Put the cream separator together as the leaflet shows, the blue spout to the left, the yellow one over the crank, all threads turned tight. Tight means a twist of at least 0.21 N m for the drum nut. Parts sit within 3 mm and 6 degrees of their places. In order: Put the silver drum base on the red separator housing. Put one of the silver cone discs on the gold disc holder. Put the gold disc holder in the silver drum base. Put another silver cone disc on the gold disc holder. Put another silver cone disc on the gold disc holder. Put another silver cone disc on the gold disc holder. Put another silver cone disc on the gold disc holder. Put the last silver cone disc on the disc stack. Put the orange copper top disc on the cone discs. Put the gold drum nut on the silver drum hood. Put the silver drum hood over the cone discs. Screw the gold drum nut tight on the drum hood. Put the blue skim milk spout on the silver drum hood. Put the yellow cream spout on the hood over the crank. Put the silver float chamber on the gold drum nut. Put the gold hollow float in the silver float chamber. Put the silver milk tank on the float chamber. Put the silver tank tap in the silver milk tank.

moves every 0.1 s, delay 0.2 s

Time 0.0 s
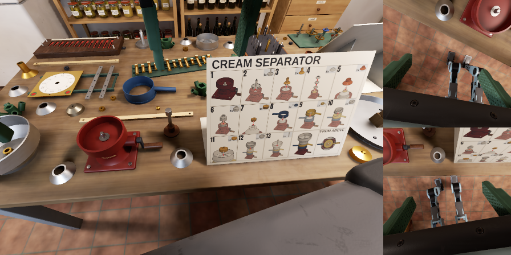C553 R504534306501600499596500529110e578499305 L418552280500600501596500529110e369514222

hold
R499501508500506500500 L504498508
R498503520500516500500 L511495520
R498506532500526500500 L519492532
R498507540501533501500 L524489541
R497507544501537501500e493500501 L526487545
R497507546500539501500e488498501 L525487543500500499500
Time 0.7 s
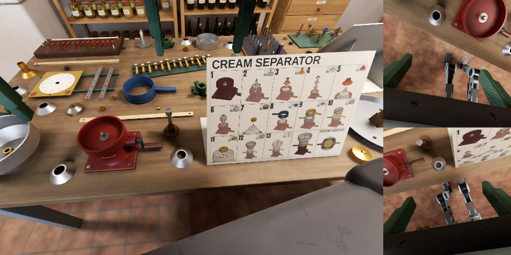C553 R503536318500600500600500494110e576500306 L425548292499600500596500529110e376510235

R497506540500533500500 L523486540
R497504529501525500500 L522485538500500500500e534488530
R499502517501515500500 L519487532
L514489524
L507494514
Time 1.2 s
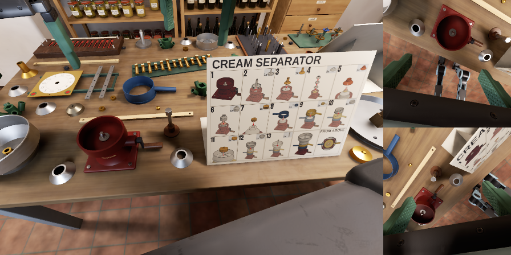C553 R501539336500600500582500443110e571500307 L437541314500600499596500530110e394504253

R499500500 L502498505
R499500500
hold
hold
hold
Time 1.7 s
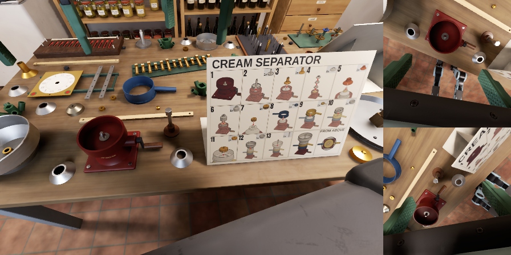C553 R501539337500600500582500443110e571500307 L439539317500600500596500530110e397503255

B500499499
B501497498
B501495497
B501494497
B501493496
B502491495
B502490494
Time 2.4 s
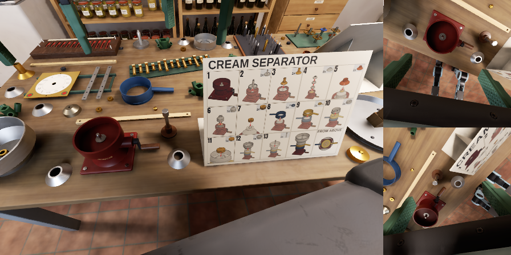C553 R501539336500600500582500443110e571500307 L439539317500600500596500530110e398503256

B502489493
B502487492
B503486491
B503484490
B503483489
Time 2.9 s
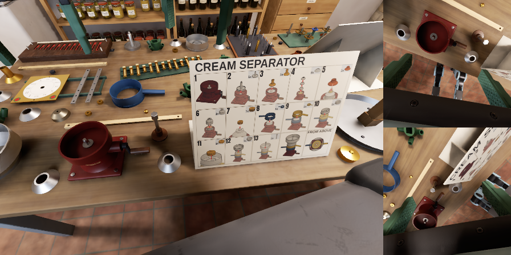C553 R501539337500600500582500443110e572500307 L439539317500600500596500530110e398503256

B503482489
B503481489
B504479488
B504478486
B504477485
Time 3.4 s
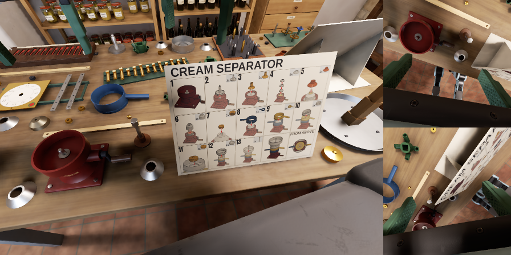C553 R501539337500600500582500443110e572500307 L439539317500600500596500530110e399503257

B504476485
B505474485
B505473484
B505472483
B505471482
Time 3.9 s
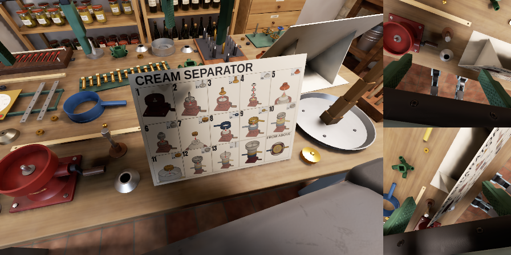C553 R501539337500600500582500443110e573500307 L439539317500600500596500530110e399503257

B505471482
B505470481
B506468481
B506467480
B506467480
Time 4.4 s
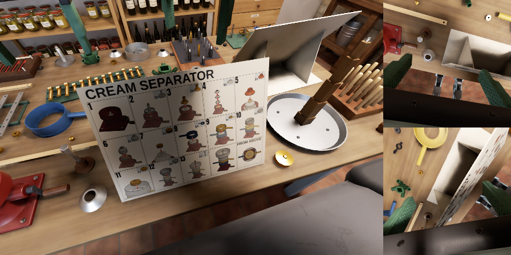C553 R501539337500600500582500443110e573500307 L439539317500600500596500530110e400503257

B506466479
B506465478
B506464478
B506463478
B506463477
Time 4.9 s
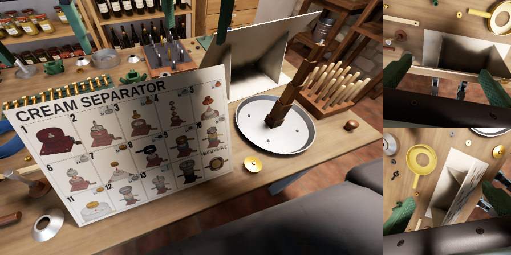C553 R501539336500600500582500443110e573500307 L439539317500600500596500530110e400503257

B506462477
B507462477
B507462477
B506461476
B506460475
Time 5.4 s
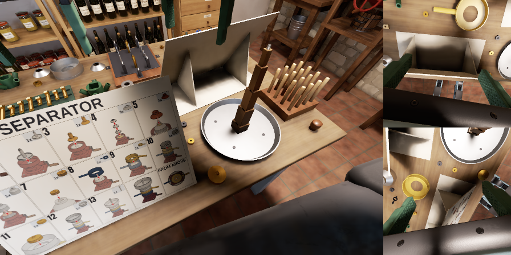C553 R501539336500600500582500443110e571500307 L439539317500600500596500530110e397503255

B507460475
B507460476
B507459476
B507459475
B507459475
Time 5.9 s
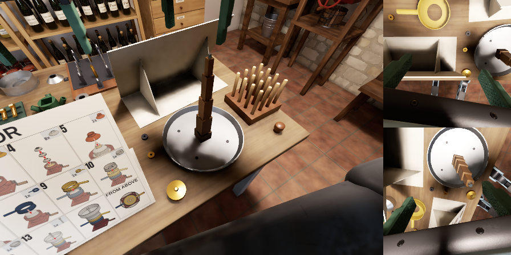C553 R501539336500600500582500443110e574500307 L439539317500600500596500530110e400503257

B507459475
B507459475
B507459475
B507459475
B507459475
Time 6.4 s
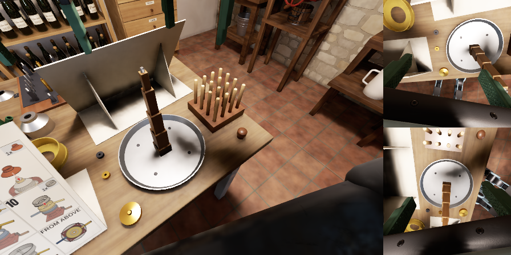C553 R501539336500600500582500443110e574500307 L439539317500600500596500530110e400503257

B507460475
B506460475
B506460475
B507460476
B507460476
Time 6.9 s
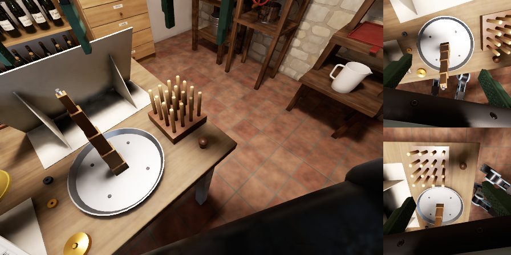C553 R501539336500600500582500443110e574500307 L439539317500600500596500530110e400503257

B507461476
B507461476
B506462477
B506462477
B506463477
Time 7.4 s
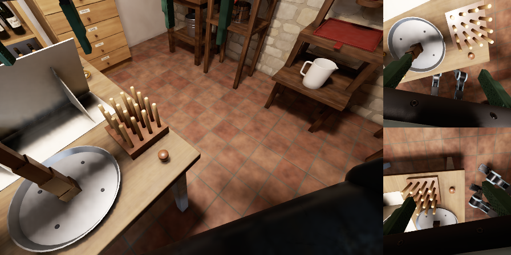C553 R501539336500600500582500443110e574500307 L439539317500600500596500530110e400503257

B506464478
B506465478
B506465479
B506466479
B506466480
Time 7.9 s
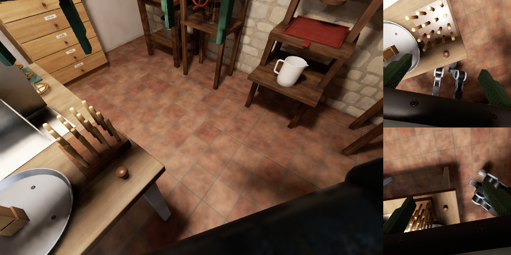C553 R501539336500600500582500443110e573500307 L439539317500600500596500530110e400503257

B506467480
B506469481
B505470481
B505470482
B505471482
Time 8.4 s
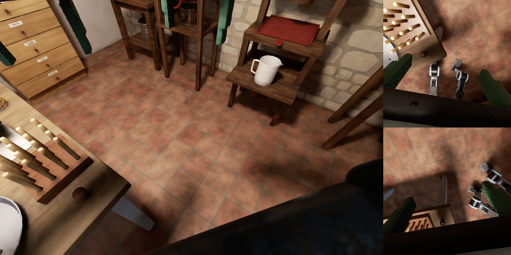C553 R501539336500600500582500443110e573500307 L439539317500600500596500530110e399503257

B505472483
B505474484
B505475485
B504476485
B504477486
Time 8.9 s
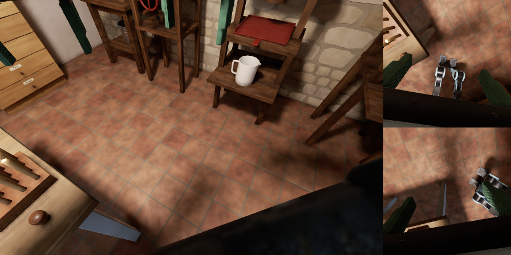C553 R501539336500600500582500443110e571500307 L439539317500600500596500530110e397503255

B504478487
B504479487
B503481488
B503482489
B503483490
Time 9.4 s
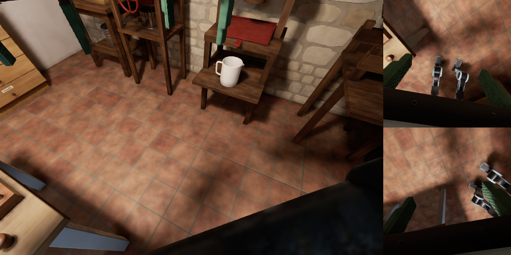C553 R501539336500600500582500443110e572500307 L439539317500600500596500530110e398503256

B503485491
B503486491
B502487492
B502489493
B502490494
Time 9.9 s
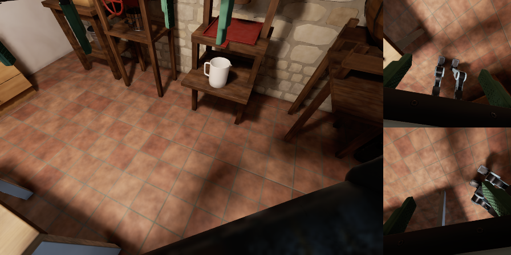C553 R501539336500600500582500443110e572500307 L439539317500600500596500530110e398503256

B502492495
B501493496
B501494497
B501496497
B501498498
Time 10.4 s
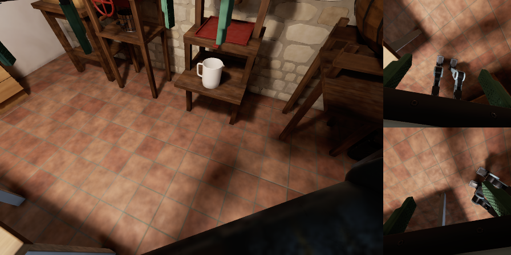C553 R501539336500600500582500443110e571500307 L439539317500600500596500530110e398503255

hold
hold
hold
hold
hold
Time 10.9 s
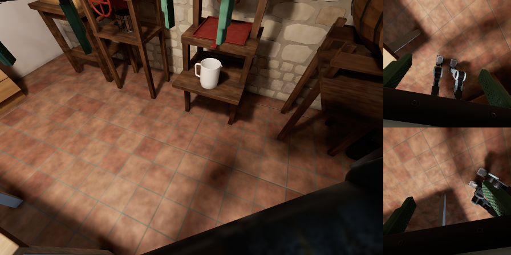C553 R501539336500600500582500443110e571500307 L439539317500600500596500530110e397503255

hold
B501500501
B504500502
B508500503
B513500505
B517500507
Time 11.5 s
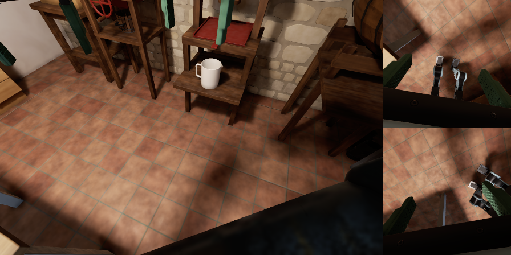C553 R501539337500600500582500443110e570500307 L439539317500600500596500530110e397503256

B521500508
B524500509
B527500511
B531500513
B535501515
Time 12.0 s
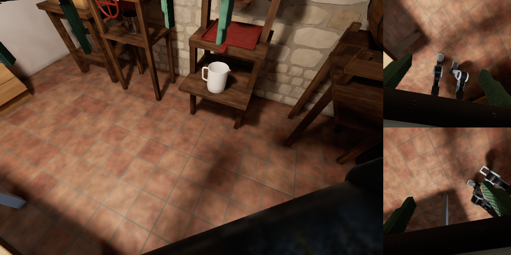C553 R501539337500600500582500443110e570500307 L439539317500600500596500530110e397503255

B539501516
B542500517
B545500518
B548501520
B551501521
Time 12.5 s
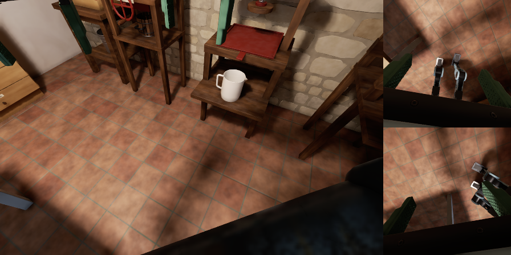C553 R501539337500600500582500443110e570500307 L439539317500600500596500530110e397503255

B554501522
B556501523
B559501524
B562501525
B564501526
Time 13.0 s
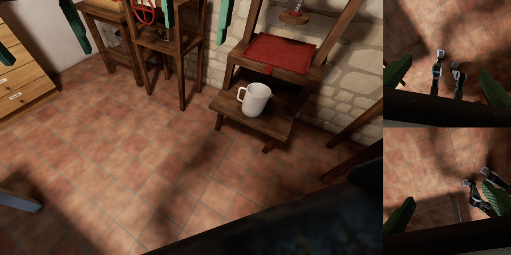C553 R501539337500600500582500443110e570500307 L439539317500600500596500530110e397503255

B566502527
B567502528
B569502528
B570501529
B572501529
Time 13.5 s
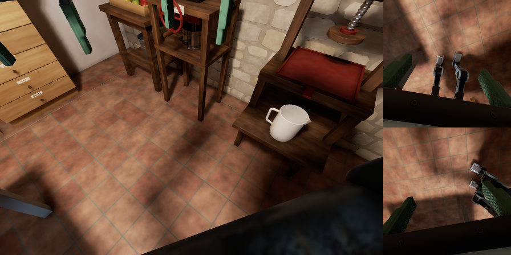C553 R501539336500600500582500443110e571500307 L439539317500600500596500530110e397503255

B573502530
B574502530
B574502531
B575502531
B575502530
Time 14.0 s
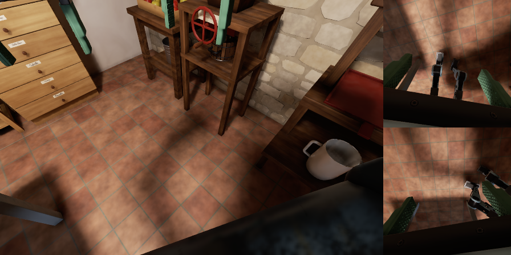C553 R501539336500600500582500443110e571500307 L439539317500600500596500530110e397503255

B575502530
B575502531
B574502531
B573502530
B573501530
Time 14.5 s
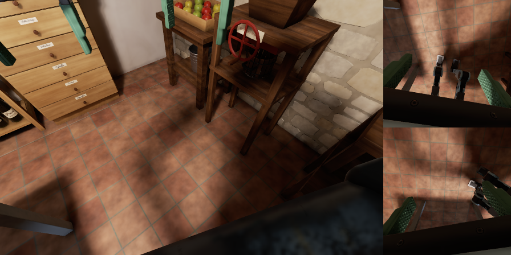C553 R501539336500600500582500443110e571500307 L439539317500600500596500530110e397503255

B572501529
B571502529
B569502528
B567501528
B565501527
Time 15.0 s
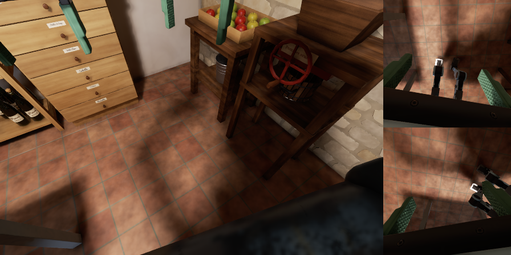C553 R501539336500600500582500443110e571500306 L439539317500600500596500530110e397503255

B564501526
B562501525
B559501524
B557501523
B554501522
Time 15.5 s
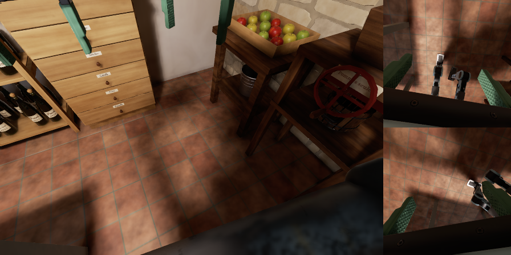C553 R501539336500600500582500443110e572500303 L439539317500600500596500530110e399503253

B551501521
B548501520
B545501519
B542501517
B538500515
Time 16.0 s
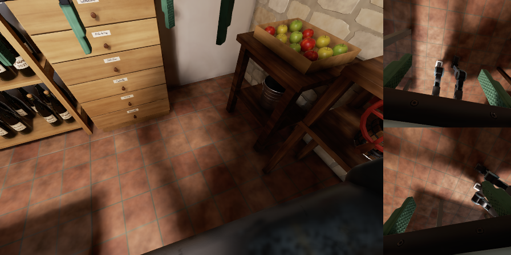C553 R501539336500600500582500443110e571500307 L439539317500600500596500530110e397503255

B535500514
B531500513
B527500512
B524500510
B520500508
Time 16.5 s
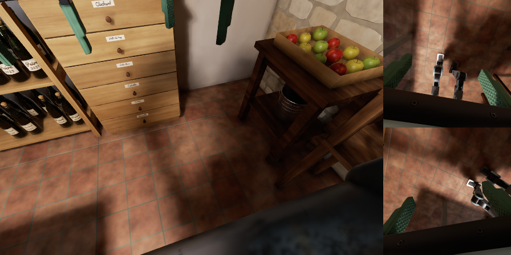C553 R501539336500600500582500443110e571500306 L439539317500600500596500530110e397503255

B516500506
B512500505
B509500504
hold
hold
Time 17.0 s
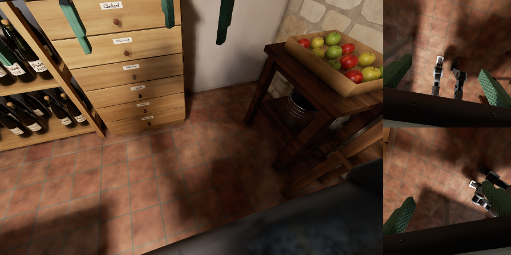C553 R501539336500600500582500443110e571500307 L439539317500600500596500530110e397503255

hold
hold
hold
hold
B501500501
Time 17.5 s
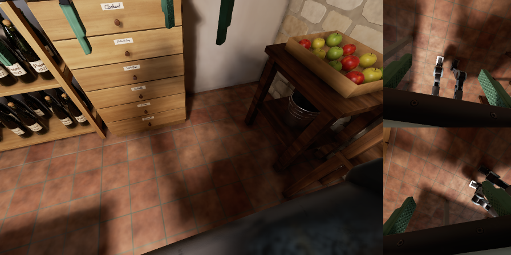C553 R501539336500600500582500443110e571500307 L439539317500600500596500530110e397503255

B504499504
B510499509
B516499515
B521498520
B525497524
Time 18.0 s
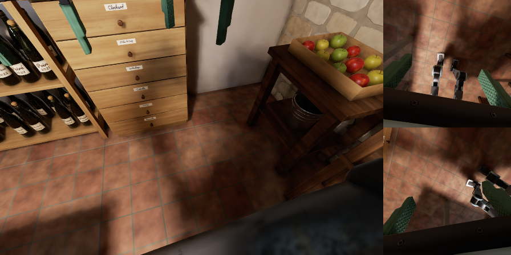C553 R501539337500600500582500443110e570500307 L439539317500600500596500530110e397503256

B530497528
B535497533
B540496538
B544496542
B548496545
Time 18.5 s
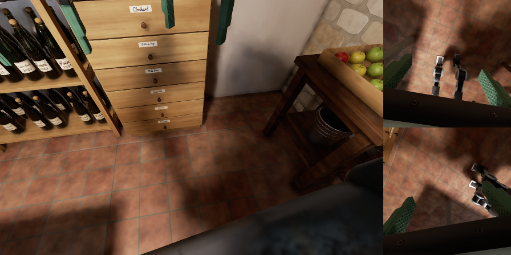C553 R501539337500600500582500443110e573500303 L439539317500600500596500530110e399503255

B552496549
B555496553
B558496555
B562496558
B565496561
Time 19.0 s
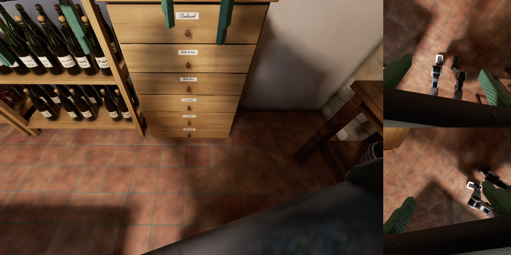C553 R501539337500600500582500443110e570500307 L439539317500600500596500530110e397503255

B566496563
B569496565
B570496567
B572496568
B573496569
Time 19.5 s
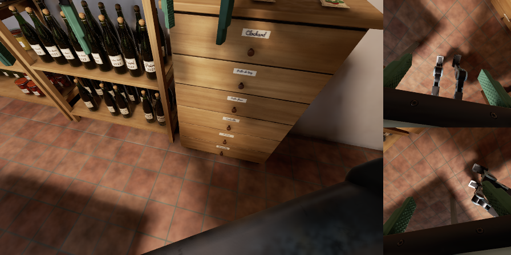C553 R501539336500600500582500443110e574500301 L439539317500600500596500530110e399503254

B573496569
B573496569
B573495569
B573495569
B572496568
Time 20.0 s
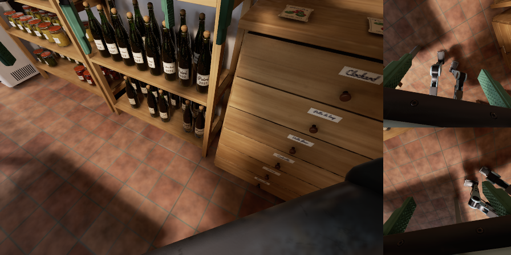C553 R501539336500600500582500443110e570500307 L439539317500600500596500530110e397503255

B570496567
B568496565
B567496563
B564496560
B561496558
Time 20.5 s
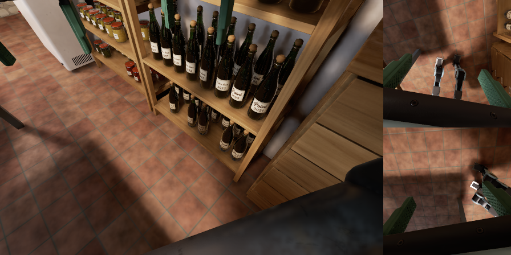C553 R501539336500600500582500443110e570500307 L439539317500600500596500530110e397503255

B558496556
B555496553
B552496549
B548496545
B544496541
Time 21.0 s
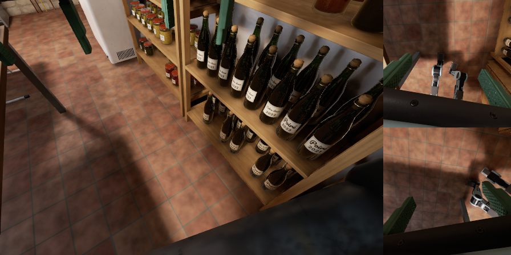C553 R501539336500600500582500443110e571500307 L439539317500600500596500530110e397503255

B539496537
B534497533
B530497529
B525497524
B520498519
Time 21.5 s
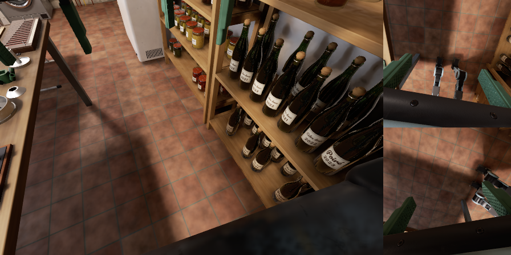C553 R501539336500600500582500443110e571500307 L439539317500600500596500530110e397503255

B515499514
B510499509
B505499505
hold
hold
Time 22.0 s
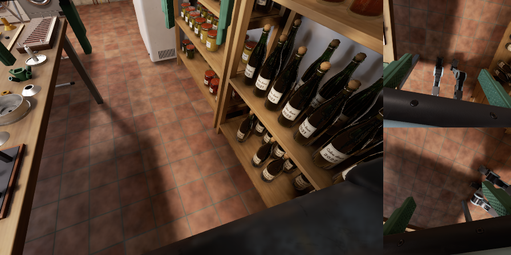C553 R501539336500600500582500443110e571500306 L439539317500600500596500530110e397503255

hold
hold
hold
hold
hold
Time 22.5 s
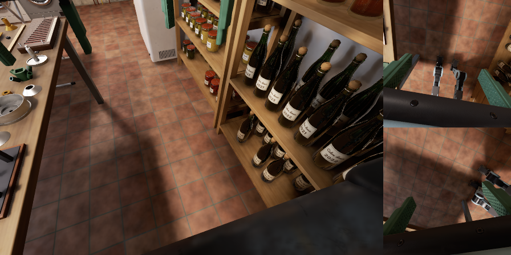C553 R501539336500600500582500443110e571500307 L439539317500600500596500530110e397503255

hold
B505501501
B512502502
B520504504
B527505506
B533506507
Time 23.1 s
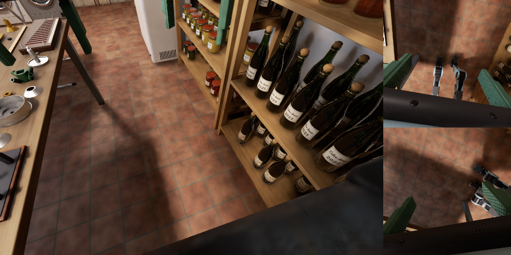C552 R501539337500600500582500443110e570500307 L439539317500600500596500530110e397503256

B539508508
B546509509
B551510510
B556511511
B560512512
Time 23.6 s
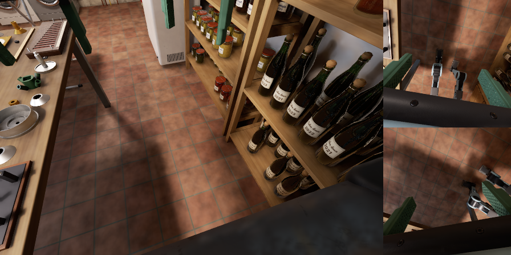C553 R501539337500600500582500443110e572500304 L439539317500600500596500530110e399503253

B563512513
B566513513
B568514514
B569514514
B569514514
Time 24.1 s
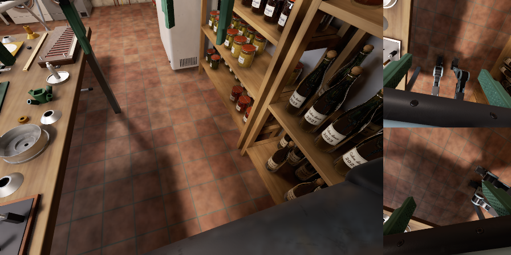C553 R501539336500600500582500443110e570500307 L439539317500600500596500530110e397503255

B568514514
B568513514
B566513513
B563513513
B559512512
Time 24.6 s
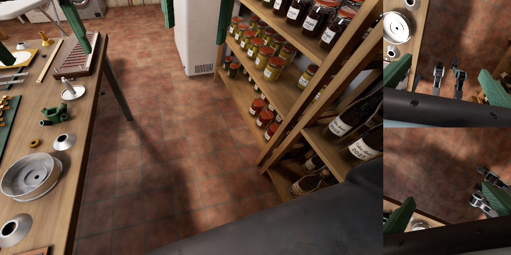C553 R501539336500600500582500443110e571500307 L439539317500600500596500530110e397503255

B555511511
B551510510
B545508509
B539507508
B533506507
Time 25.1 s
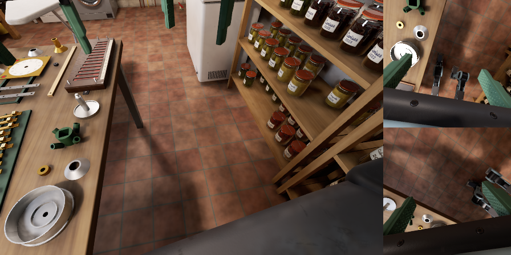C553 R501539336500600500582500443110e572500304 L439539317500600500596500530110e399503253

B526505505
B519504504
B512503503
hold
hold
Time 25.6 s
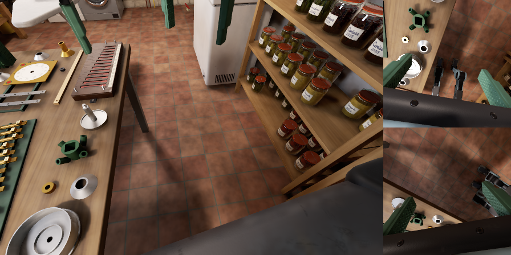C553 R501539336500600500582500443110e571500306 L439539317500600500596500530110e397503255

hold
hold
hold
hold
hold
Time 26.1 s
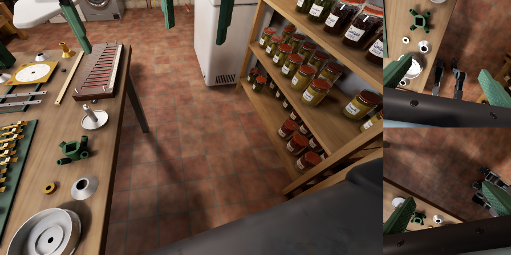C553 R501539336500600500582500443110e571500307 L439539317500600500596500530110e397503255

hold
L494514507
L487529515
L482539521
L479543524500500500460
L478545525500501500460e499522509
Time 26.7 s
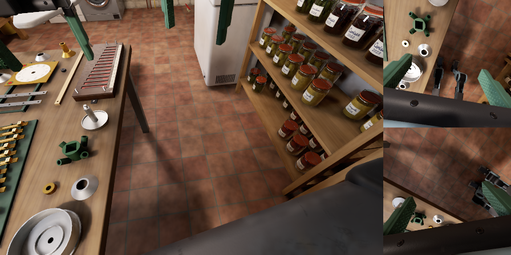C553 R501539336500600500582500443110e571500307 L434550323500600500596500529110e396509258

L477545526501501500460e501521510
L475544529501500500460e505524513
L473544531500500500468e510528515
L474544531e515528516
L475542529501500500500e518526516
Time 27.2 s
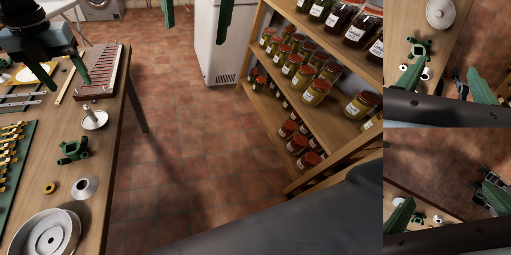C553 R501539337500600500582500443110e571500307 L422572336500600500596500529054e398523265

L481534522
L488524513
L495512507
hold
hold
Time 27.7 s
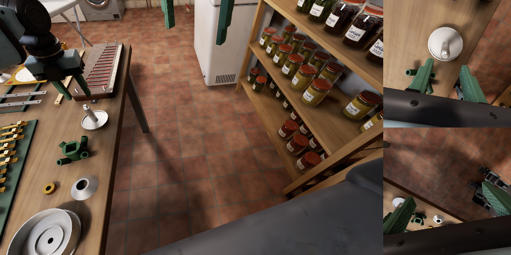C553 R501539336500600500582500443110e571500307 L412590348500600500596500528044e406533271

hold
L499511498
L498523496
L499531497
L500532499
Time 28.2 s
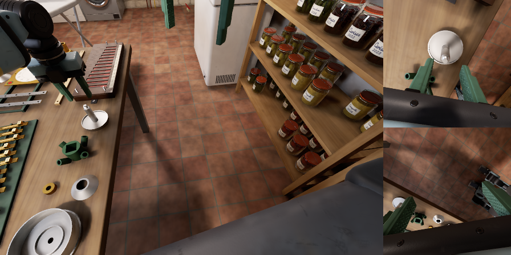C553 R501539336500600500582500443110e571500307 L412594347500600500596500528044e404536271

L501528500
L500521500
L500512500
L500505500
hold
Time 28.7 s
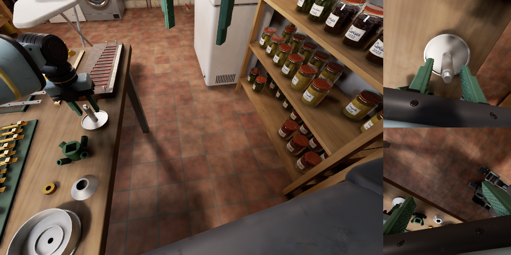C553 R501539336500600500582500443110e571500307 L411608347500600500596500528044e404543271

hold
L500500500500500500466
hold
L500501500
hold
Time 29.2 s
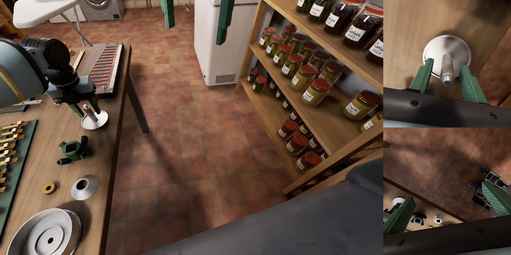C553 R501539336500600500582500443110e571500307 L411608347500600500596500528031e404543271

hold
hold
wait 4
R499516502 L500483498e495487497
R499533504500501500500 L499464494e489476494
R500545504 L497448485e477469485
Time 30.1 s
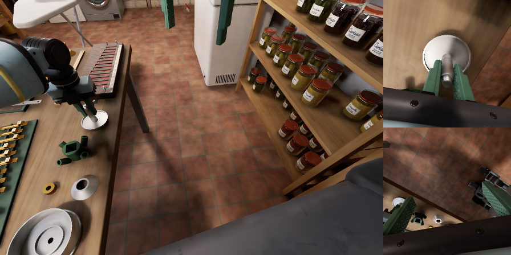C553 R501542337500600500582500443110e571501307 L412607346500600499596500528019e404541270

R500550504500501500500 L496443472e467466475
R499554505500502500500 L494445461e463466467
R498553507500503501470 L493450454e463471462
R497553511500503501500 L493452452e467474460
R497551514500503500500 L493454452e472477460
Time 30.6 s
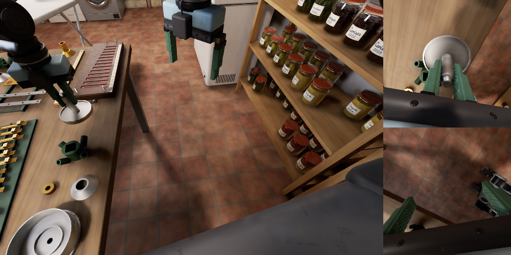C553 R500569340500600500580500440100e573513312 L409580330500600500596500528019e387525256

R497539514501503500500 L493453453500501500500
R499527511501503500500 L493454452
R499512505 L494456452
R500503501 L494460452
L493465453e487490463
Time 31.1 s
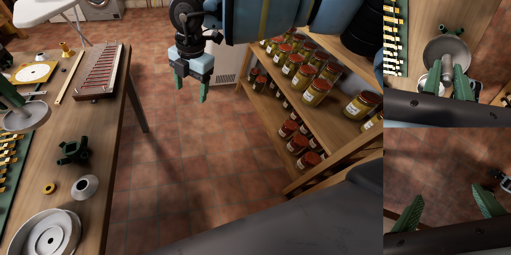C553 R499588346500600500577500436080e570522315 L406559307500600500596500528019e374515235

L493469453
R500500500 L493471453
L493472455
L495476463
L497482472
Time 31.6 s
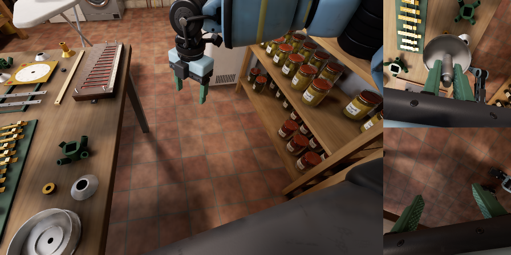C553 R499588346500600500577500436080e570522315 L402542281500600500596500528019e367513215

L498489485
hold
hold
hold
B499500501
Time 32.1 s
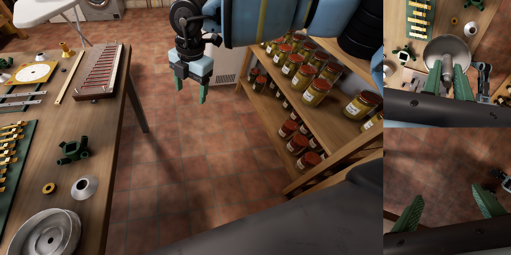C553 R499588346500600500577500436080e570522315 L401536271500600500596500528019e366514210

B495502508
B488505520
B479507535
B471510548
B465512558
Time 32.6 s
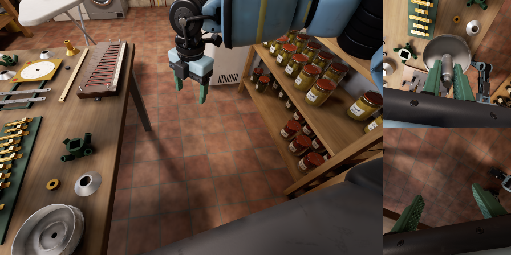C553 R499588346500600500577500436080e567522314 L401536271500600500596500528019e366514205

B460513565
B458514570
B457514573
B458513571
B460512566
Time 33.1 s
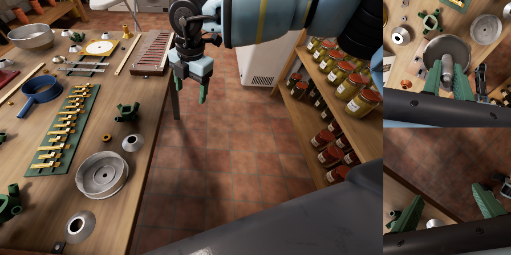C553 R499588346500600500577500436080e566522315 L401536271500600500596499528019e366514203

B465511558
B471510548
B479508536
B487505522
hold
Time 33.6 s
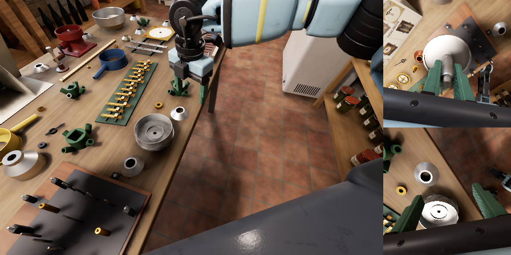C552 R499588346500600501577500436080e568522316 L401536271501600500596499528019e366514208

hold
hold
hold
L500498498
hold
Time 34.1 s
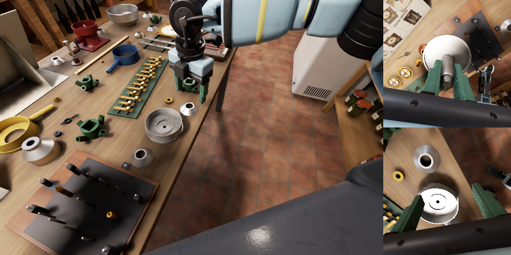C553 R499588346500600500577500436080e569522315 L401536271500600500596500528019e366514210

hold
R500502502
R499514510500503500500
R498528519500506500500
R497538529500508500500
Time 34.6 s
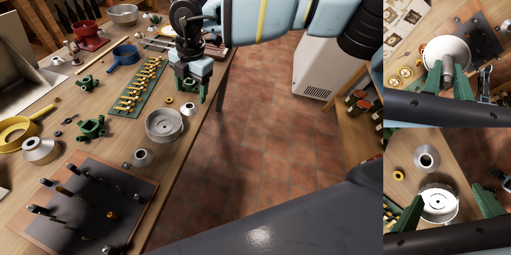C553 R499590348500600500576500435080e568524316 L401536271500600500596500528019e366514210

R497541533500509500500
R497534529500509500500
R498523521500507500500
R499511511
hold
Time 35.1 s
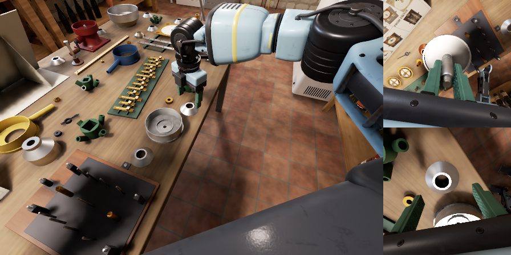C553 R498608361501600499566499425080e558537317 L401536271500600500596500528019e366514210

hold
hold
R501511498501500501500
R502521496
R502523497
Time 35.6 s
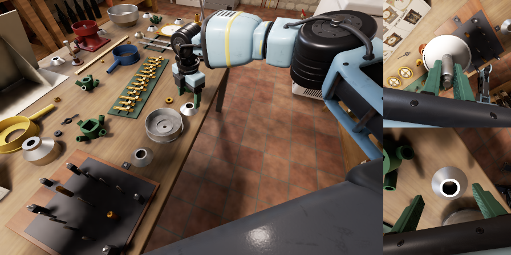C553 R497610363500600500565500424080e558538317 L401536271500600500596500528019e366514210

R501519499
R500512500
R500505500
hold
R500501500500500500480
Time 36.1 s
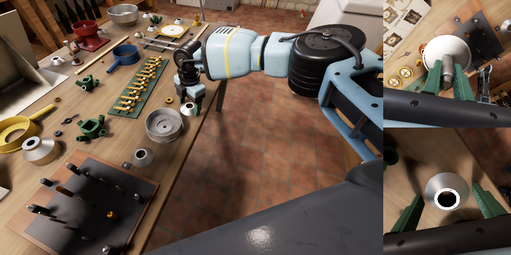C553 R498619362500600500565500424080e557543317 L401536271500600500596500528019e366514210

hold
R500502500
hold
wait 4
R501486495 L510497512
R502469489e513477501 L521495526
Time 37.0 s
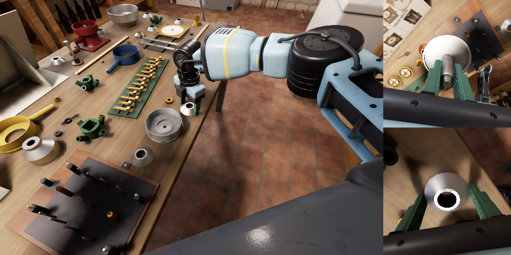C553 R498620362500600500565500424071e557543317 L401536271500600500596500528019e366514210

R503454484e518467499 L531494536
R503448479e519465497 L536494542
R503444477 L537493544
R503444477 L537493544
R503446479 L535493542
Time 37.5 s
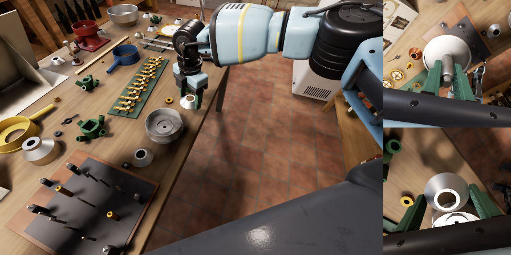C553 R499596353499600501565501424071e567527316 L417533290500600500596500528019e376505230

R502448481 L532493539e533488536
R502450484 L530492537e535488533
R502451487 L529491535e535491530
R502451488 L524493529e530494524
R501452488 L517495520500500500500e523497517
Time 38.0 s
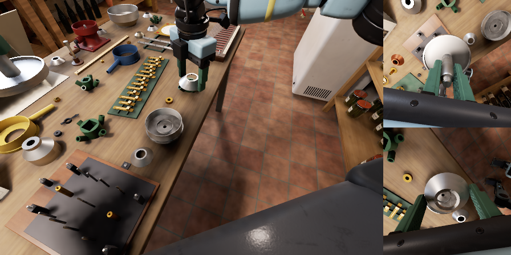C553 R500570344500600501565501424071e572512312 L433531310500600500596500528019e395500250

R501452487 L508496510e512498507
R501454487
R501462490
R501473493
R501486497
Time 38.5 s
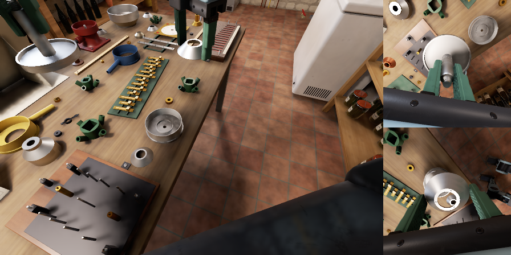C553 R501544338500600500565501424071e572502308 L439529317500600500596500528019e401499255

hold
L500498500
hold
hold
B495501507
B486502518
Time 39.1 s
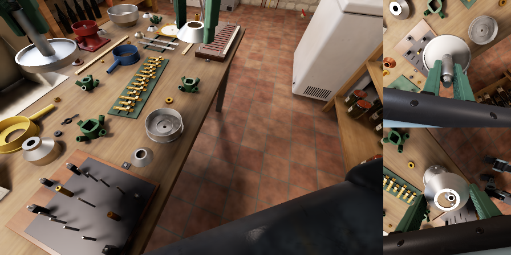C553 R501539336500600500565500424071e571500307 L439529318500600500596500528019e401499255

B476502531
B466503543
B457504554
B451504562
B447504568
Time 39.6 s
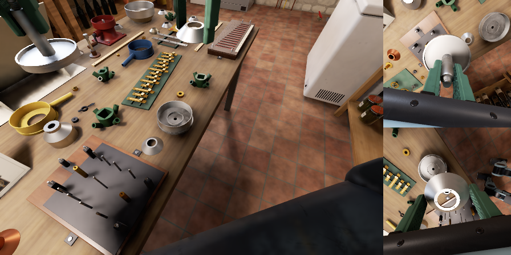C553 R501539336500600500565500424071e569500305 L439529317500600500596500528019e400499249

B444504572
B442503575
B442503574
B444504572
B448504566
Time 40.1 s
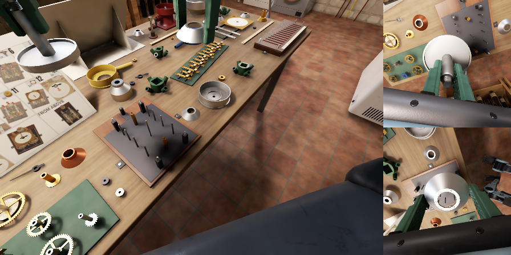C553 R501539336500600500565500424071e569500305 L439529318500600500596500528019e400499249

B454503559
B462503550
B470503539
B479502527
B489501514
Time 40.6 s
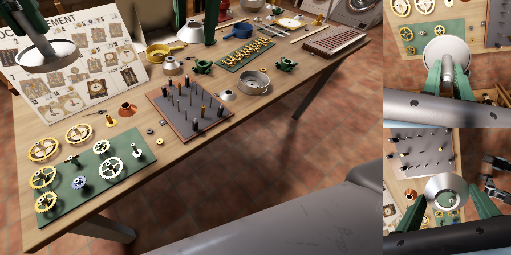C552 R501539336500600501565500424071e570500307 L439529318500600500596500528019e400499253

hold
hold
hold
hold
hold
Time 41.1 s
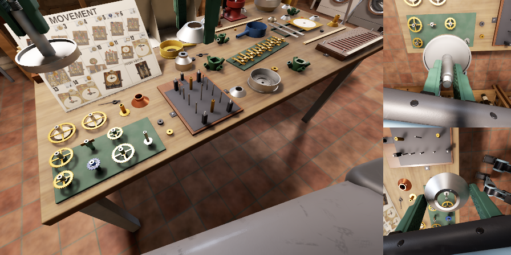C553 R501539336500600500565500424071e571500306 L439529317500600500596500528019e401499255

hold
R500500500
hold
hold
hold
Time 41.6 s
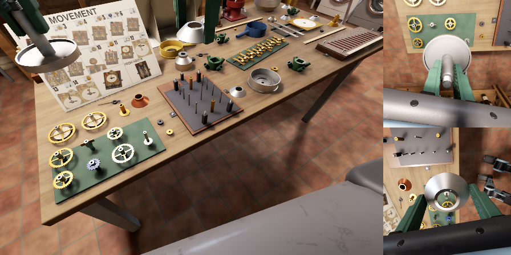C553 R501539336500600500565500424071e571500307 L439529317500600500596500528019e401499255

B501502504
B503505512
B504508521
B506512529
B507516536
B508519544
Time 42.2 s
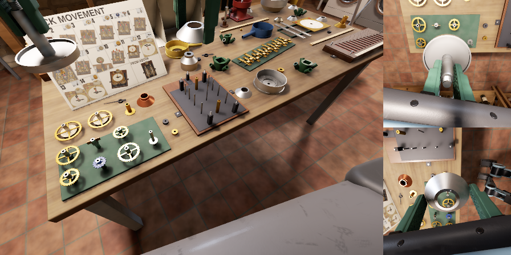C553 R501539336500600500565500424071e569500308 L439529317500600500596500528019e399499254

B510521551
B511524558
B512527563
B512529568
B513530573
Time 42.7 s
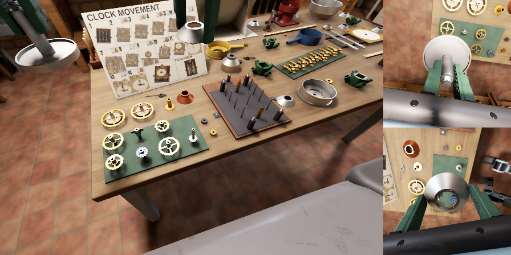C553 R501539336500600500565500424071e566500308 L439529317500600500596500528019e397499252

B514532576
B514533578
B514534580
B514535581
B514535581
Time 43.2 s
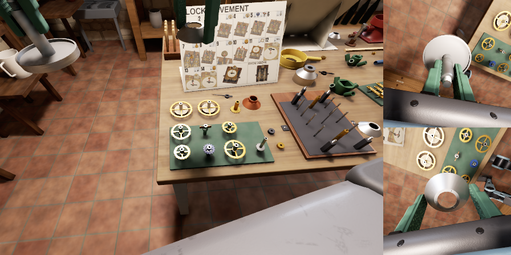C553 R501539336500600500565500424071e565500309 L439529317500600500596500528019e397499251

B514534580
B514532578
B514531576
B513530573
B512529567
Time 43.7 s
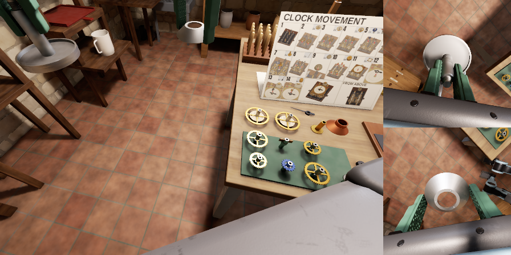C553 R501539336500600500565500424071e566500309 L439529317500600500596500528019e397499252

B512527562
B511524557
B509521550
B508518543
B507514535
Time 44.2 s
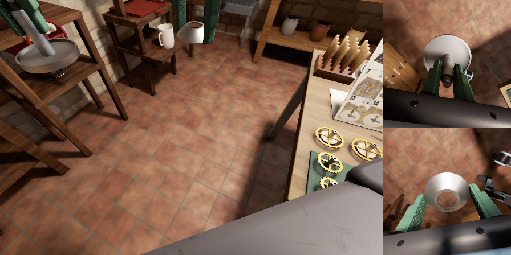C553 R501539336500600500565500424071e568500308 L439529318500600500596500528019e399499253

B506511528
B504508519
B502504511
hold
hold
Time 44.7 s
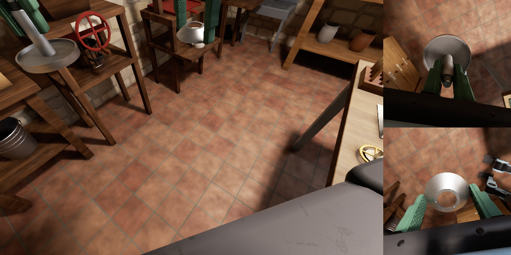C553 R501539336500600500565500424071e572500307 L439529318500600500596500528019e401499255

hold
hold
hold
hold
hold
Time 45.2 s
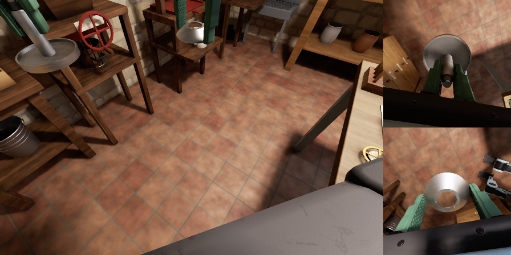C553 R501539336500600500565500424071e571500307 L439529317500600500596500528019e401499255

hold
B501500499
B505500497
B509500495
B513500493
B517500491
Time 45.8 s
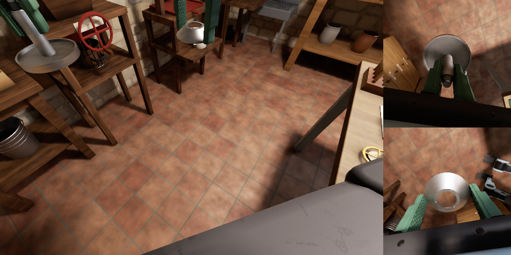C553 R501539336500600501565501424071e571500307 L439529318500600500596500528019e401499255

B520500489
B524500486
B528500484
B532500482
B535500480
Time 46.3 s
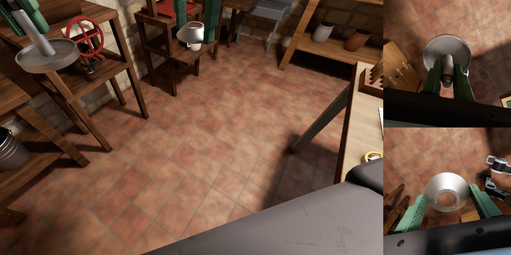C553 R501539336500600500565501424071e571500307 L439529318500600500596500528019e401499255

B538500478
B542500477
B545500475
B548500473
B551500471
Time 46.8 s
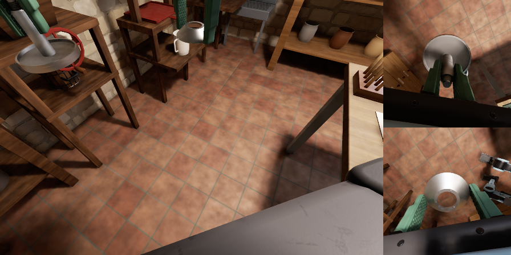C553 R501539336500600500565501424071e571500307 L439529318500600500596500528019e401499255

B554499469
B557499468
B559499467
B561499465
B563499464
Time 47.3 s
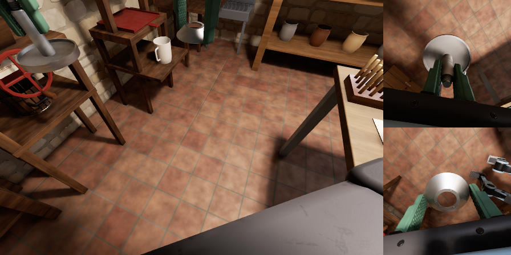C553 R501539336500600500565500424071e571500307 L439529318500600500596500528019e401499255

B566499463
B568499462
B569499461
B571499460
B572499459
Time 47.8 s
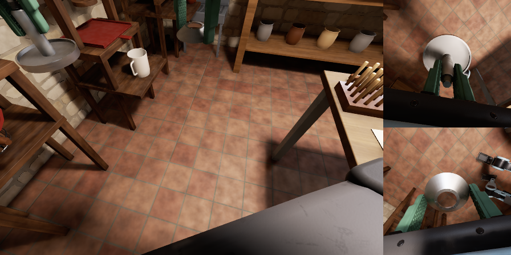C553 R501539336500600500565500424071e571500307 L439529318500600500596500528019e401499255

B573498459
B573498459
B575498458
B575499457
B575499457
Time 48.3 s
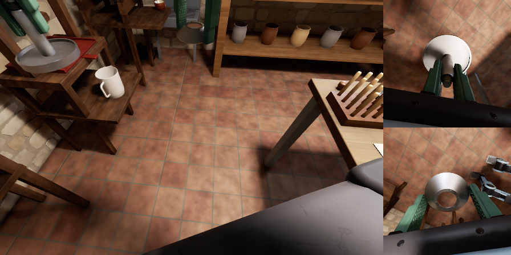C553 R501539336500600500565500424071e571500307 L439529318500600500596500528019e401499255

B575498457
B575498458
B575498458
B574499458
B573499459
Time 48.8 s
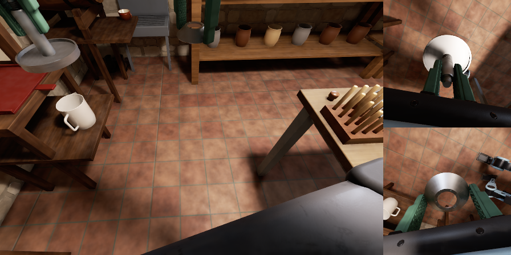C553 R501539336500600500565500424071e571500307 L439529318500600500596500528019e401499255

B572499459
B571498460
B569498461
B568499462
B566499462
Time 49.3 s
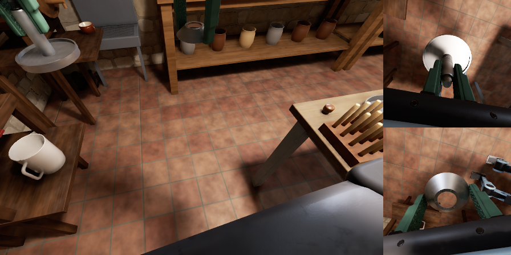C553 R501539336500600500565500424071e571500307 L439529318500600500596500528019e401499255

B564499464
B562499465
B560499466
B557500467
B555500469
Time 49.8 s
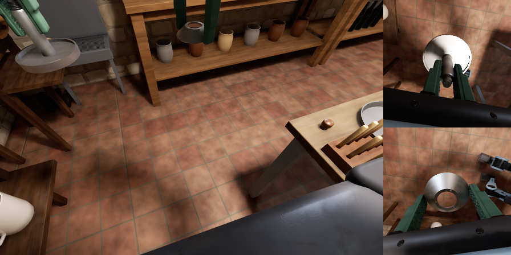C553 R501539336500600500565500424071e571500307 L439529318500600500596500528019e401499255

B552500471
B549499473
B546499474
B543500475
B539500478
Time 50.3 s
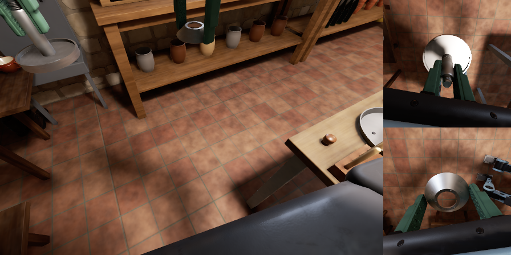C553 R501539336500600500565500424071e571500307 L439529318500600500596500528019e401499255

B536500480
B532500482
B529500483
B525500486
B521500488
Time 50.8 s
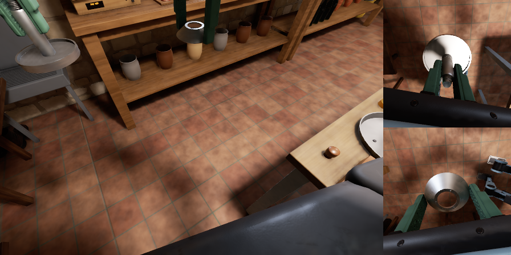C553 R501539336500600500565500424071e571500307 L439529317500600500596500528019e401499255

B518500490
B514501492
B510501494
B506500497
hold
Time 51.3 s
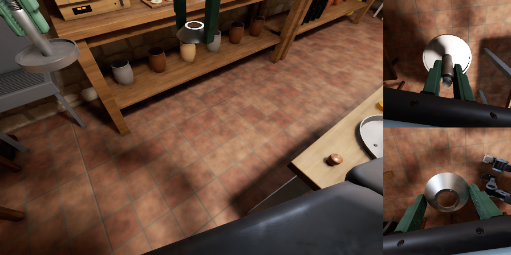C553 R501539336500600500565500424071e571500306 L439529317500600500596500528019e401499255

hold
hold
hold
hold
hold
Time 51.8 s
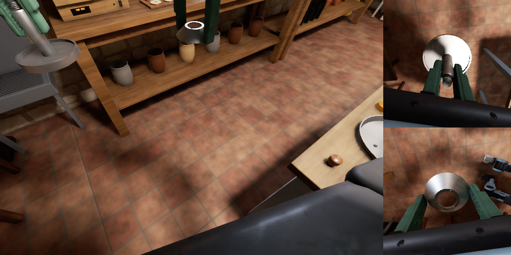C553 R501539336500600500565500424071e571500307 L439529317500600500596500528019e401499255

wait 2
B501500499
B503500497
B507500495
B511500492
B514501489
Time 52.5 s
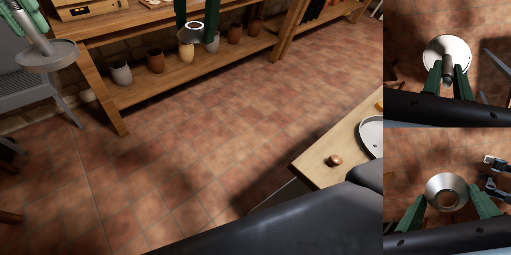C553 R501539336500600500565501424071e571500307 L439529318500600500596500528019e401499255

B517501487
B520501484
B524500481
B527500479
B530500477
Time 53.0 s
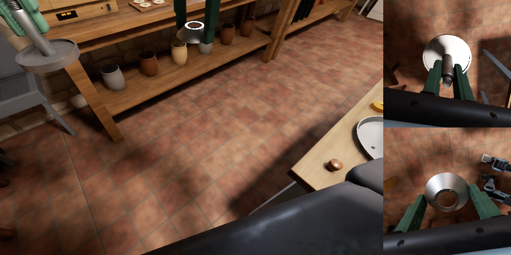C553 R501539336500600500565501424071e571500307 L439529318500600500596500528019e401499255

B533501474
B537501471
B540501469
B542500467
B545500465
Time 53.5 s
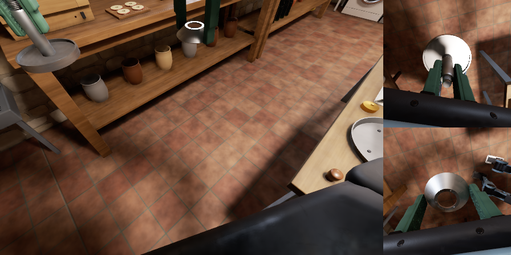C553 R501539336500600500565501424071e571500307 L439529318500600500596500528019e401499255

B548500462
B550500460
B553500459
B555500457
B557500455
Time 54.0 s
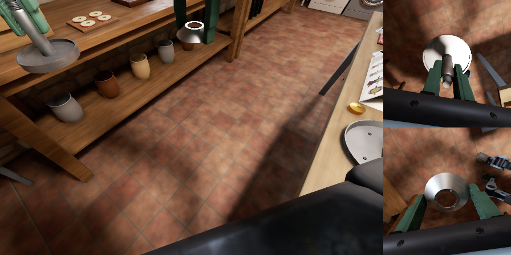C553 R501539336500600500565500424071e571500307 L439529318500600500596500528019e401499255

B560500453
B562500451
B564500450
B566500449
B567499448
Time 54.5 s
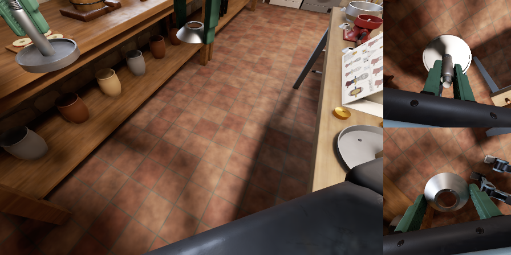C553 R501539336500600500565500424071e571500307 L439529318500600500596500528019e401499255

B568499446
B570499445
B571499444
B573499443
B574499442
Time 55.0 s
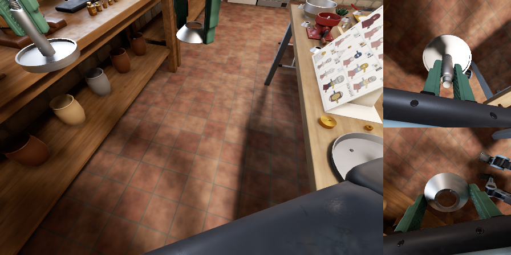C553 R501539336500600500565500424071e570500305 L439529318500600500596500528019e401499249

B574499442
B574499442
B575499442
B575499441
B575499441
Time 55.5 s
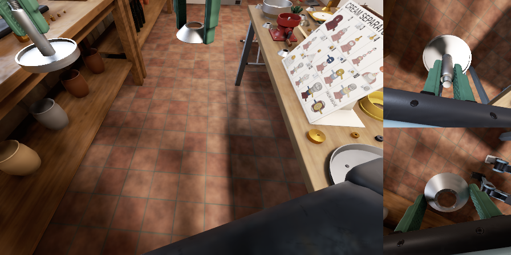C553 R501539336500600500565501424071e571500307 L439529318500600500596500528019e401499255

B576499440
B576499440
B575499441
B574499442
B574499443
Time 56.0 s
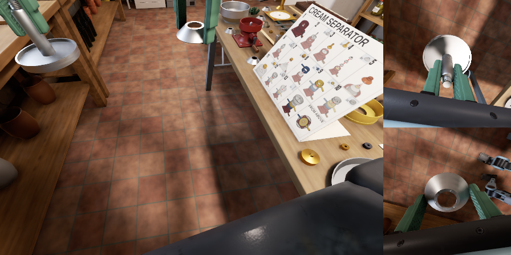C553 R501539336500600500565500424071e571500307 L439529318500600500596500528019e401499255

B573499443
B572499443
B571499444
B570500445
B568500447
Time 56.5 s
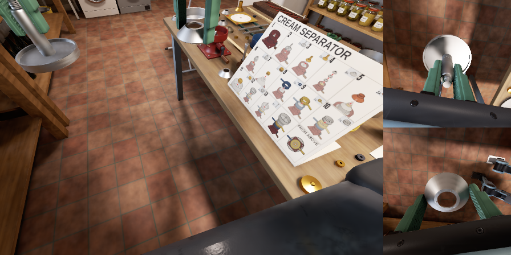C553 R501539336500600500565500424071e571500307 L439529318500600500596500528019e401499255

B567500448
B565499449
B563499450
B561500452
B559500453
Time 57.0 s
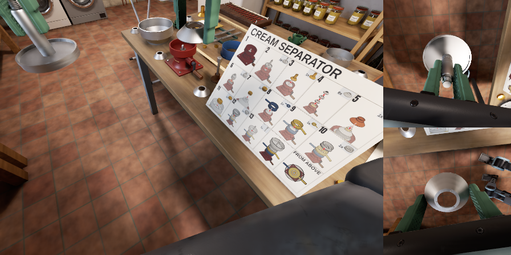C553 R501539336500600500565500424071e571500307 L439529318500600500596500528019e401499255

B557500455
B555500457
B553500459
B550500461
B547501463
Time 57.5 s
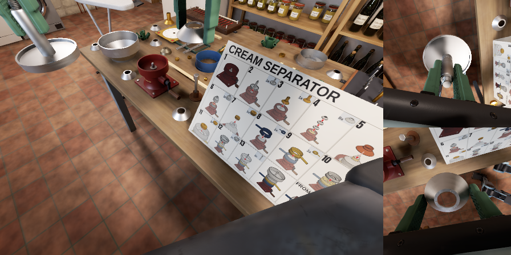C553 R501539336500600500565500424071e571500307 L439529318500600500596500528019e401499255

B544501465
B542500467
B539500470
B536501472
B532501475
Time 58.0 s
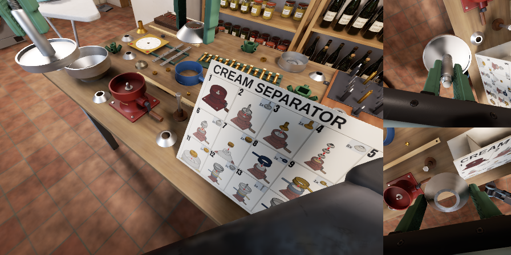C553 R501539336500600500565500424071e571500305 L439529317500600500596500528019e401499252

B529500477
B526500479
B523501482
B520501485
B517501487
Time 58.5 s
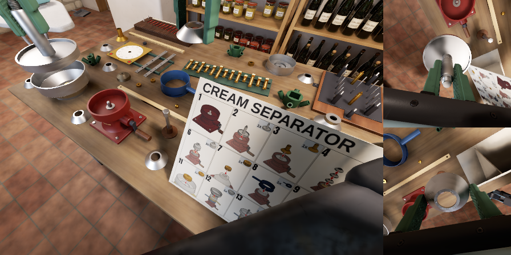C553 R501539336500600500565500424071e571500306 L439529317500600500596500528019e401499253

B513500489
B509500492
B506500496
B503500498
hold
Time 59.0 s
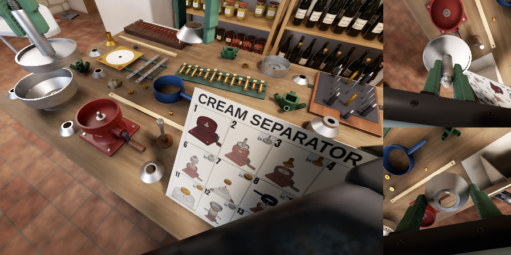C553 R501539336500600500565500424071e571500307 L439529317500600500596500528019e401499255

hold
L499514502
L496532506
L493546509
L493550510e489522504
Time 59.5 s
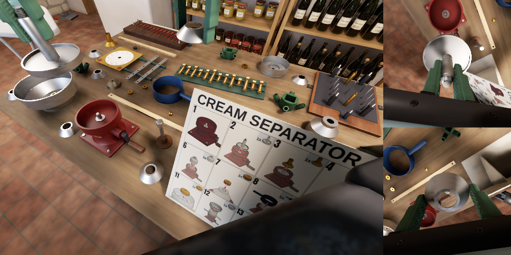C553 R501539336500600500565500424071e571500307 L438537319500600500596500528019e398503256

L492552512500499500500e491523505
L491551514e494524507
L489551518e497525508
L487549520e500525509
L490539515e501520507
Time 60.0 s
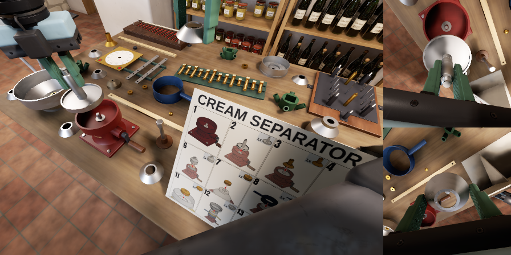C553 R501539336500600500565500424071e571500307 L432569328500600500596500528019e394516260

L494526509e501512504
L497510504
L500501501
hold
hold
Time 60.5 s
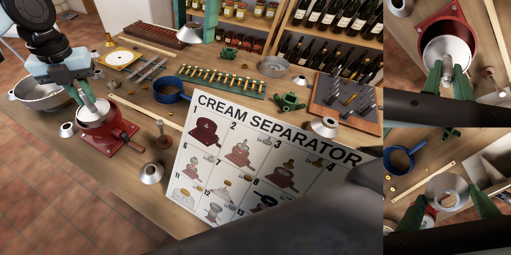C553 R501539336500600500565500424071e571500307 L430579331500600500596500528019e395523262

hold
hold
L500497500
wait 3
L498498504
L496499508
L497499506
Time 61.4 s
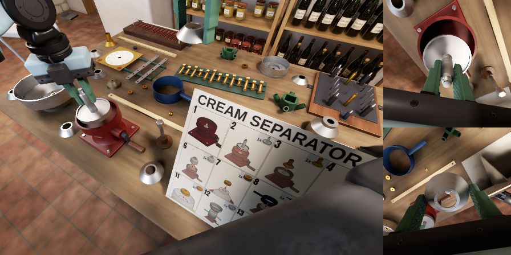C553 R501539336500600500565500424071e571500307 L430579332500600500596500528019e396523263

hold
hold
L501507500
L500516501
L500518500500499500500
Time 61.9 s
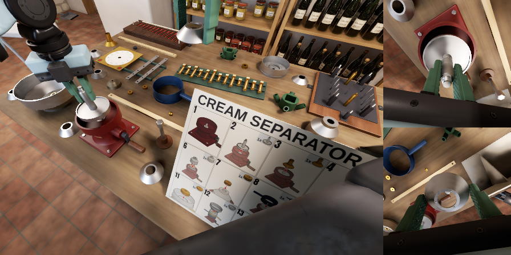C553 R501539336500600500565500424071e571500307 L429579334500600500596500528019e396524264

L500514500
L500509499
L500505499500500500521
L500501500
hold
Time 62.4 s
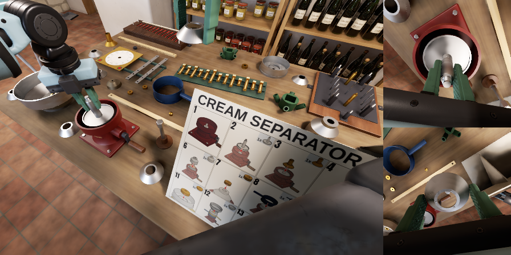C553 R501539336500600500565500424071e571500307 L429588334500600500596500529019e396528264

hold
hold
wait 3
L500502500
hold
hold
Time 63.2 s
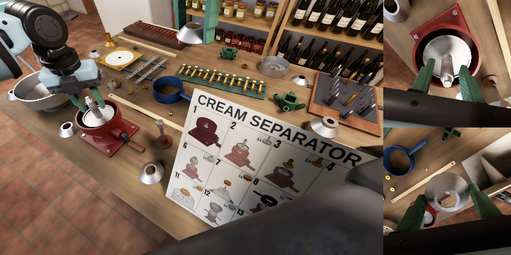C553 R501539336500600500565500424071e571500307 L429588334500600500596500529040e396528264

hold
L500483500
L499466499e501482496
L494456497e499476492
L485458492500501500510
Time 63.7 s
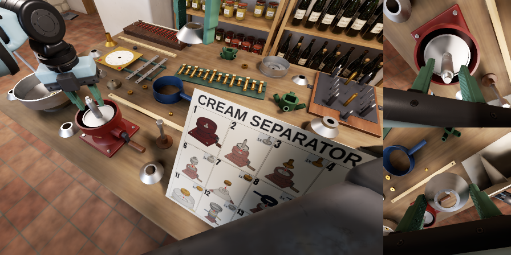C553 R501539336500600500565500424071e571500307 L428579333500600500596500529040e396524263

L469480486
L455507479
L449521476e466511471
L450524477e469511469
L452524477500499500500e473512471
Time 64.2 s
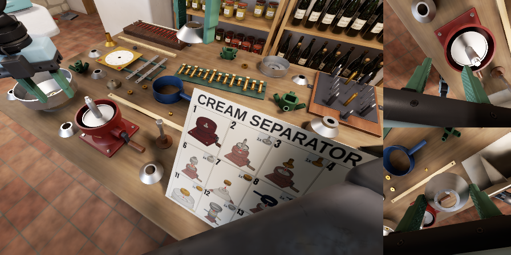C553 R501539336500600500565500424071e571500307 L410575325500600500596500528050e384522252

L455524478e477512473
L465520483
L476515489
L489508495
L497502499
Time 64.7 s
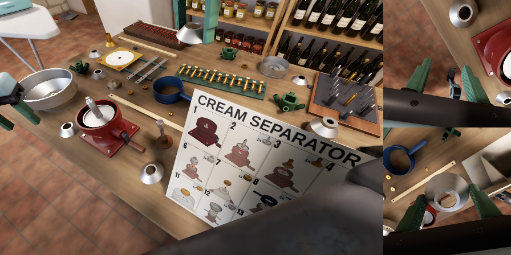C553 R501540336500600500565500424071e571500307 L389587315500600500596500529050e373528240

hold
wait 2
B500501499
B501503497
B501505495
B501507493
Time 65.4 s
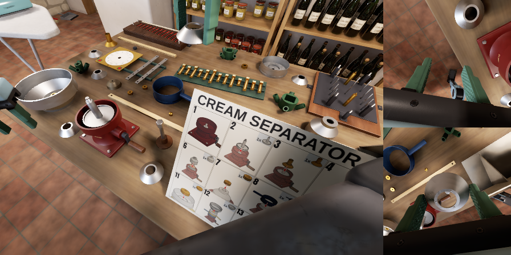C553 R501540336500600500565500424071e571500307 L388587315500600500596500529050e372529239

B502509491
B502511488
B502513486
B503515485
B504516483
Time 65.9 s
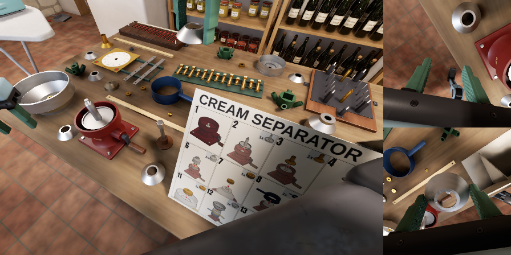C553 R501540336500600500565500424071e571500307 L389587315500600500596500529050e373529239

B504518481
B504520479
B504522477
B505523475
B505525473
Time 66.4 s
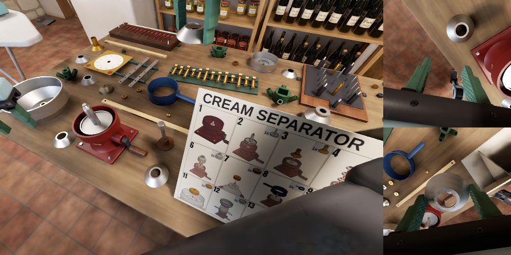C553 R501540336500600500565500424071e571500307 L389587315500600500596500529050e373529239

B505527472
B506528471
B507529469
B507531468
B507532466
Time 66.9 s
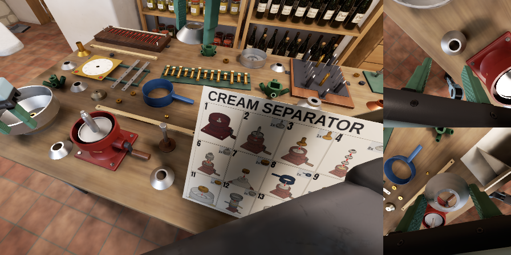C553 R501540336500600500565501424071e571500307 L389587315500600500596500529050e373529239

B507533465
B507534464
B507535463
B508536462
B508537461
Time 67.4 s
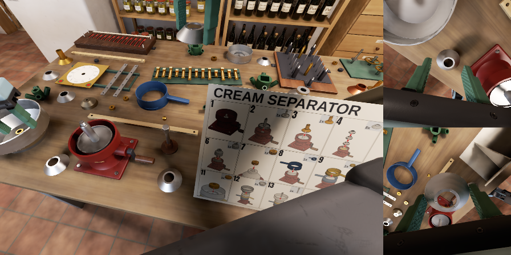C553 R501540336500600500565501424071e571500307 L389587315500600500596500529050e373529239

B508538460
B509538460
B509539460
B509539459
B509540458
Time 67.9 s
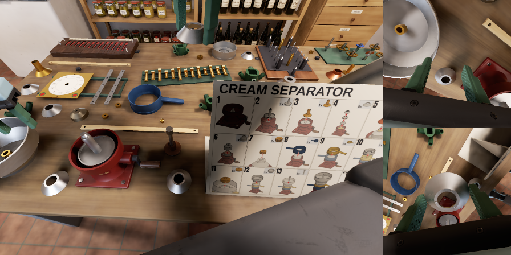C553 R501540336500600500565501424071e571500307 L389587315500600500596500529050e373529239

B508540458
B508540458
B509539458
B509539458
B509540458
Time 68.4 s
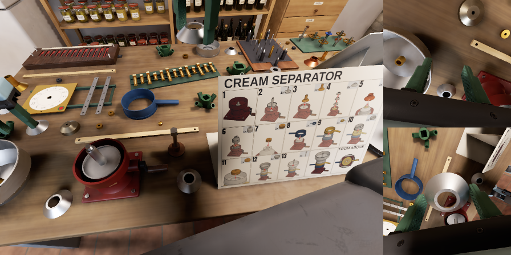C553 R501540336500600500565501424071e571500307 L389587315500600500596500529050e373529239

B509540459
B509539460
B508538459
B508538460
B508537461
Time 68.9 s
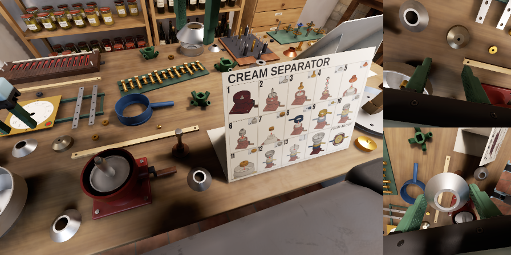C553 R501540336500600500565500424071e571500307 L389587315500600500596500529050e373529239

B508536462
B508535462
B508535464
B507534465
B507532466
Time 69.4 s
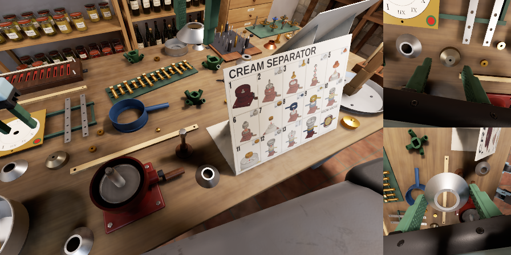C553 R501540336500600500565501424071e571500307 L389587315500600500596500529050e373529239

B507531467
B506530468
B506529470
B506527471
B505525473
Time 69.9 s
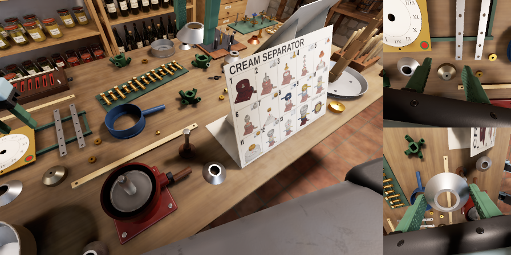C553 R501540336500600500565500424071e571500307 L389587315500600500596500529050e373529239

B505524475
B505523477
B504521478
B503519480
B503517482
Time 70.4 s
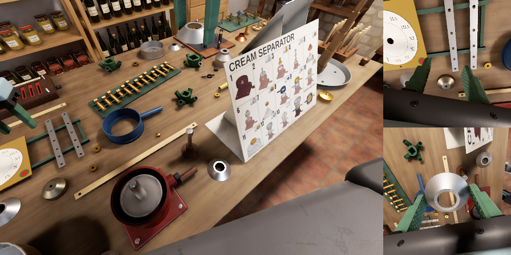C553 R501540336500600500565500424071e571500307 L389587315500600500596500529050e373529239

B503515484
B503513486
B503512488
B502510490
B501508492
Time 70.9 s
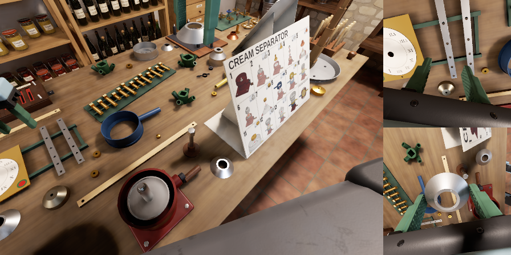C553 R501540336500600500565500424071e571500307 L389587315500600500596500529050e373529239

B501505494
B501503496
hold
hold
hold
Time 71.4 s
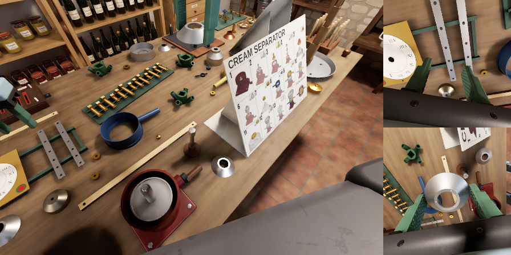C553 R501540336500600500565500424071e571500307 L389587315500600500596500529050e373529239

L484502491
L467505482
L455507475500499500500
L450507473e486506469
L448507472e488505471
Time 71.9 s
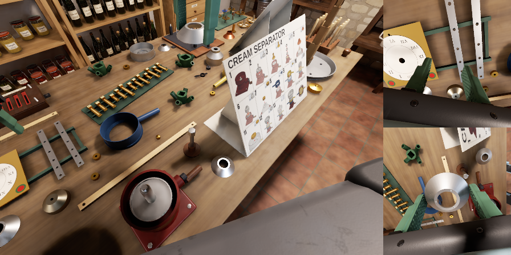C553 R501540336500600500565500424071e571500307 L376589308500600500595500530050e368531231

L447507471500499500500e490504472
L445509470e491507474
L444509470e493507477
L444510469e495506482
L444509470500499500500e497505486
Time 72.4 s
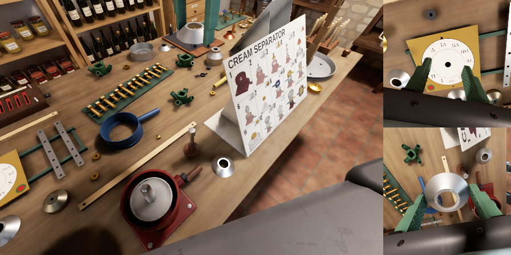C553 R501540336500600500565500424071e571500307 L347594292500600500595500531050e363534216

L444510470e499506491
L447509471500499501500e499506497
L459509478e501505500
L473509486e501504504
L486506494
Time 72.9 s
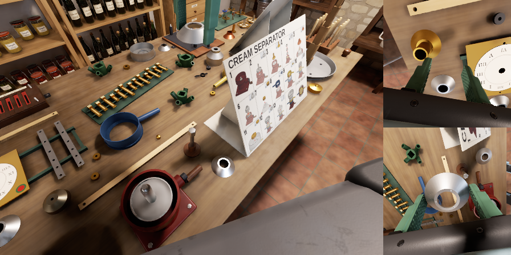C553 R501540336500600500565500424071e571500307 L318599276501600500595499532050e362537213

hold
hold
hold
L492512499
L485524499
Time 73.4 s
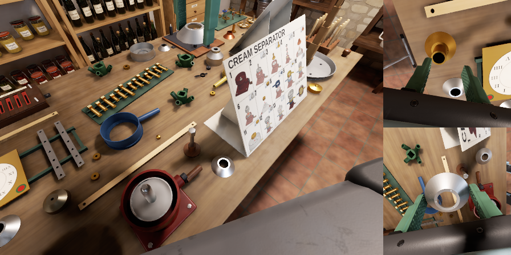C553 R501540336500600500565500424071e571500307 L314601274500600500595500532050e362538214

L489528499
L497525500
L500516500
L500506500
hold
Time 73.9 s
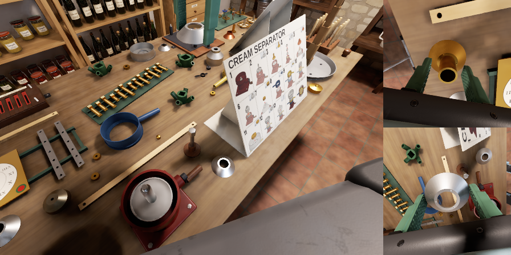C553 R501540336500600500565500424071e571500307 L311613274500600499595500532050e364544220

hold
L500500500501500500465
hold
L500501500
hold
hold
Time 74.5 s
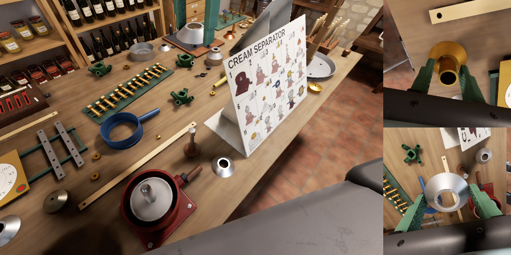C553 R501540336500600500565500424071e571500307 L310613274500600501595500532027e363544219

hold
hold
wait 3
L513488500
L526475500
L535464499
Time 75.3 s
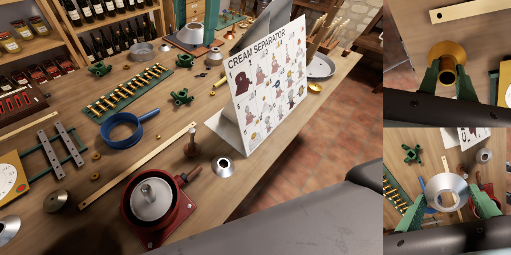C553 R501540336500600500565500424071e571500307 L313611274500600500595500532026e363543216

L541458499
Re500500500 L543456499499499499500e498486476
L544457499e500487482
L546459500
L548461499
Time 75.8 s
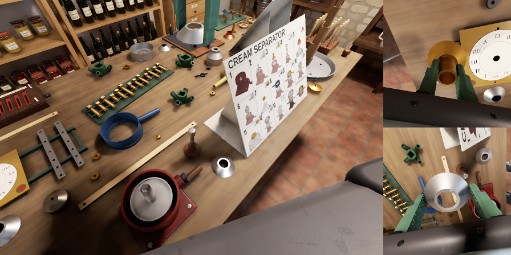C553 R501540336500600500565500424071e571500307 L334590274500600501595500533026e361535201

L553469499499500500500
L559478499
L564486500
L566491500e501493505
L566493500e501491510
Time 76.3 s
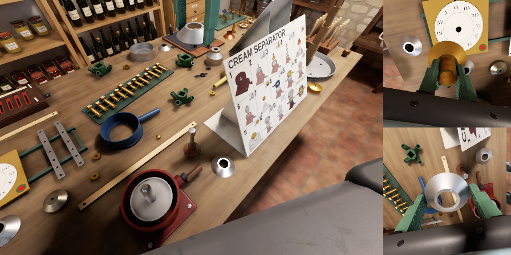C553 R501540336500600500565500424071e571500307 L365575274499600500594501533026e361533197

L566492500e502490517
L567493499e503488522
L567493499500499500500e505486528
L567492500e507483533
L567493500e512480540
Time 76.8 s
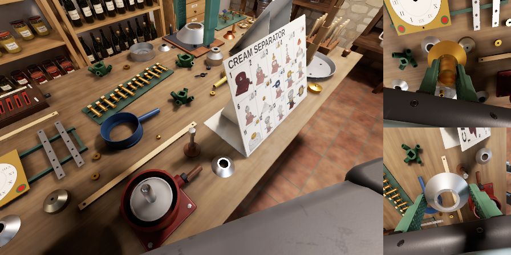C553 R501540336500600500565500424071e571500307 L401571273499600500594501533026e362527207

L567493500e516478544
L567493500e521477547
L568492500e528476550
L567493500499499499500e534475550
L567493500e540476549
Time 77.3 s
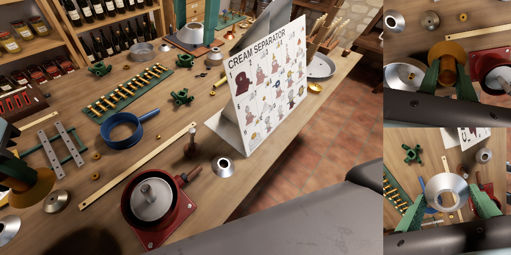C553 R501540336500600500565500424071e571500307 L437568273499600501594501534026e372515231

L567493500e547477547
L566498500e550481544
L562504500e550487539
L543514500
L521522500
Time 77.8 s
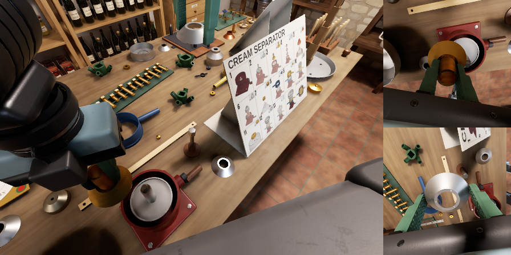C553 R501540336500600500565500424071e571500307 L472567273499600500594501534026e397504256

L507517501
hold
L501500500
hold
L501500500
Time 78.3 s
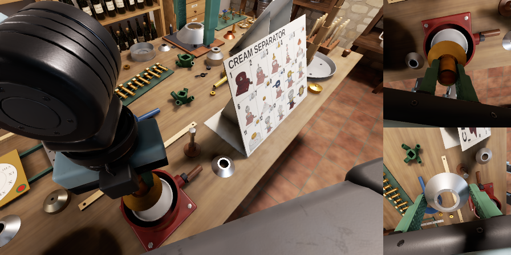C553 R501540336500600500565500424071e571500307 L477573273500600500594500534026e402506261

L502501502
L503503503
L502503503
hold
hold
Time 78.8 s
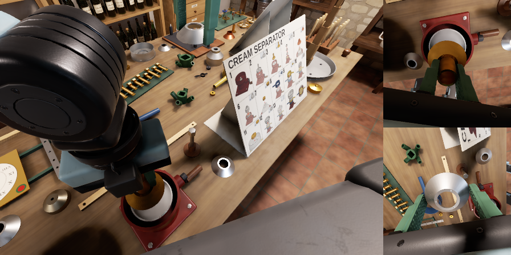C553 R501540336500600500565500424071e571500307 L478574274500600500594500534026e403507262

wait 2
L500502499
L500510499
L500520500
L500525501
L500525500
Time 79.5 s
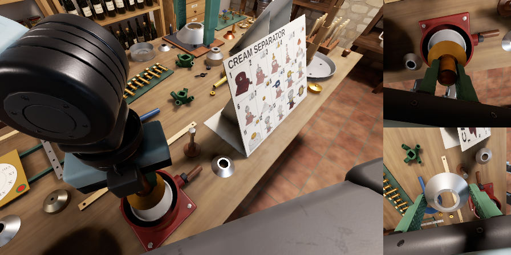C553 R501540336500600500565500424071e571500307 L478577274500600500594500534026e403509263

L500523500e502508505
L500520500
L500512500
L500505500500499500518
L500502500
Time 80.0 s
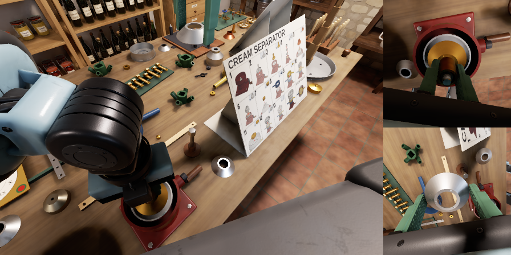C553 R501540336500600500565500424071e571500307 L478590274500600500594500534026e404514266

hold
hold
hold
hold
L500482500
L499463500
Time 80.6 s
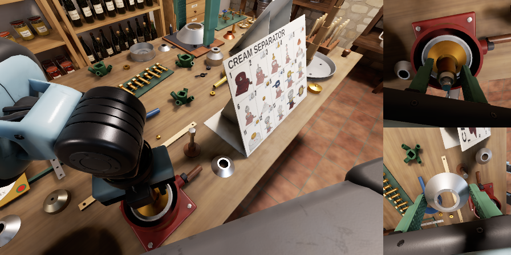C553 R501540336500600500565500424071e571500307 L478591274500600500594500535044e404515266

L492452499500501500500
L482453498500502500536
L463474496500503500500e466493470
L446498494500505500500e453508463
L438511493500505500500e449520458
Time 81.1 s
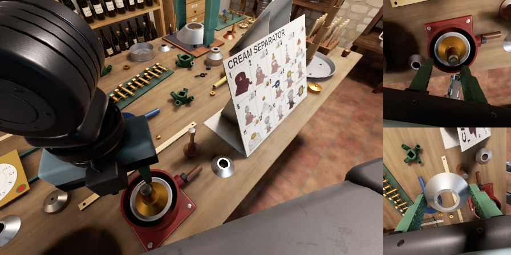C553 R501540336500600500565500424071e571500307 L469570273500600500595500533058e394506255

L437515493500505500500e453525454
L438516493500505500500e458528450
L437517493500505501500e463528446
L437517494500506501500e470525444
L437516494500506501500
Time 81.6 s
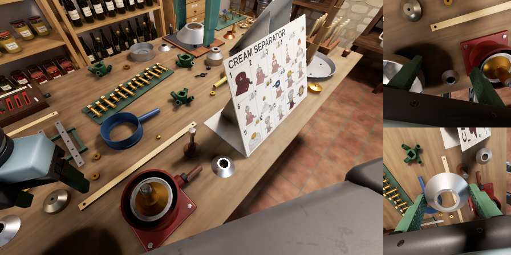C553 R501540336500600500565500424071e571500307 L432578269501600501598499522080e369520228

L437516494500505501500
L437517493500505501500
L437517493500505501500
L437516494500505500500
L437516495500505501500
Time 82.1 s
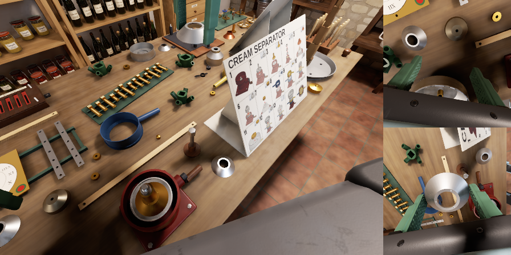C553 R501539336500600500565500424071e571500307 L401586266501600501599499513080e361534199

L437516495500505501500
L437516494500505501500
L437516494500505501500
L436516494500505501500
L436516495501505501500
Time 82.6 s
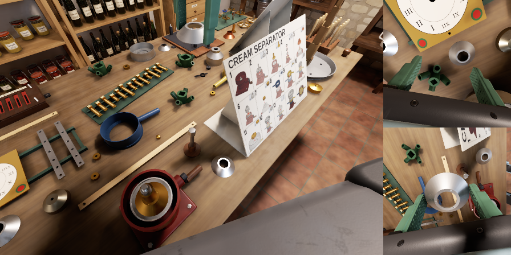C553 R501539336500600500565500424071e571500307 L367595262501600500600499503080e361540185

L437517495501505501500
L441516495500505501500
L454515497500504501500e498498510
L469512499501503501500e498498509
L484507500e498499506
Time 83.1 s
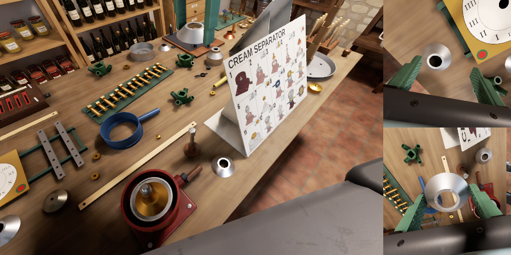C553 R501540336500600500565500424071e571500307 L336604258501600500600499494080e361541186

L495503501500500501500e499500502
Le499500501
hold
hold
hold
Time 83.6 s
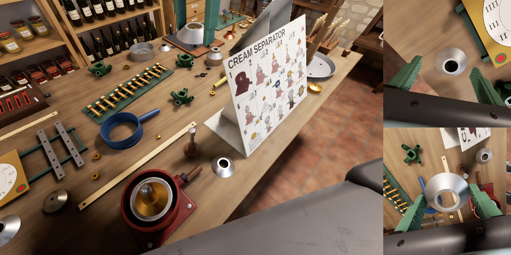C553 R501540336500600500565500424071e571500307 L331605258500600500600500493080e361540188

L500500500
B500498502
B500493508
B499490512
B499491511
hold
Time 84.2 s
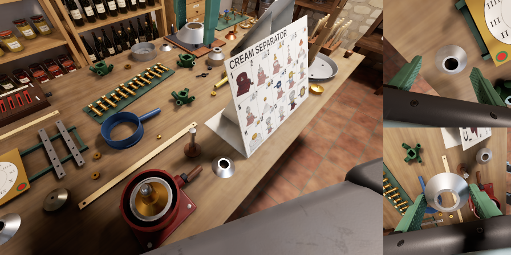C553 R501540336500600500565500424071e571500307 L331606258500600500600500493080e361540188

hold
hold
hold
hold
hold
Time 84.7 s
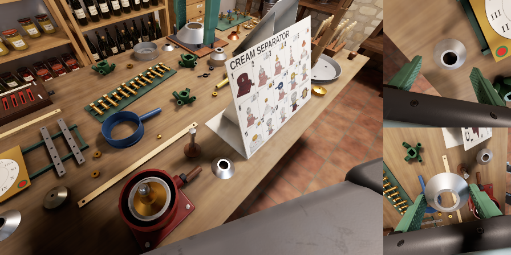C553 R501540336500600500565500424071e571500307 L331606258500600500600500493080e361540188

hold
L499509500
L499517501
L500513500
hold
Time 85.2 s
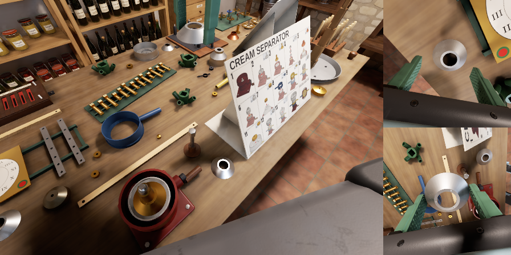C553 R501540336500600500565500424071e571500307 L331609259500600500600500493080e361541188

hold
hold
L502510499
L504520499
L504521499
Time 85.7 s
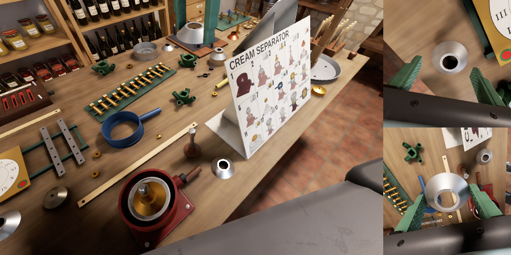C553 R501540336500600500565500424071e571500307 L332612258500600500600500493080e361541188

L502517500
L500511500
L500505500
hold
hold
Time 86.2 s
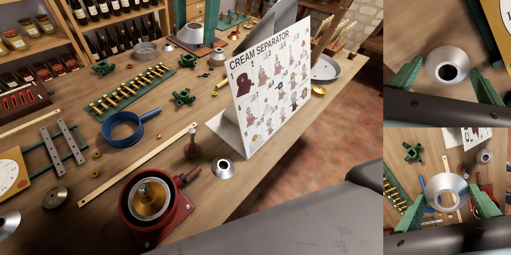C553 R501540336500600500565500424071e571500307 L333619258500600500600500493080e361542190

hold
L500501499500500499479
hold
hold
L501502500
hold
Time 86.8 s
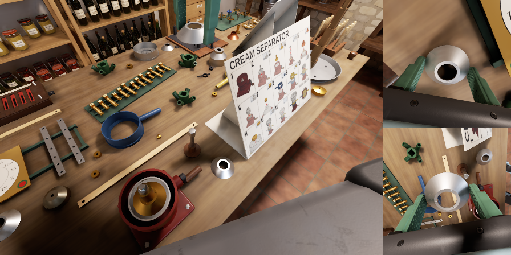C553 R501540336500600500565500424071e571500307 L332619258500600500600500493070e361542189

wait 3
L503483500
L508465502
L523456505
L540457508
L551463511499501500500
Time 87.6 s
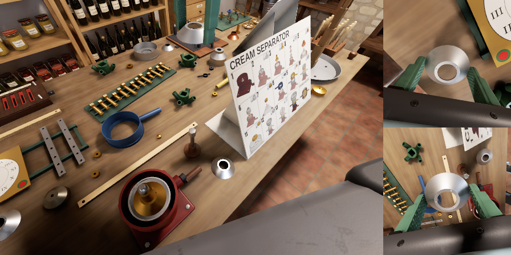C553 R501540336500600500565500424071e571500307 L338607259500600501600500493070e361541186

L557470512
L560472513
Re500500500 L560473513e498490515
L559474512
L558476512
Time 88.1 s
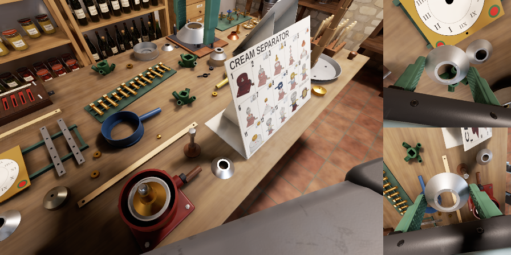C553 R501540336500600500565500424071e571500307 L368590266500600500600500492070e361538188

L556482512499500500500
L555486512
L554488512e503484534
L552488511e505481534
L543490509e506486531
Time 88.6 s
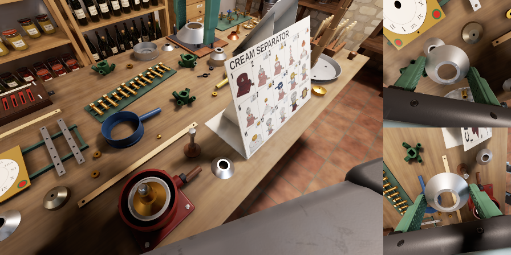C553 R501539336500600500565500424071e571500307 L398580272499600500600501492070e361531205

L532493507e505492524
L517497504e503496513
Le501499504
hold
hold
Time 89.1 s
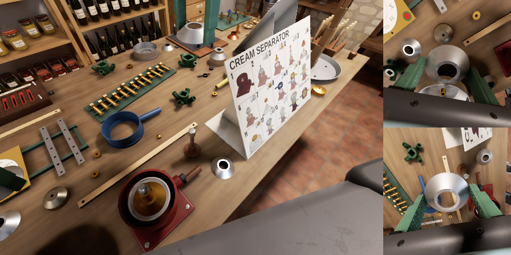C553 R501540336500600500565500424071e571500307 L413577275500600500600500492070e364526215

hold
B500498502
B499494506
B499489511
B499485515
B499481519
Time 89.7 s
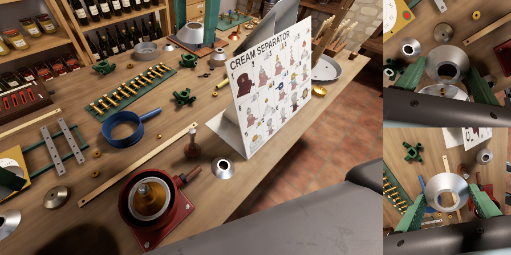C553 R501539336500600500565500424071e572500307 L413577275500600500600500492070e365527215

B498477522
B498473526
B498470529
B498468532
B498466534
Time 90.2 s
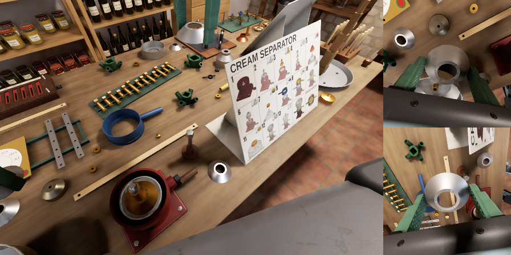C553 R501539336500600500565500424071e571500307 L413577275500600500600500492070e364527215

B498465535
B498464536
B498463537
B498462537
B498463536
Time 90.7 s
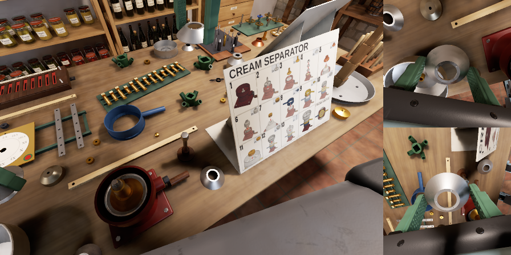C553 R501539336500600500565500424071e572500308 L413577275500600500600500492070e366527214

B498464535
B498466534
B498468532
B498470530
B498473527
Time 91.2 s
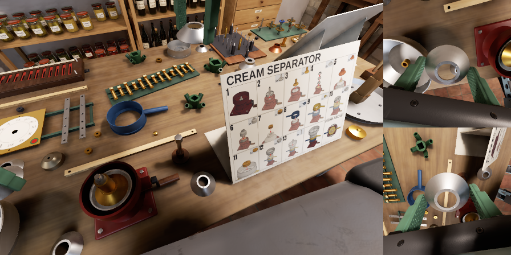C553 R501539336500600500565500424071e571500308 L412577275500600500600500492070e365527214

B499477523
B499481519
B499484515
B499488511
B499493507
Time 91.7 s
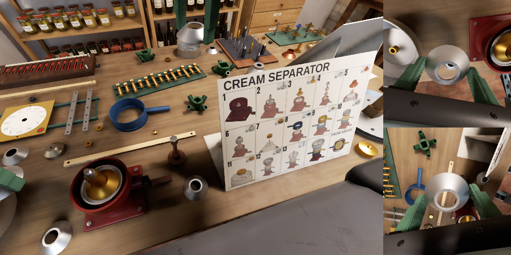C553 R501540336500600500565500424071e571500307 L412577275500600500600500492070e364527215

hold
hold
hold
hold
hold
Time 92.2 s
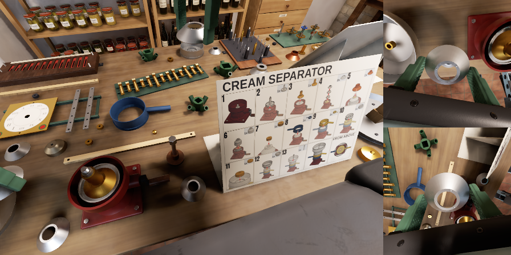C553 R501539336500600500565500424071e571500307 L413577275500600500600500492070e364527215

L517495504
L535490508
L549488511
L557491512e525481548
L558500512e529484549
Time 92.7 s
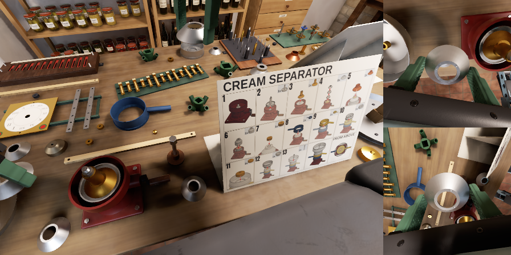C553 R501539336500600500565500424071e571500307 L426573278500600500600500492070e368522227

L551509511e528491543
L533518507
L513523503
L503516501
hold
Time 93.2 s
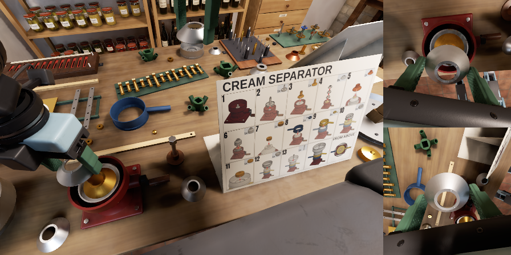C553 R501540336500600500565500424071e571500307 L447578282500600500600500492070e379519246

L500500500
hold
hold
hold
L499500501
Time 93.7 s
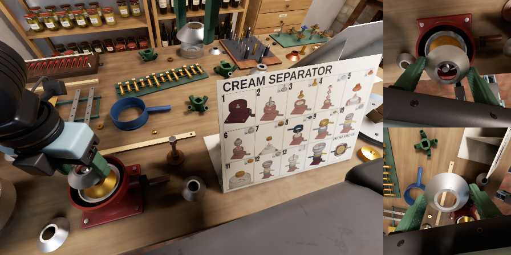C553 R501539336500600500565500424071e571500307 L448581283500600500600500492070e380520246

hold
hold
hold
L499509500
L498516499
L499513499
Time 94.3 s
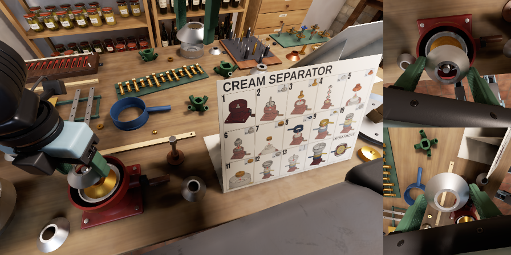C553 R501539336500600500565500424071e571500307 L447582283500600500600500492070e379521246

hold
hold
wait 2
L500503500
L500506500
L500505500
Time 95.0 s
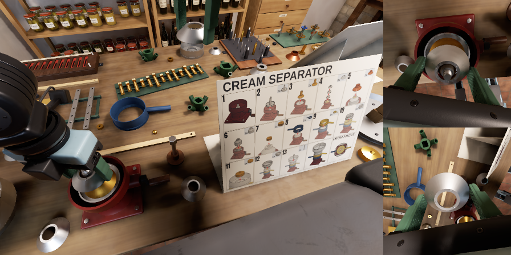C553 R501539336500600500565500424071e571500307 L447585283500600500600500492070e379523247

hold
hold
L500508500
L500516500
L500518500e500505502
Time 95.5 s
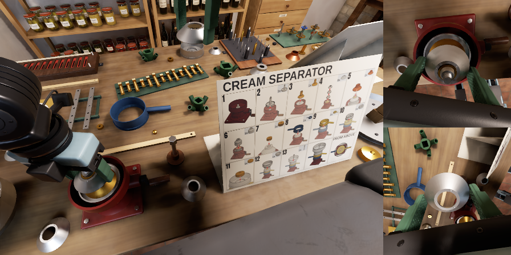C553 R501539336500600500565500424071e571500307 L447587283500600500600500492070e379525247

L500515501
L500509501
L500505500500500501510
hold
L500501500
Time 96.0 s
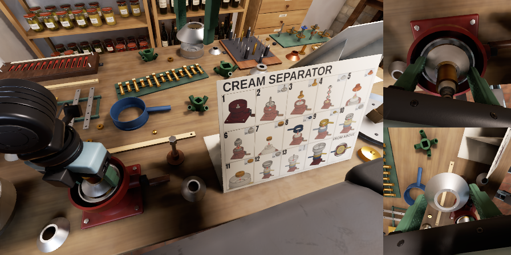C553 R501540336500600500565500424071e571500307 L447595283500600500600500492070e379527248

hold
hold
hold
L500482500
L500464500
L499452500
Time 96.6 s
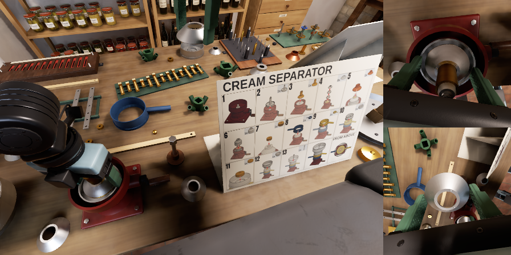C553 R501540336500600500565500424071e571500307 L447595283499600500600501492080e379526248

L495449501e499476489
L479459508e493484483
L462476515e486497478
L449495519e483508477
L444509521500500500500e483514478
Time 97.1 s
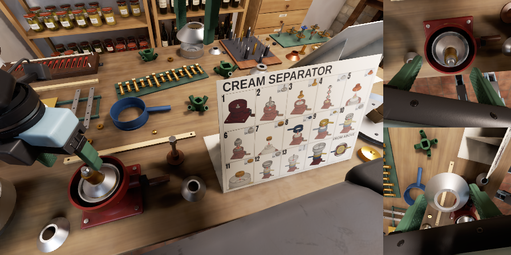C553 R501539336500600500565500424071e571500307 L438570286499600500600501492080e376517240

L443515522e486516482
L443516522500500500500e489514485
L443516522e492512489
L443518522e494511492
L448521520
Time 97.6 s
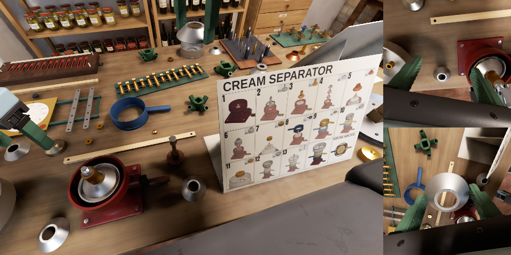C553 R501539336500600500565500424071e571500307 L410576297500600500600500492080e369525231

L453525518
L458529517
L460532516501499501500
L462533515
L462533515
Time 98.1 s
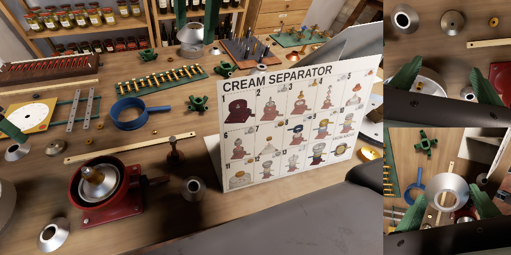C553 R501540336500600500565500424071e571500307 L383589307500600499600500492080e368532232

L462534516501500500500e506514514
L464533516e509512518
L470527513e509513517
L479519509
L489512505
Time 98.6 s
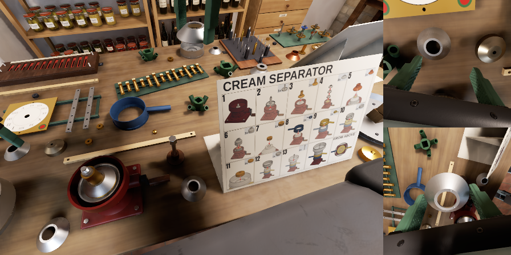C553 R501539336500600500565500424071e571500307 L363606314500600500600499493080e372540239

hold
hold
L500500500
L500502500
L500510500
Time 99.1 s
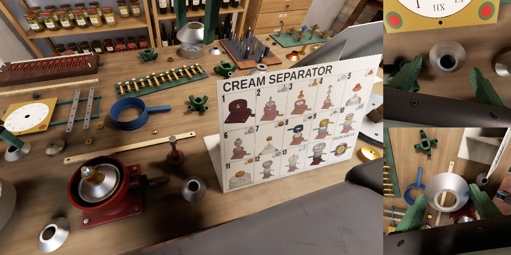C553 R501539336500600500565500424071e571500307 L358610316500600500600500493080e373542241

L501519500
L501520500
L501517499
L500510500
L500505500
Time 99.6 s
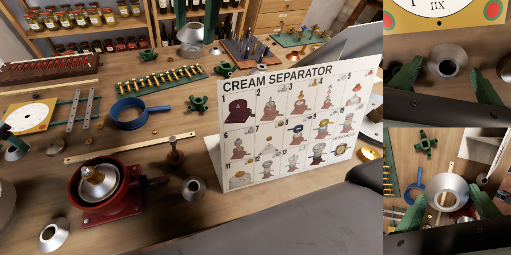C553 R501540336500600500565500424071e571500307 L359617316500600500600500493080e374546242

hold
hold
hold
L500501500500500500480
hold
hold
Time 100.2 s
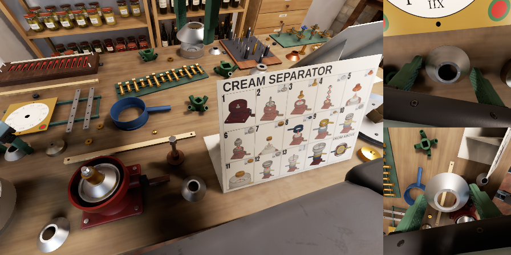C553 R501540336500600500565500424071e571500307 L359619316500600500600500493079e374546242

hold
hold
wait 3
L504483498
L511466496
L527458490e490475484
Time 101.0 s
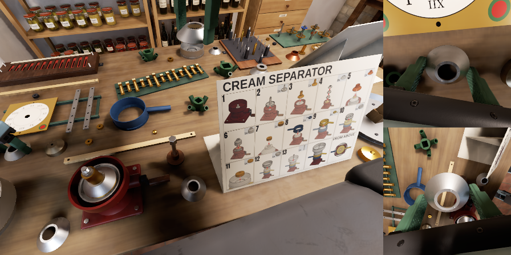C553 R501540336500600500565500424071e571500307 L359619316500600500600500493068e373545241

L543461484
L551466480
L554470479
L556470479
Re500500499 L556471478e500484496
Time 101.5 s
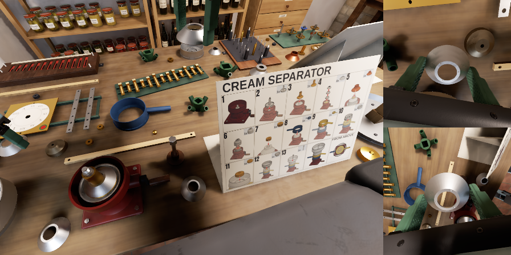C553 R501540337500600500565500424071e571501307 L379599309499600501600501493068e368535231

L556471479
L556471479499501500500
L556471479
L556471479e511481514
L556471479e513479516
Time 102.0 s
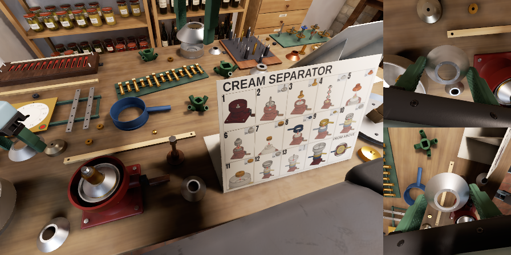C553 R501539336500600500565500424071e571500307 L409582297499600501600501492068e369526232

L556472479e516479519
L556477479e519478521
L553488481
L537514487
L518539494
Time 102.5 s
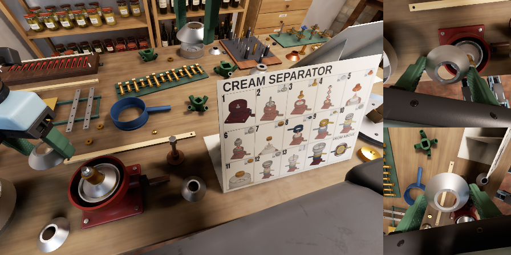C553 R501540336500600500565500424071e571500307 L439568286499600501600501492068e378515242

L505543498
L501533499
L501517500500500500500
hold
L500500500
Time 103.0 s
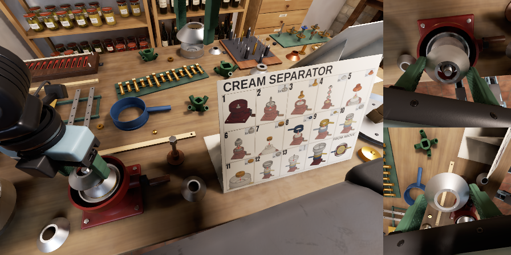C553 R501540336500600500565500424071e571500307 L447585283500600500600500492068e379523247

hold
hold
L500501500
L500502501
L500504500
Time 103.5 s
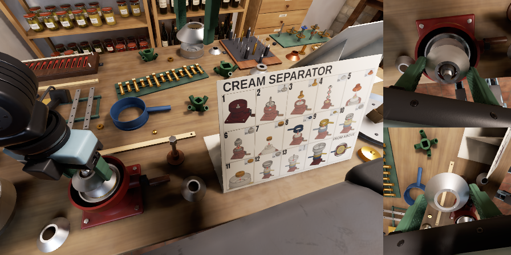C553 R501540336500600500565500424071e571500307 L447586283500600500600500492068e379523247

L500505500
L500504500
hold
hold
hold
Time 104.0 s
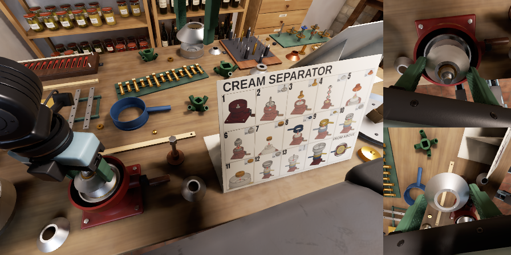C553 R501540336500600500565500424071e571500307 L447587283500600500600500492068e379524247

L500507500e501500501
L500515500e501503502
L500517500
L500515500
L500510500
L500505500500500500511
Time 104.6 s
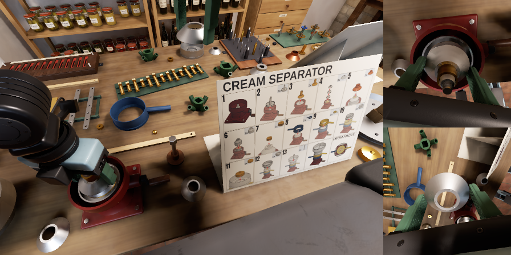C553 R501539336500600500565500424071e571500307 L447593283500600500600500492068e379526248

hold
L500501500
hold
hold
hold
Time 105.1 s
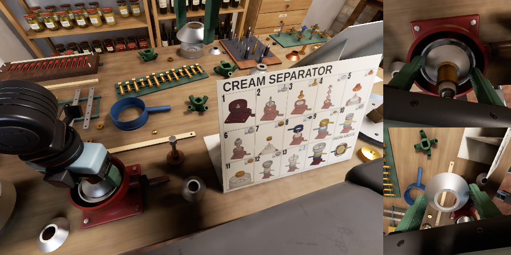C553 R501539336500600500565500424071e571500307 L447595283500600500600500492079e379527248

L500482500
L499463500
L496451500
L489450498e496476484
L470464496e485486471
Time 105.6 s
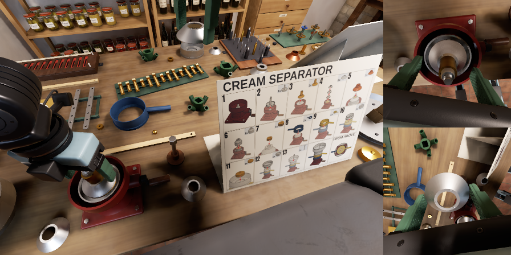C553 R501539336500600500565500424071e571500307 L446582283500600500600500492079e379522246

L450484494e475502459
L440499493
L437506492
L437509492
L438509492500501500500
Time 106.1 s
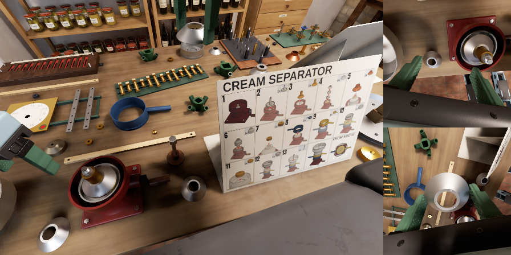C553 R501540336500600500565500424071e571500307 L420573280500600500600500492079e367523224

L438508492e489514458
L436508492e493511463
L437508492
L437509493
L437509493
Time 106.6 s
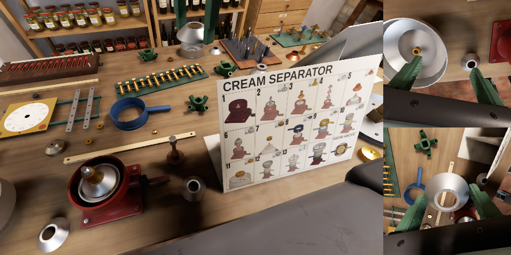C553 R501539336500600500565500424071e571500307 L386577275501600500600499491079e361532202

L437508493
L438508493
L438509493501501501500
L438511493e501501499
L440516494e500500505
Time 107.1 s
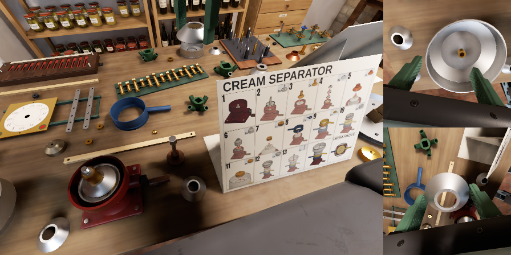C553 R501539336500600500565500424071e571500307 L351582271501600500600499490079e361536194

L450525495e500501509
L460535496
L468542498
L475545499
L481538499
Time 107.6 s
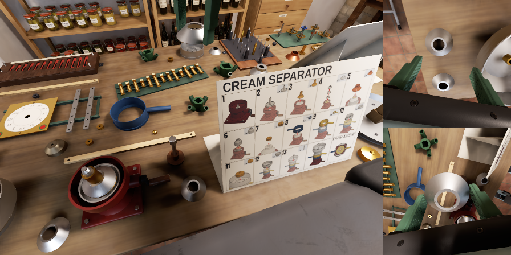C553 R501540336500600500565500424071e571500307 L325597267500600500599500490079e361538199

L486528500
L493515501
hold
hold
hold
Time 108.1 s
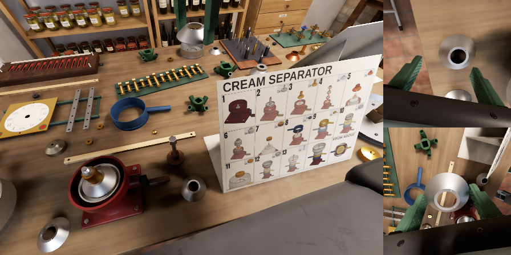C553 R501540336500600500565500424071e571500307 L319610267500600500599500490079e361541203

L508509505
L515518509
L512521507
L505519503
L501513501
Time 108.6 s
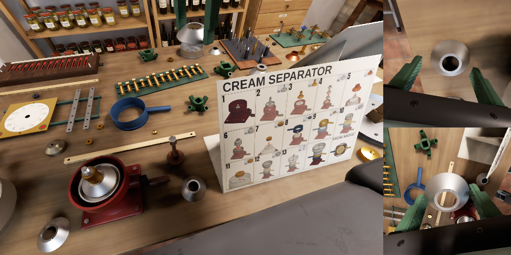C553 R501540336500600500565500424071e571500307 L323616269499600500599501490079e361543204

L500506500
L500502500
hold
hold
L500501500500500499480
hold
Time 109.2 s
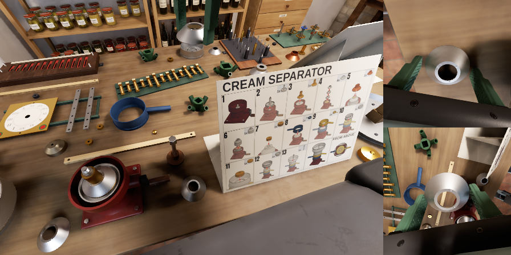C553 R501540336500600500565500424071e571500307 L324620269499600500599501490079e361544205

hold
hold
hold
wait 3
L501484500
L501466500e499487493
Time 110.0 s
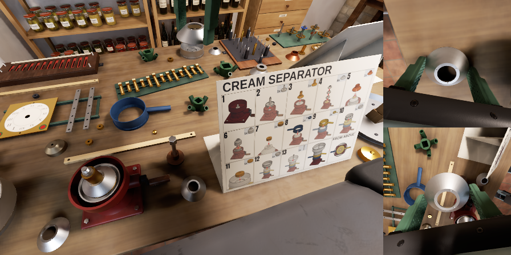C553 R501540336500600500565500424071e571500307 L324619269500600500599500490069e361544205

L503452500
L509448500
L524455502
L541466505
L553476506
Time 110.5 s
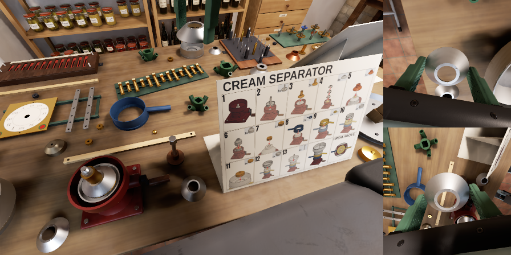C553 R501539336500600500565500424071e571500307 L329596270500600501600500490069e361538199

L559483507
L561487507e501496499
L561488507e501494504
L561488507499501500500e500494509
L562487507e501492514
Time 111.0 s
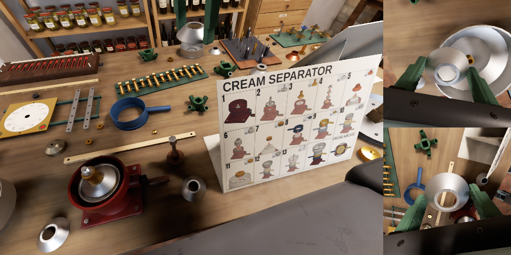C553 R501540336500600500565500424071e571500307 L360586274499600501600501490069e361536196

L562487507e501491518
L562488507e502489522
L561488507
L561487507
L562487507
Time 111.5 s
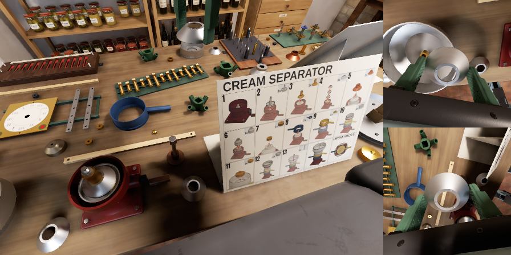C553 R501539336500600500565500424071e571500307 L393579277499600500599501489069e362530207

L562487508e513481541
L561488508e517480543
L561488507e521481544
L561490507e525480544
L558495507
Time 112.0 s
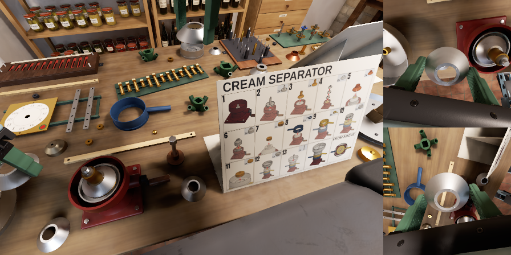C553 R501540336500600500565500424071e571500307 L427572281499600500599501490069e370520230

L544515505
L527534503
L512537502
L503529500
L500515500
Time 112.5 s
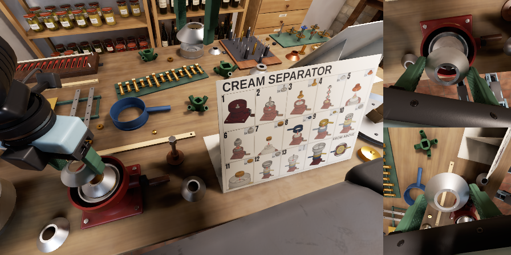C553 R501540336500600500565500424071e571500307 L447581284500600500599500489069e380521246

L499505500
hold
L500500500
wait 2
L500501500
L500504500
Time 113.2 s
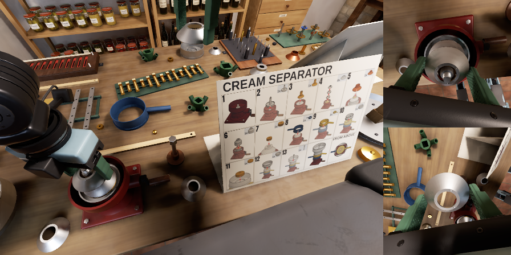C553 R501540336500600500565500424071e571500307 L447585284500600500599500489069e379523247

L500506500
hold
hold
hold
L500507501e501500501
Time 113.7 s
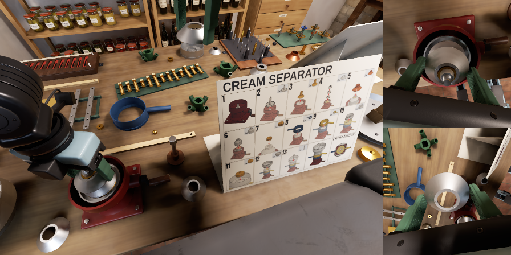C553 R501540336500600500565500424071e571500307 L447587284500600500599500489069e379524247

L500514501
L500515500
L500513500
L500509500
L500504500500500500511
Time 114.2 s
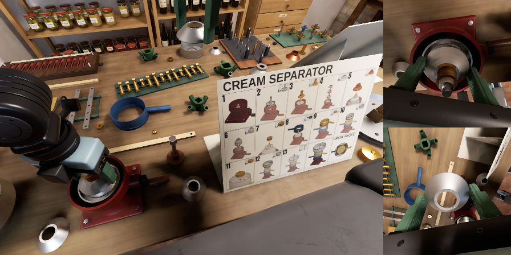C553 R501539336500600500565500424071e571500307 L447593284500600500599500489069e379526248

L500502500
hold
hold
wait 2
R515503495 L502483500500501500500
R530505490 L505464500500502500500
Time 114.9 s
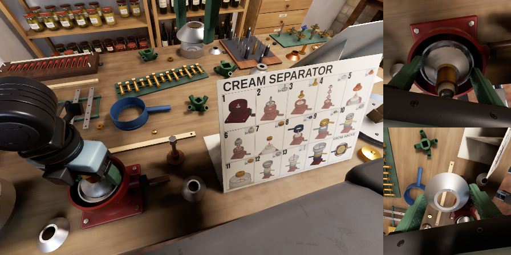C553 R501539336500600500565500424071e571500307 L447594284500600500599500489080e379527248

R542506487 L509451500500503500500e506473498
R548507485 L511448500499505500500e509472500
R551506484 L520456501499509500500e516475508
R553505483 L530472502500513500500
R555504483 L538502503500516500500
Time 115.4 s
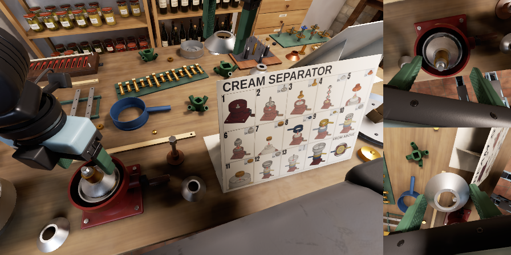C553 R524543329499600501565501424071e595504303 L453571284500600500598500480080e384515249

R555504483 L543531503500518500500
R553503483 L545544503500519500500
R550502484 L544545503500519500500e537520533
R539504488 L544544502500519500500e540520530
R525505492e517516489 L544544502500519499500
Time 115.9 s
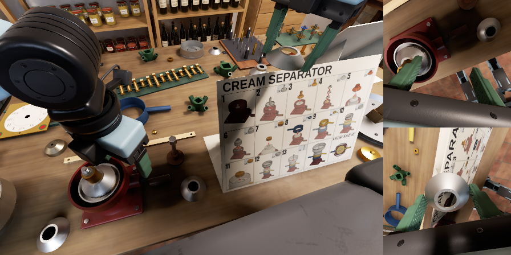C553 R550545321499600501565501424071e620514290 L473582285500600500588500452080e402520266

R512504497 L544545503500518499500
L541543503500517499500
L531534502501513499500
L519525501501509499500
L509513501
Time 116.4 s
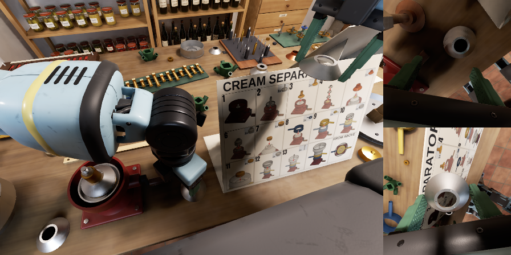C553 R560546318500600500565500424071e625518287 L496605287500600499567500425080e423534278

hold
hold
hold
L501510500
L502520499e505508501
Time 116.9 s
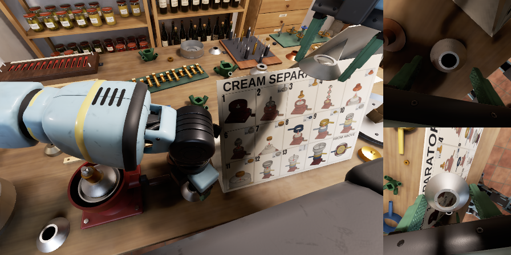C553 R559546318500600500565500424071e625518287 L500610287500600500562500422080e425536279

R500500500 L502521499
L501517500
L500512500
L500505500
hold
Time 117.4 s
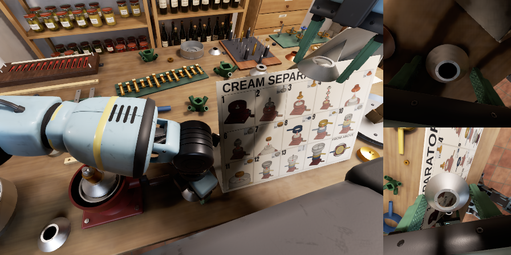C553 R559547318500600500565500424071e625518287 L501620287500600500562500422080e427542279

hold
L500501500500500500480
hold
hold
hold
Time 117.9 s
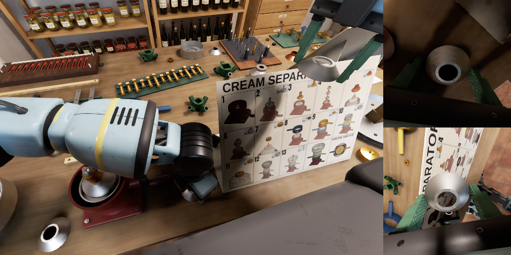C553 R559547318500600500565500424071e625518287 L501620287500600501562501422069e427542279

hold
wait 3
L494485499
L487468499
L475458498
L464455497e464468486
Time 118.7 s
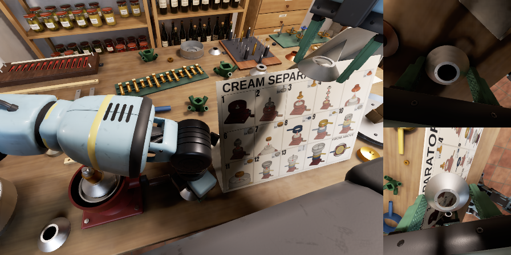C553 R559547318500600500565500424071e625518287 L498614287500600501562500422068e424538278

L459453497
L458453497
L457454497499501501500
L457455497
L457454497e465478468
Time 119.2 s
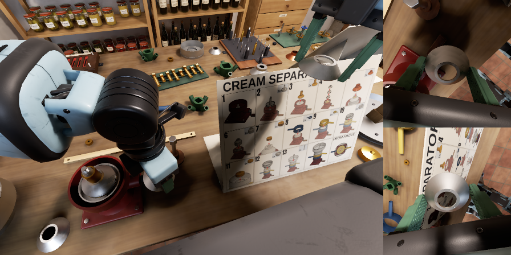C553 R559546318500600500565500424071e625518287 L477588285500600500562500422068e402523267

L457457497e466481466
L457469497e468490467
L458487498500500500500
L468515499
L481537499
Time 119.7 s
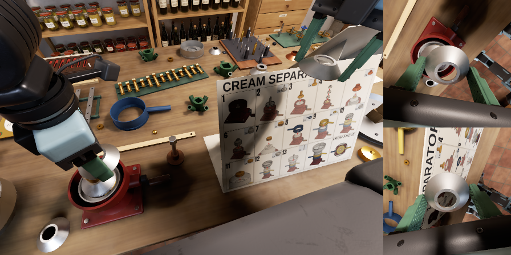C553 R559546318500600500565501424071e625518287 L453570284500600500562500422068e384516250

L490539499
L493529500
L496515499e499505499
hold
hold
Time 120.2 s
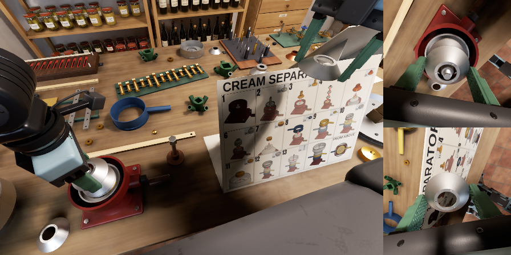C553 R559546318500600500565500424071e625518287 L447585283500600500562500421068e379525247

hold
L500500501
L500501501
L500503500
L500505500
L500504500
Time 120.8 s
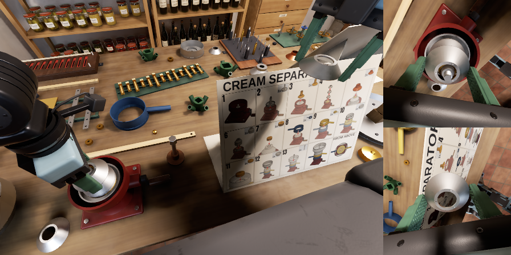C553 R559546318500600500565500424071e625518287 L447586283500600500562500421068e379525247

hold
hold
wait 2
L500506500
L500512500
L500514500
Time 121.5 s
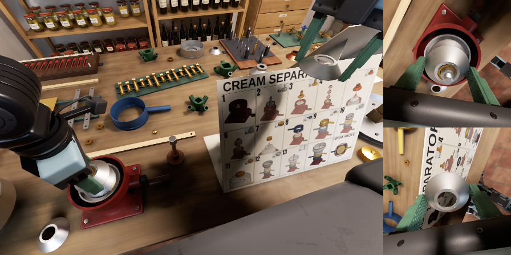C553 R559546318500600500565500424071e625518287 L447587283500600500562500421068e379526247

L500511501
L500508500
L500504500500500500511
hold
L500501500
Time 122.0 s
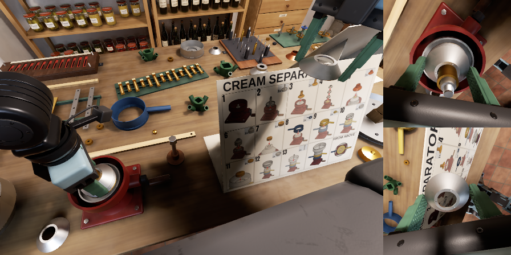C553 R559546318500600500565500424071e625518287 L447593283500600500562500421071e379529248

hold
hold
hold
L499483502
L496466504
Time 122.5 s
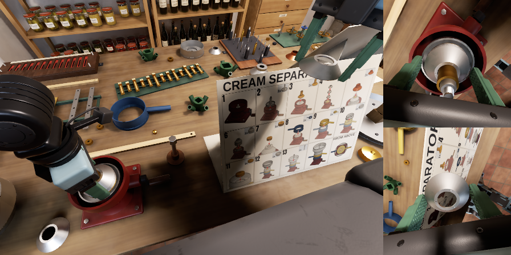C553 R559546318500600500565500424071e625518287 L447593283500600500562500421079e379529248

L490456509e499476491
L485454513
L484464515500501500500
L487480512
L492491507
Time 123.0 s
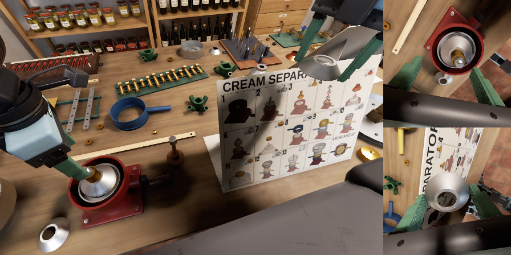C553 R559546318500600500565500424071e625518287 L441573289500600500561500421079e378520244

hold
hold
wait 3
L501500500
hold
hold
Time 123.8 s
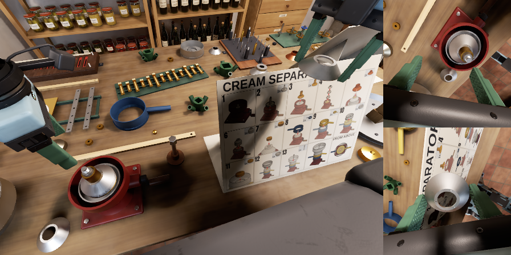C553 R559546318500600500565500424071e625518287 L439570290500600500561500421079e378520244

hold
B497499505
B489496518
B479492536
R502499497500500500500 L501499498 B470489551
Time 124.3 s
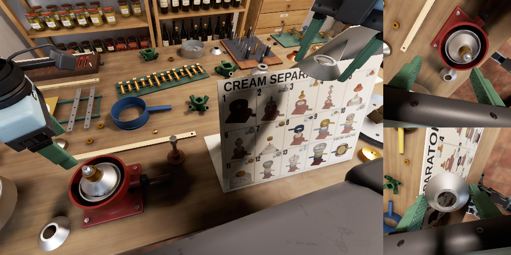C553 R559546318500600500565500424071e626518286 L439570290500600500561500421079e378519243

B465486559
B465486558
B469488551
B478492537
B490496519
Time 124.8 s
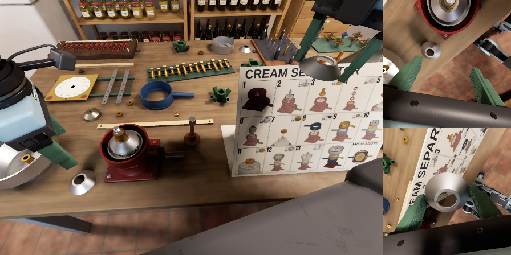C552 R560546318500600500565500424071e625518287 L439570291500600500561500421079e378520244

hold
hold
hold
hold
R500499499
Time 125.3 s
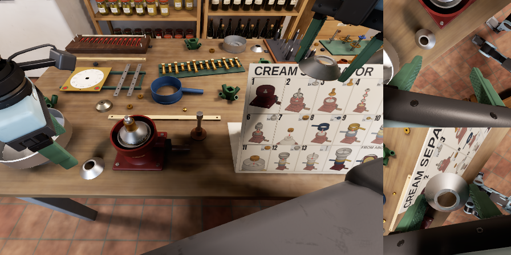C553 R560546318500600500565500424071e625518287 L439570290500600500561500421079e378520243

hold
hold
hold
L495518504
L490537509
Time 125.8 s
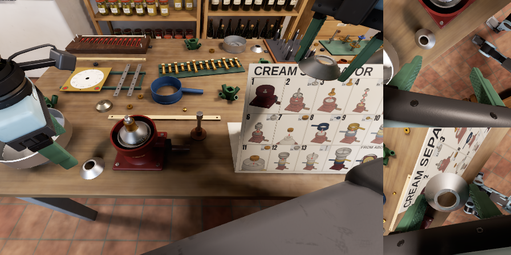C553 R559546318500600500565500424071e625518287 L439570290500600500561500421079e378520244

L486549513
L483553515e495525501
L479555518e497525501
L477553520e498523501
L481544516
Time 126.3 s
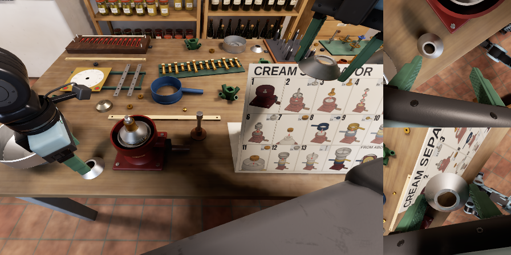C553 R559546318500600500565500424071e625518287 L430599299500600499561500421079e376533245

L488530511501501500500
L494516505
hold
hold
hold
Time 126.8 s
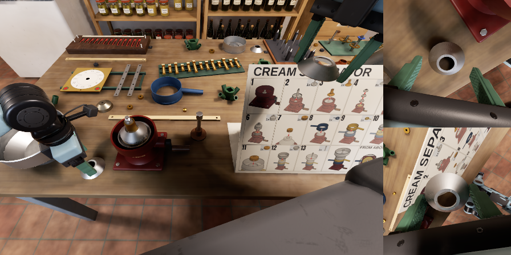C553 R559547318500600500565500424071e625518287 L425611303500600500560500420079e376540245

hold
hold
L500499501
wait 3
L499510498
L498520496
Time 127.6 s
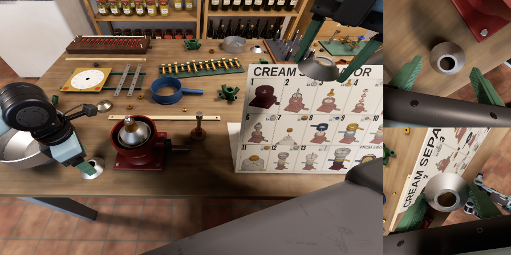C553 R559547318500600500565500424071e625518287 L425611303500600500560500420079e376540246

L498522497
L499517499
L500511500
L500505500
hold
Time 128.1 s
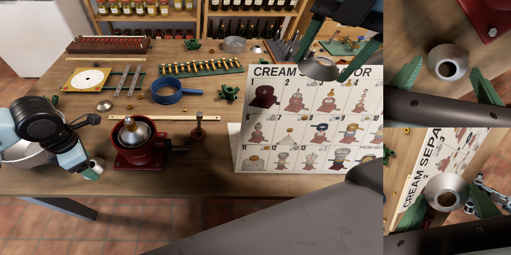C553 R559547318500600500565500424071e625518287 L424619302500600500560500420079e376545245

hold
L500500500499500500480
L500501500
L500501500500500500500
hold
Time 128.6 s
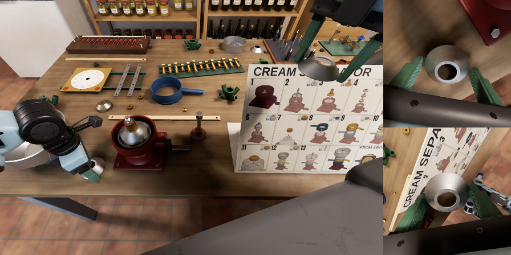C553 R559547318500600500565500424071e625518287 L424620302500600500560500420069e376545246

hold
hold
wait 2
L504484501
L507465503e502482504
L512452506e505475507
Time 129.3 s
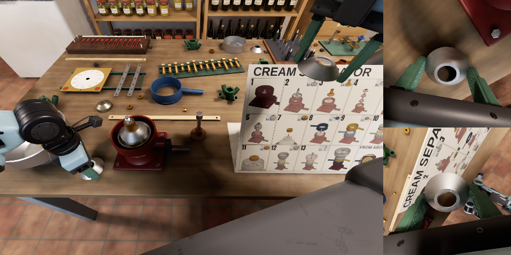C553 R559547318500600500565500424071e625518287 L425618302500600500560500420068e376544246

L517448507e508475509
L525447511e514475515
L531449513e520476520
L534450515e525474522
L536451516
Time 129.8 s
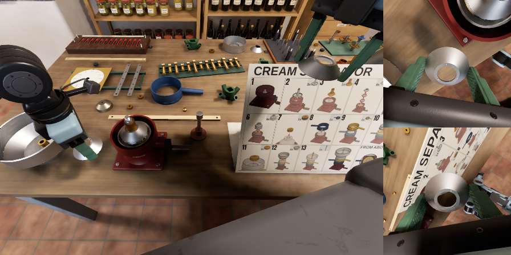C553 R559547318500600500565500424071e625518287 L436590307500600500561500420068e382530252

L537453515
L537458516
L533489514
L526521511e520507516
L515532507e510512510
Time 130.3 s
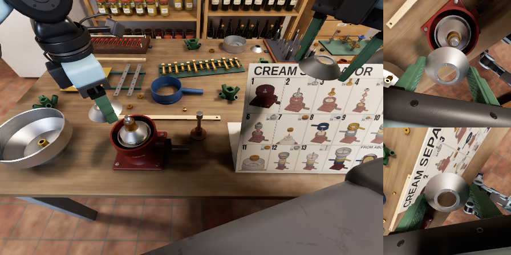C553 R559546318500600500565500424071e625518287 L456569315500600500561500420068e398519264

L508527504e504513506
L503516502e501509503
L501506500e499503500
Le499499499
hold
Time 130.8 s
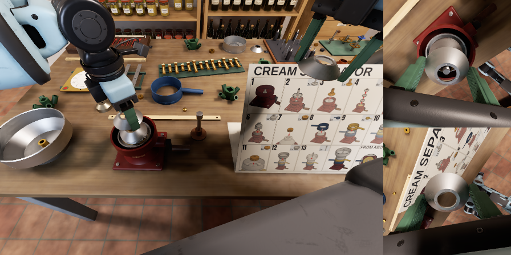C553 R559547318500600500565500424071e625518287 L460581317500600500561500420068e402525267

hold
L499509500
L498517500
L499514500
hold
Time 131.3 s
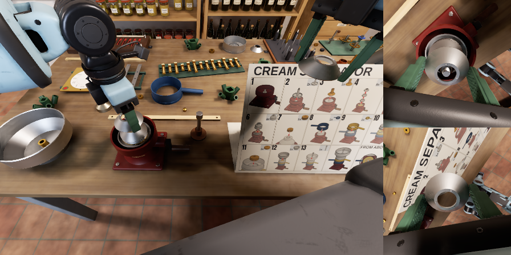C553 R559546318500600500565500424071e625518287 L460584317500600500561500420068e401526268

L500500500
hold
hold
L500503500
L500506500
hold
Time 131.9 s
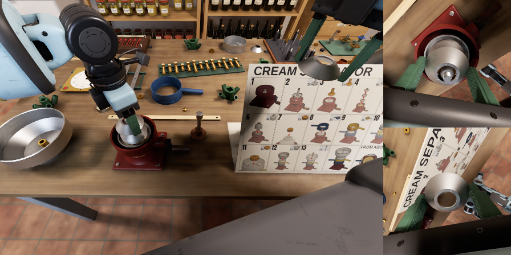C553 R559546318500600500565500424071e625518287 L460586317500600500561500420068e401527268

hold
hold
L500509500
L501517500
L501515500
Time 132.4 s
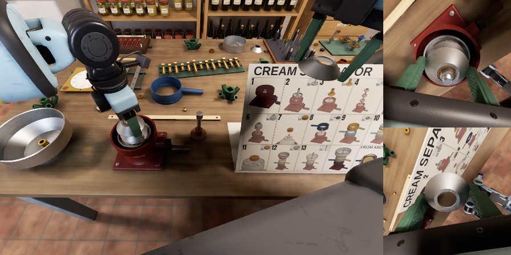C553 R559546318500600500565500424071e625518287 L460588318500600500561500420068e401529268

L500507501500500500511
hold
L500500500
hold
hold
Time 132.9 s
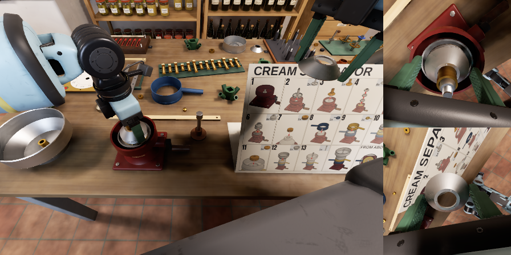C553 R559546318500600500565500424071e625518287 L460592318500600500560500420079e401531268

hold
L497484500
L492468499e495481493
L474469497e484482486
L456480494e472490478
L444492494
L440502493
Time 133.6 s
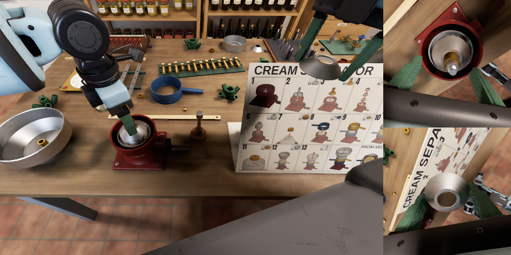C553 R559546318500600500565500424071e625518287 L449581316500600500561500421079e394525262

L439506493
L440505493e472506470
L440505493500500500500e475503469
L439505493e478506471
L439506493e481507472
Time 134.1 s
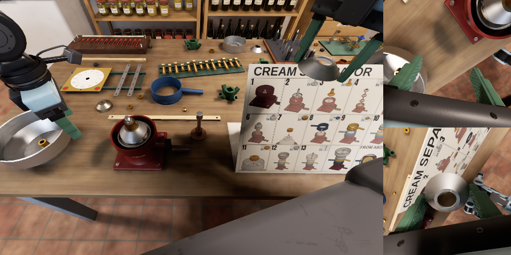C553 R559547318500600500565500424071e625518287 L419583313500600500560500420079e377528246

L440506494e485505476
L439506494e487506477
L439506493e489507480
L440507493e492506484
L441508494e495505489
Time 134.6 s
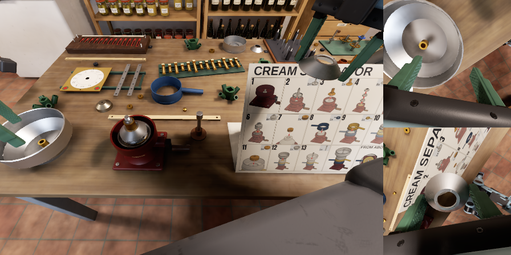C553 R559546318500600500565500424071e625518287 L386585309500600500560499420079e369532233

L445515494500499500500e496506492
L450520494
L455525495
L459529496501500501500
L461532496
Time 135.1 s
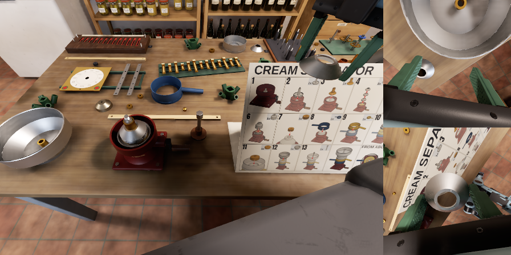C553 R560546318500600500565500424071e625518287 L355592305501600499561499421079e367536230

L462532496
L469526497
L478518499
L489509500
hold
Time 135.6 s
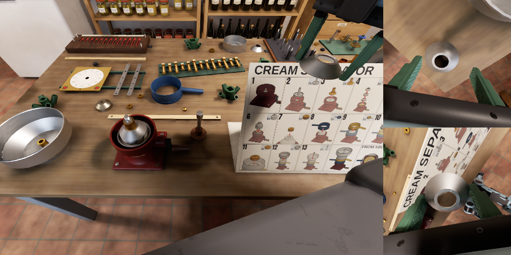C553 R560546318500600500565500424071e625518287 L336608303500600499561499421079e370544235

hold
hold
L502510501
L504520502e503506502
L503522502e504507503
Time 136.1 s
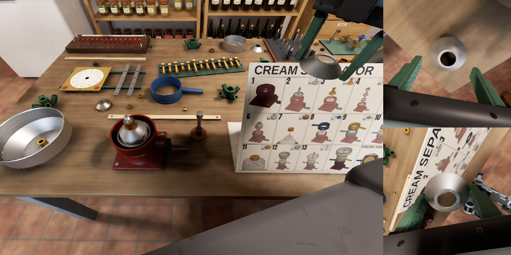C553 R559546318500600500565500424071e625518287 L334611303500600500561500421079e370545235

L501516501e503506502
L500511500
L500505500
hold
hold
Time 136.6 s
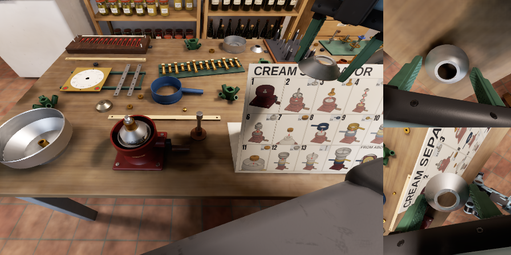C553 R559546318500600500565500424071e625518287 L335619303500600500561500421079e371548237

hold
L500501500500500499480
hold
hold
L501502499
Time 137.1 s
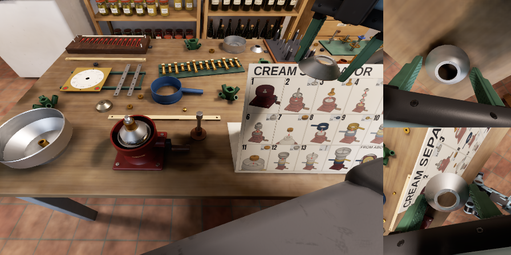C553 R559546318500600500565500424071e625518287 L335619304500600500561500421071e371548237

hold
hold
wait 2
L511486501
L523469502
L530456503
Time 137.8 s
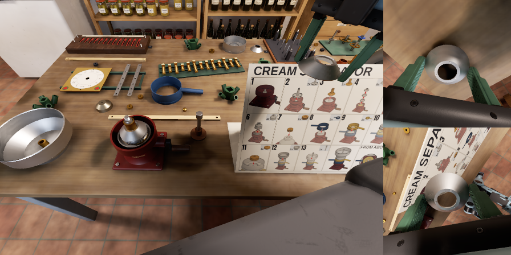C553 R559546318500600500565500424071e625518287 L336619303500600500561500421070e370547235

L533452503e494476488
L535450504e497475492
L536450504
L540454504499500500500
L546460505
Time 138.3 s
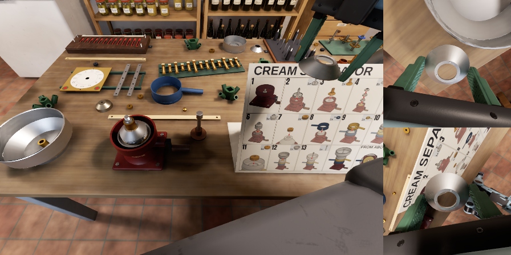C553 R559546318500600500565500424071e625518287 L353594305500600501561501421070e367535229

L555471506e505486508
L562482507e507487512
L565488507
L566490507
L567491507
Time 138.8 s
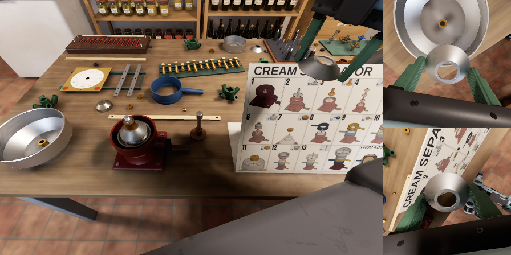C553 R559546318500600500565500424071e625518287 L382578309499600500561501421070e370528233

L566491507e518489527
L565491507e521486527
L566490507
L566491507
L566491508
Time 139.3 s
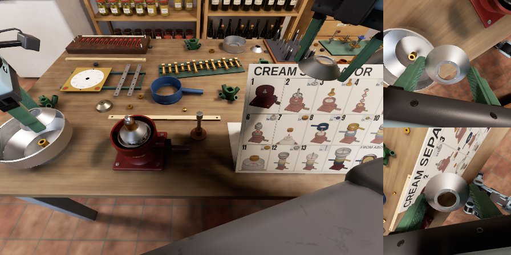C553 R559546318500600500565500424071e625518287 L418573313500600500561500421070e380522248

L565493508e537489532
L563497507e538490529
L549515505500500500500
L532534503
L514539502
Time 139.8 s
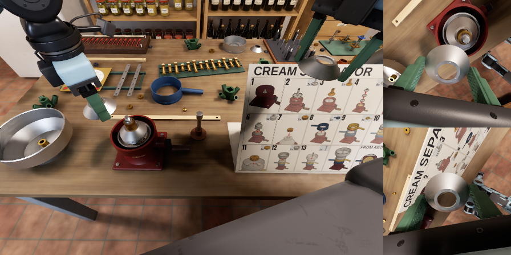C553 R559547318500600500565500424071e625518287 L453570317500600500561500421070e399520264

L504532501
L500518500
hold
hold
hold
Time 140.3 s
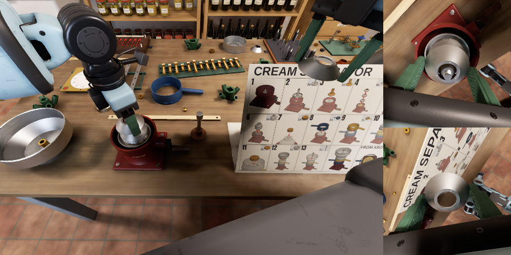C553 R559547318500600500565500424071e625518287 L459585317500600500561500421070e400527267

L500500500
L500501499
L500503499
L500505500
L500504500
L500502500
hold
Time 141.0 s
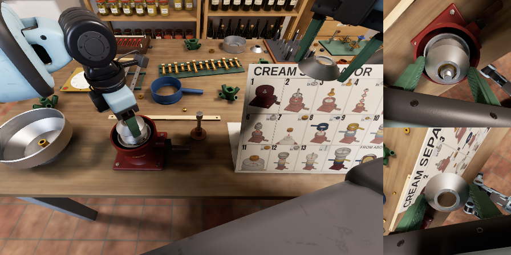C553 R559547318500600500565500424071e625518287 L459587317500600500561500421070e400528267

hold
L500507500e502499501
L500514500
L500511500
L500505500500500500510
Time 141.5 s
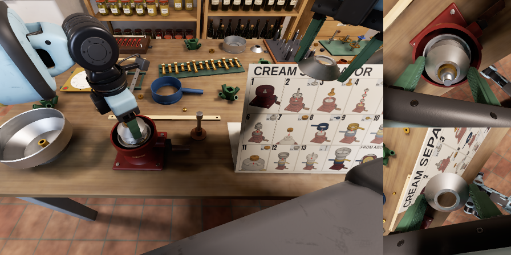C553 R559546318500600500565500424071e625518287 L459591317500600500561500421070e400528267

L500502500
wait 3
L500500500
hold
hold
R483506500 L497484497
R465512500 L491468493
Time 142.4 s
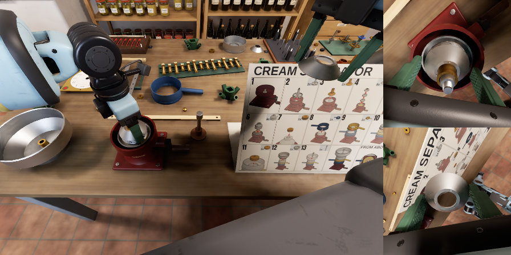C553 R559546318500600500565500424071e625518287 L459591317500600500561500421080e400529268

R453516499 L477464483
R448517499e466488524 L465468472e467483470
R445518499e461487525 L458472466e463486462
R444518499e457490525 L455476463e462492457
R443517500e452493524 L454479463e464496455
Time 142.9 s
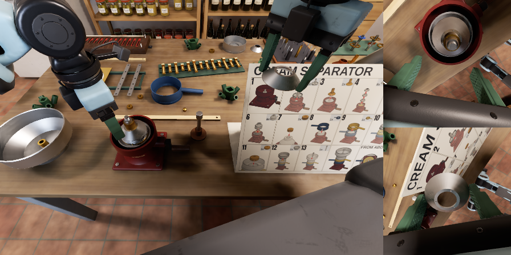C553 R538554318501600500565499424071e608512299 L448576308500600500561500421080e387521255

R442516500e448495521 L455479463e467497453
R439514499e445495518 L458477465e473497454
R438513499e442497515 L460476467e479499457
R438511500e440500511 L462475469e482500459
R438512500e439503507 L465474471e486501462
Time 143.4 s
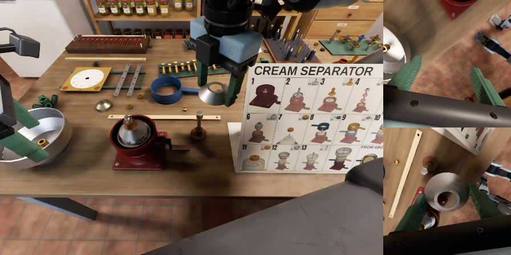C553 R506562317501600500565499424071e579509310 L424563288500600500561500421080e370519230

R437512500e439505502 L466474472e489501464
R438513500e438508498 L467474473
R442517500e442513495 L472479478
R448522500e449514492 L480485484
R467526501e467515495 L490492492
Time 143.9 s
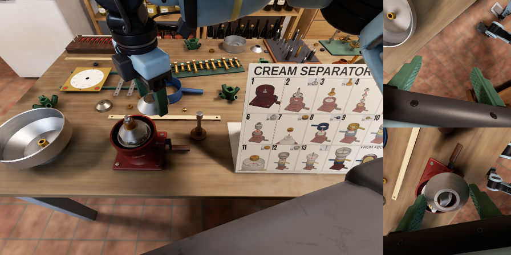C553 R472570317501600500565499424071e545514311 L405549273500600500561500421080e364520211

R486524501
R497515502
R500505501
L500500500500501500500
hold
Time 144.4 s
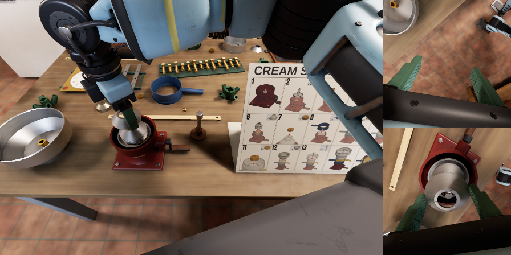C553 R459580316500600500565500424071e536519310 L401546269500600500561500421080e364520209

hold
L500500500
hold
R500503500
R501509499
R502512498
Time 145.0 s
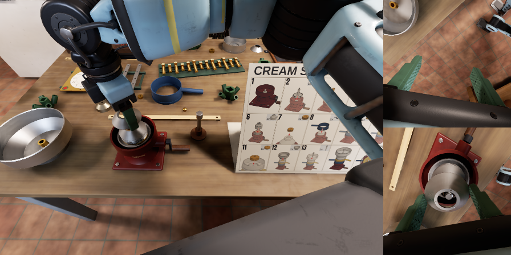C553 R460581317500600500565500424071e536519310 L401546269500600500561500421080e364520209

R501511499
R500508500
hold
hold
R500500500
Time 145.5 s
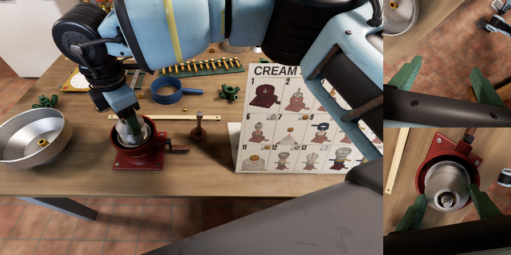C553 R460586316500600500565500424071e537521311 L401546269500600500561500421080e364520209

hold
R500502500
R500504500
R500505500
hold
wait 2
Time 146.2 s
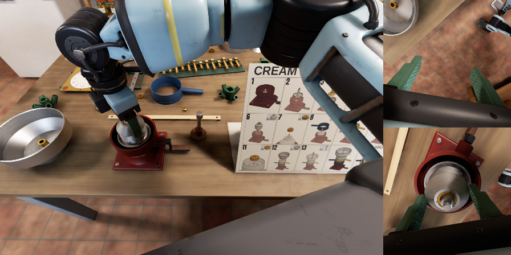C553 R460587316500600500565500424071e536522311 L401546269500600500561500421080e364520209

R500506500
R500511500
R500510500
R500505500500500500510
R500502500500500500509
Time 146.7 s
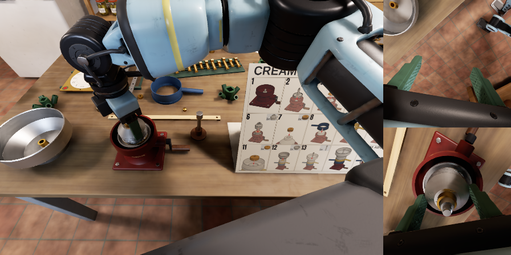C553 R460591316500600500565500424071e536524311 L401546269500600500561500421080e364520209

hold
hold
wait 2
R504481502 L510499513
R510463505 L521497527
R524455512 L530496538
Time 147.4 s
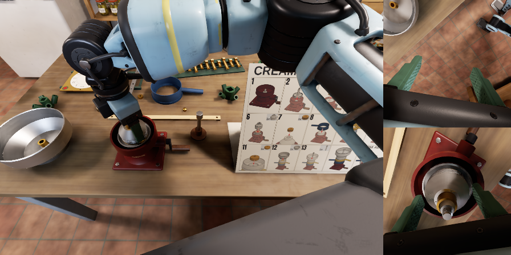C553 R461588316500600500565500424080e537523311 L403546272500600500561500421080e365519211

R538456518 L534496543
R545457523e542477502 L536495546e525482547
R547459523 L536495546e529482545
R543460521 L534494543
R539460519 L531495540
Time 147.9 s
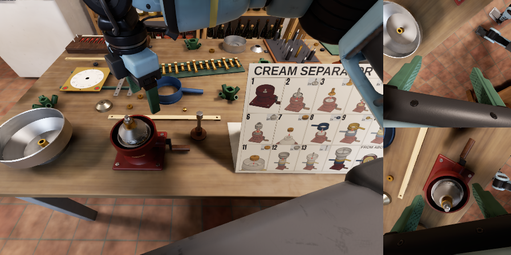C553 R477566325500600500565500424080e556511312 L419544292500600499561499421080e376511236

R535459517 L529494538
R532460516 L528493537
R526466513 L524494530
R519475510 L517496521
R510486505 L507498511
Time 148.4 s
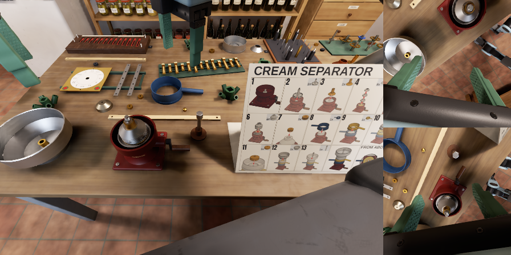C553 R497544335499600500565500424080e570504309 L436540313500600499561499420080e394507255

Le503496500
L499500500
hold
hold
B500498497
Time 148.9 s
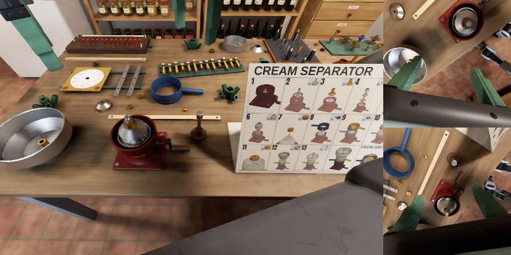C553 R501539337500600500565500424080e571503309 L439539318500600500561500421080e397506257

B500496492
B500493486
B500489480
B499486474
B499484469
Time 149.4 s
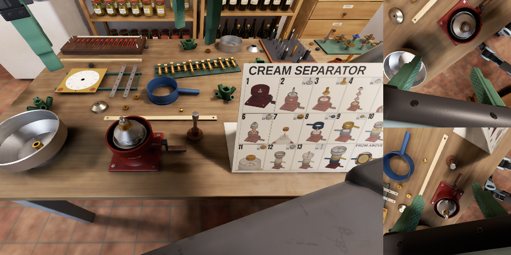C553 R501539337500600500565500424080e573503308 L439539318500600500561500421080e398506258

B498481464
B498478459
B498476454
B498474449
B498471445
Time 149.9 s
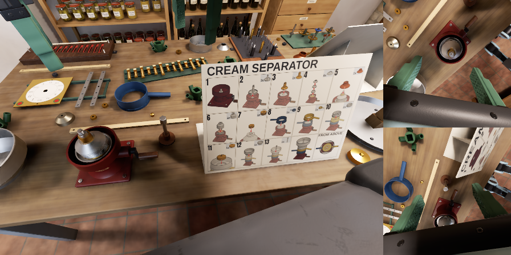C553 R501539337500600500565500424080e574503308 L439539318500600500561500421080e399506259

B497469442
B497468438
B497466435
B496465432
B496464430
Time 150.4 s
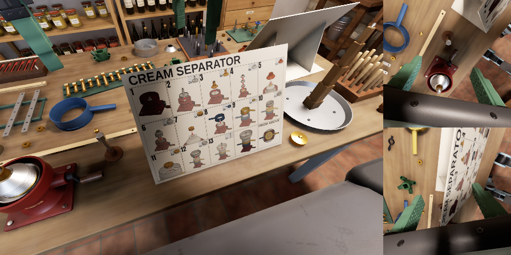C553 R501539337500600500565500424080e575503307 L439539318500600500561500421080e400506260

B496463429
B496462427
B496461426
B496461426
B496461426
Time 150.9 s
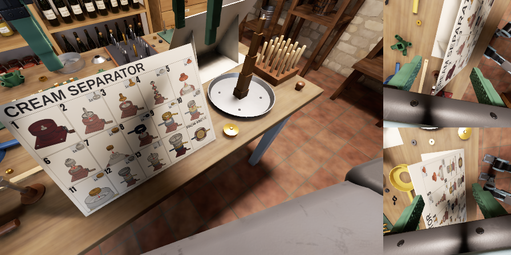C553 R501539337500600500565500424080e576503307 L439539318500600500561500421080e401506260

B496462426
B496462428
B496463429
B496464431
B497465433
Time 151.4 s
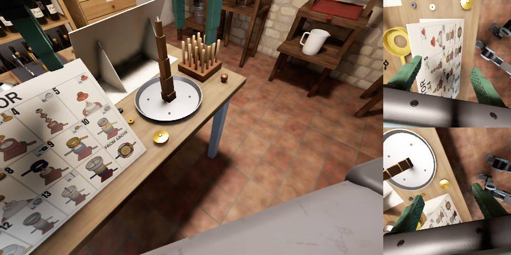C553 R501539337500600500565500424080e576503307 L439539318500600500561500421080e400506260

B497466436
B497468438
B497470442
B497472446
B498474451
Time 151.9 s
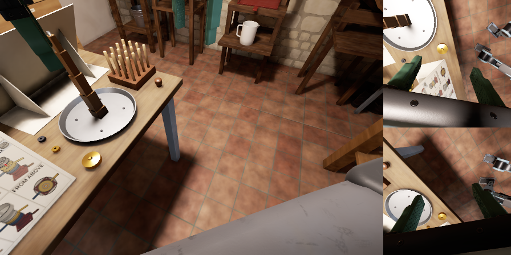C553 R501539337500600500565500424080e574503307 L439539317500600500561500421080e399506259

B498476455
B499479460
B499482465
B499485470
B499487476
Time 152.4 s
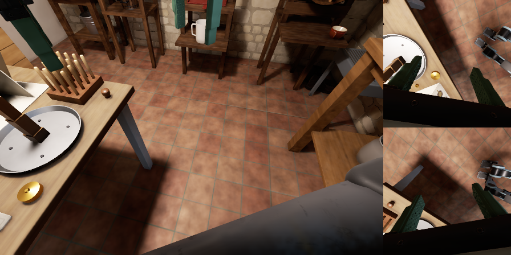C553 R501539337500600500565500424080e573503308 L439539317500600500561500421080e398506258

B500490482
B500493487
B500497493
hold
hold
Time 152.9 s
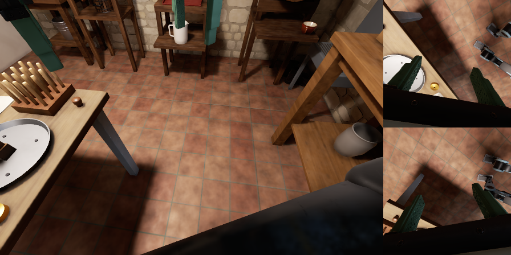C553 R501539337500600500565500424080e571503308 L439539317500600500561500421080e397506256

hold
hold
hold
hold
hold
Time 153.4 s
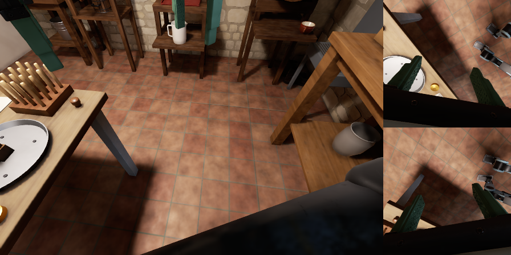C553 R501539337500600500565500424080e571503308 L439539318500600500561500421080e397506256

B501500499
B506500498
B514500495
B522500492
B529500489
B536500487
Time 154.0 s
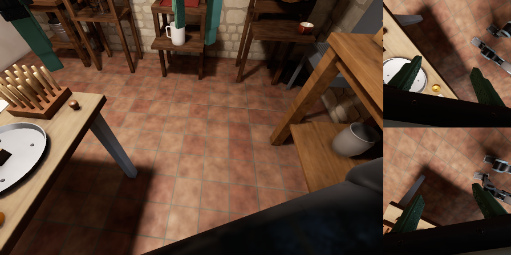C552 R501539337500600500565500424080e571503309 L439539318500600500561500421080e397506257

B542499484
B548499482
B553499480
B558499478
B562499476
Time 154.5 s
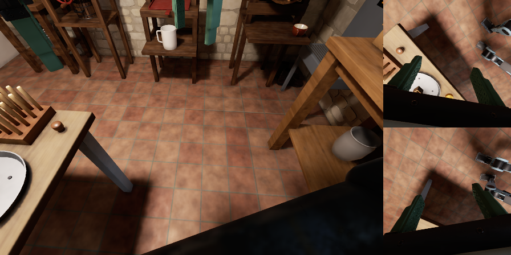C553 R501539337500600500565500424080e571503306 L439539318500600500561500421080e397506253

B565499475
B568499475
B570498474
B570498473
B570498473
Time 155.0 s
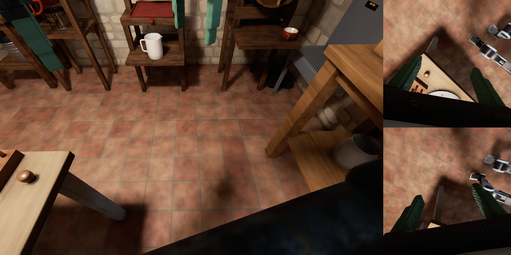C553 R501539337500600500565500424080e571503309 L439539318500600500561500421080e397506257

B570499474
B568499475
B565499475
B562498476
B558498478
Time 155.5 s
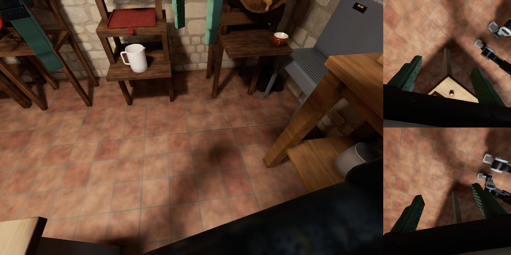C553 R501539337500600500565500424080e571503308 L439539318500600500561500421080e397506256

B554499480
B548500482
B542500484
B536500486
B529500489
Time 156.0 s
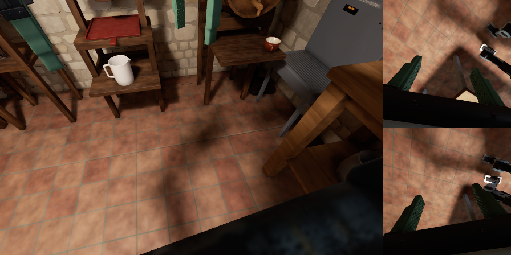C553 R501539337500600500565500424080e571503308 L439539317500600500561500421080e397506256

B522500492
B514500495
B507500497
hold
hold
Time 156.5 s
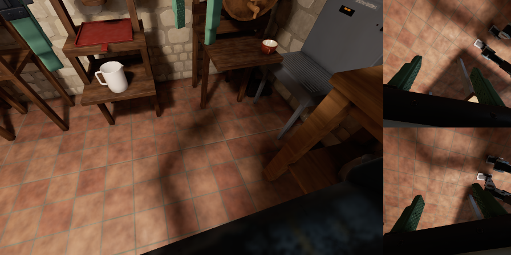C553 R501539337500600500565500424080e571503308 L439539318500600500561500421080e397506256

hold
hold
hold
B502500502
B506500506
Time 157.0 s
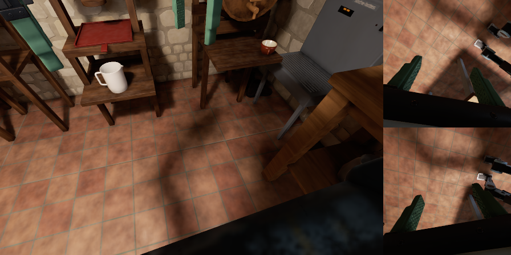C553 R501539337500600500565500424080e571503308 L439539318500600500561500421080e397506256

B512500511
B518500516
B524501521
B529501527
B534501531
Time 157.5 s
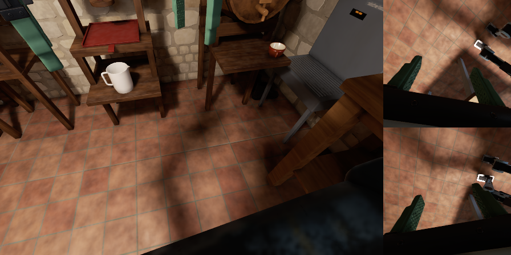C553 R501539337500600500565500424080e570503309 L439539318500600500561500421080e396506257

B539501536
B544502540
B548502544
B552503548
B556503552
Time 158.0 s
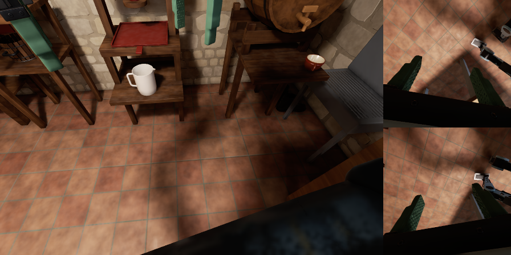C553 R501539337500600500565500424080e573503305 L439539318500600500561500421080e398506256

B560503555
B563503558
B566504560
B568505562
B569505564
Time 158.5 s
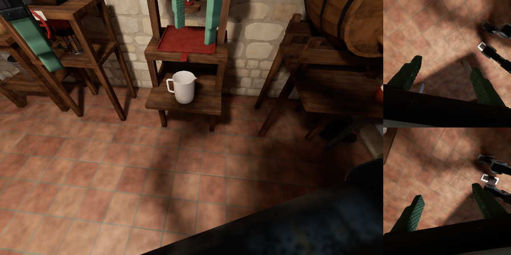C553 R501539337500600500565500424080e570503308 L439539318500600500561500421080e396506256

B571505566
B572505567
B573504567
B572504567
B572505567
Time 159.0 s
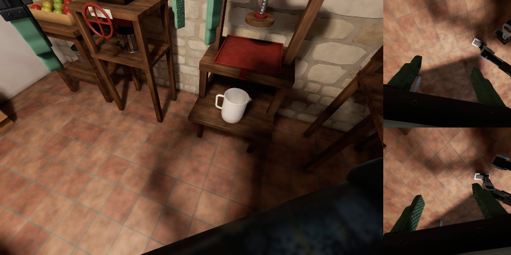C553 R501539337500600500565500424080e570503308 L439539317500600500561500421080e396506256

B572505566
B571505565
B569504563
B567504561
B564504559
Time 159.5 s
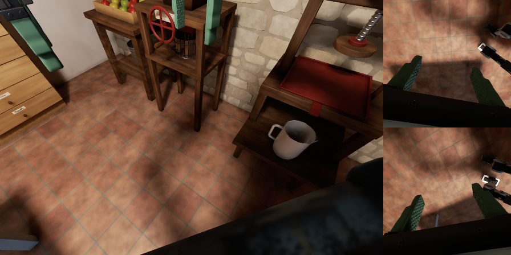C553 R501539337500600500565500424080e571503308 L439539317500600500561500421080e397506256

B561503557
B557503553
B554503550
B550502546
B546502542
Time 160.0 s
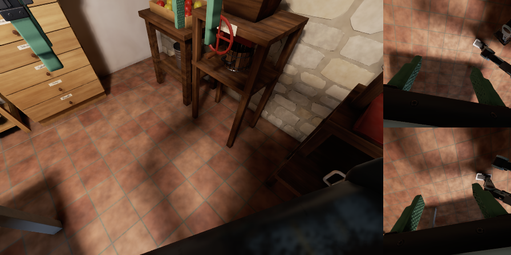C553 R501539337500600500565500424080e570503308 L439539318500600500561500421080e396506256

B541502538
B536501534
B531501529
B526501523
B521500518
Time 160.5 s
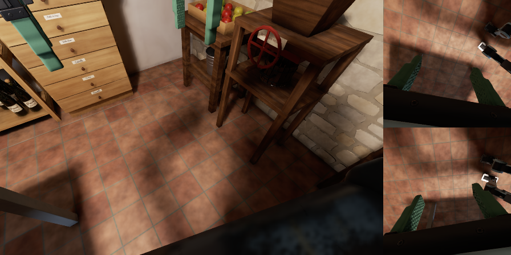C553 R501539337500600500565500424080e571503308 L439539318500600500561500421080e397506256

B515500514
B509500509
hold
hold
hold
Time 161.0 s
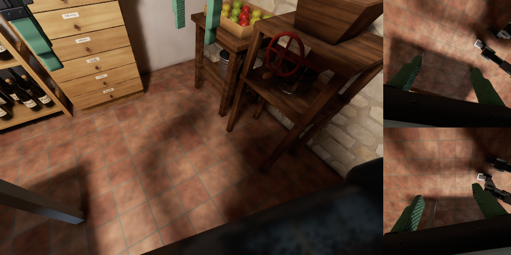C553 R501539337500600500565500424080e571503308 L439539318500600500561500421080e397506256

hold
hold
hold
B503500501
B509500502
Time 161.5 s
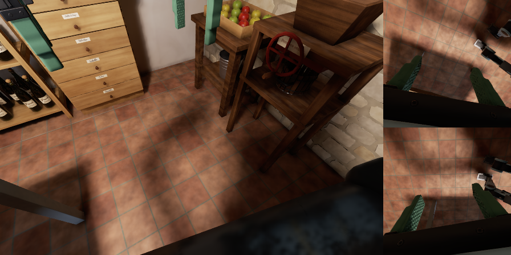C553 R501539337500600500565500424080e571503308 L439539318500600500561500421080e397506256

B517500503
B525500504
B531500506
B537501507
B542501508
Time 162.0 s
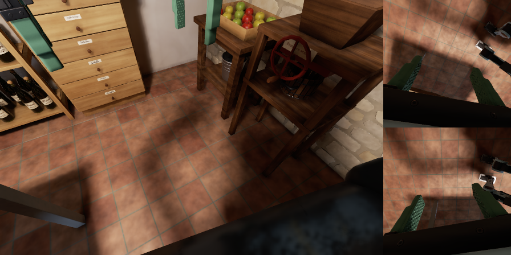C553 R501539337500600500565500424080e571503309 L439539318500600500561500421080e397506257

B548501509
B553500510
B557500510
B561501511
B565502512
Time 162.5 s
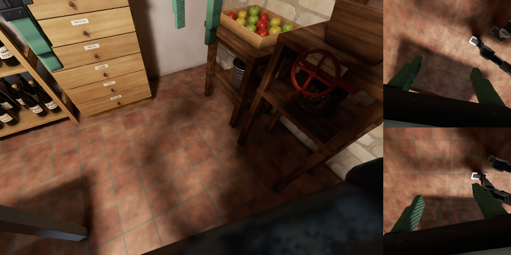C553 R501539337500600500565500424080e571503309 L439539318500600500561500421080e397506256

B567501513
B569501513
B570501513
B571501513
B571501513
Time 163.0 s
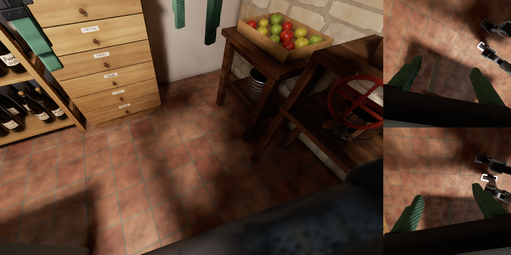C553 R501539337500600500565500424080e572503304 L439539318500600500561500421080e398506253

B571502513
B570502513
B567501513
B564501512
B561501511
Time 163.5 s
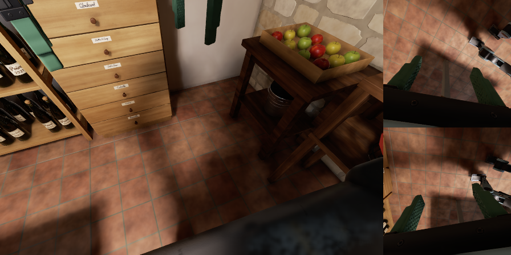C553 R501539337500600500565500424080e571503308 L439539318500600500561500421080e397506256

B557501511
B552501510
B547500509
B542500508
B536500507
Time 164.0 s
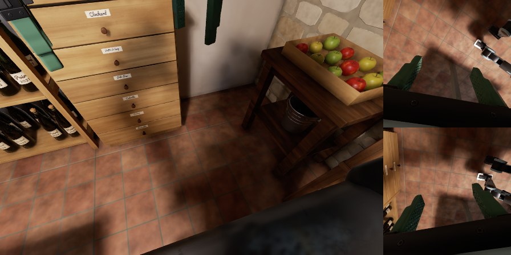C553 R501539337500600500565500424080e571503308 L439539318500600500561500421080e397506256

B530501505
B524501504
B517500503
B510500502
hold
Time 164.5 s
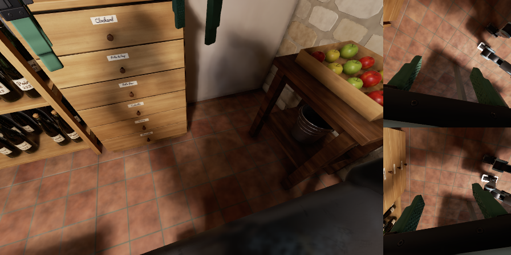C553 R501539337500600500565500424080e571503308 L439539318500600500561500421080e397506256

hold
hold
B502500502
B507501507
B513503513
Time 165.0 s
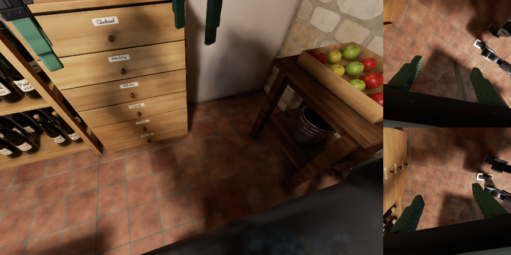C553 R501539337500600500565500424080e570503309 L439539318500600500561500421080e397506257

B519505519
B524506524
B529507530
B534508536
B539510541
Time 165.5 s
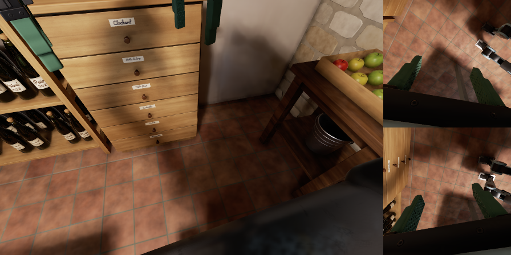C553 R501539337500600500565500424080e570503309 L439539318500600500561500421080e396506257

B543511545
B548513550
B551514554
B555515559
B559516563
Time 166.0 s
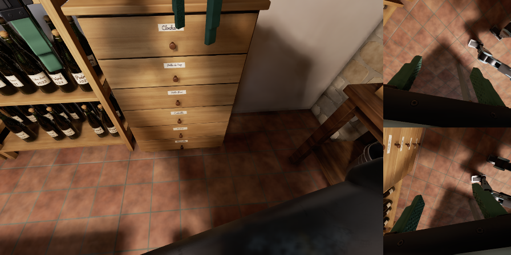C553 R501539337500600500565500424080e570503309 L439539318500600500561500421080e396506256

B561517565
B564518568
B566519570
B567519571
B569520573
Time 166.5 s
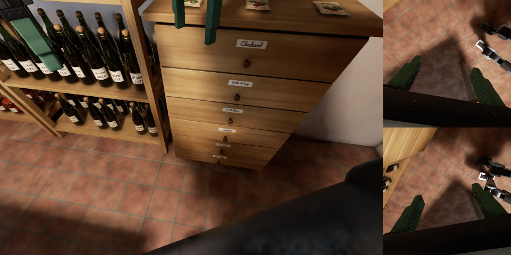C553 R501539337500600500565500424080e570503308 L439539318500600500561500421080e396506256

B570520574
B570520575
B570520575
B569520574
B568520572
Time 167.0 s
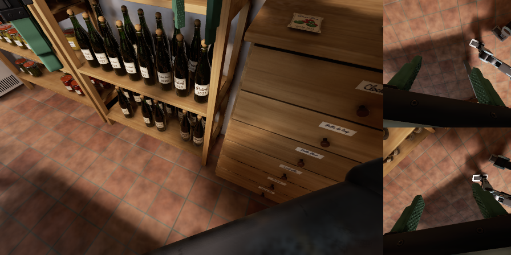C553 R501539337500600500565500424080e575503303 L439539317500600500561500421080e400506256

B567519571
B565518569
B562518566
B559517563
B556515560
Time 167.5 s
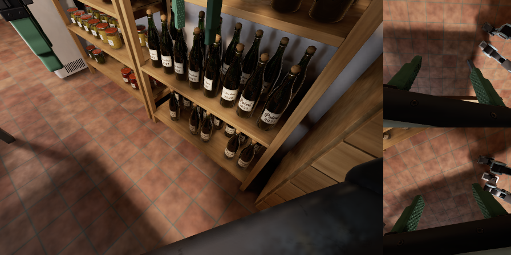C553 R501539337500600500565500424080e570503308 L439539317500600500561500421080e396506256

B553514556
B549513551
B545512547
B540510543
B535509538
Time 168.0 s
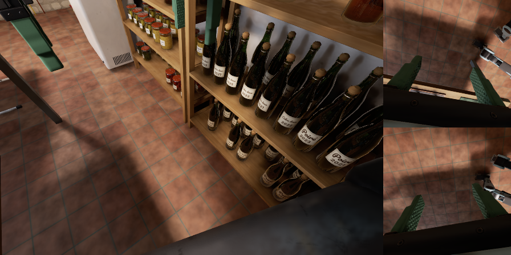C553 R501539337500600500565500424080e574503305 L439539318500600500561500421080e399506256

B530508532
B526506526
B520504521
B514503515
B508502509
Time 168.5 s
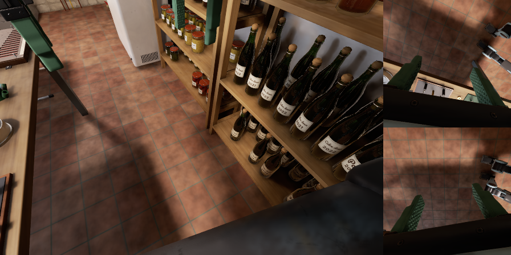C553 R501539337500600500565500424080e571503308 L439539318500600500561500421080e397506256

hold
hold
hold
hold
hold
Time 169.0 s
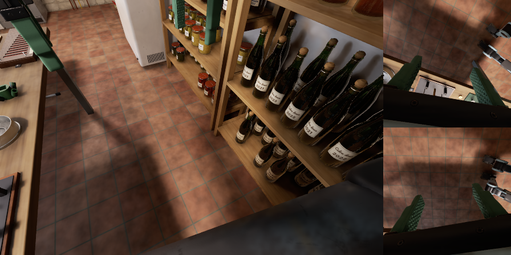C553 R501539337500600500565500424080e570503309 L439539318500600500561500421080e397506257

hold
hold
L498502499
L488511498500498500500
L475521496500495500500
L465530494500493500500
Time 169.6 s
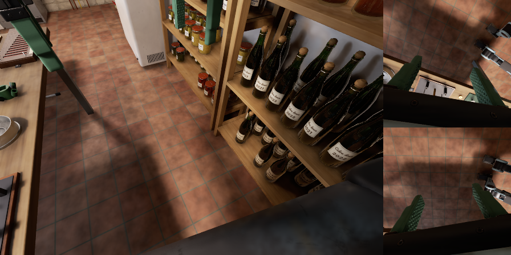C553 R501539337500600500565500424080e570503308 L437541317500600500562500421080e395507256

L460534492500492500500
L458536492500492500500e472518478
L458536493500492500500e475517478
L458535492500492500500e478517479
L457535492500492500500
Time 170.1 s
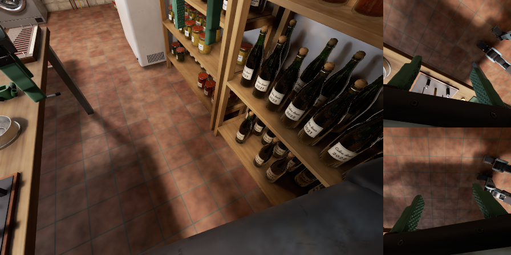C553 R501539337500600500565500424080e571503308 L418558314500600500571500430080e380517246

L455535492500492500500
L453535491500491500500
L451534491500491500500
L450534491500491500500e488515482
L450534491500490500500e490512482
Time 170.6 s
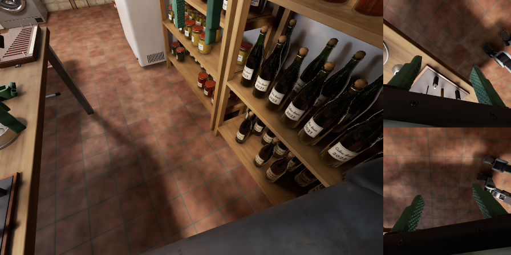C553 R501539337500600500565500424080e571503308 L393577309500600500582500442080e370528234

L451533491500490500500
L451534491500491501500
L450534492500491501500
L451533492500491500500
L455531492501491500500e499510497
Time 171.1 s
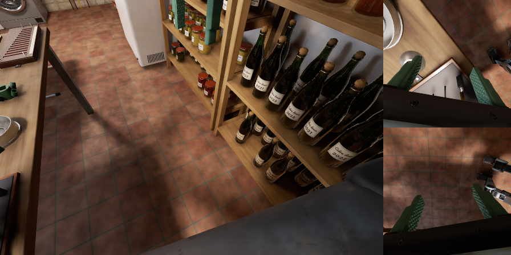C553 R501539337500600500565500424080e571503308 L365596304500600500590500457080e366536227

L465527493501493501500e500507499
L478519496500496501500e501507501
L491511499
hold
L500499500
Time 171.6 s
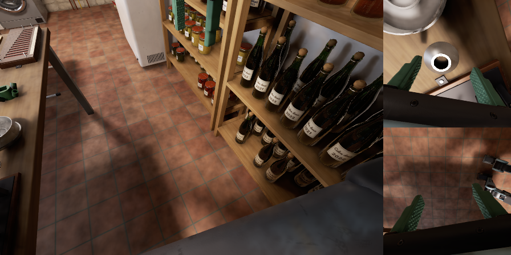C553 R501540337500600500565500424080e571503309 L346610300500600500595500469080e366541227

hold
L500500500
hold
hold
L500501500
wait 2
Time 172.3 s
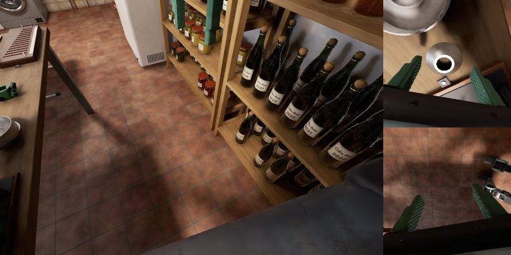C553 R501540337500600500565500424080e571503309 L346610301500600500595500469080e366541227

hold
L500502499500491500500
L498505498500482500500
L497510498500476500500
L497513498500474500500
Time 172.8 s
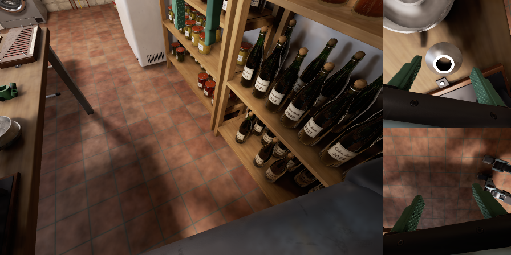C553 R501540337500600500565500424080e571503309 L346612300500600500598500482080e366542227

L498515498500481500500
L498516499500490500500
L499512500
L500506500500500500479
L500502500
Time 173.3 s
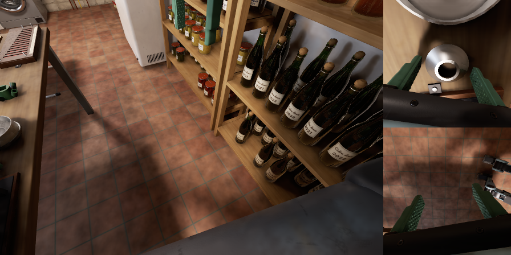C553 R501540337500600500565500424080e571503309 L345619299500600500599500511080e366545228

hold
hold
hold
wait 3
L503485501
L507467501e497484495
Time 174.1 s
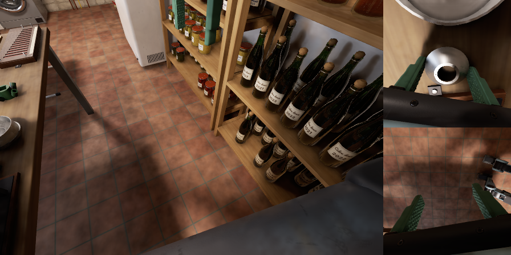C553 R501540337500600500565500424080e571503309 L345619299499600500599501510068e366545228

L518456503e497479494
L531455505e499479494
L543459508
L550465510
L552469510
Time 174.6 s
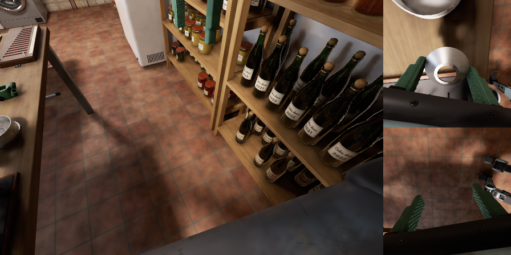C553 R501540337500600500565500424080e571503309 L361597302500600501599500510068e365536225

L553468511
L553468510e509483516
L552468510e511481519
L552467509e512483519
L551467510e515481522
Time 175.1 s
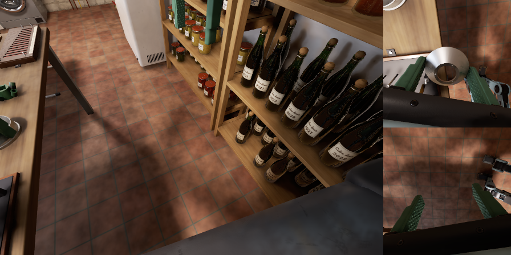C553 R501539336500600500565500424080e571503308 L387580307500600500599500511068e369527232

L546469509
L543468508
L540468508
L539468507
L539467507
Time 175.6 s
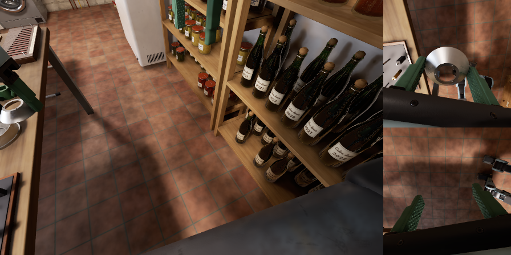C553 R501539337500600500565500424080e571503308 L412563312500600501599500511068e378518243

L539467508e525479519
L538467508e528477519
L537468507
L531474505
L522482504500500500500
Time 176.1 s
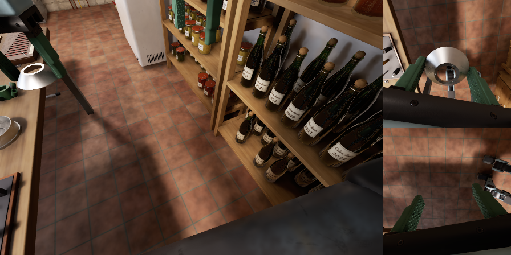C553 R501539337500600500565500424080e571503308 L433545316500600501599500511068e392507253

L511491503
hold
L500500500
hold
hold
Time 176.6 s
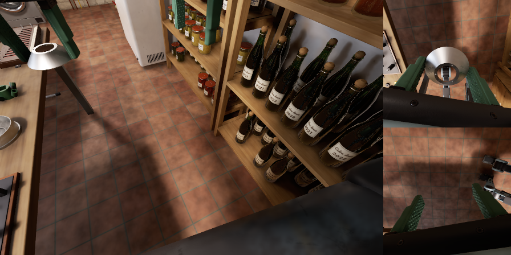C553 R501539337500600500565500424080e571503308 L439540317500600501599500511068e397505256

hold
B497500503
B488500514
B476500528
B463499542
B453499554
B445498563
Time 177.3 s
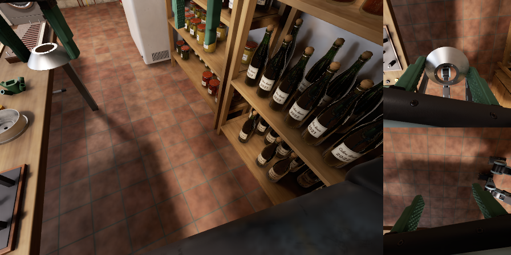C553 R501540337500600499565500424080e569503306 L439540317500600500599500511068e396505250

B440498569
L501499499 B438497571
B439497570
B443497566
B450498559
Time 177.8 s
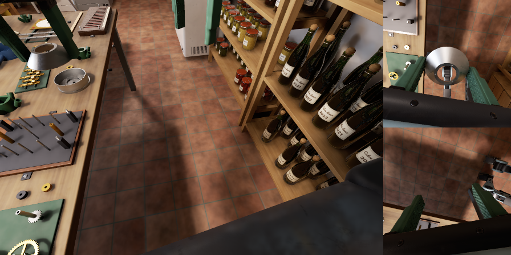C553 R501539337500600500565500424080e569503307 L439540317500600501599500511068e396505250

B458499549
B469499536
B481500523
hold
hold
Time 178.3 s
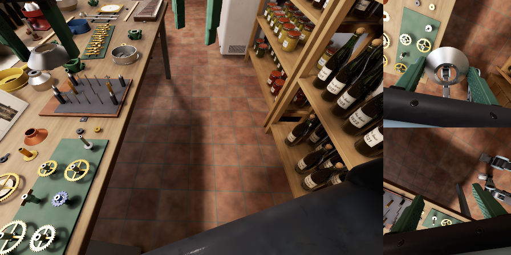C552 R501539337500600500565500424080e570503309 L439539318500600501599500511068e396505255

L499502503499500500500
L500500500
hold
hold
hold
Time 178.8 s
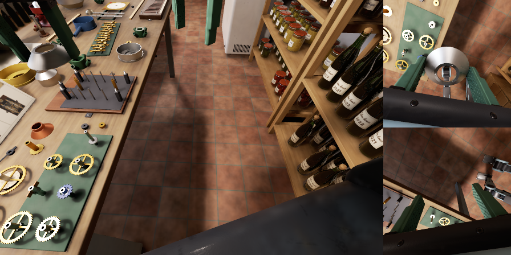C553 R501539337500600500565500424080e571503308 L439540317500600500599500511068e397505256

hold
B500500502
B500501508
B500502516
B500503523
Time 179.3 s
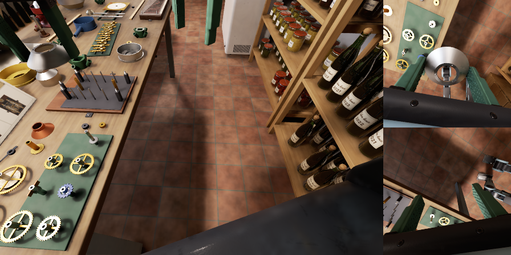C553 R501539337500600500565500424080e570503309 L439539317500600500599500511068e396505255

B500504531
B500505538
B500505545
B500506551
B499507557
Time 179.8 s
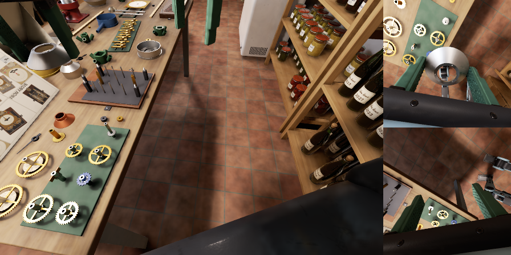C553 R501539337500600500565500424080e568503310 L439539317500600500599500511068e395505254

B499508563
B500508568
B500509572
B499510575
B499510578
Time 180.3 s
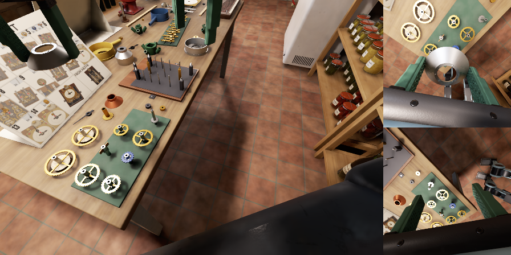C553 R501539337500600500565500424080e570503308 L439539317500600500599500511068e396505256

B499510581
B499510581
B499510582
B499510582
B499510582
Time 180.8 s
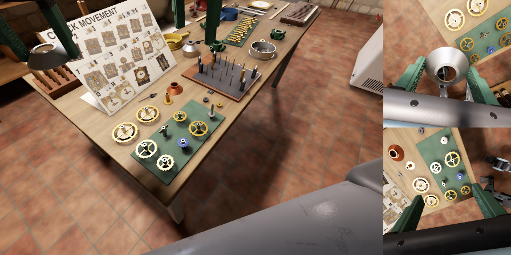C553 R501539337500600500565500424080e567503310 L439539317500600500599500511068e394505252

B499509579
B500509577
B500509574
B499509571
B499508566
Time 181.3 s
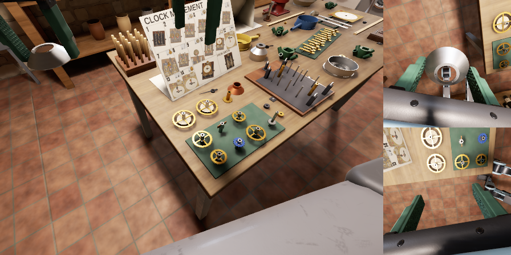C553 R501539337500600500565500424080e567503310 L439539317500600500599500511068e394505253

B500507561
B500507555
B500506549
B500505543
B500504536
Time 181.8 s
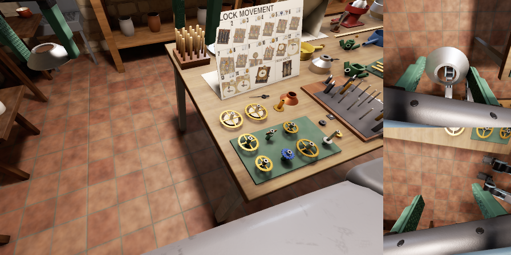C553 R501539337500600500565500424080e568503309 L439539317500600500599500511068e395505254

B499504529
B500503521
B500502513
hold
hold
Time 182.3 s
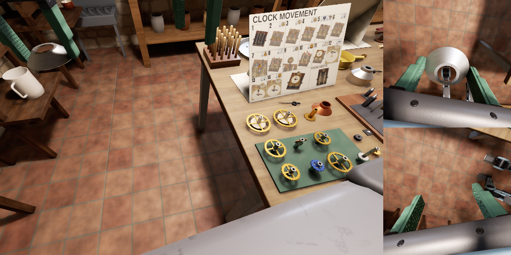C553 R501539337500600500565500424080e570503309 L439539317500600500599500511068e396505256

hold
hold
hold
R515509503
R531518506500501500500
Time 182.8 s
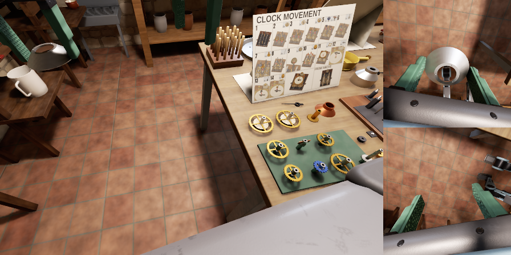C553 R501539337500600500565500424080e571503308 L439539317500600500599500511068e397505256

R542524508500502500500
R546526508
R548528509500502500500e544518494
R549528509e542517491
R549528508500501500500e540518489
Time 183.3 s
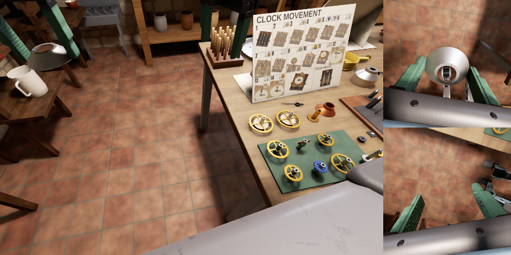C553 R520550340500600500563500423080e592511308 L439539317500600500599500511068e397505256

R549528509500502500500e537517487
R549527509
R550527509500502499478
R552528509500502499500
R554528510500502500500
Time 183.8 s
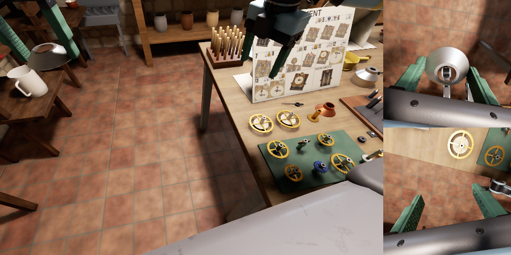C553 R550567345500600500561500420076e612522300 L439539317500600500599500511068e397505256

R555527510500502500500
R555527510500502500500
R555527510500502500500e521513480
R555527510500502499500e517509482
R555526510500502499500
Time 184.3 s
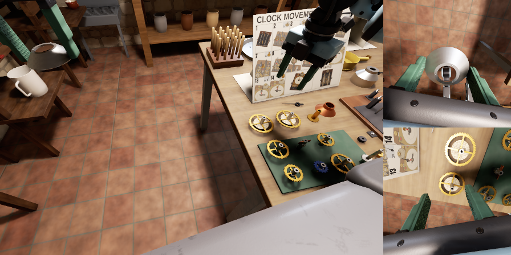C553 R577581350499600500558500418058e627532289 L439539317500600500599500511068e397505256

R555527510500502500500
R555527510500502500500
R555527510
R554526509501502499500
R551526509
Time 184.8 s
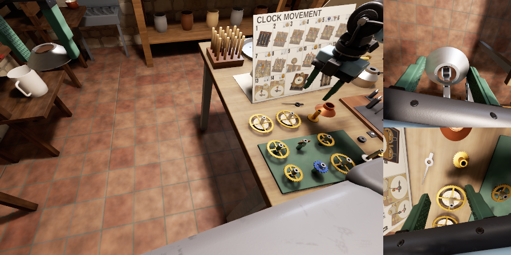C553 R608596356499600499555500416058e632537283 L439539317500600500599500511068e397505256

R539522507
R524516505500501500500
R511508503
R503503501
hold
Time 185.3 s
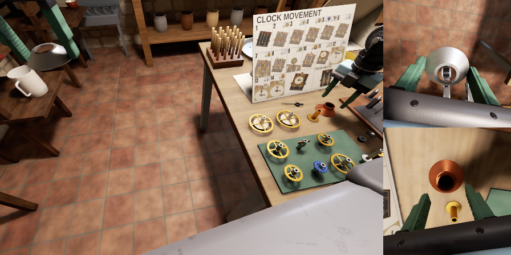C553 R629608359500600500553500415058e632540283 L439539317500600500599500511068e397505256

hold
R500507501
R501514503
R500515502e497500504
R500511501
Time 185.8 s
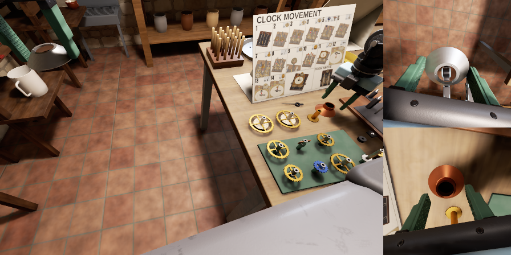C553 R629611360500600500553500415058e631541284 L439539317500600500599500511068e397505256

R500506501
R500504500
R500502500
hold
hold
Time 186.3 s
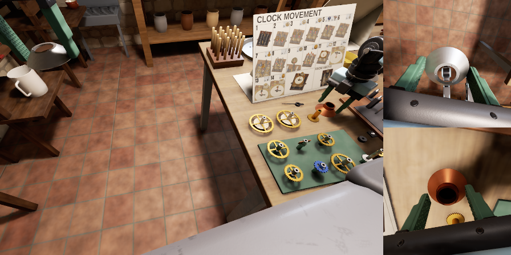C553 R629614360500600500553500415058e631541285 L439539317500600500599500511068e397505256

R500500500500500500465
hold
hold
hold
hold
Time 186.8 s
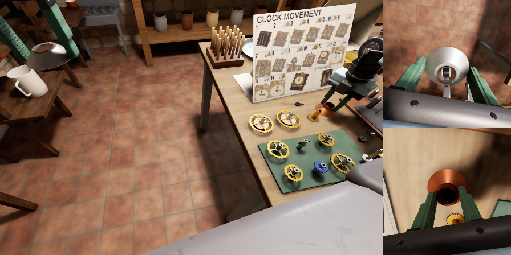C553 R630614360500600500553500415033e631541285 L439539317500600500599500511068e397505256

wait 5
R498483499
R494465499
R482456497
R467456494
R454462492
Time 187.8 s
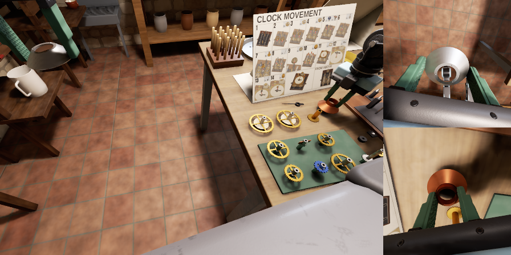C553 R627605360500600500553500415033e632538283 L439539317500600500599500511068e397505256

R446469490
R443473489e494489506
R442474489e491486510
R441474489
R442474489
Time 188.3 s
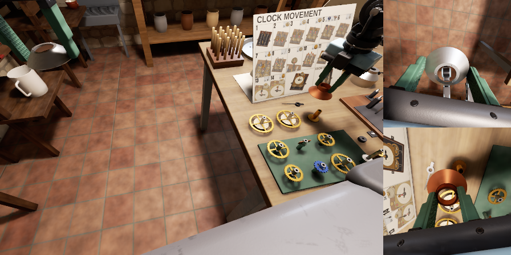C553 R601586355500600500553500415033e631533285 L439539317500600500599500511068e397505256

R442473490
R442473490
R442473489e475481520
R443473489
R447474490
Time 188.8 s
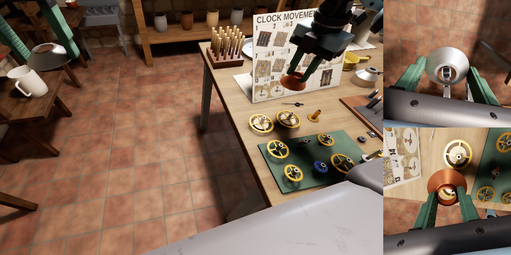C553 R569572349500600500553500415033e620525295 L439539317500600500599500511068e397505256

R450475491
R452474492
R453474491e467480513
R454474491e466478510
R455474492
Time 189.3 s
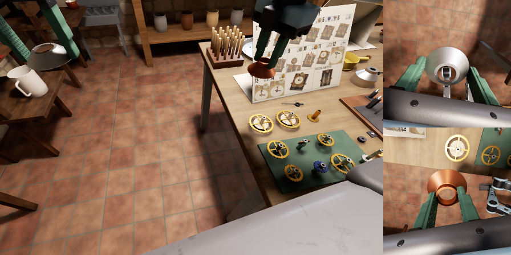C553 R540557344500600500553500415033e602515304 L439539317500600500599500511068e397505256

R455474492
R455474492
R455474491
R456475491
R464479493e465485498
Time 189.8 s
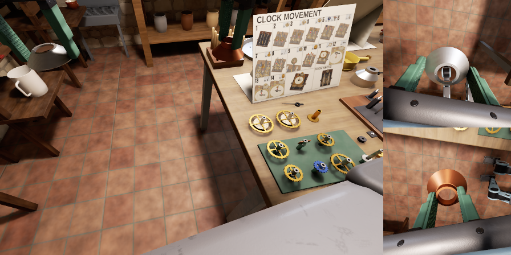C553 R515543339500600500553500415033e581505308 L439539317500600500599500511068e397505256

R473485495e473488497
R486492498
hold
hold
hold
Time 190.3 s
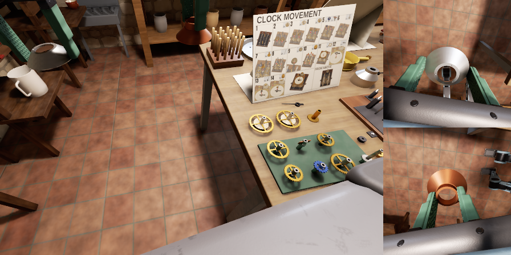C553 R501534337500600500553500415033e569501307 L439539317500600500599500511068e397505256

hold
B503501499
B509504499
B516506499
B523509498
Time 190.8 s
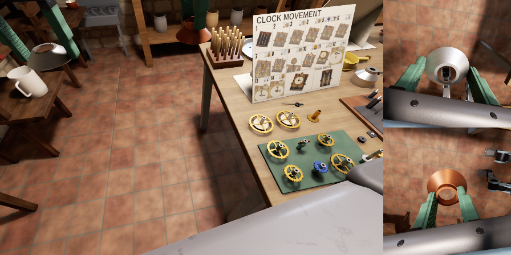C552 R501534337500600500553500415033e568501308 L439539317500600500599500511068e396505256

B529511497
B535514496
B540516496
B545518496
B549519495
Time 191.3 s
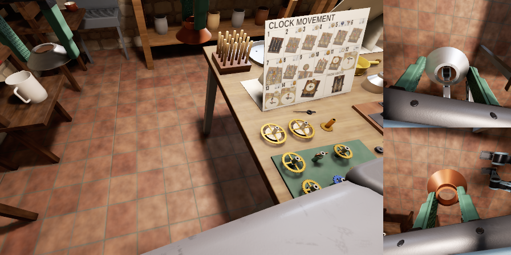C553 R501534337500600500553500415033e569501308 L439539317500600500599500511068e396505256

B554521494
B558522494
B560523494
B562524494
B564525494
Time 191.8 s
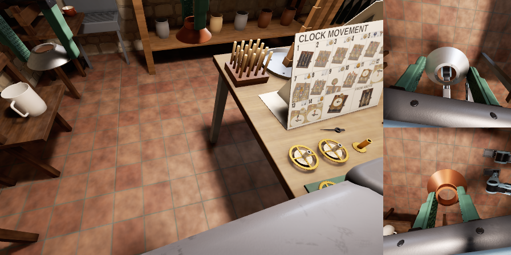C553 R501535337500600500553500415033e569501307 L439539317500600500599500511068e397505256

B566526494
B567526493
B566526493
B565526493
B564525494
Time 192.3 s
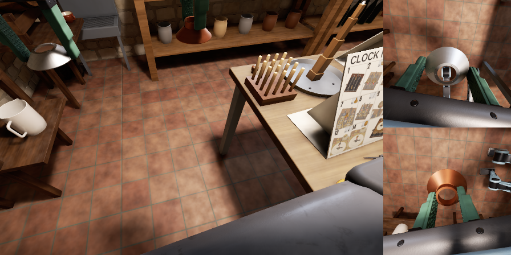C553 R501535337500600500553500415033e569501307 L439540317500600500599500511068e397505256

B562524494
B559523494
B556522494
B552520495
B548518496
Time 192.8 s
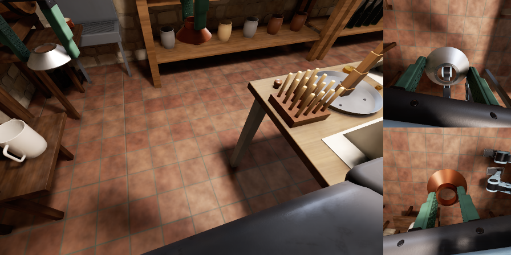C553 R501535337500600500553500415033e569501307 L439540317500600500599500511068e397505256

B543517496
B537515496
B531512497
R501499498 B525510497
B520508498
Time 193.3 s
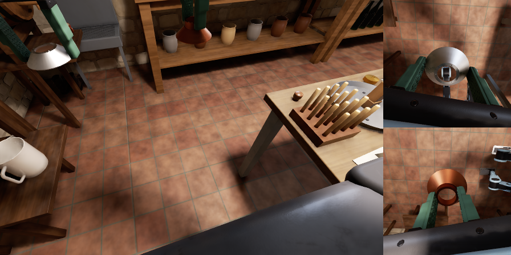C553 R501535337500600500553500415033e569501307 L439540317500600500599500511068e397505256

B513505499
B507502499
hold
hold
hold
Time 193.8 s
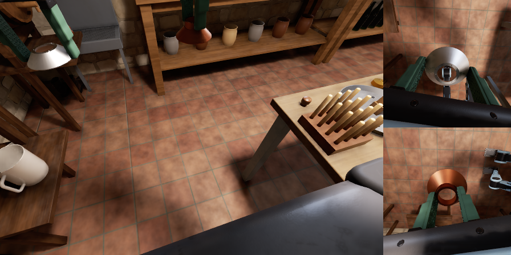C553 R501535337500600500553500415033e569501307 L439540317500600500599500511068e397505256

hold
hold
hold
hold
hold
B502500499
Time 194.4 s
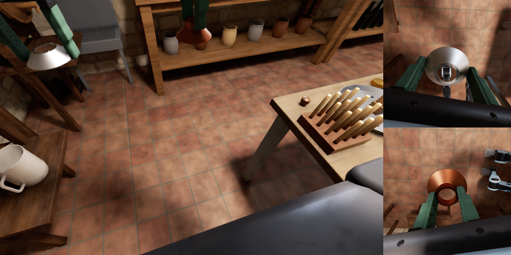C553 R501535337500600500553500415033e569501307 L439539317500600500599500511068e397505256

B505501497
B509502494
B512503491
B516503489
B519504487
B523504485
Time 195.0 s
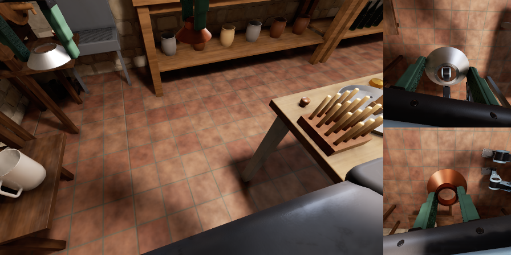C553 R501535337500600500553500415033e569501308 L439539317500600500599500511068e397505256

B526505483
B529505481
B532506479
B535507477
B538507474
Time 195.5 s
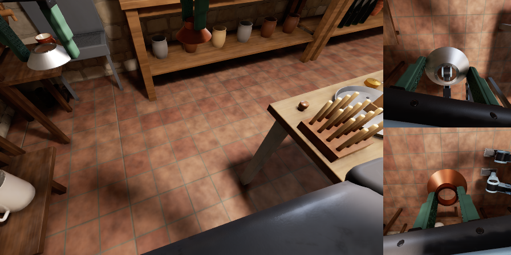C553 R501535337500600500553500415033e569501308 L439539317500600500599500511068e397505256

B542507472
B545508471
B547508469
B549509467
B552509465
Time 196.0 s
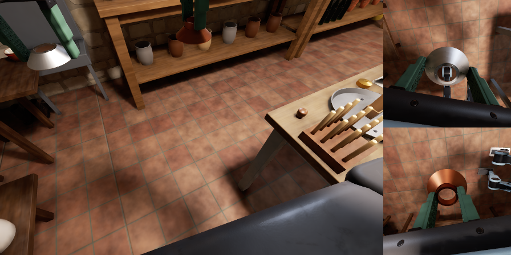C553 R501535337500600500553500415033e569501309 L439539317500600500599500511068e396505260

B555509463
B557510462
B559510461
B561510459
B563511458
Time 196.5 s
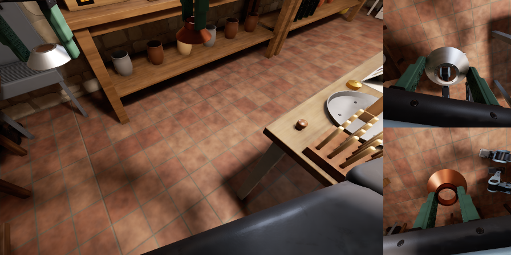C553 R501535337500600500553500415033e569501310 L439539317500600500599500511068e396505261

B565511457
B567511456
B568511455
B570511454
B571511453
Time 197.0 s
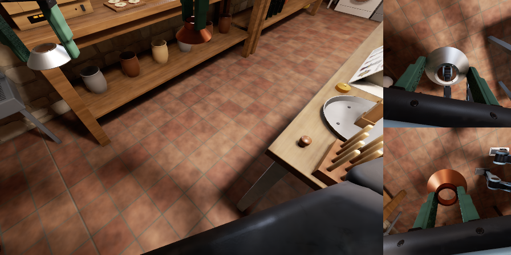C553 R501535337500600500553500415033e569501310 L439539317500600500599500511068e396505261

B572512452
B573512452
B573512451
B573512451
B574512451
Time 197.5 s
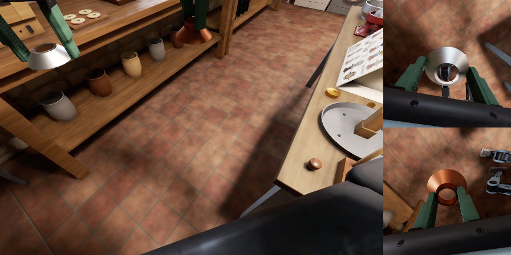C553 R501535337500600500553500415033e569501307 L439539317500600500599500511068e397505256

B575512451
B575512450
B574511450
B574511451
B574512451
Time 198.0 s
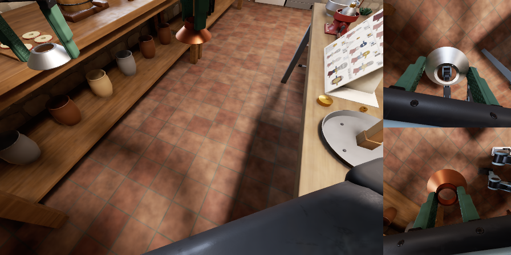C553 R501535337500600500553500415033e570501310 L439540317500600500599500511068e396505262

B573512452
B572512452
B571512453
B570511453
B569511454
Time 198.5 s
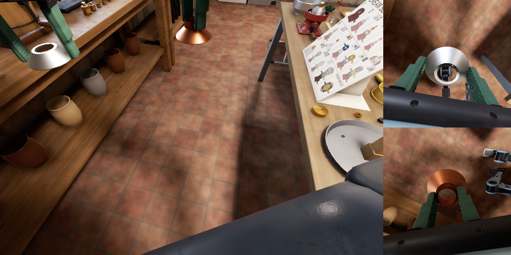C553 R501535337500600500553500415033e569501310 L439540317500600500599500511068e396505261

B567511455
B566511456
B564511458
B563511459
B560510460
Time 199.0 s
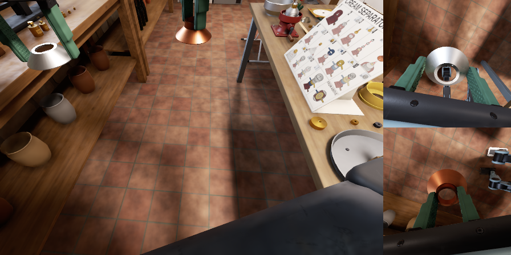C553 R501535337500600500553500415033e569501307 L439539317500600500599500511068e397505256

B558509461
B556509463
B554510464
B551509466
B548509468
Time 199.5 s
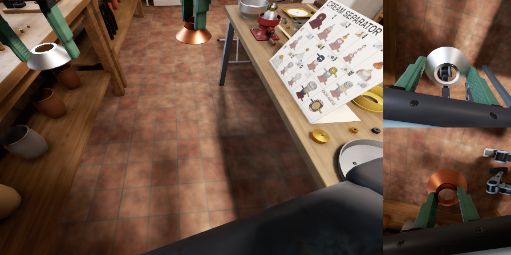C553 R501535337500600500553500415033e569501309 L439539317500600500599500511068e396505260

B545508470
B542507472
B540507474
B537507475
B534507477
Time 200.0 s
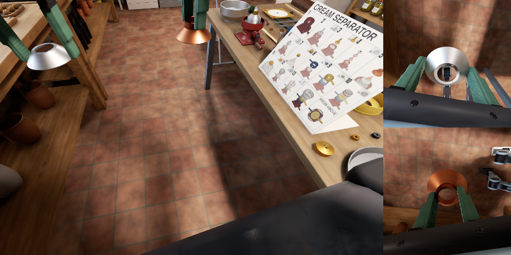C553 R501535337500600500553500415033e569501309 L439540317500600500599500511068e396505259

B530506480
B527505482
B524504484
B521504486
B517504488
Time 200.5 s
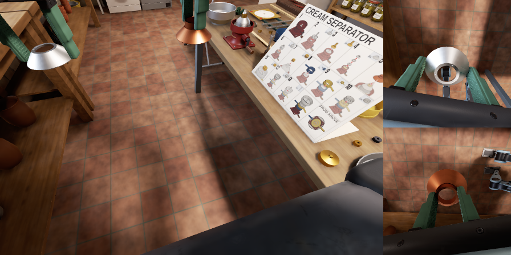C553 R501535337500600500553500415033e569501308 L439539317500600500599500511068e397505258

B514503491
B511502493
B507501495
hold
hold
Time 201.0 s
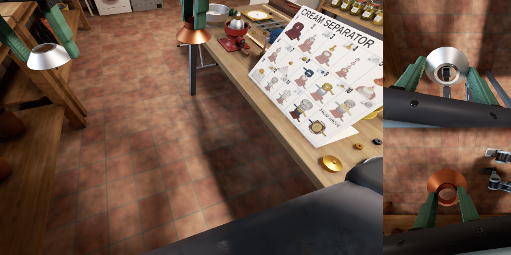C553 R501535337500600500553500415033e569501307 L439540317500600500599500511068e397505256

hold
B502500499
B507501496
B512502492
B518503488
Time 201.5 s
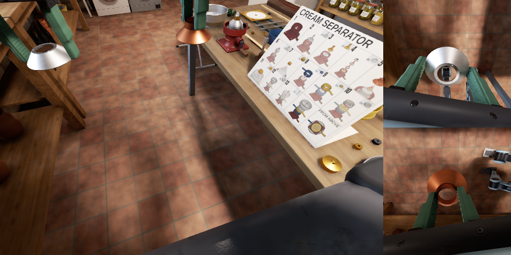C553 R501534337500600500553500415033e569501308 L439539317500600500599500511068e396505257

B524503484
B530504480
B535504477
B541505473
B545505470
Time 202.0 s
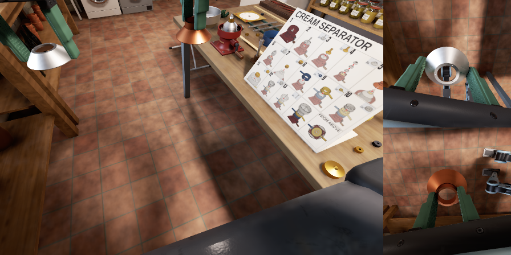C553 R501535337500600500553500415033e569501309 L439539317500600500599500511068e396505259

B549506467
B553506465
B558506462
B561506460
B564507457
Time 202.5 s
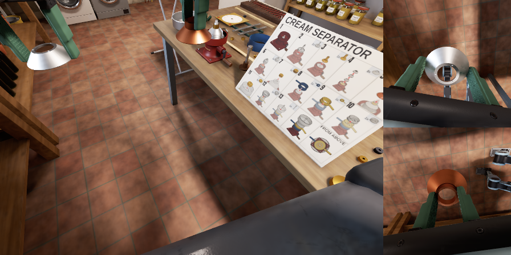C553 R501534337500600500553500415033e569501310 L439539317500600500599500511068e396505261

B567507456
B569507454
B570507454
B571508453
B572508452
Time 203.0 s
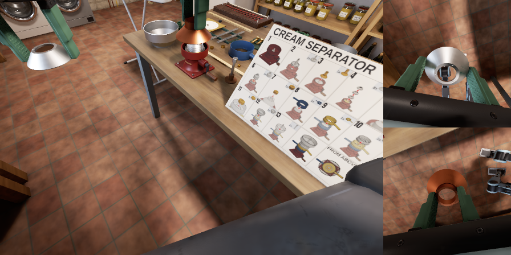C553 R501535337500600500553500415033e570501310 L439539317500600500599500511068e396505262

B572507452
B572507453
B571507453
B570507454
B568507455
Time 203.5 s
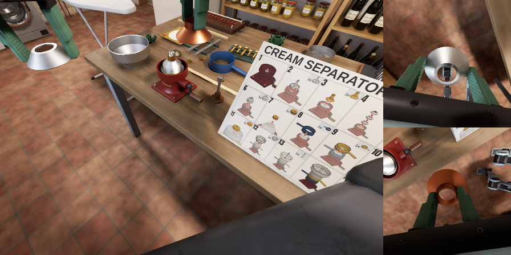C553 R501535337500600500553500415033e570501310 L439539317500600500599500511068e396505262

B565507457
B562507458
B559506461
B556506463
B551506466
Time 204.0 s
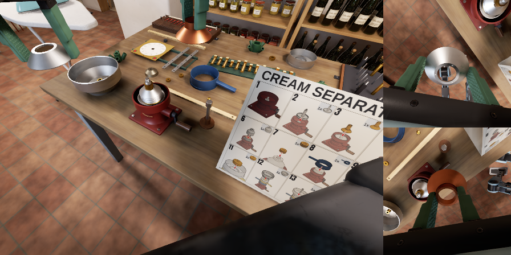C553 R501535337500600500553500415033e570501309 L439540317500600500599500511068e396505260

B547506469
B542505472
B537504475
B532504479
B527504483
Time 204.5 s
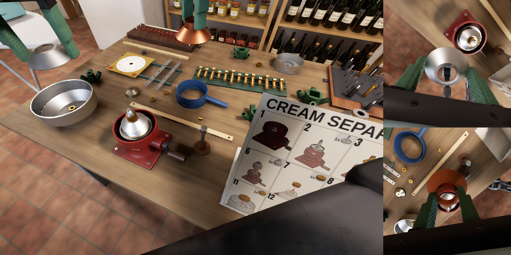C553 R501535337500600500553500415033e570501308 L439540317500600500599500511068e397505258

B521503486
B514502490
B508501494
hold
hold
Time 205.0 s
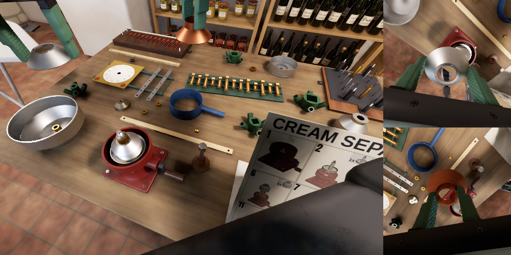C553 R501535337500600500553500415033e569501307 L439540317500600500599500511068e397505256

hold
hold
hold
R514502496 L505513497
R530505490 L510528493
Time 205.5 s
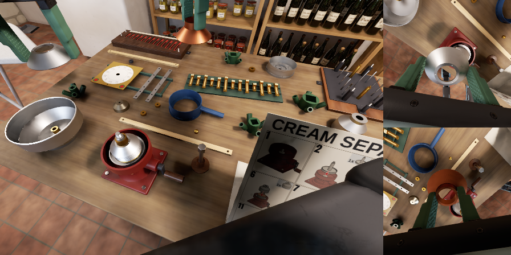C553 R501535337500600500553500415033e569501307 L439539317500600500599500511068e397505256

R542506487 L514538490
R548507485 L517542488e493514502
R551507484 L520545486499499500500e496513503
R552506483499500500500 L523544484
R554505482e550513481 L525543483
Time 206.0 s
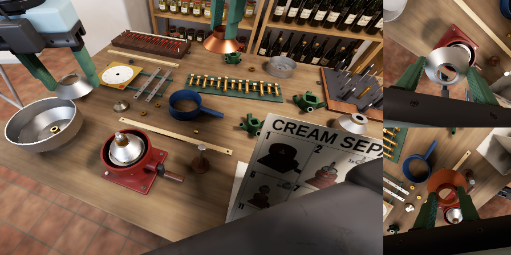C553 R520538330500600501553501415033e593505304 L446557313500600500599500511068e393512257

R555504482e549514477 L523540484
R554504483e546516475 L516533489
R550504484e540517475 L508523494
R539503487 L503512498
R527503491
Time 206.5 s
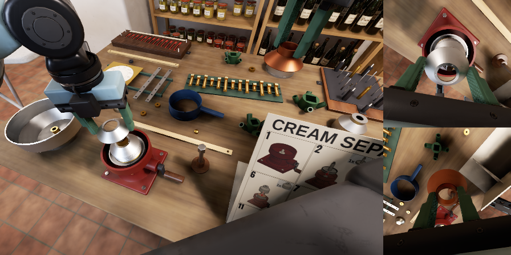C553 R549541321499600500553501415033e619513292 L457579305500600500599500511068e394519261

R513501496
hold
hold
hold
hold
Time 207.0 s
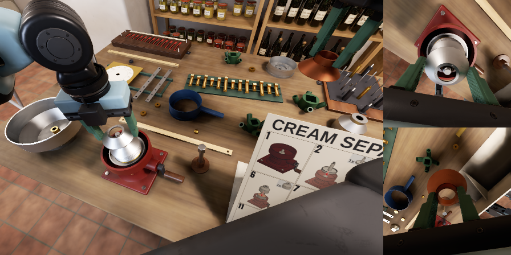C553 R559542318500600500553500415033e624516288 L457580305500600500599500511068e394520261

L500499499
hold
hold
hold
L501510500
L502518500501499500500
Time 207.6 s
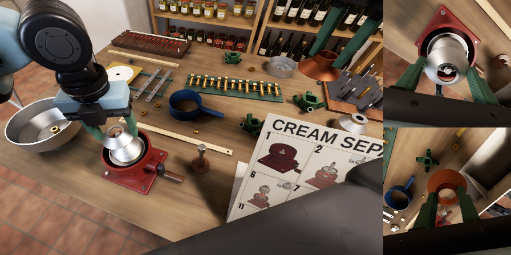C553 R559542318500600500553500415033e624516288 L457580305500600500599500511068e394520261

L501514500
L500504500500500500500
L500500500
hold
hold
hold
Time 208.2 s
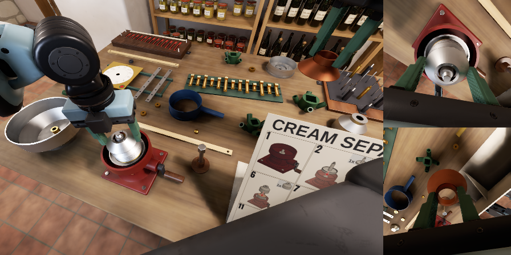C553 R559542318500600500553500415033e624516288 L458585305500600500599500512068e394523261

L500501501
L500503501
L500505500
L500504500
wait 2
L500504500
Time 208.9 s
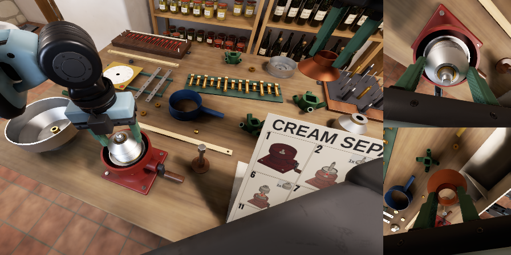C553 R559542318500600500553500415033e624516288 L458587305500600500599500512068e394523262

L500508500
L500507500
L500504500500500500511
hold
L500501500
hold
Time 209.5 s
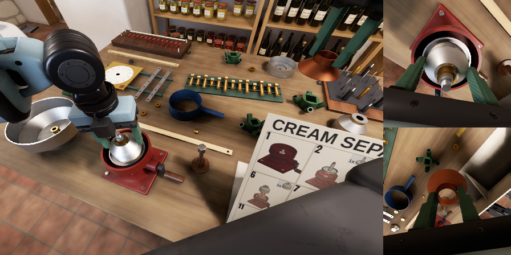C553 R559542318500600500553500415033e624516288 L458590305500600500599500512075e394525262

hold
hold
R484505498 L500484499
R465512495 L498468498e499482494
R452516493 L488459493e490478485
R447518493 L476459485e482480477
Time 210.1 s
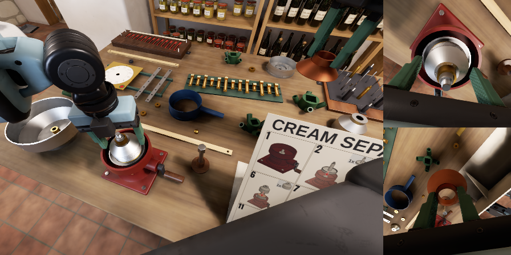C553 R554543317500600500553500415033e620515291 L458585305500600500599500512079e393521261

R445519492e464487522 L464467477
R444520492e458488522 L456478472
R442518492e453491522 L452484470
R440516492e448493521 L451485470
R439513492e444494518 L454483471
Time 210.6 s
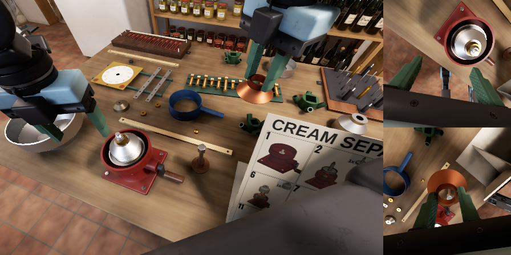C553 R522554312501600500553499415033e598508304 L438567292500600500599500512079e378515242

R438512491e441495514 L457481472
R437512491e439496509 L460478475
R436512491500499501500e438500505 L463476477
R436512492e438504501 L465475478
R437512492e438505496 L466475478
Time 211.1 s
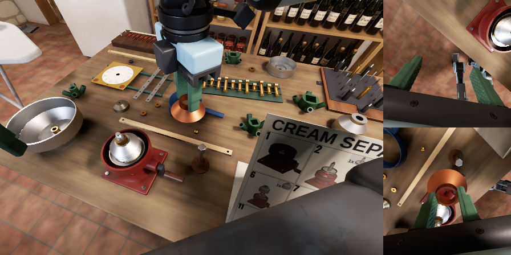C553 R491561308501600500553499415033e565507310 L416557279501600500599499512079e367518219

R440517492e441509493 L472480482
R447523493e448514492 L481486487
R466526497 L490493494
R485525500
R496515501
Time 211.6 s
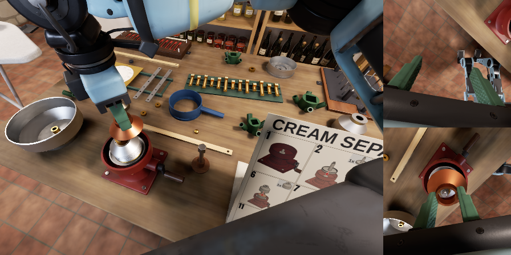C553 R460571303501600499554499416033e536512308 L402546269501600500599499512079e364519208

hold
L500500500
hold
R501501500
R501509500
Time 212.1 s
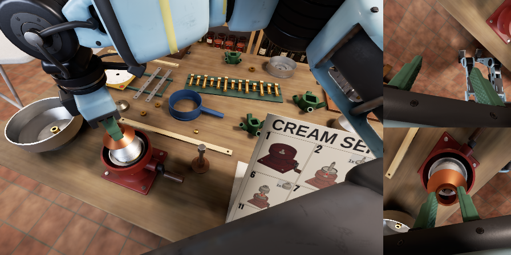C553 R458576303500600500554500416033e535514308 L402546269500600500599500512079e364519208

R501515500
R500511500
R500503500
hold
R500500500
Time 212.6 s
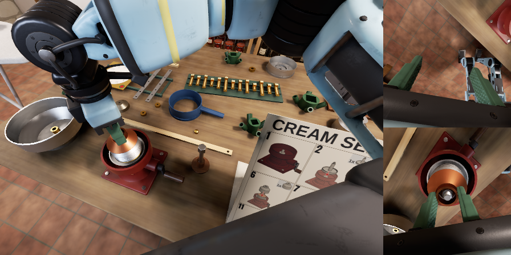C553 R458581303500600500554500416033e535517308 L402546269500600500599500512079e364519208

hold
R500503500
R500505500
R500504500
hold
hold
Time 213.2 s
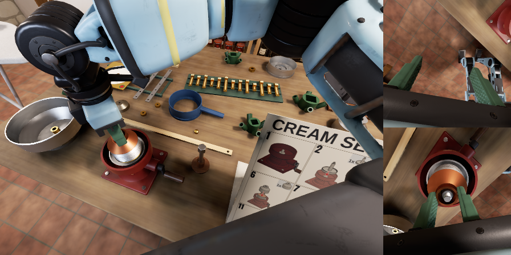C553 R458582303500600500554500416033e535517309 L402546269500600500599500512079e364519208

hold
R500503500
R500506500
R500505500
R500503500501500500517
R500502500
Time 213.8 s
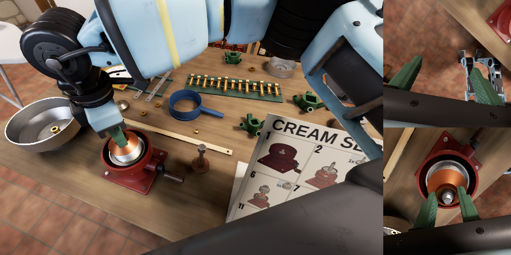C553 R458584303500600500554500416033e535518309 L402546269500600500599500512079e364519208

hold
hold
hold
hold
R503485502 L510498513
R509470507 L521497527
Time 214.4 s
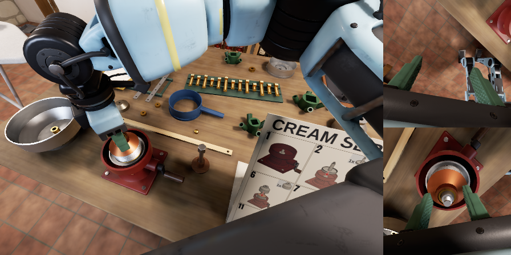C553 R458584303500600500554500416050e535518309 L402546270500600500599500512079e364519208

R521465517 L530496538
R532466524e532483504 L534496544
R539469529e538484504 L536495546
R541472531 L536495545
R540472530 L534495543
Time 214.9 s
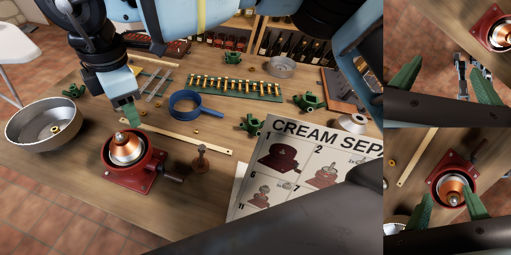C553 R473566315499600501554501416050e548510310 L419544292500600499599500512079e373511230

R537471529 L532494541e531487536
R533470526500500499500 L530493539
R530470523 L528492536
R529468523 L523494530
R528469522 L516496521
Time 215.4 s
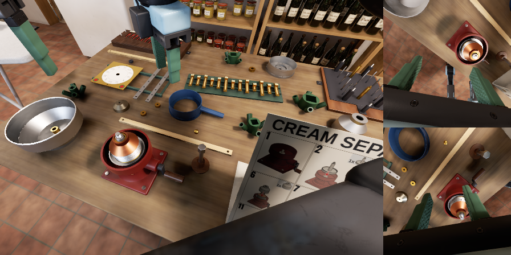C553 R492549330500600500554500416050e565506310 L436540313500600499599500512079e391505251

R522475517 L508498511
R515482511
R508491506
hold
hold
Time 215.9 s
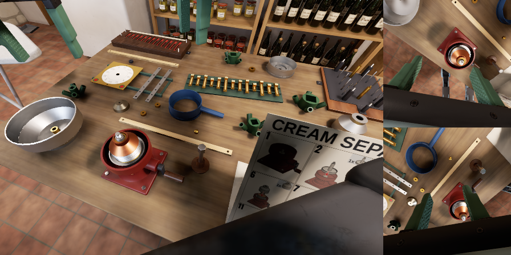C553 R501539337500600500554500416050e571503309 L439539317500600500599500512079e397505256

hold
B499500500
B493500500
B482500499
B469499499
B457499499
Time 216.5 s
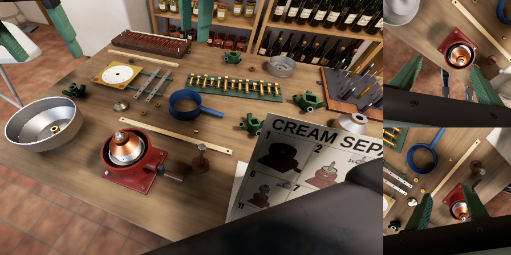C553 R501540336500600500554500416050e571503307 L439540317500600500599500512079e397505255

B448499498
B442500497
B439499498
B437499498
B439499498
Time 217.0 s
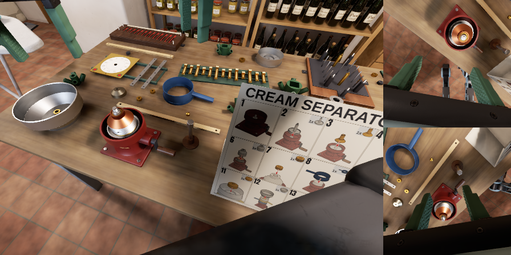C553 R501540337500600500554500416050e572503305 L439539317500600500599500512079e398505253

B443499497
B451499498
B460500499
B471500499
B484500499
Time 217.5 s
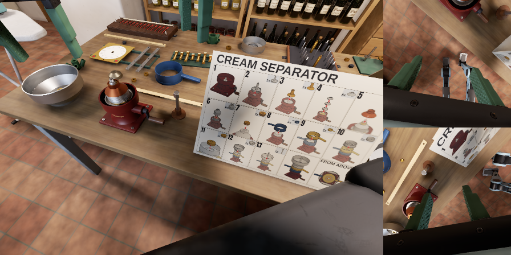C552 R501539337500600501554500416050e571503307 L439539317500600500599500512079e397505255

hold
hold
hold
hold
hold
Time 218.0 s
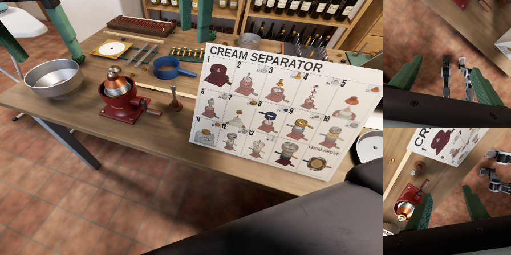C553 R501540337500600500554500416050e571503308 L439540317500600500599500512079e397505255

R500499499
hold
hold
hold
hold
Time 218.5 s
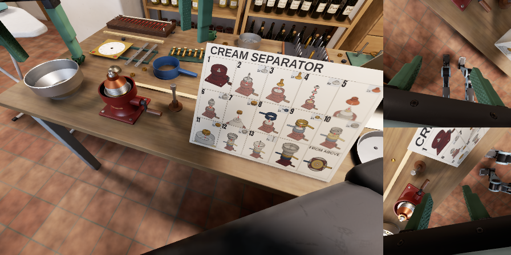C553 R501539337500600500554500416050e571503309 L439539317500600500599500512079e397505256

B500499499
B500498498
B500496496
B500494493
B500492491
B500491490
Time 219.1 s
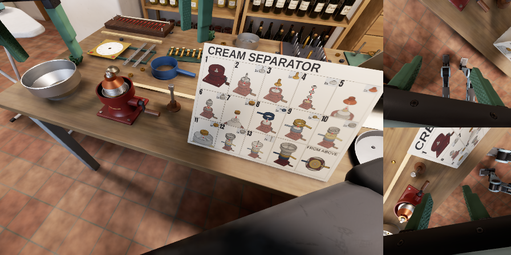C553 R501539337500600500554500416050e571503309 L439539317500600500599500512079e397505256

B500489488
B500487486
B500486483
B500484482
B500482480
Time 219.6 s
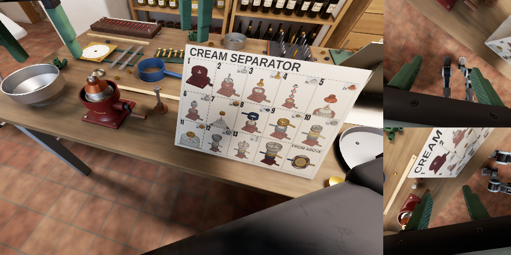C553 R501539337500600500554500416050e571503309 L439539317500600500599500512079e397505256

B500481478
B500479476
B499477475
B499476474
B499475472
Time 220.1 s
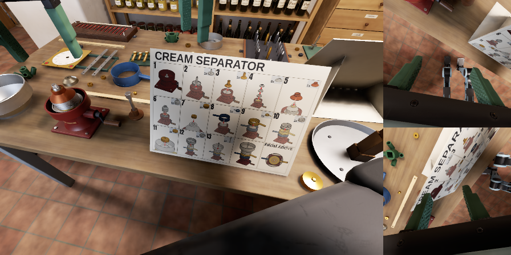C553 R501539337500600500554500416050e571503308 L439539317500600500599500512079e397505256

B500473470
B500472468
B499471467
B499470466
B499468465
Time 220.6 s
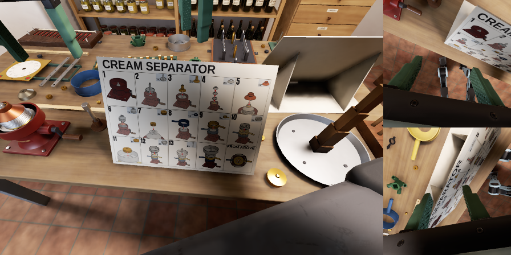C553 R501539337500600500554500416050e571503308 L439540317500600500599500512079e397505256

B499467463
B499466462
B499465461
B499464460
B499464459
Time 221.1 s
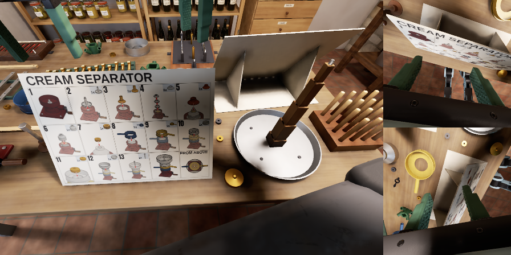C553 R501539337500600500554500416050e571503308 L439539317500600500599500512079e397505256

B499463458
B499462458
B499462457
B499461456
B498460456
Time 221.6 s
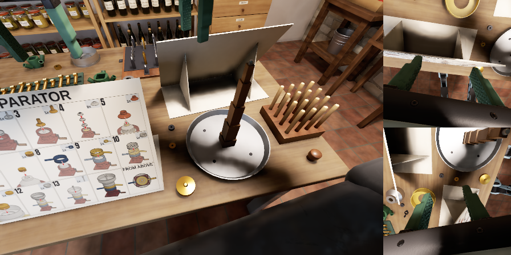C553 R501539337500600500554500416050e567503309 L439539317500600500599500512079e394505253

B498460456
B499460455
B499460454
B498460454
B498460455
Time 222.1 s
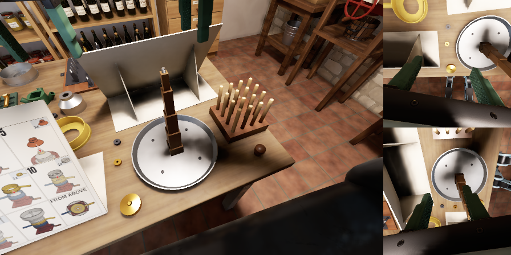C553 R501539337500600500554500416050e571503308 L439539317500600500599500512079e397505256

B499459455
B499459455
B499460455
B499461455
B498461456
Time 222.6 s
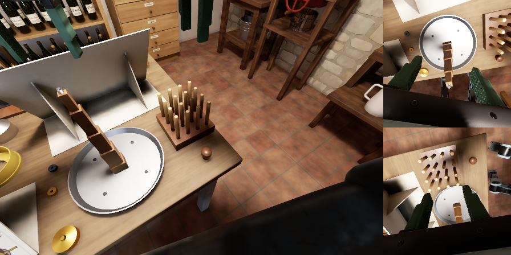C553 R501539337500600500554500416050e571503308 L439539317500600500599500512079e397505256

B498461457
B499461457
B499462457
B499463458
B499464459
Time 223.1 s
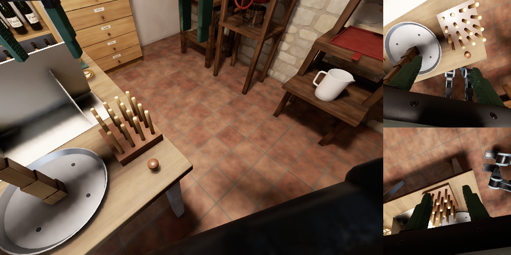C553 R501539337500600500554500416050e567503309 L439539317500600500599500512079e394505253

B499464460
B499465461
B499466462
B499467463
B499468464
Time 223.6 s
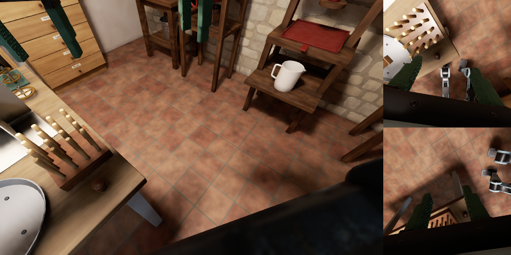C553 R501539337500600500554500416050e571503308 L439539317500600500599500512079e397505256

B499469465
B499470467
B500472469
B500473470
B499475471
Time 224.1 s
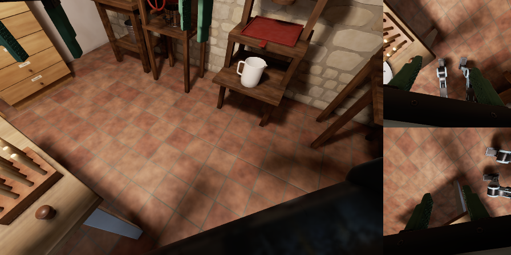C553 R501539337500600500554500416050e568503309 L439539317500600500599500512079e395505254

B499476473
B500477475
B500479476
B500480478
B500482480
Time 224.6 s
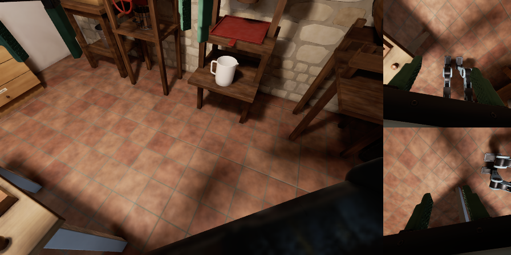C553 R501539337500600500554500416050e570503308 L439539317500600500599500512079e397505256

B500484482
B500485483
B500487485
B500489487
B500490489
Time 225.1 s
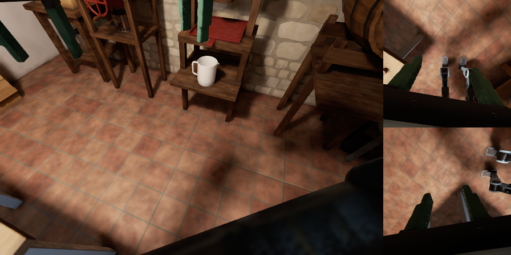C553 R501539337500600500554500416050e570503308 L439539317500600500599500512079e397505256

B500492491
B500494493
B500496495
B500497498
hold
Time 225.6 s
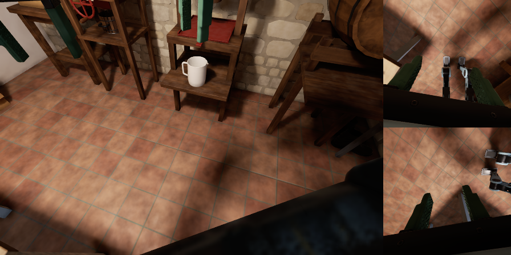C553 R501539337500600500554500416050e570503309 L439539317500600500599500512079e397505256

hold
hold
hold
B502500501
B506500503
B510500504
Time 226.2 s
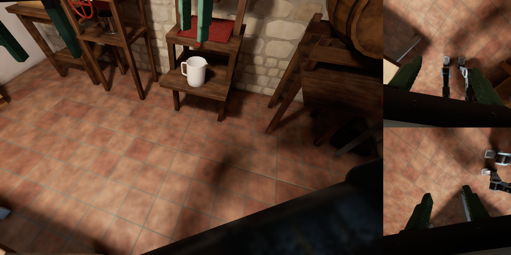C553 R501539337500600500554500416050e570503309 L439539317500600500599500512079e397505256

B514500506
B518501508
B522501509
B525501511
B528501513
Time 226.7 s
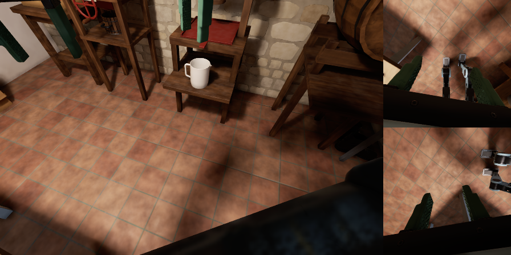C553 R501539337500600500554500416050e570503309 L439539317500600500599500512079e397505256

B532501514
B536501515
B539502517
B542502518
B545502519
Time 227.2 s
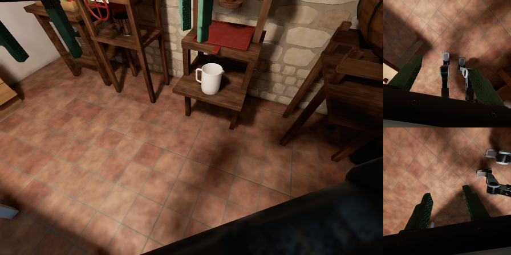C553 R501539337500600500554500416050e569503311 L439539317500600500599500512079e395505257

B548502521
B551502523
B554502524
B556503524
B559503525
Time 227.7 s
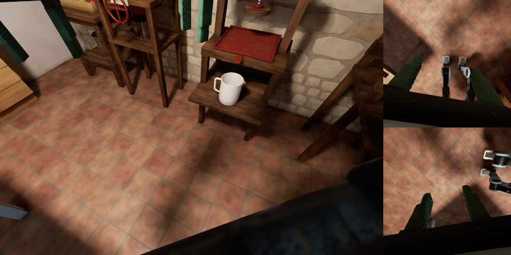C553 R501539337500600500554500416050e568503312 L439539317500600500599500512079e395505258

B561503527
B563503528
B565504528
B567504529
B569504530
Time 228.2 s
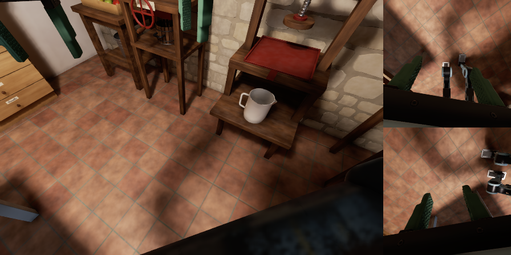C553 R501539337500600500554500416050e570503309 L439539317500600500599500512079e396505256

B570503531
B571503531
B572504531
B574505532
B574504533
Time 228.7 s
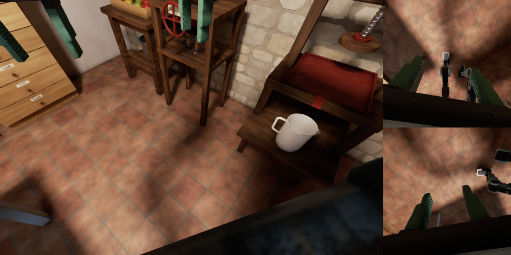C553 R501539337500600500554500416050e568503313 L439539317500600500599500512079e394505258

B575504533
B575504532
B575504532
B575504533
B574504533
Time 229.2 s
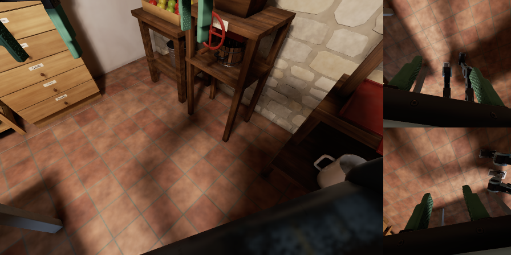C553 R501539337500600500554500416050e568503313 L439539317500600500599500512079e394505258

B574504532
B574504532
B573504532
B572504532
B570504531
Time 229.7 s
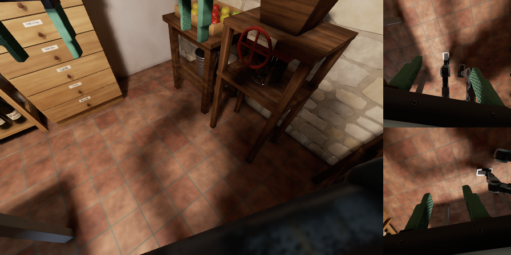C553 R501539337500600500554500416050e568503313 L439539317500600500599500512079e395505258

B569504530
B568504529
B566504529
B564503528
B562503527
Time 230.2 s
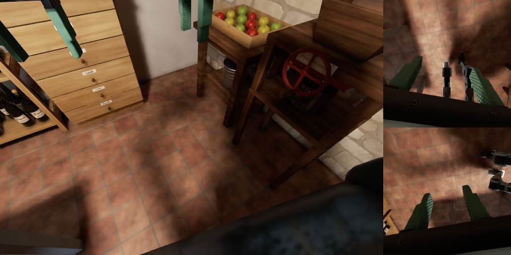C553 R501539337500600500554500416050e570503308 L439539317500600500599500512079e397505256

B560503526
B557503525
B554502524
B552502523
B549502521
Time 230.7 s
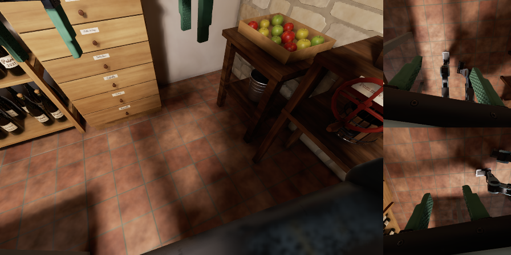C553 R501539336500600500554500416050e569503311 L439540317500600500599500512079e395505257

B546502520
B543502519
B540502517
B537502516
B533501515
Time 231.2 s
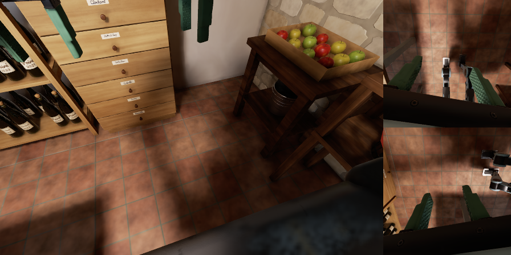C553 R501539337500600500554500416050e569503311 L439539317500600500599500512079e396505257

B529501513
B526501511
B523501510
B519500508
B515500506
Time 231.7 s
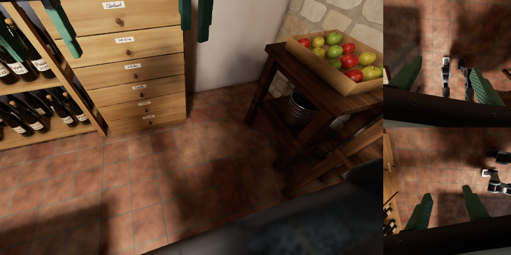C553 R501539337500600500554500416050e570503310 L439539317500600500599500512079e396505257

B511500505
B508500504
hold
hold
hold
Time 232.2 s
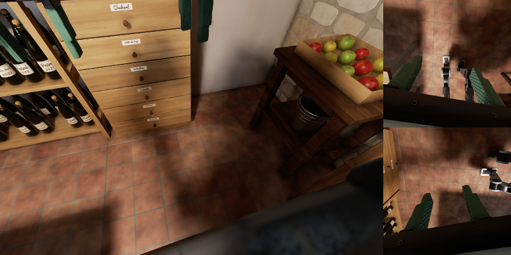C553 R501539337500600500554500416050e571503308 L439539317500600500599500512079e397505256

hold
hold
hold
B501500501
B505499505
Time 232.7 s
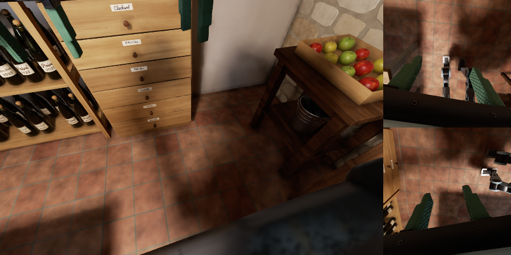C553 R501539337500600500554500416050e571503308 L439539317500600500599500512079e397505256

B511499511
B517498517
B522498522
B527497528
B532497533
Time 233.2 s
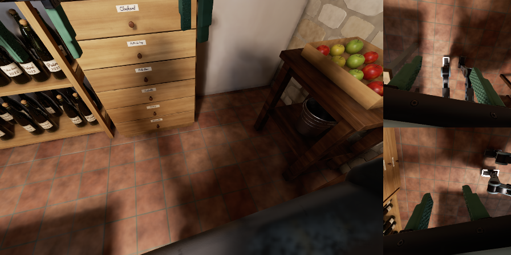C553 R501539337500600500554500416050e569503311 L439539317500600500599500512079e396505256

B537496537
B541496541
B546496547
B550496551
B554496555
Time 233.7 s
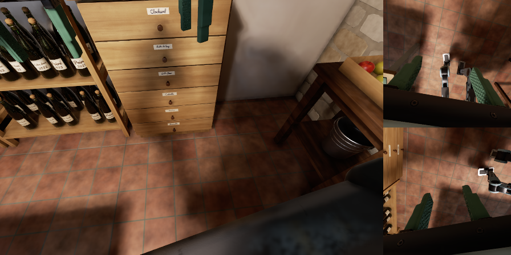C553 R501539337500600500554500416050e568503313 L439539317500600500599500512079e395505257

B557496558
B560496561
B563496564
B566496567
B569496570
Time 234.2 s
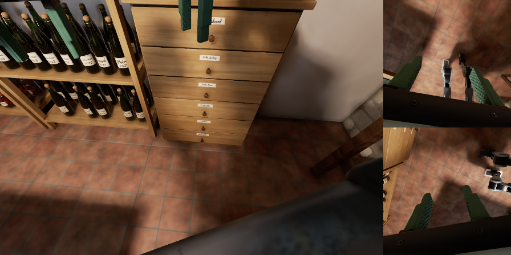C553 R501539337500600500554500416050e567503314 L439539317500600500599500512079e394505257

B570496572
B571496573
B572496573
B573496574
B574495575
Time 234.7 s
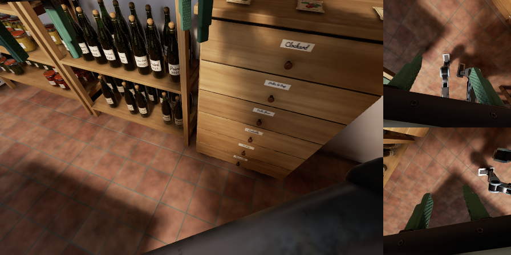C553 R501539337500600500554500416050e566503314 L439539317500600500599500512079e394505257

B573495575
B572496573
B571496572
B570496571
B568496569
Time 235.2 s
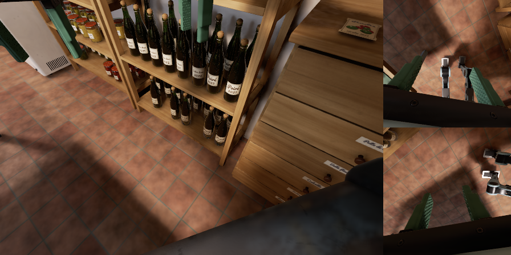C553 R501539337500600500554500416050e566503314 L439539317500600500599500512079e394505256

B566496567
B563495565
B560495562
B557496558
B554496554
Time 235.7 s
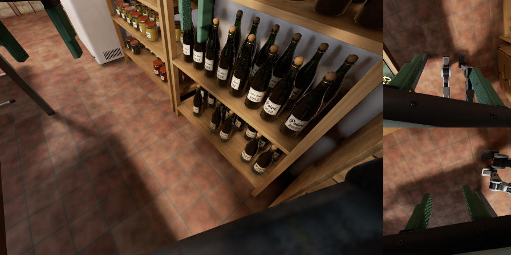C553 R501539336500600500554500416050e567503313 L439540317500600500599500512079e395505256

B550496550
B546496547
B541497542
B536497537
B531497532
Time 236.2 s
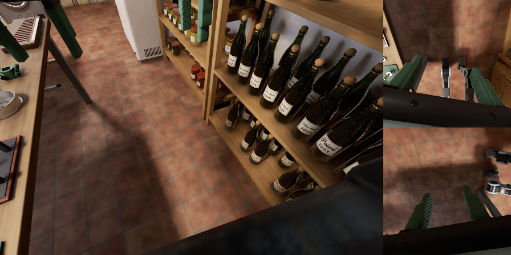C553 R501539336500600500554500416050e570503308 L439539317500600500599500512079e397505256

B526497527
B521497522
B516498517
B511499511
B506499505
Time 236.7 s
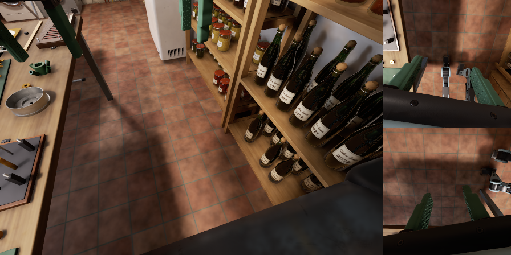C553 R501539336500600500554500416050e570503309 L439539317500600500599500512079e396505256

hold
hold
hold
hold
hold
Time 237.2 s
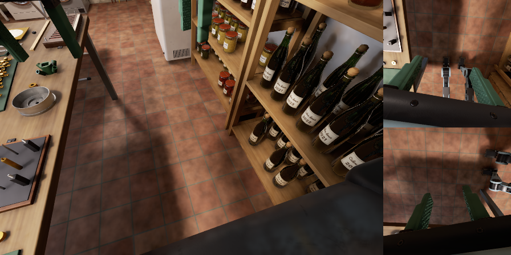C553 R501539337500600500554500416050e570503309 L439539317500600500599500512079e397505256

hold
hold
hold
B505501500
B514503499
B525506498
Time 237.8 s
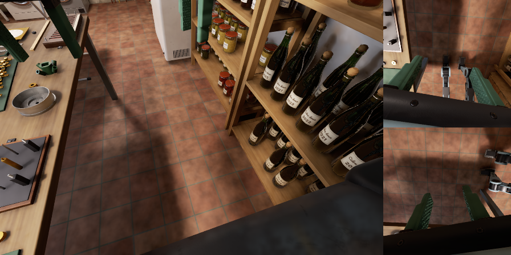C553 R501539337500600500554500416050e570503309 L439539317500600500599500512079e396505257

B534508497
B542509496
B548511496
B554512496
B559513495
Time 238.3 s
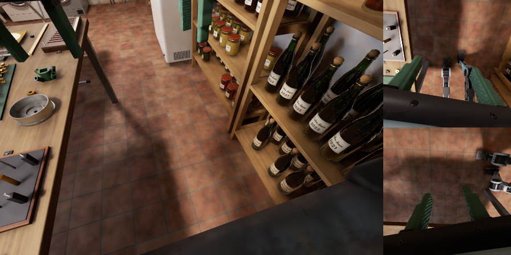C553 R501539337500600500554500416050e569503311 L439539317500600500599500512079e395505259

B564514495
B566515495
B566515494
B565515494
B563514495
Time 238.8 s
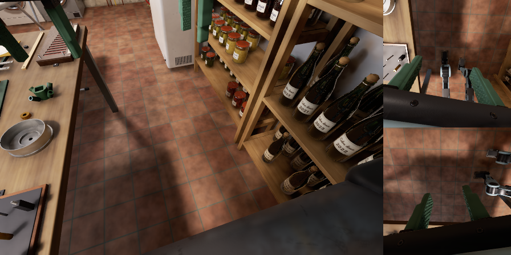C553 R501539337500600500554500416050e569503312 L439539317500600500599500512079e395505259

B560513495
B555512495
B549511496
B542510497
B534508497
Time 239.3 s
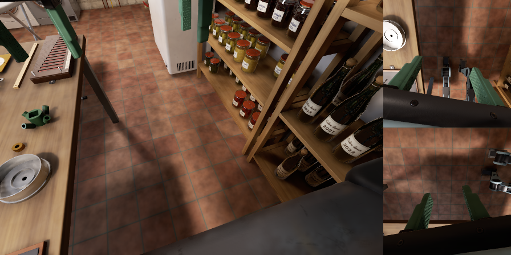C553 R501539336500600500554500416050e570503310 L439540317500600500599500512079e396505258

B525506498
B516504499
hold
hold
hold
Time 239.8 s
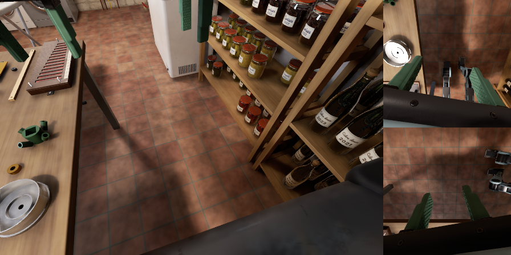C553 R501540336500600500554500416050e571503308 L439540317500600500599500512079e397505255

hold
hold
hold
hold
hold
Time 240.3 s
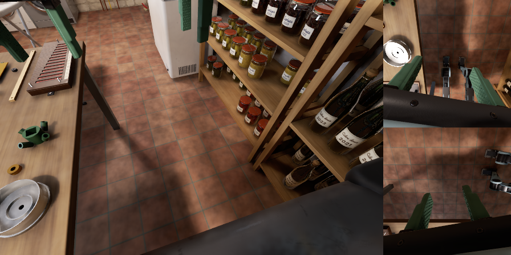C553 R501539337500600500554500416050e571503308 L439539317500600500599500512079e397505256

L489512497500492500500
L478525495500483500500
L469534493500477500500
L465539491500474500500
L465540490500473500500e474515480
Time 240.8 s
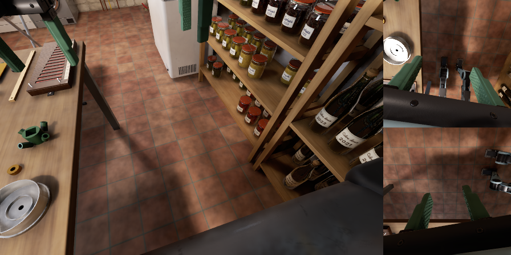C553 R501539337500600500554500416050e571503309 L433546316500600500596500529079e389509252

L464540491499472500500
L463539491500471500500
L462540491500471500464
L459540490500470500500
L457540489499468500500
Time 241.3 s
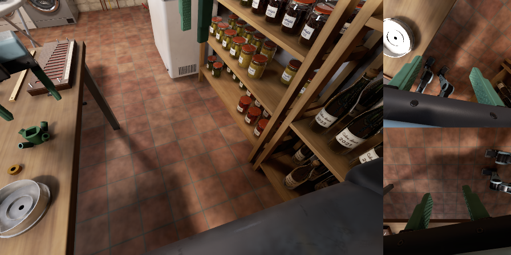C553 R501539337500600500554500416050e571503309 L413569311500600500568500574079e376519241

L457540489499467501500e485515478
L457540489500467501500e487515480
L457540489500467500500e488516480
L457539490500467500500
L457539490500467501500
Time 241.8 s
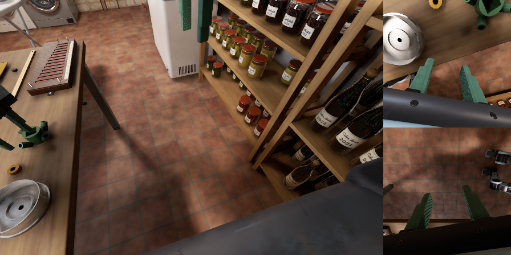C553 R501539337500600500554500416050e571503309 L387593304500600500506500600043e368529230

L460538490500470501500
L470530492500477500500
L482521495500486500500
L492511498500493501500
hold
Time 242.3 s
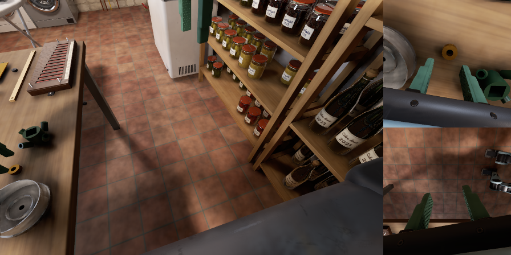C553 R501540337500600500554500416050e571503309 L369610300501600499461501592043e365537225

L500500500
hold
L500501500
L500508500
L501514501
L501515501e501503502
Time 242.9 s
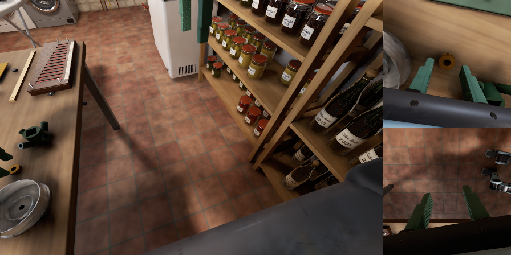C553 R501540337500600500554500416050e571503309 L368613299500600500457500590043e365538225

L500512501501500500500e501500503
L500507500e500502500
L500504500e500503501
Le500502501
hold
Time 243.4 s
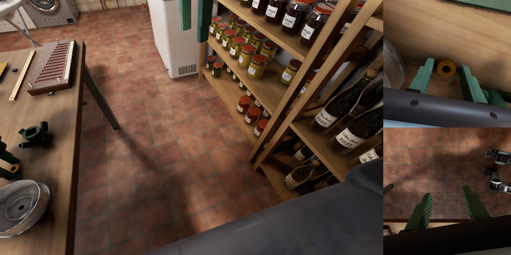C553 R501539336500600500554500416050e571503309 L368619299500600500457500590043e366539226

L501500500
L501500500500500500472
L500500500
hold
hold
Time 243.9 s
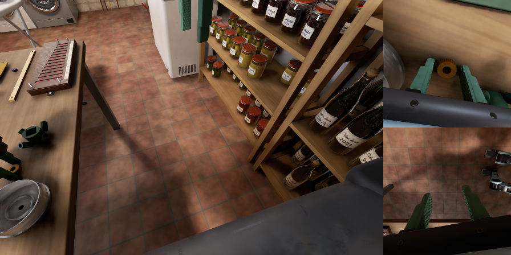C553 R501539337500600500554500416050e571503309 L368619300500600500457500590028e366539226

hold
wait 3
L503482501500502499500
L509463502500506499500
L522453506500514500500e501480500
L534451508500521501500e505478508
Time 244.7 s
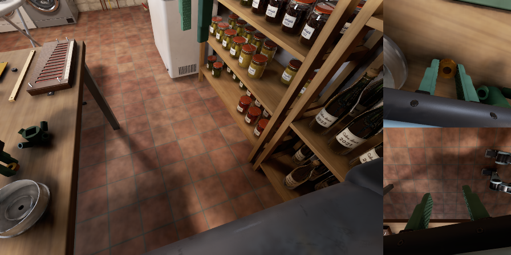C553 R501539337500600500554500416050e571503308 L370611300501600500461500592027e365537225

L542452511500525500500e507479512
L546454511500528500500
L547455512500529500500
L547456512499528500500
L547455512499528499500e517478522
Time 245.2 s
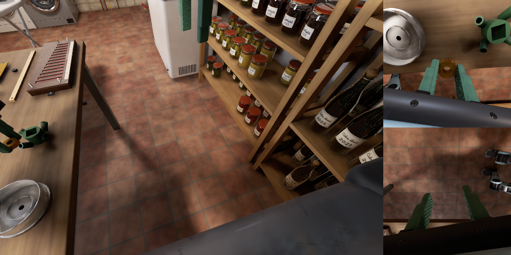C553 R501540337500600500554500416050e571503309 L392586306500600501508499600027e369526232

L546456511500528499500e519477522
L543458510500527500500e520480522
L540460510500525500500e521482521
L537462510500523500500e523481520
L537462510500522500500
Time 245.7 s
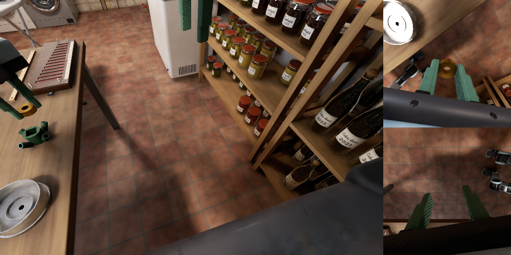C553 R501539337500600500554500416050e571503309 L417562312500600500556500583027e380515244

L538461510500523499500
L536463509500522499500
L530470507501518500500
L522478505501513500500
L511488503500507500500
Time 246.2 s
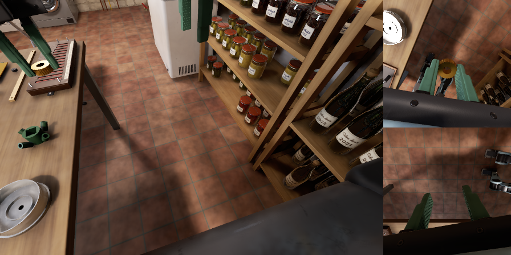C553 R501539337500600500554500416050e570503308 L436542317500600500584500554027e394506254

L503496501
L500500500
hold
hold
B496500506
B491500516
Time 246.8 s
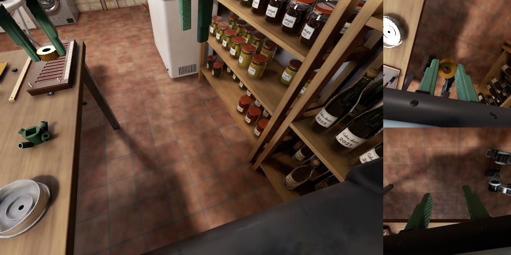C553 R501539337500600500554500416050e571503309 L439539317500600500587500549027e397504256

B484499528
B478499539
B473499548
B468498557
B464497564
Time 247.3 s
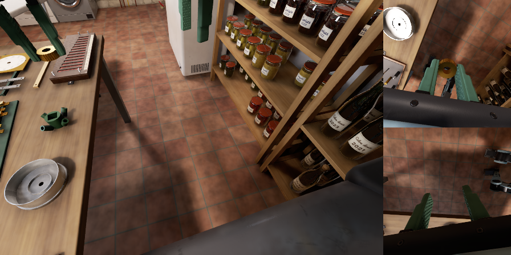C553 R501539336500600500554500416050e572503309 L439539317500600500587500549027e398504260

B461497570
B459497574
B457496577
B457496577
B458496576
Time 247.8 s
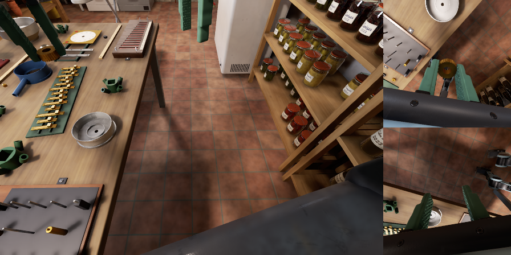C553 R501539336500600500554500416050e571503308 L439539317500600500587500549027e397505256

B459497573
B462497568
B466497562
B470498554
B475499545
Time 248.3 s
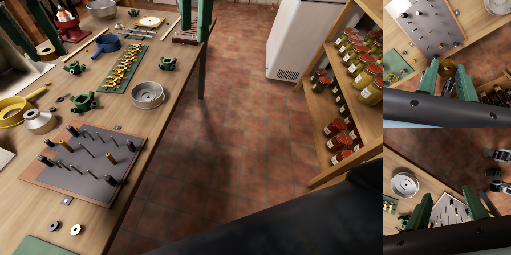C552 R501539337500600500554500416050e571503309 L439539317500600500587500549027e397505256

B481499535
B487499524
B493500513
hold
hold
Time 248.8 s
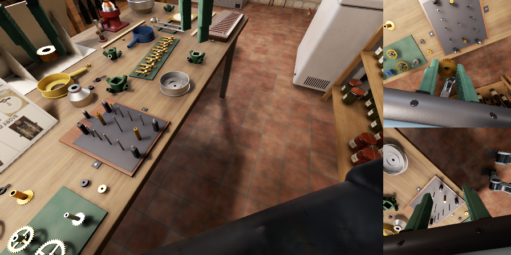C553 R501539337500600500554500416050e570503309 L439539317500600500587500549027e397505256

hold
hold
hold
hold
hold
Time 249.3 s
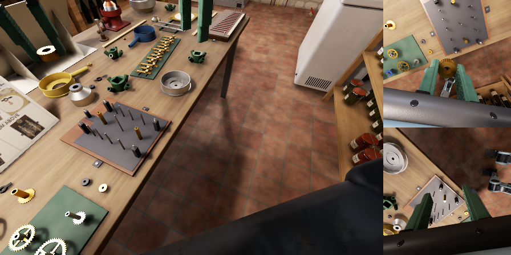C553 R501539337500600500554500416050e571503309 L439539317500600500587500549027e397505256

hold
B500500504
B500500511
B500501519
B500501526
B500501533
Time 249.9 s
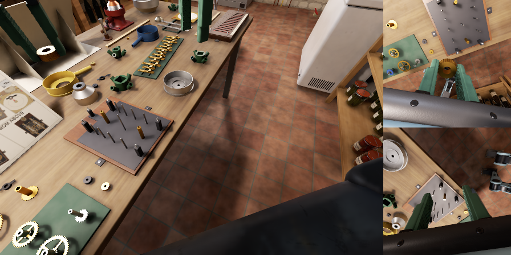C553 R501539337500600500554500416050e570503308 L439539317500600500587500549027e397505256

B499501541
B499501548
B499502554
B499502559
B499502564
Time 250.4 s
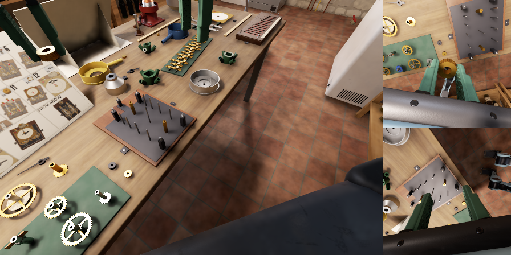C553 R501539337500600500554500416050e570503309 L439539317500600500587500549027e397505256

B500502569
B500502573
B499502576
B499502578
B499503580
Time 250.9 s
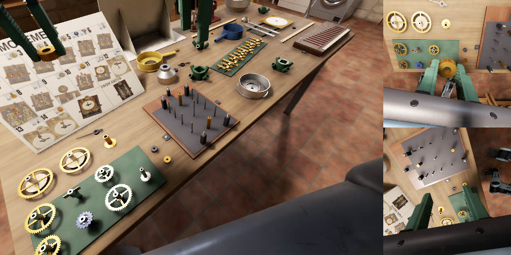C553 R501539336500600500554500416050e571503308 L439539317500600500587500549027e397504256

B499503582
B499502582
B499502582
B499503580
B499503579
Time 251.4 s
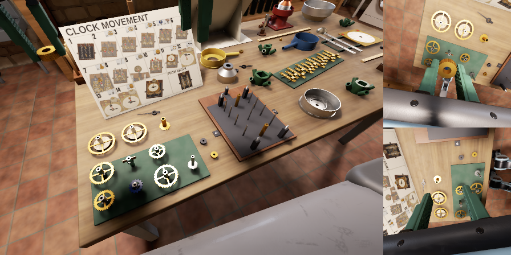C553 R501539337500600500554500416050e574503307 L439539317500600500587500549027e399505259

B499502577
B499502574
B499502569
B499502564
B499502559
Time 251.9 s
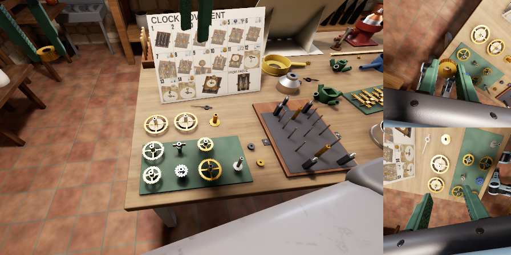C553 R501539337500600500554500416050e570503308 L439539317500600500587500549027e397505256

B499502553
B499501548
B500501542
B500501534
B500501526
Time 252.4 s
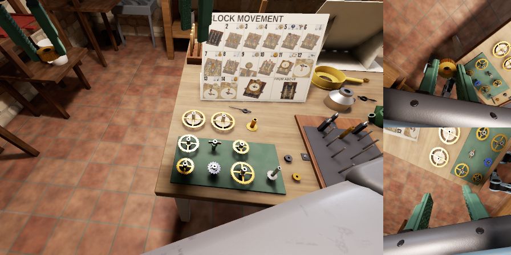C553 R501539337500600500554500416050e570503309 L439539317500600500587500549027e397505256

B500501519
B500500512
hold
hold
hold
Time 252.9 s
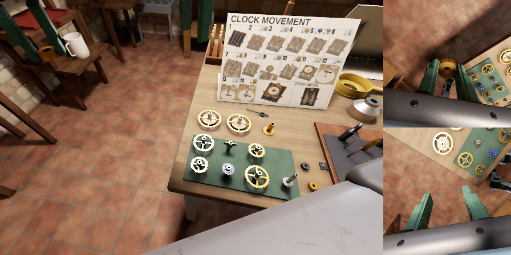C553 R501539337500600500554500416050e571503309 L439539317500600500587500549027e397505256

hold
R502501500
R517507502500501500500
R534514505500503500500
R547519506500504500500
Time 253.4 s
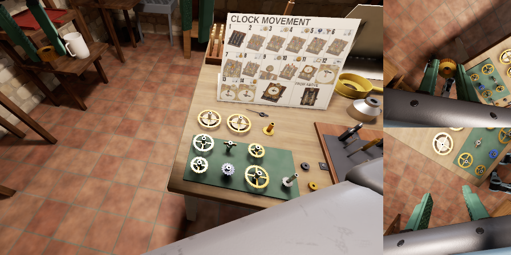C553 R504541337500600500553500415050e574504309 L439539317500600500587500549027e397505256

R553522506500504500500
R556523507500504500500e549515490
R556522507499504500500
R555522507499504500500
R555523507500504500500
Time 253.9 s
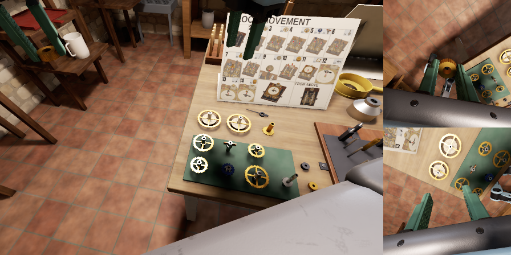C553 R536553341500600500546500411050e599512305 L439539317500600500587500549027e397505256

R555522507500505500500
R556522507500505499516e535517479
R557522507500504499500e533517477
R559521507500504500500e531518476
R561521508500505500500e528517475
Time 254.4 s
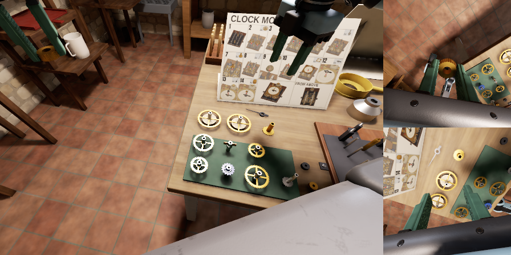C553 R563564344500600500539500408066e620523294 L439539317500600500587500549027e397504256

R562521508500505499500e524515476
R562521508500505499500
R563521508500505500500
R562521507500505500500
R561520508500505499500
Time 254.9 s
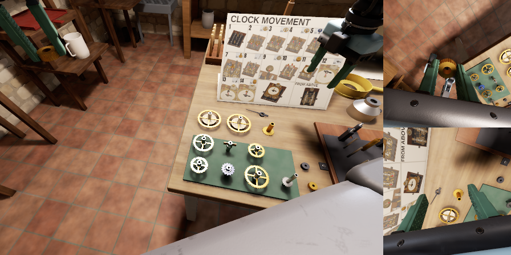C553 R601577349499600500529500404066e633533281 L439539317500600500587500549027e397505256

R562520508500505499500
R562521508500504500500
R562521508501504500500
R562521508501505499500
R560520508500505499500
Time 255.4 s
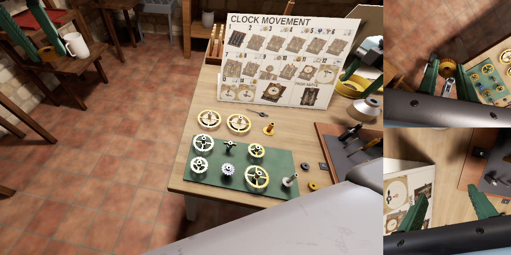C553 R632588353499600500522500402066e637537276 L439539317500600500587500549027e397505256

R556519508500504499500e490498517 Le500500500
R544517507501503499500
R530514505501503499500
R515509503
hold
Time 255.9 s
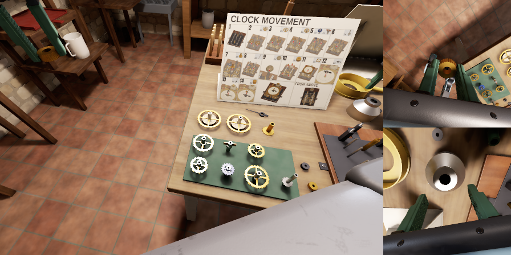C553 R659599356500600499514499401066e632538283 L439539317500600500587500549027e397505256

hold
hold
R500507501
R500514501
R499514500
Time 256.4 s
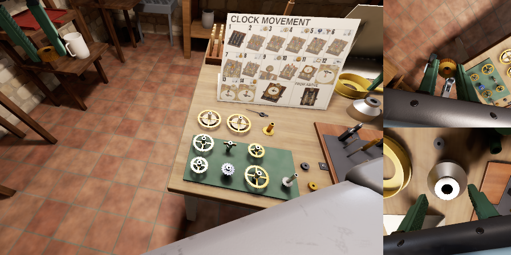C553 R660601356500600500514500401066e631539285 L439539317500600500587500549027e397505256

R499511499
R500507500
R500504500
hold
hold
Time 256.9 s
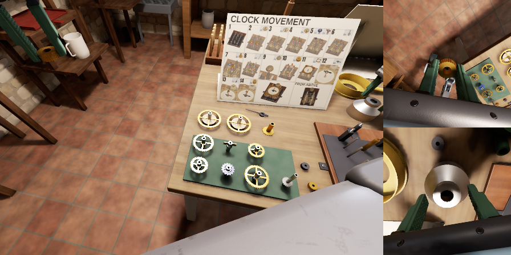C553 R659605356500600500514500401066e631540285 L439539317500600500587500549027e397505256

R500500500500500500466
hold
hold
hold
hold
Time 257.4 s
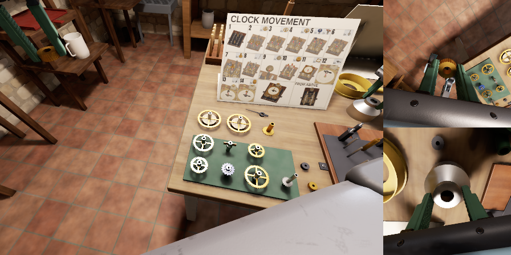C553 R659605356500600500514500401043e631541285 L439539317500600500587500549027e397505256

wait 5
R489487499
R476473497
R460467495
R448469493500500501500
R443470493
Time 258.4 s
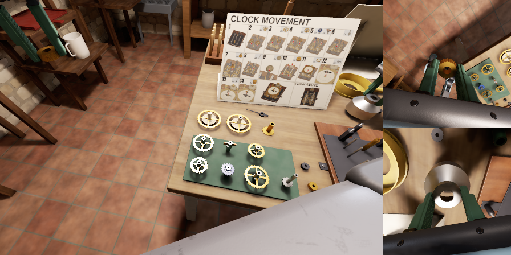C553 R652598355501600500514500401043e635538279 L439539317500600500587500549027e397505256

R442471493
R442471493
R442471492
R441471492e493489509
R441472493e490485513
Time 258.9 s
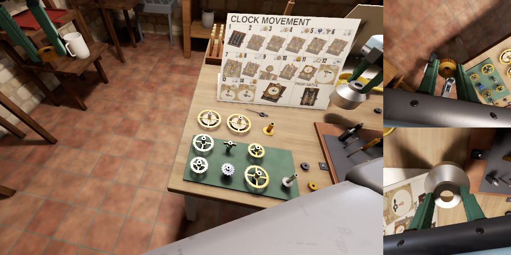C553 R621581351500600501514500401043e636536277 L439539317500600500587500549027e397505256

R441471493
R442471493
R441471493
R441471493
R442471493e475478522
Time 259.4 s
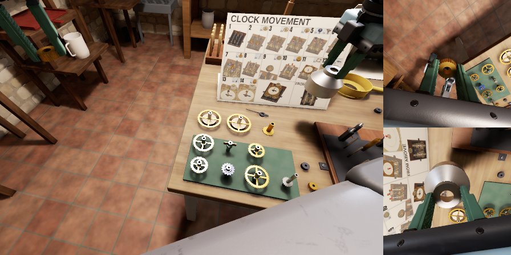C553 R590566347500600500514500401043e629528286 L439539317500600500587500549027e397505256

R442472493e472475521
R443472493
R443471493
R443471493
R443472493e459475516
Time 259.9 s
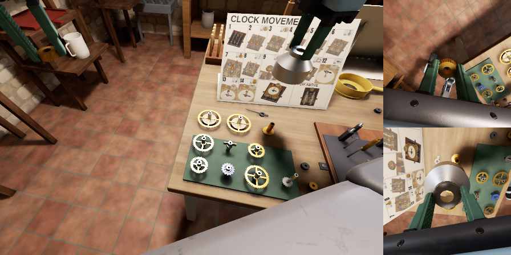C553 R558550344501600500514500401043e613516298 L439539317500600500587500549027e397505256

R445474493e458476513
R448476493e459480510
R450478493e459482508
R451479494e457483506
R451480494e455484503
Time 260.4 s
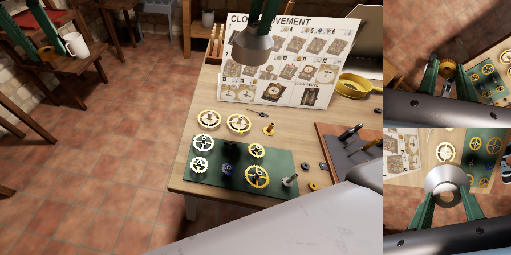C553 R528536340500600500514500401043e589503305 L439539317500600500587500549027e397504256

R453481494
R461483495
R472488496
R485494498
hold
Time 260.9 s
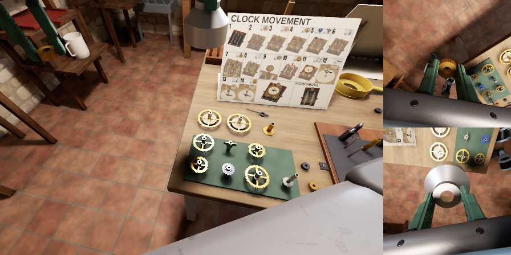C553 R504525337501600500514500401043e568497305 L439539317500600500587500549027e397504256

hold
hold
hold
hold
B501501502
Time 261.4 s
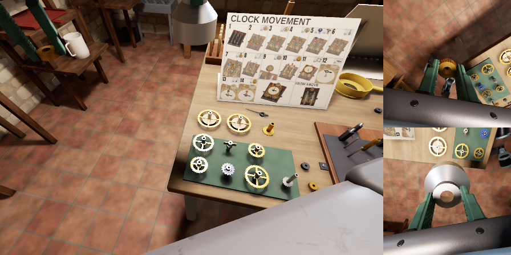C553 R501525336500600500514500401043e566497305 L439539317500600500587500549027e397504256

B504503510
B508507522
B513511534
B517515545
B520519554
B522521561
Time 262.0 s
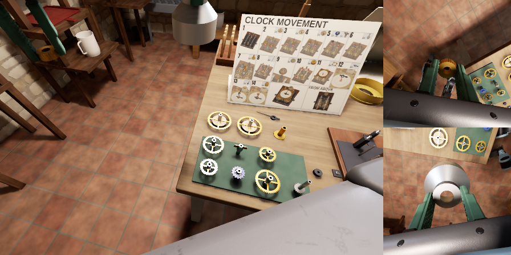C553 R501525336500600500514500401043e562497307 L439538317500600500587500549027e394504254

B524523568
B526525573
B527526575
B528527576
B527526576
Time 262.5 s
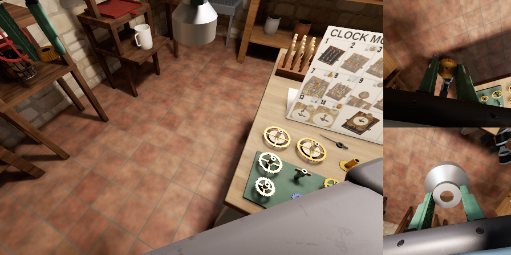C553 R501525336500600500514500401043e561497308 L439539317500600500587500549027e393504253

B526525574
B525524569
B523522563
B520519555
B517516547
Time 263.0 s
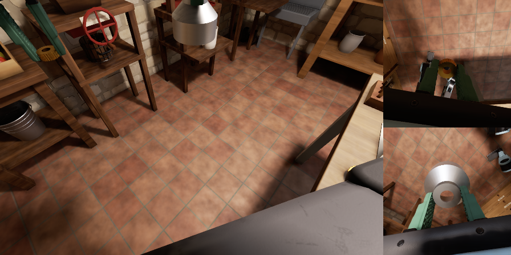C553 R501525336500600500514500401043e562497307 L439539317500600500587500549027e394504254

B513512537
B509508526
R502499499500500501500 B505504514
hold
hold
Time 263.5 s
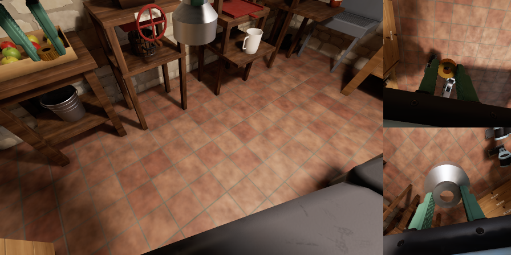C553 R501525336501600500514500401043e566497305 L439539317500600500587500549027e397504256

hold
hold
hold
B501500499
B504500496
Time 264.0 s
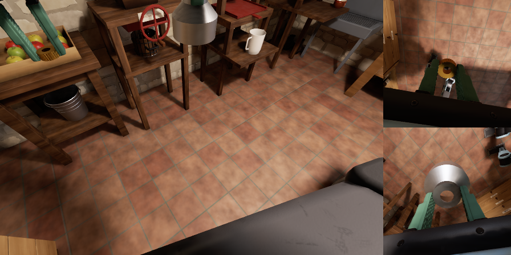C553 R501525336500600500514500401043e567497305 L439539317500600500587500549027e397504256

B510500491
B517500486
B522499481
B527499476
B532499472
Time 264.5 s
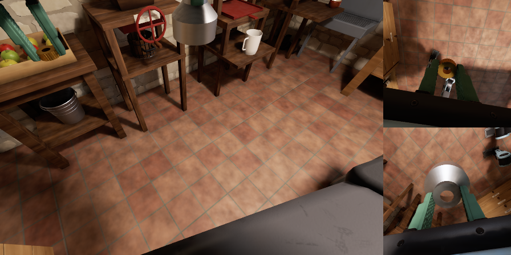C553 R501524336500600500514500401043e567497306 L439538317500600500587500549027e397505258

B538499467
B542499463
B547498459
B551497456
B555497452
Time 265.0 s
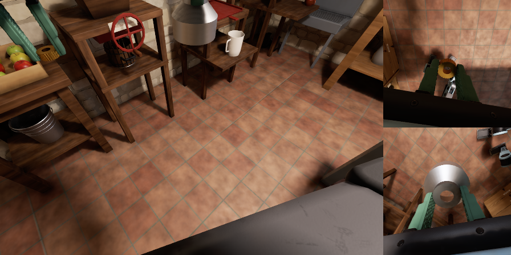C553 R501525336500600500514500401043e568497307 L439539317500600500587500549027e397504261

B558497448
B561497446
B565496444
B567496441
B569496439
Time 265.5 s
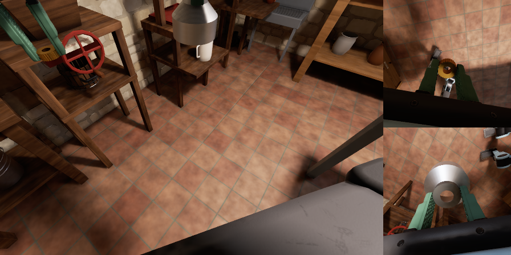C553 R501525336500600500514500401043e568497308 L439539317500600500587500549027e397504262

B570496438
B572495437
B573495436
B573495436
B572496436
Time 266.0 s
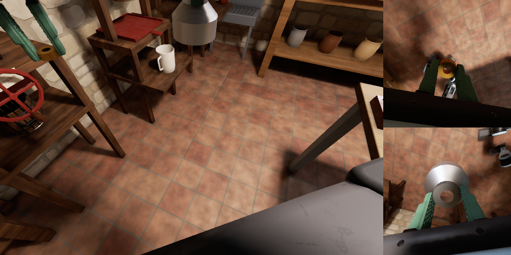C553 R501524336500600500514500401043e568497308 L439539317500600500587500549027e398504263

B572496437
B571496438
B570495438
B568495440
B565496443
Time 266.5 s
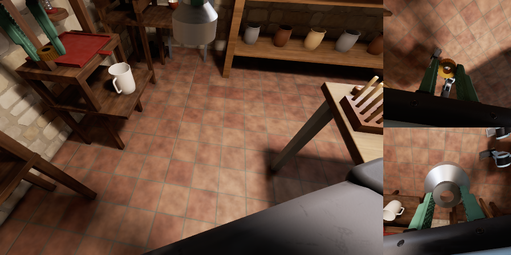C553 R501525336500600500514500401043e567497305 L439539317500600500587500549027e397504256

B562497445
B559497448
B556497451
B553498454
B549498457
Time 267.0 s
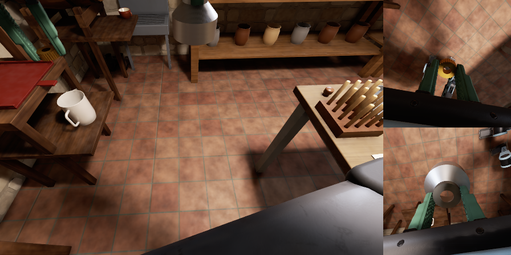C553 R501525336500600500514500401043e568497307 L439539317500600500587500549027e398504261

B543498461
B538499466
B534499470
B529499475
B524499480
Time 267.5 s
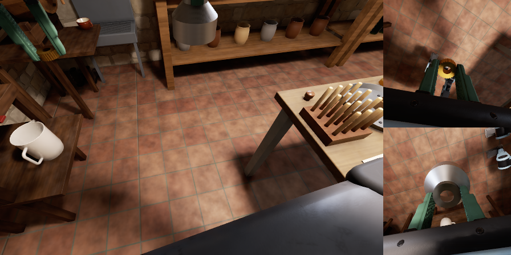C553 R501525336500600500514500401043e567497306 L439539317500600500587500549027e397504259

B518500484
B512500489
B506500494
hold
hold
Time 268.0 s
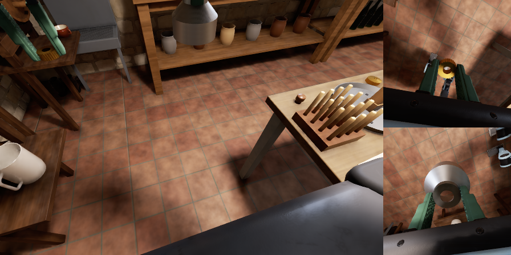C553 R501525336500600500514500401043e567497305 L439539317500600500587500549027e397504256

hold
hold
hold
hold
B503501498
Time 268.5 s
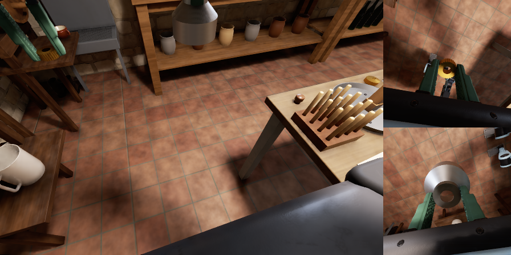C553 R501525336500600500514500401043e567497305 L439539317500600500587500549027e397504256

B506502496
B510502493
B514503491
B518504488
B521504486
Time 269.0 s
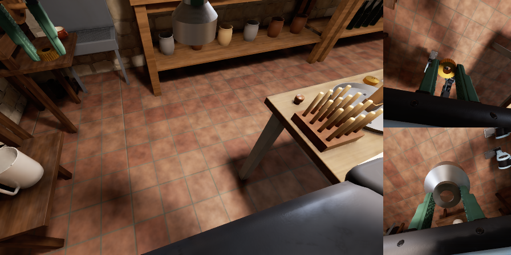C553 R501525336500600500514500401043e567497306 L439539317500600500587500549027e397505257

B524505484
B527506482
B530507480
B534507478
B537508475
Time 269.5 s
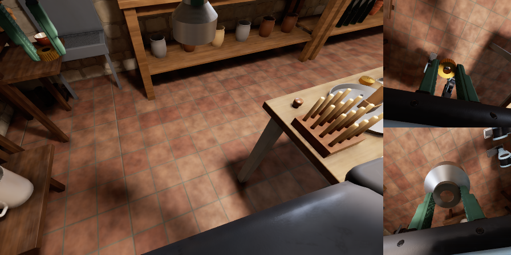C553 R501525336500600500514500401043e566497306 L439539317500600500587500549027e396504258

B540508473
B543509472
B546510470
B549510468
B551510466
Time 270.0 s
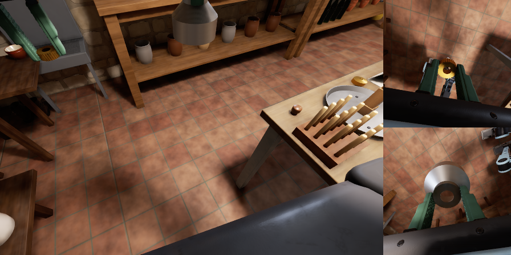C553 R501525336500600500514500401043e567497305 L439538317500600500587500549027e397504256

B554510464
B556511462
B559512461
B561512460
B563512458
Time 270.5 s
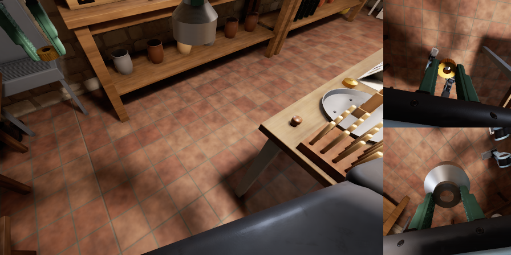C553 R501525336500600500514500401043e566497307 L439539317500600500587500549027e396504261

B564512457
B566513456
B568513456
B569513455
B570513454
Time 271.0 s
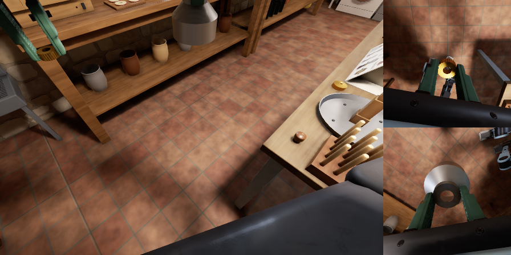C553 R501524336500600500514500401043e566497308 L439538317500600500587500549027e396504261

B571514452
B572514452
B573514452
B574514451
B574513451
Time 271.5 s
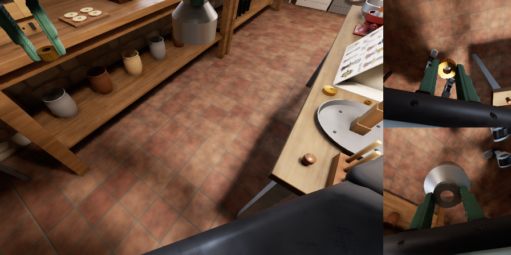C553 R501525336500600500514500401043e567497308 L439539317500600500587500549027e396504262

B574513451
B574514451
B573514451
B573514452
B573514452
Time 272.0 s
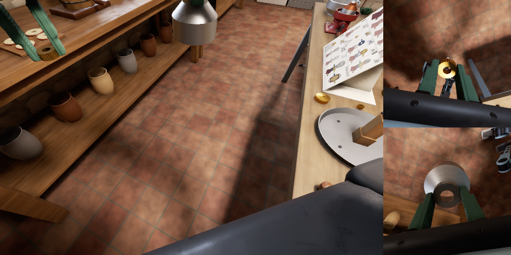C553 R501525336500600500514500401043e567497307 L439539317500600500587500549027e396504261

B572514452
B571513452
B571513453
B569513454
B568513455
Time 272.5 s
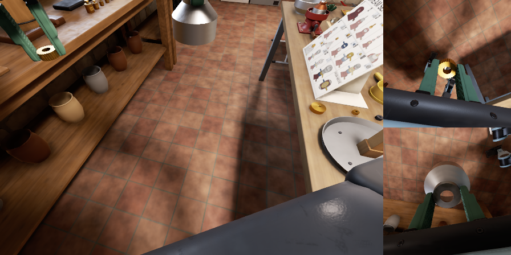C553 R501525336500600500514500401043e567497308 L439539317500600500587500549027e396504261

B566513457
B565513457
B563512458
B561512460
B558512462
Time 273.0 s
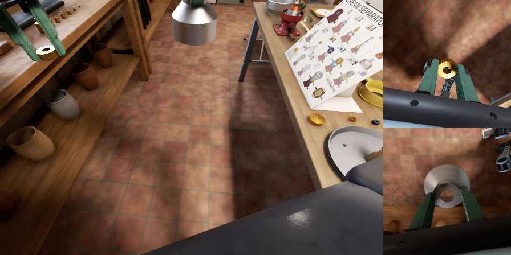C553 R501525336500600500514500401043e567497307 L439539317500600500587500549027e396504261

B556511462
B554511464
B552510466
B549510468
B546510469
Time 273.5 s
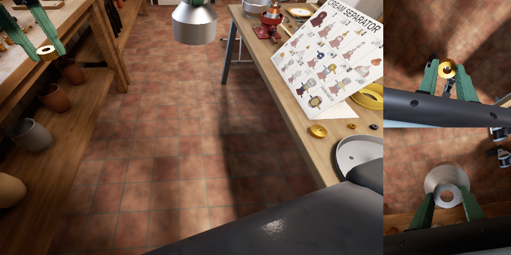C553 R501525336500600500514500401043e567497307 L439539317500600500587500549027e396504260

B543509471
B540508473
B537508475
B534507478
B531507480
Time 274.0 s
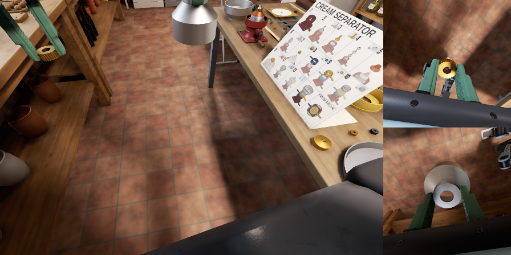C553 R501525336500600500514500401043e567497306 L439539317500600500587500549027e397504258

B528506482
B524505483
B520504486
B517504489
B514503491
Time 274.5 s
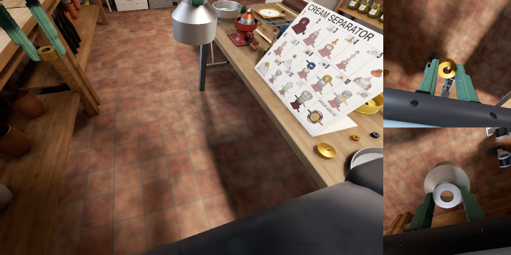C553 R501525336500600500514500401043e567497305 L439539317500600500587500549027e397504257

B511503493
B507502495
hold
hold
hold
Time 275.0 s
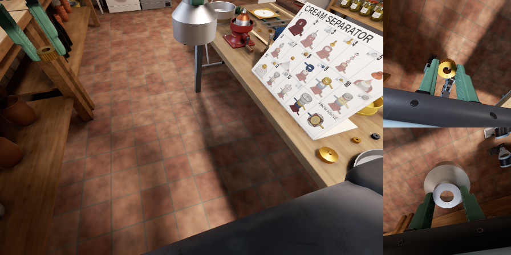C553 R501525336500600500514500401043e567497305 L439539317500600500587500549027e397504256

B502501498
B508502495
B514503491
B521504487
B527505483
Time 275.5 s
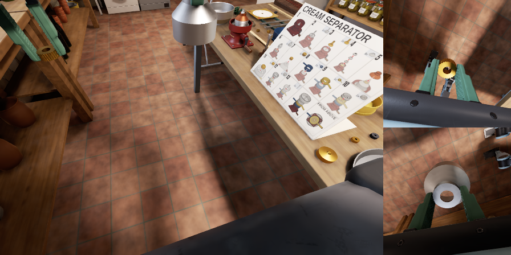C552 R501524336500600500514500401043e566497306 L439538317500600500587500549027e397505258

B533506479
B538507475
B543508471
B548509468
B553510466
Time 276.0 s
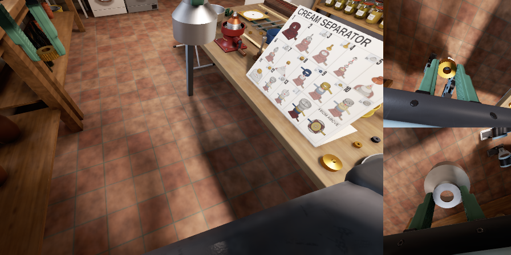C553 R501524336500600500514500401043e567497307 L439538317500600500587500549027e396504260

B557511463
B561511460
B564511458
B566511457
B569512455
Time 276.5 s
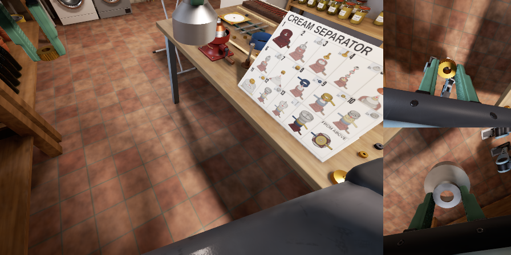C553 R501524336500600500514500401043e567497308 L439539317500600500587500549027e396504261

B570512454
B571512454
B571512454
B570512454
B569512455
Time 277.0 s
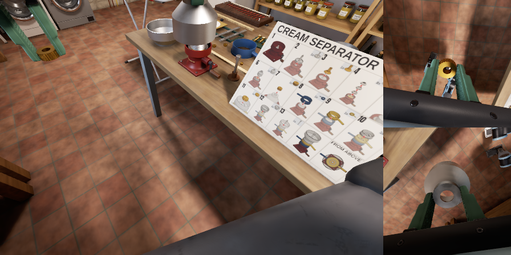C553 R501525336500600500514500401043e567497308 L439539317500600500587500549027e396504261

B568512456
B566512457
B562511459
B559511461
B555510464
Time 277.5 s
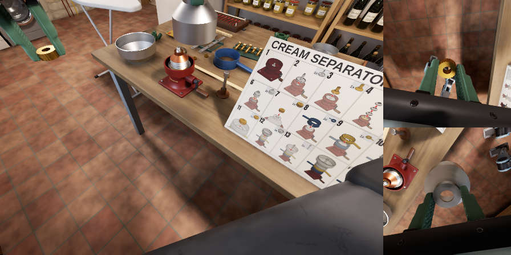C553 R501525336500600500514500401043e567497307 L439539317500600500587500549027e397504260

B551509467
B546508470
B541508473
B535507476
B530506480
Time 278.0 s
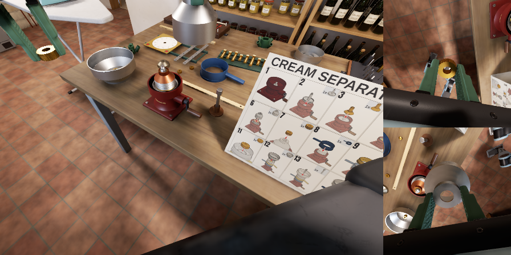C553 R501525336500600500514500401043e567497306 L439539317500600500587500549027e397504258

B524505485
B517504489
B511502493
hold
hold
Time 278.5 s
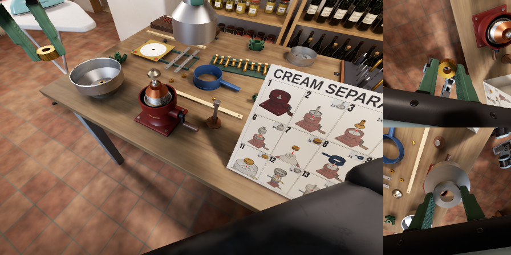C553 R501525336500600500514500401043e567497305 L439539317500600500587500549027e397504256

hold
hold
hold
hold
hold
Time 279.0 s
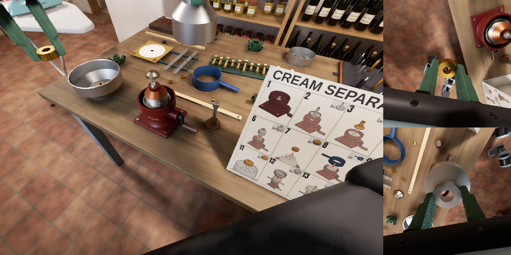C553 R501525336500600500514500401043e567497305 L439539317500600500587500549027e397504256

hold
R492512504 L491502488
R483525508 L481505475
R475534511 L472507466
R471537514 L468507461
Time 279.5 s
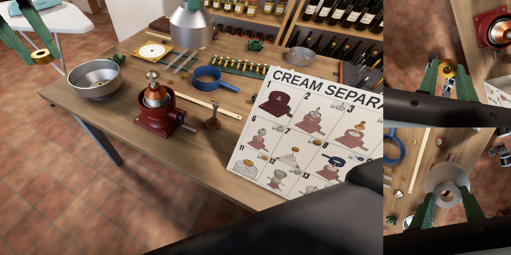C553 R498530338500600500514500401043e564499307 L435540312500600501587500549027e391506251

R468540516500499500500 L467506458e466508461
R466540516 L467506457e469508458
R465540516 L465505456e471512456
R467541516501499500500 L464504455e473516454
R473542514 L466504456e477516454
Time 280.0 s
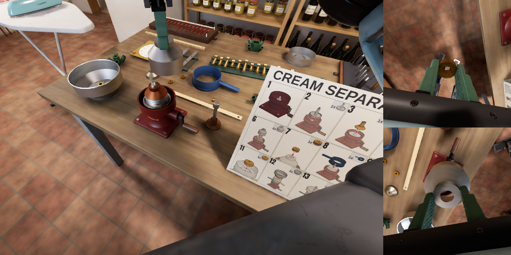C553 R479554347500600499515499401043e547510310 L415543287500600501587500549027e373511230

R481542510 L468504458e482516456
R491535505 L475503468e488513465
R497525502 L484501479
R500512501 L492500489
hold
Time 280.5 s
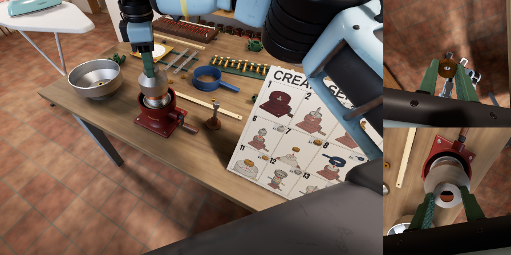C553 R472572351500600500516500401043e538521311 L402545270501600500587499549027e364519209

hold
hold
hold
R500508500
R500517500
R501518500
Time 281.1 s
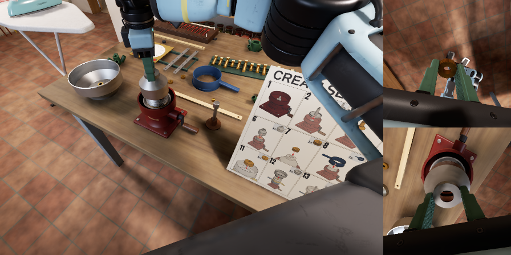C553 R471574351500600500516500401043e538522311 L401545269500600500587500549027e364519208

R500513500
R500507500
hold
hold
R500503500
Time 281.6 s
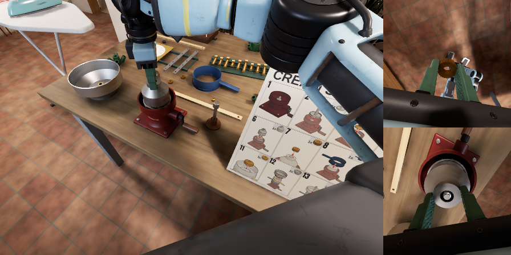C553 R472580351500600500516500401043e539525312 L401545269500600500587500549027e364519208

R500506500
hold
R500501500
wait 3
R500501500500500500516
hold
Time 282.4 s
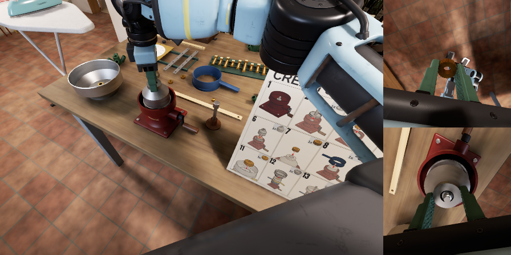C553 R472582351500600500516500401043e539526312 L401545269500600500587500549027e364519208

R500501499
hold
hold
hold
R505485499 L501506502500491500500
R512470496 L502512504500481501500
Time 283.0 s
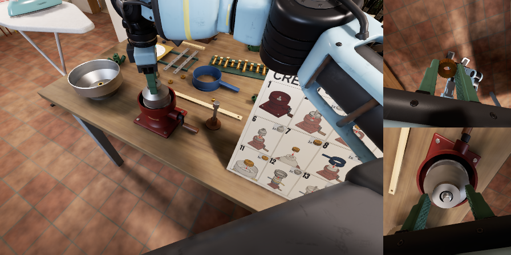C553 R471582351500600500516500401059e539526312 L401545269500600500587500549027e364519208

R527465490 L504516505500474501500
R542469484 L505519507500469500500
R551473481e560477501 L505519508500467500500
R553477479 L504518508500467500500
R554478479 L504518508500465500500e501500505
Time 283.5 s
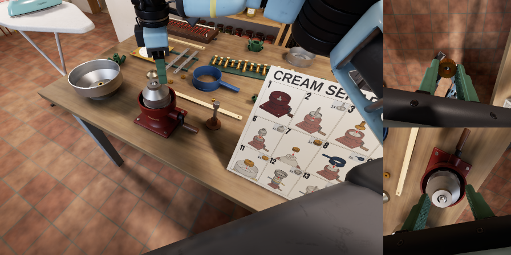C553 R485568346500600501516501401059e559515314 L403553272500600500559500581027e364521210

R554478480 L505518508500463500500e501498504
R554478480 L505517508500462500500
R554478479 L505516508500461500500
R553478480 L505515508500462501500
R554478480 L504514508500465501500
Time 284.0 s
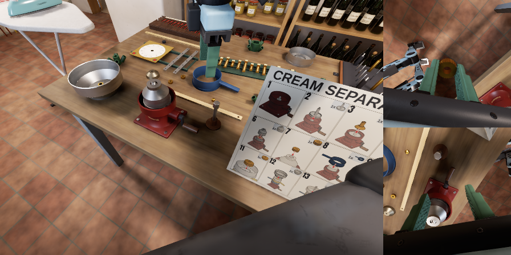C553 R515555334500600501516501401059e590510308 L406563277500600500493500600027e364521213

R554478479e546500475 L503511507500472500500
R554480479e543502473 L502507504500481500500e501497503
R553487480e541509474 L501504502501490500500
R550496481e539515474
R539504486e530516479 L500500500500500500500
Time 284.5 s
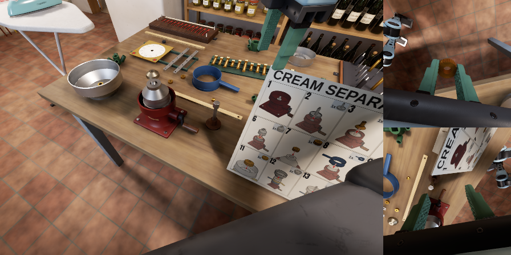C553 R547544322500600501516501401059e615512294 L407569280500600500444500583027e365521216

R526508491e520513485
R513506495
L500500500
hold
hold
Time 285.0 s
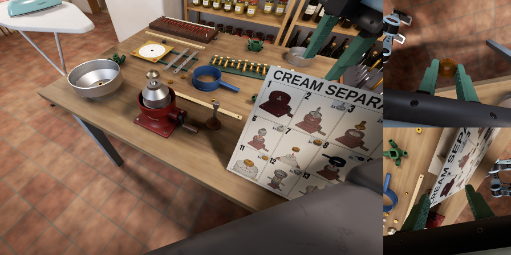C553 R559545317500600500516500401059e625517287 L407569280500600500444500583027e365521216

B500501498
B501503491
B503506480
B505510469
B506513459
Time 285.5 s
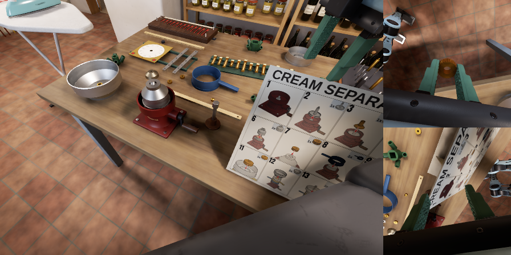C553 R559545317500600500516500401059e625517286 L407569280500600500444500583027e365521217

B508516451
R500500500 B509518443
B510520436
B511522431
B512524426
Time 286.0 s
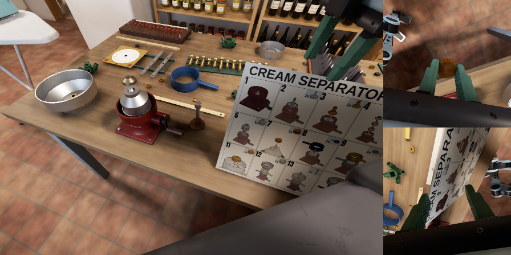C553 R559546317500600500516500401059e626517284 L407569280500600500444500583027e364521220

B513525423
B513525422
B513524422
B512523423
B512523426
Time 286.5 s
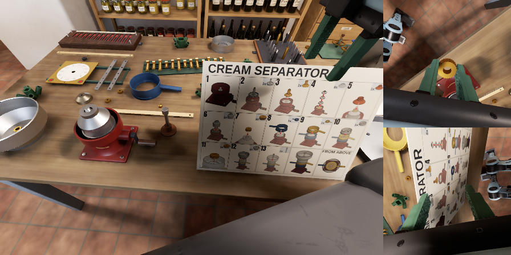C553 R559546317500600500516500401059e626517284 L407569280500600500444500583027e364521220

B511522431
B510520437
B509518443
B508516451
B506513460
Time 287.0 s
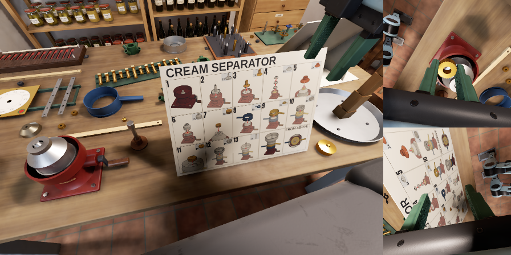C553 R559545317500600500516500401059e626517285 L407569280500600500444500583027e365521219

B504510470
B503506480
B501503490
hold
hold
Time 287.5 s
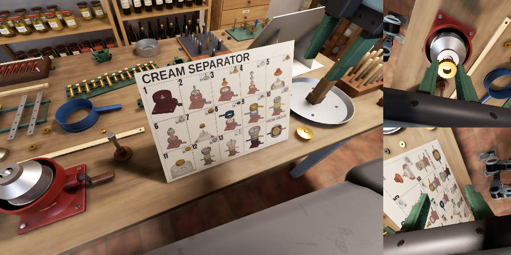C553 R559545318500600500516500401059e625517287 L407569280500600500444500583027e365521216

hold
hold
R485499497500510500500 L500507501
R469498492500521500500 L501514501
R458497490500528500500 L501515501
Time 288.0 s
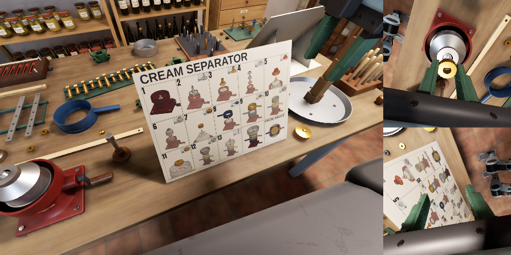C553 R559545317500600500514500401059e623516288 L407570280500600500444500583027e365522216

R453496488499533501500e469484520 L501512501
R451497488498534503500e467484519 L501507500
R449498488498535505540e468483515 L500502500
R446499486496537508540e469491516
R443500485494537511533e470501518
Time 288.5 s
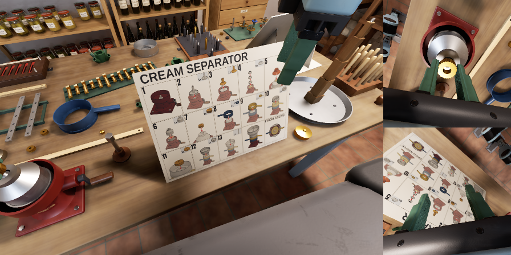C553 R531544311497600499452498413067e607507298 L408576281500600500444500583027e365523216

R442501486491537513500e472503516
R443501487489537514500
R442501486487537514500
R442500485485536513500
R443500486482535513500
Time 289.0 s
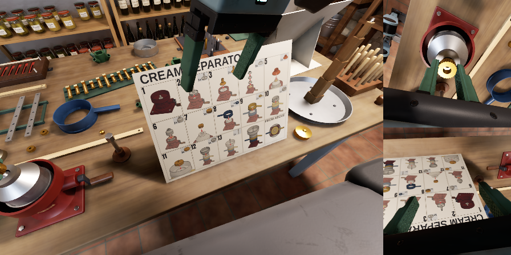C553 R503544304475597493412475460100e591506305 L408576280500600500444500583027e365523216

R442500487480534513500e474496505
R443500487479533511500
R443498486477533511500
R443499486475531511500
R444500487474529510500
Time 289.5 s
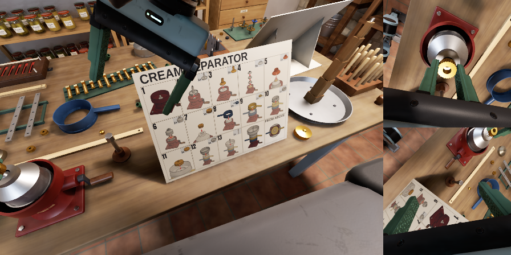C553 R468544295446583485420455540100e575503308 L408575281500600500444500583027e365523217

R445505488473528508500
R446511488473526507500e462494496
R456524490477521505500e465494494
R467536493483516502500
R475544495486512499500e467502495
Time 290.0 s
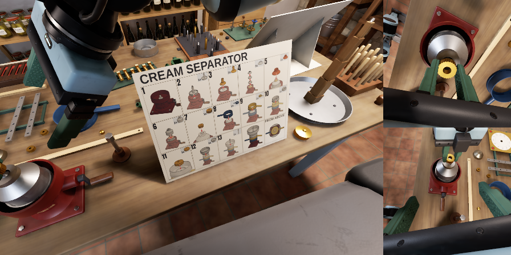C553 R441548288429567480454477586100e555501307 L408576281500600500444500583027e365523217

R478546496488509499500e466502493
R478546496490507504500e468508495
R478543497492505510500e472521501
R482534497494503513500
R487524499496502513500
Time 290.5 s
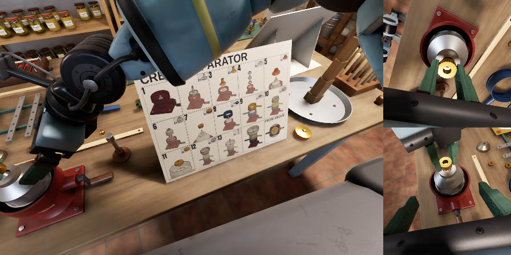C553 R427572284423560478472499596100e537506305 L408576281500600500444500583027e365523217

R493513500498501508500
hold
hold
hold
R490507497 L500504500
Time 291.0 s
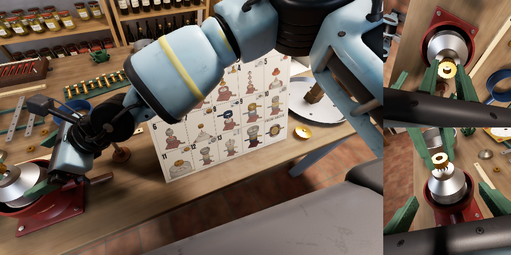C553 R422581284415547477474500597100e535517309 L408576281500600500444500583027e365523216

R479513493 L500507500
R473516491
R474515492 L500502500
R478513494
R482510496
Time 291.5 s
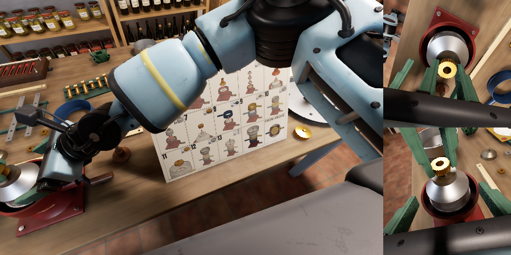C553 R413586281415547477474500597100e525523306 L408578281500600500444500583027e365524217

R489506497
R495503498
hold
hold
R500500500500500500478
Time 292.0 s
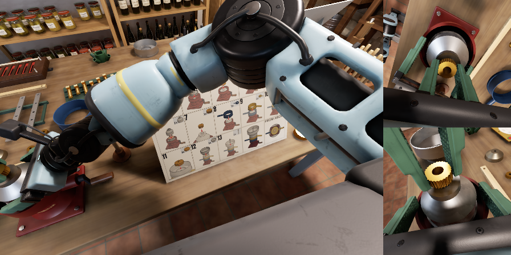C553 R407590279415547477474500597100e520527304 L408578281500600500444500583027e365524217

hold
hold
hold
hold
hold
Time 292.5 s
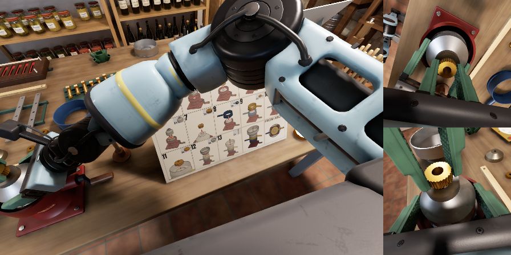C553 R407590279415547477474500597084e520527304 L408578281500600500444500583027e365524217

L500500500500525499506
L500500500500549499500e500503501
L500500500500557500500
L500500501500558500500e500500501
L500500501500558499500
L500500500500558499500
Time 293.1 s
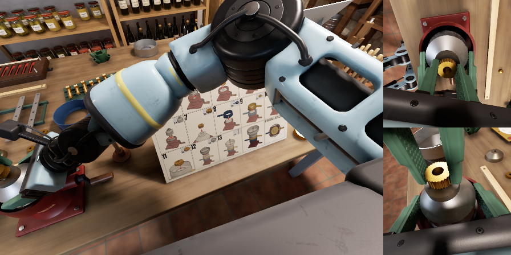C553 R407590279415547477474500597083e520527304 L408578281500600500521500598027e364525217

L500500500501558499500
L500500501501558500500e500500500
L500500501501558500500
L500500501500558499500
L500500500500558499500e500503501
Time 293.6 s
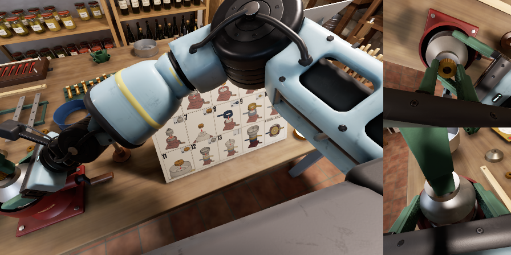C553 R407590279415547477474500597083e520527304 L408578281500600500597500526027e364527217

L501500500501558499500
L501500500501558499500
L500500500500558499500e500500500
L500500500500558500500
L501500500500558500500
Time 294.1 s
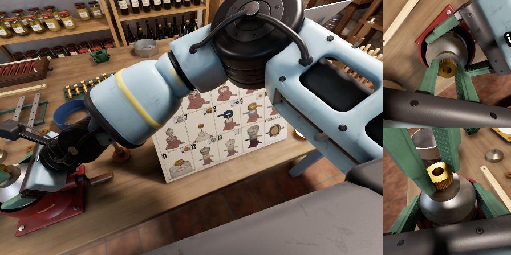C553 R407590279415547477474500597083e520527304 L408578281500600500567500426027e364528217

L501500500500558499500
L500500500500558499500e500501500
L500500500501558499500
L500500500501558499500
L500500500500558500500e500502501
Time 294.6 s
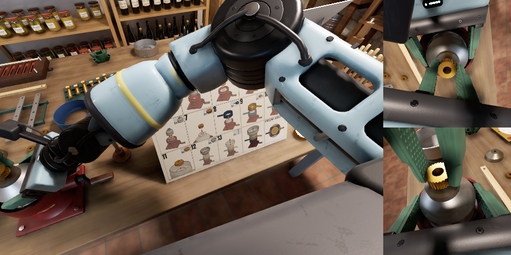C553 R407590279415547477474500597083e520527304 L408578281500600500464500407027e364530217

L500500500500558500500
L500500500501557499500e501501501
L500500500501557499500
L500500500501558499500
L500500500500555499510e500501500
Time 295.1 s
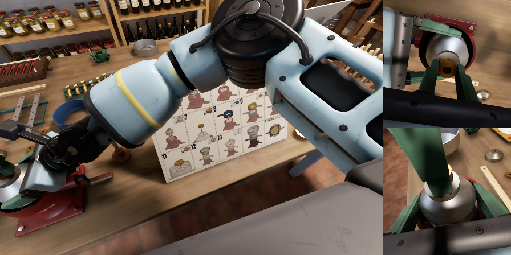C553 R407590279415547477474500597083e520527304 L408578280500600500401500489027e364531218

L500500500500535500500
L500500500500510500500
L500500500500479500500
L500500500500455500500
L500500500500446500500e501496500
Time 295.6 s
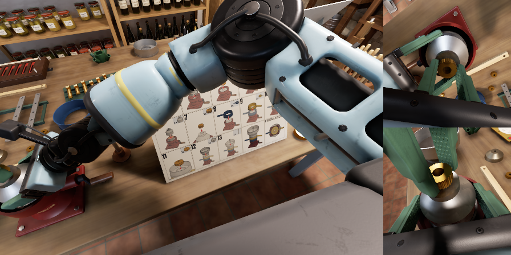C553 R407590279415547477474500597083e520527304 L408578281500600500404500528037e364531218

L500500500499444500500
L500500500499444500500
L500501500500444500500e501497500
L500500500500444501500
L500500500499444501500
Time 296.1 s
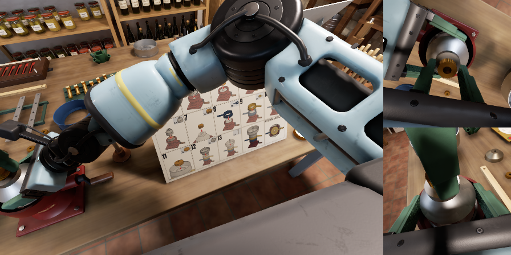C553 R407590279415547477474500597083e520527304 L408578281500600500428500431037e364530217

L501500500499444500500
L500500500500444500500e500496498
L500500500500443501500
L500500500500442501500
L500500500499442500500e500497499
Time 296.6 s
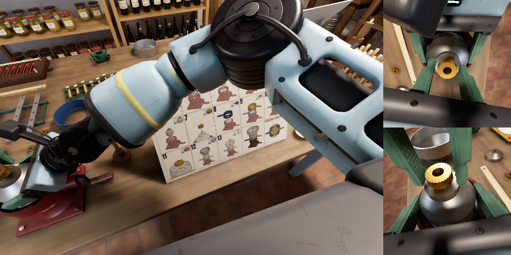C553 R407591279415547477474500597083e520527304 L408578281500600500527500404037e364529217

L500500500499443500500
L500500500500443500500
L500500500500443501500e500498499
L500500500499442501500
L500499500500441500500e502495501
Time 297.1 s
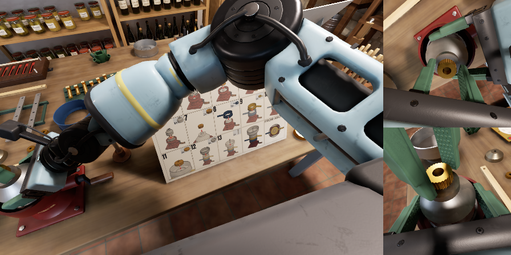C553 R407590279415547477474500597083e520527304 L408578281500600500598500479037e364528217

L500500500500441500500
L500500500500441500500
L500500500500452500486
L500500500500474500500e501496500
L500500500500492500500
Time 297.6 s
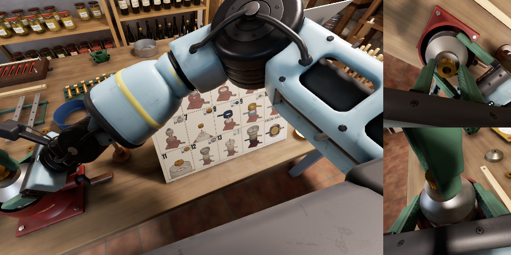C553 R407590279415547477474500597083e520527304 L408578281500600500566500575029e364527217

hold
hold
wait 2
L500500500500525500500
L500500500500550500500
L500500500500558500500e500502501
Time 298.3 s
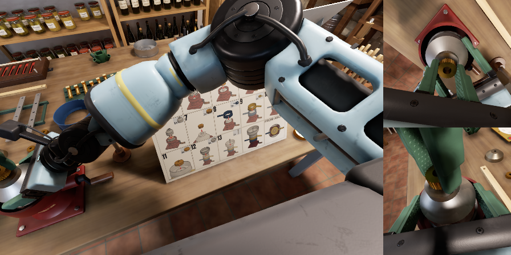C553 R407591279415547477474500597083e520527304 L408578281500600500572500569027e364527217

L500500500500558500500
L500500500500559499500
L500500500500559499500e500501500
L500500500501559499500
L500500500501559499500
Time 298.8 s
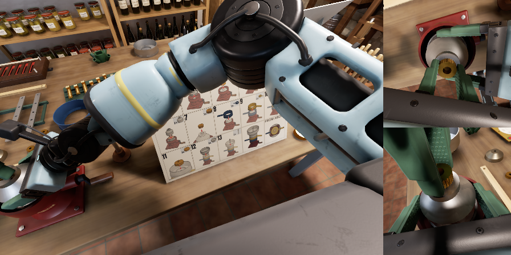C553 R407590279415547477474500597083e520527304 L408578280500600500594500466027e364528217

L500500500500559500500e499503500
L500500500500559500500
L500500500500558499500e500500500
L500500500500556499500
L500500500501556500500
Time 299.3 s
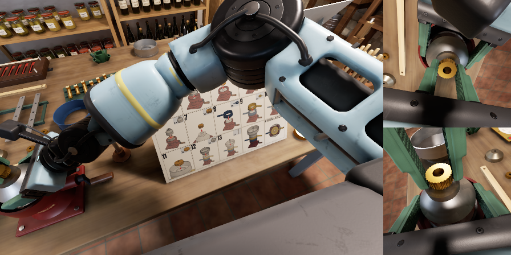C553 R407590279415547477474500597083e520527304 L408578281500600500511500401027e364529217

L500500500501556500500
L500500500500556499500e500501500
L500500500500556499500
L500500500501556499500
L500500500501556499500e501500501
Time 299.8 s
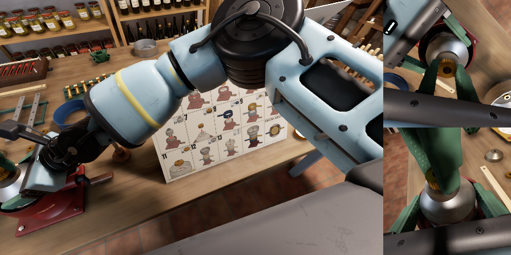C553 R407590279415547477474500597083e520527304 L408578280500600499419500442027e364530218

L500500500501556500500
L500500500501556500500
L500500500500544499490
L500500500500522499500
L500500500500494500510e500498499
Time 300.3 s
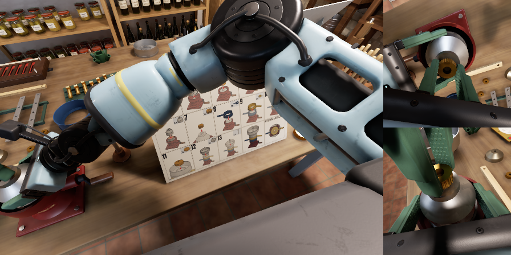C553 R407590279415547477474500597083e520527304 L408578280500600500408500540027e364532218

L500500500500464500510
L501499500500447500500e500497499
L500500500500443500500
L500500500499443500500e500497499
L500500500499443500500
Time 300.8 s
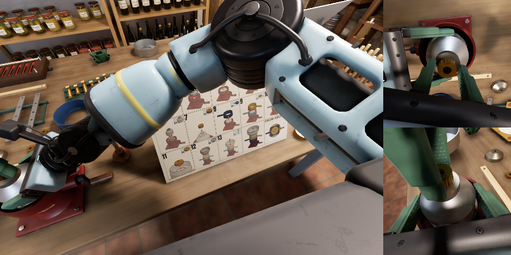C553 R407590279415547477474500597083e520527304 L408578280500600500403500475037e364531218

L500499500500442501500
L500500500500441501500e500497499
L500501500499441500500
L500500500499441500500e500496499
L500500500500441500500
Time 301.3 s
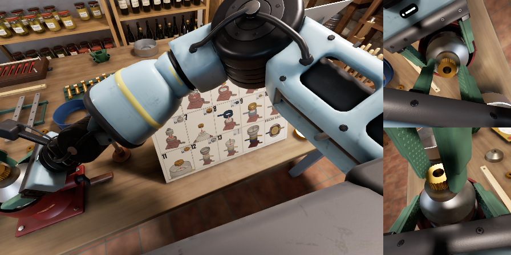C553 R407590279415547477474500597083e520527304 L408578280500600500480500402037e364530217

L501500500500441501500
L500500500499441501500e500497500
L500500500499442500500
L500500500500442500500e500496498
L500500500500441500500
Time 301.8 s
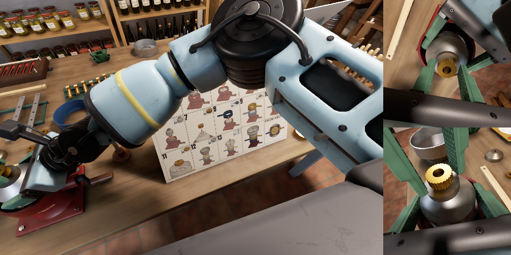C553 R407590279415547477474500597083e520527304 L408578280500600500579500438037e364529217

L500500500500441501500
L500500500499441501500e501496501
L500500500499441500500
L500500500500441500500
L500500500500452500486e500497498
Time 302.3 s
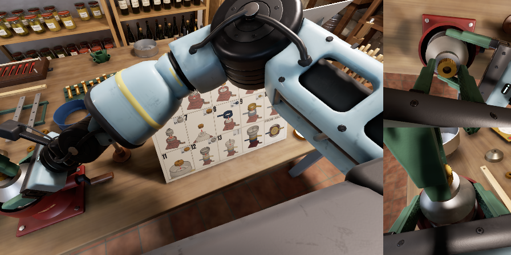C553 R407591279415547477474500597083e520527304 L408578280500600500590500544037e364527217

L500500500500475500500
L500500500500492500500
L500500500
hold
hold
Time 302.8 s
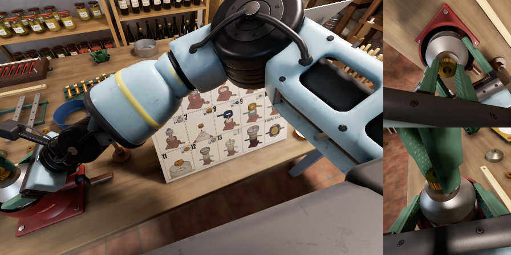C553 R407590279415547477474500597083e520527304 L408578280500600500561500579026e364526217

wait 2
L500500500500525500500
L500500500500549500500
L500500500500558499500e500502501
L500500500501559499500
L500500500501559499500
L500500500500559500500e500501501
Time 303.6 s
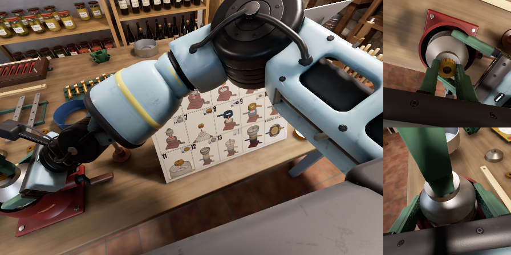C553 R407590279415547477474500597083e520527304 L408578280500600500598500521026e364528217

L500500500500559500500
L500500500500559499500
L500500500500559499500e500500500
L501500500501559499500
L501500500501559499500
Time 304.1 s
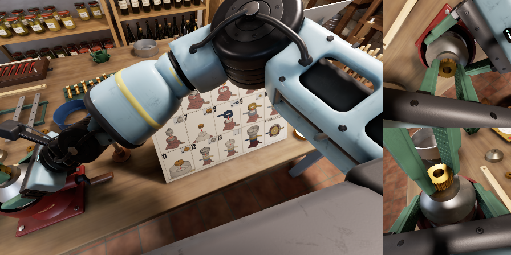C553 R407590279415547477474500597083e520527304 L408578280500600500562500421026e364529217

L500500500500558500500
L500500500500559500500e500502501
L500500500500559499500
L500500500500559499500e499500498
L500500500501559499500
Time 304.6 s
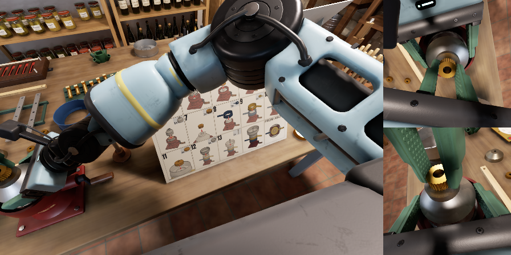C553 R407590279415547477474500597083e520527304 L408578280500600500456500410026e364531218

L500500500501559499500
L500500500501559500500e500501500
L500500500500559500500
L500500500500555499500
L500500500500535499500
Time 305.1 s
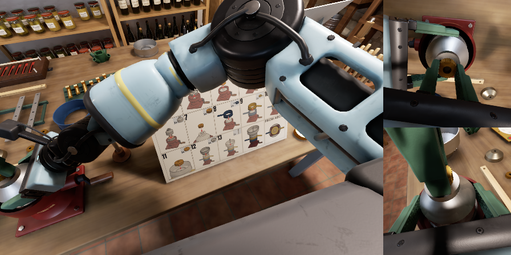C553 R407590279415547477474500597083e520527304 L408579281500600500400500500026e364531218

L500500500500509500511
L500500500500478500500e500496498
L500500500500453500500
L500499500500443500500
L500500500500442500500
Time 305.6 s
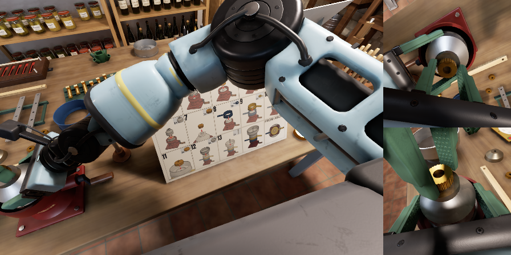C553 R407590279415547477474500597083e520527304 L408578280500600500401500517037e364531218

L500500500500441501500e500497499
L500500500499441501500
L501500500499441500500e500495499
L500500500500441500500
L500500500500441501500
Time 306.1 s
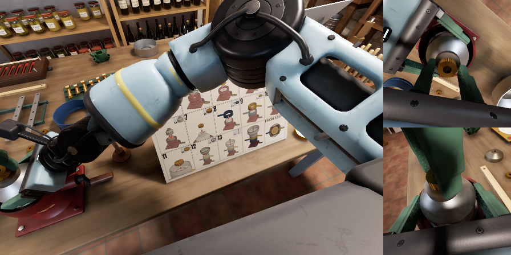C553 R407590279415547477474500597083e520527304 L408578280500600500441500419037e364530217

L500501499499442500500e500498499
L500500500499442500500
L500499500500441501500
L500500500500441501500e501496500
L500500500500441500500
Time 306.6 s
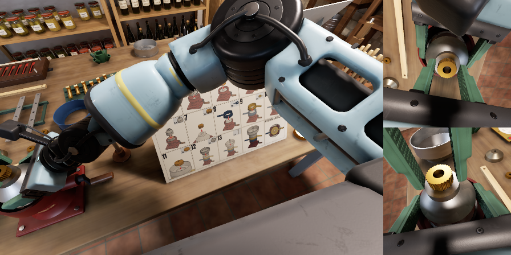C553 R407590279415547477474500597083e520527304 L408579280500600500546500411037e364529217

L500500500499441500500
L500500500499441500500e500496499
L500500500500442500500
L500500500500442501500
L500500500499441501500
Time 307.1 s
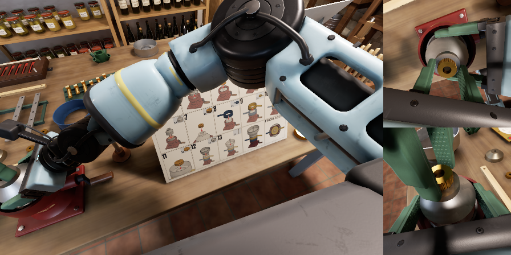C553 R407590279415547477474500597083e520527304 L408578280500600500600500503037e364527217

L500500500500445500486e501497500
L500500500500465500500
L500500500500486500500
hold
hold
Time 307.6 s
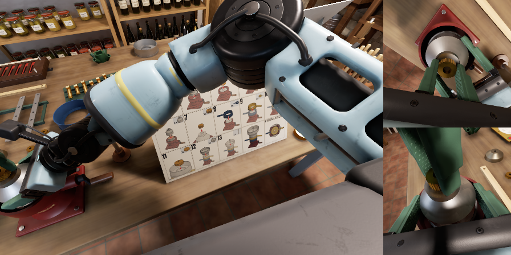C553 R407590279415547477474500597083e520527304 L408578280500600500561500579028e364527217

L500500500500525500500
L500500500500550500500e500502501
L500500500500559499500
L500500500500559499500e500501500
L500500500501559499500
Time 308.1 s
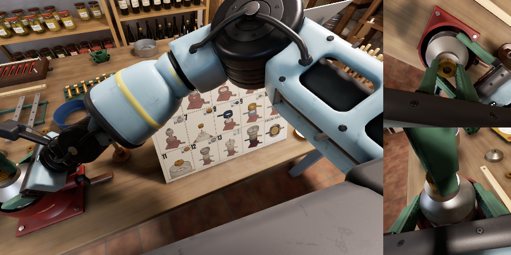C553 R407590279415547477474500597083e520527304 L408578280500600500591500542028e364528217

L501500500501559499500
L501500500500558499500e500502501
L501500500500557500500
L501500500500556499500e499501499
L500500500500556499500
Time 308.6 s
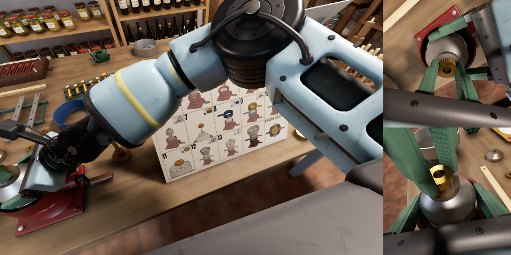C553 R407590279415547477474500597083e520527304 L408578280500600500578500437028e364529217

L500500500500556499500
L501500500500556499500e500500500
L501500500500556499500
L501500500500556499500
L500500500501556499500
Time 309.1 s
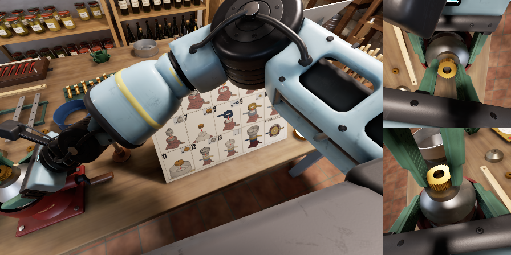C553 R407590279415547477474500597083e520527304 L408578280500600500483500401028e364529217

L500500500501556499500e500500499
L500500500501556500500
L500500500501556500500
L500500500500556499500
L500500500500556499500e500501500
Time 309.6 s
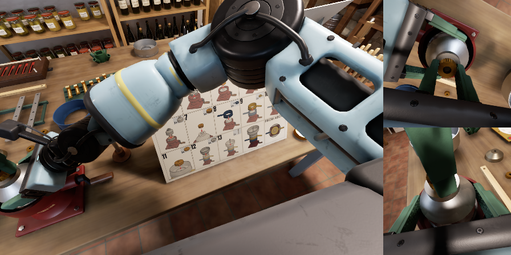C553 R407590279415547477474500597083e520527304 L408579280500600500406500467028e364531218

L500500500500548499490
L500500500500527499500
L500500500500500500510
L500500500500470500509
L501500500500449500500e500497499
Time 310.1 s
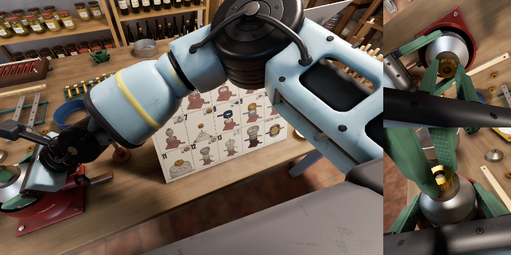C553 R407590279415547477474500597083e520527304 L408579280500600500409500540027e364532218

L500500500500442500500
L500500500500442500500
L500500500500442500500e500496498
L500500500499441500500
L500499500499441500500
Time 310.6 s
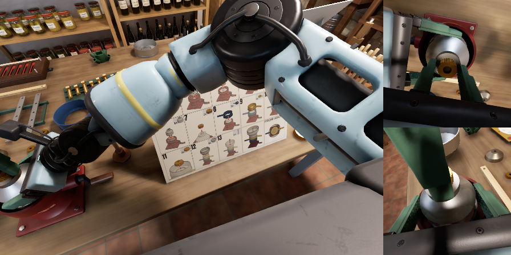C553 R407591279415547477474500597083e520527304 L408579281500600500414500448036e364531217

L500500500499441501500e500498500
L500500499500441501500
L501500500500442501500e500496499
L500500500499442500500
L500500500500441500500
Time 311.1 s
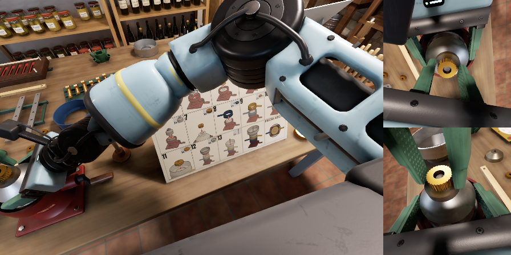C553 R407590279415547477474500597083e520527304 L408578280500600500509500400036e364529217

L500500500500441500500e501497500
L500500500499441500500
L500500500499442500500
L500500500500442501500e501496500
L500500500500441501500
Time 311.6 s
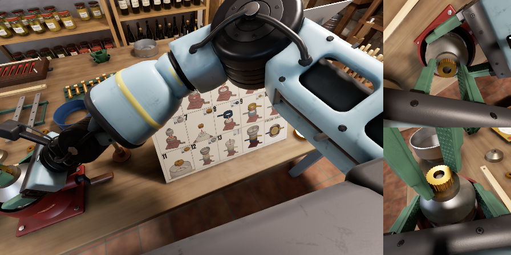C553 R407590279415547477474500597083e520527304 L408579280500600500593499464036e364529217

L500500500500441500500
L500500500499442500500e500496499
L500500500499451500487
L500500500500472500500
L500500500500490500500
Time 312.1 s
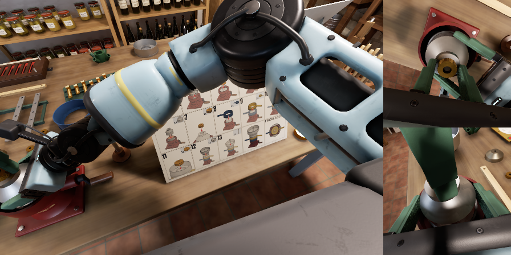C553 R407590279415547477474500597083e520527304 L408579280500600500575500566036e364526217

hold
hold
hold
hold
L500500500500525500500
L500500500501550500500
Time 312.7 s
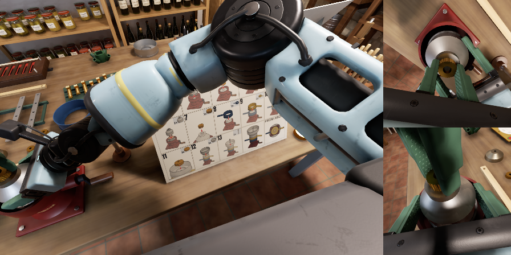C553 R407590279415547477474500597083e520527304 L408579280500600500563500578027e364527217

L500500500501558500500e500501500
L500500501500558499500
L501500501500559499500
L501500500501559499500e500502500
L501500500501559500500
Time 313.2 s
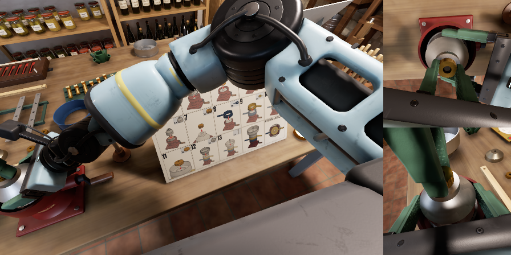C553 R407590279415547477474500597083e520527304 L408579280500600500599500486026e364529217

L501500500500558500500
L501500500500558499500e500500500
L501500500500559499500
L501500500500559499500
L501500500500559499500e500502501
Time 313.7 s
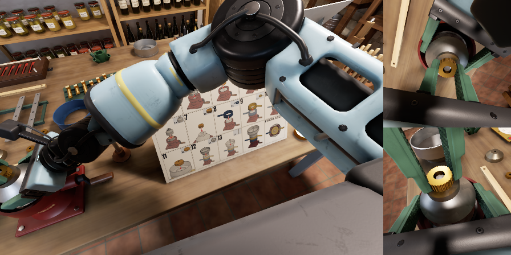C553 R407590279415547477474500597083e520527304 L408579280500600500520500402026e364529217

L501500500500559499500
L501500500501558499500
L501500500500558499500e499502499
L501500499500559499500
L501500499500559499500
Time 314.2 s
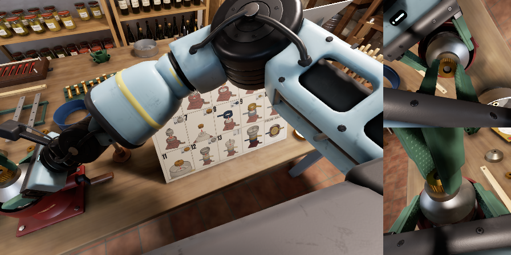C553 R407591279415547477474500597083e520527304 L408579281500600500429500430026e364531218

L500500499500559499500e500500499
R500500500 L500500500500559499500
L500500499500555499500
L500500499501535499500
L500500499500510500511
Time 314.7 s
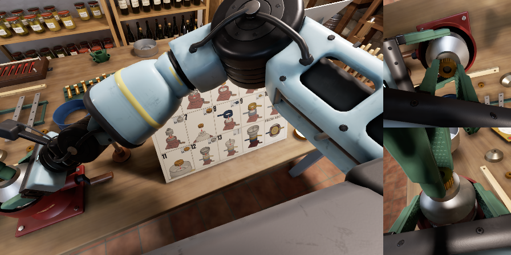C553 R407590279415547477474500597083e520527304 L408579280500600499405500531026e364532218

L500500500500480500500
L500500500500456500500e501496500
L500500500500447500500
L500500500500446500500
L500501500499445500500e500497499
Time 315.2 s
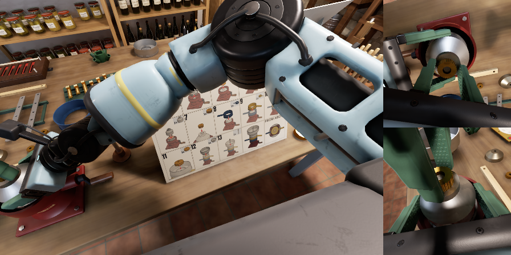C553 R407590279415547477474500597083e520527304 L408579280500600500401500489037e364531218

L500500500499445501500
L500499500500446501500
L500500500500446500500
L500500500499446500500e500496499
L500500500499445501500
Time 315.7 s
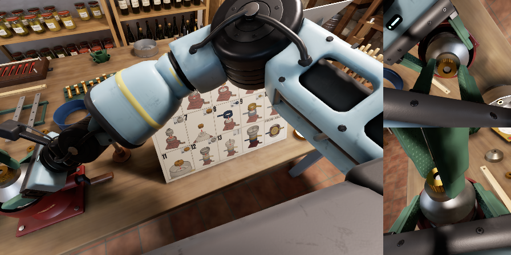C553 R407590279415547477474500597083e520527304 L408579280500600500458500409037e364531217

L501500500500445501500
L500501500500446500500e500499499
L500500500500446500500
L500499500499446500500e501497501
L500500500499446500500
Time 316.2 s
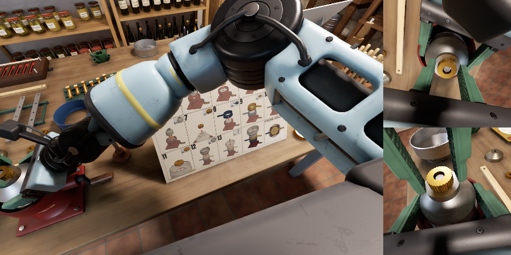C553 R407591279415547477474500597083e520527304 L408579281500600500557500418037e364530217

L500500500500446501500e501495500
L500500500500445501500
L500500500500445500500
L500500500500446500500
L500500500500446500500e501497500
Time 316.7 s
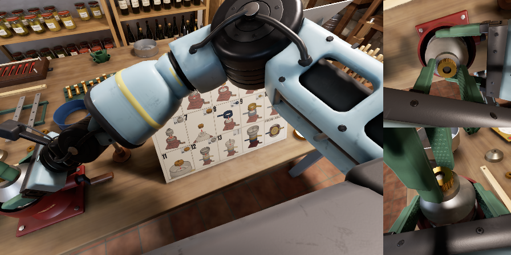C553 R407590279415547477474500597083e520527304 L408579280500600500600500507037e364528217

L501500500499446500500
L500500500499446500500
L500500500500445501500e500497499
L500500500500449501481
L500499500500468500500
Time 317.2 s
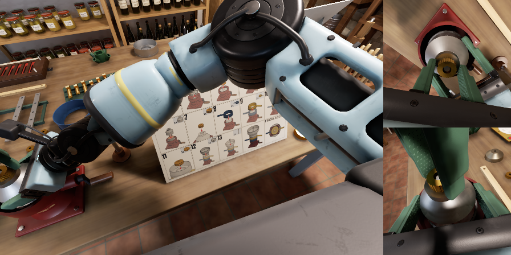C553 R407590279415547477474500597083e520527304 L408579280500600500545500589037e364527217

L500500500500487500500
hold
hold
L499500500500525499500e500499499
L499500500500550499500
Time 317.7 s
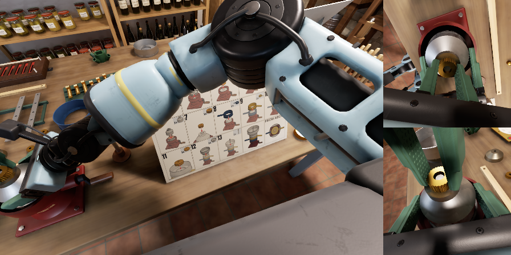C553 R407590279415547477474500597083e520527304 L408579280500600500521500598026e364526217

L500500500501558500500
L500500501501558500500e500502501
L500500501500558499500
L500500501501558499500e500502500
L500500500501558499500
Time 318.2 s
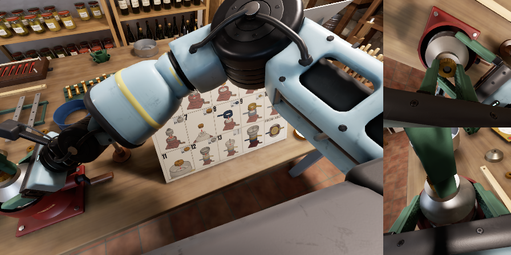C553 R407590279415547477474500597083e520527304 L408579280500600499597501526026e364528217

L500500501501558499500e499501498
L500500501500558499500
L500500501500558499500
L501500500500558499500e500501500
L501500500500558499500
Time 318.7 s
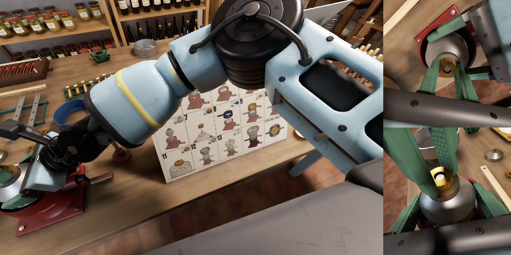C553 R407590279415547477474501597083e520527304 L408579281499600500575500434026e364529218

L501500500500559499500
L500500500500559499500
L500500500500560499500e500501500
L500500500500560499500
L500500500500560500500
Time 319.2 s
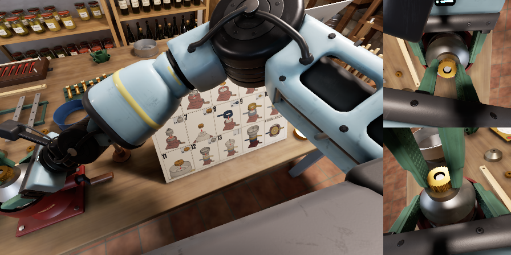C553 R407590279415547478475500597084e520526303 L408579281500600500475500403028e364530217

L500500500500559500500e500502501
L500500500500559500500
L500500500500556500500e500499500
R500499500500499500500 L500500500500535499500
hold
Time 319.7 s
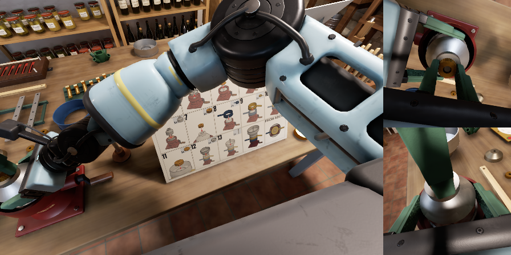C553 R407590279415547478475500597084e520527304 L408579281500600500403500477026e364531218

L500500500500503500500
hold
hold
R500499500500499500517 L500500500500501500515
hold
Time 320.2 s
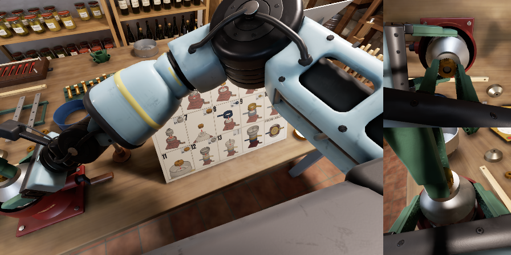C553 R406590279415547478475500597083e520527303 L408579281500600500401500487027e364531218

hold
hold
hold
hold
R516492504 L499485502500499500500
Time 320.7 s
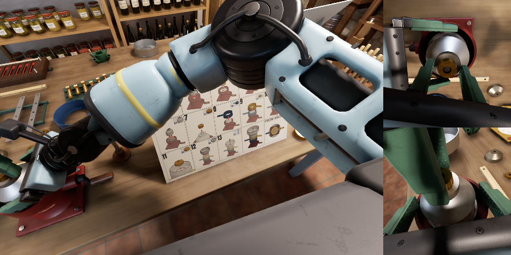C553 R406590279415547477474500597100e520527304 L408579281500600500401500488042e364531218

R532483508500500499500 L497473507500497500484
R542478512502500492500 L493484523500490500500
R546479511505499483500 L486504539500483500500
R544480512507499474500 L482520546500480500500e510503529
R544482511509499468500e508441468 L482529547500479500500e511506529
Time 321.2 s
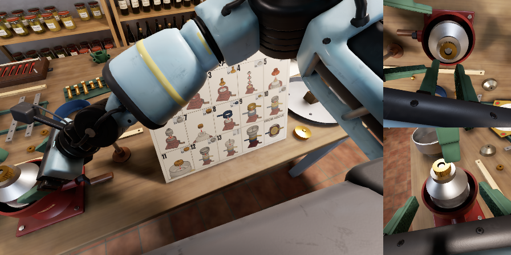C553 R423582284421558479474500597100e531509304 L404574290500600500404500474026e366529224

R551482512511497468500 L482532546500479500500e512510531
R558482515512493472500 L483533546500480501500e515513533
R563481517512488479500 L483532547501480501500e518510534
R566483516511484485500e546490507 L483533547501480501500
R567484516510482488500e557507520 L483531546501480501500
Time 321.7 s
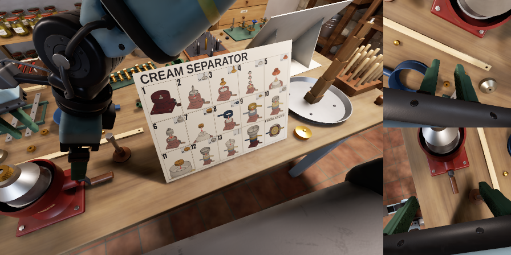C553 R452572291461591489463495593100e542485292 L395590316501600499421500439026e374534242

R567485518509481488500e559518524 L485530542501481500500
R566484518508481488500e557523522 L488522533501485500500
R566484517507481488500e554528519 L491515523501490501500
R567484516507481488500e551532515 L495508512501495501500
R566484517506481488500e547536512 L498503504
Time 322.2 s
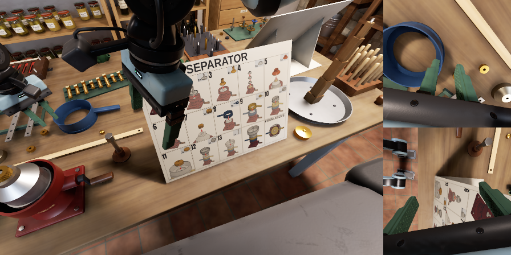C553 R488562300483598495432492573100e573494303 L387603335501600499442500418026e387541258

R563485517504482490500e544534506
R561486516503483492500e544523496
R558487515502483495500
R555488514501483497500
R554489513500484498500
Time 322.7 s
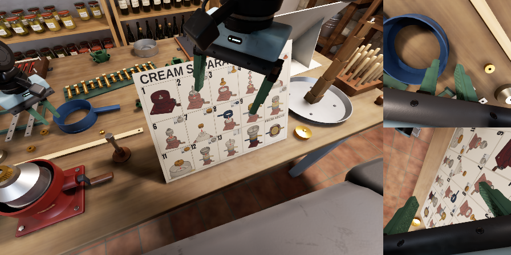C553 R525553309499600500409499542100e599508303 L387603336500600500443500418026e388541259

R554489513500484498500
R554489513500483499500
R552489513500484499500e533513477
R543491511500487499500
R532493509500490499500
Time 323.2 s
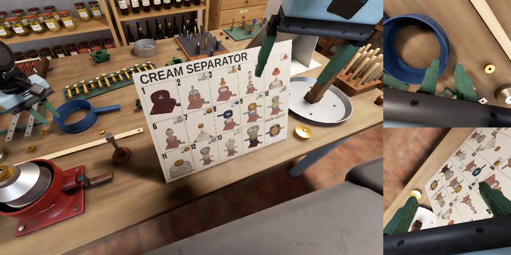C553 R551548316499600500401499516100e620517292 L387603336500600500443500418026e388542259

R517497505
R506499502
hold
R500500500
L500501500
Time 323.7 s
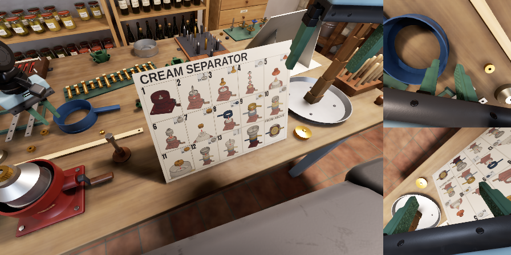C553 R559546318500600500400500507100e625520288 L387604336500600500443500418026e388542259

L499509501
L499517502500501500500
L499518502
L499514501500501500500
L500509500
L500505500
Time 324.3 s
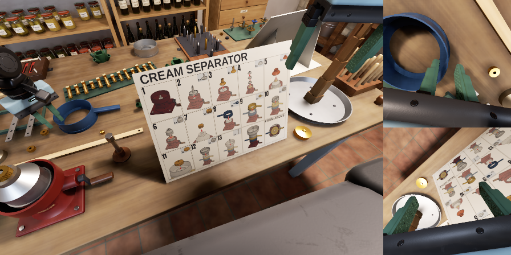C553 R559546318500600500400500507100e625520288 L386610337500600500443500418026e389545260

hold
hold
L501500500500500500474
hold
L500501500
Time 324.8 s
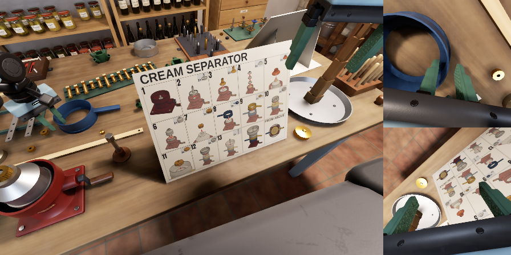C553 R559546318500600500400500507100e624520288 L386612337500600500442500418023e390546260

hold
hold
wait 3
L503484495500490500500
L507468489500478500500
L510459486500470500500e483477483
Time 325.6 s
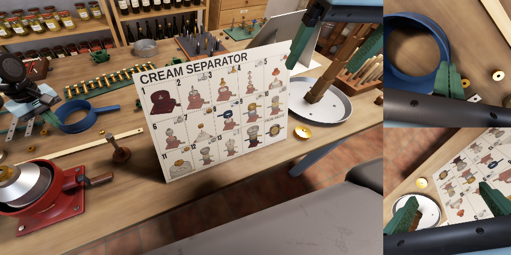C553 R559546318500600500400500507100e624520288 L387611336500600500444500417000e388545259

L512461483499465500500e486477485
L513464481499462500500e486480483
L514469480500459499500e486484483
L514473479500458499500e488485485
L514473480500458500500e489486485
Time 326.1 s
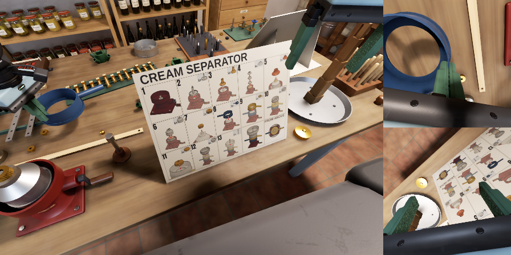C553 R559546318500600500400500507100e624520288 L393591328499600500504500400000e380534250

L514475480499458500500e492486485
L514475480500459499500e493487488
L514475480500459500500e494487488
L514474480500458500500e495486488
L515475479500458500500e496486489
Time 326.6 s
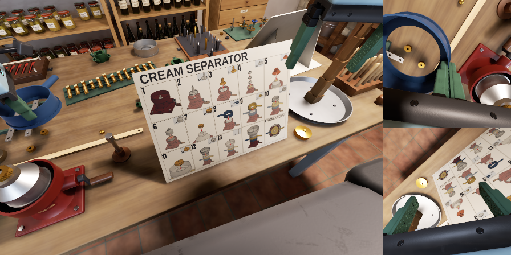C553 R559546318500600500400500507100e624519288 L400577316500600500574500433000e375526242

L514475479500458500500e496487488
L514475480500458500500e497487489
L514477480500458500500e498486489
L514481480500459500500e498487489
L513489481499460500500e498490490
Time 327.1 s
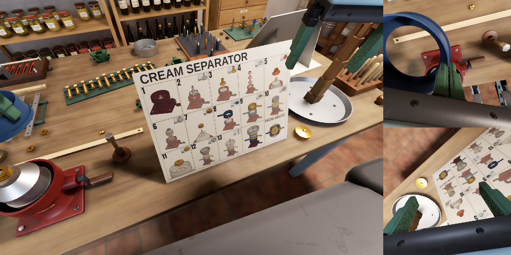C553 R559546318500600500400500507100e624520288 L408564305500600500600500508000e374519236

L512507483499464500500
L511526485500469500500
L508541488500475501500
L505547491500482501500
L504542494500487500500e497512500
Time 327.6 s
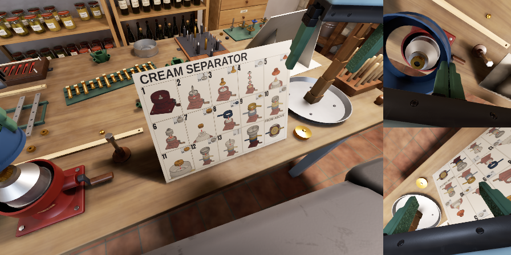C553 R559546318500600500400500507100e624520288 L415568296500600500573500569000e371520232

L503530496500491500500e498508500
L502515497500495500500
hold
hold
L500499500499501501500
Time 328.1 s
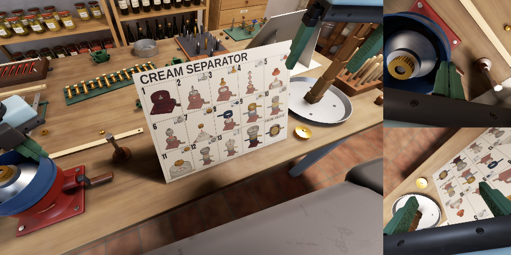C553 R559546318500600500400500507100e625520288 L417585293501600500558499581000e370525231

hold
hold
hold
L500500500
L500502500500499501500
L500504500
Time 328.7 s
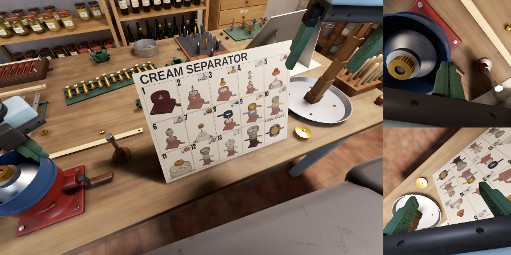C553 R559546318500600500400500507100e625520288 L417585293500600500559500581000e370524232

L500505500
L500505500
hold
hold
hold
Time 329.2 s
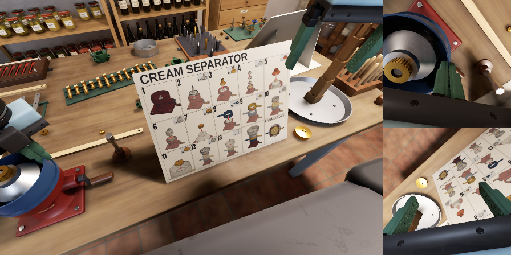C553 R559546318500600500400500507100e625520288 L417587293500600500558500581000e370525232

L500501500500500500513
hold
hold
hold
hold
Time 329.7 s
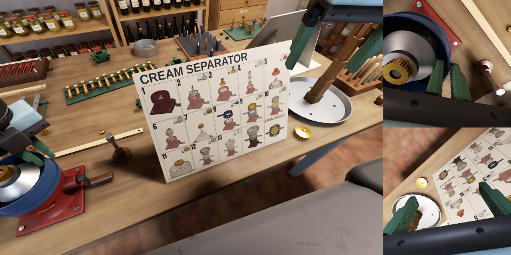C553 R559546318500600500400500507100e624520288 L417587293500600500558500581013e370526232

hold
L502487501500503500500
L505474503500508500500
L512471509500519500500
L519475514500530499513e513487518
L523481516500536499500
L524484517500538500500
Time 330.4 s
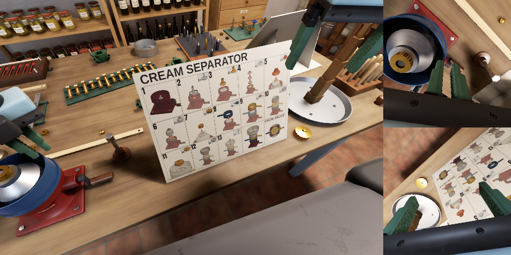C553 R559546318500600500400500507100e624520289 L420577296500600500574500567013e373521236

L523486516500536500500
L521486515500533500500e517492520
L517487511500527500500
L512490508500519500500
L506495504500510500500
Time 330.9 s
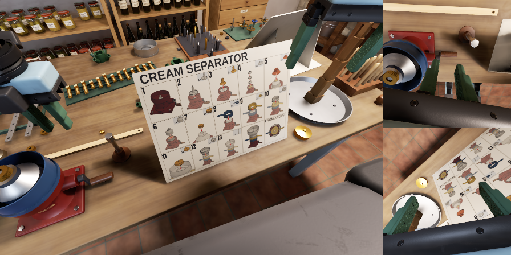C553 R559546318500600500400500507100e624519288 L433569304500600500600500507026e382517248

hold
L500500500
hold
B501500499
B507499491
B520496476
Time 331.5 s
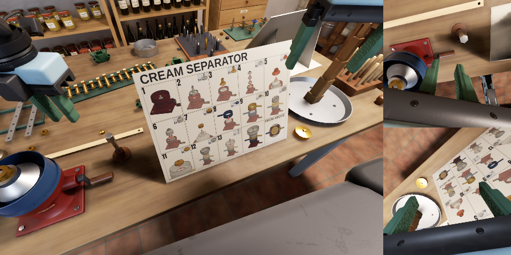C553 R559546318500600500400500507100e624520288 L435567306500600500600500494026e383517249

B533493459
B544491446
B551490438
B553489435
B551489436
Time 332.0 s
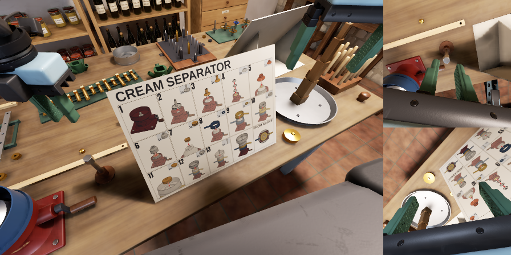C553 R559546318500600500400500508100e626520288 L435567306500600500600500494026e384517255

B545491444
B535493456
B522496472
B509498488
hold
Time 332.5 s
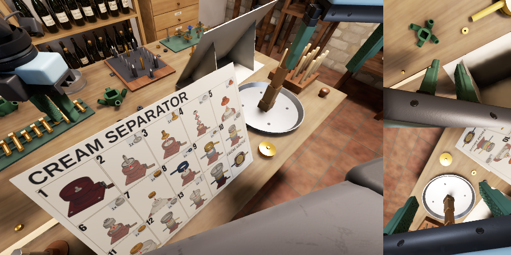C553 R559546318500600499400500507100e625519287 L435567305499600499600500494026e383517248

hold
hold
hold
hold
hold
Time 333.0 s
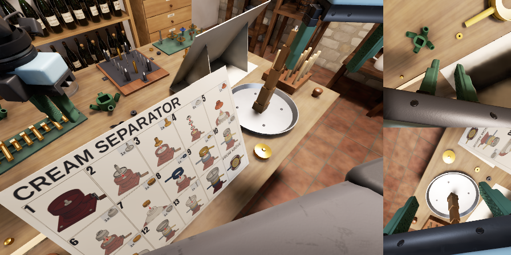C553 R559546318500600500400500507100e625520288 L435567306500600500600500494026e383517249

hold
L507509505500511500500
L515519510500523500500
L521526514500531499500
L524527516501534499500e515515520
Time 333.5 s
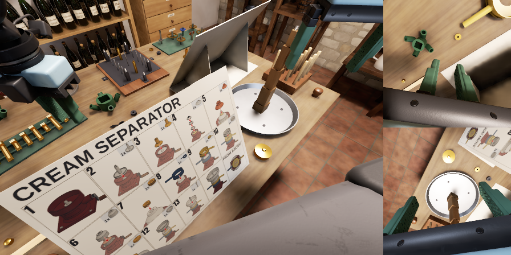C553 R559546318500600500400500507100e625520288 L438571308499600499597501477026e385519252

L524528516501536500500e519512521
L524528516501537500500
L526529518500539499500
L528528519500542499500
L529528519501543499500e527516520
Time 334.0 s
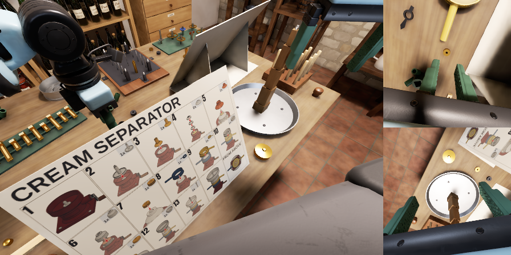C553 R559546318500600500400500507100e624519288 L452586317500600500560500420026e395528264

L529527519501543499500e528515518
L527526518501542500500e528516516
L525525517501539500500e529516515
L521519514501531499500e524511511
L515513510501523500500e516509506
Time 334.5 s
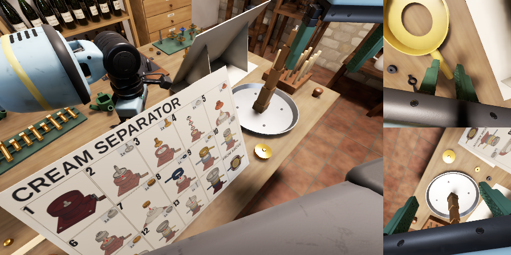C553 R559546318500600500400500507100e624520288 L467601327500600500485500401026e411538274

L507506505501512500500e509505504
hold
L500500500
L500501500500500500500
hold
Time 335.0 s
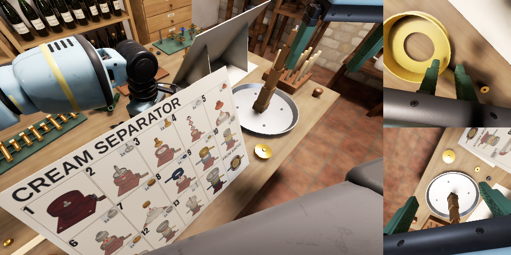C553 R559546318500600500400500507100e624520288 L471604330500600500464500407026e416540276

hold
L503509497500495500500
L506519496500491500500
L504521497500493500500
L501516499
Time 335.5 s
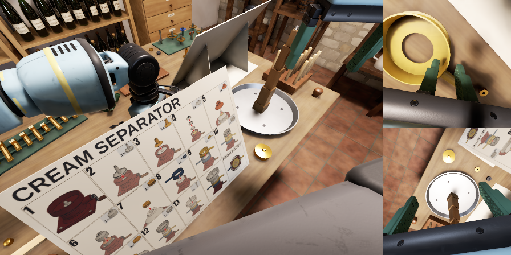C553 R559546318500600500400500507100e624520288 L472609329500600500471500404026e417542276

L500511500
L500505500
hold
hold
L500500500500500500474
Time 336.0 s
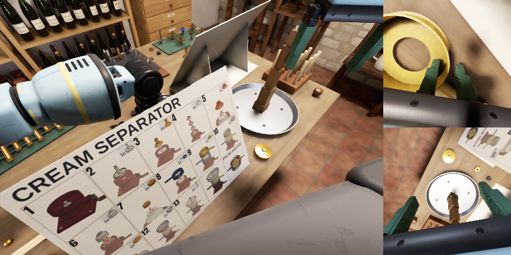C553 R559546318500600500400500507100e624520288 L472614328500600500473500404026e417545276

L500501500
hold
hold
hold
hold
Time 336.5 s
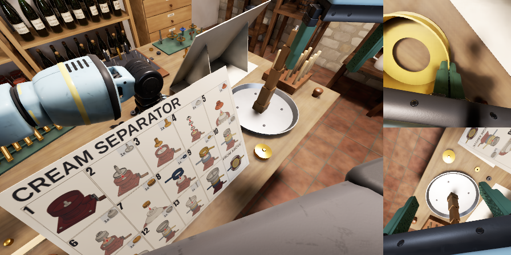C553 R559546318500600500400500507100e624520288 L472614329500600501473500404000e417545276

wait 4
L499501500
hold
hold
L492487496499492500500
L483472492499484500500e482481494
L474461490500476500500
L468457486500470500500
L463457483500465500500
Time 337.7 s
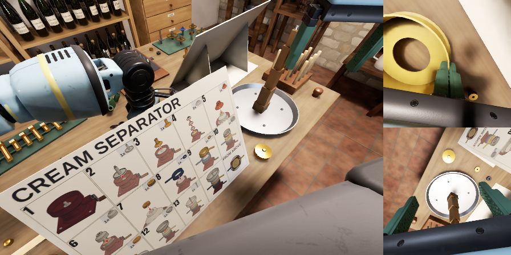C553 R559546318500600500400500507100e624520288 L464602325500600500501500400000e409539273

L460458482500463501500e464476476
L460458482499462501500e468474474
L461459482499462500500e471476473
L464459484500465500500e475479474
L467462485499469500500e479482475
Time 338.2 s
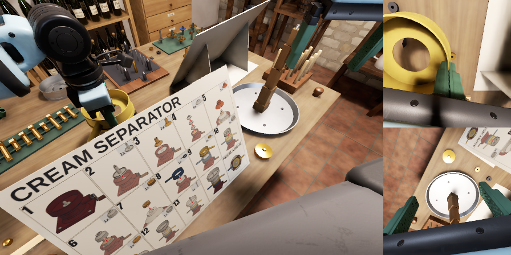C553 R559546318500600500400500507100e624519288 L445581316500600500560500420000e391526260

L469461487499472500500e484480477
L471461487500472501500
L471461487500473501500
L472462487499474500500
L478470490499479500500
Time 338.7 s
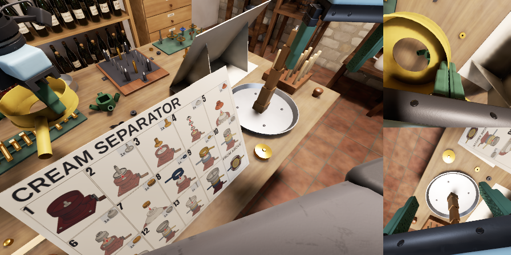C553 R559546318500600500400500507100e624520288 L428560308500600501593500464000e381516247

L484478493500485501500
L492488497500492501500
hold
L500500500
hold
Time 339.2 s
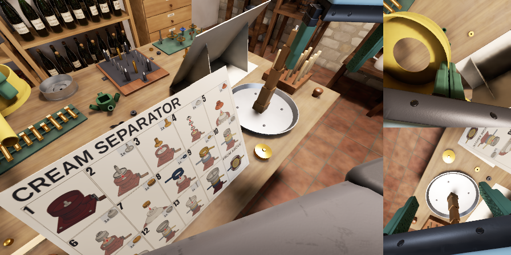C553 R559546318500600500400500508100e624520288 L420550305500600500599500488000e379513242

B499500501
B499497507
B497492518
B496487530
B494482542
B493477552
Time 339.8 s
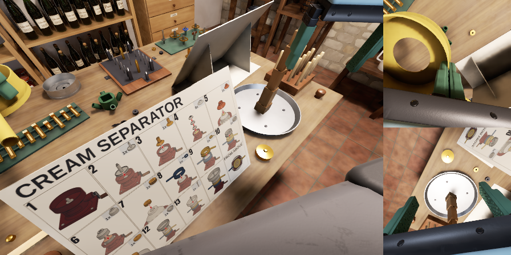C553 R559546318500600500400500507100e625520288 L420550305500600500599500488000e379513242

B492473561
B491470568
B491469573
B491468575
B491467575
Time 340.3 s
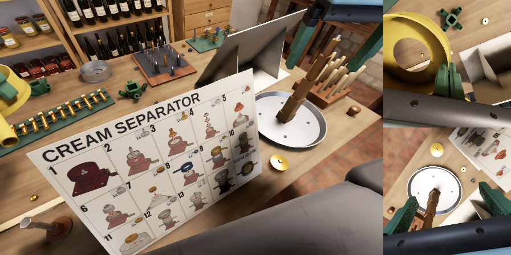C553 R559546318500600500400500507100e624520292 L420550305500600500599500488000e380513238

B491468574
B491470569
B492473563
B493477555
B494481545
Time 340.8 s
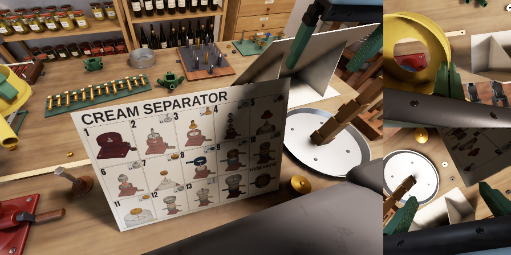C553 R559546318500600500400500507100e624520291 L420550305500600500599500488000e379513239

B495485533
B497491522
B499496510
hold
hold
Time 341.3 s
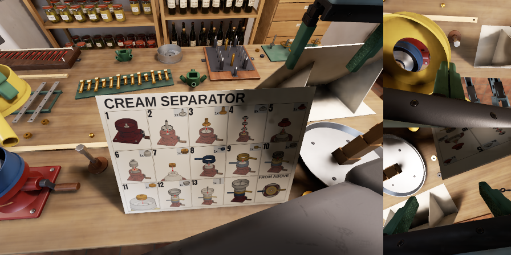C553 R559546318500600500400500507100e624520289 L420550305500600500599500488000e379513242

hold
hold
L490509495500491500500
L478519490500480500500
L469526485499472500500
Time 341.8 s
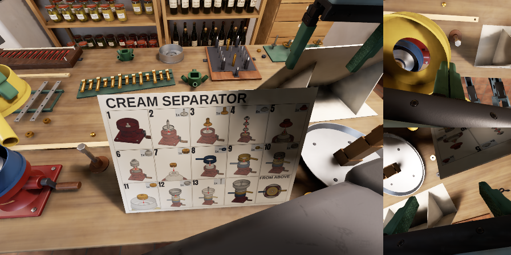C553 R559546318500600500400500507100e624520288 L418552304500600500600500493000e378514240

L464528483499467501500
L463531482499465501500e481516470
L465533483500468500500e484514471
L476530489500478500500
L489523495500489500500
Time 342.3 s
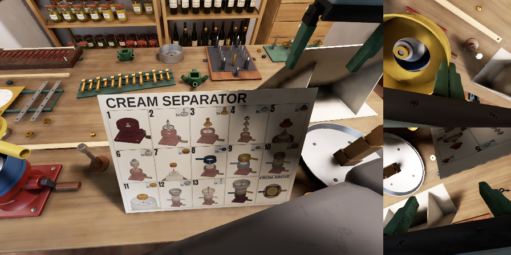C553 R559546318500600500400500507100e624520288 L402566296500600500589500545000e368522226

L497512499
L500503499
hold
hold
hold
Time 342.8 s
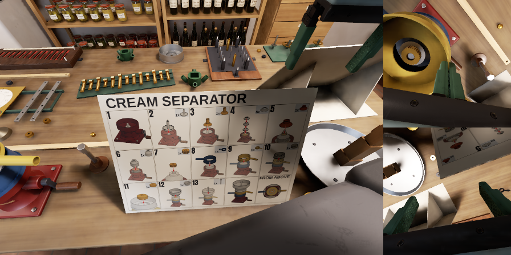C553 R559546318500600500400500507100e624520288 L397575294500600500581500559000e366525223

hold
L500499501
hold
L501500501
hold
hold
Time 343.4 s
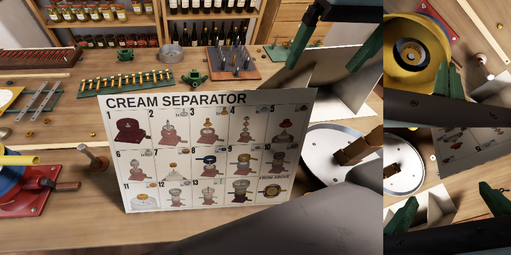C553 R559546318500600500400500507100e624520288 L397575294500600500581500558000e366525223

hold
L499503500
L499506500499499500500
L500505500
hold
hold
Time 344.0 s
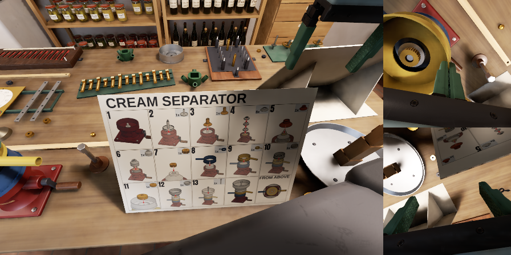C553 R559546318500600500400500507100e625520288 L397577294500600500581500559000e366526224

hold
L500502500
L500505500
L499505500
L500504500
L500503500
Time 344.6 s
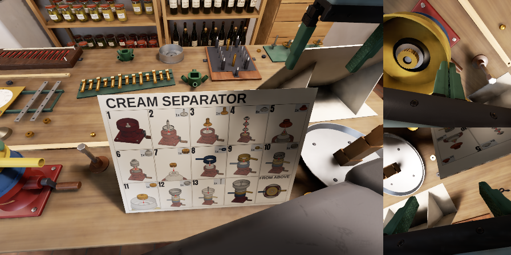C553 R559546318500600500400500507100e625520288 L397579294500600500581500559000e366527224

hold
hold
hold
L500500500500500500522
L500501500
hold
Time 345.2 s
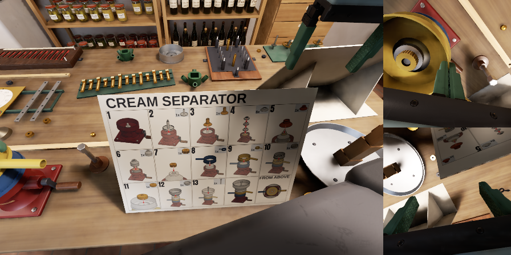C553 R559546318500600500400500507100e624520288 L397579294500600500581500559005e366527224

hold
hold
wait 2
R486498505500499500500 L501484500
R470495510500497500500 L505469503500501500500
R457493513500496500500 L521465512500502500500e511480517
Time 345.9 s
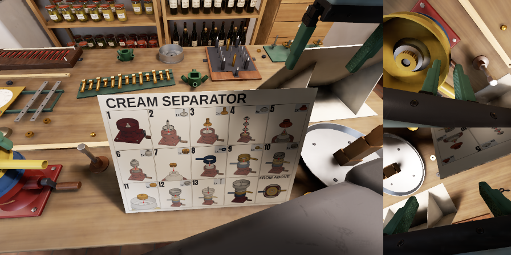C553 R555545319500600500400500506100e623519290 L397575295500600500581500559022e366526224

R449492516500496500500 L538467521500503500500e519476531
R447492517500496500500 L546467525500504500500
R447492517501496501500 L547468526500504500500
R447492517501496501500 L545469524500504500500
R447492517501496500500e449486514 L542468522500504500500
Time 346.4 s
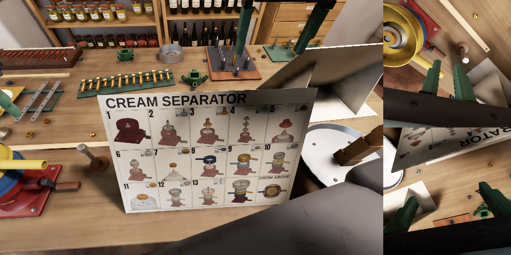C553 R530541327500600499400500499100e600510303 L416558305500600500584500554022e377515240

R448493517501495500500 L538468521500503500500e533479526
R451494516501496501500 L535469520501503500500e533480523
R463498512500497501500 L529474516501503500500e528485518
R476503508 L522481511
R489503504501499500500 L511491506
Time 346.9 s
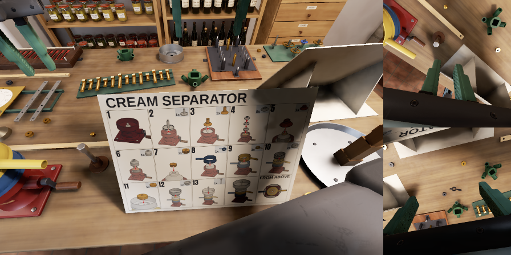C553 R503539336500600499400500491100e573505309 L438540316500600500587500549022e394505254

L503497502
hold
hold
hold
hold
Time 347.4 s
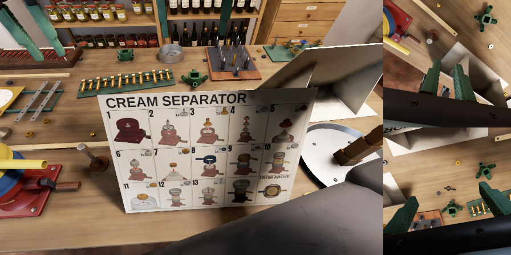C553 R501539336500600500400500491100e570505309 L439539317500600500587500549022e397504256

B500500499
B500498497
B501495493
B501493489
B501491485
B501488482
B501486479
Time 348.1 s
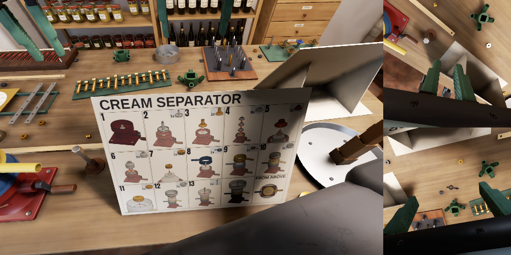C553 R501539336500600500400500491100e572505309 L439539317500600500587500549022e398504257

B501484475
B501481471
B501479468
L501500500 B502478465
B502476462
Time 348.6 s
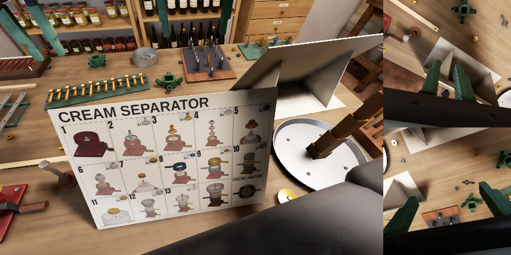C553 R501539336500600500400500491100e571505309 L439539317500600500587500549022e397504256

B502473459
B502472457
B501470454
R500500500 B501469452
B502467450
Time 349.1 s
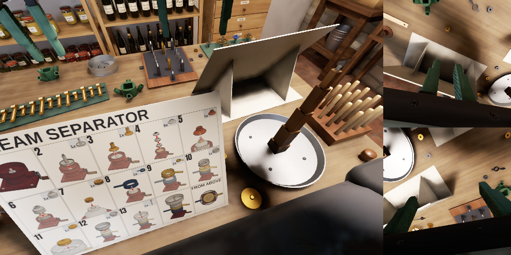C553 R501539336500600500400500491100e574505309 L439539317500600500587500549022e400504258

B502466447
B502465445
B502464444
B502462442
B501462441
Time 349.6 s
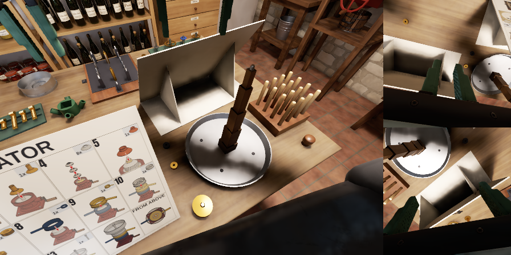C553 R501539336500600500400500491100e575505309 L439539317500600500587500549022e401504259

B501461440
B502461440
B502460439
B502460438
B502460438
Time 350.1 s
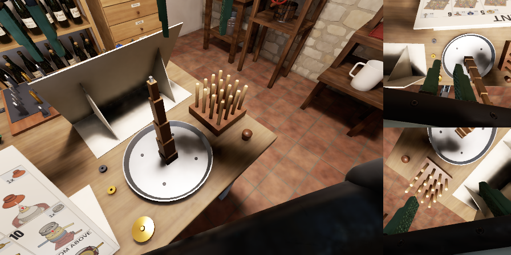C553 R501539336500600500400500491100e575505309 L439539317500600500587500549022e401504259

B502460439
B501460439
B501461439
B502462440
B502462441
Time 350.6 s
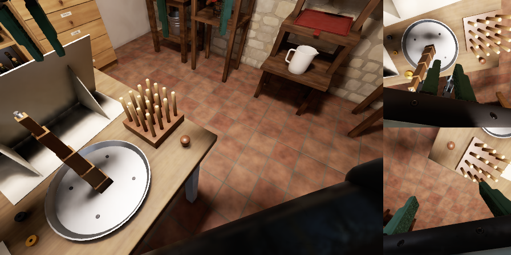C553 R501539336500600500400500491100e575505309 L439539317500600500587500549022e401504259

B502463443
B502464444
B502465445
B502466447
B501467449
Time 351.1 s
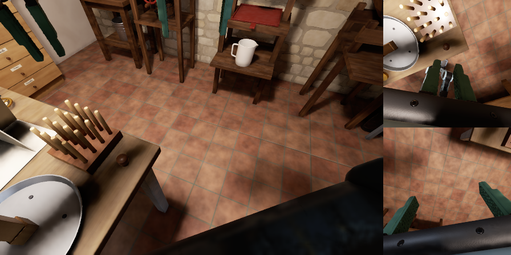C553 R501539336500600500400500491100e575505309 L439539317500600500587500549022e400504259

B501468452
B502470454
B502472456
B502474459
B502475462
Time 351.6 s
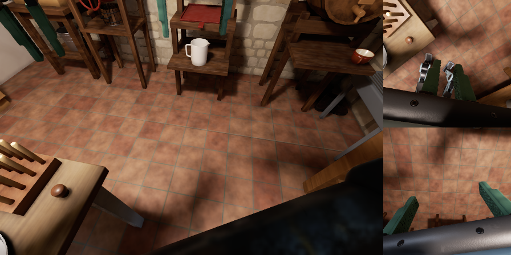C553 R501539336500600500400500491100e570505309 L439539317500600500587500549022e397504256

B502477465
B501479468
B501482472
B501484475
B501486478
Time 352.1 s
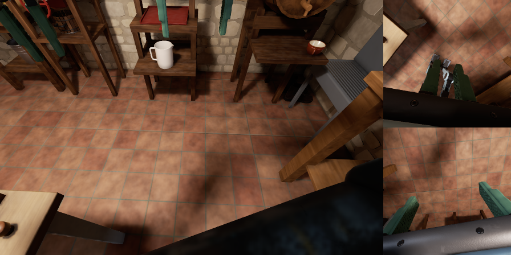C553 R501539336500600500400500491100e572505309 L439539317499600500587500549022e398504257

B501488482
B501490485
B501493489
B501496493
B500498496
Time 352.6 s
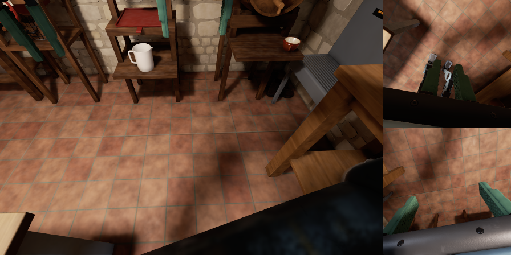C553 R501539336500600500400500491100e571505309 L439539317499600500587500549022e397504256

hold
hold
hold
hold
hold
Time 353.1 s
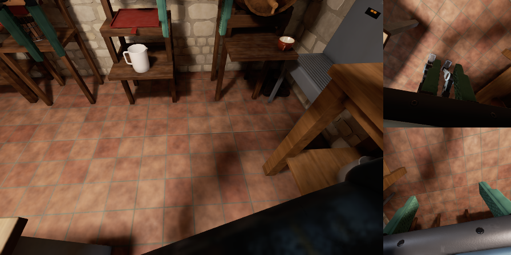C553 R501539336500600500400500491100e570505310 L439539317500600500587500549022e397504256

B502500501
B505500503
B509499505
B513499507
B516499509
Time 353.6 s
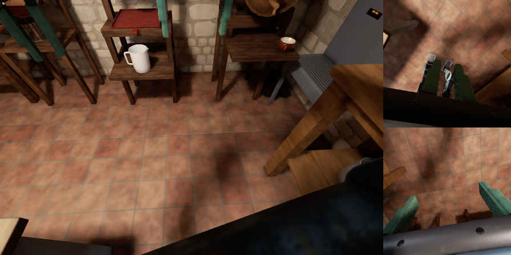C553 R501539336500600500400500491100e570505310 L439539317500600500587500549022e397504256

B519499511
B523498514
B526498516
B529498517
B532498518
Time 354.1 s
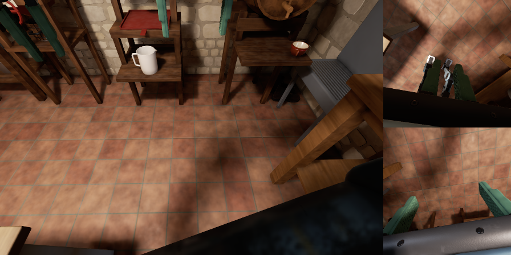C553 R501539336500600500400500491100e570505310 L439539317500600500587500549022e397504256

B536498521
B539498523
B542498524
B545497526
B547497528
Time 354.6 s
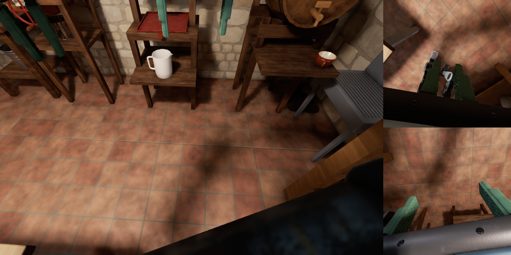C553 R501539336500600500400500491100e572505307 L439539317500600500587500549022e398504254

B550497529
B553497530
B555497532
B557498534
B560498535
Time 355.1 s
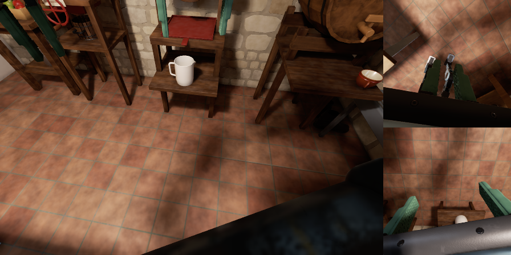C553 R501539336500600500400500491100e570505310 L439539317500600500587500549022e397504256

B562497536
B564497537
B566497538
B567497539
B569497540
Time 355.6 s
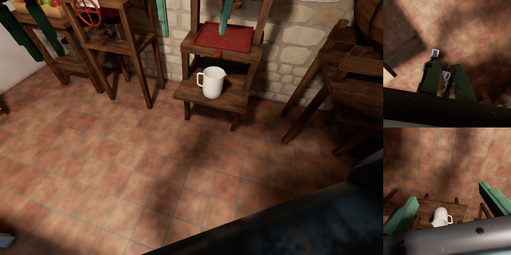C553 R501539336500600500400500491100e573505305 L439539317500600500587500549022e399504254

B570497541
B571497542
B573497542
B574497542
B574497543
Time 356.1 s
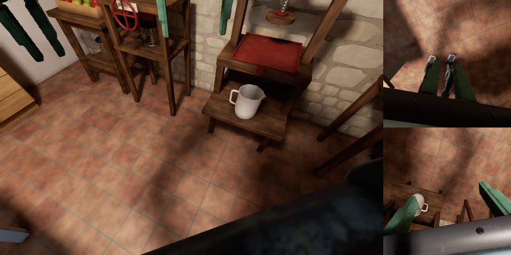C553 R501539336500600500400500491100e570505310 L439539317500600500587500549022e397504256

B575497544
B575497544
B575497544
B575497544
B576497544
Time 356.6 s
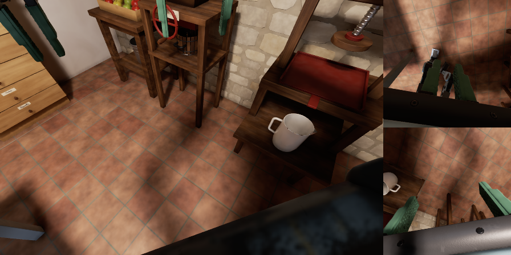C553 R501539336500600500400500491100e573505304 L439539317500600500587500549022e399504253

B576497544
B575497543
B574497543
B573497543
B572497542
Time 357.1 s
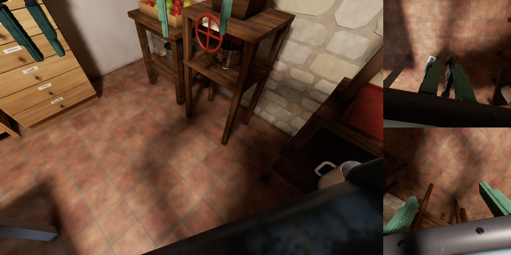C553 R501539336500600500400500491100e570505309 L439539317500600500587500549022e397504255

B571497541
B570497541
B569497540
B567497539
B566497538
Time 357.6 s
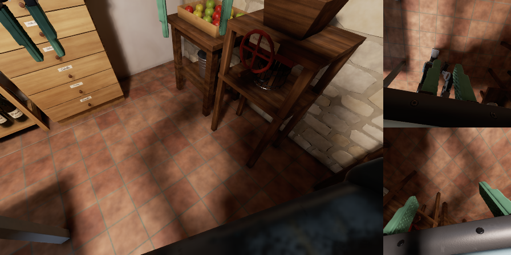C553 R501539336500600500400500491100e570505309 L439539317500600500587500549022e397504256

B564497537
B562497536
B560497535
B558497534
B555497533
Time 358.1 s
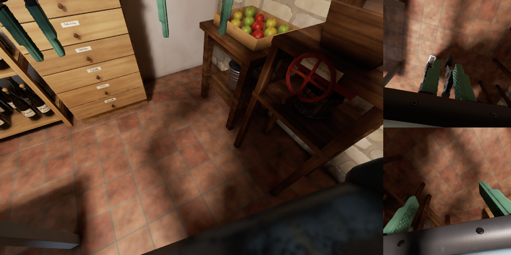C553 R501539336500600500400500491100e570505309 L439539317500600500587500549022e397504256

B553497531
B550498529
B548498527
B545497526
B542497525
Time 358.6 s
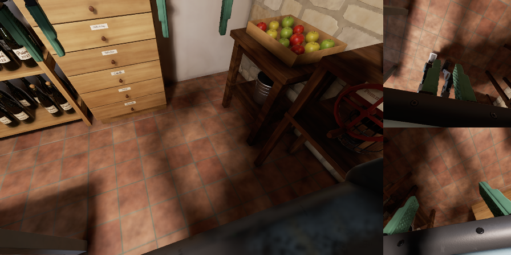C553 R501539336500600500400500491100e570505309 L439539317500600500587500549022e397504255

B539498523
B535498521
B532498519
B530498517
B527498515
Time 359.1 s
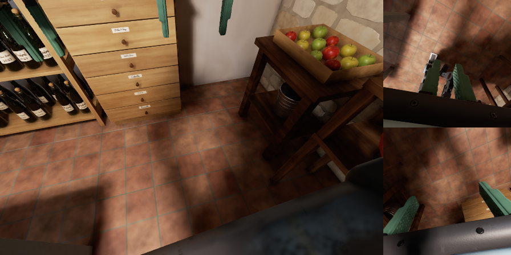C553 R501539336500600500400500491100e572505307 L439539317500600500587500549022e398504255

B523498513
B519499511
B516499510
B512499508
B509499505
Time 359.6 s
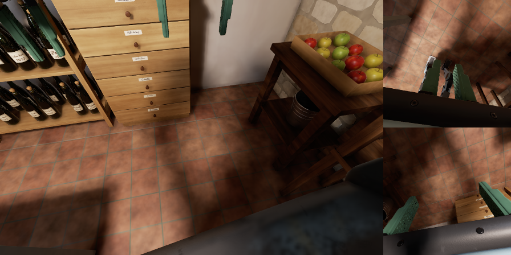C553 R501539336500600500400500491100e571505309 L439539317500600500587500549022e398504255

B506500503
hold
hold
hold
hold
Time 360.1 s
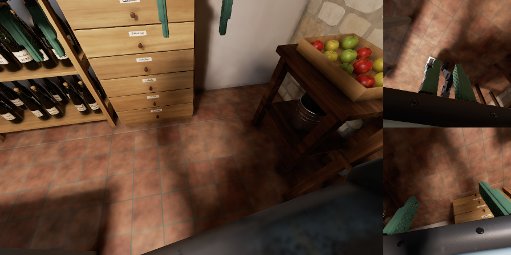C553 R501539336500600500400500491100e571505309 L439539317500600500587500549022e397504256

hold
hold
hold
hold
B502500501
B506499505
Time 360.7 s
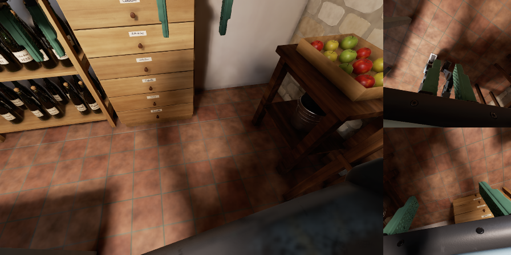C553 R501539336500600500400500491100e570505310 L439539317500600500587500549022e397504256

B513498511
B520498517
B527497522
B534496528
B540496533
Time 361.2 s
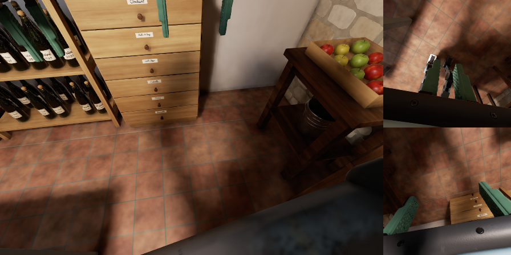C553 R501539336500600500400500491100e570505310 L439539317500600500587500549022e397504256

B545496537
B550495541
B555495546
B559495549
B562495552
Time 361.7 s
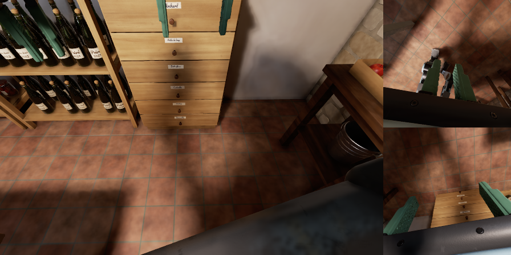C553 R501539336500600500400500491100e570505310 L439539317500600500587500549022e397504256

B565495554
B568494557
B570494558
B571495559
B572495559
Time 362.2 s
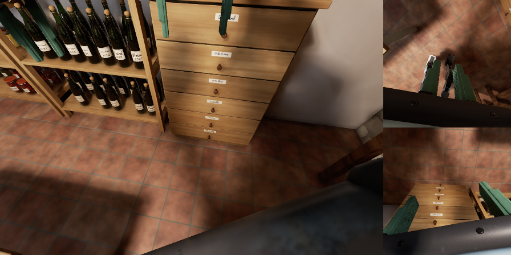C553 R501539336500600500400500491100e570505310 L439539317500600500587500549022e397504256

B571494559
B570494558
B568495557
B566495555
B563495552
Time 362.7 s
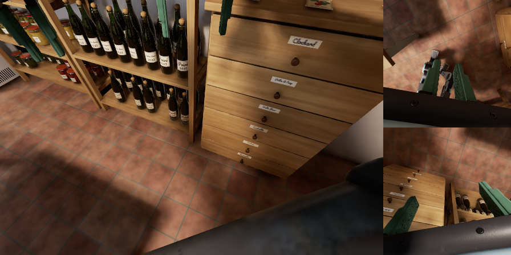C553 R501539336500600500400500491100e570505309 L439539317500600500587500549022e397504255

B560495549
B555495546
B550495542
B545495538
B539496533
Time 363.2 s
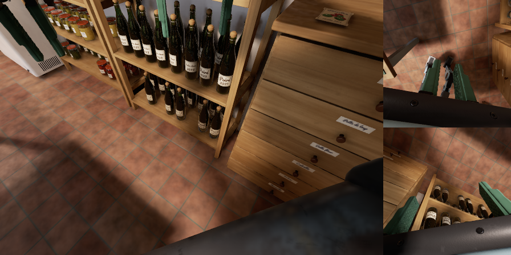C553 R501539336500600500400500491100e570505309 L439539317500600500587500549022e397504255

B534497528
B527497522
B521497517
B514498512
B507499506
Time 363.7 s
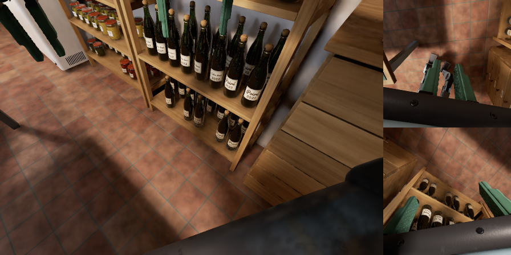C553 R501539336500600500400500491100e571505309 L439539317500600500587500549022e397504255

hold
hold
hold
hold
hold
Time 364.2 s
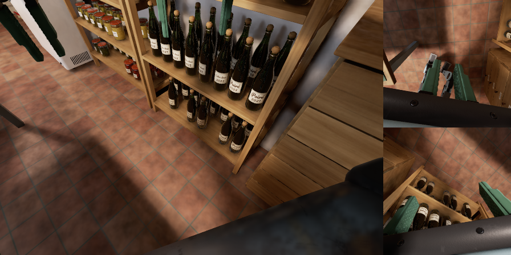C553 R501539336500600500400500491100e570505310 L439539317500600500587500549022e397504256

B503500502
B510501506
B520502511
B531503517
B541505523
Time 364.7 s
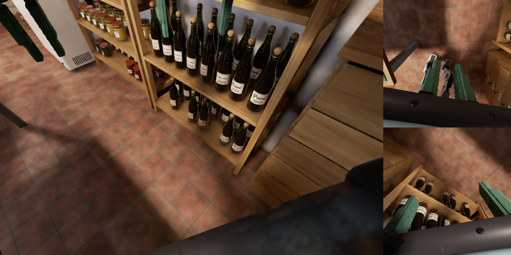C552 R501539336500600501400500491100e570505310 L439539317499600501587500549022e397504257

B548506527
B555507531
B560507534
B563508536
B565508538
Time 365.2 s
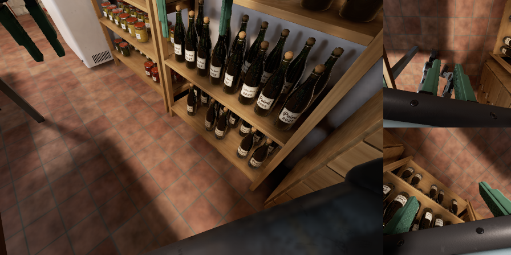C553 R501539336500600500400500491100e573505305 L439539317500600500587500549022e399504254

B567509538
B566509537
B563508536
B558507534
B552506530
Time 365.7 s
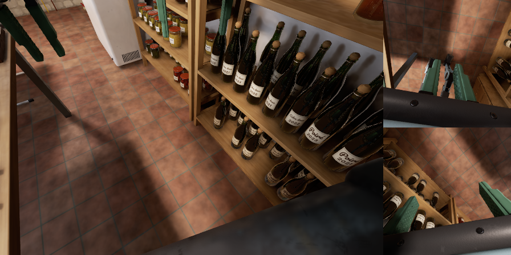C553 R501539336500600500400500491100e571505309 L439539317500600500587500549022e397504255

B545505526
B537504521
B528503516
B519502511
B509501505
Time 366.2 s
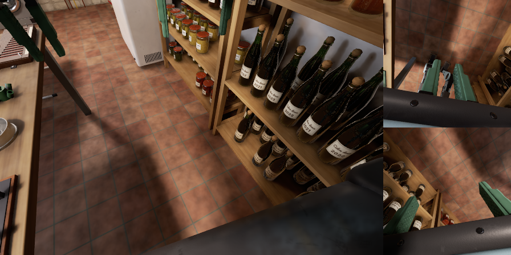C553 R501539336500600500400500491100e571505309 L439539317500600500587500549022e397504255

hold
hold
hold
hold
hold
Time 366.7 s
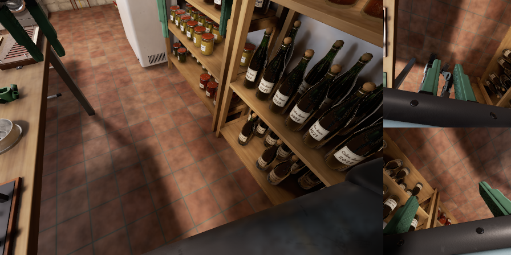C553 R501539336500600500400500491100e570505310 L439539317500600500587500549022e397504256

hold
hold
L487511500500503500500
L472523502500507500500
L462532502500509499500
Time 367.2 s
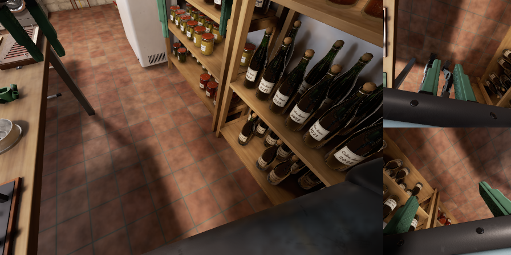C553 R501539336500600500400500491100e570505310 L435542318499600500589500546022e395505255

L458536502500511500500
L457537502500512500500e477522487
L456537503500511500500e480519487
L455536503500511500500e482519487
L454536502500512500504e484521489
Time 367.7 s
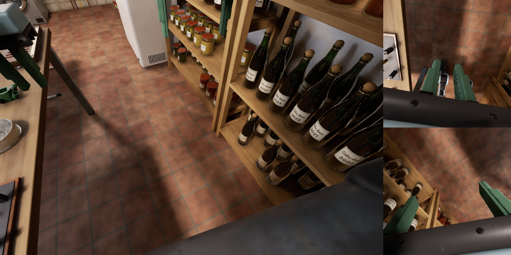C553 R501539336500600500400500491100e570505310 L414560319500600500596500528022e383517249

L451536502500512500500e485522488
L449535503501513500500e488519491
L448535503501513500500e490518491
L449535503501513500500e493518496
L448535503501513500500e496518498
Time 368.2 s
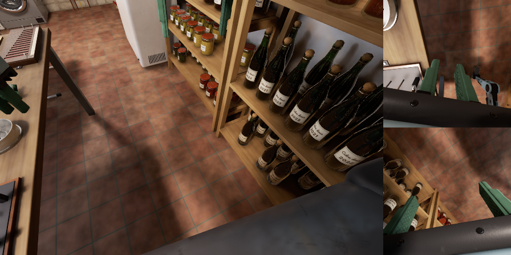C553 R501539336500600500400500491100e570505310 L384582320500600500600500502026e376528244

L448535503500514500500e500519502
L449534503500513501500e504518508
L452533504501512501500e507519512
L464527503501510500500e509514512
L477521502501506500500e508511510
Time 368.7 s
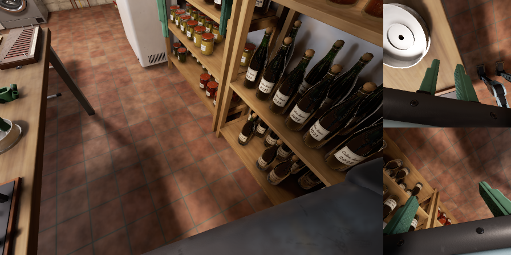C553 R501539336500600500400500491100e571505309 L359598321500600500598500480026e377538247

L490510502501503501500e504506505
hold
hold
hold
L499509501
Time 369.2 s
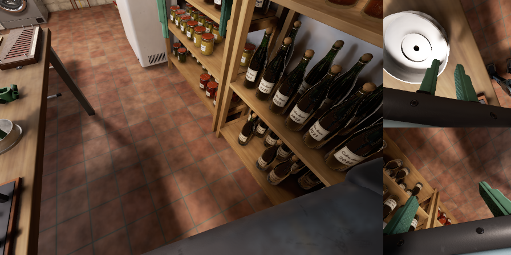C553 R501539336500600500400500491100e570505310 L353605322500600500597500474026e379542249

L499518501
L500520501
L500515501
L500510501
L500505501
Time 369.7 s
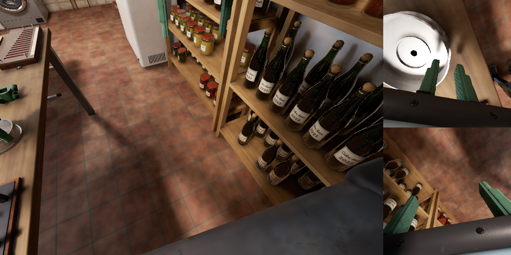C553 R501539336500600500400500491100e571505310 L353612322500600500597500474026e380546251

hold
hold
L500500500500500500474
hold
hold
hold
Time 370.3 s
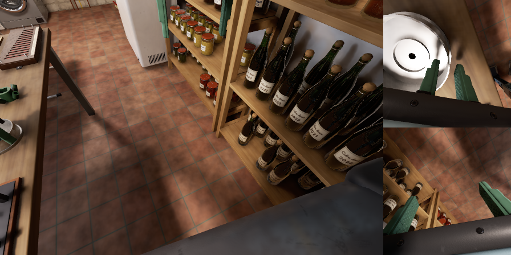C553 R501539336500600500400500491100e570505310 L353613322500600500597500474012e381547251

hold
hold
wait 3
L501501499
hold
L501501499
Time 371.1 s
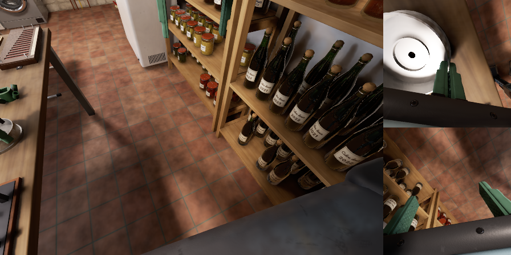C553 R501539336500600500400500491100e570505310 L352613322499600500597501474001e380547251

hold
hold
L503483499
L508465499
L520453499
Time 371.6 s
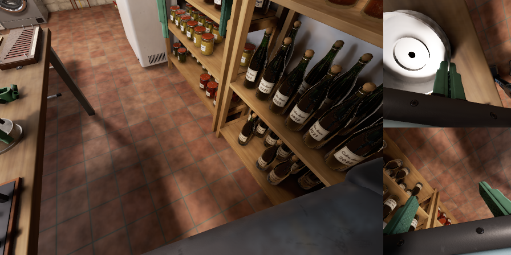C553 R501539336500600500400500491100e571505309 L353611322500600500597500474001e379545250

L534452498e490473486
L544454498e493473489
L549459497e496477492
L551461497
L552461497
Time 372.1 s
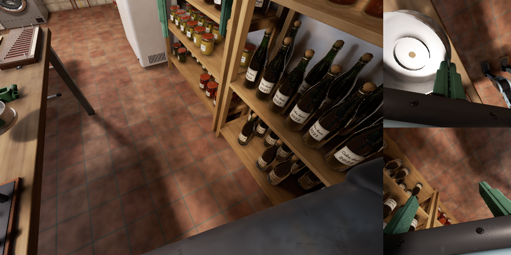C553 R501539336500600500400500491100e570505310 L372587321500600500597500474001e375532243

L552460498
L552460497e509479506
L550461497e512477509
L548463498
L546464498499501500500
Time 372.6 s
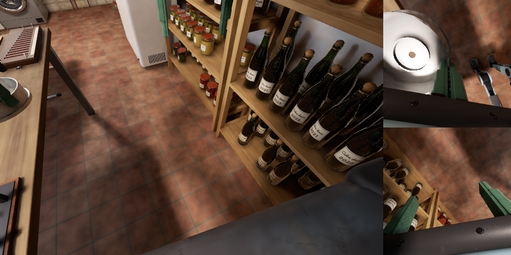C553 R501539336500600500400500491100e570505310 L400566319500600501597500474001e379522245

L543465498
L541466498500500500500
L541466498e521478511
L541466498e523477510
L540467498
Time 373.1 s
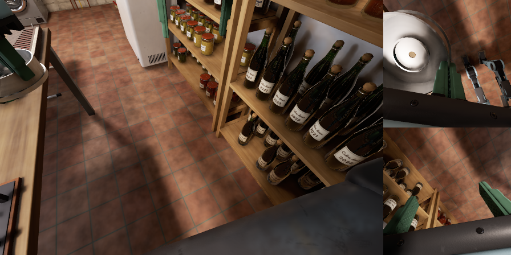C553 R501539336500600500400500491100e571505310 L424547318500600500597500474001e389511252

L533473498
L523481499
L512490499
hold
hold
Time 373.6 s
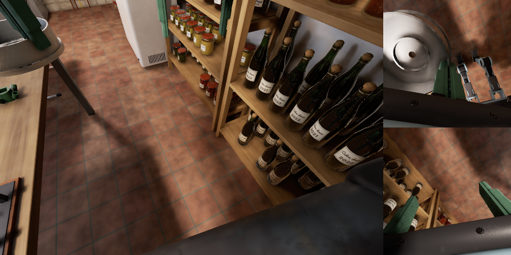C553 R501539336500600500400500491100e570505309 L439534317500600500597500474001e398504256

hold
B499500501
B493500508
B482499521
B469498535
B458498548
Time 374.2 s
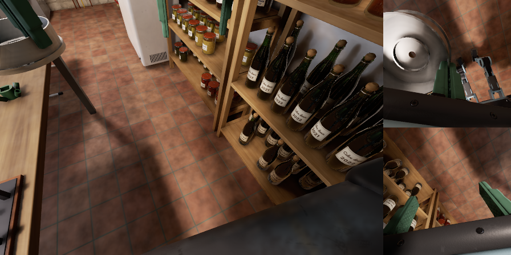C553 R501539336500600500400500491100e571505308 L439535317500600500597499474001e398504255

L501497496501500501500 B449497559
B443495567
B439494571
B439495571
B442495568
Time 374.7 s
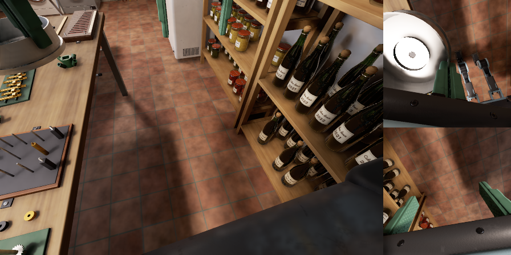C553 R501539336501600500400501491100e571505309 L439534317500600500597500474001e398504256

B447496563
B454497554
B464498542
B476498528
B489499514
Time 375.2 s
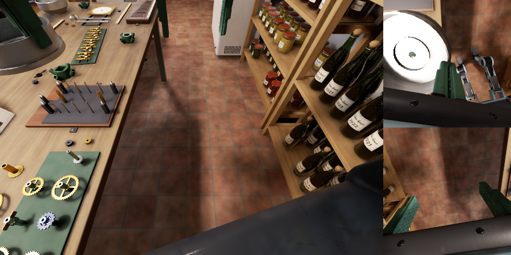C552 R501539336500600501400501491100e570505310 L439534317500600501597500474001e398504257

hold
hold
hold
hold
hold
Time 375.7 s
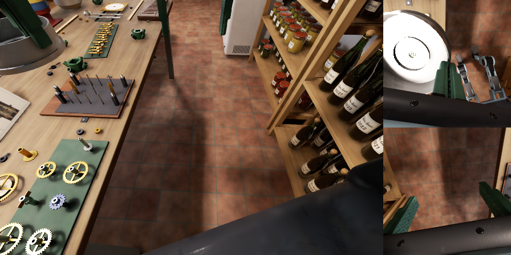C553 R501539336500600500400500491100e571505309 L439534317500600500597500474001e398504256

hold
hold
B500500501
B500503506
B499507514
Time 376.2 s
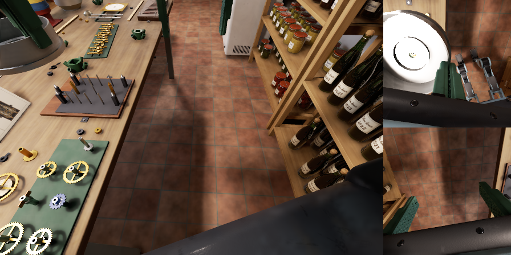C553 R501539336500600500400500491100e570505309 L439534317500600500597500474001e398504256

B498511522
B497514531
B496518539
B495522547
B494525553
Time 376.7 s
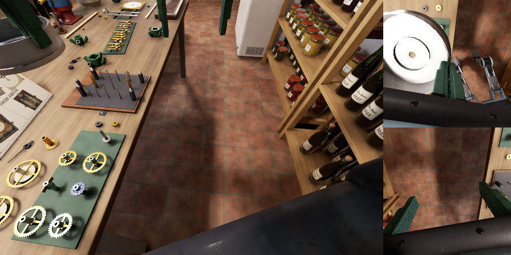C553 R501539336500600500400500491100e570505309 L439534317500600500597500474001e398504256

B493528560
B492530566
B492532570
B491534574
B491536577
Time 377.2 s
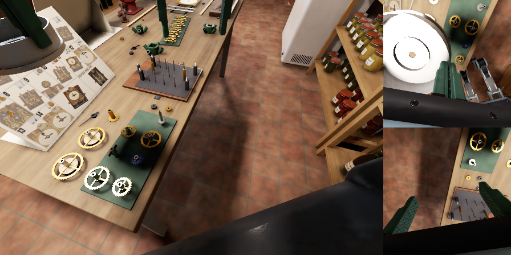C553 R501539336500600500400500491100e570505309 L439534317500600500597500474001e398504256

B490537579
B490537580
B490537580
B491536579
B491535578
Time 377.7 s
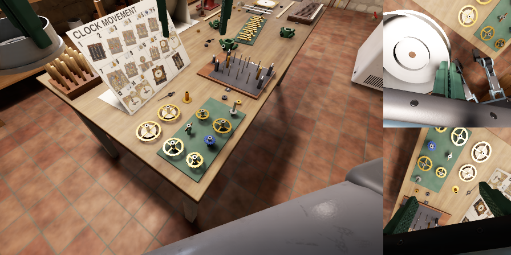C553 R501539336500600500400500491100e571505309 L439534317500600500597500474001e398504256

B491534575
B491533571
B492531567
B493529562
B494526556
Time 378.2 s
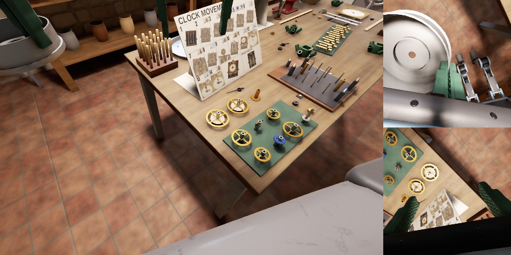C553 R501539336501600500400501491100e571505310 L439534317500600500597500474001e398504256

B495523549
B496519542
B497516534
B497512526
B498508518
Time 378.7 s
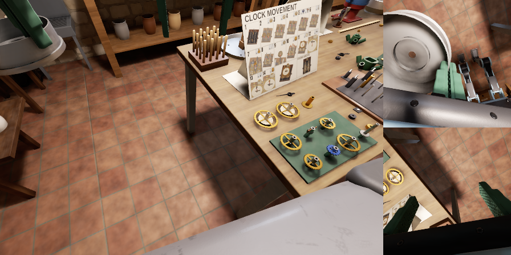C553 R501539336501600500400501491100e571505310 L439534317500600500597500474001e398504256

B499504509
hold
hold
hold
hold
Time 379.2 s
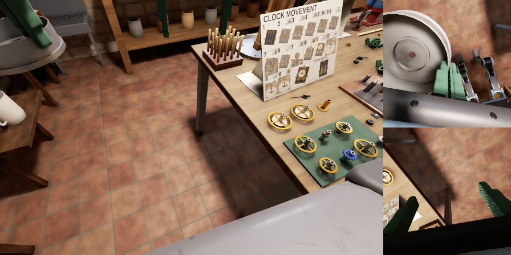C553 R501539336500600500400500491100e570505309 L439534317500600500597500474001e398504256

hold
B501500500
B505500500
B511500501
B517500502
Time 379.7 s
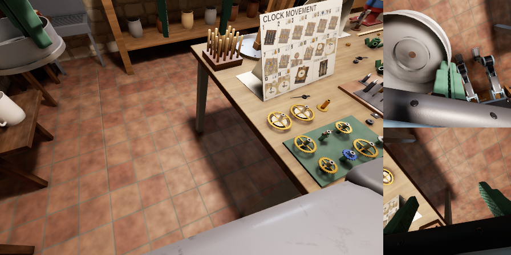C553 R501539336500600500400500491100e570505310 L439534317500600500597500474001e398504257

B523500503
B528500503
B533501503
B538501504
B542500504
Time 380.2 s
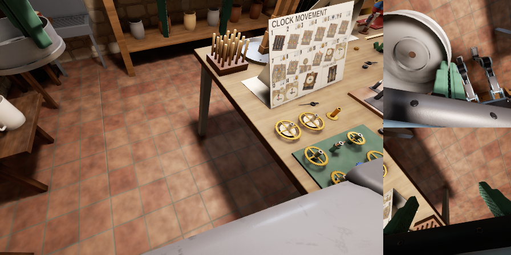C553 R501539336500600500400500491100e570505310 L439534317500600500597500474001e398504257

B546500505
B551501505
B555501506
B558501506
B561501506
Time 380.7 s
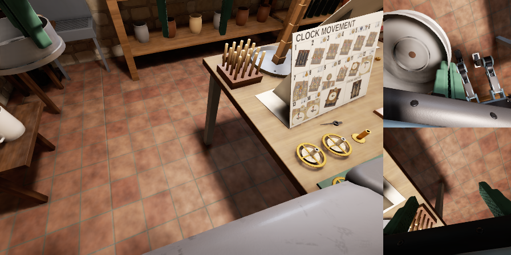C553 R501539336500600500400500491100e570505310 L439534317500600500597500474001e398504256

B564500506
B567500507
B569501508
B571501507
B572501507
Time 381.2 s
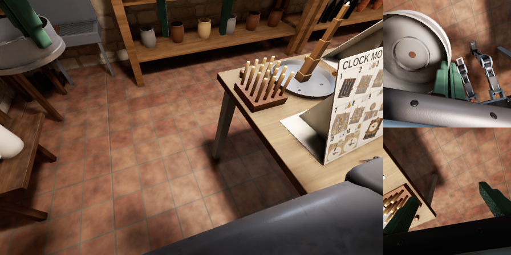C553 R501539336500600500400500491100e570505310 L439534317500600500597500474001e398504256

B572501507
B572501508
B573501508
B573501508
B572501507
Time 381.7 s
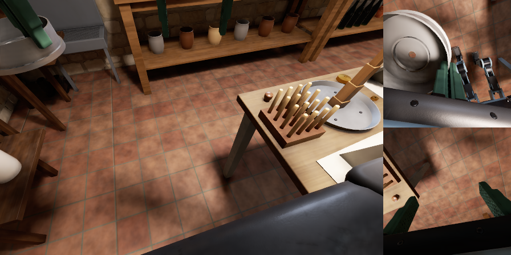C553 R501539336500600500400500491100e570505310 L439534317500600500597500474001e398504256

B571501507
B569501507
B567501507
B564501507
B562501506
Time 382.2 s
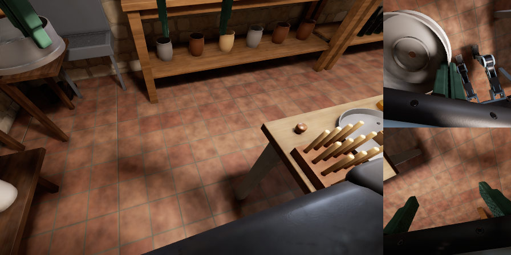C553 R501539336500600500400500491100e571505309 L439534317500600500597500474001e398504256

B559501506
B555501506
B550500505
B546500505
B543500504
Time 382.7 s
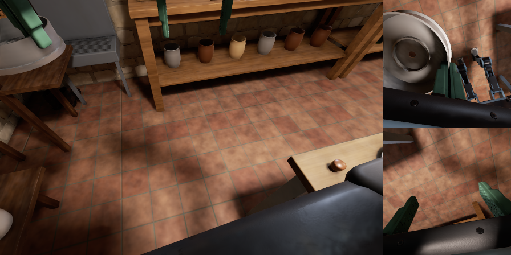C553 R501539336500600500400500491100e571505309 L439534317500600500597500474001e398504256

B538501504
B533501503
B527500503
B522500502
B517500502
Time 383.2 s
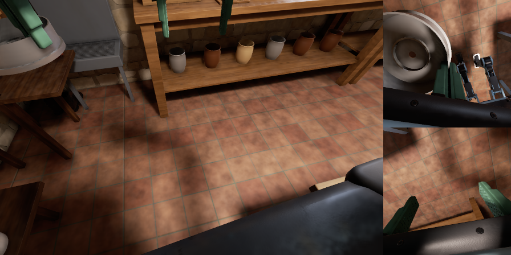C553 R501539336500600500400500491100e571505309 L439534317500600500597500474001e398504256

B512500501
B506500501
hold
hold
hold
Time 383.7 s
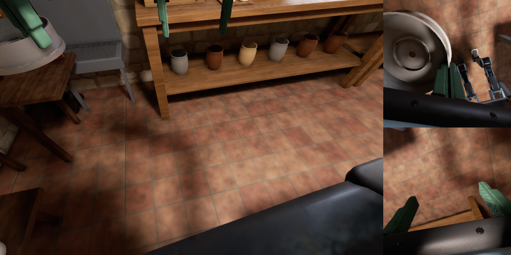C553 R501539336500600500400500491100e571505309 L439534317500600500597500474001e398504256

hold
hold
B501500499
B503500496
B507501491
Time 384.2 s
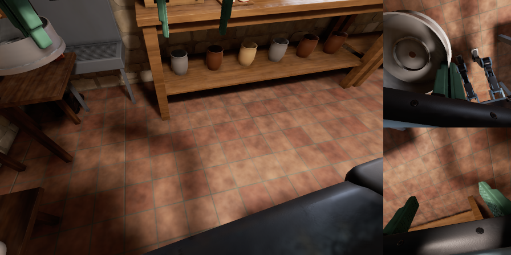C553 R501539336500600500400500491100e571505310 L439534317500600500597500474001e398504256

B512501486
B517502481
B520502477
B523502473
B527502468
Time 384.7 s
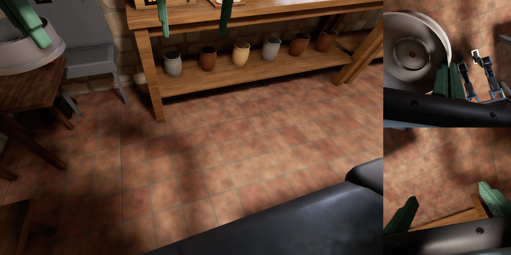C553 R501539336500600500400500491100e570505309 L439534317500600500597500474001e398504254

B531503464
B535503460
B539503455
B542503451
B545503448
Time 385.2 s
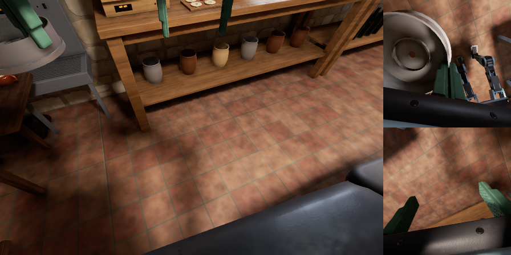C553 R501539336500600500400500491100e569505309 L439534317500600500597500474001e398504252

B548503444
B551503440
B554503437
B557503434
B559503431
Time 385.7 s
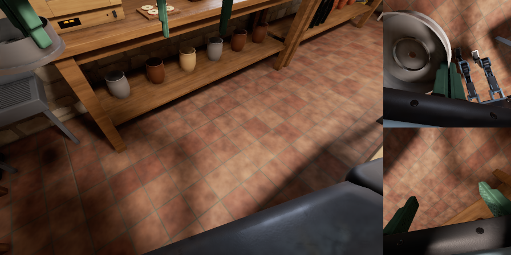C553 R501539336500600500400500491100e569505308 L439534317500600500597500474001e398504251

B561503428
B564503426
B566503424
B568502421
B569502419
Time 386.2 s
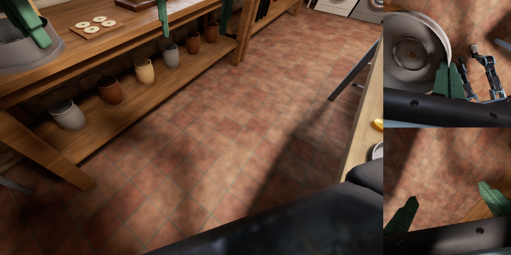C553 R501539336500600500400500491100e569505308 L439534317500600500597500474001e398504250

B570503419
B571503418
B572503416
B572502415
B573502414
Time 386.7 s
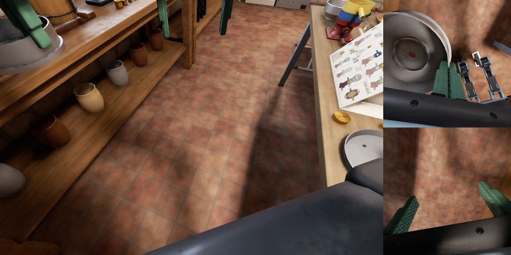C553 R501539336500600500400500491100e569505308 L439534317500600500597500474001e398504249

B574503414
B574503414
B574503414
B573502415
B572502416
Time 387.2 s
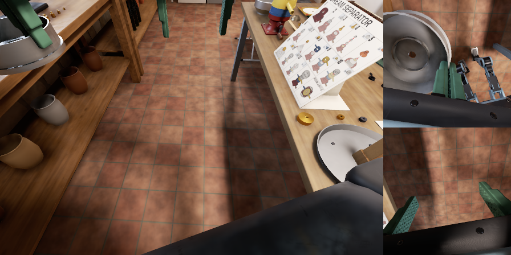C553 R501539336500600500400500491100e571505310 L439534317500600500597500474001e399504257

B571503417
B570503418
B569503419
B568503422
B566503423
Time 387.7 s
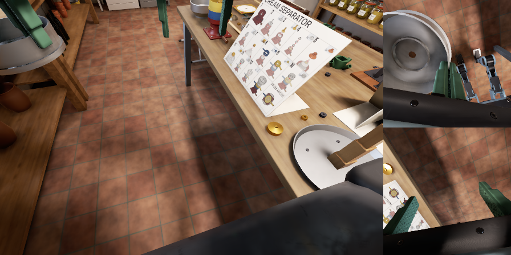C553 R501539336500600500400500491100e571505309 L439534317500600500597500474001e399504256

B564503426
B562503428
B559503431
B557503433
B554503436
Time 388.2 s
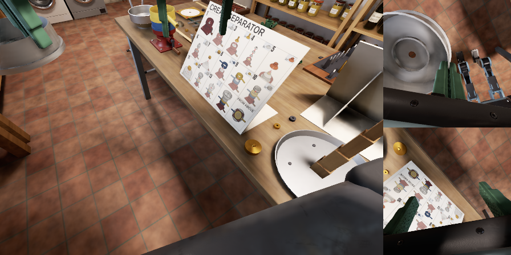C553 R501539336500600500400500491100e571505309 L439534317500600500597500474001e398504256

B552503440
B549503444
B546503447
B542503450
B538503454
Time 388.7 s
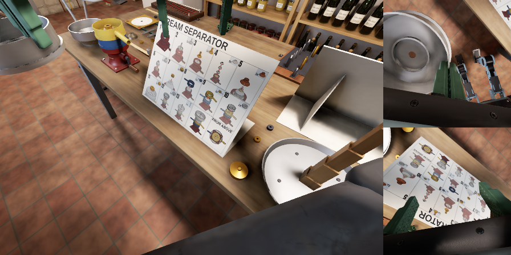C553 R501539336500600500400500491100e571505309 L439534317500600500597500474001e398504256

B535503459
B532502463
B528502468
B524502472
B520502476
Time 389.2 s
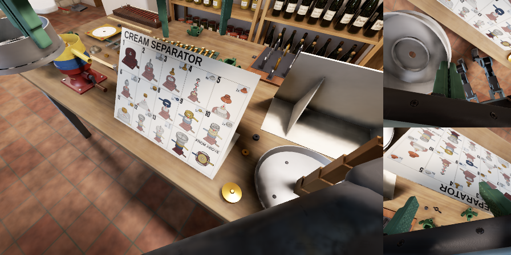C553 R501539336500600500400500491100e571505309 L439534317500600500597500474001e398504256

B516502481
B513502485
B509501490
B504500495
hold
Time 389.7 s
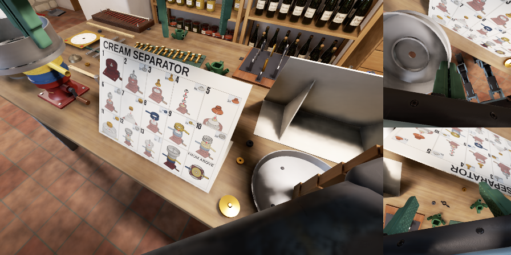C553 R501539336500600500400500491100e571505309 L439534317500600500597500474001e398504256

hold
hold
hold
hold
hold
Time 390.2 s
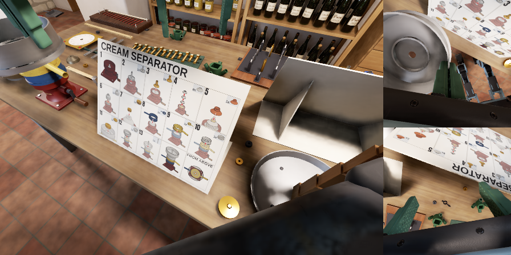C553 R501539336500600500400500491100e571505309 L439534317500600500597500474001e398504256

hold
B500501497
B500505486
B501510471
B501515457
B502518446
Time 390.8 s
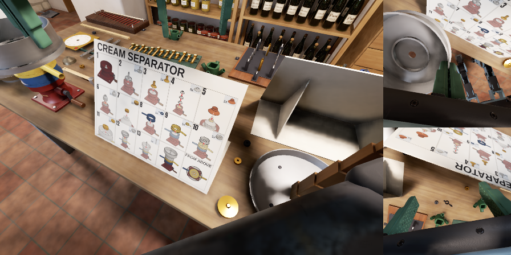C553 R501539336500600500400500491100e570505309 L439534317500600500597500474001e398504256

B502521437
B503523431
B503524428
B503524430
B502522434
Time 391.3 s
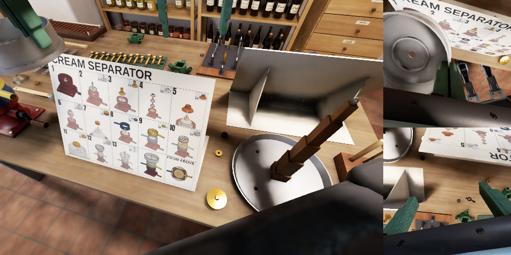C553 R501539336500600500400500491100e569505312 L439534317500600500597500474001e398504254

B502519442
B502516453
B501512466
B500507480
hold
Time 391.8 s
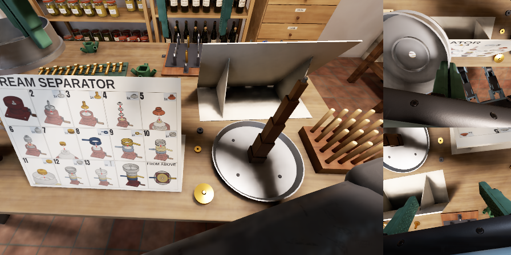C553 R501539336500600500400500491100e570505310 L439534317500600500597500474001e398504255

hold
hold
hold
hold
hold
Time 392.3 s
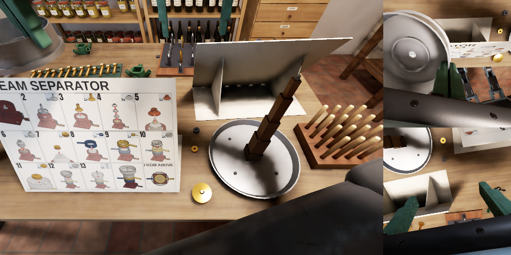C553 R501539336500600500400500491100e570505309 L439534317500600500597500474001e398504256

hold
R515499495 L483501497
R532497490 L465502494500501500500
R544495486 L453502491500502500500
R549496483 L448503489500503501500e474506478
R553498482499500500500 L445504489e474507475
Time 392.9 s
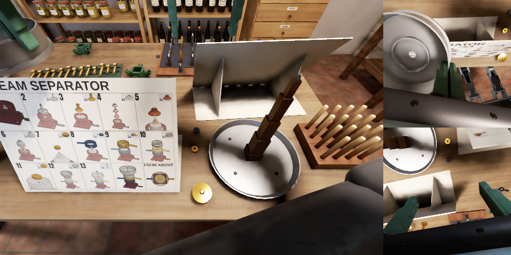C553 R511538333500600501400500491100e583506308 L429535315500600500596500473001e391506251

R555500482 L444504490500502500500e477509478
R556503482 L445506490500502500500e479510479
R557505482 L445509490500502501500e481511480
R556507482 L444513490500502501500e482513479
R550511484 L443517490500502500500e484513481
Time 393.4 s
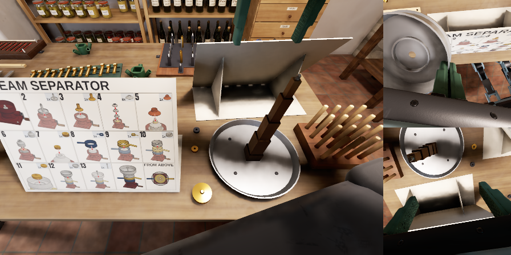C553 R543539323500600500400500491100e611512298 L396539309500600500595500469001e378512239

R534516489 L442519490500502500500e486513482
R518518494 L443520490500502501500e488514484
R507512498 L443521490500502501500e490513487
L443521490500502500500e493511491
L443521490500502500500e496510495
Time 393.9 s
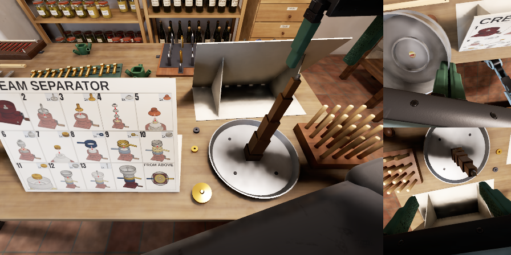C553 R559546318500600500400500491100e624520289 L367548304500600500594500465001e370519230

R500500500 L444521490501502501500e497508499
L448522491501502501500e499508503
L454523492500502501500e502508508
L464520494
L476515497
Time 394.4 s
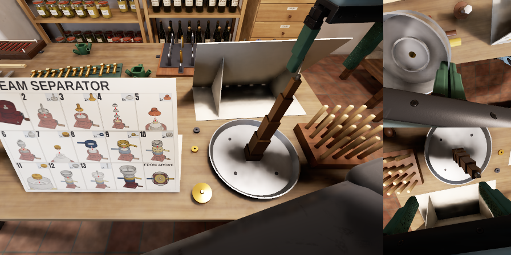C553 R559546318500600500400500491100e624520289 L337560298501600500592499461001e370524231

L488508499501501501500
hold
hold
hold
L500499501
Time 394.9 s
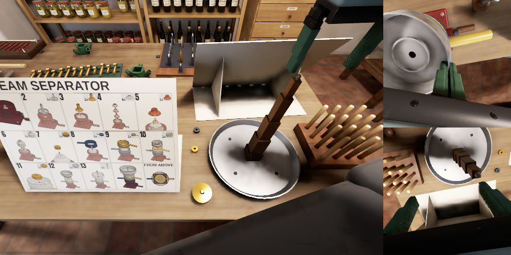C553 R559546318500600500400500491100e624520289 L328566296501600500591499459001e370526233

hold
L499501500
L498504499500499501500
L498505499
L499502499
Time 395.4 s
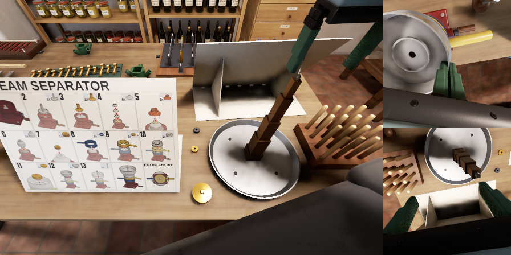C553 R559546318500600500400500491100e624520289 L328566296500600500592500460001e370526233

hold
hold
hold
hold
L500502500
L500505500
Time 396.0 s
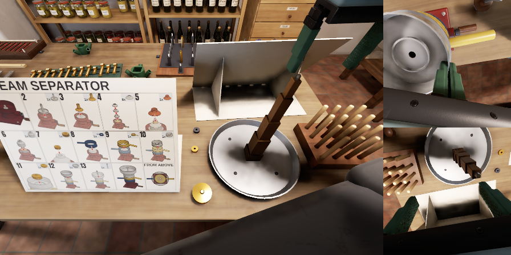C553 R559546318500600500400500491100e624520289 L327567296500600500592500460001e370527233

L500506500
L500504500
L500502500
hold
hold
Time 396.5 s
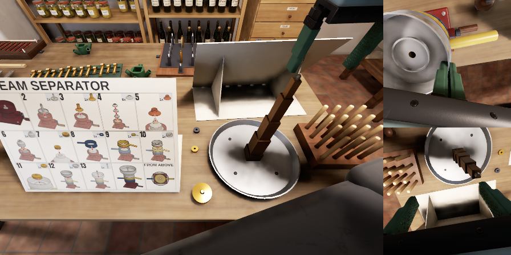C553 R559546318500600500400500491100e624520289 L327570296500600500592500460001e369528232

hold
L500500500500500500521
hold
hold
hold
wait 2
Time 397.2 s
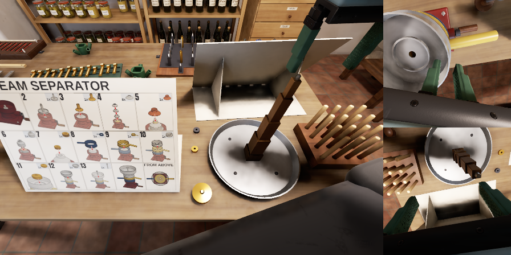C553 R559546318500600500400500491100e624520289 L327570296500600500592500460022e369528232

L500484500
L503470500500501500540
L517473499500502500540
L530485497500503500540
L539494496500504500529e489499474
L547502496500504500500e490501475
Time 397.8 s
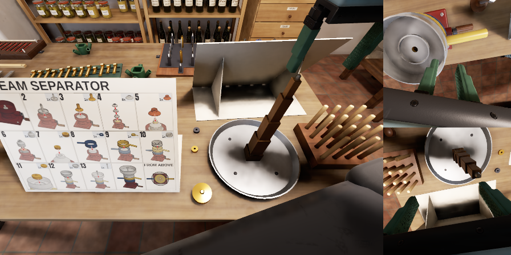C553 R559546318500600500400500491100e624520289 L332560296500600500591500459043e368524229

L554508495500505499500e491505477
L558511495500506499500e493507482
L561512495499506499500e496506488
L562513494499506499500e498504494
L563513495500506499500e500501500
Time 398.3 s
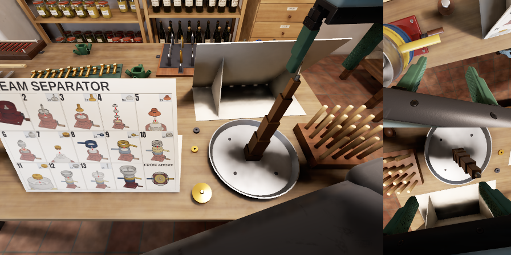C553 R559546318500600500400500491100e624521289 L360564294499600501587501450065e364527218

L563512495500505499500
L563512495499505499500
L562513495499506499500
L562514495500506499500e506497518
L563512495500506499500e509494523
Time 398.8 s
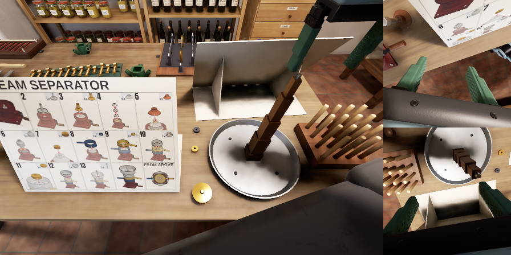C553 R559545317500600500400500491100e624520289 L394569291499600500581501441065e365527221

L563512495500506499500
L563513495499506499500
L563513495499506499500
L562512495500506500500e525495540
L562512495500506500500e528494540
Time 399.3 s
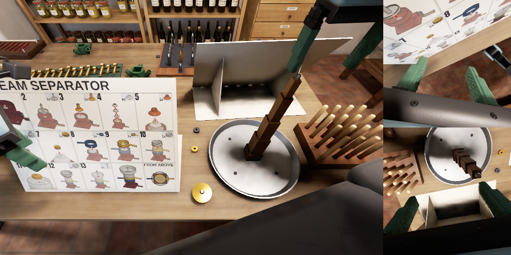C553 R559546318500600500400500491100e624520289 L428576288499600500574500432065e373525238

L562512495500506499500e532496540
L562512495500506499500e538499541
L561512495500506499500e544500540
L561512496500506499500
L562512495500506499500
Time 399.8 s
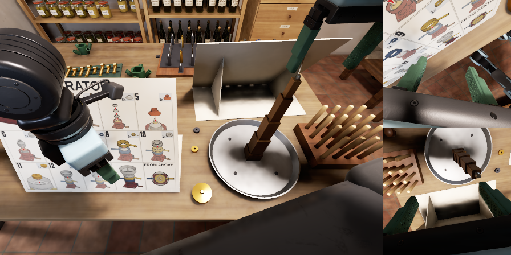C553 R559546318500600500400500491100e624520289 L466584285499600500565500424065e393523261

L562512495500506499500
L560514495500506500500e557506526
Re500501500 L556519496500505500500e555507520
L542530497500504499500
L526539498
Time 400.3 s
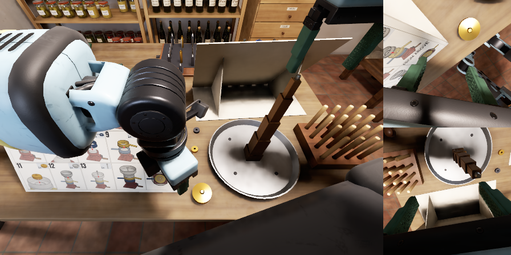C553 R559546318500600500400500491100e624520289 L496590283499600500556500417065e423526277

L511537500
L502528501
L499515500
L500504500501501500500
L500500500
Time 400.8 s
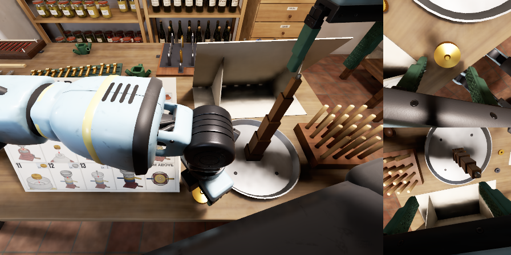C553 R559545318500600500400500491100e624520289 L506608282500600500554500416065e431536279

L500500500500500500500
L500502500
L501510501
L502518501e504507501
L501518501
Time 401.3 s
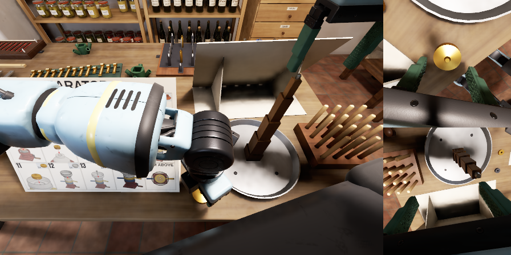C553 R559546318500600500400500491100e624520289 L506609282500600500554500416065e431537280

L501515501
L500509500
L500504500
hold
L500501500
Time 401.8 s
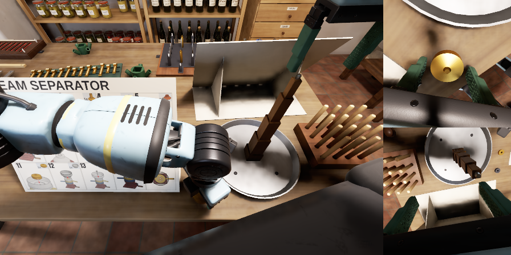C553 R559546318500600500400500491100e624520289 L507616282500600500554500416065e432540280

L500500500500500500475
L500500500
hold
hold
hold
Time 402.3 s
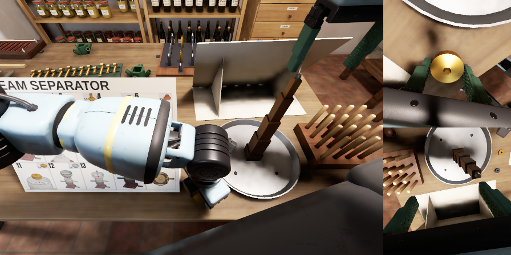C553 R559546318500600500400500491100e624520289 L507616283500600500554500416050e432540280

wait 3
R500490500 L498485500
R500481500 L496468502
R500481500 L490456505
R500486500e499497501 L483450507e481470493
R500493500e499495499 L478448510e477469491
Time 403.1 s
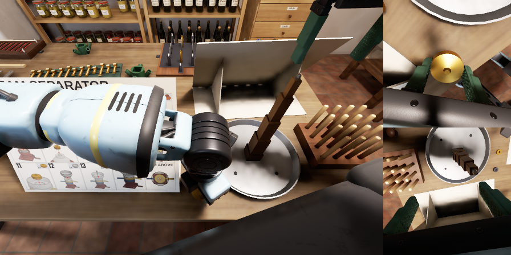C553 R559540318500600500400500491100e623518289 L505604284500600500554500416050e429534279

R500498500500500500500 L475450512e476473489
L473451513e474475487
L472453514
L471458514
L472465513
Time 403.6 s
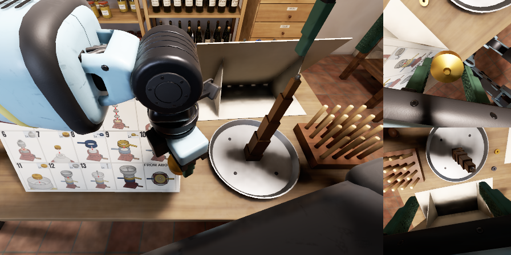C553 R559538318500600500400500491100e623517289 L489575291500600500554500416050e415520273

L476474511
L482482509
L491490504
hold
hold
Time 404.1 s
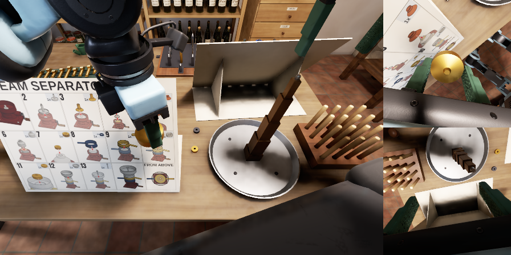C553 R559538318500600500400500491100e623517289 L480564295500600500554500416050e408515268

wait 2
B500501500
B500503499
B500506499
L499500500 B500508498
B499510498
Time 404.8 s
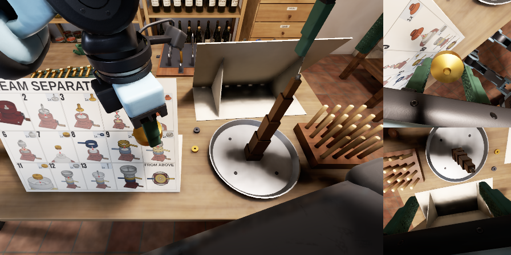C553 R559538318500600500400500491100e622517289 L480564295500600500554500416050e407515268

B499513497
B499515497
B500517496
B500519496
B499521495
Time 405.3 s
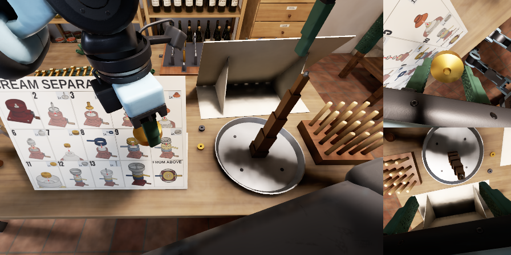C553 R559538318500600500400500491100e623517289 L480564295500600500554500416050e407515268

B499523495
B499525494
B499527494
B499528493
B499530493
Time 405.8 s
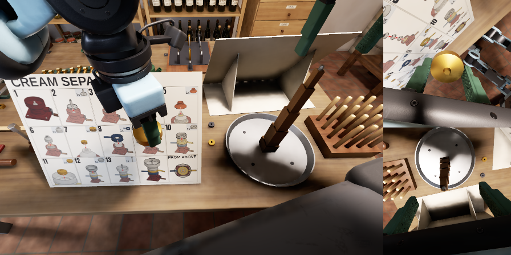C553 R559538318500600500400500491100e623517289 L479564295500600500554500416050e407515268

B499531493
B499533493
B499534492
B499535491
B498536492
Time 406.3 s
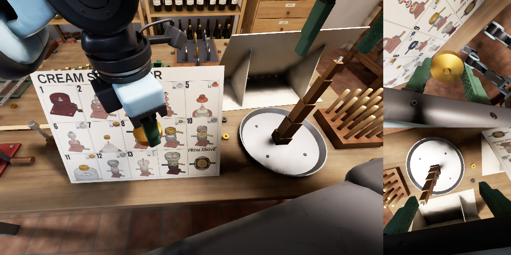C553 R559538318500600500400500491100e623517289 L479564295500600500554500416050e407515268

B498537492
B499538491
B499539491
B499540491
B499540491
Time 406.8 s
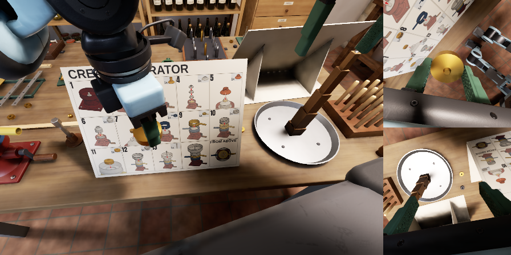C553 R559538318500600500400500491100e623517289 L479564295500600500554500416050e407515268

B498540491
B498539491
B499539491
B499540491
B499540491
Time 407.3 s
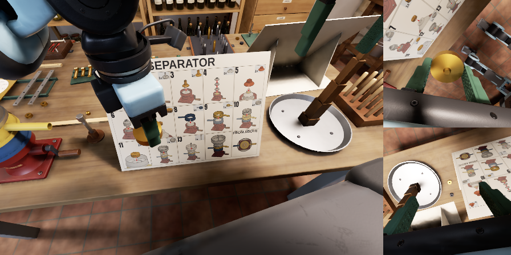C553 R559538318500600500400500491100e624517290 L479564295500600500554500416050e409515268

B499539491
B498538491
B498537491
B499537491
B499536492
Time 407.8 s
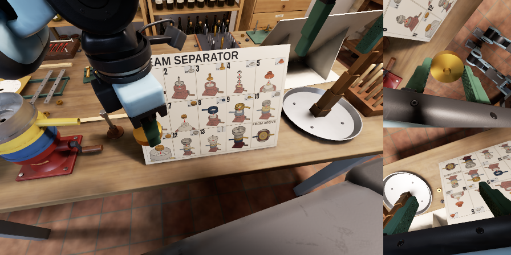C553 R559538318500600500400500491100e624517290 L479564295500600500554500416050e409515268

B499535492
B499533493
B499532493
B499531493
B499529493
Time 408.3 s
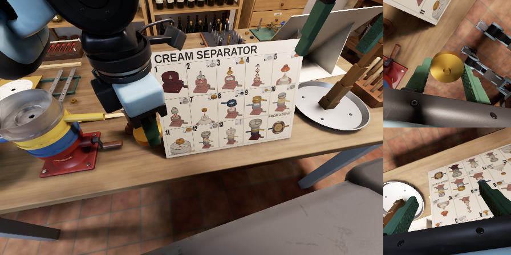C553 R559538318500600500400500491100e623517289 L480564295500600500554500416050e407515268

B499527494
B499525494
B499524494
B499522495
B499520496
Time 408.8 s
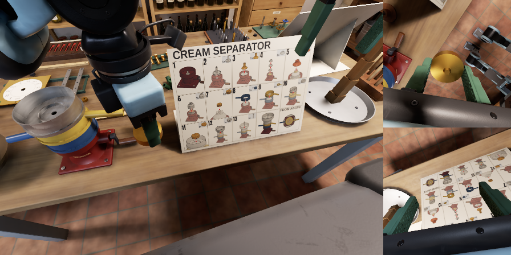C553 R559538318500600500400500491100e623517289 L480564295500600500554500416050e407515268

B499518496
B499515496
B500513497
B500511498
B500509498
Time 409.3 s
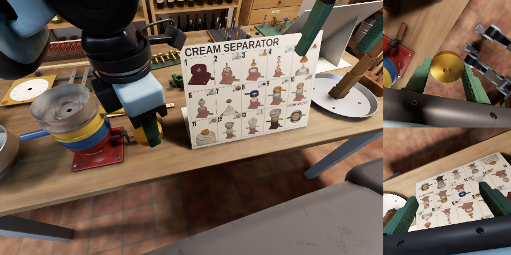C553 R559538318500600500400500491100e623517289 L480564295500600500554500416050e408515268

B499507498
B499504499
hold
hold
hold
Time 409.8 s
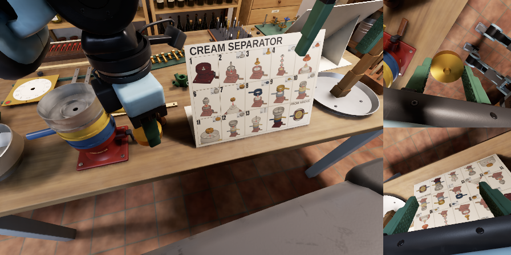C553 R559538318500600500400500491100e623517289 L480564295500600500554500416050e408515268

hold
hold
L486494507
L471489514
L460486519
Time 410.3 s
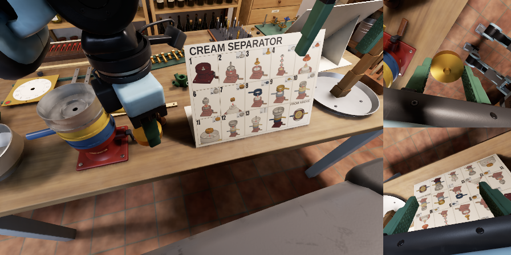C553 R559538318500600500400500491100e622517289 L475562297500600500554500416050e406515267

L454486522500501500500
L450489525e477501484
L448494526e479503485
L446497526e481504486
L447501525
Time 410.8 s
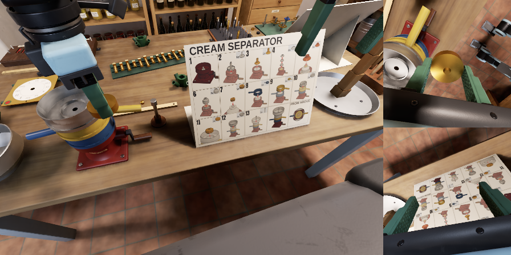C553 R559538318500600500400500491100e623517289 L452557309500600500553500415050e394517260

L453512523501500500500
L462524519
L477527512
L491524504
L499515501
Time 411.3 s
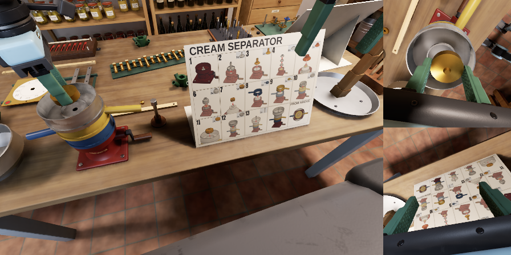C553 R559538318500600500400500491100e623517289 L429565320500600500553500415050e387523256

hold
hold
hold
L500500500500501500500
L499501500
L499505500
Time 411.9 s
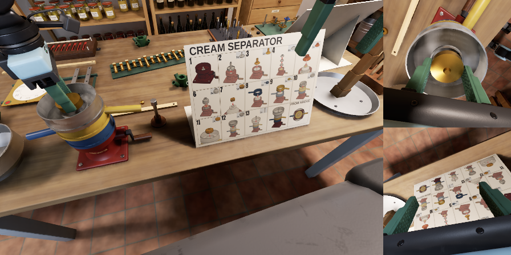C553 R559538318500600500400500491100e623517289 L429569320500600500553500415050e387526256

L500509500
L500508500
L500504500499500500514
hold
L501501500500500500500
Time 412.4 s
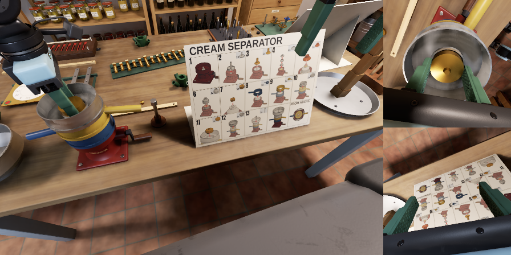C553 R559538318500600500400500491100e623517289 L428572320500600500553500415058e386527256

hold
hold
hold
L500483500e502489499
L497466500e504481499
L485460498e499481493
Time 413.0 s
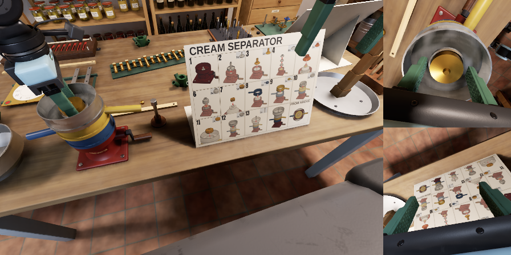C553 R559538318500600500400500491100e623517289 L429572320500600499553500415064e387526256

L470466494500500500480
L454485491
L445505489
L441516489e476510473
L441517489e479509474
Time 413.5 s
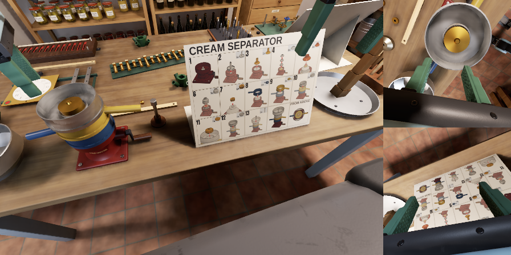C553 R559538318500600500400500491100e623517289 L413557317500600500553500415044e380522248

L443518489e482511476
L446522490e485513480
L452527491e487515481
L458531492e490514485
L462533493e492513487
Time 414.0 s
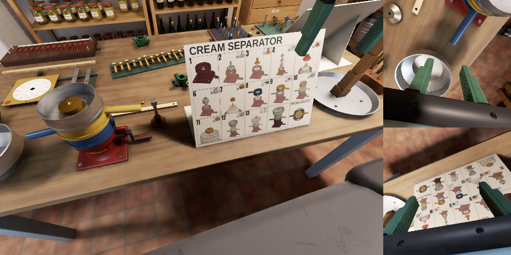C553 R559538318500600500400500491100e623516289 L382568311500600500553500415044e371529235

L463534493
L463534493501500500500
L464534493
L471528494
L479520496
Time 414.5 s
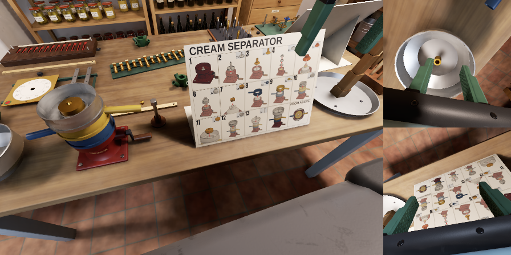C553 R559538318500600500400500491100e623517289 L361586307500600500552500415044e367537230

L489510498
hold
hold
hold
hold
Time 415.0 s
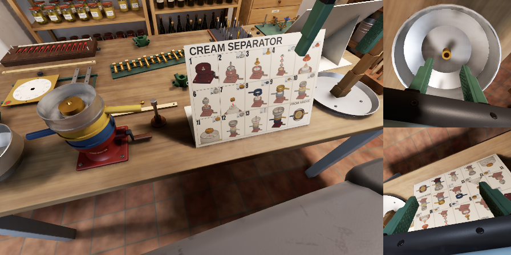C553 R559538318500600500400500491100e623517289 L353593305500600500552500415044e367539229

hold
L500500501
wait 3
L497513497
L494527495
L494537496e499512500
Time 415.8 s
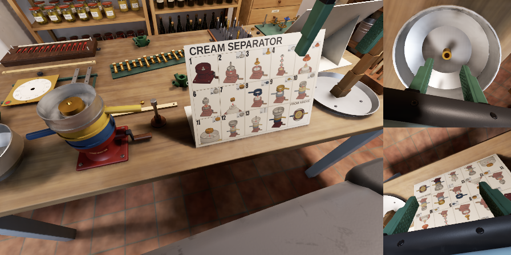C553 R559538318500600500400500491100e623517289 L353594306500600500552500415044e367540229

L498539499e501511501
L501534500
L500526500
L500516500
L500506500
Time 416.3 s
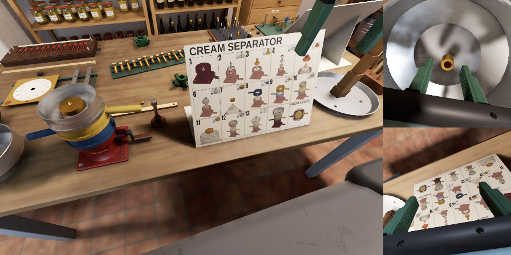C553 R559538318500600500400500491100e623517289 L352613304500600500552500415044e367547230

L500502500
hold
hold
L500499500500500500466
L500500500
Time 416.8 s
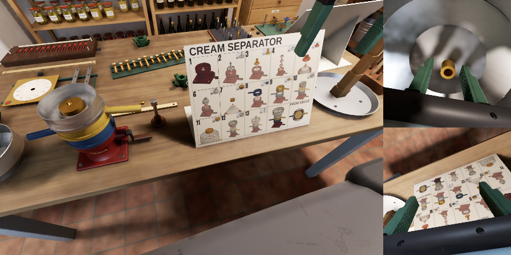C553 R559538318500600500400500491100e623517289 L351616304500600500552500415044e367547230

hold
hold
hold
hold
hold
hold
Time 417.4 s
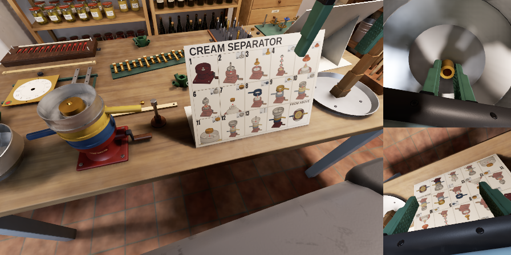C553 R559538318500600500400500491100e623517289 L351616304500600500552500415020e367547230

hold
L506484501
L512465502
L515450504
L518444504e500477500
L519442504e501475503
L519443504
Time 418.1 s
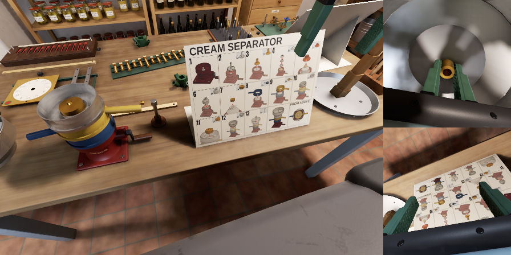C553 R559539318500600500400500491100e623517289 L358598305500600500552500415020e367541229

L520444504
L522443506
L531451507
L542458509e510481513
L551467510e512481516
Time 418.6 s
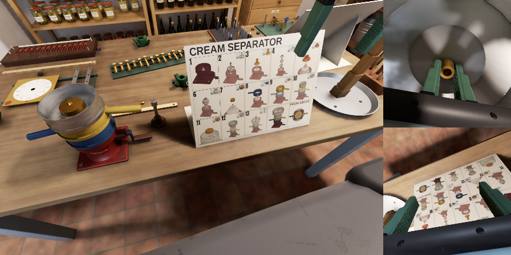C553 R559538318500600500400500491100e623517289 L370568308500600500553500415020e369530233

L556475511e514484519
L559478512e517486523
L559479512e520488526
L560480512e523486526
L559486512e525488527
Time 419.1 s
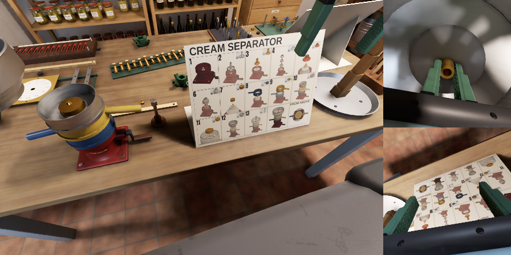C553 R559538318500600500400500491100e623517289 L404553315500600500553500415020e378521244

L552503511e521498524
L542521508e515505519
L528528505499500500500
L516523503
L508513501
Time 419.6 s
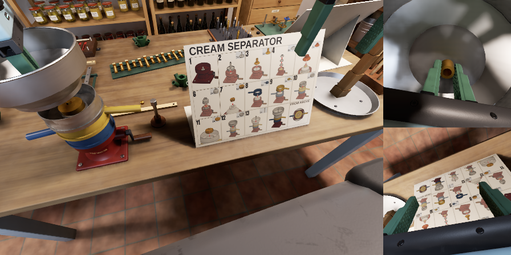C553 R559538318500600500400500491100e623517289 L426558319500600500553500415020e387520255

L502504500
L500499500
hold
L500499500
L500501500
L500504500
L500505500
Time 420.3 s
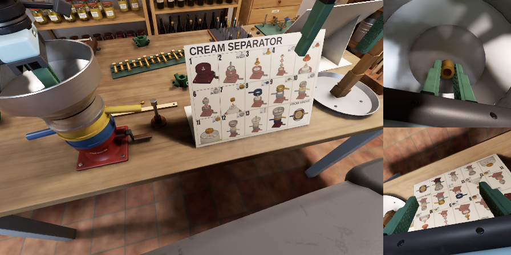C553 R559538318500600500400500491100e623517289 L428562320500600500553500415020e388522256

L500504500
hold
hold
hold
hold
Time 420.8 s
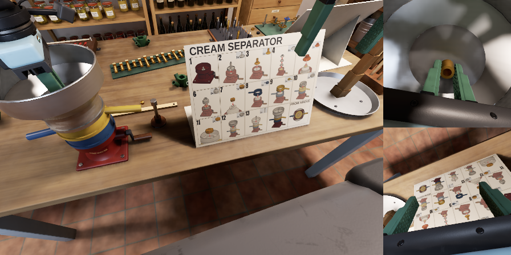C553 R559538318500600500400500491100e623517289 L428564320500600500553500415020e388523256

L500501500501500500520
hold
hold
L500501500
hold
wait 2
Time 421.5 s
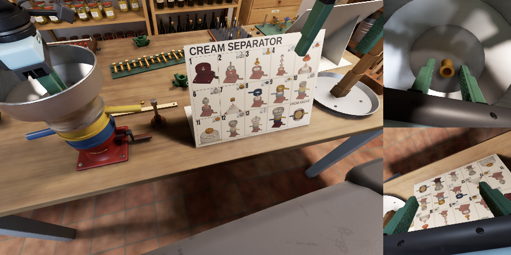C553 R559538318500600500400500491100e623517289 L428564320500600500552500415040e387523256

hold
R484503505 L500482500
R466506511 L499464500
R454509514 L499452499e510474500
R448510516 L497449495e510464494
R446510517 L490456480e496471482
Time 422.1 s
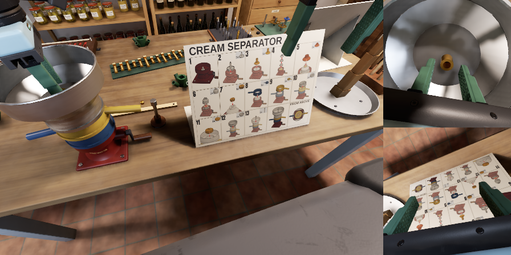C553 R550540321500600500400500491100e614514296 L428554320500600500553500415040e389517256

R446511516500500500460 L481470463e479487471
R444514516500500500460 L473489452e467499461
R443516518501499501460 L470502446e464507456
R443517518501499501460 L470507445e465512452
R443519518501500501474 L470508445e469515450
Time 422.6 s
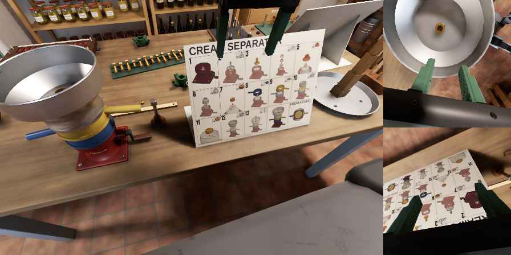C553 R520547330501600499400501491074e588510308 L419538303500600501553501415040e378511239

R443520518 L471510446e473517449
R443520518 L473512449e478519451
R442520519 L479513460
R444523518 L486513473
R453530516 L493508487
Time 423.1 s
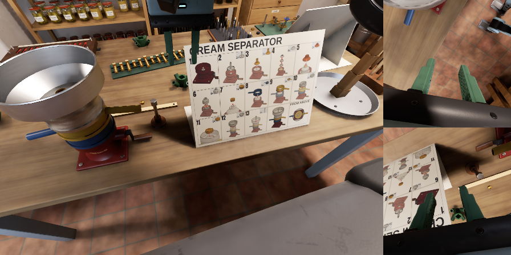C553 R485559341500600500400500490040e557514313 L403544273500600501553501415040e365520213

R465538512
R480546508
R492548504
R499541502500500500500
R500530501
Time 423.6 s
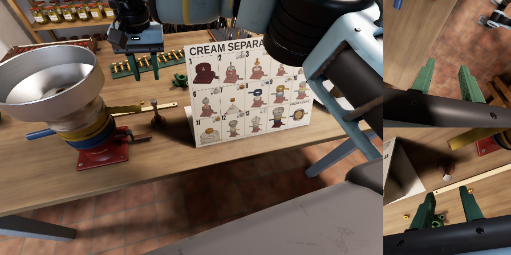C553 R469580346500600500400500490040e539526312 L401546269500600500553500415040e364522209

R500516500
hold
hold
hold
R500500501
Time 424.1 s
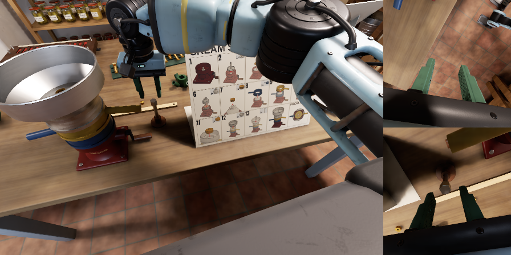C553 R469588346500600500400500490040e539531313 L401546269500600500553500415040e364522209

R500501500500498500500
R501507500500490500500
R502513500501482500500
R502519500501484500500
R501522500500490500500
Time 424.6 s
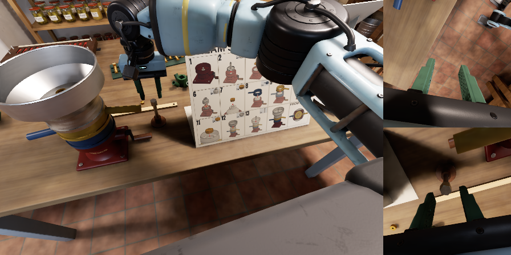C553 R469591346500600500403500476040e540532314 L401546269500600500553500415040e364522209

R500516500
R500506500500499500469
R500502500
hold
hold
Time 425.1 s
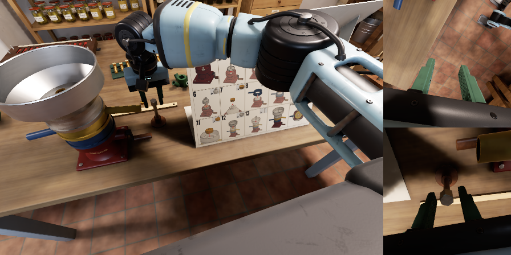C553 R470598346500600500406500467022e540536314 L401546269500600500553500415040e364522209

hold
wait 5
R501490500
R501480499
R501473497500501500500
R501469493500502500500
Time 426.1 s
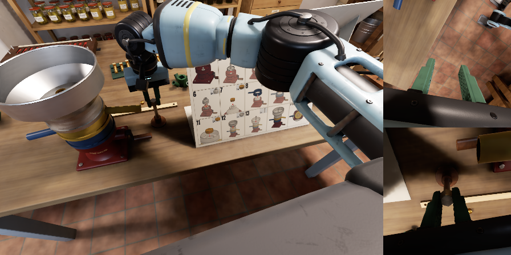C553 R470595346500600500405500467018e540534314 L401546269500600500553500415040e364522209

R503459485500505500500e508473498
R506448477500508500500
R507441474499509500500
R506440475499508500500
R505443480499507499500
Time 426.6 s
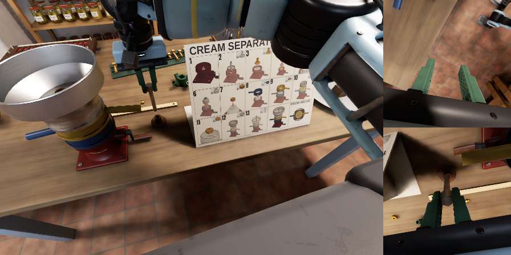C553 R472572338500600501403500476018e546519312 L401546269500600500553500415040e364522209

R504446484500505499500
R503447486500504500500
R503446488500504500500
R503446489499504500500
R502449489500503500500
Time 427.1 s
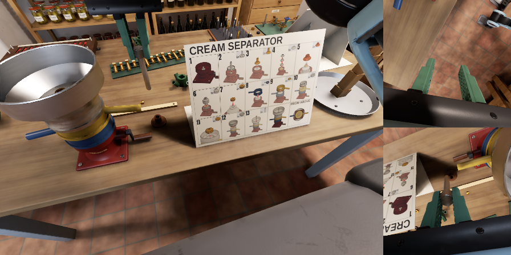C553 R474541328500600501401500487018e546503306 L401546269500600500553500415040e364522209

R502458491500503500500
R502469493
R501483496500501500500
hold
hold
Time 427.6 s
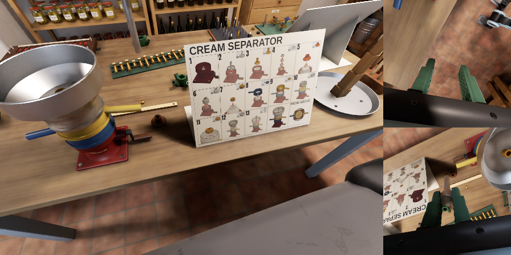C553 R475518324500600500400500492018e542494300 L401546269500600500553500415040e364522209

hold
hold
B501500501
B506502510
B516507527
B527512544
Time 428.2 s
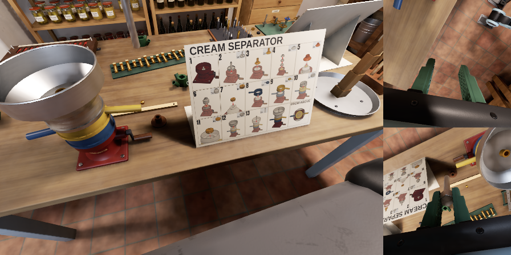C553 R475518324500600500400500492018e541494300 L401545269500600500553500415040e363522209

B535516556
B537517560
B535516558
B529513548
B520509533
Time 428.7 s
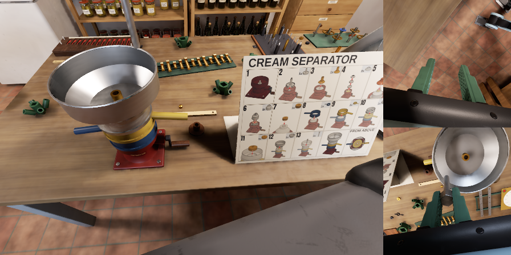C553 R475518323500600500400500492018e542494299 L401546269500600500553500415040e364522209

B508504515
hold
hold
hold
hold
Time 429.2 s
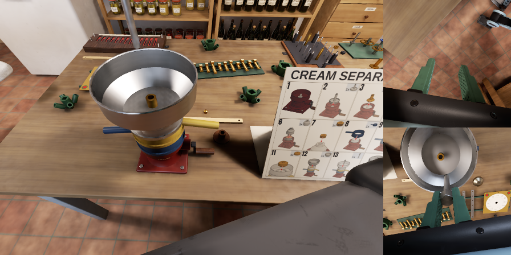C553 R475518324500600500400500492018e541494300 L401545269500600500553500415040e363522209

hold
hold
hold
R503509489500504500500
R506520479500508500500
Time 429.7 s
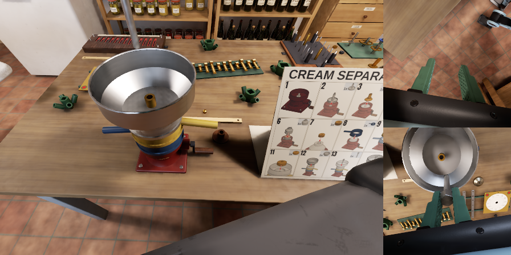C553 R475518324500600500400500492018e542494300 L401546269500600500553500415040e364522209

R507531479499508500500
R505537484499506500500
R503534491
R501524497
R500512499
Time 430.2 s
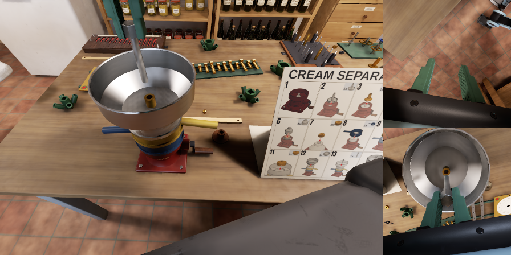C553 R478535314500600500400500504018e552499305 L401546269500600500553500415040e364522209

hold
R500500500
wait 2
R500501500
R500504501500501501500
R500510501
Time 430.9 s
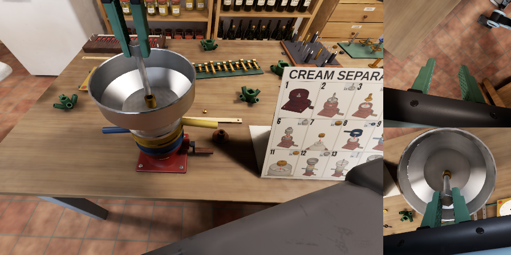C553 R478537314500600500400500503018e552501307 L401546269500600500553500415040e364522209

R500515500
R500516500
R500514500
R500509500
R500505500500500500518
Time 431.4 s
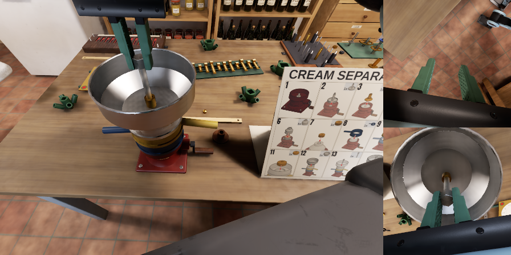C553 R478545314499600500400499504018e554504308 L401546269500600500553500415040e364522209

hold
hold
hold
R500500500
hold
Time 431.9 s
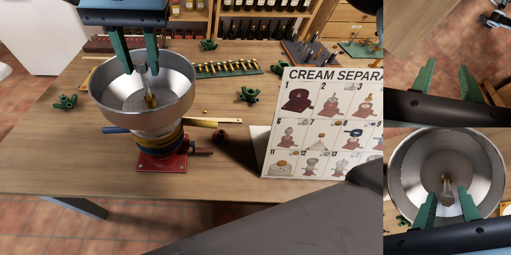C553 R478546315500600500400500504036e554505309 L401546269500600500553500415040e364522209

hold
R501483500500500500534
R505467500500500500540
R522469499500500500540
R540480499500500499540
R550489500500500500537e546496499
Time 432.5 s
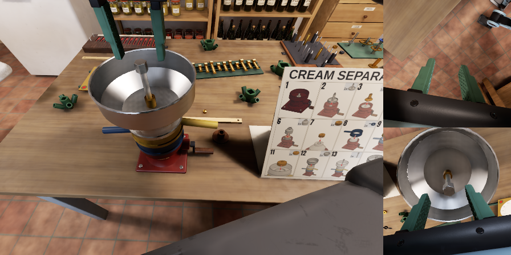C553 R485535315500600500400500504080e557501307 L401546269500600500553500415040e364522209

R552495500e550500498
R553498499e550505497
R553498498e549507494
R554498499e547508491
R552498500
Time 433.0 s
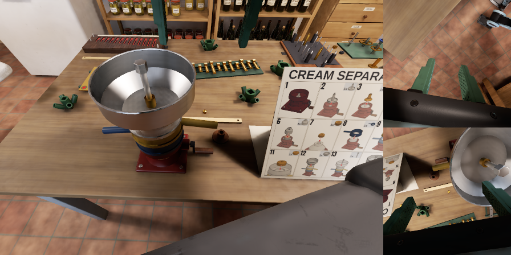C553 R510532314499600501400499504110e584502305 L401546269500600500553500415040e364522209

R543498499
R531499499
R516499500
hold
hold
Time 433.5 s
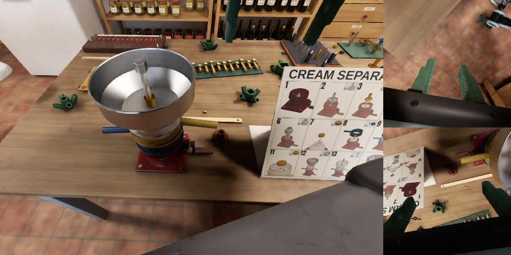C553 R530532314499600500400499504110e601506301 L401545269500600500553500415040e364522209

hold
hold
hold
hold
hold
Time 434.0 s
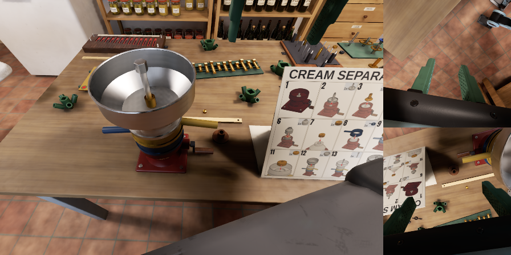C553 R530531314499600500400499504110e601506301 L401546269500600500553500415040e364522209

hold
hold
hold
hold
hold
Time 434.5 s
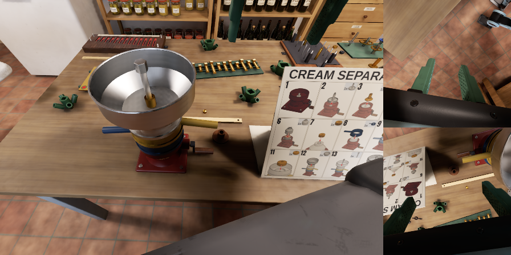C553 R530531314499600500400499504110e601506301 L401546269500600500553500415040e364522209

done
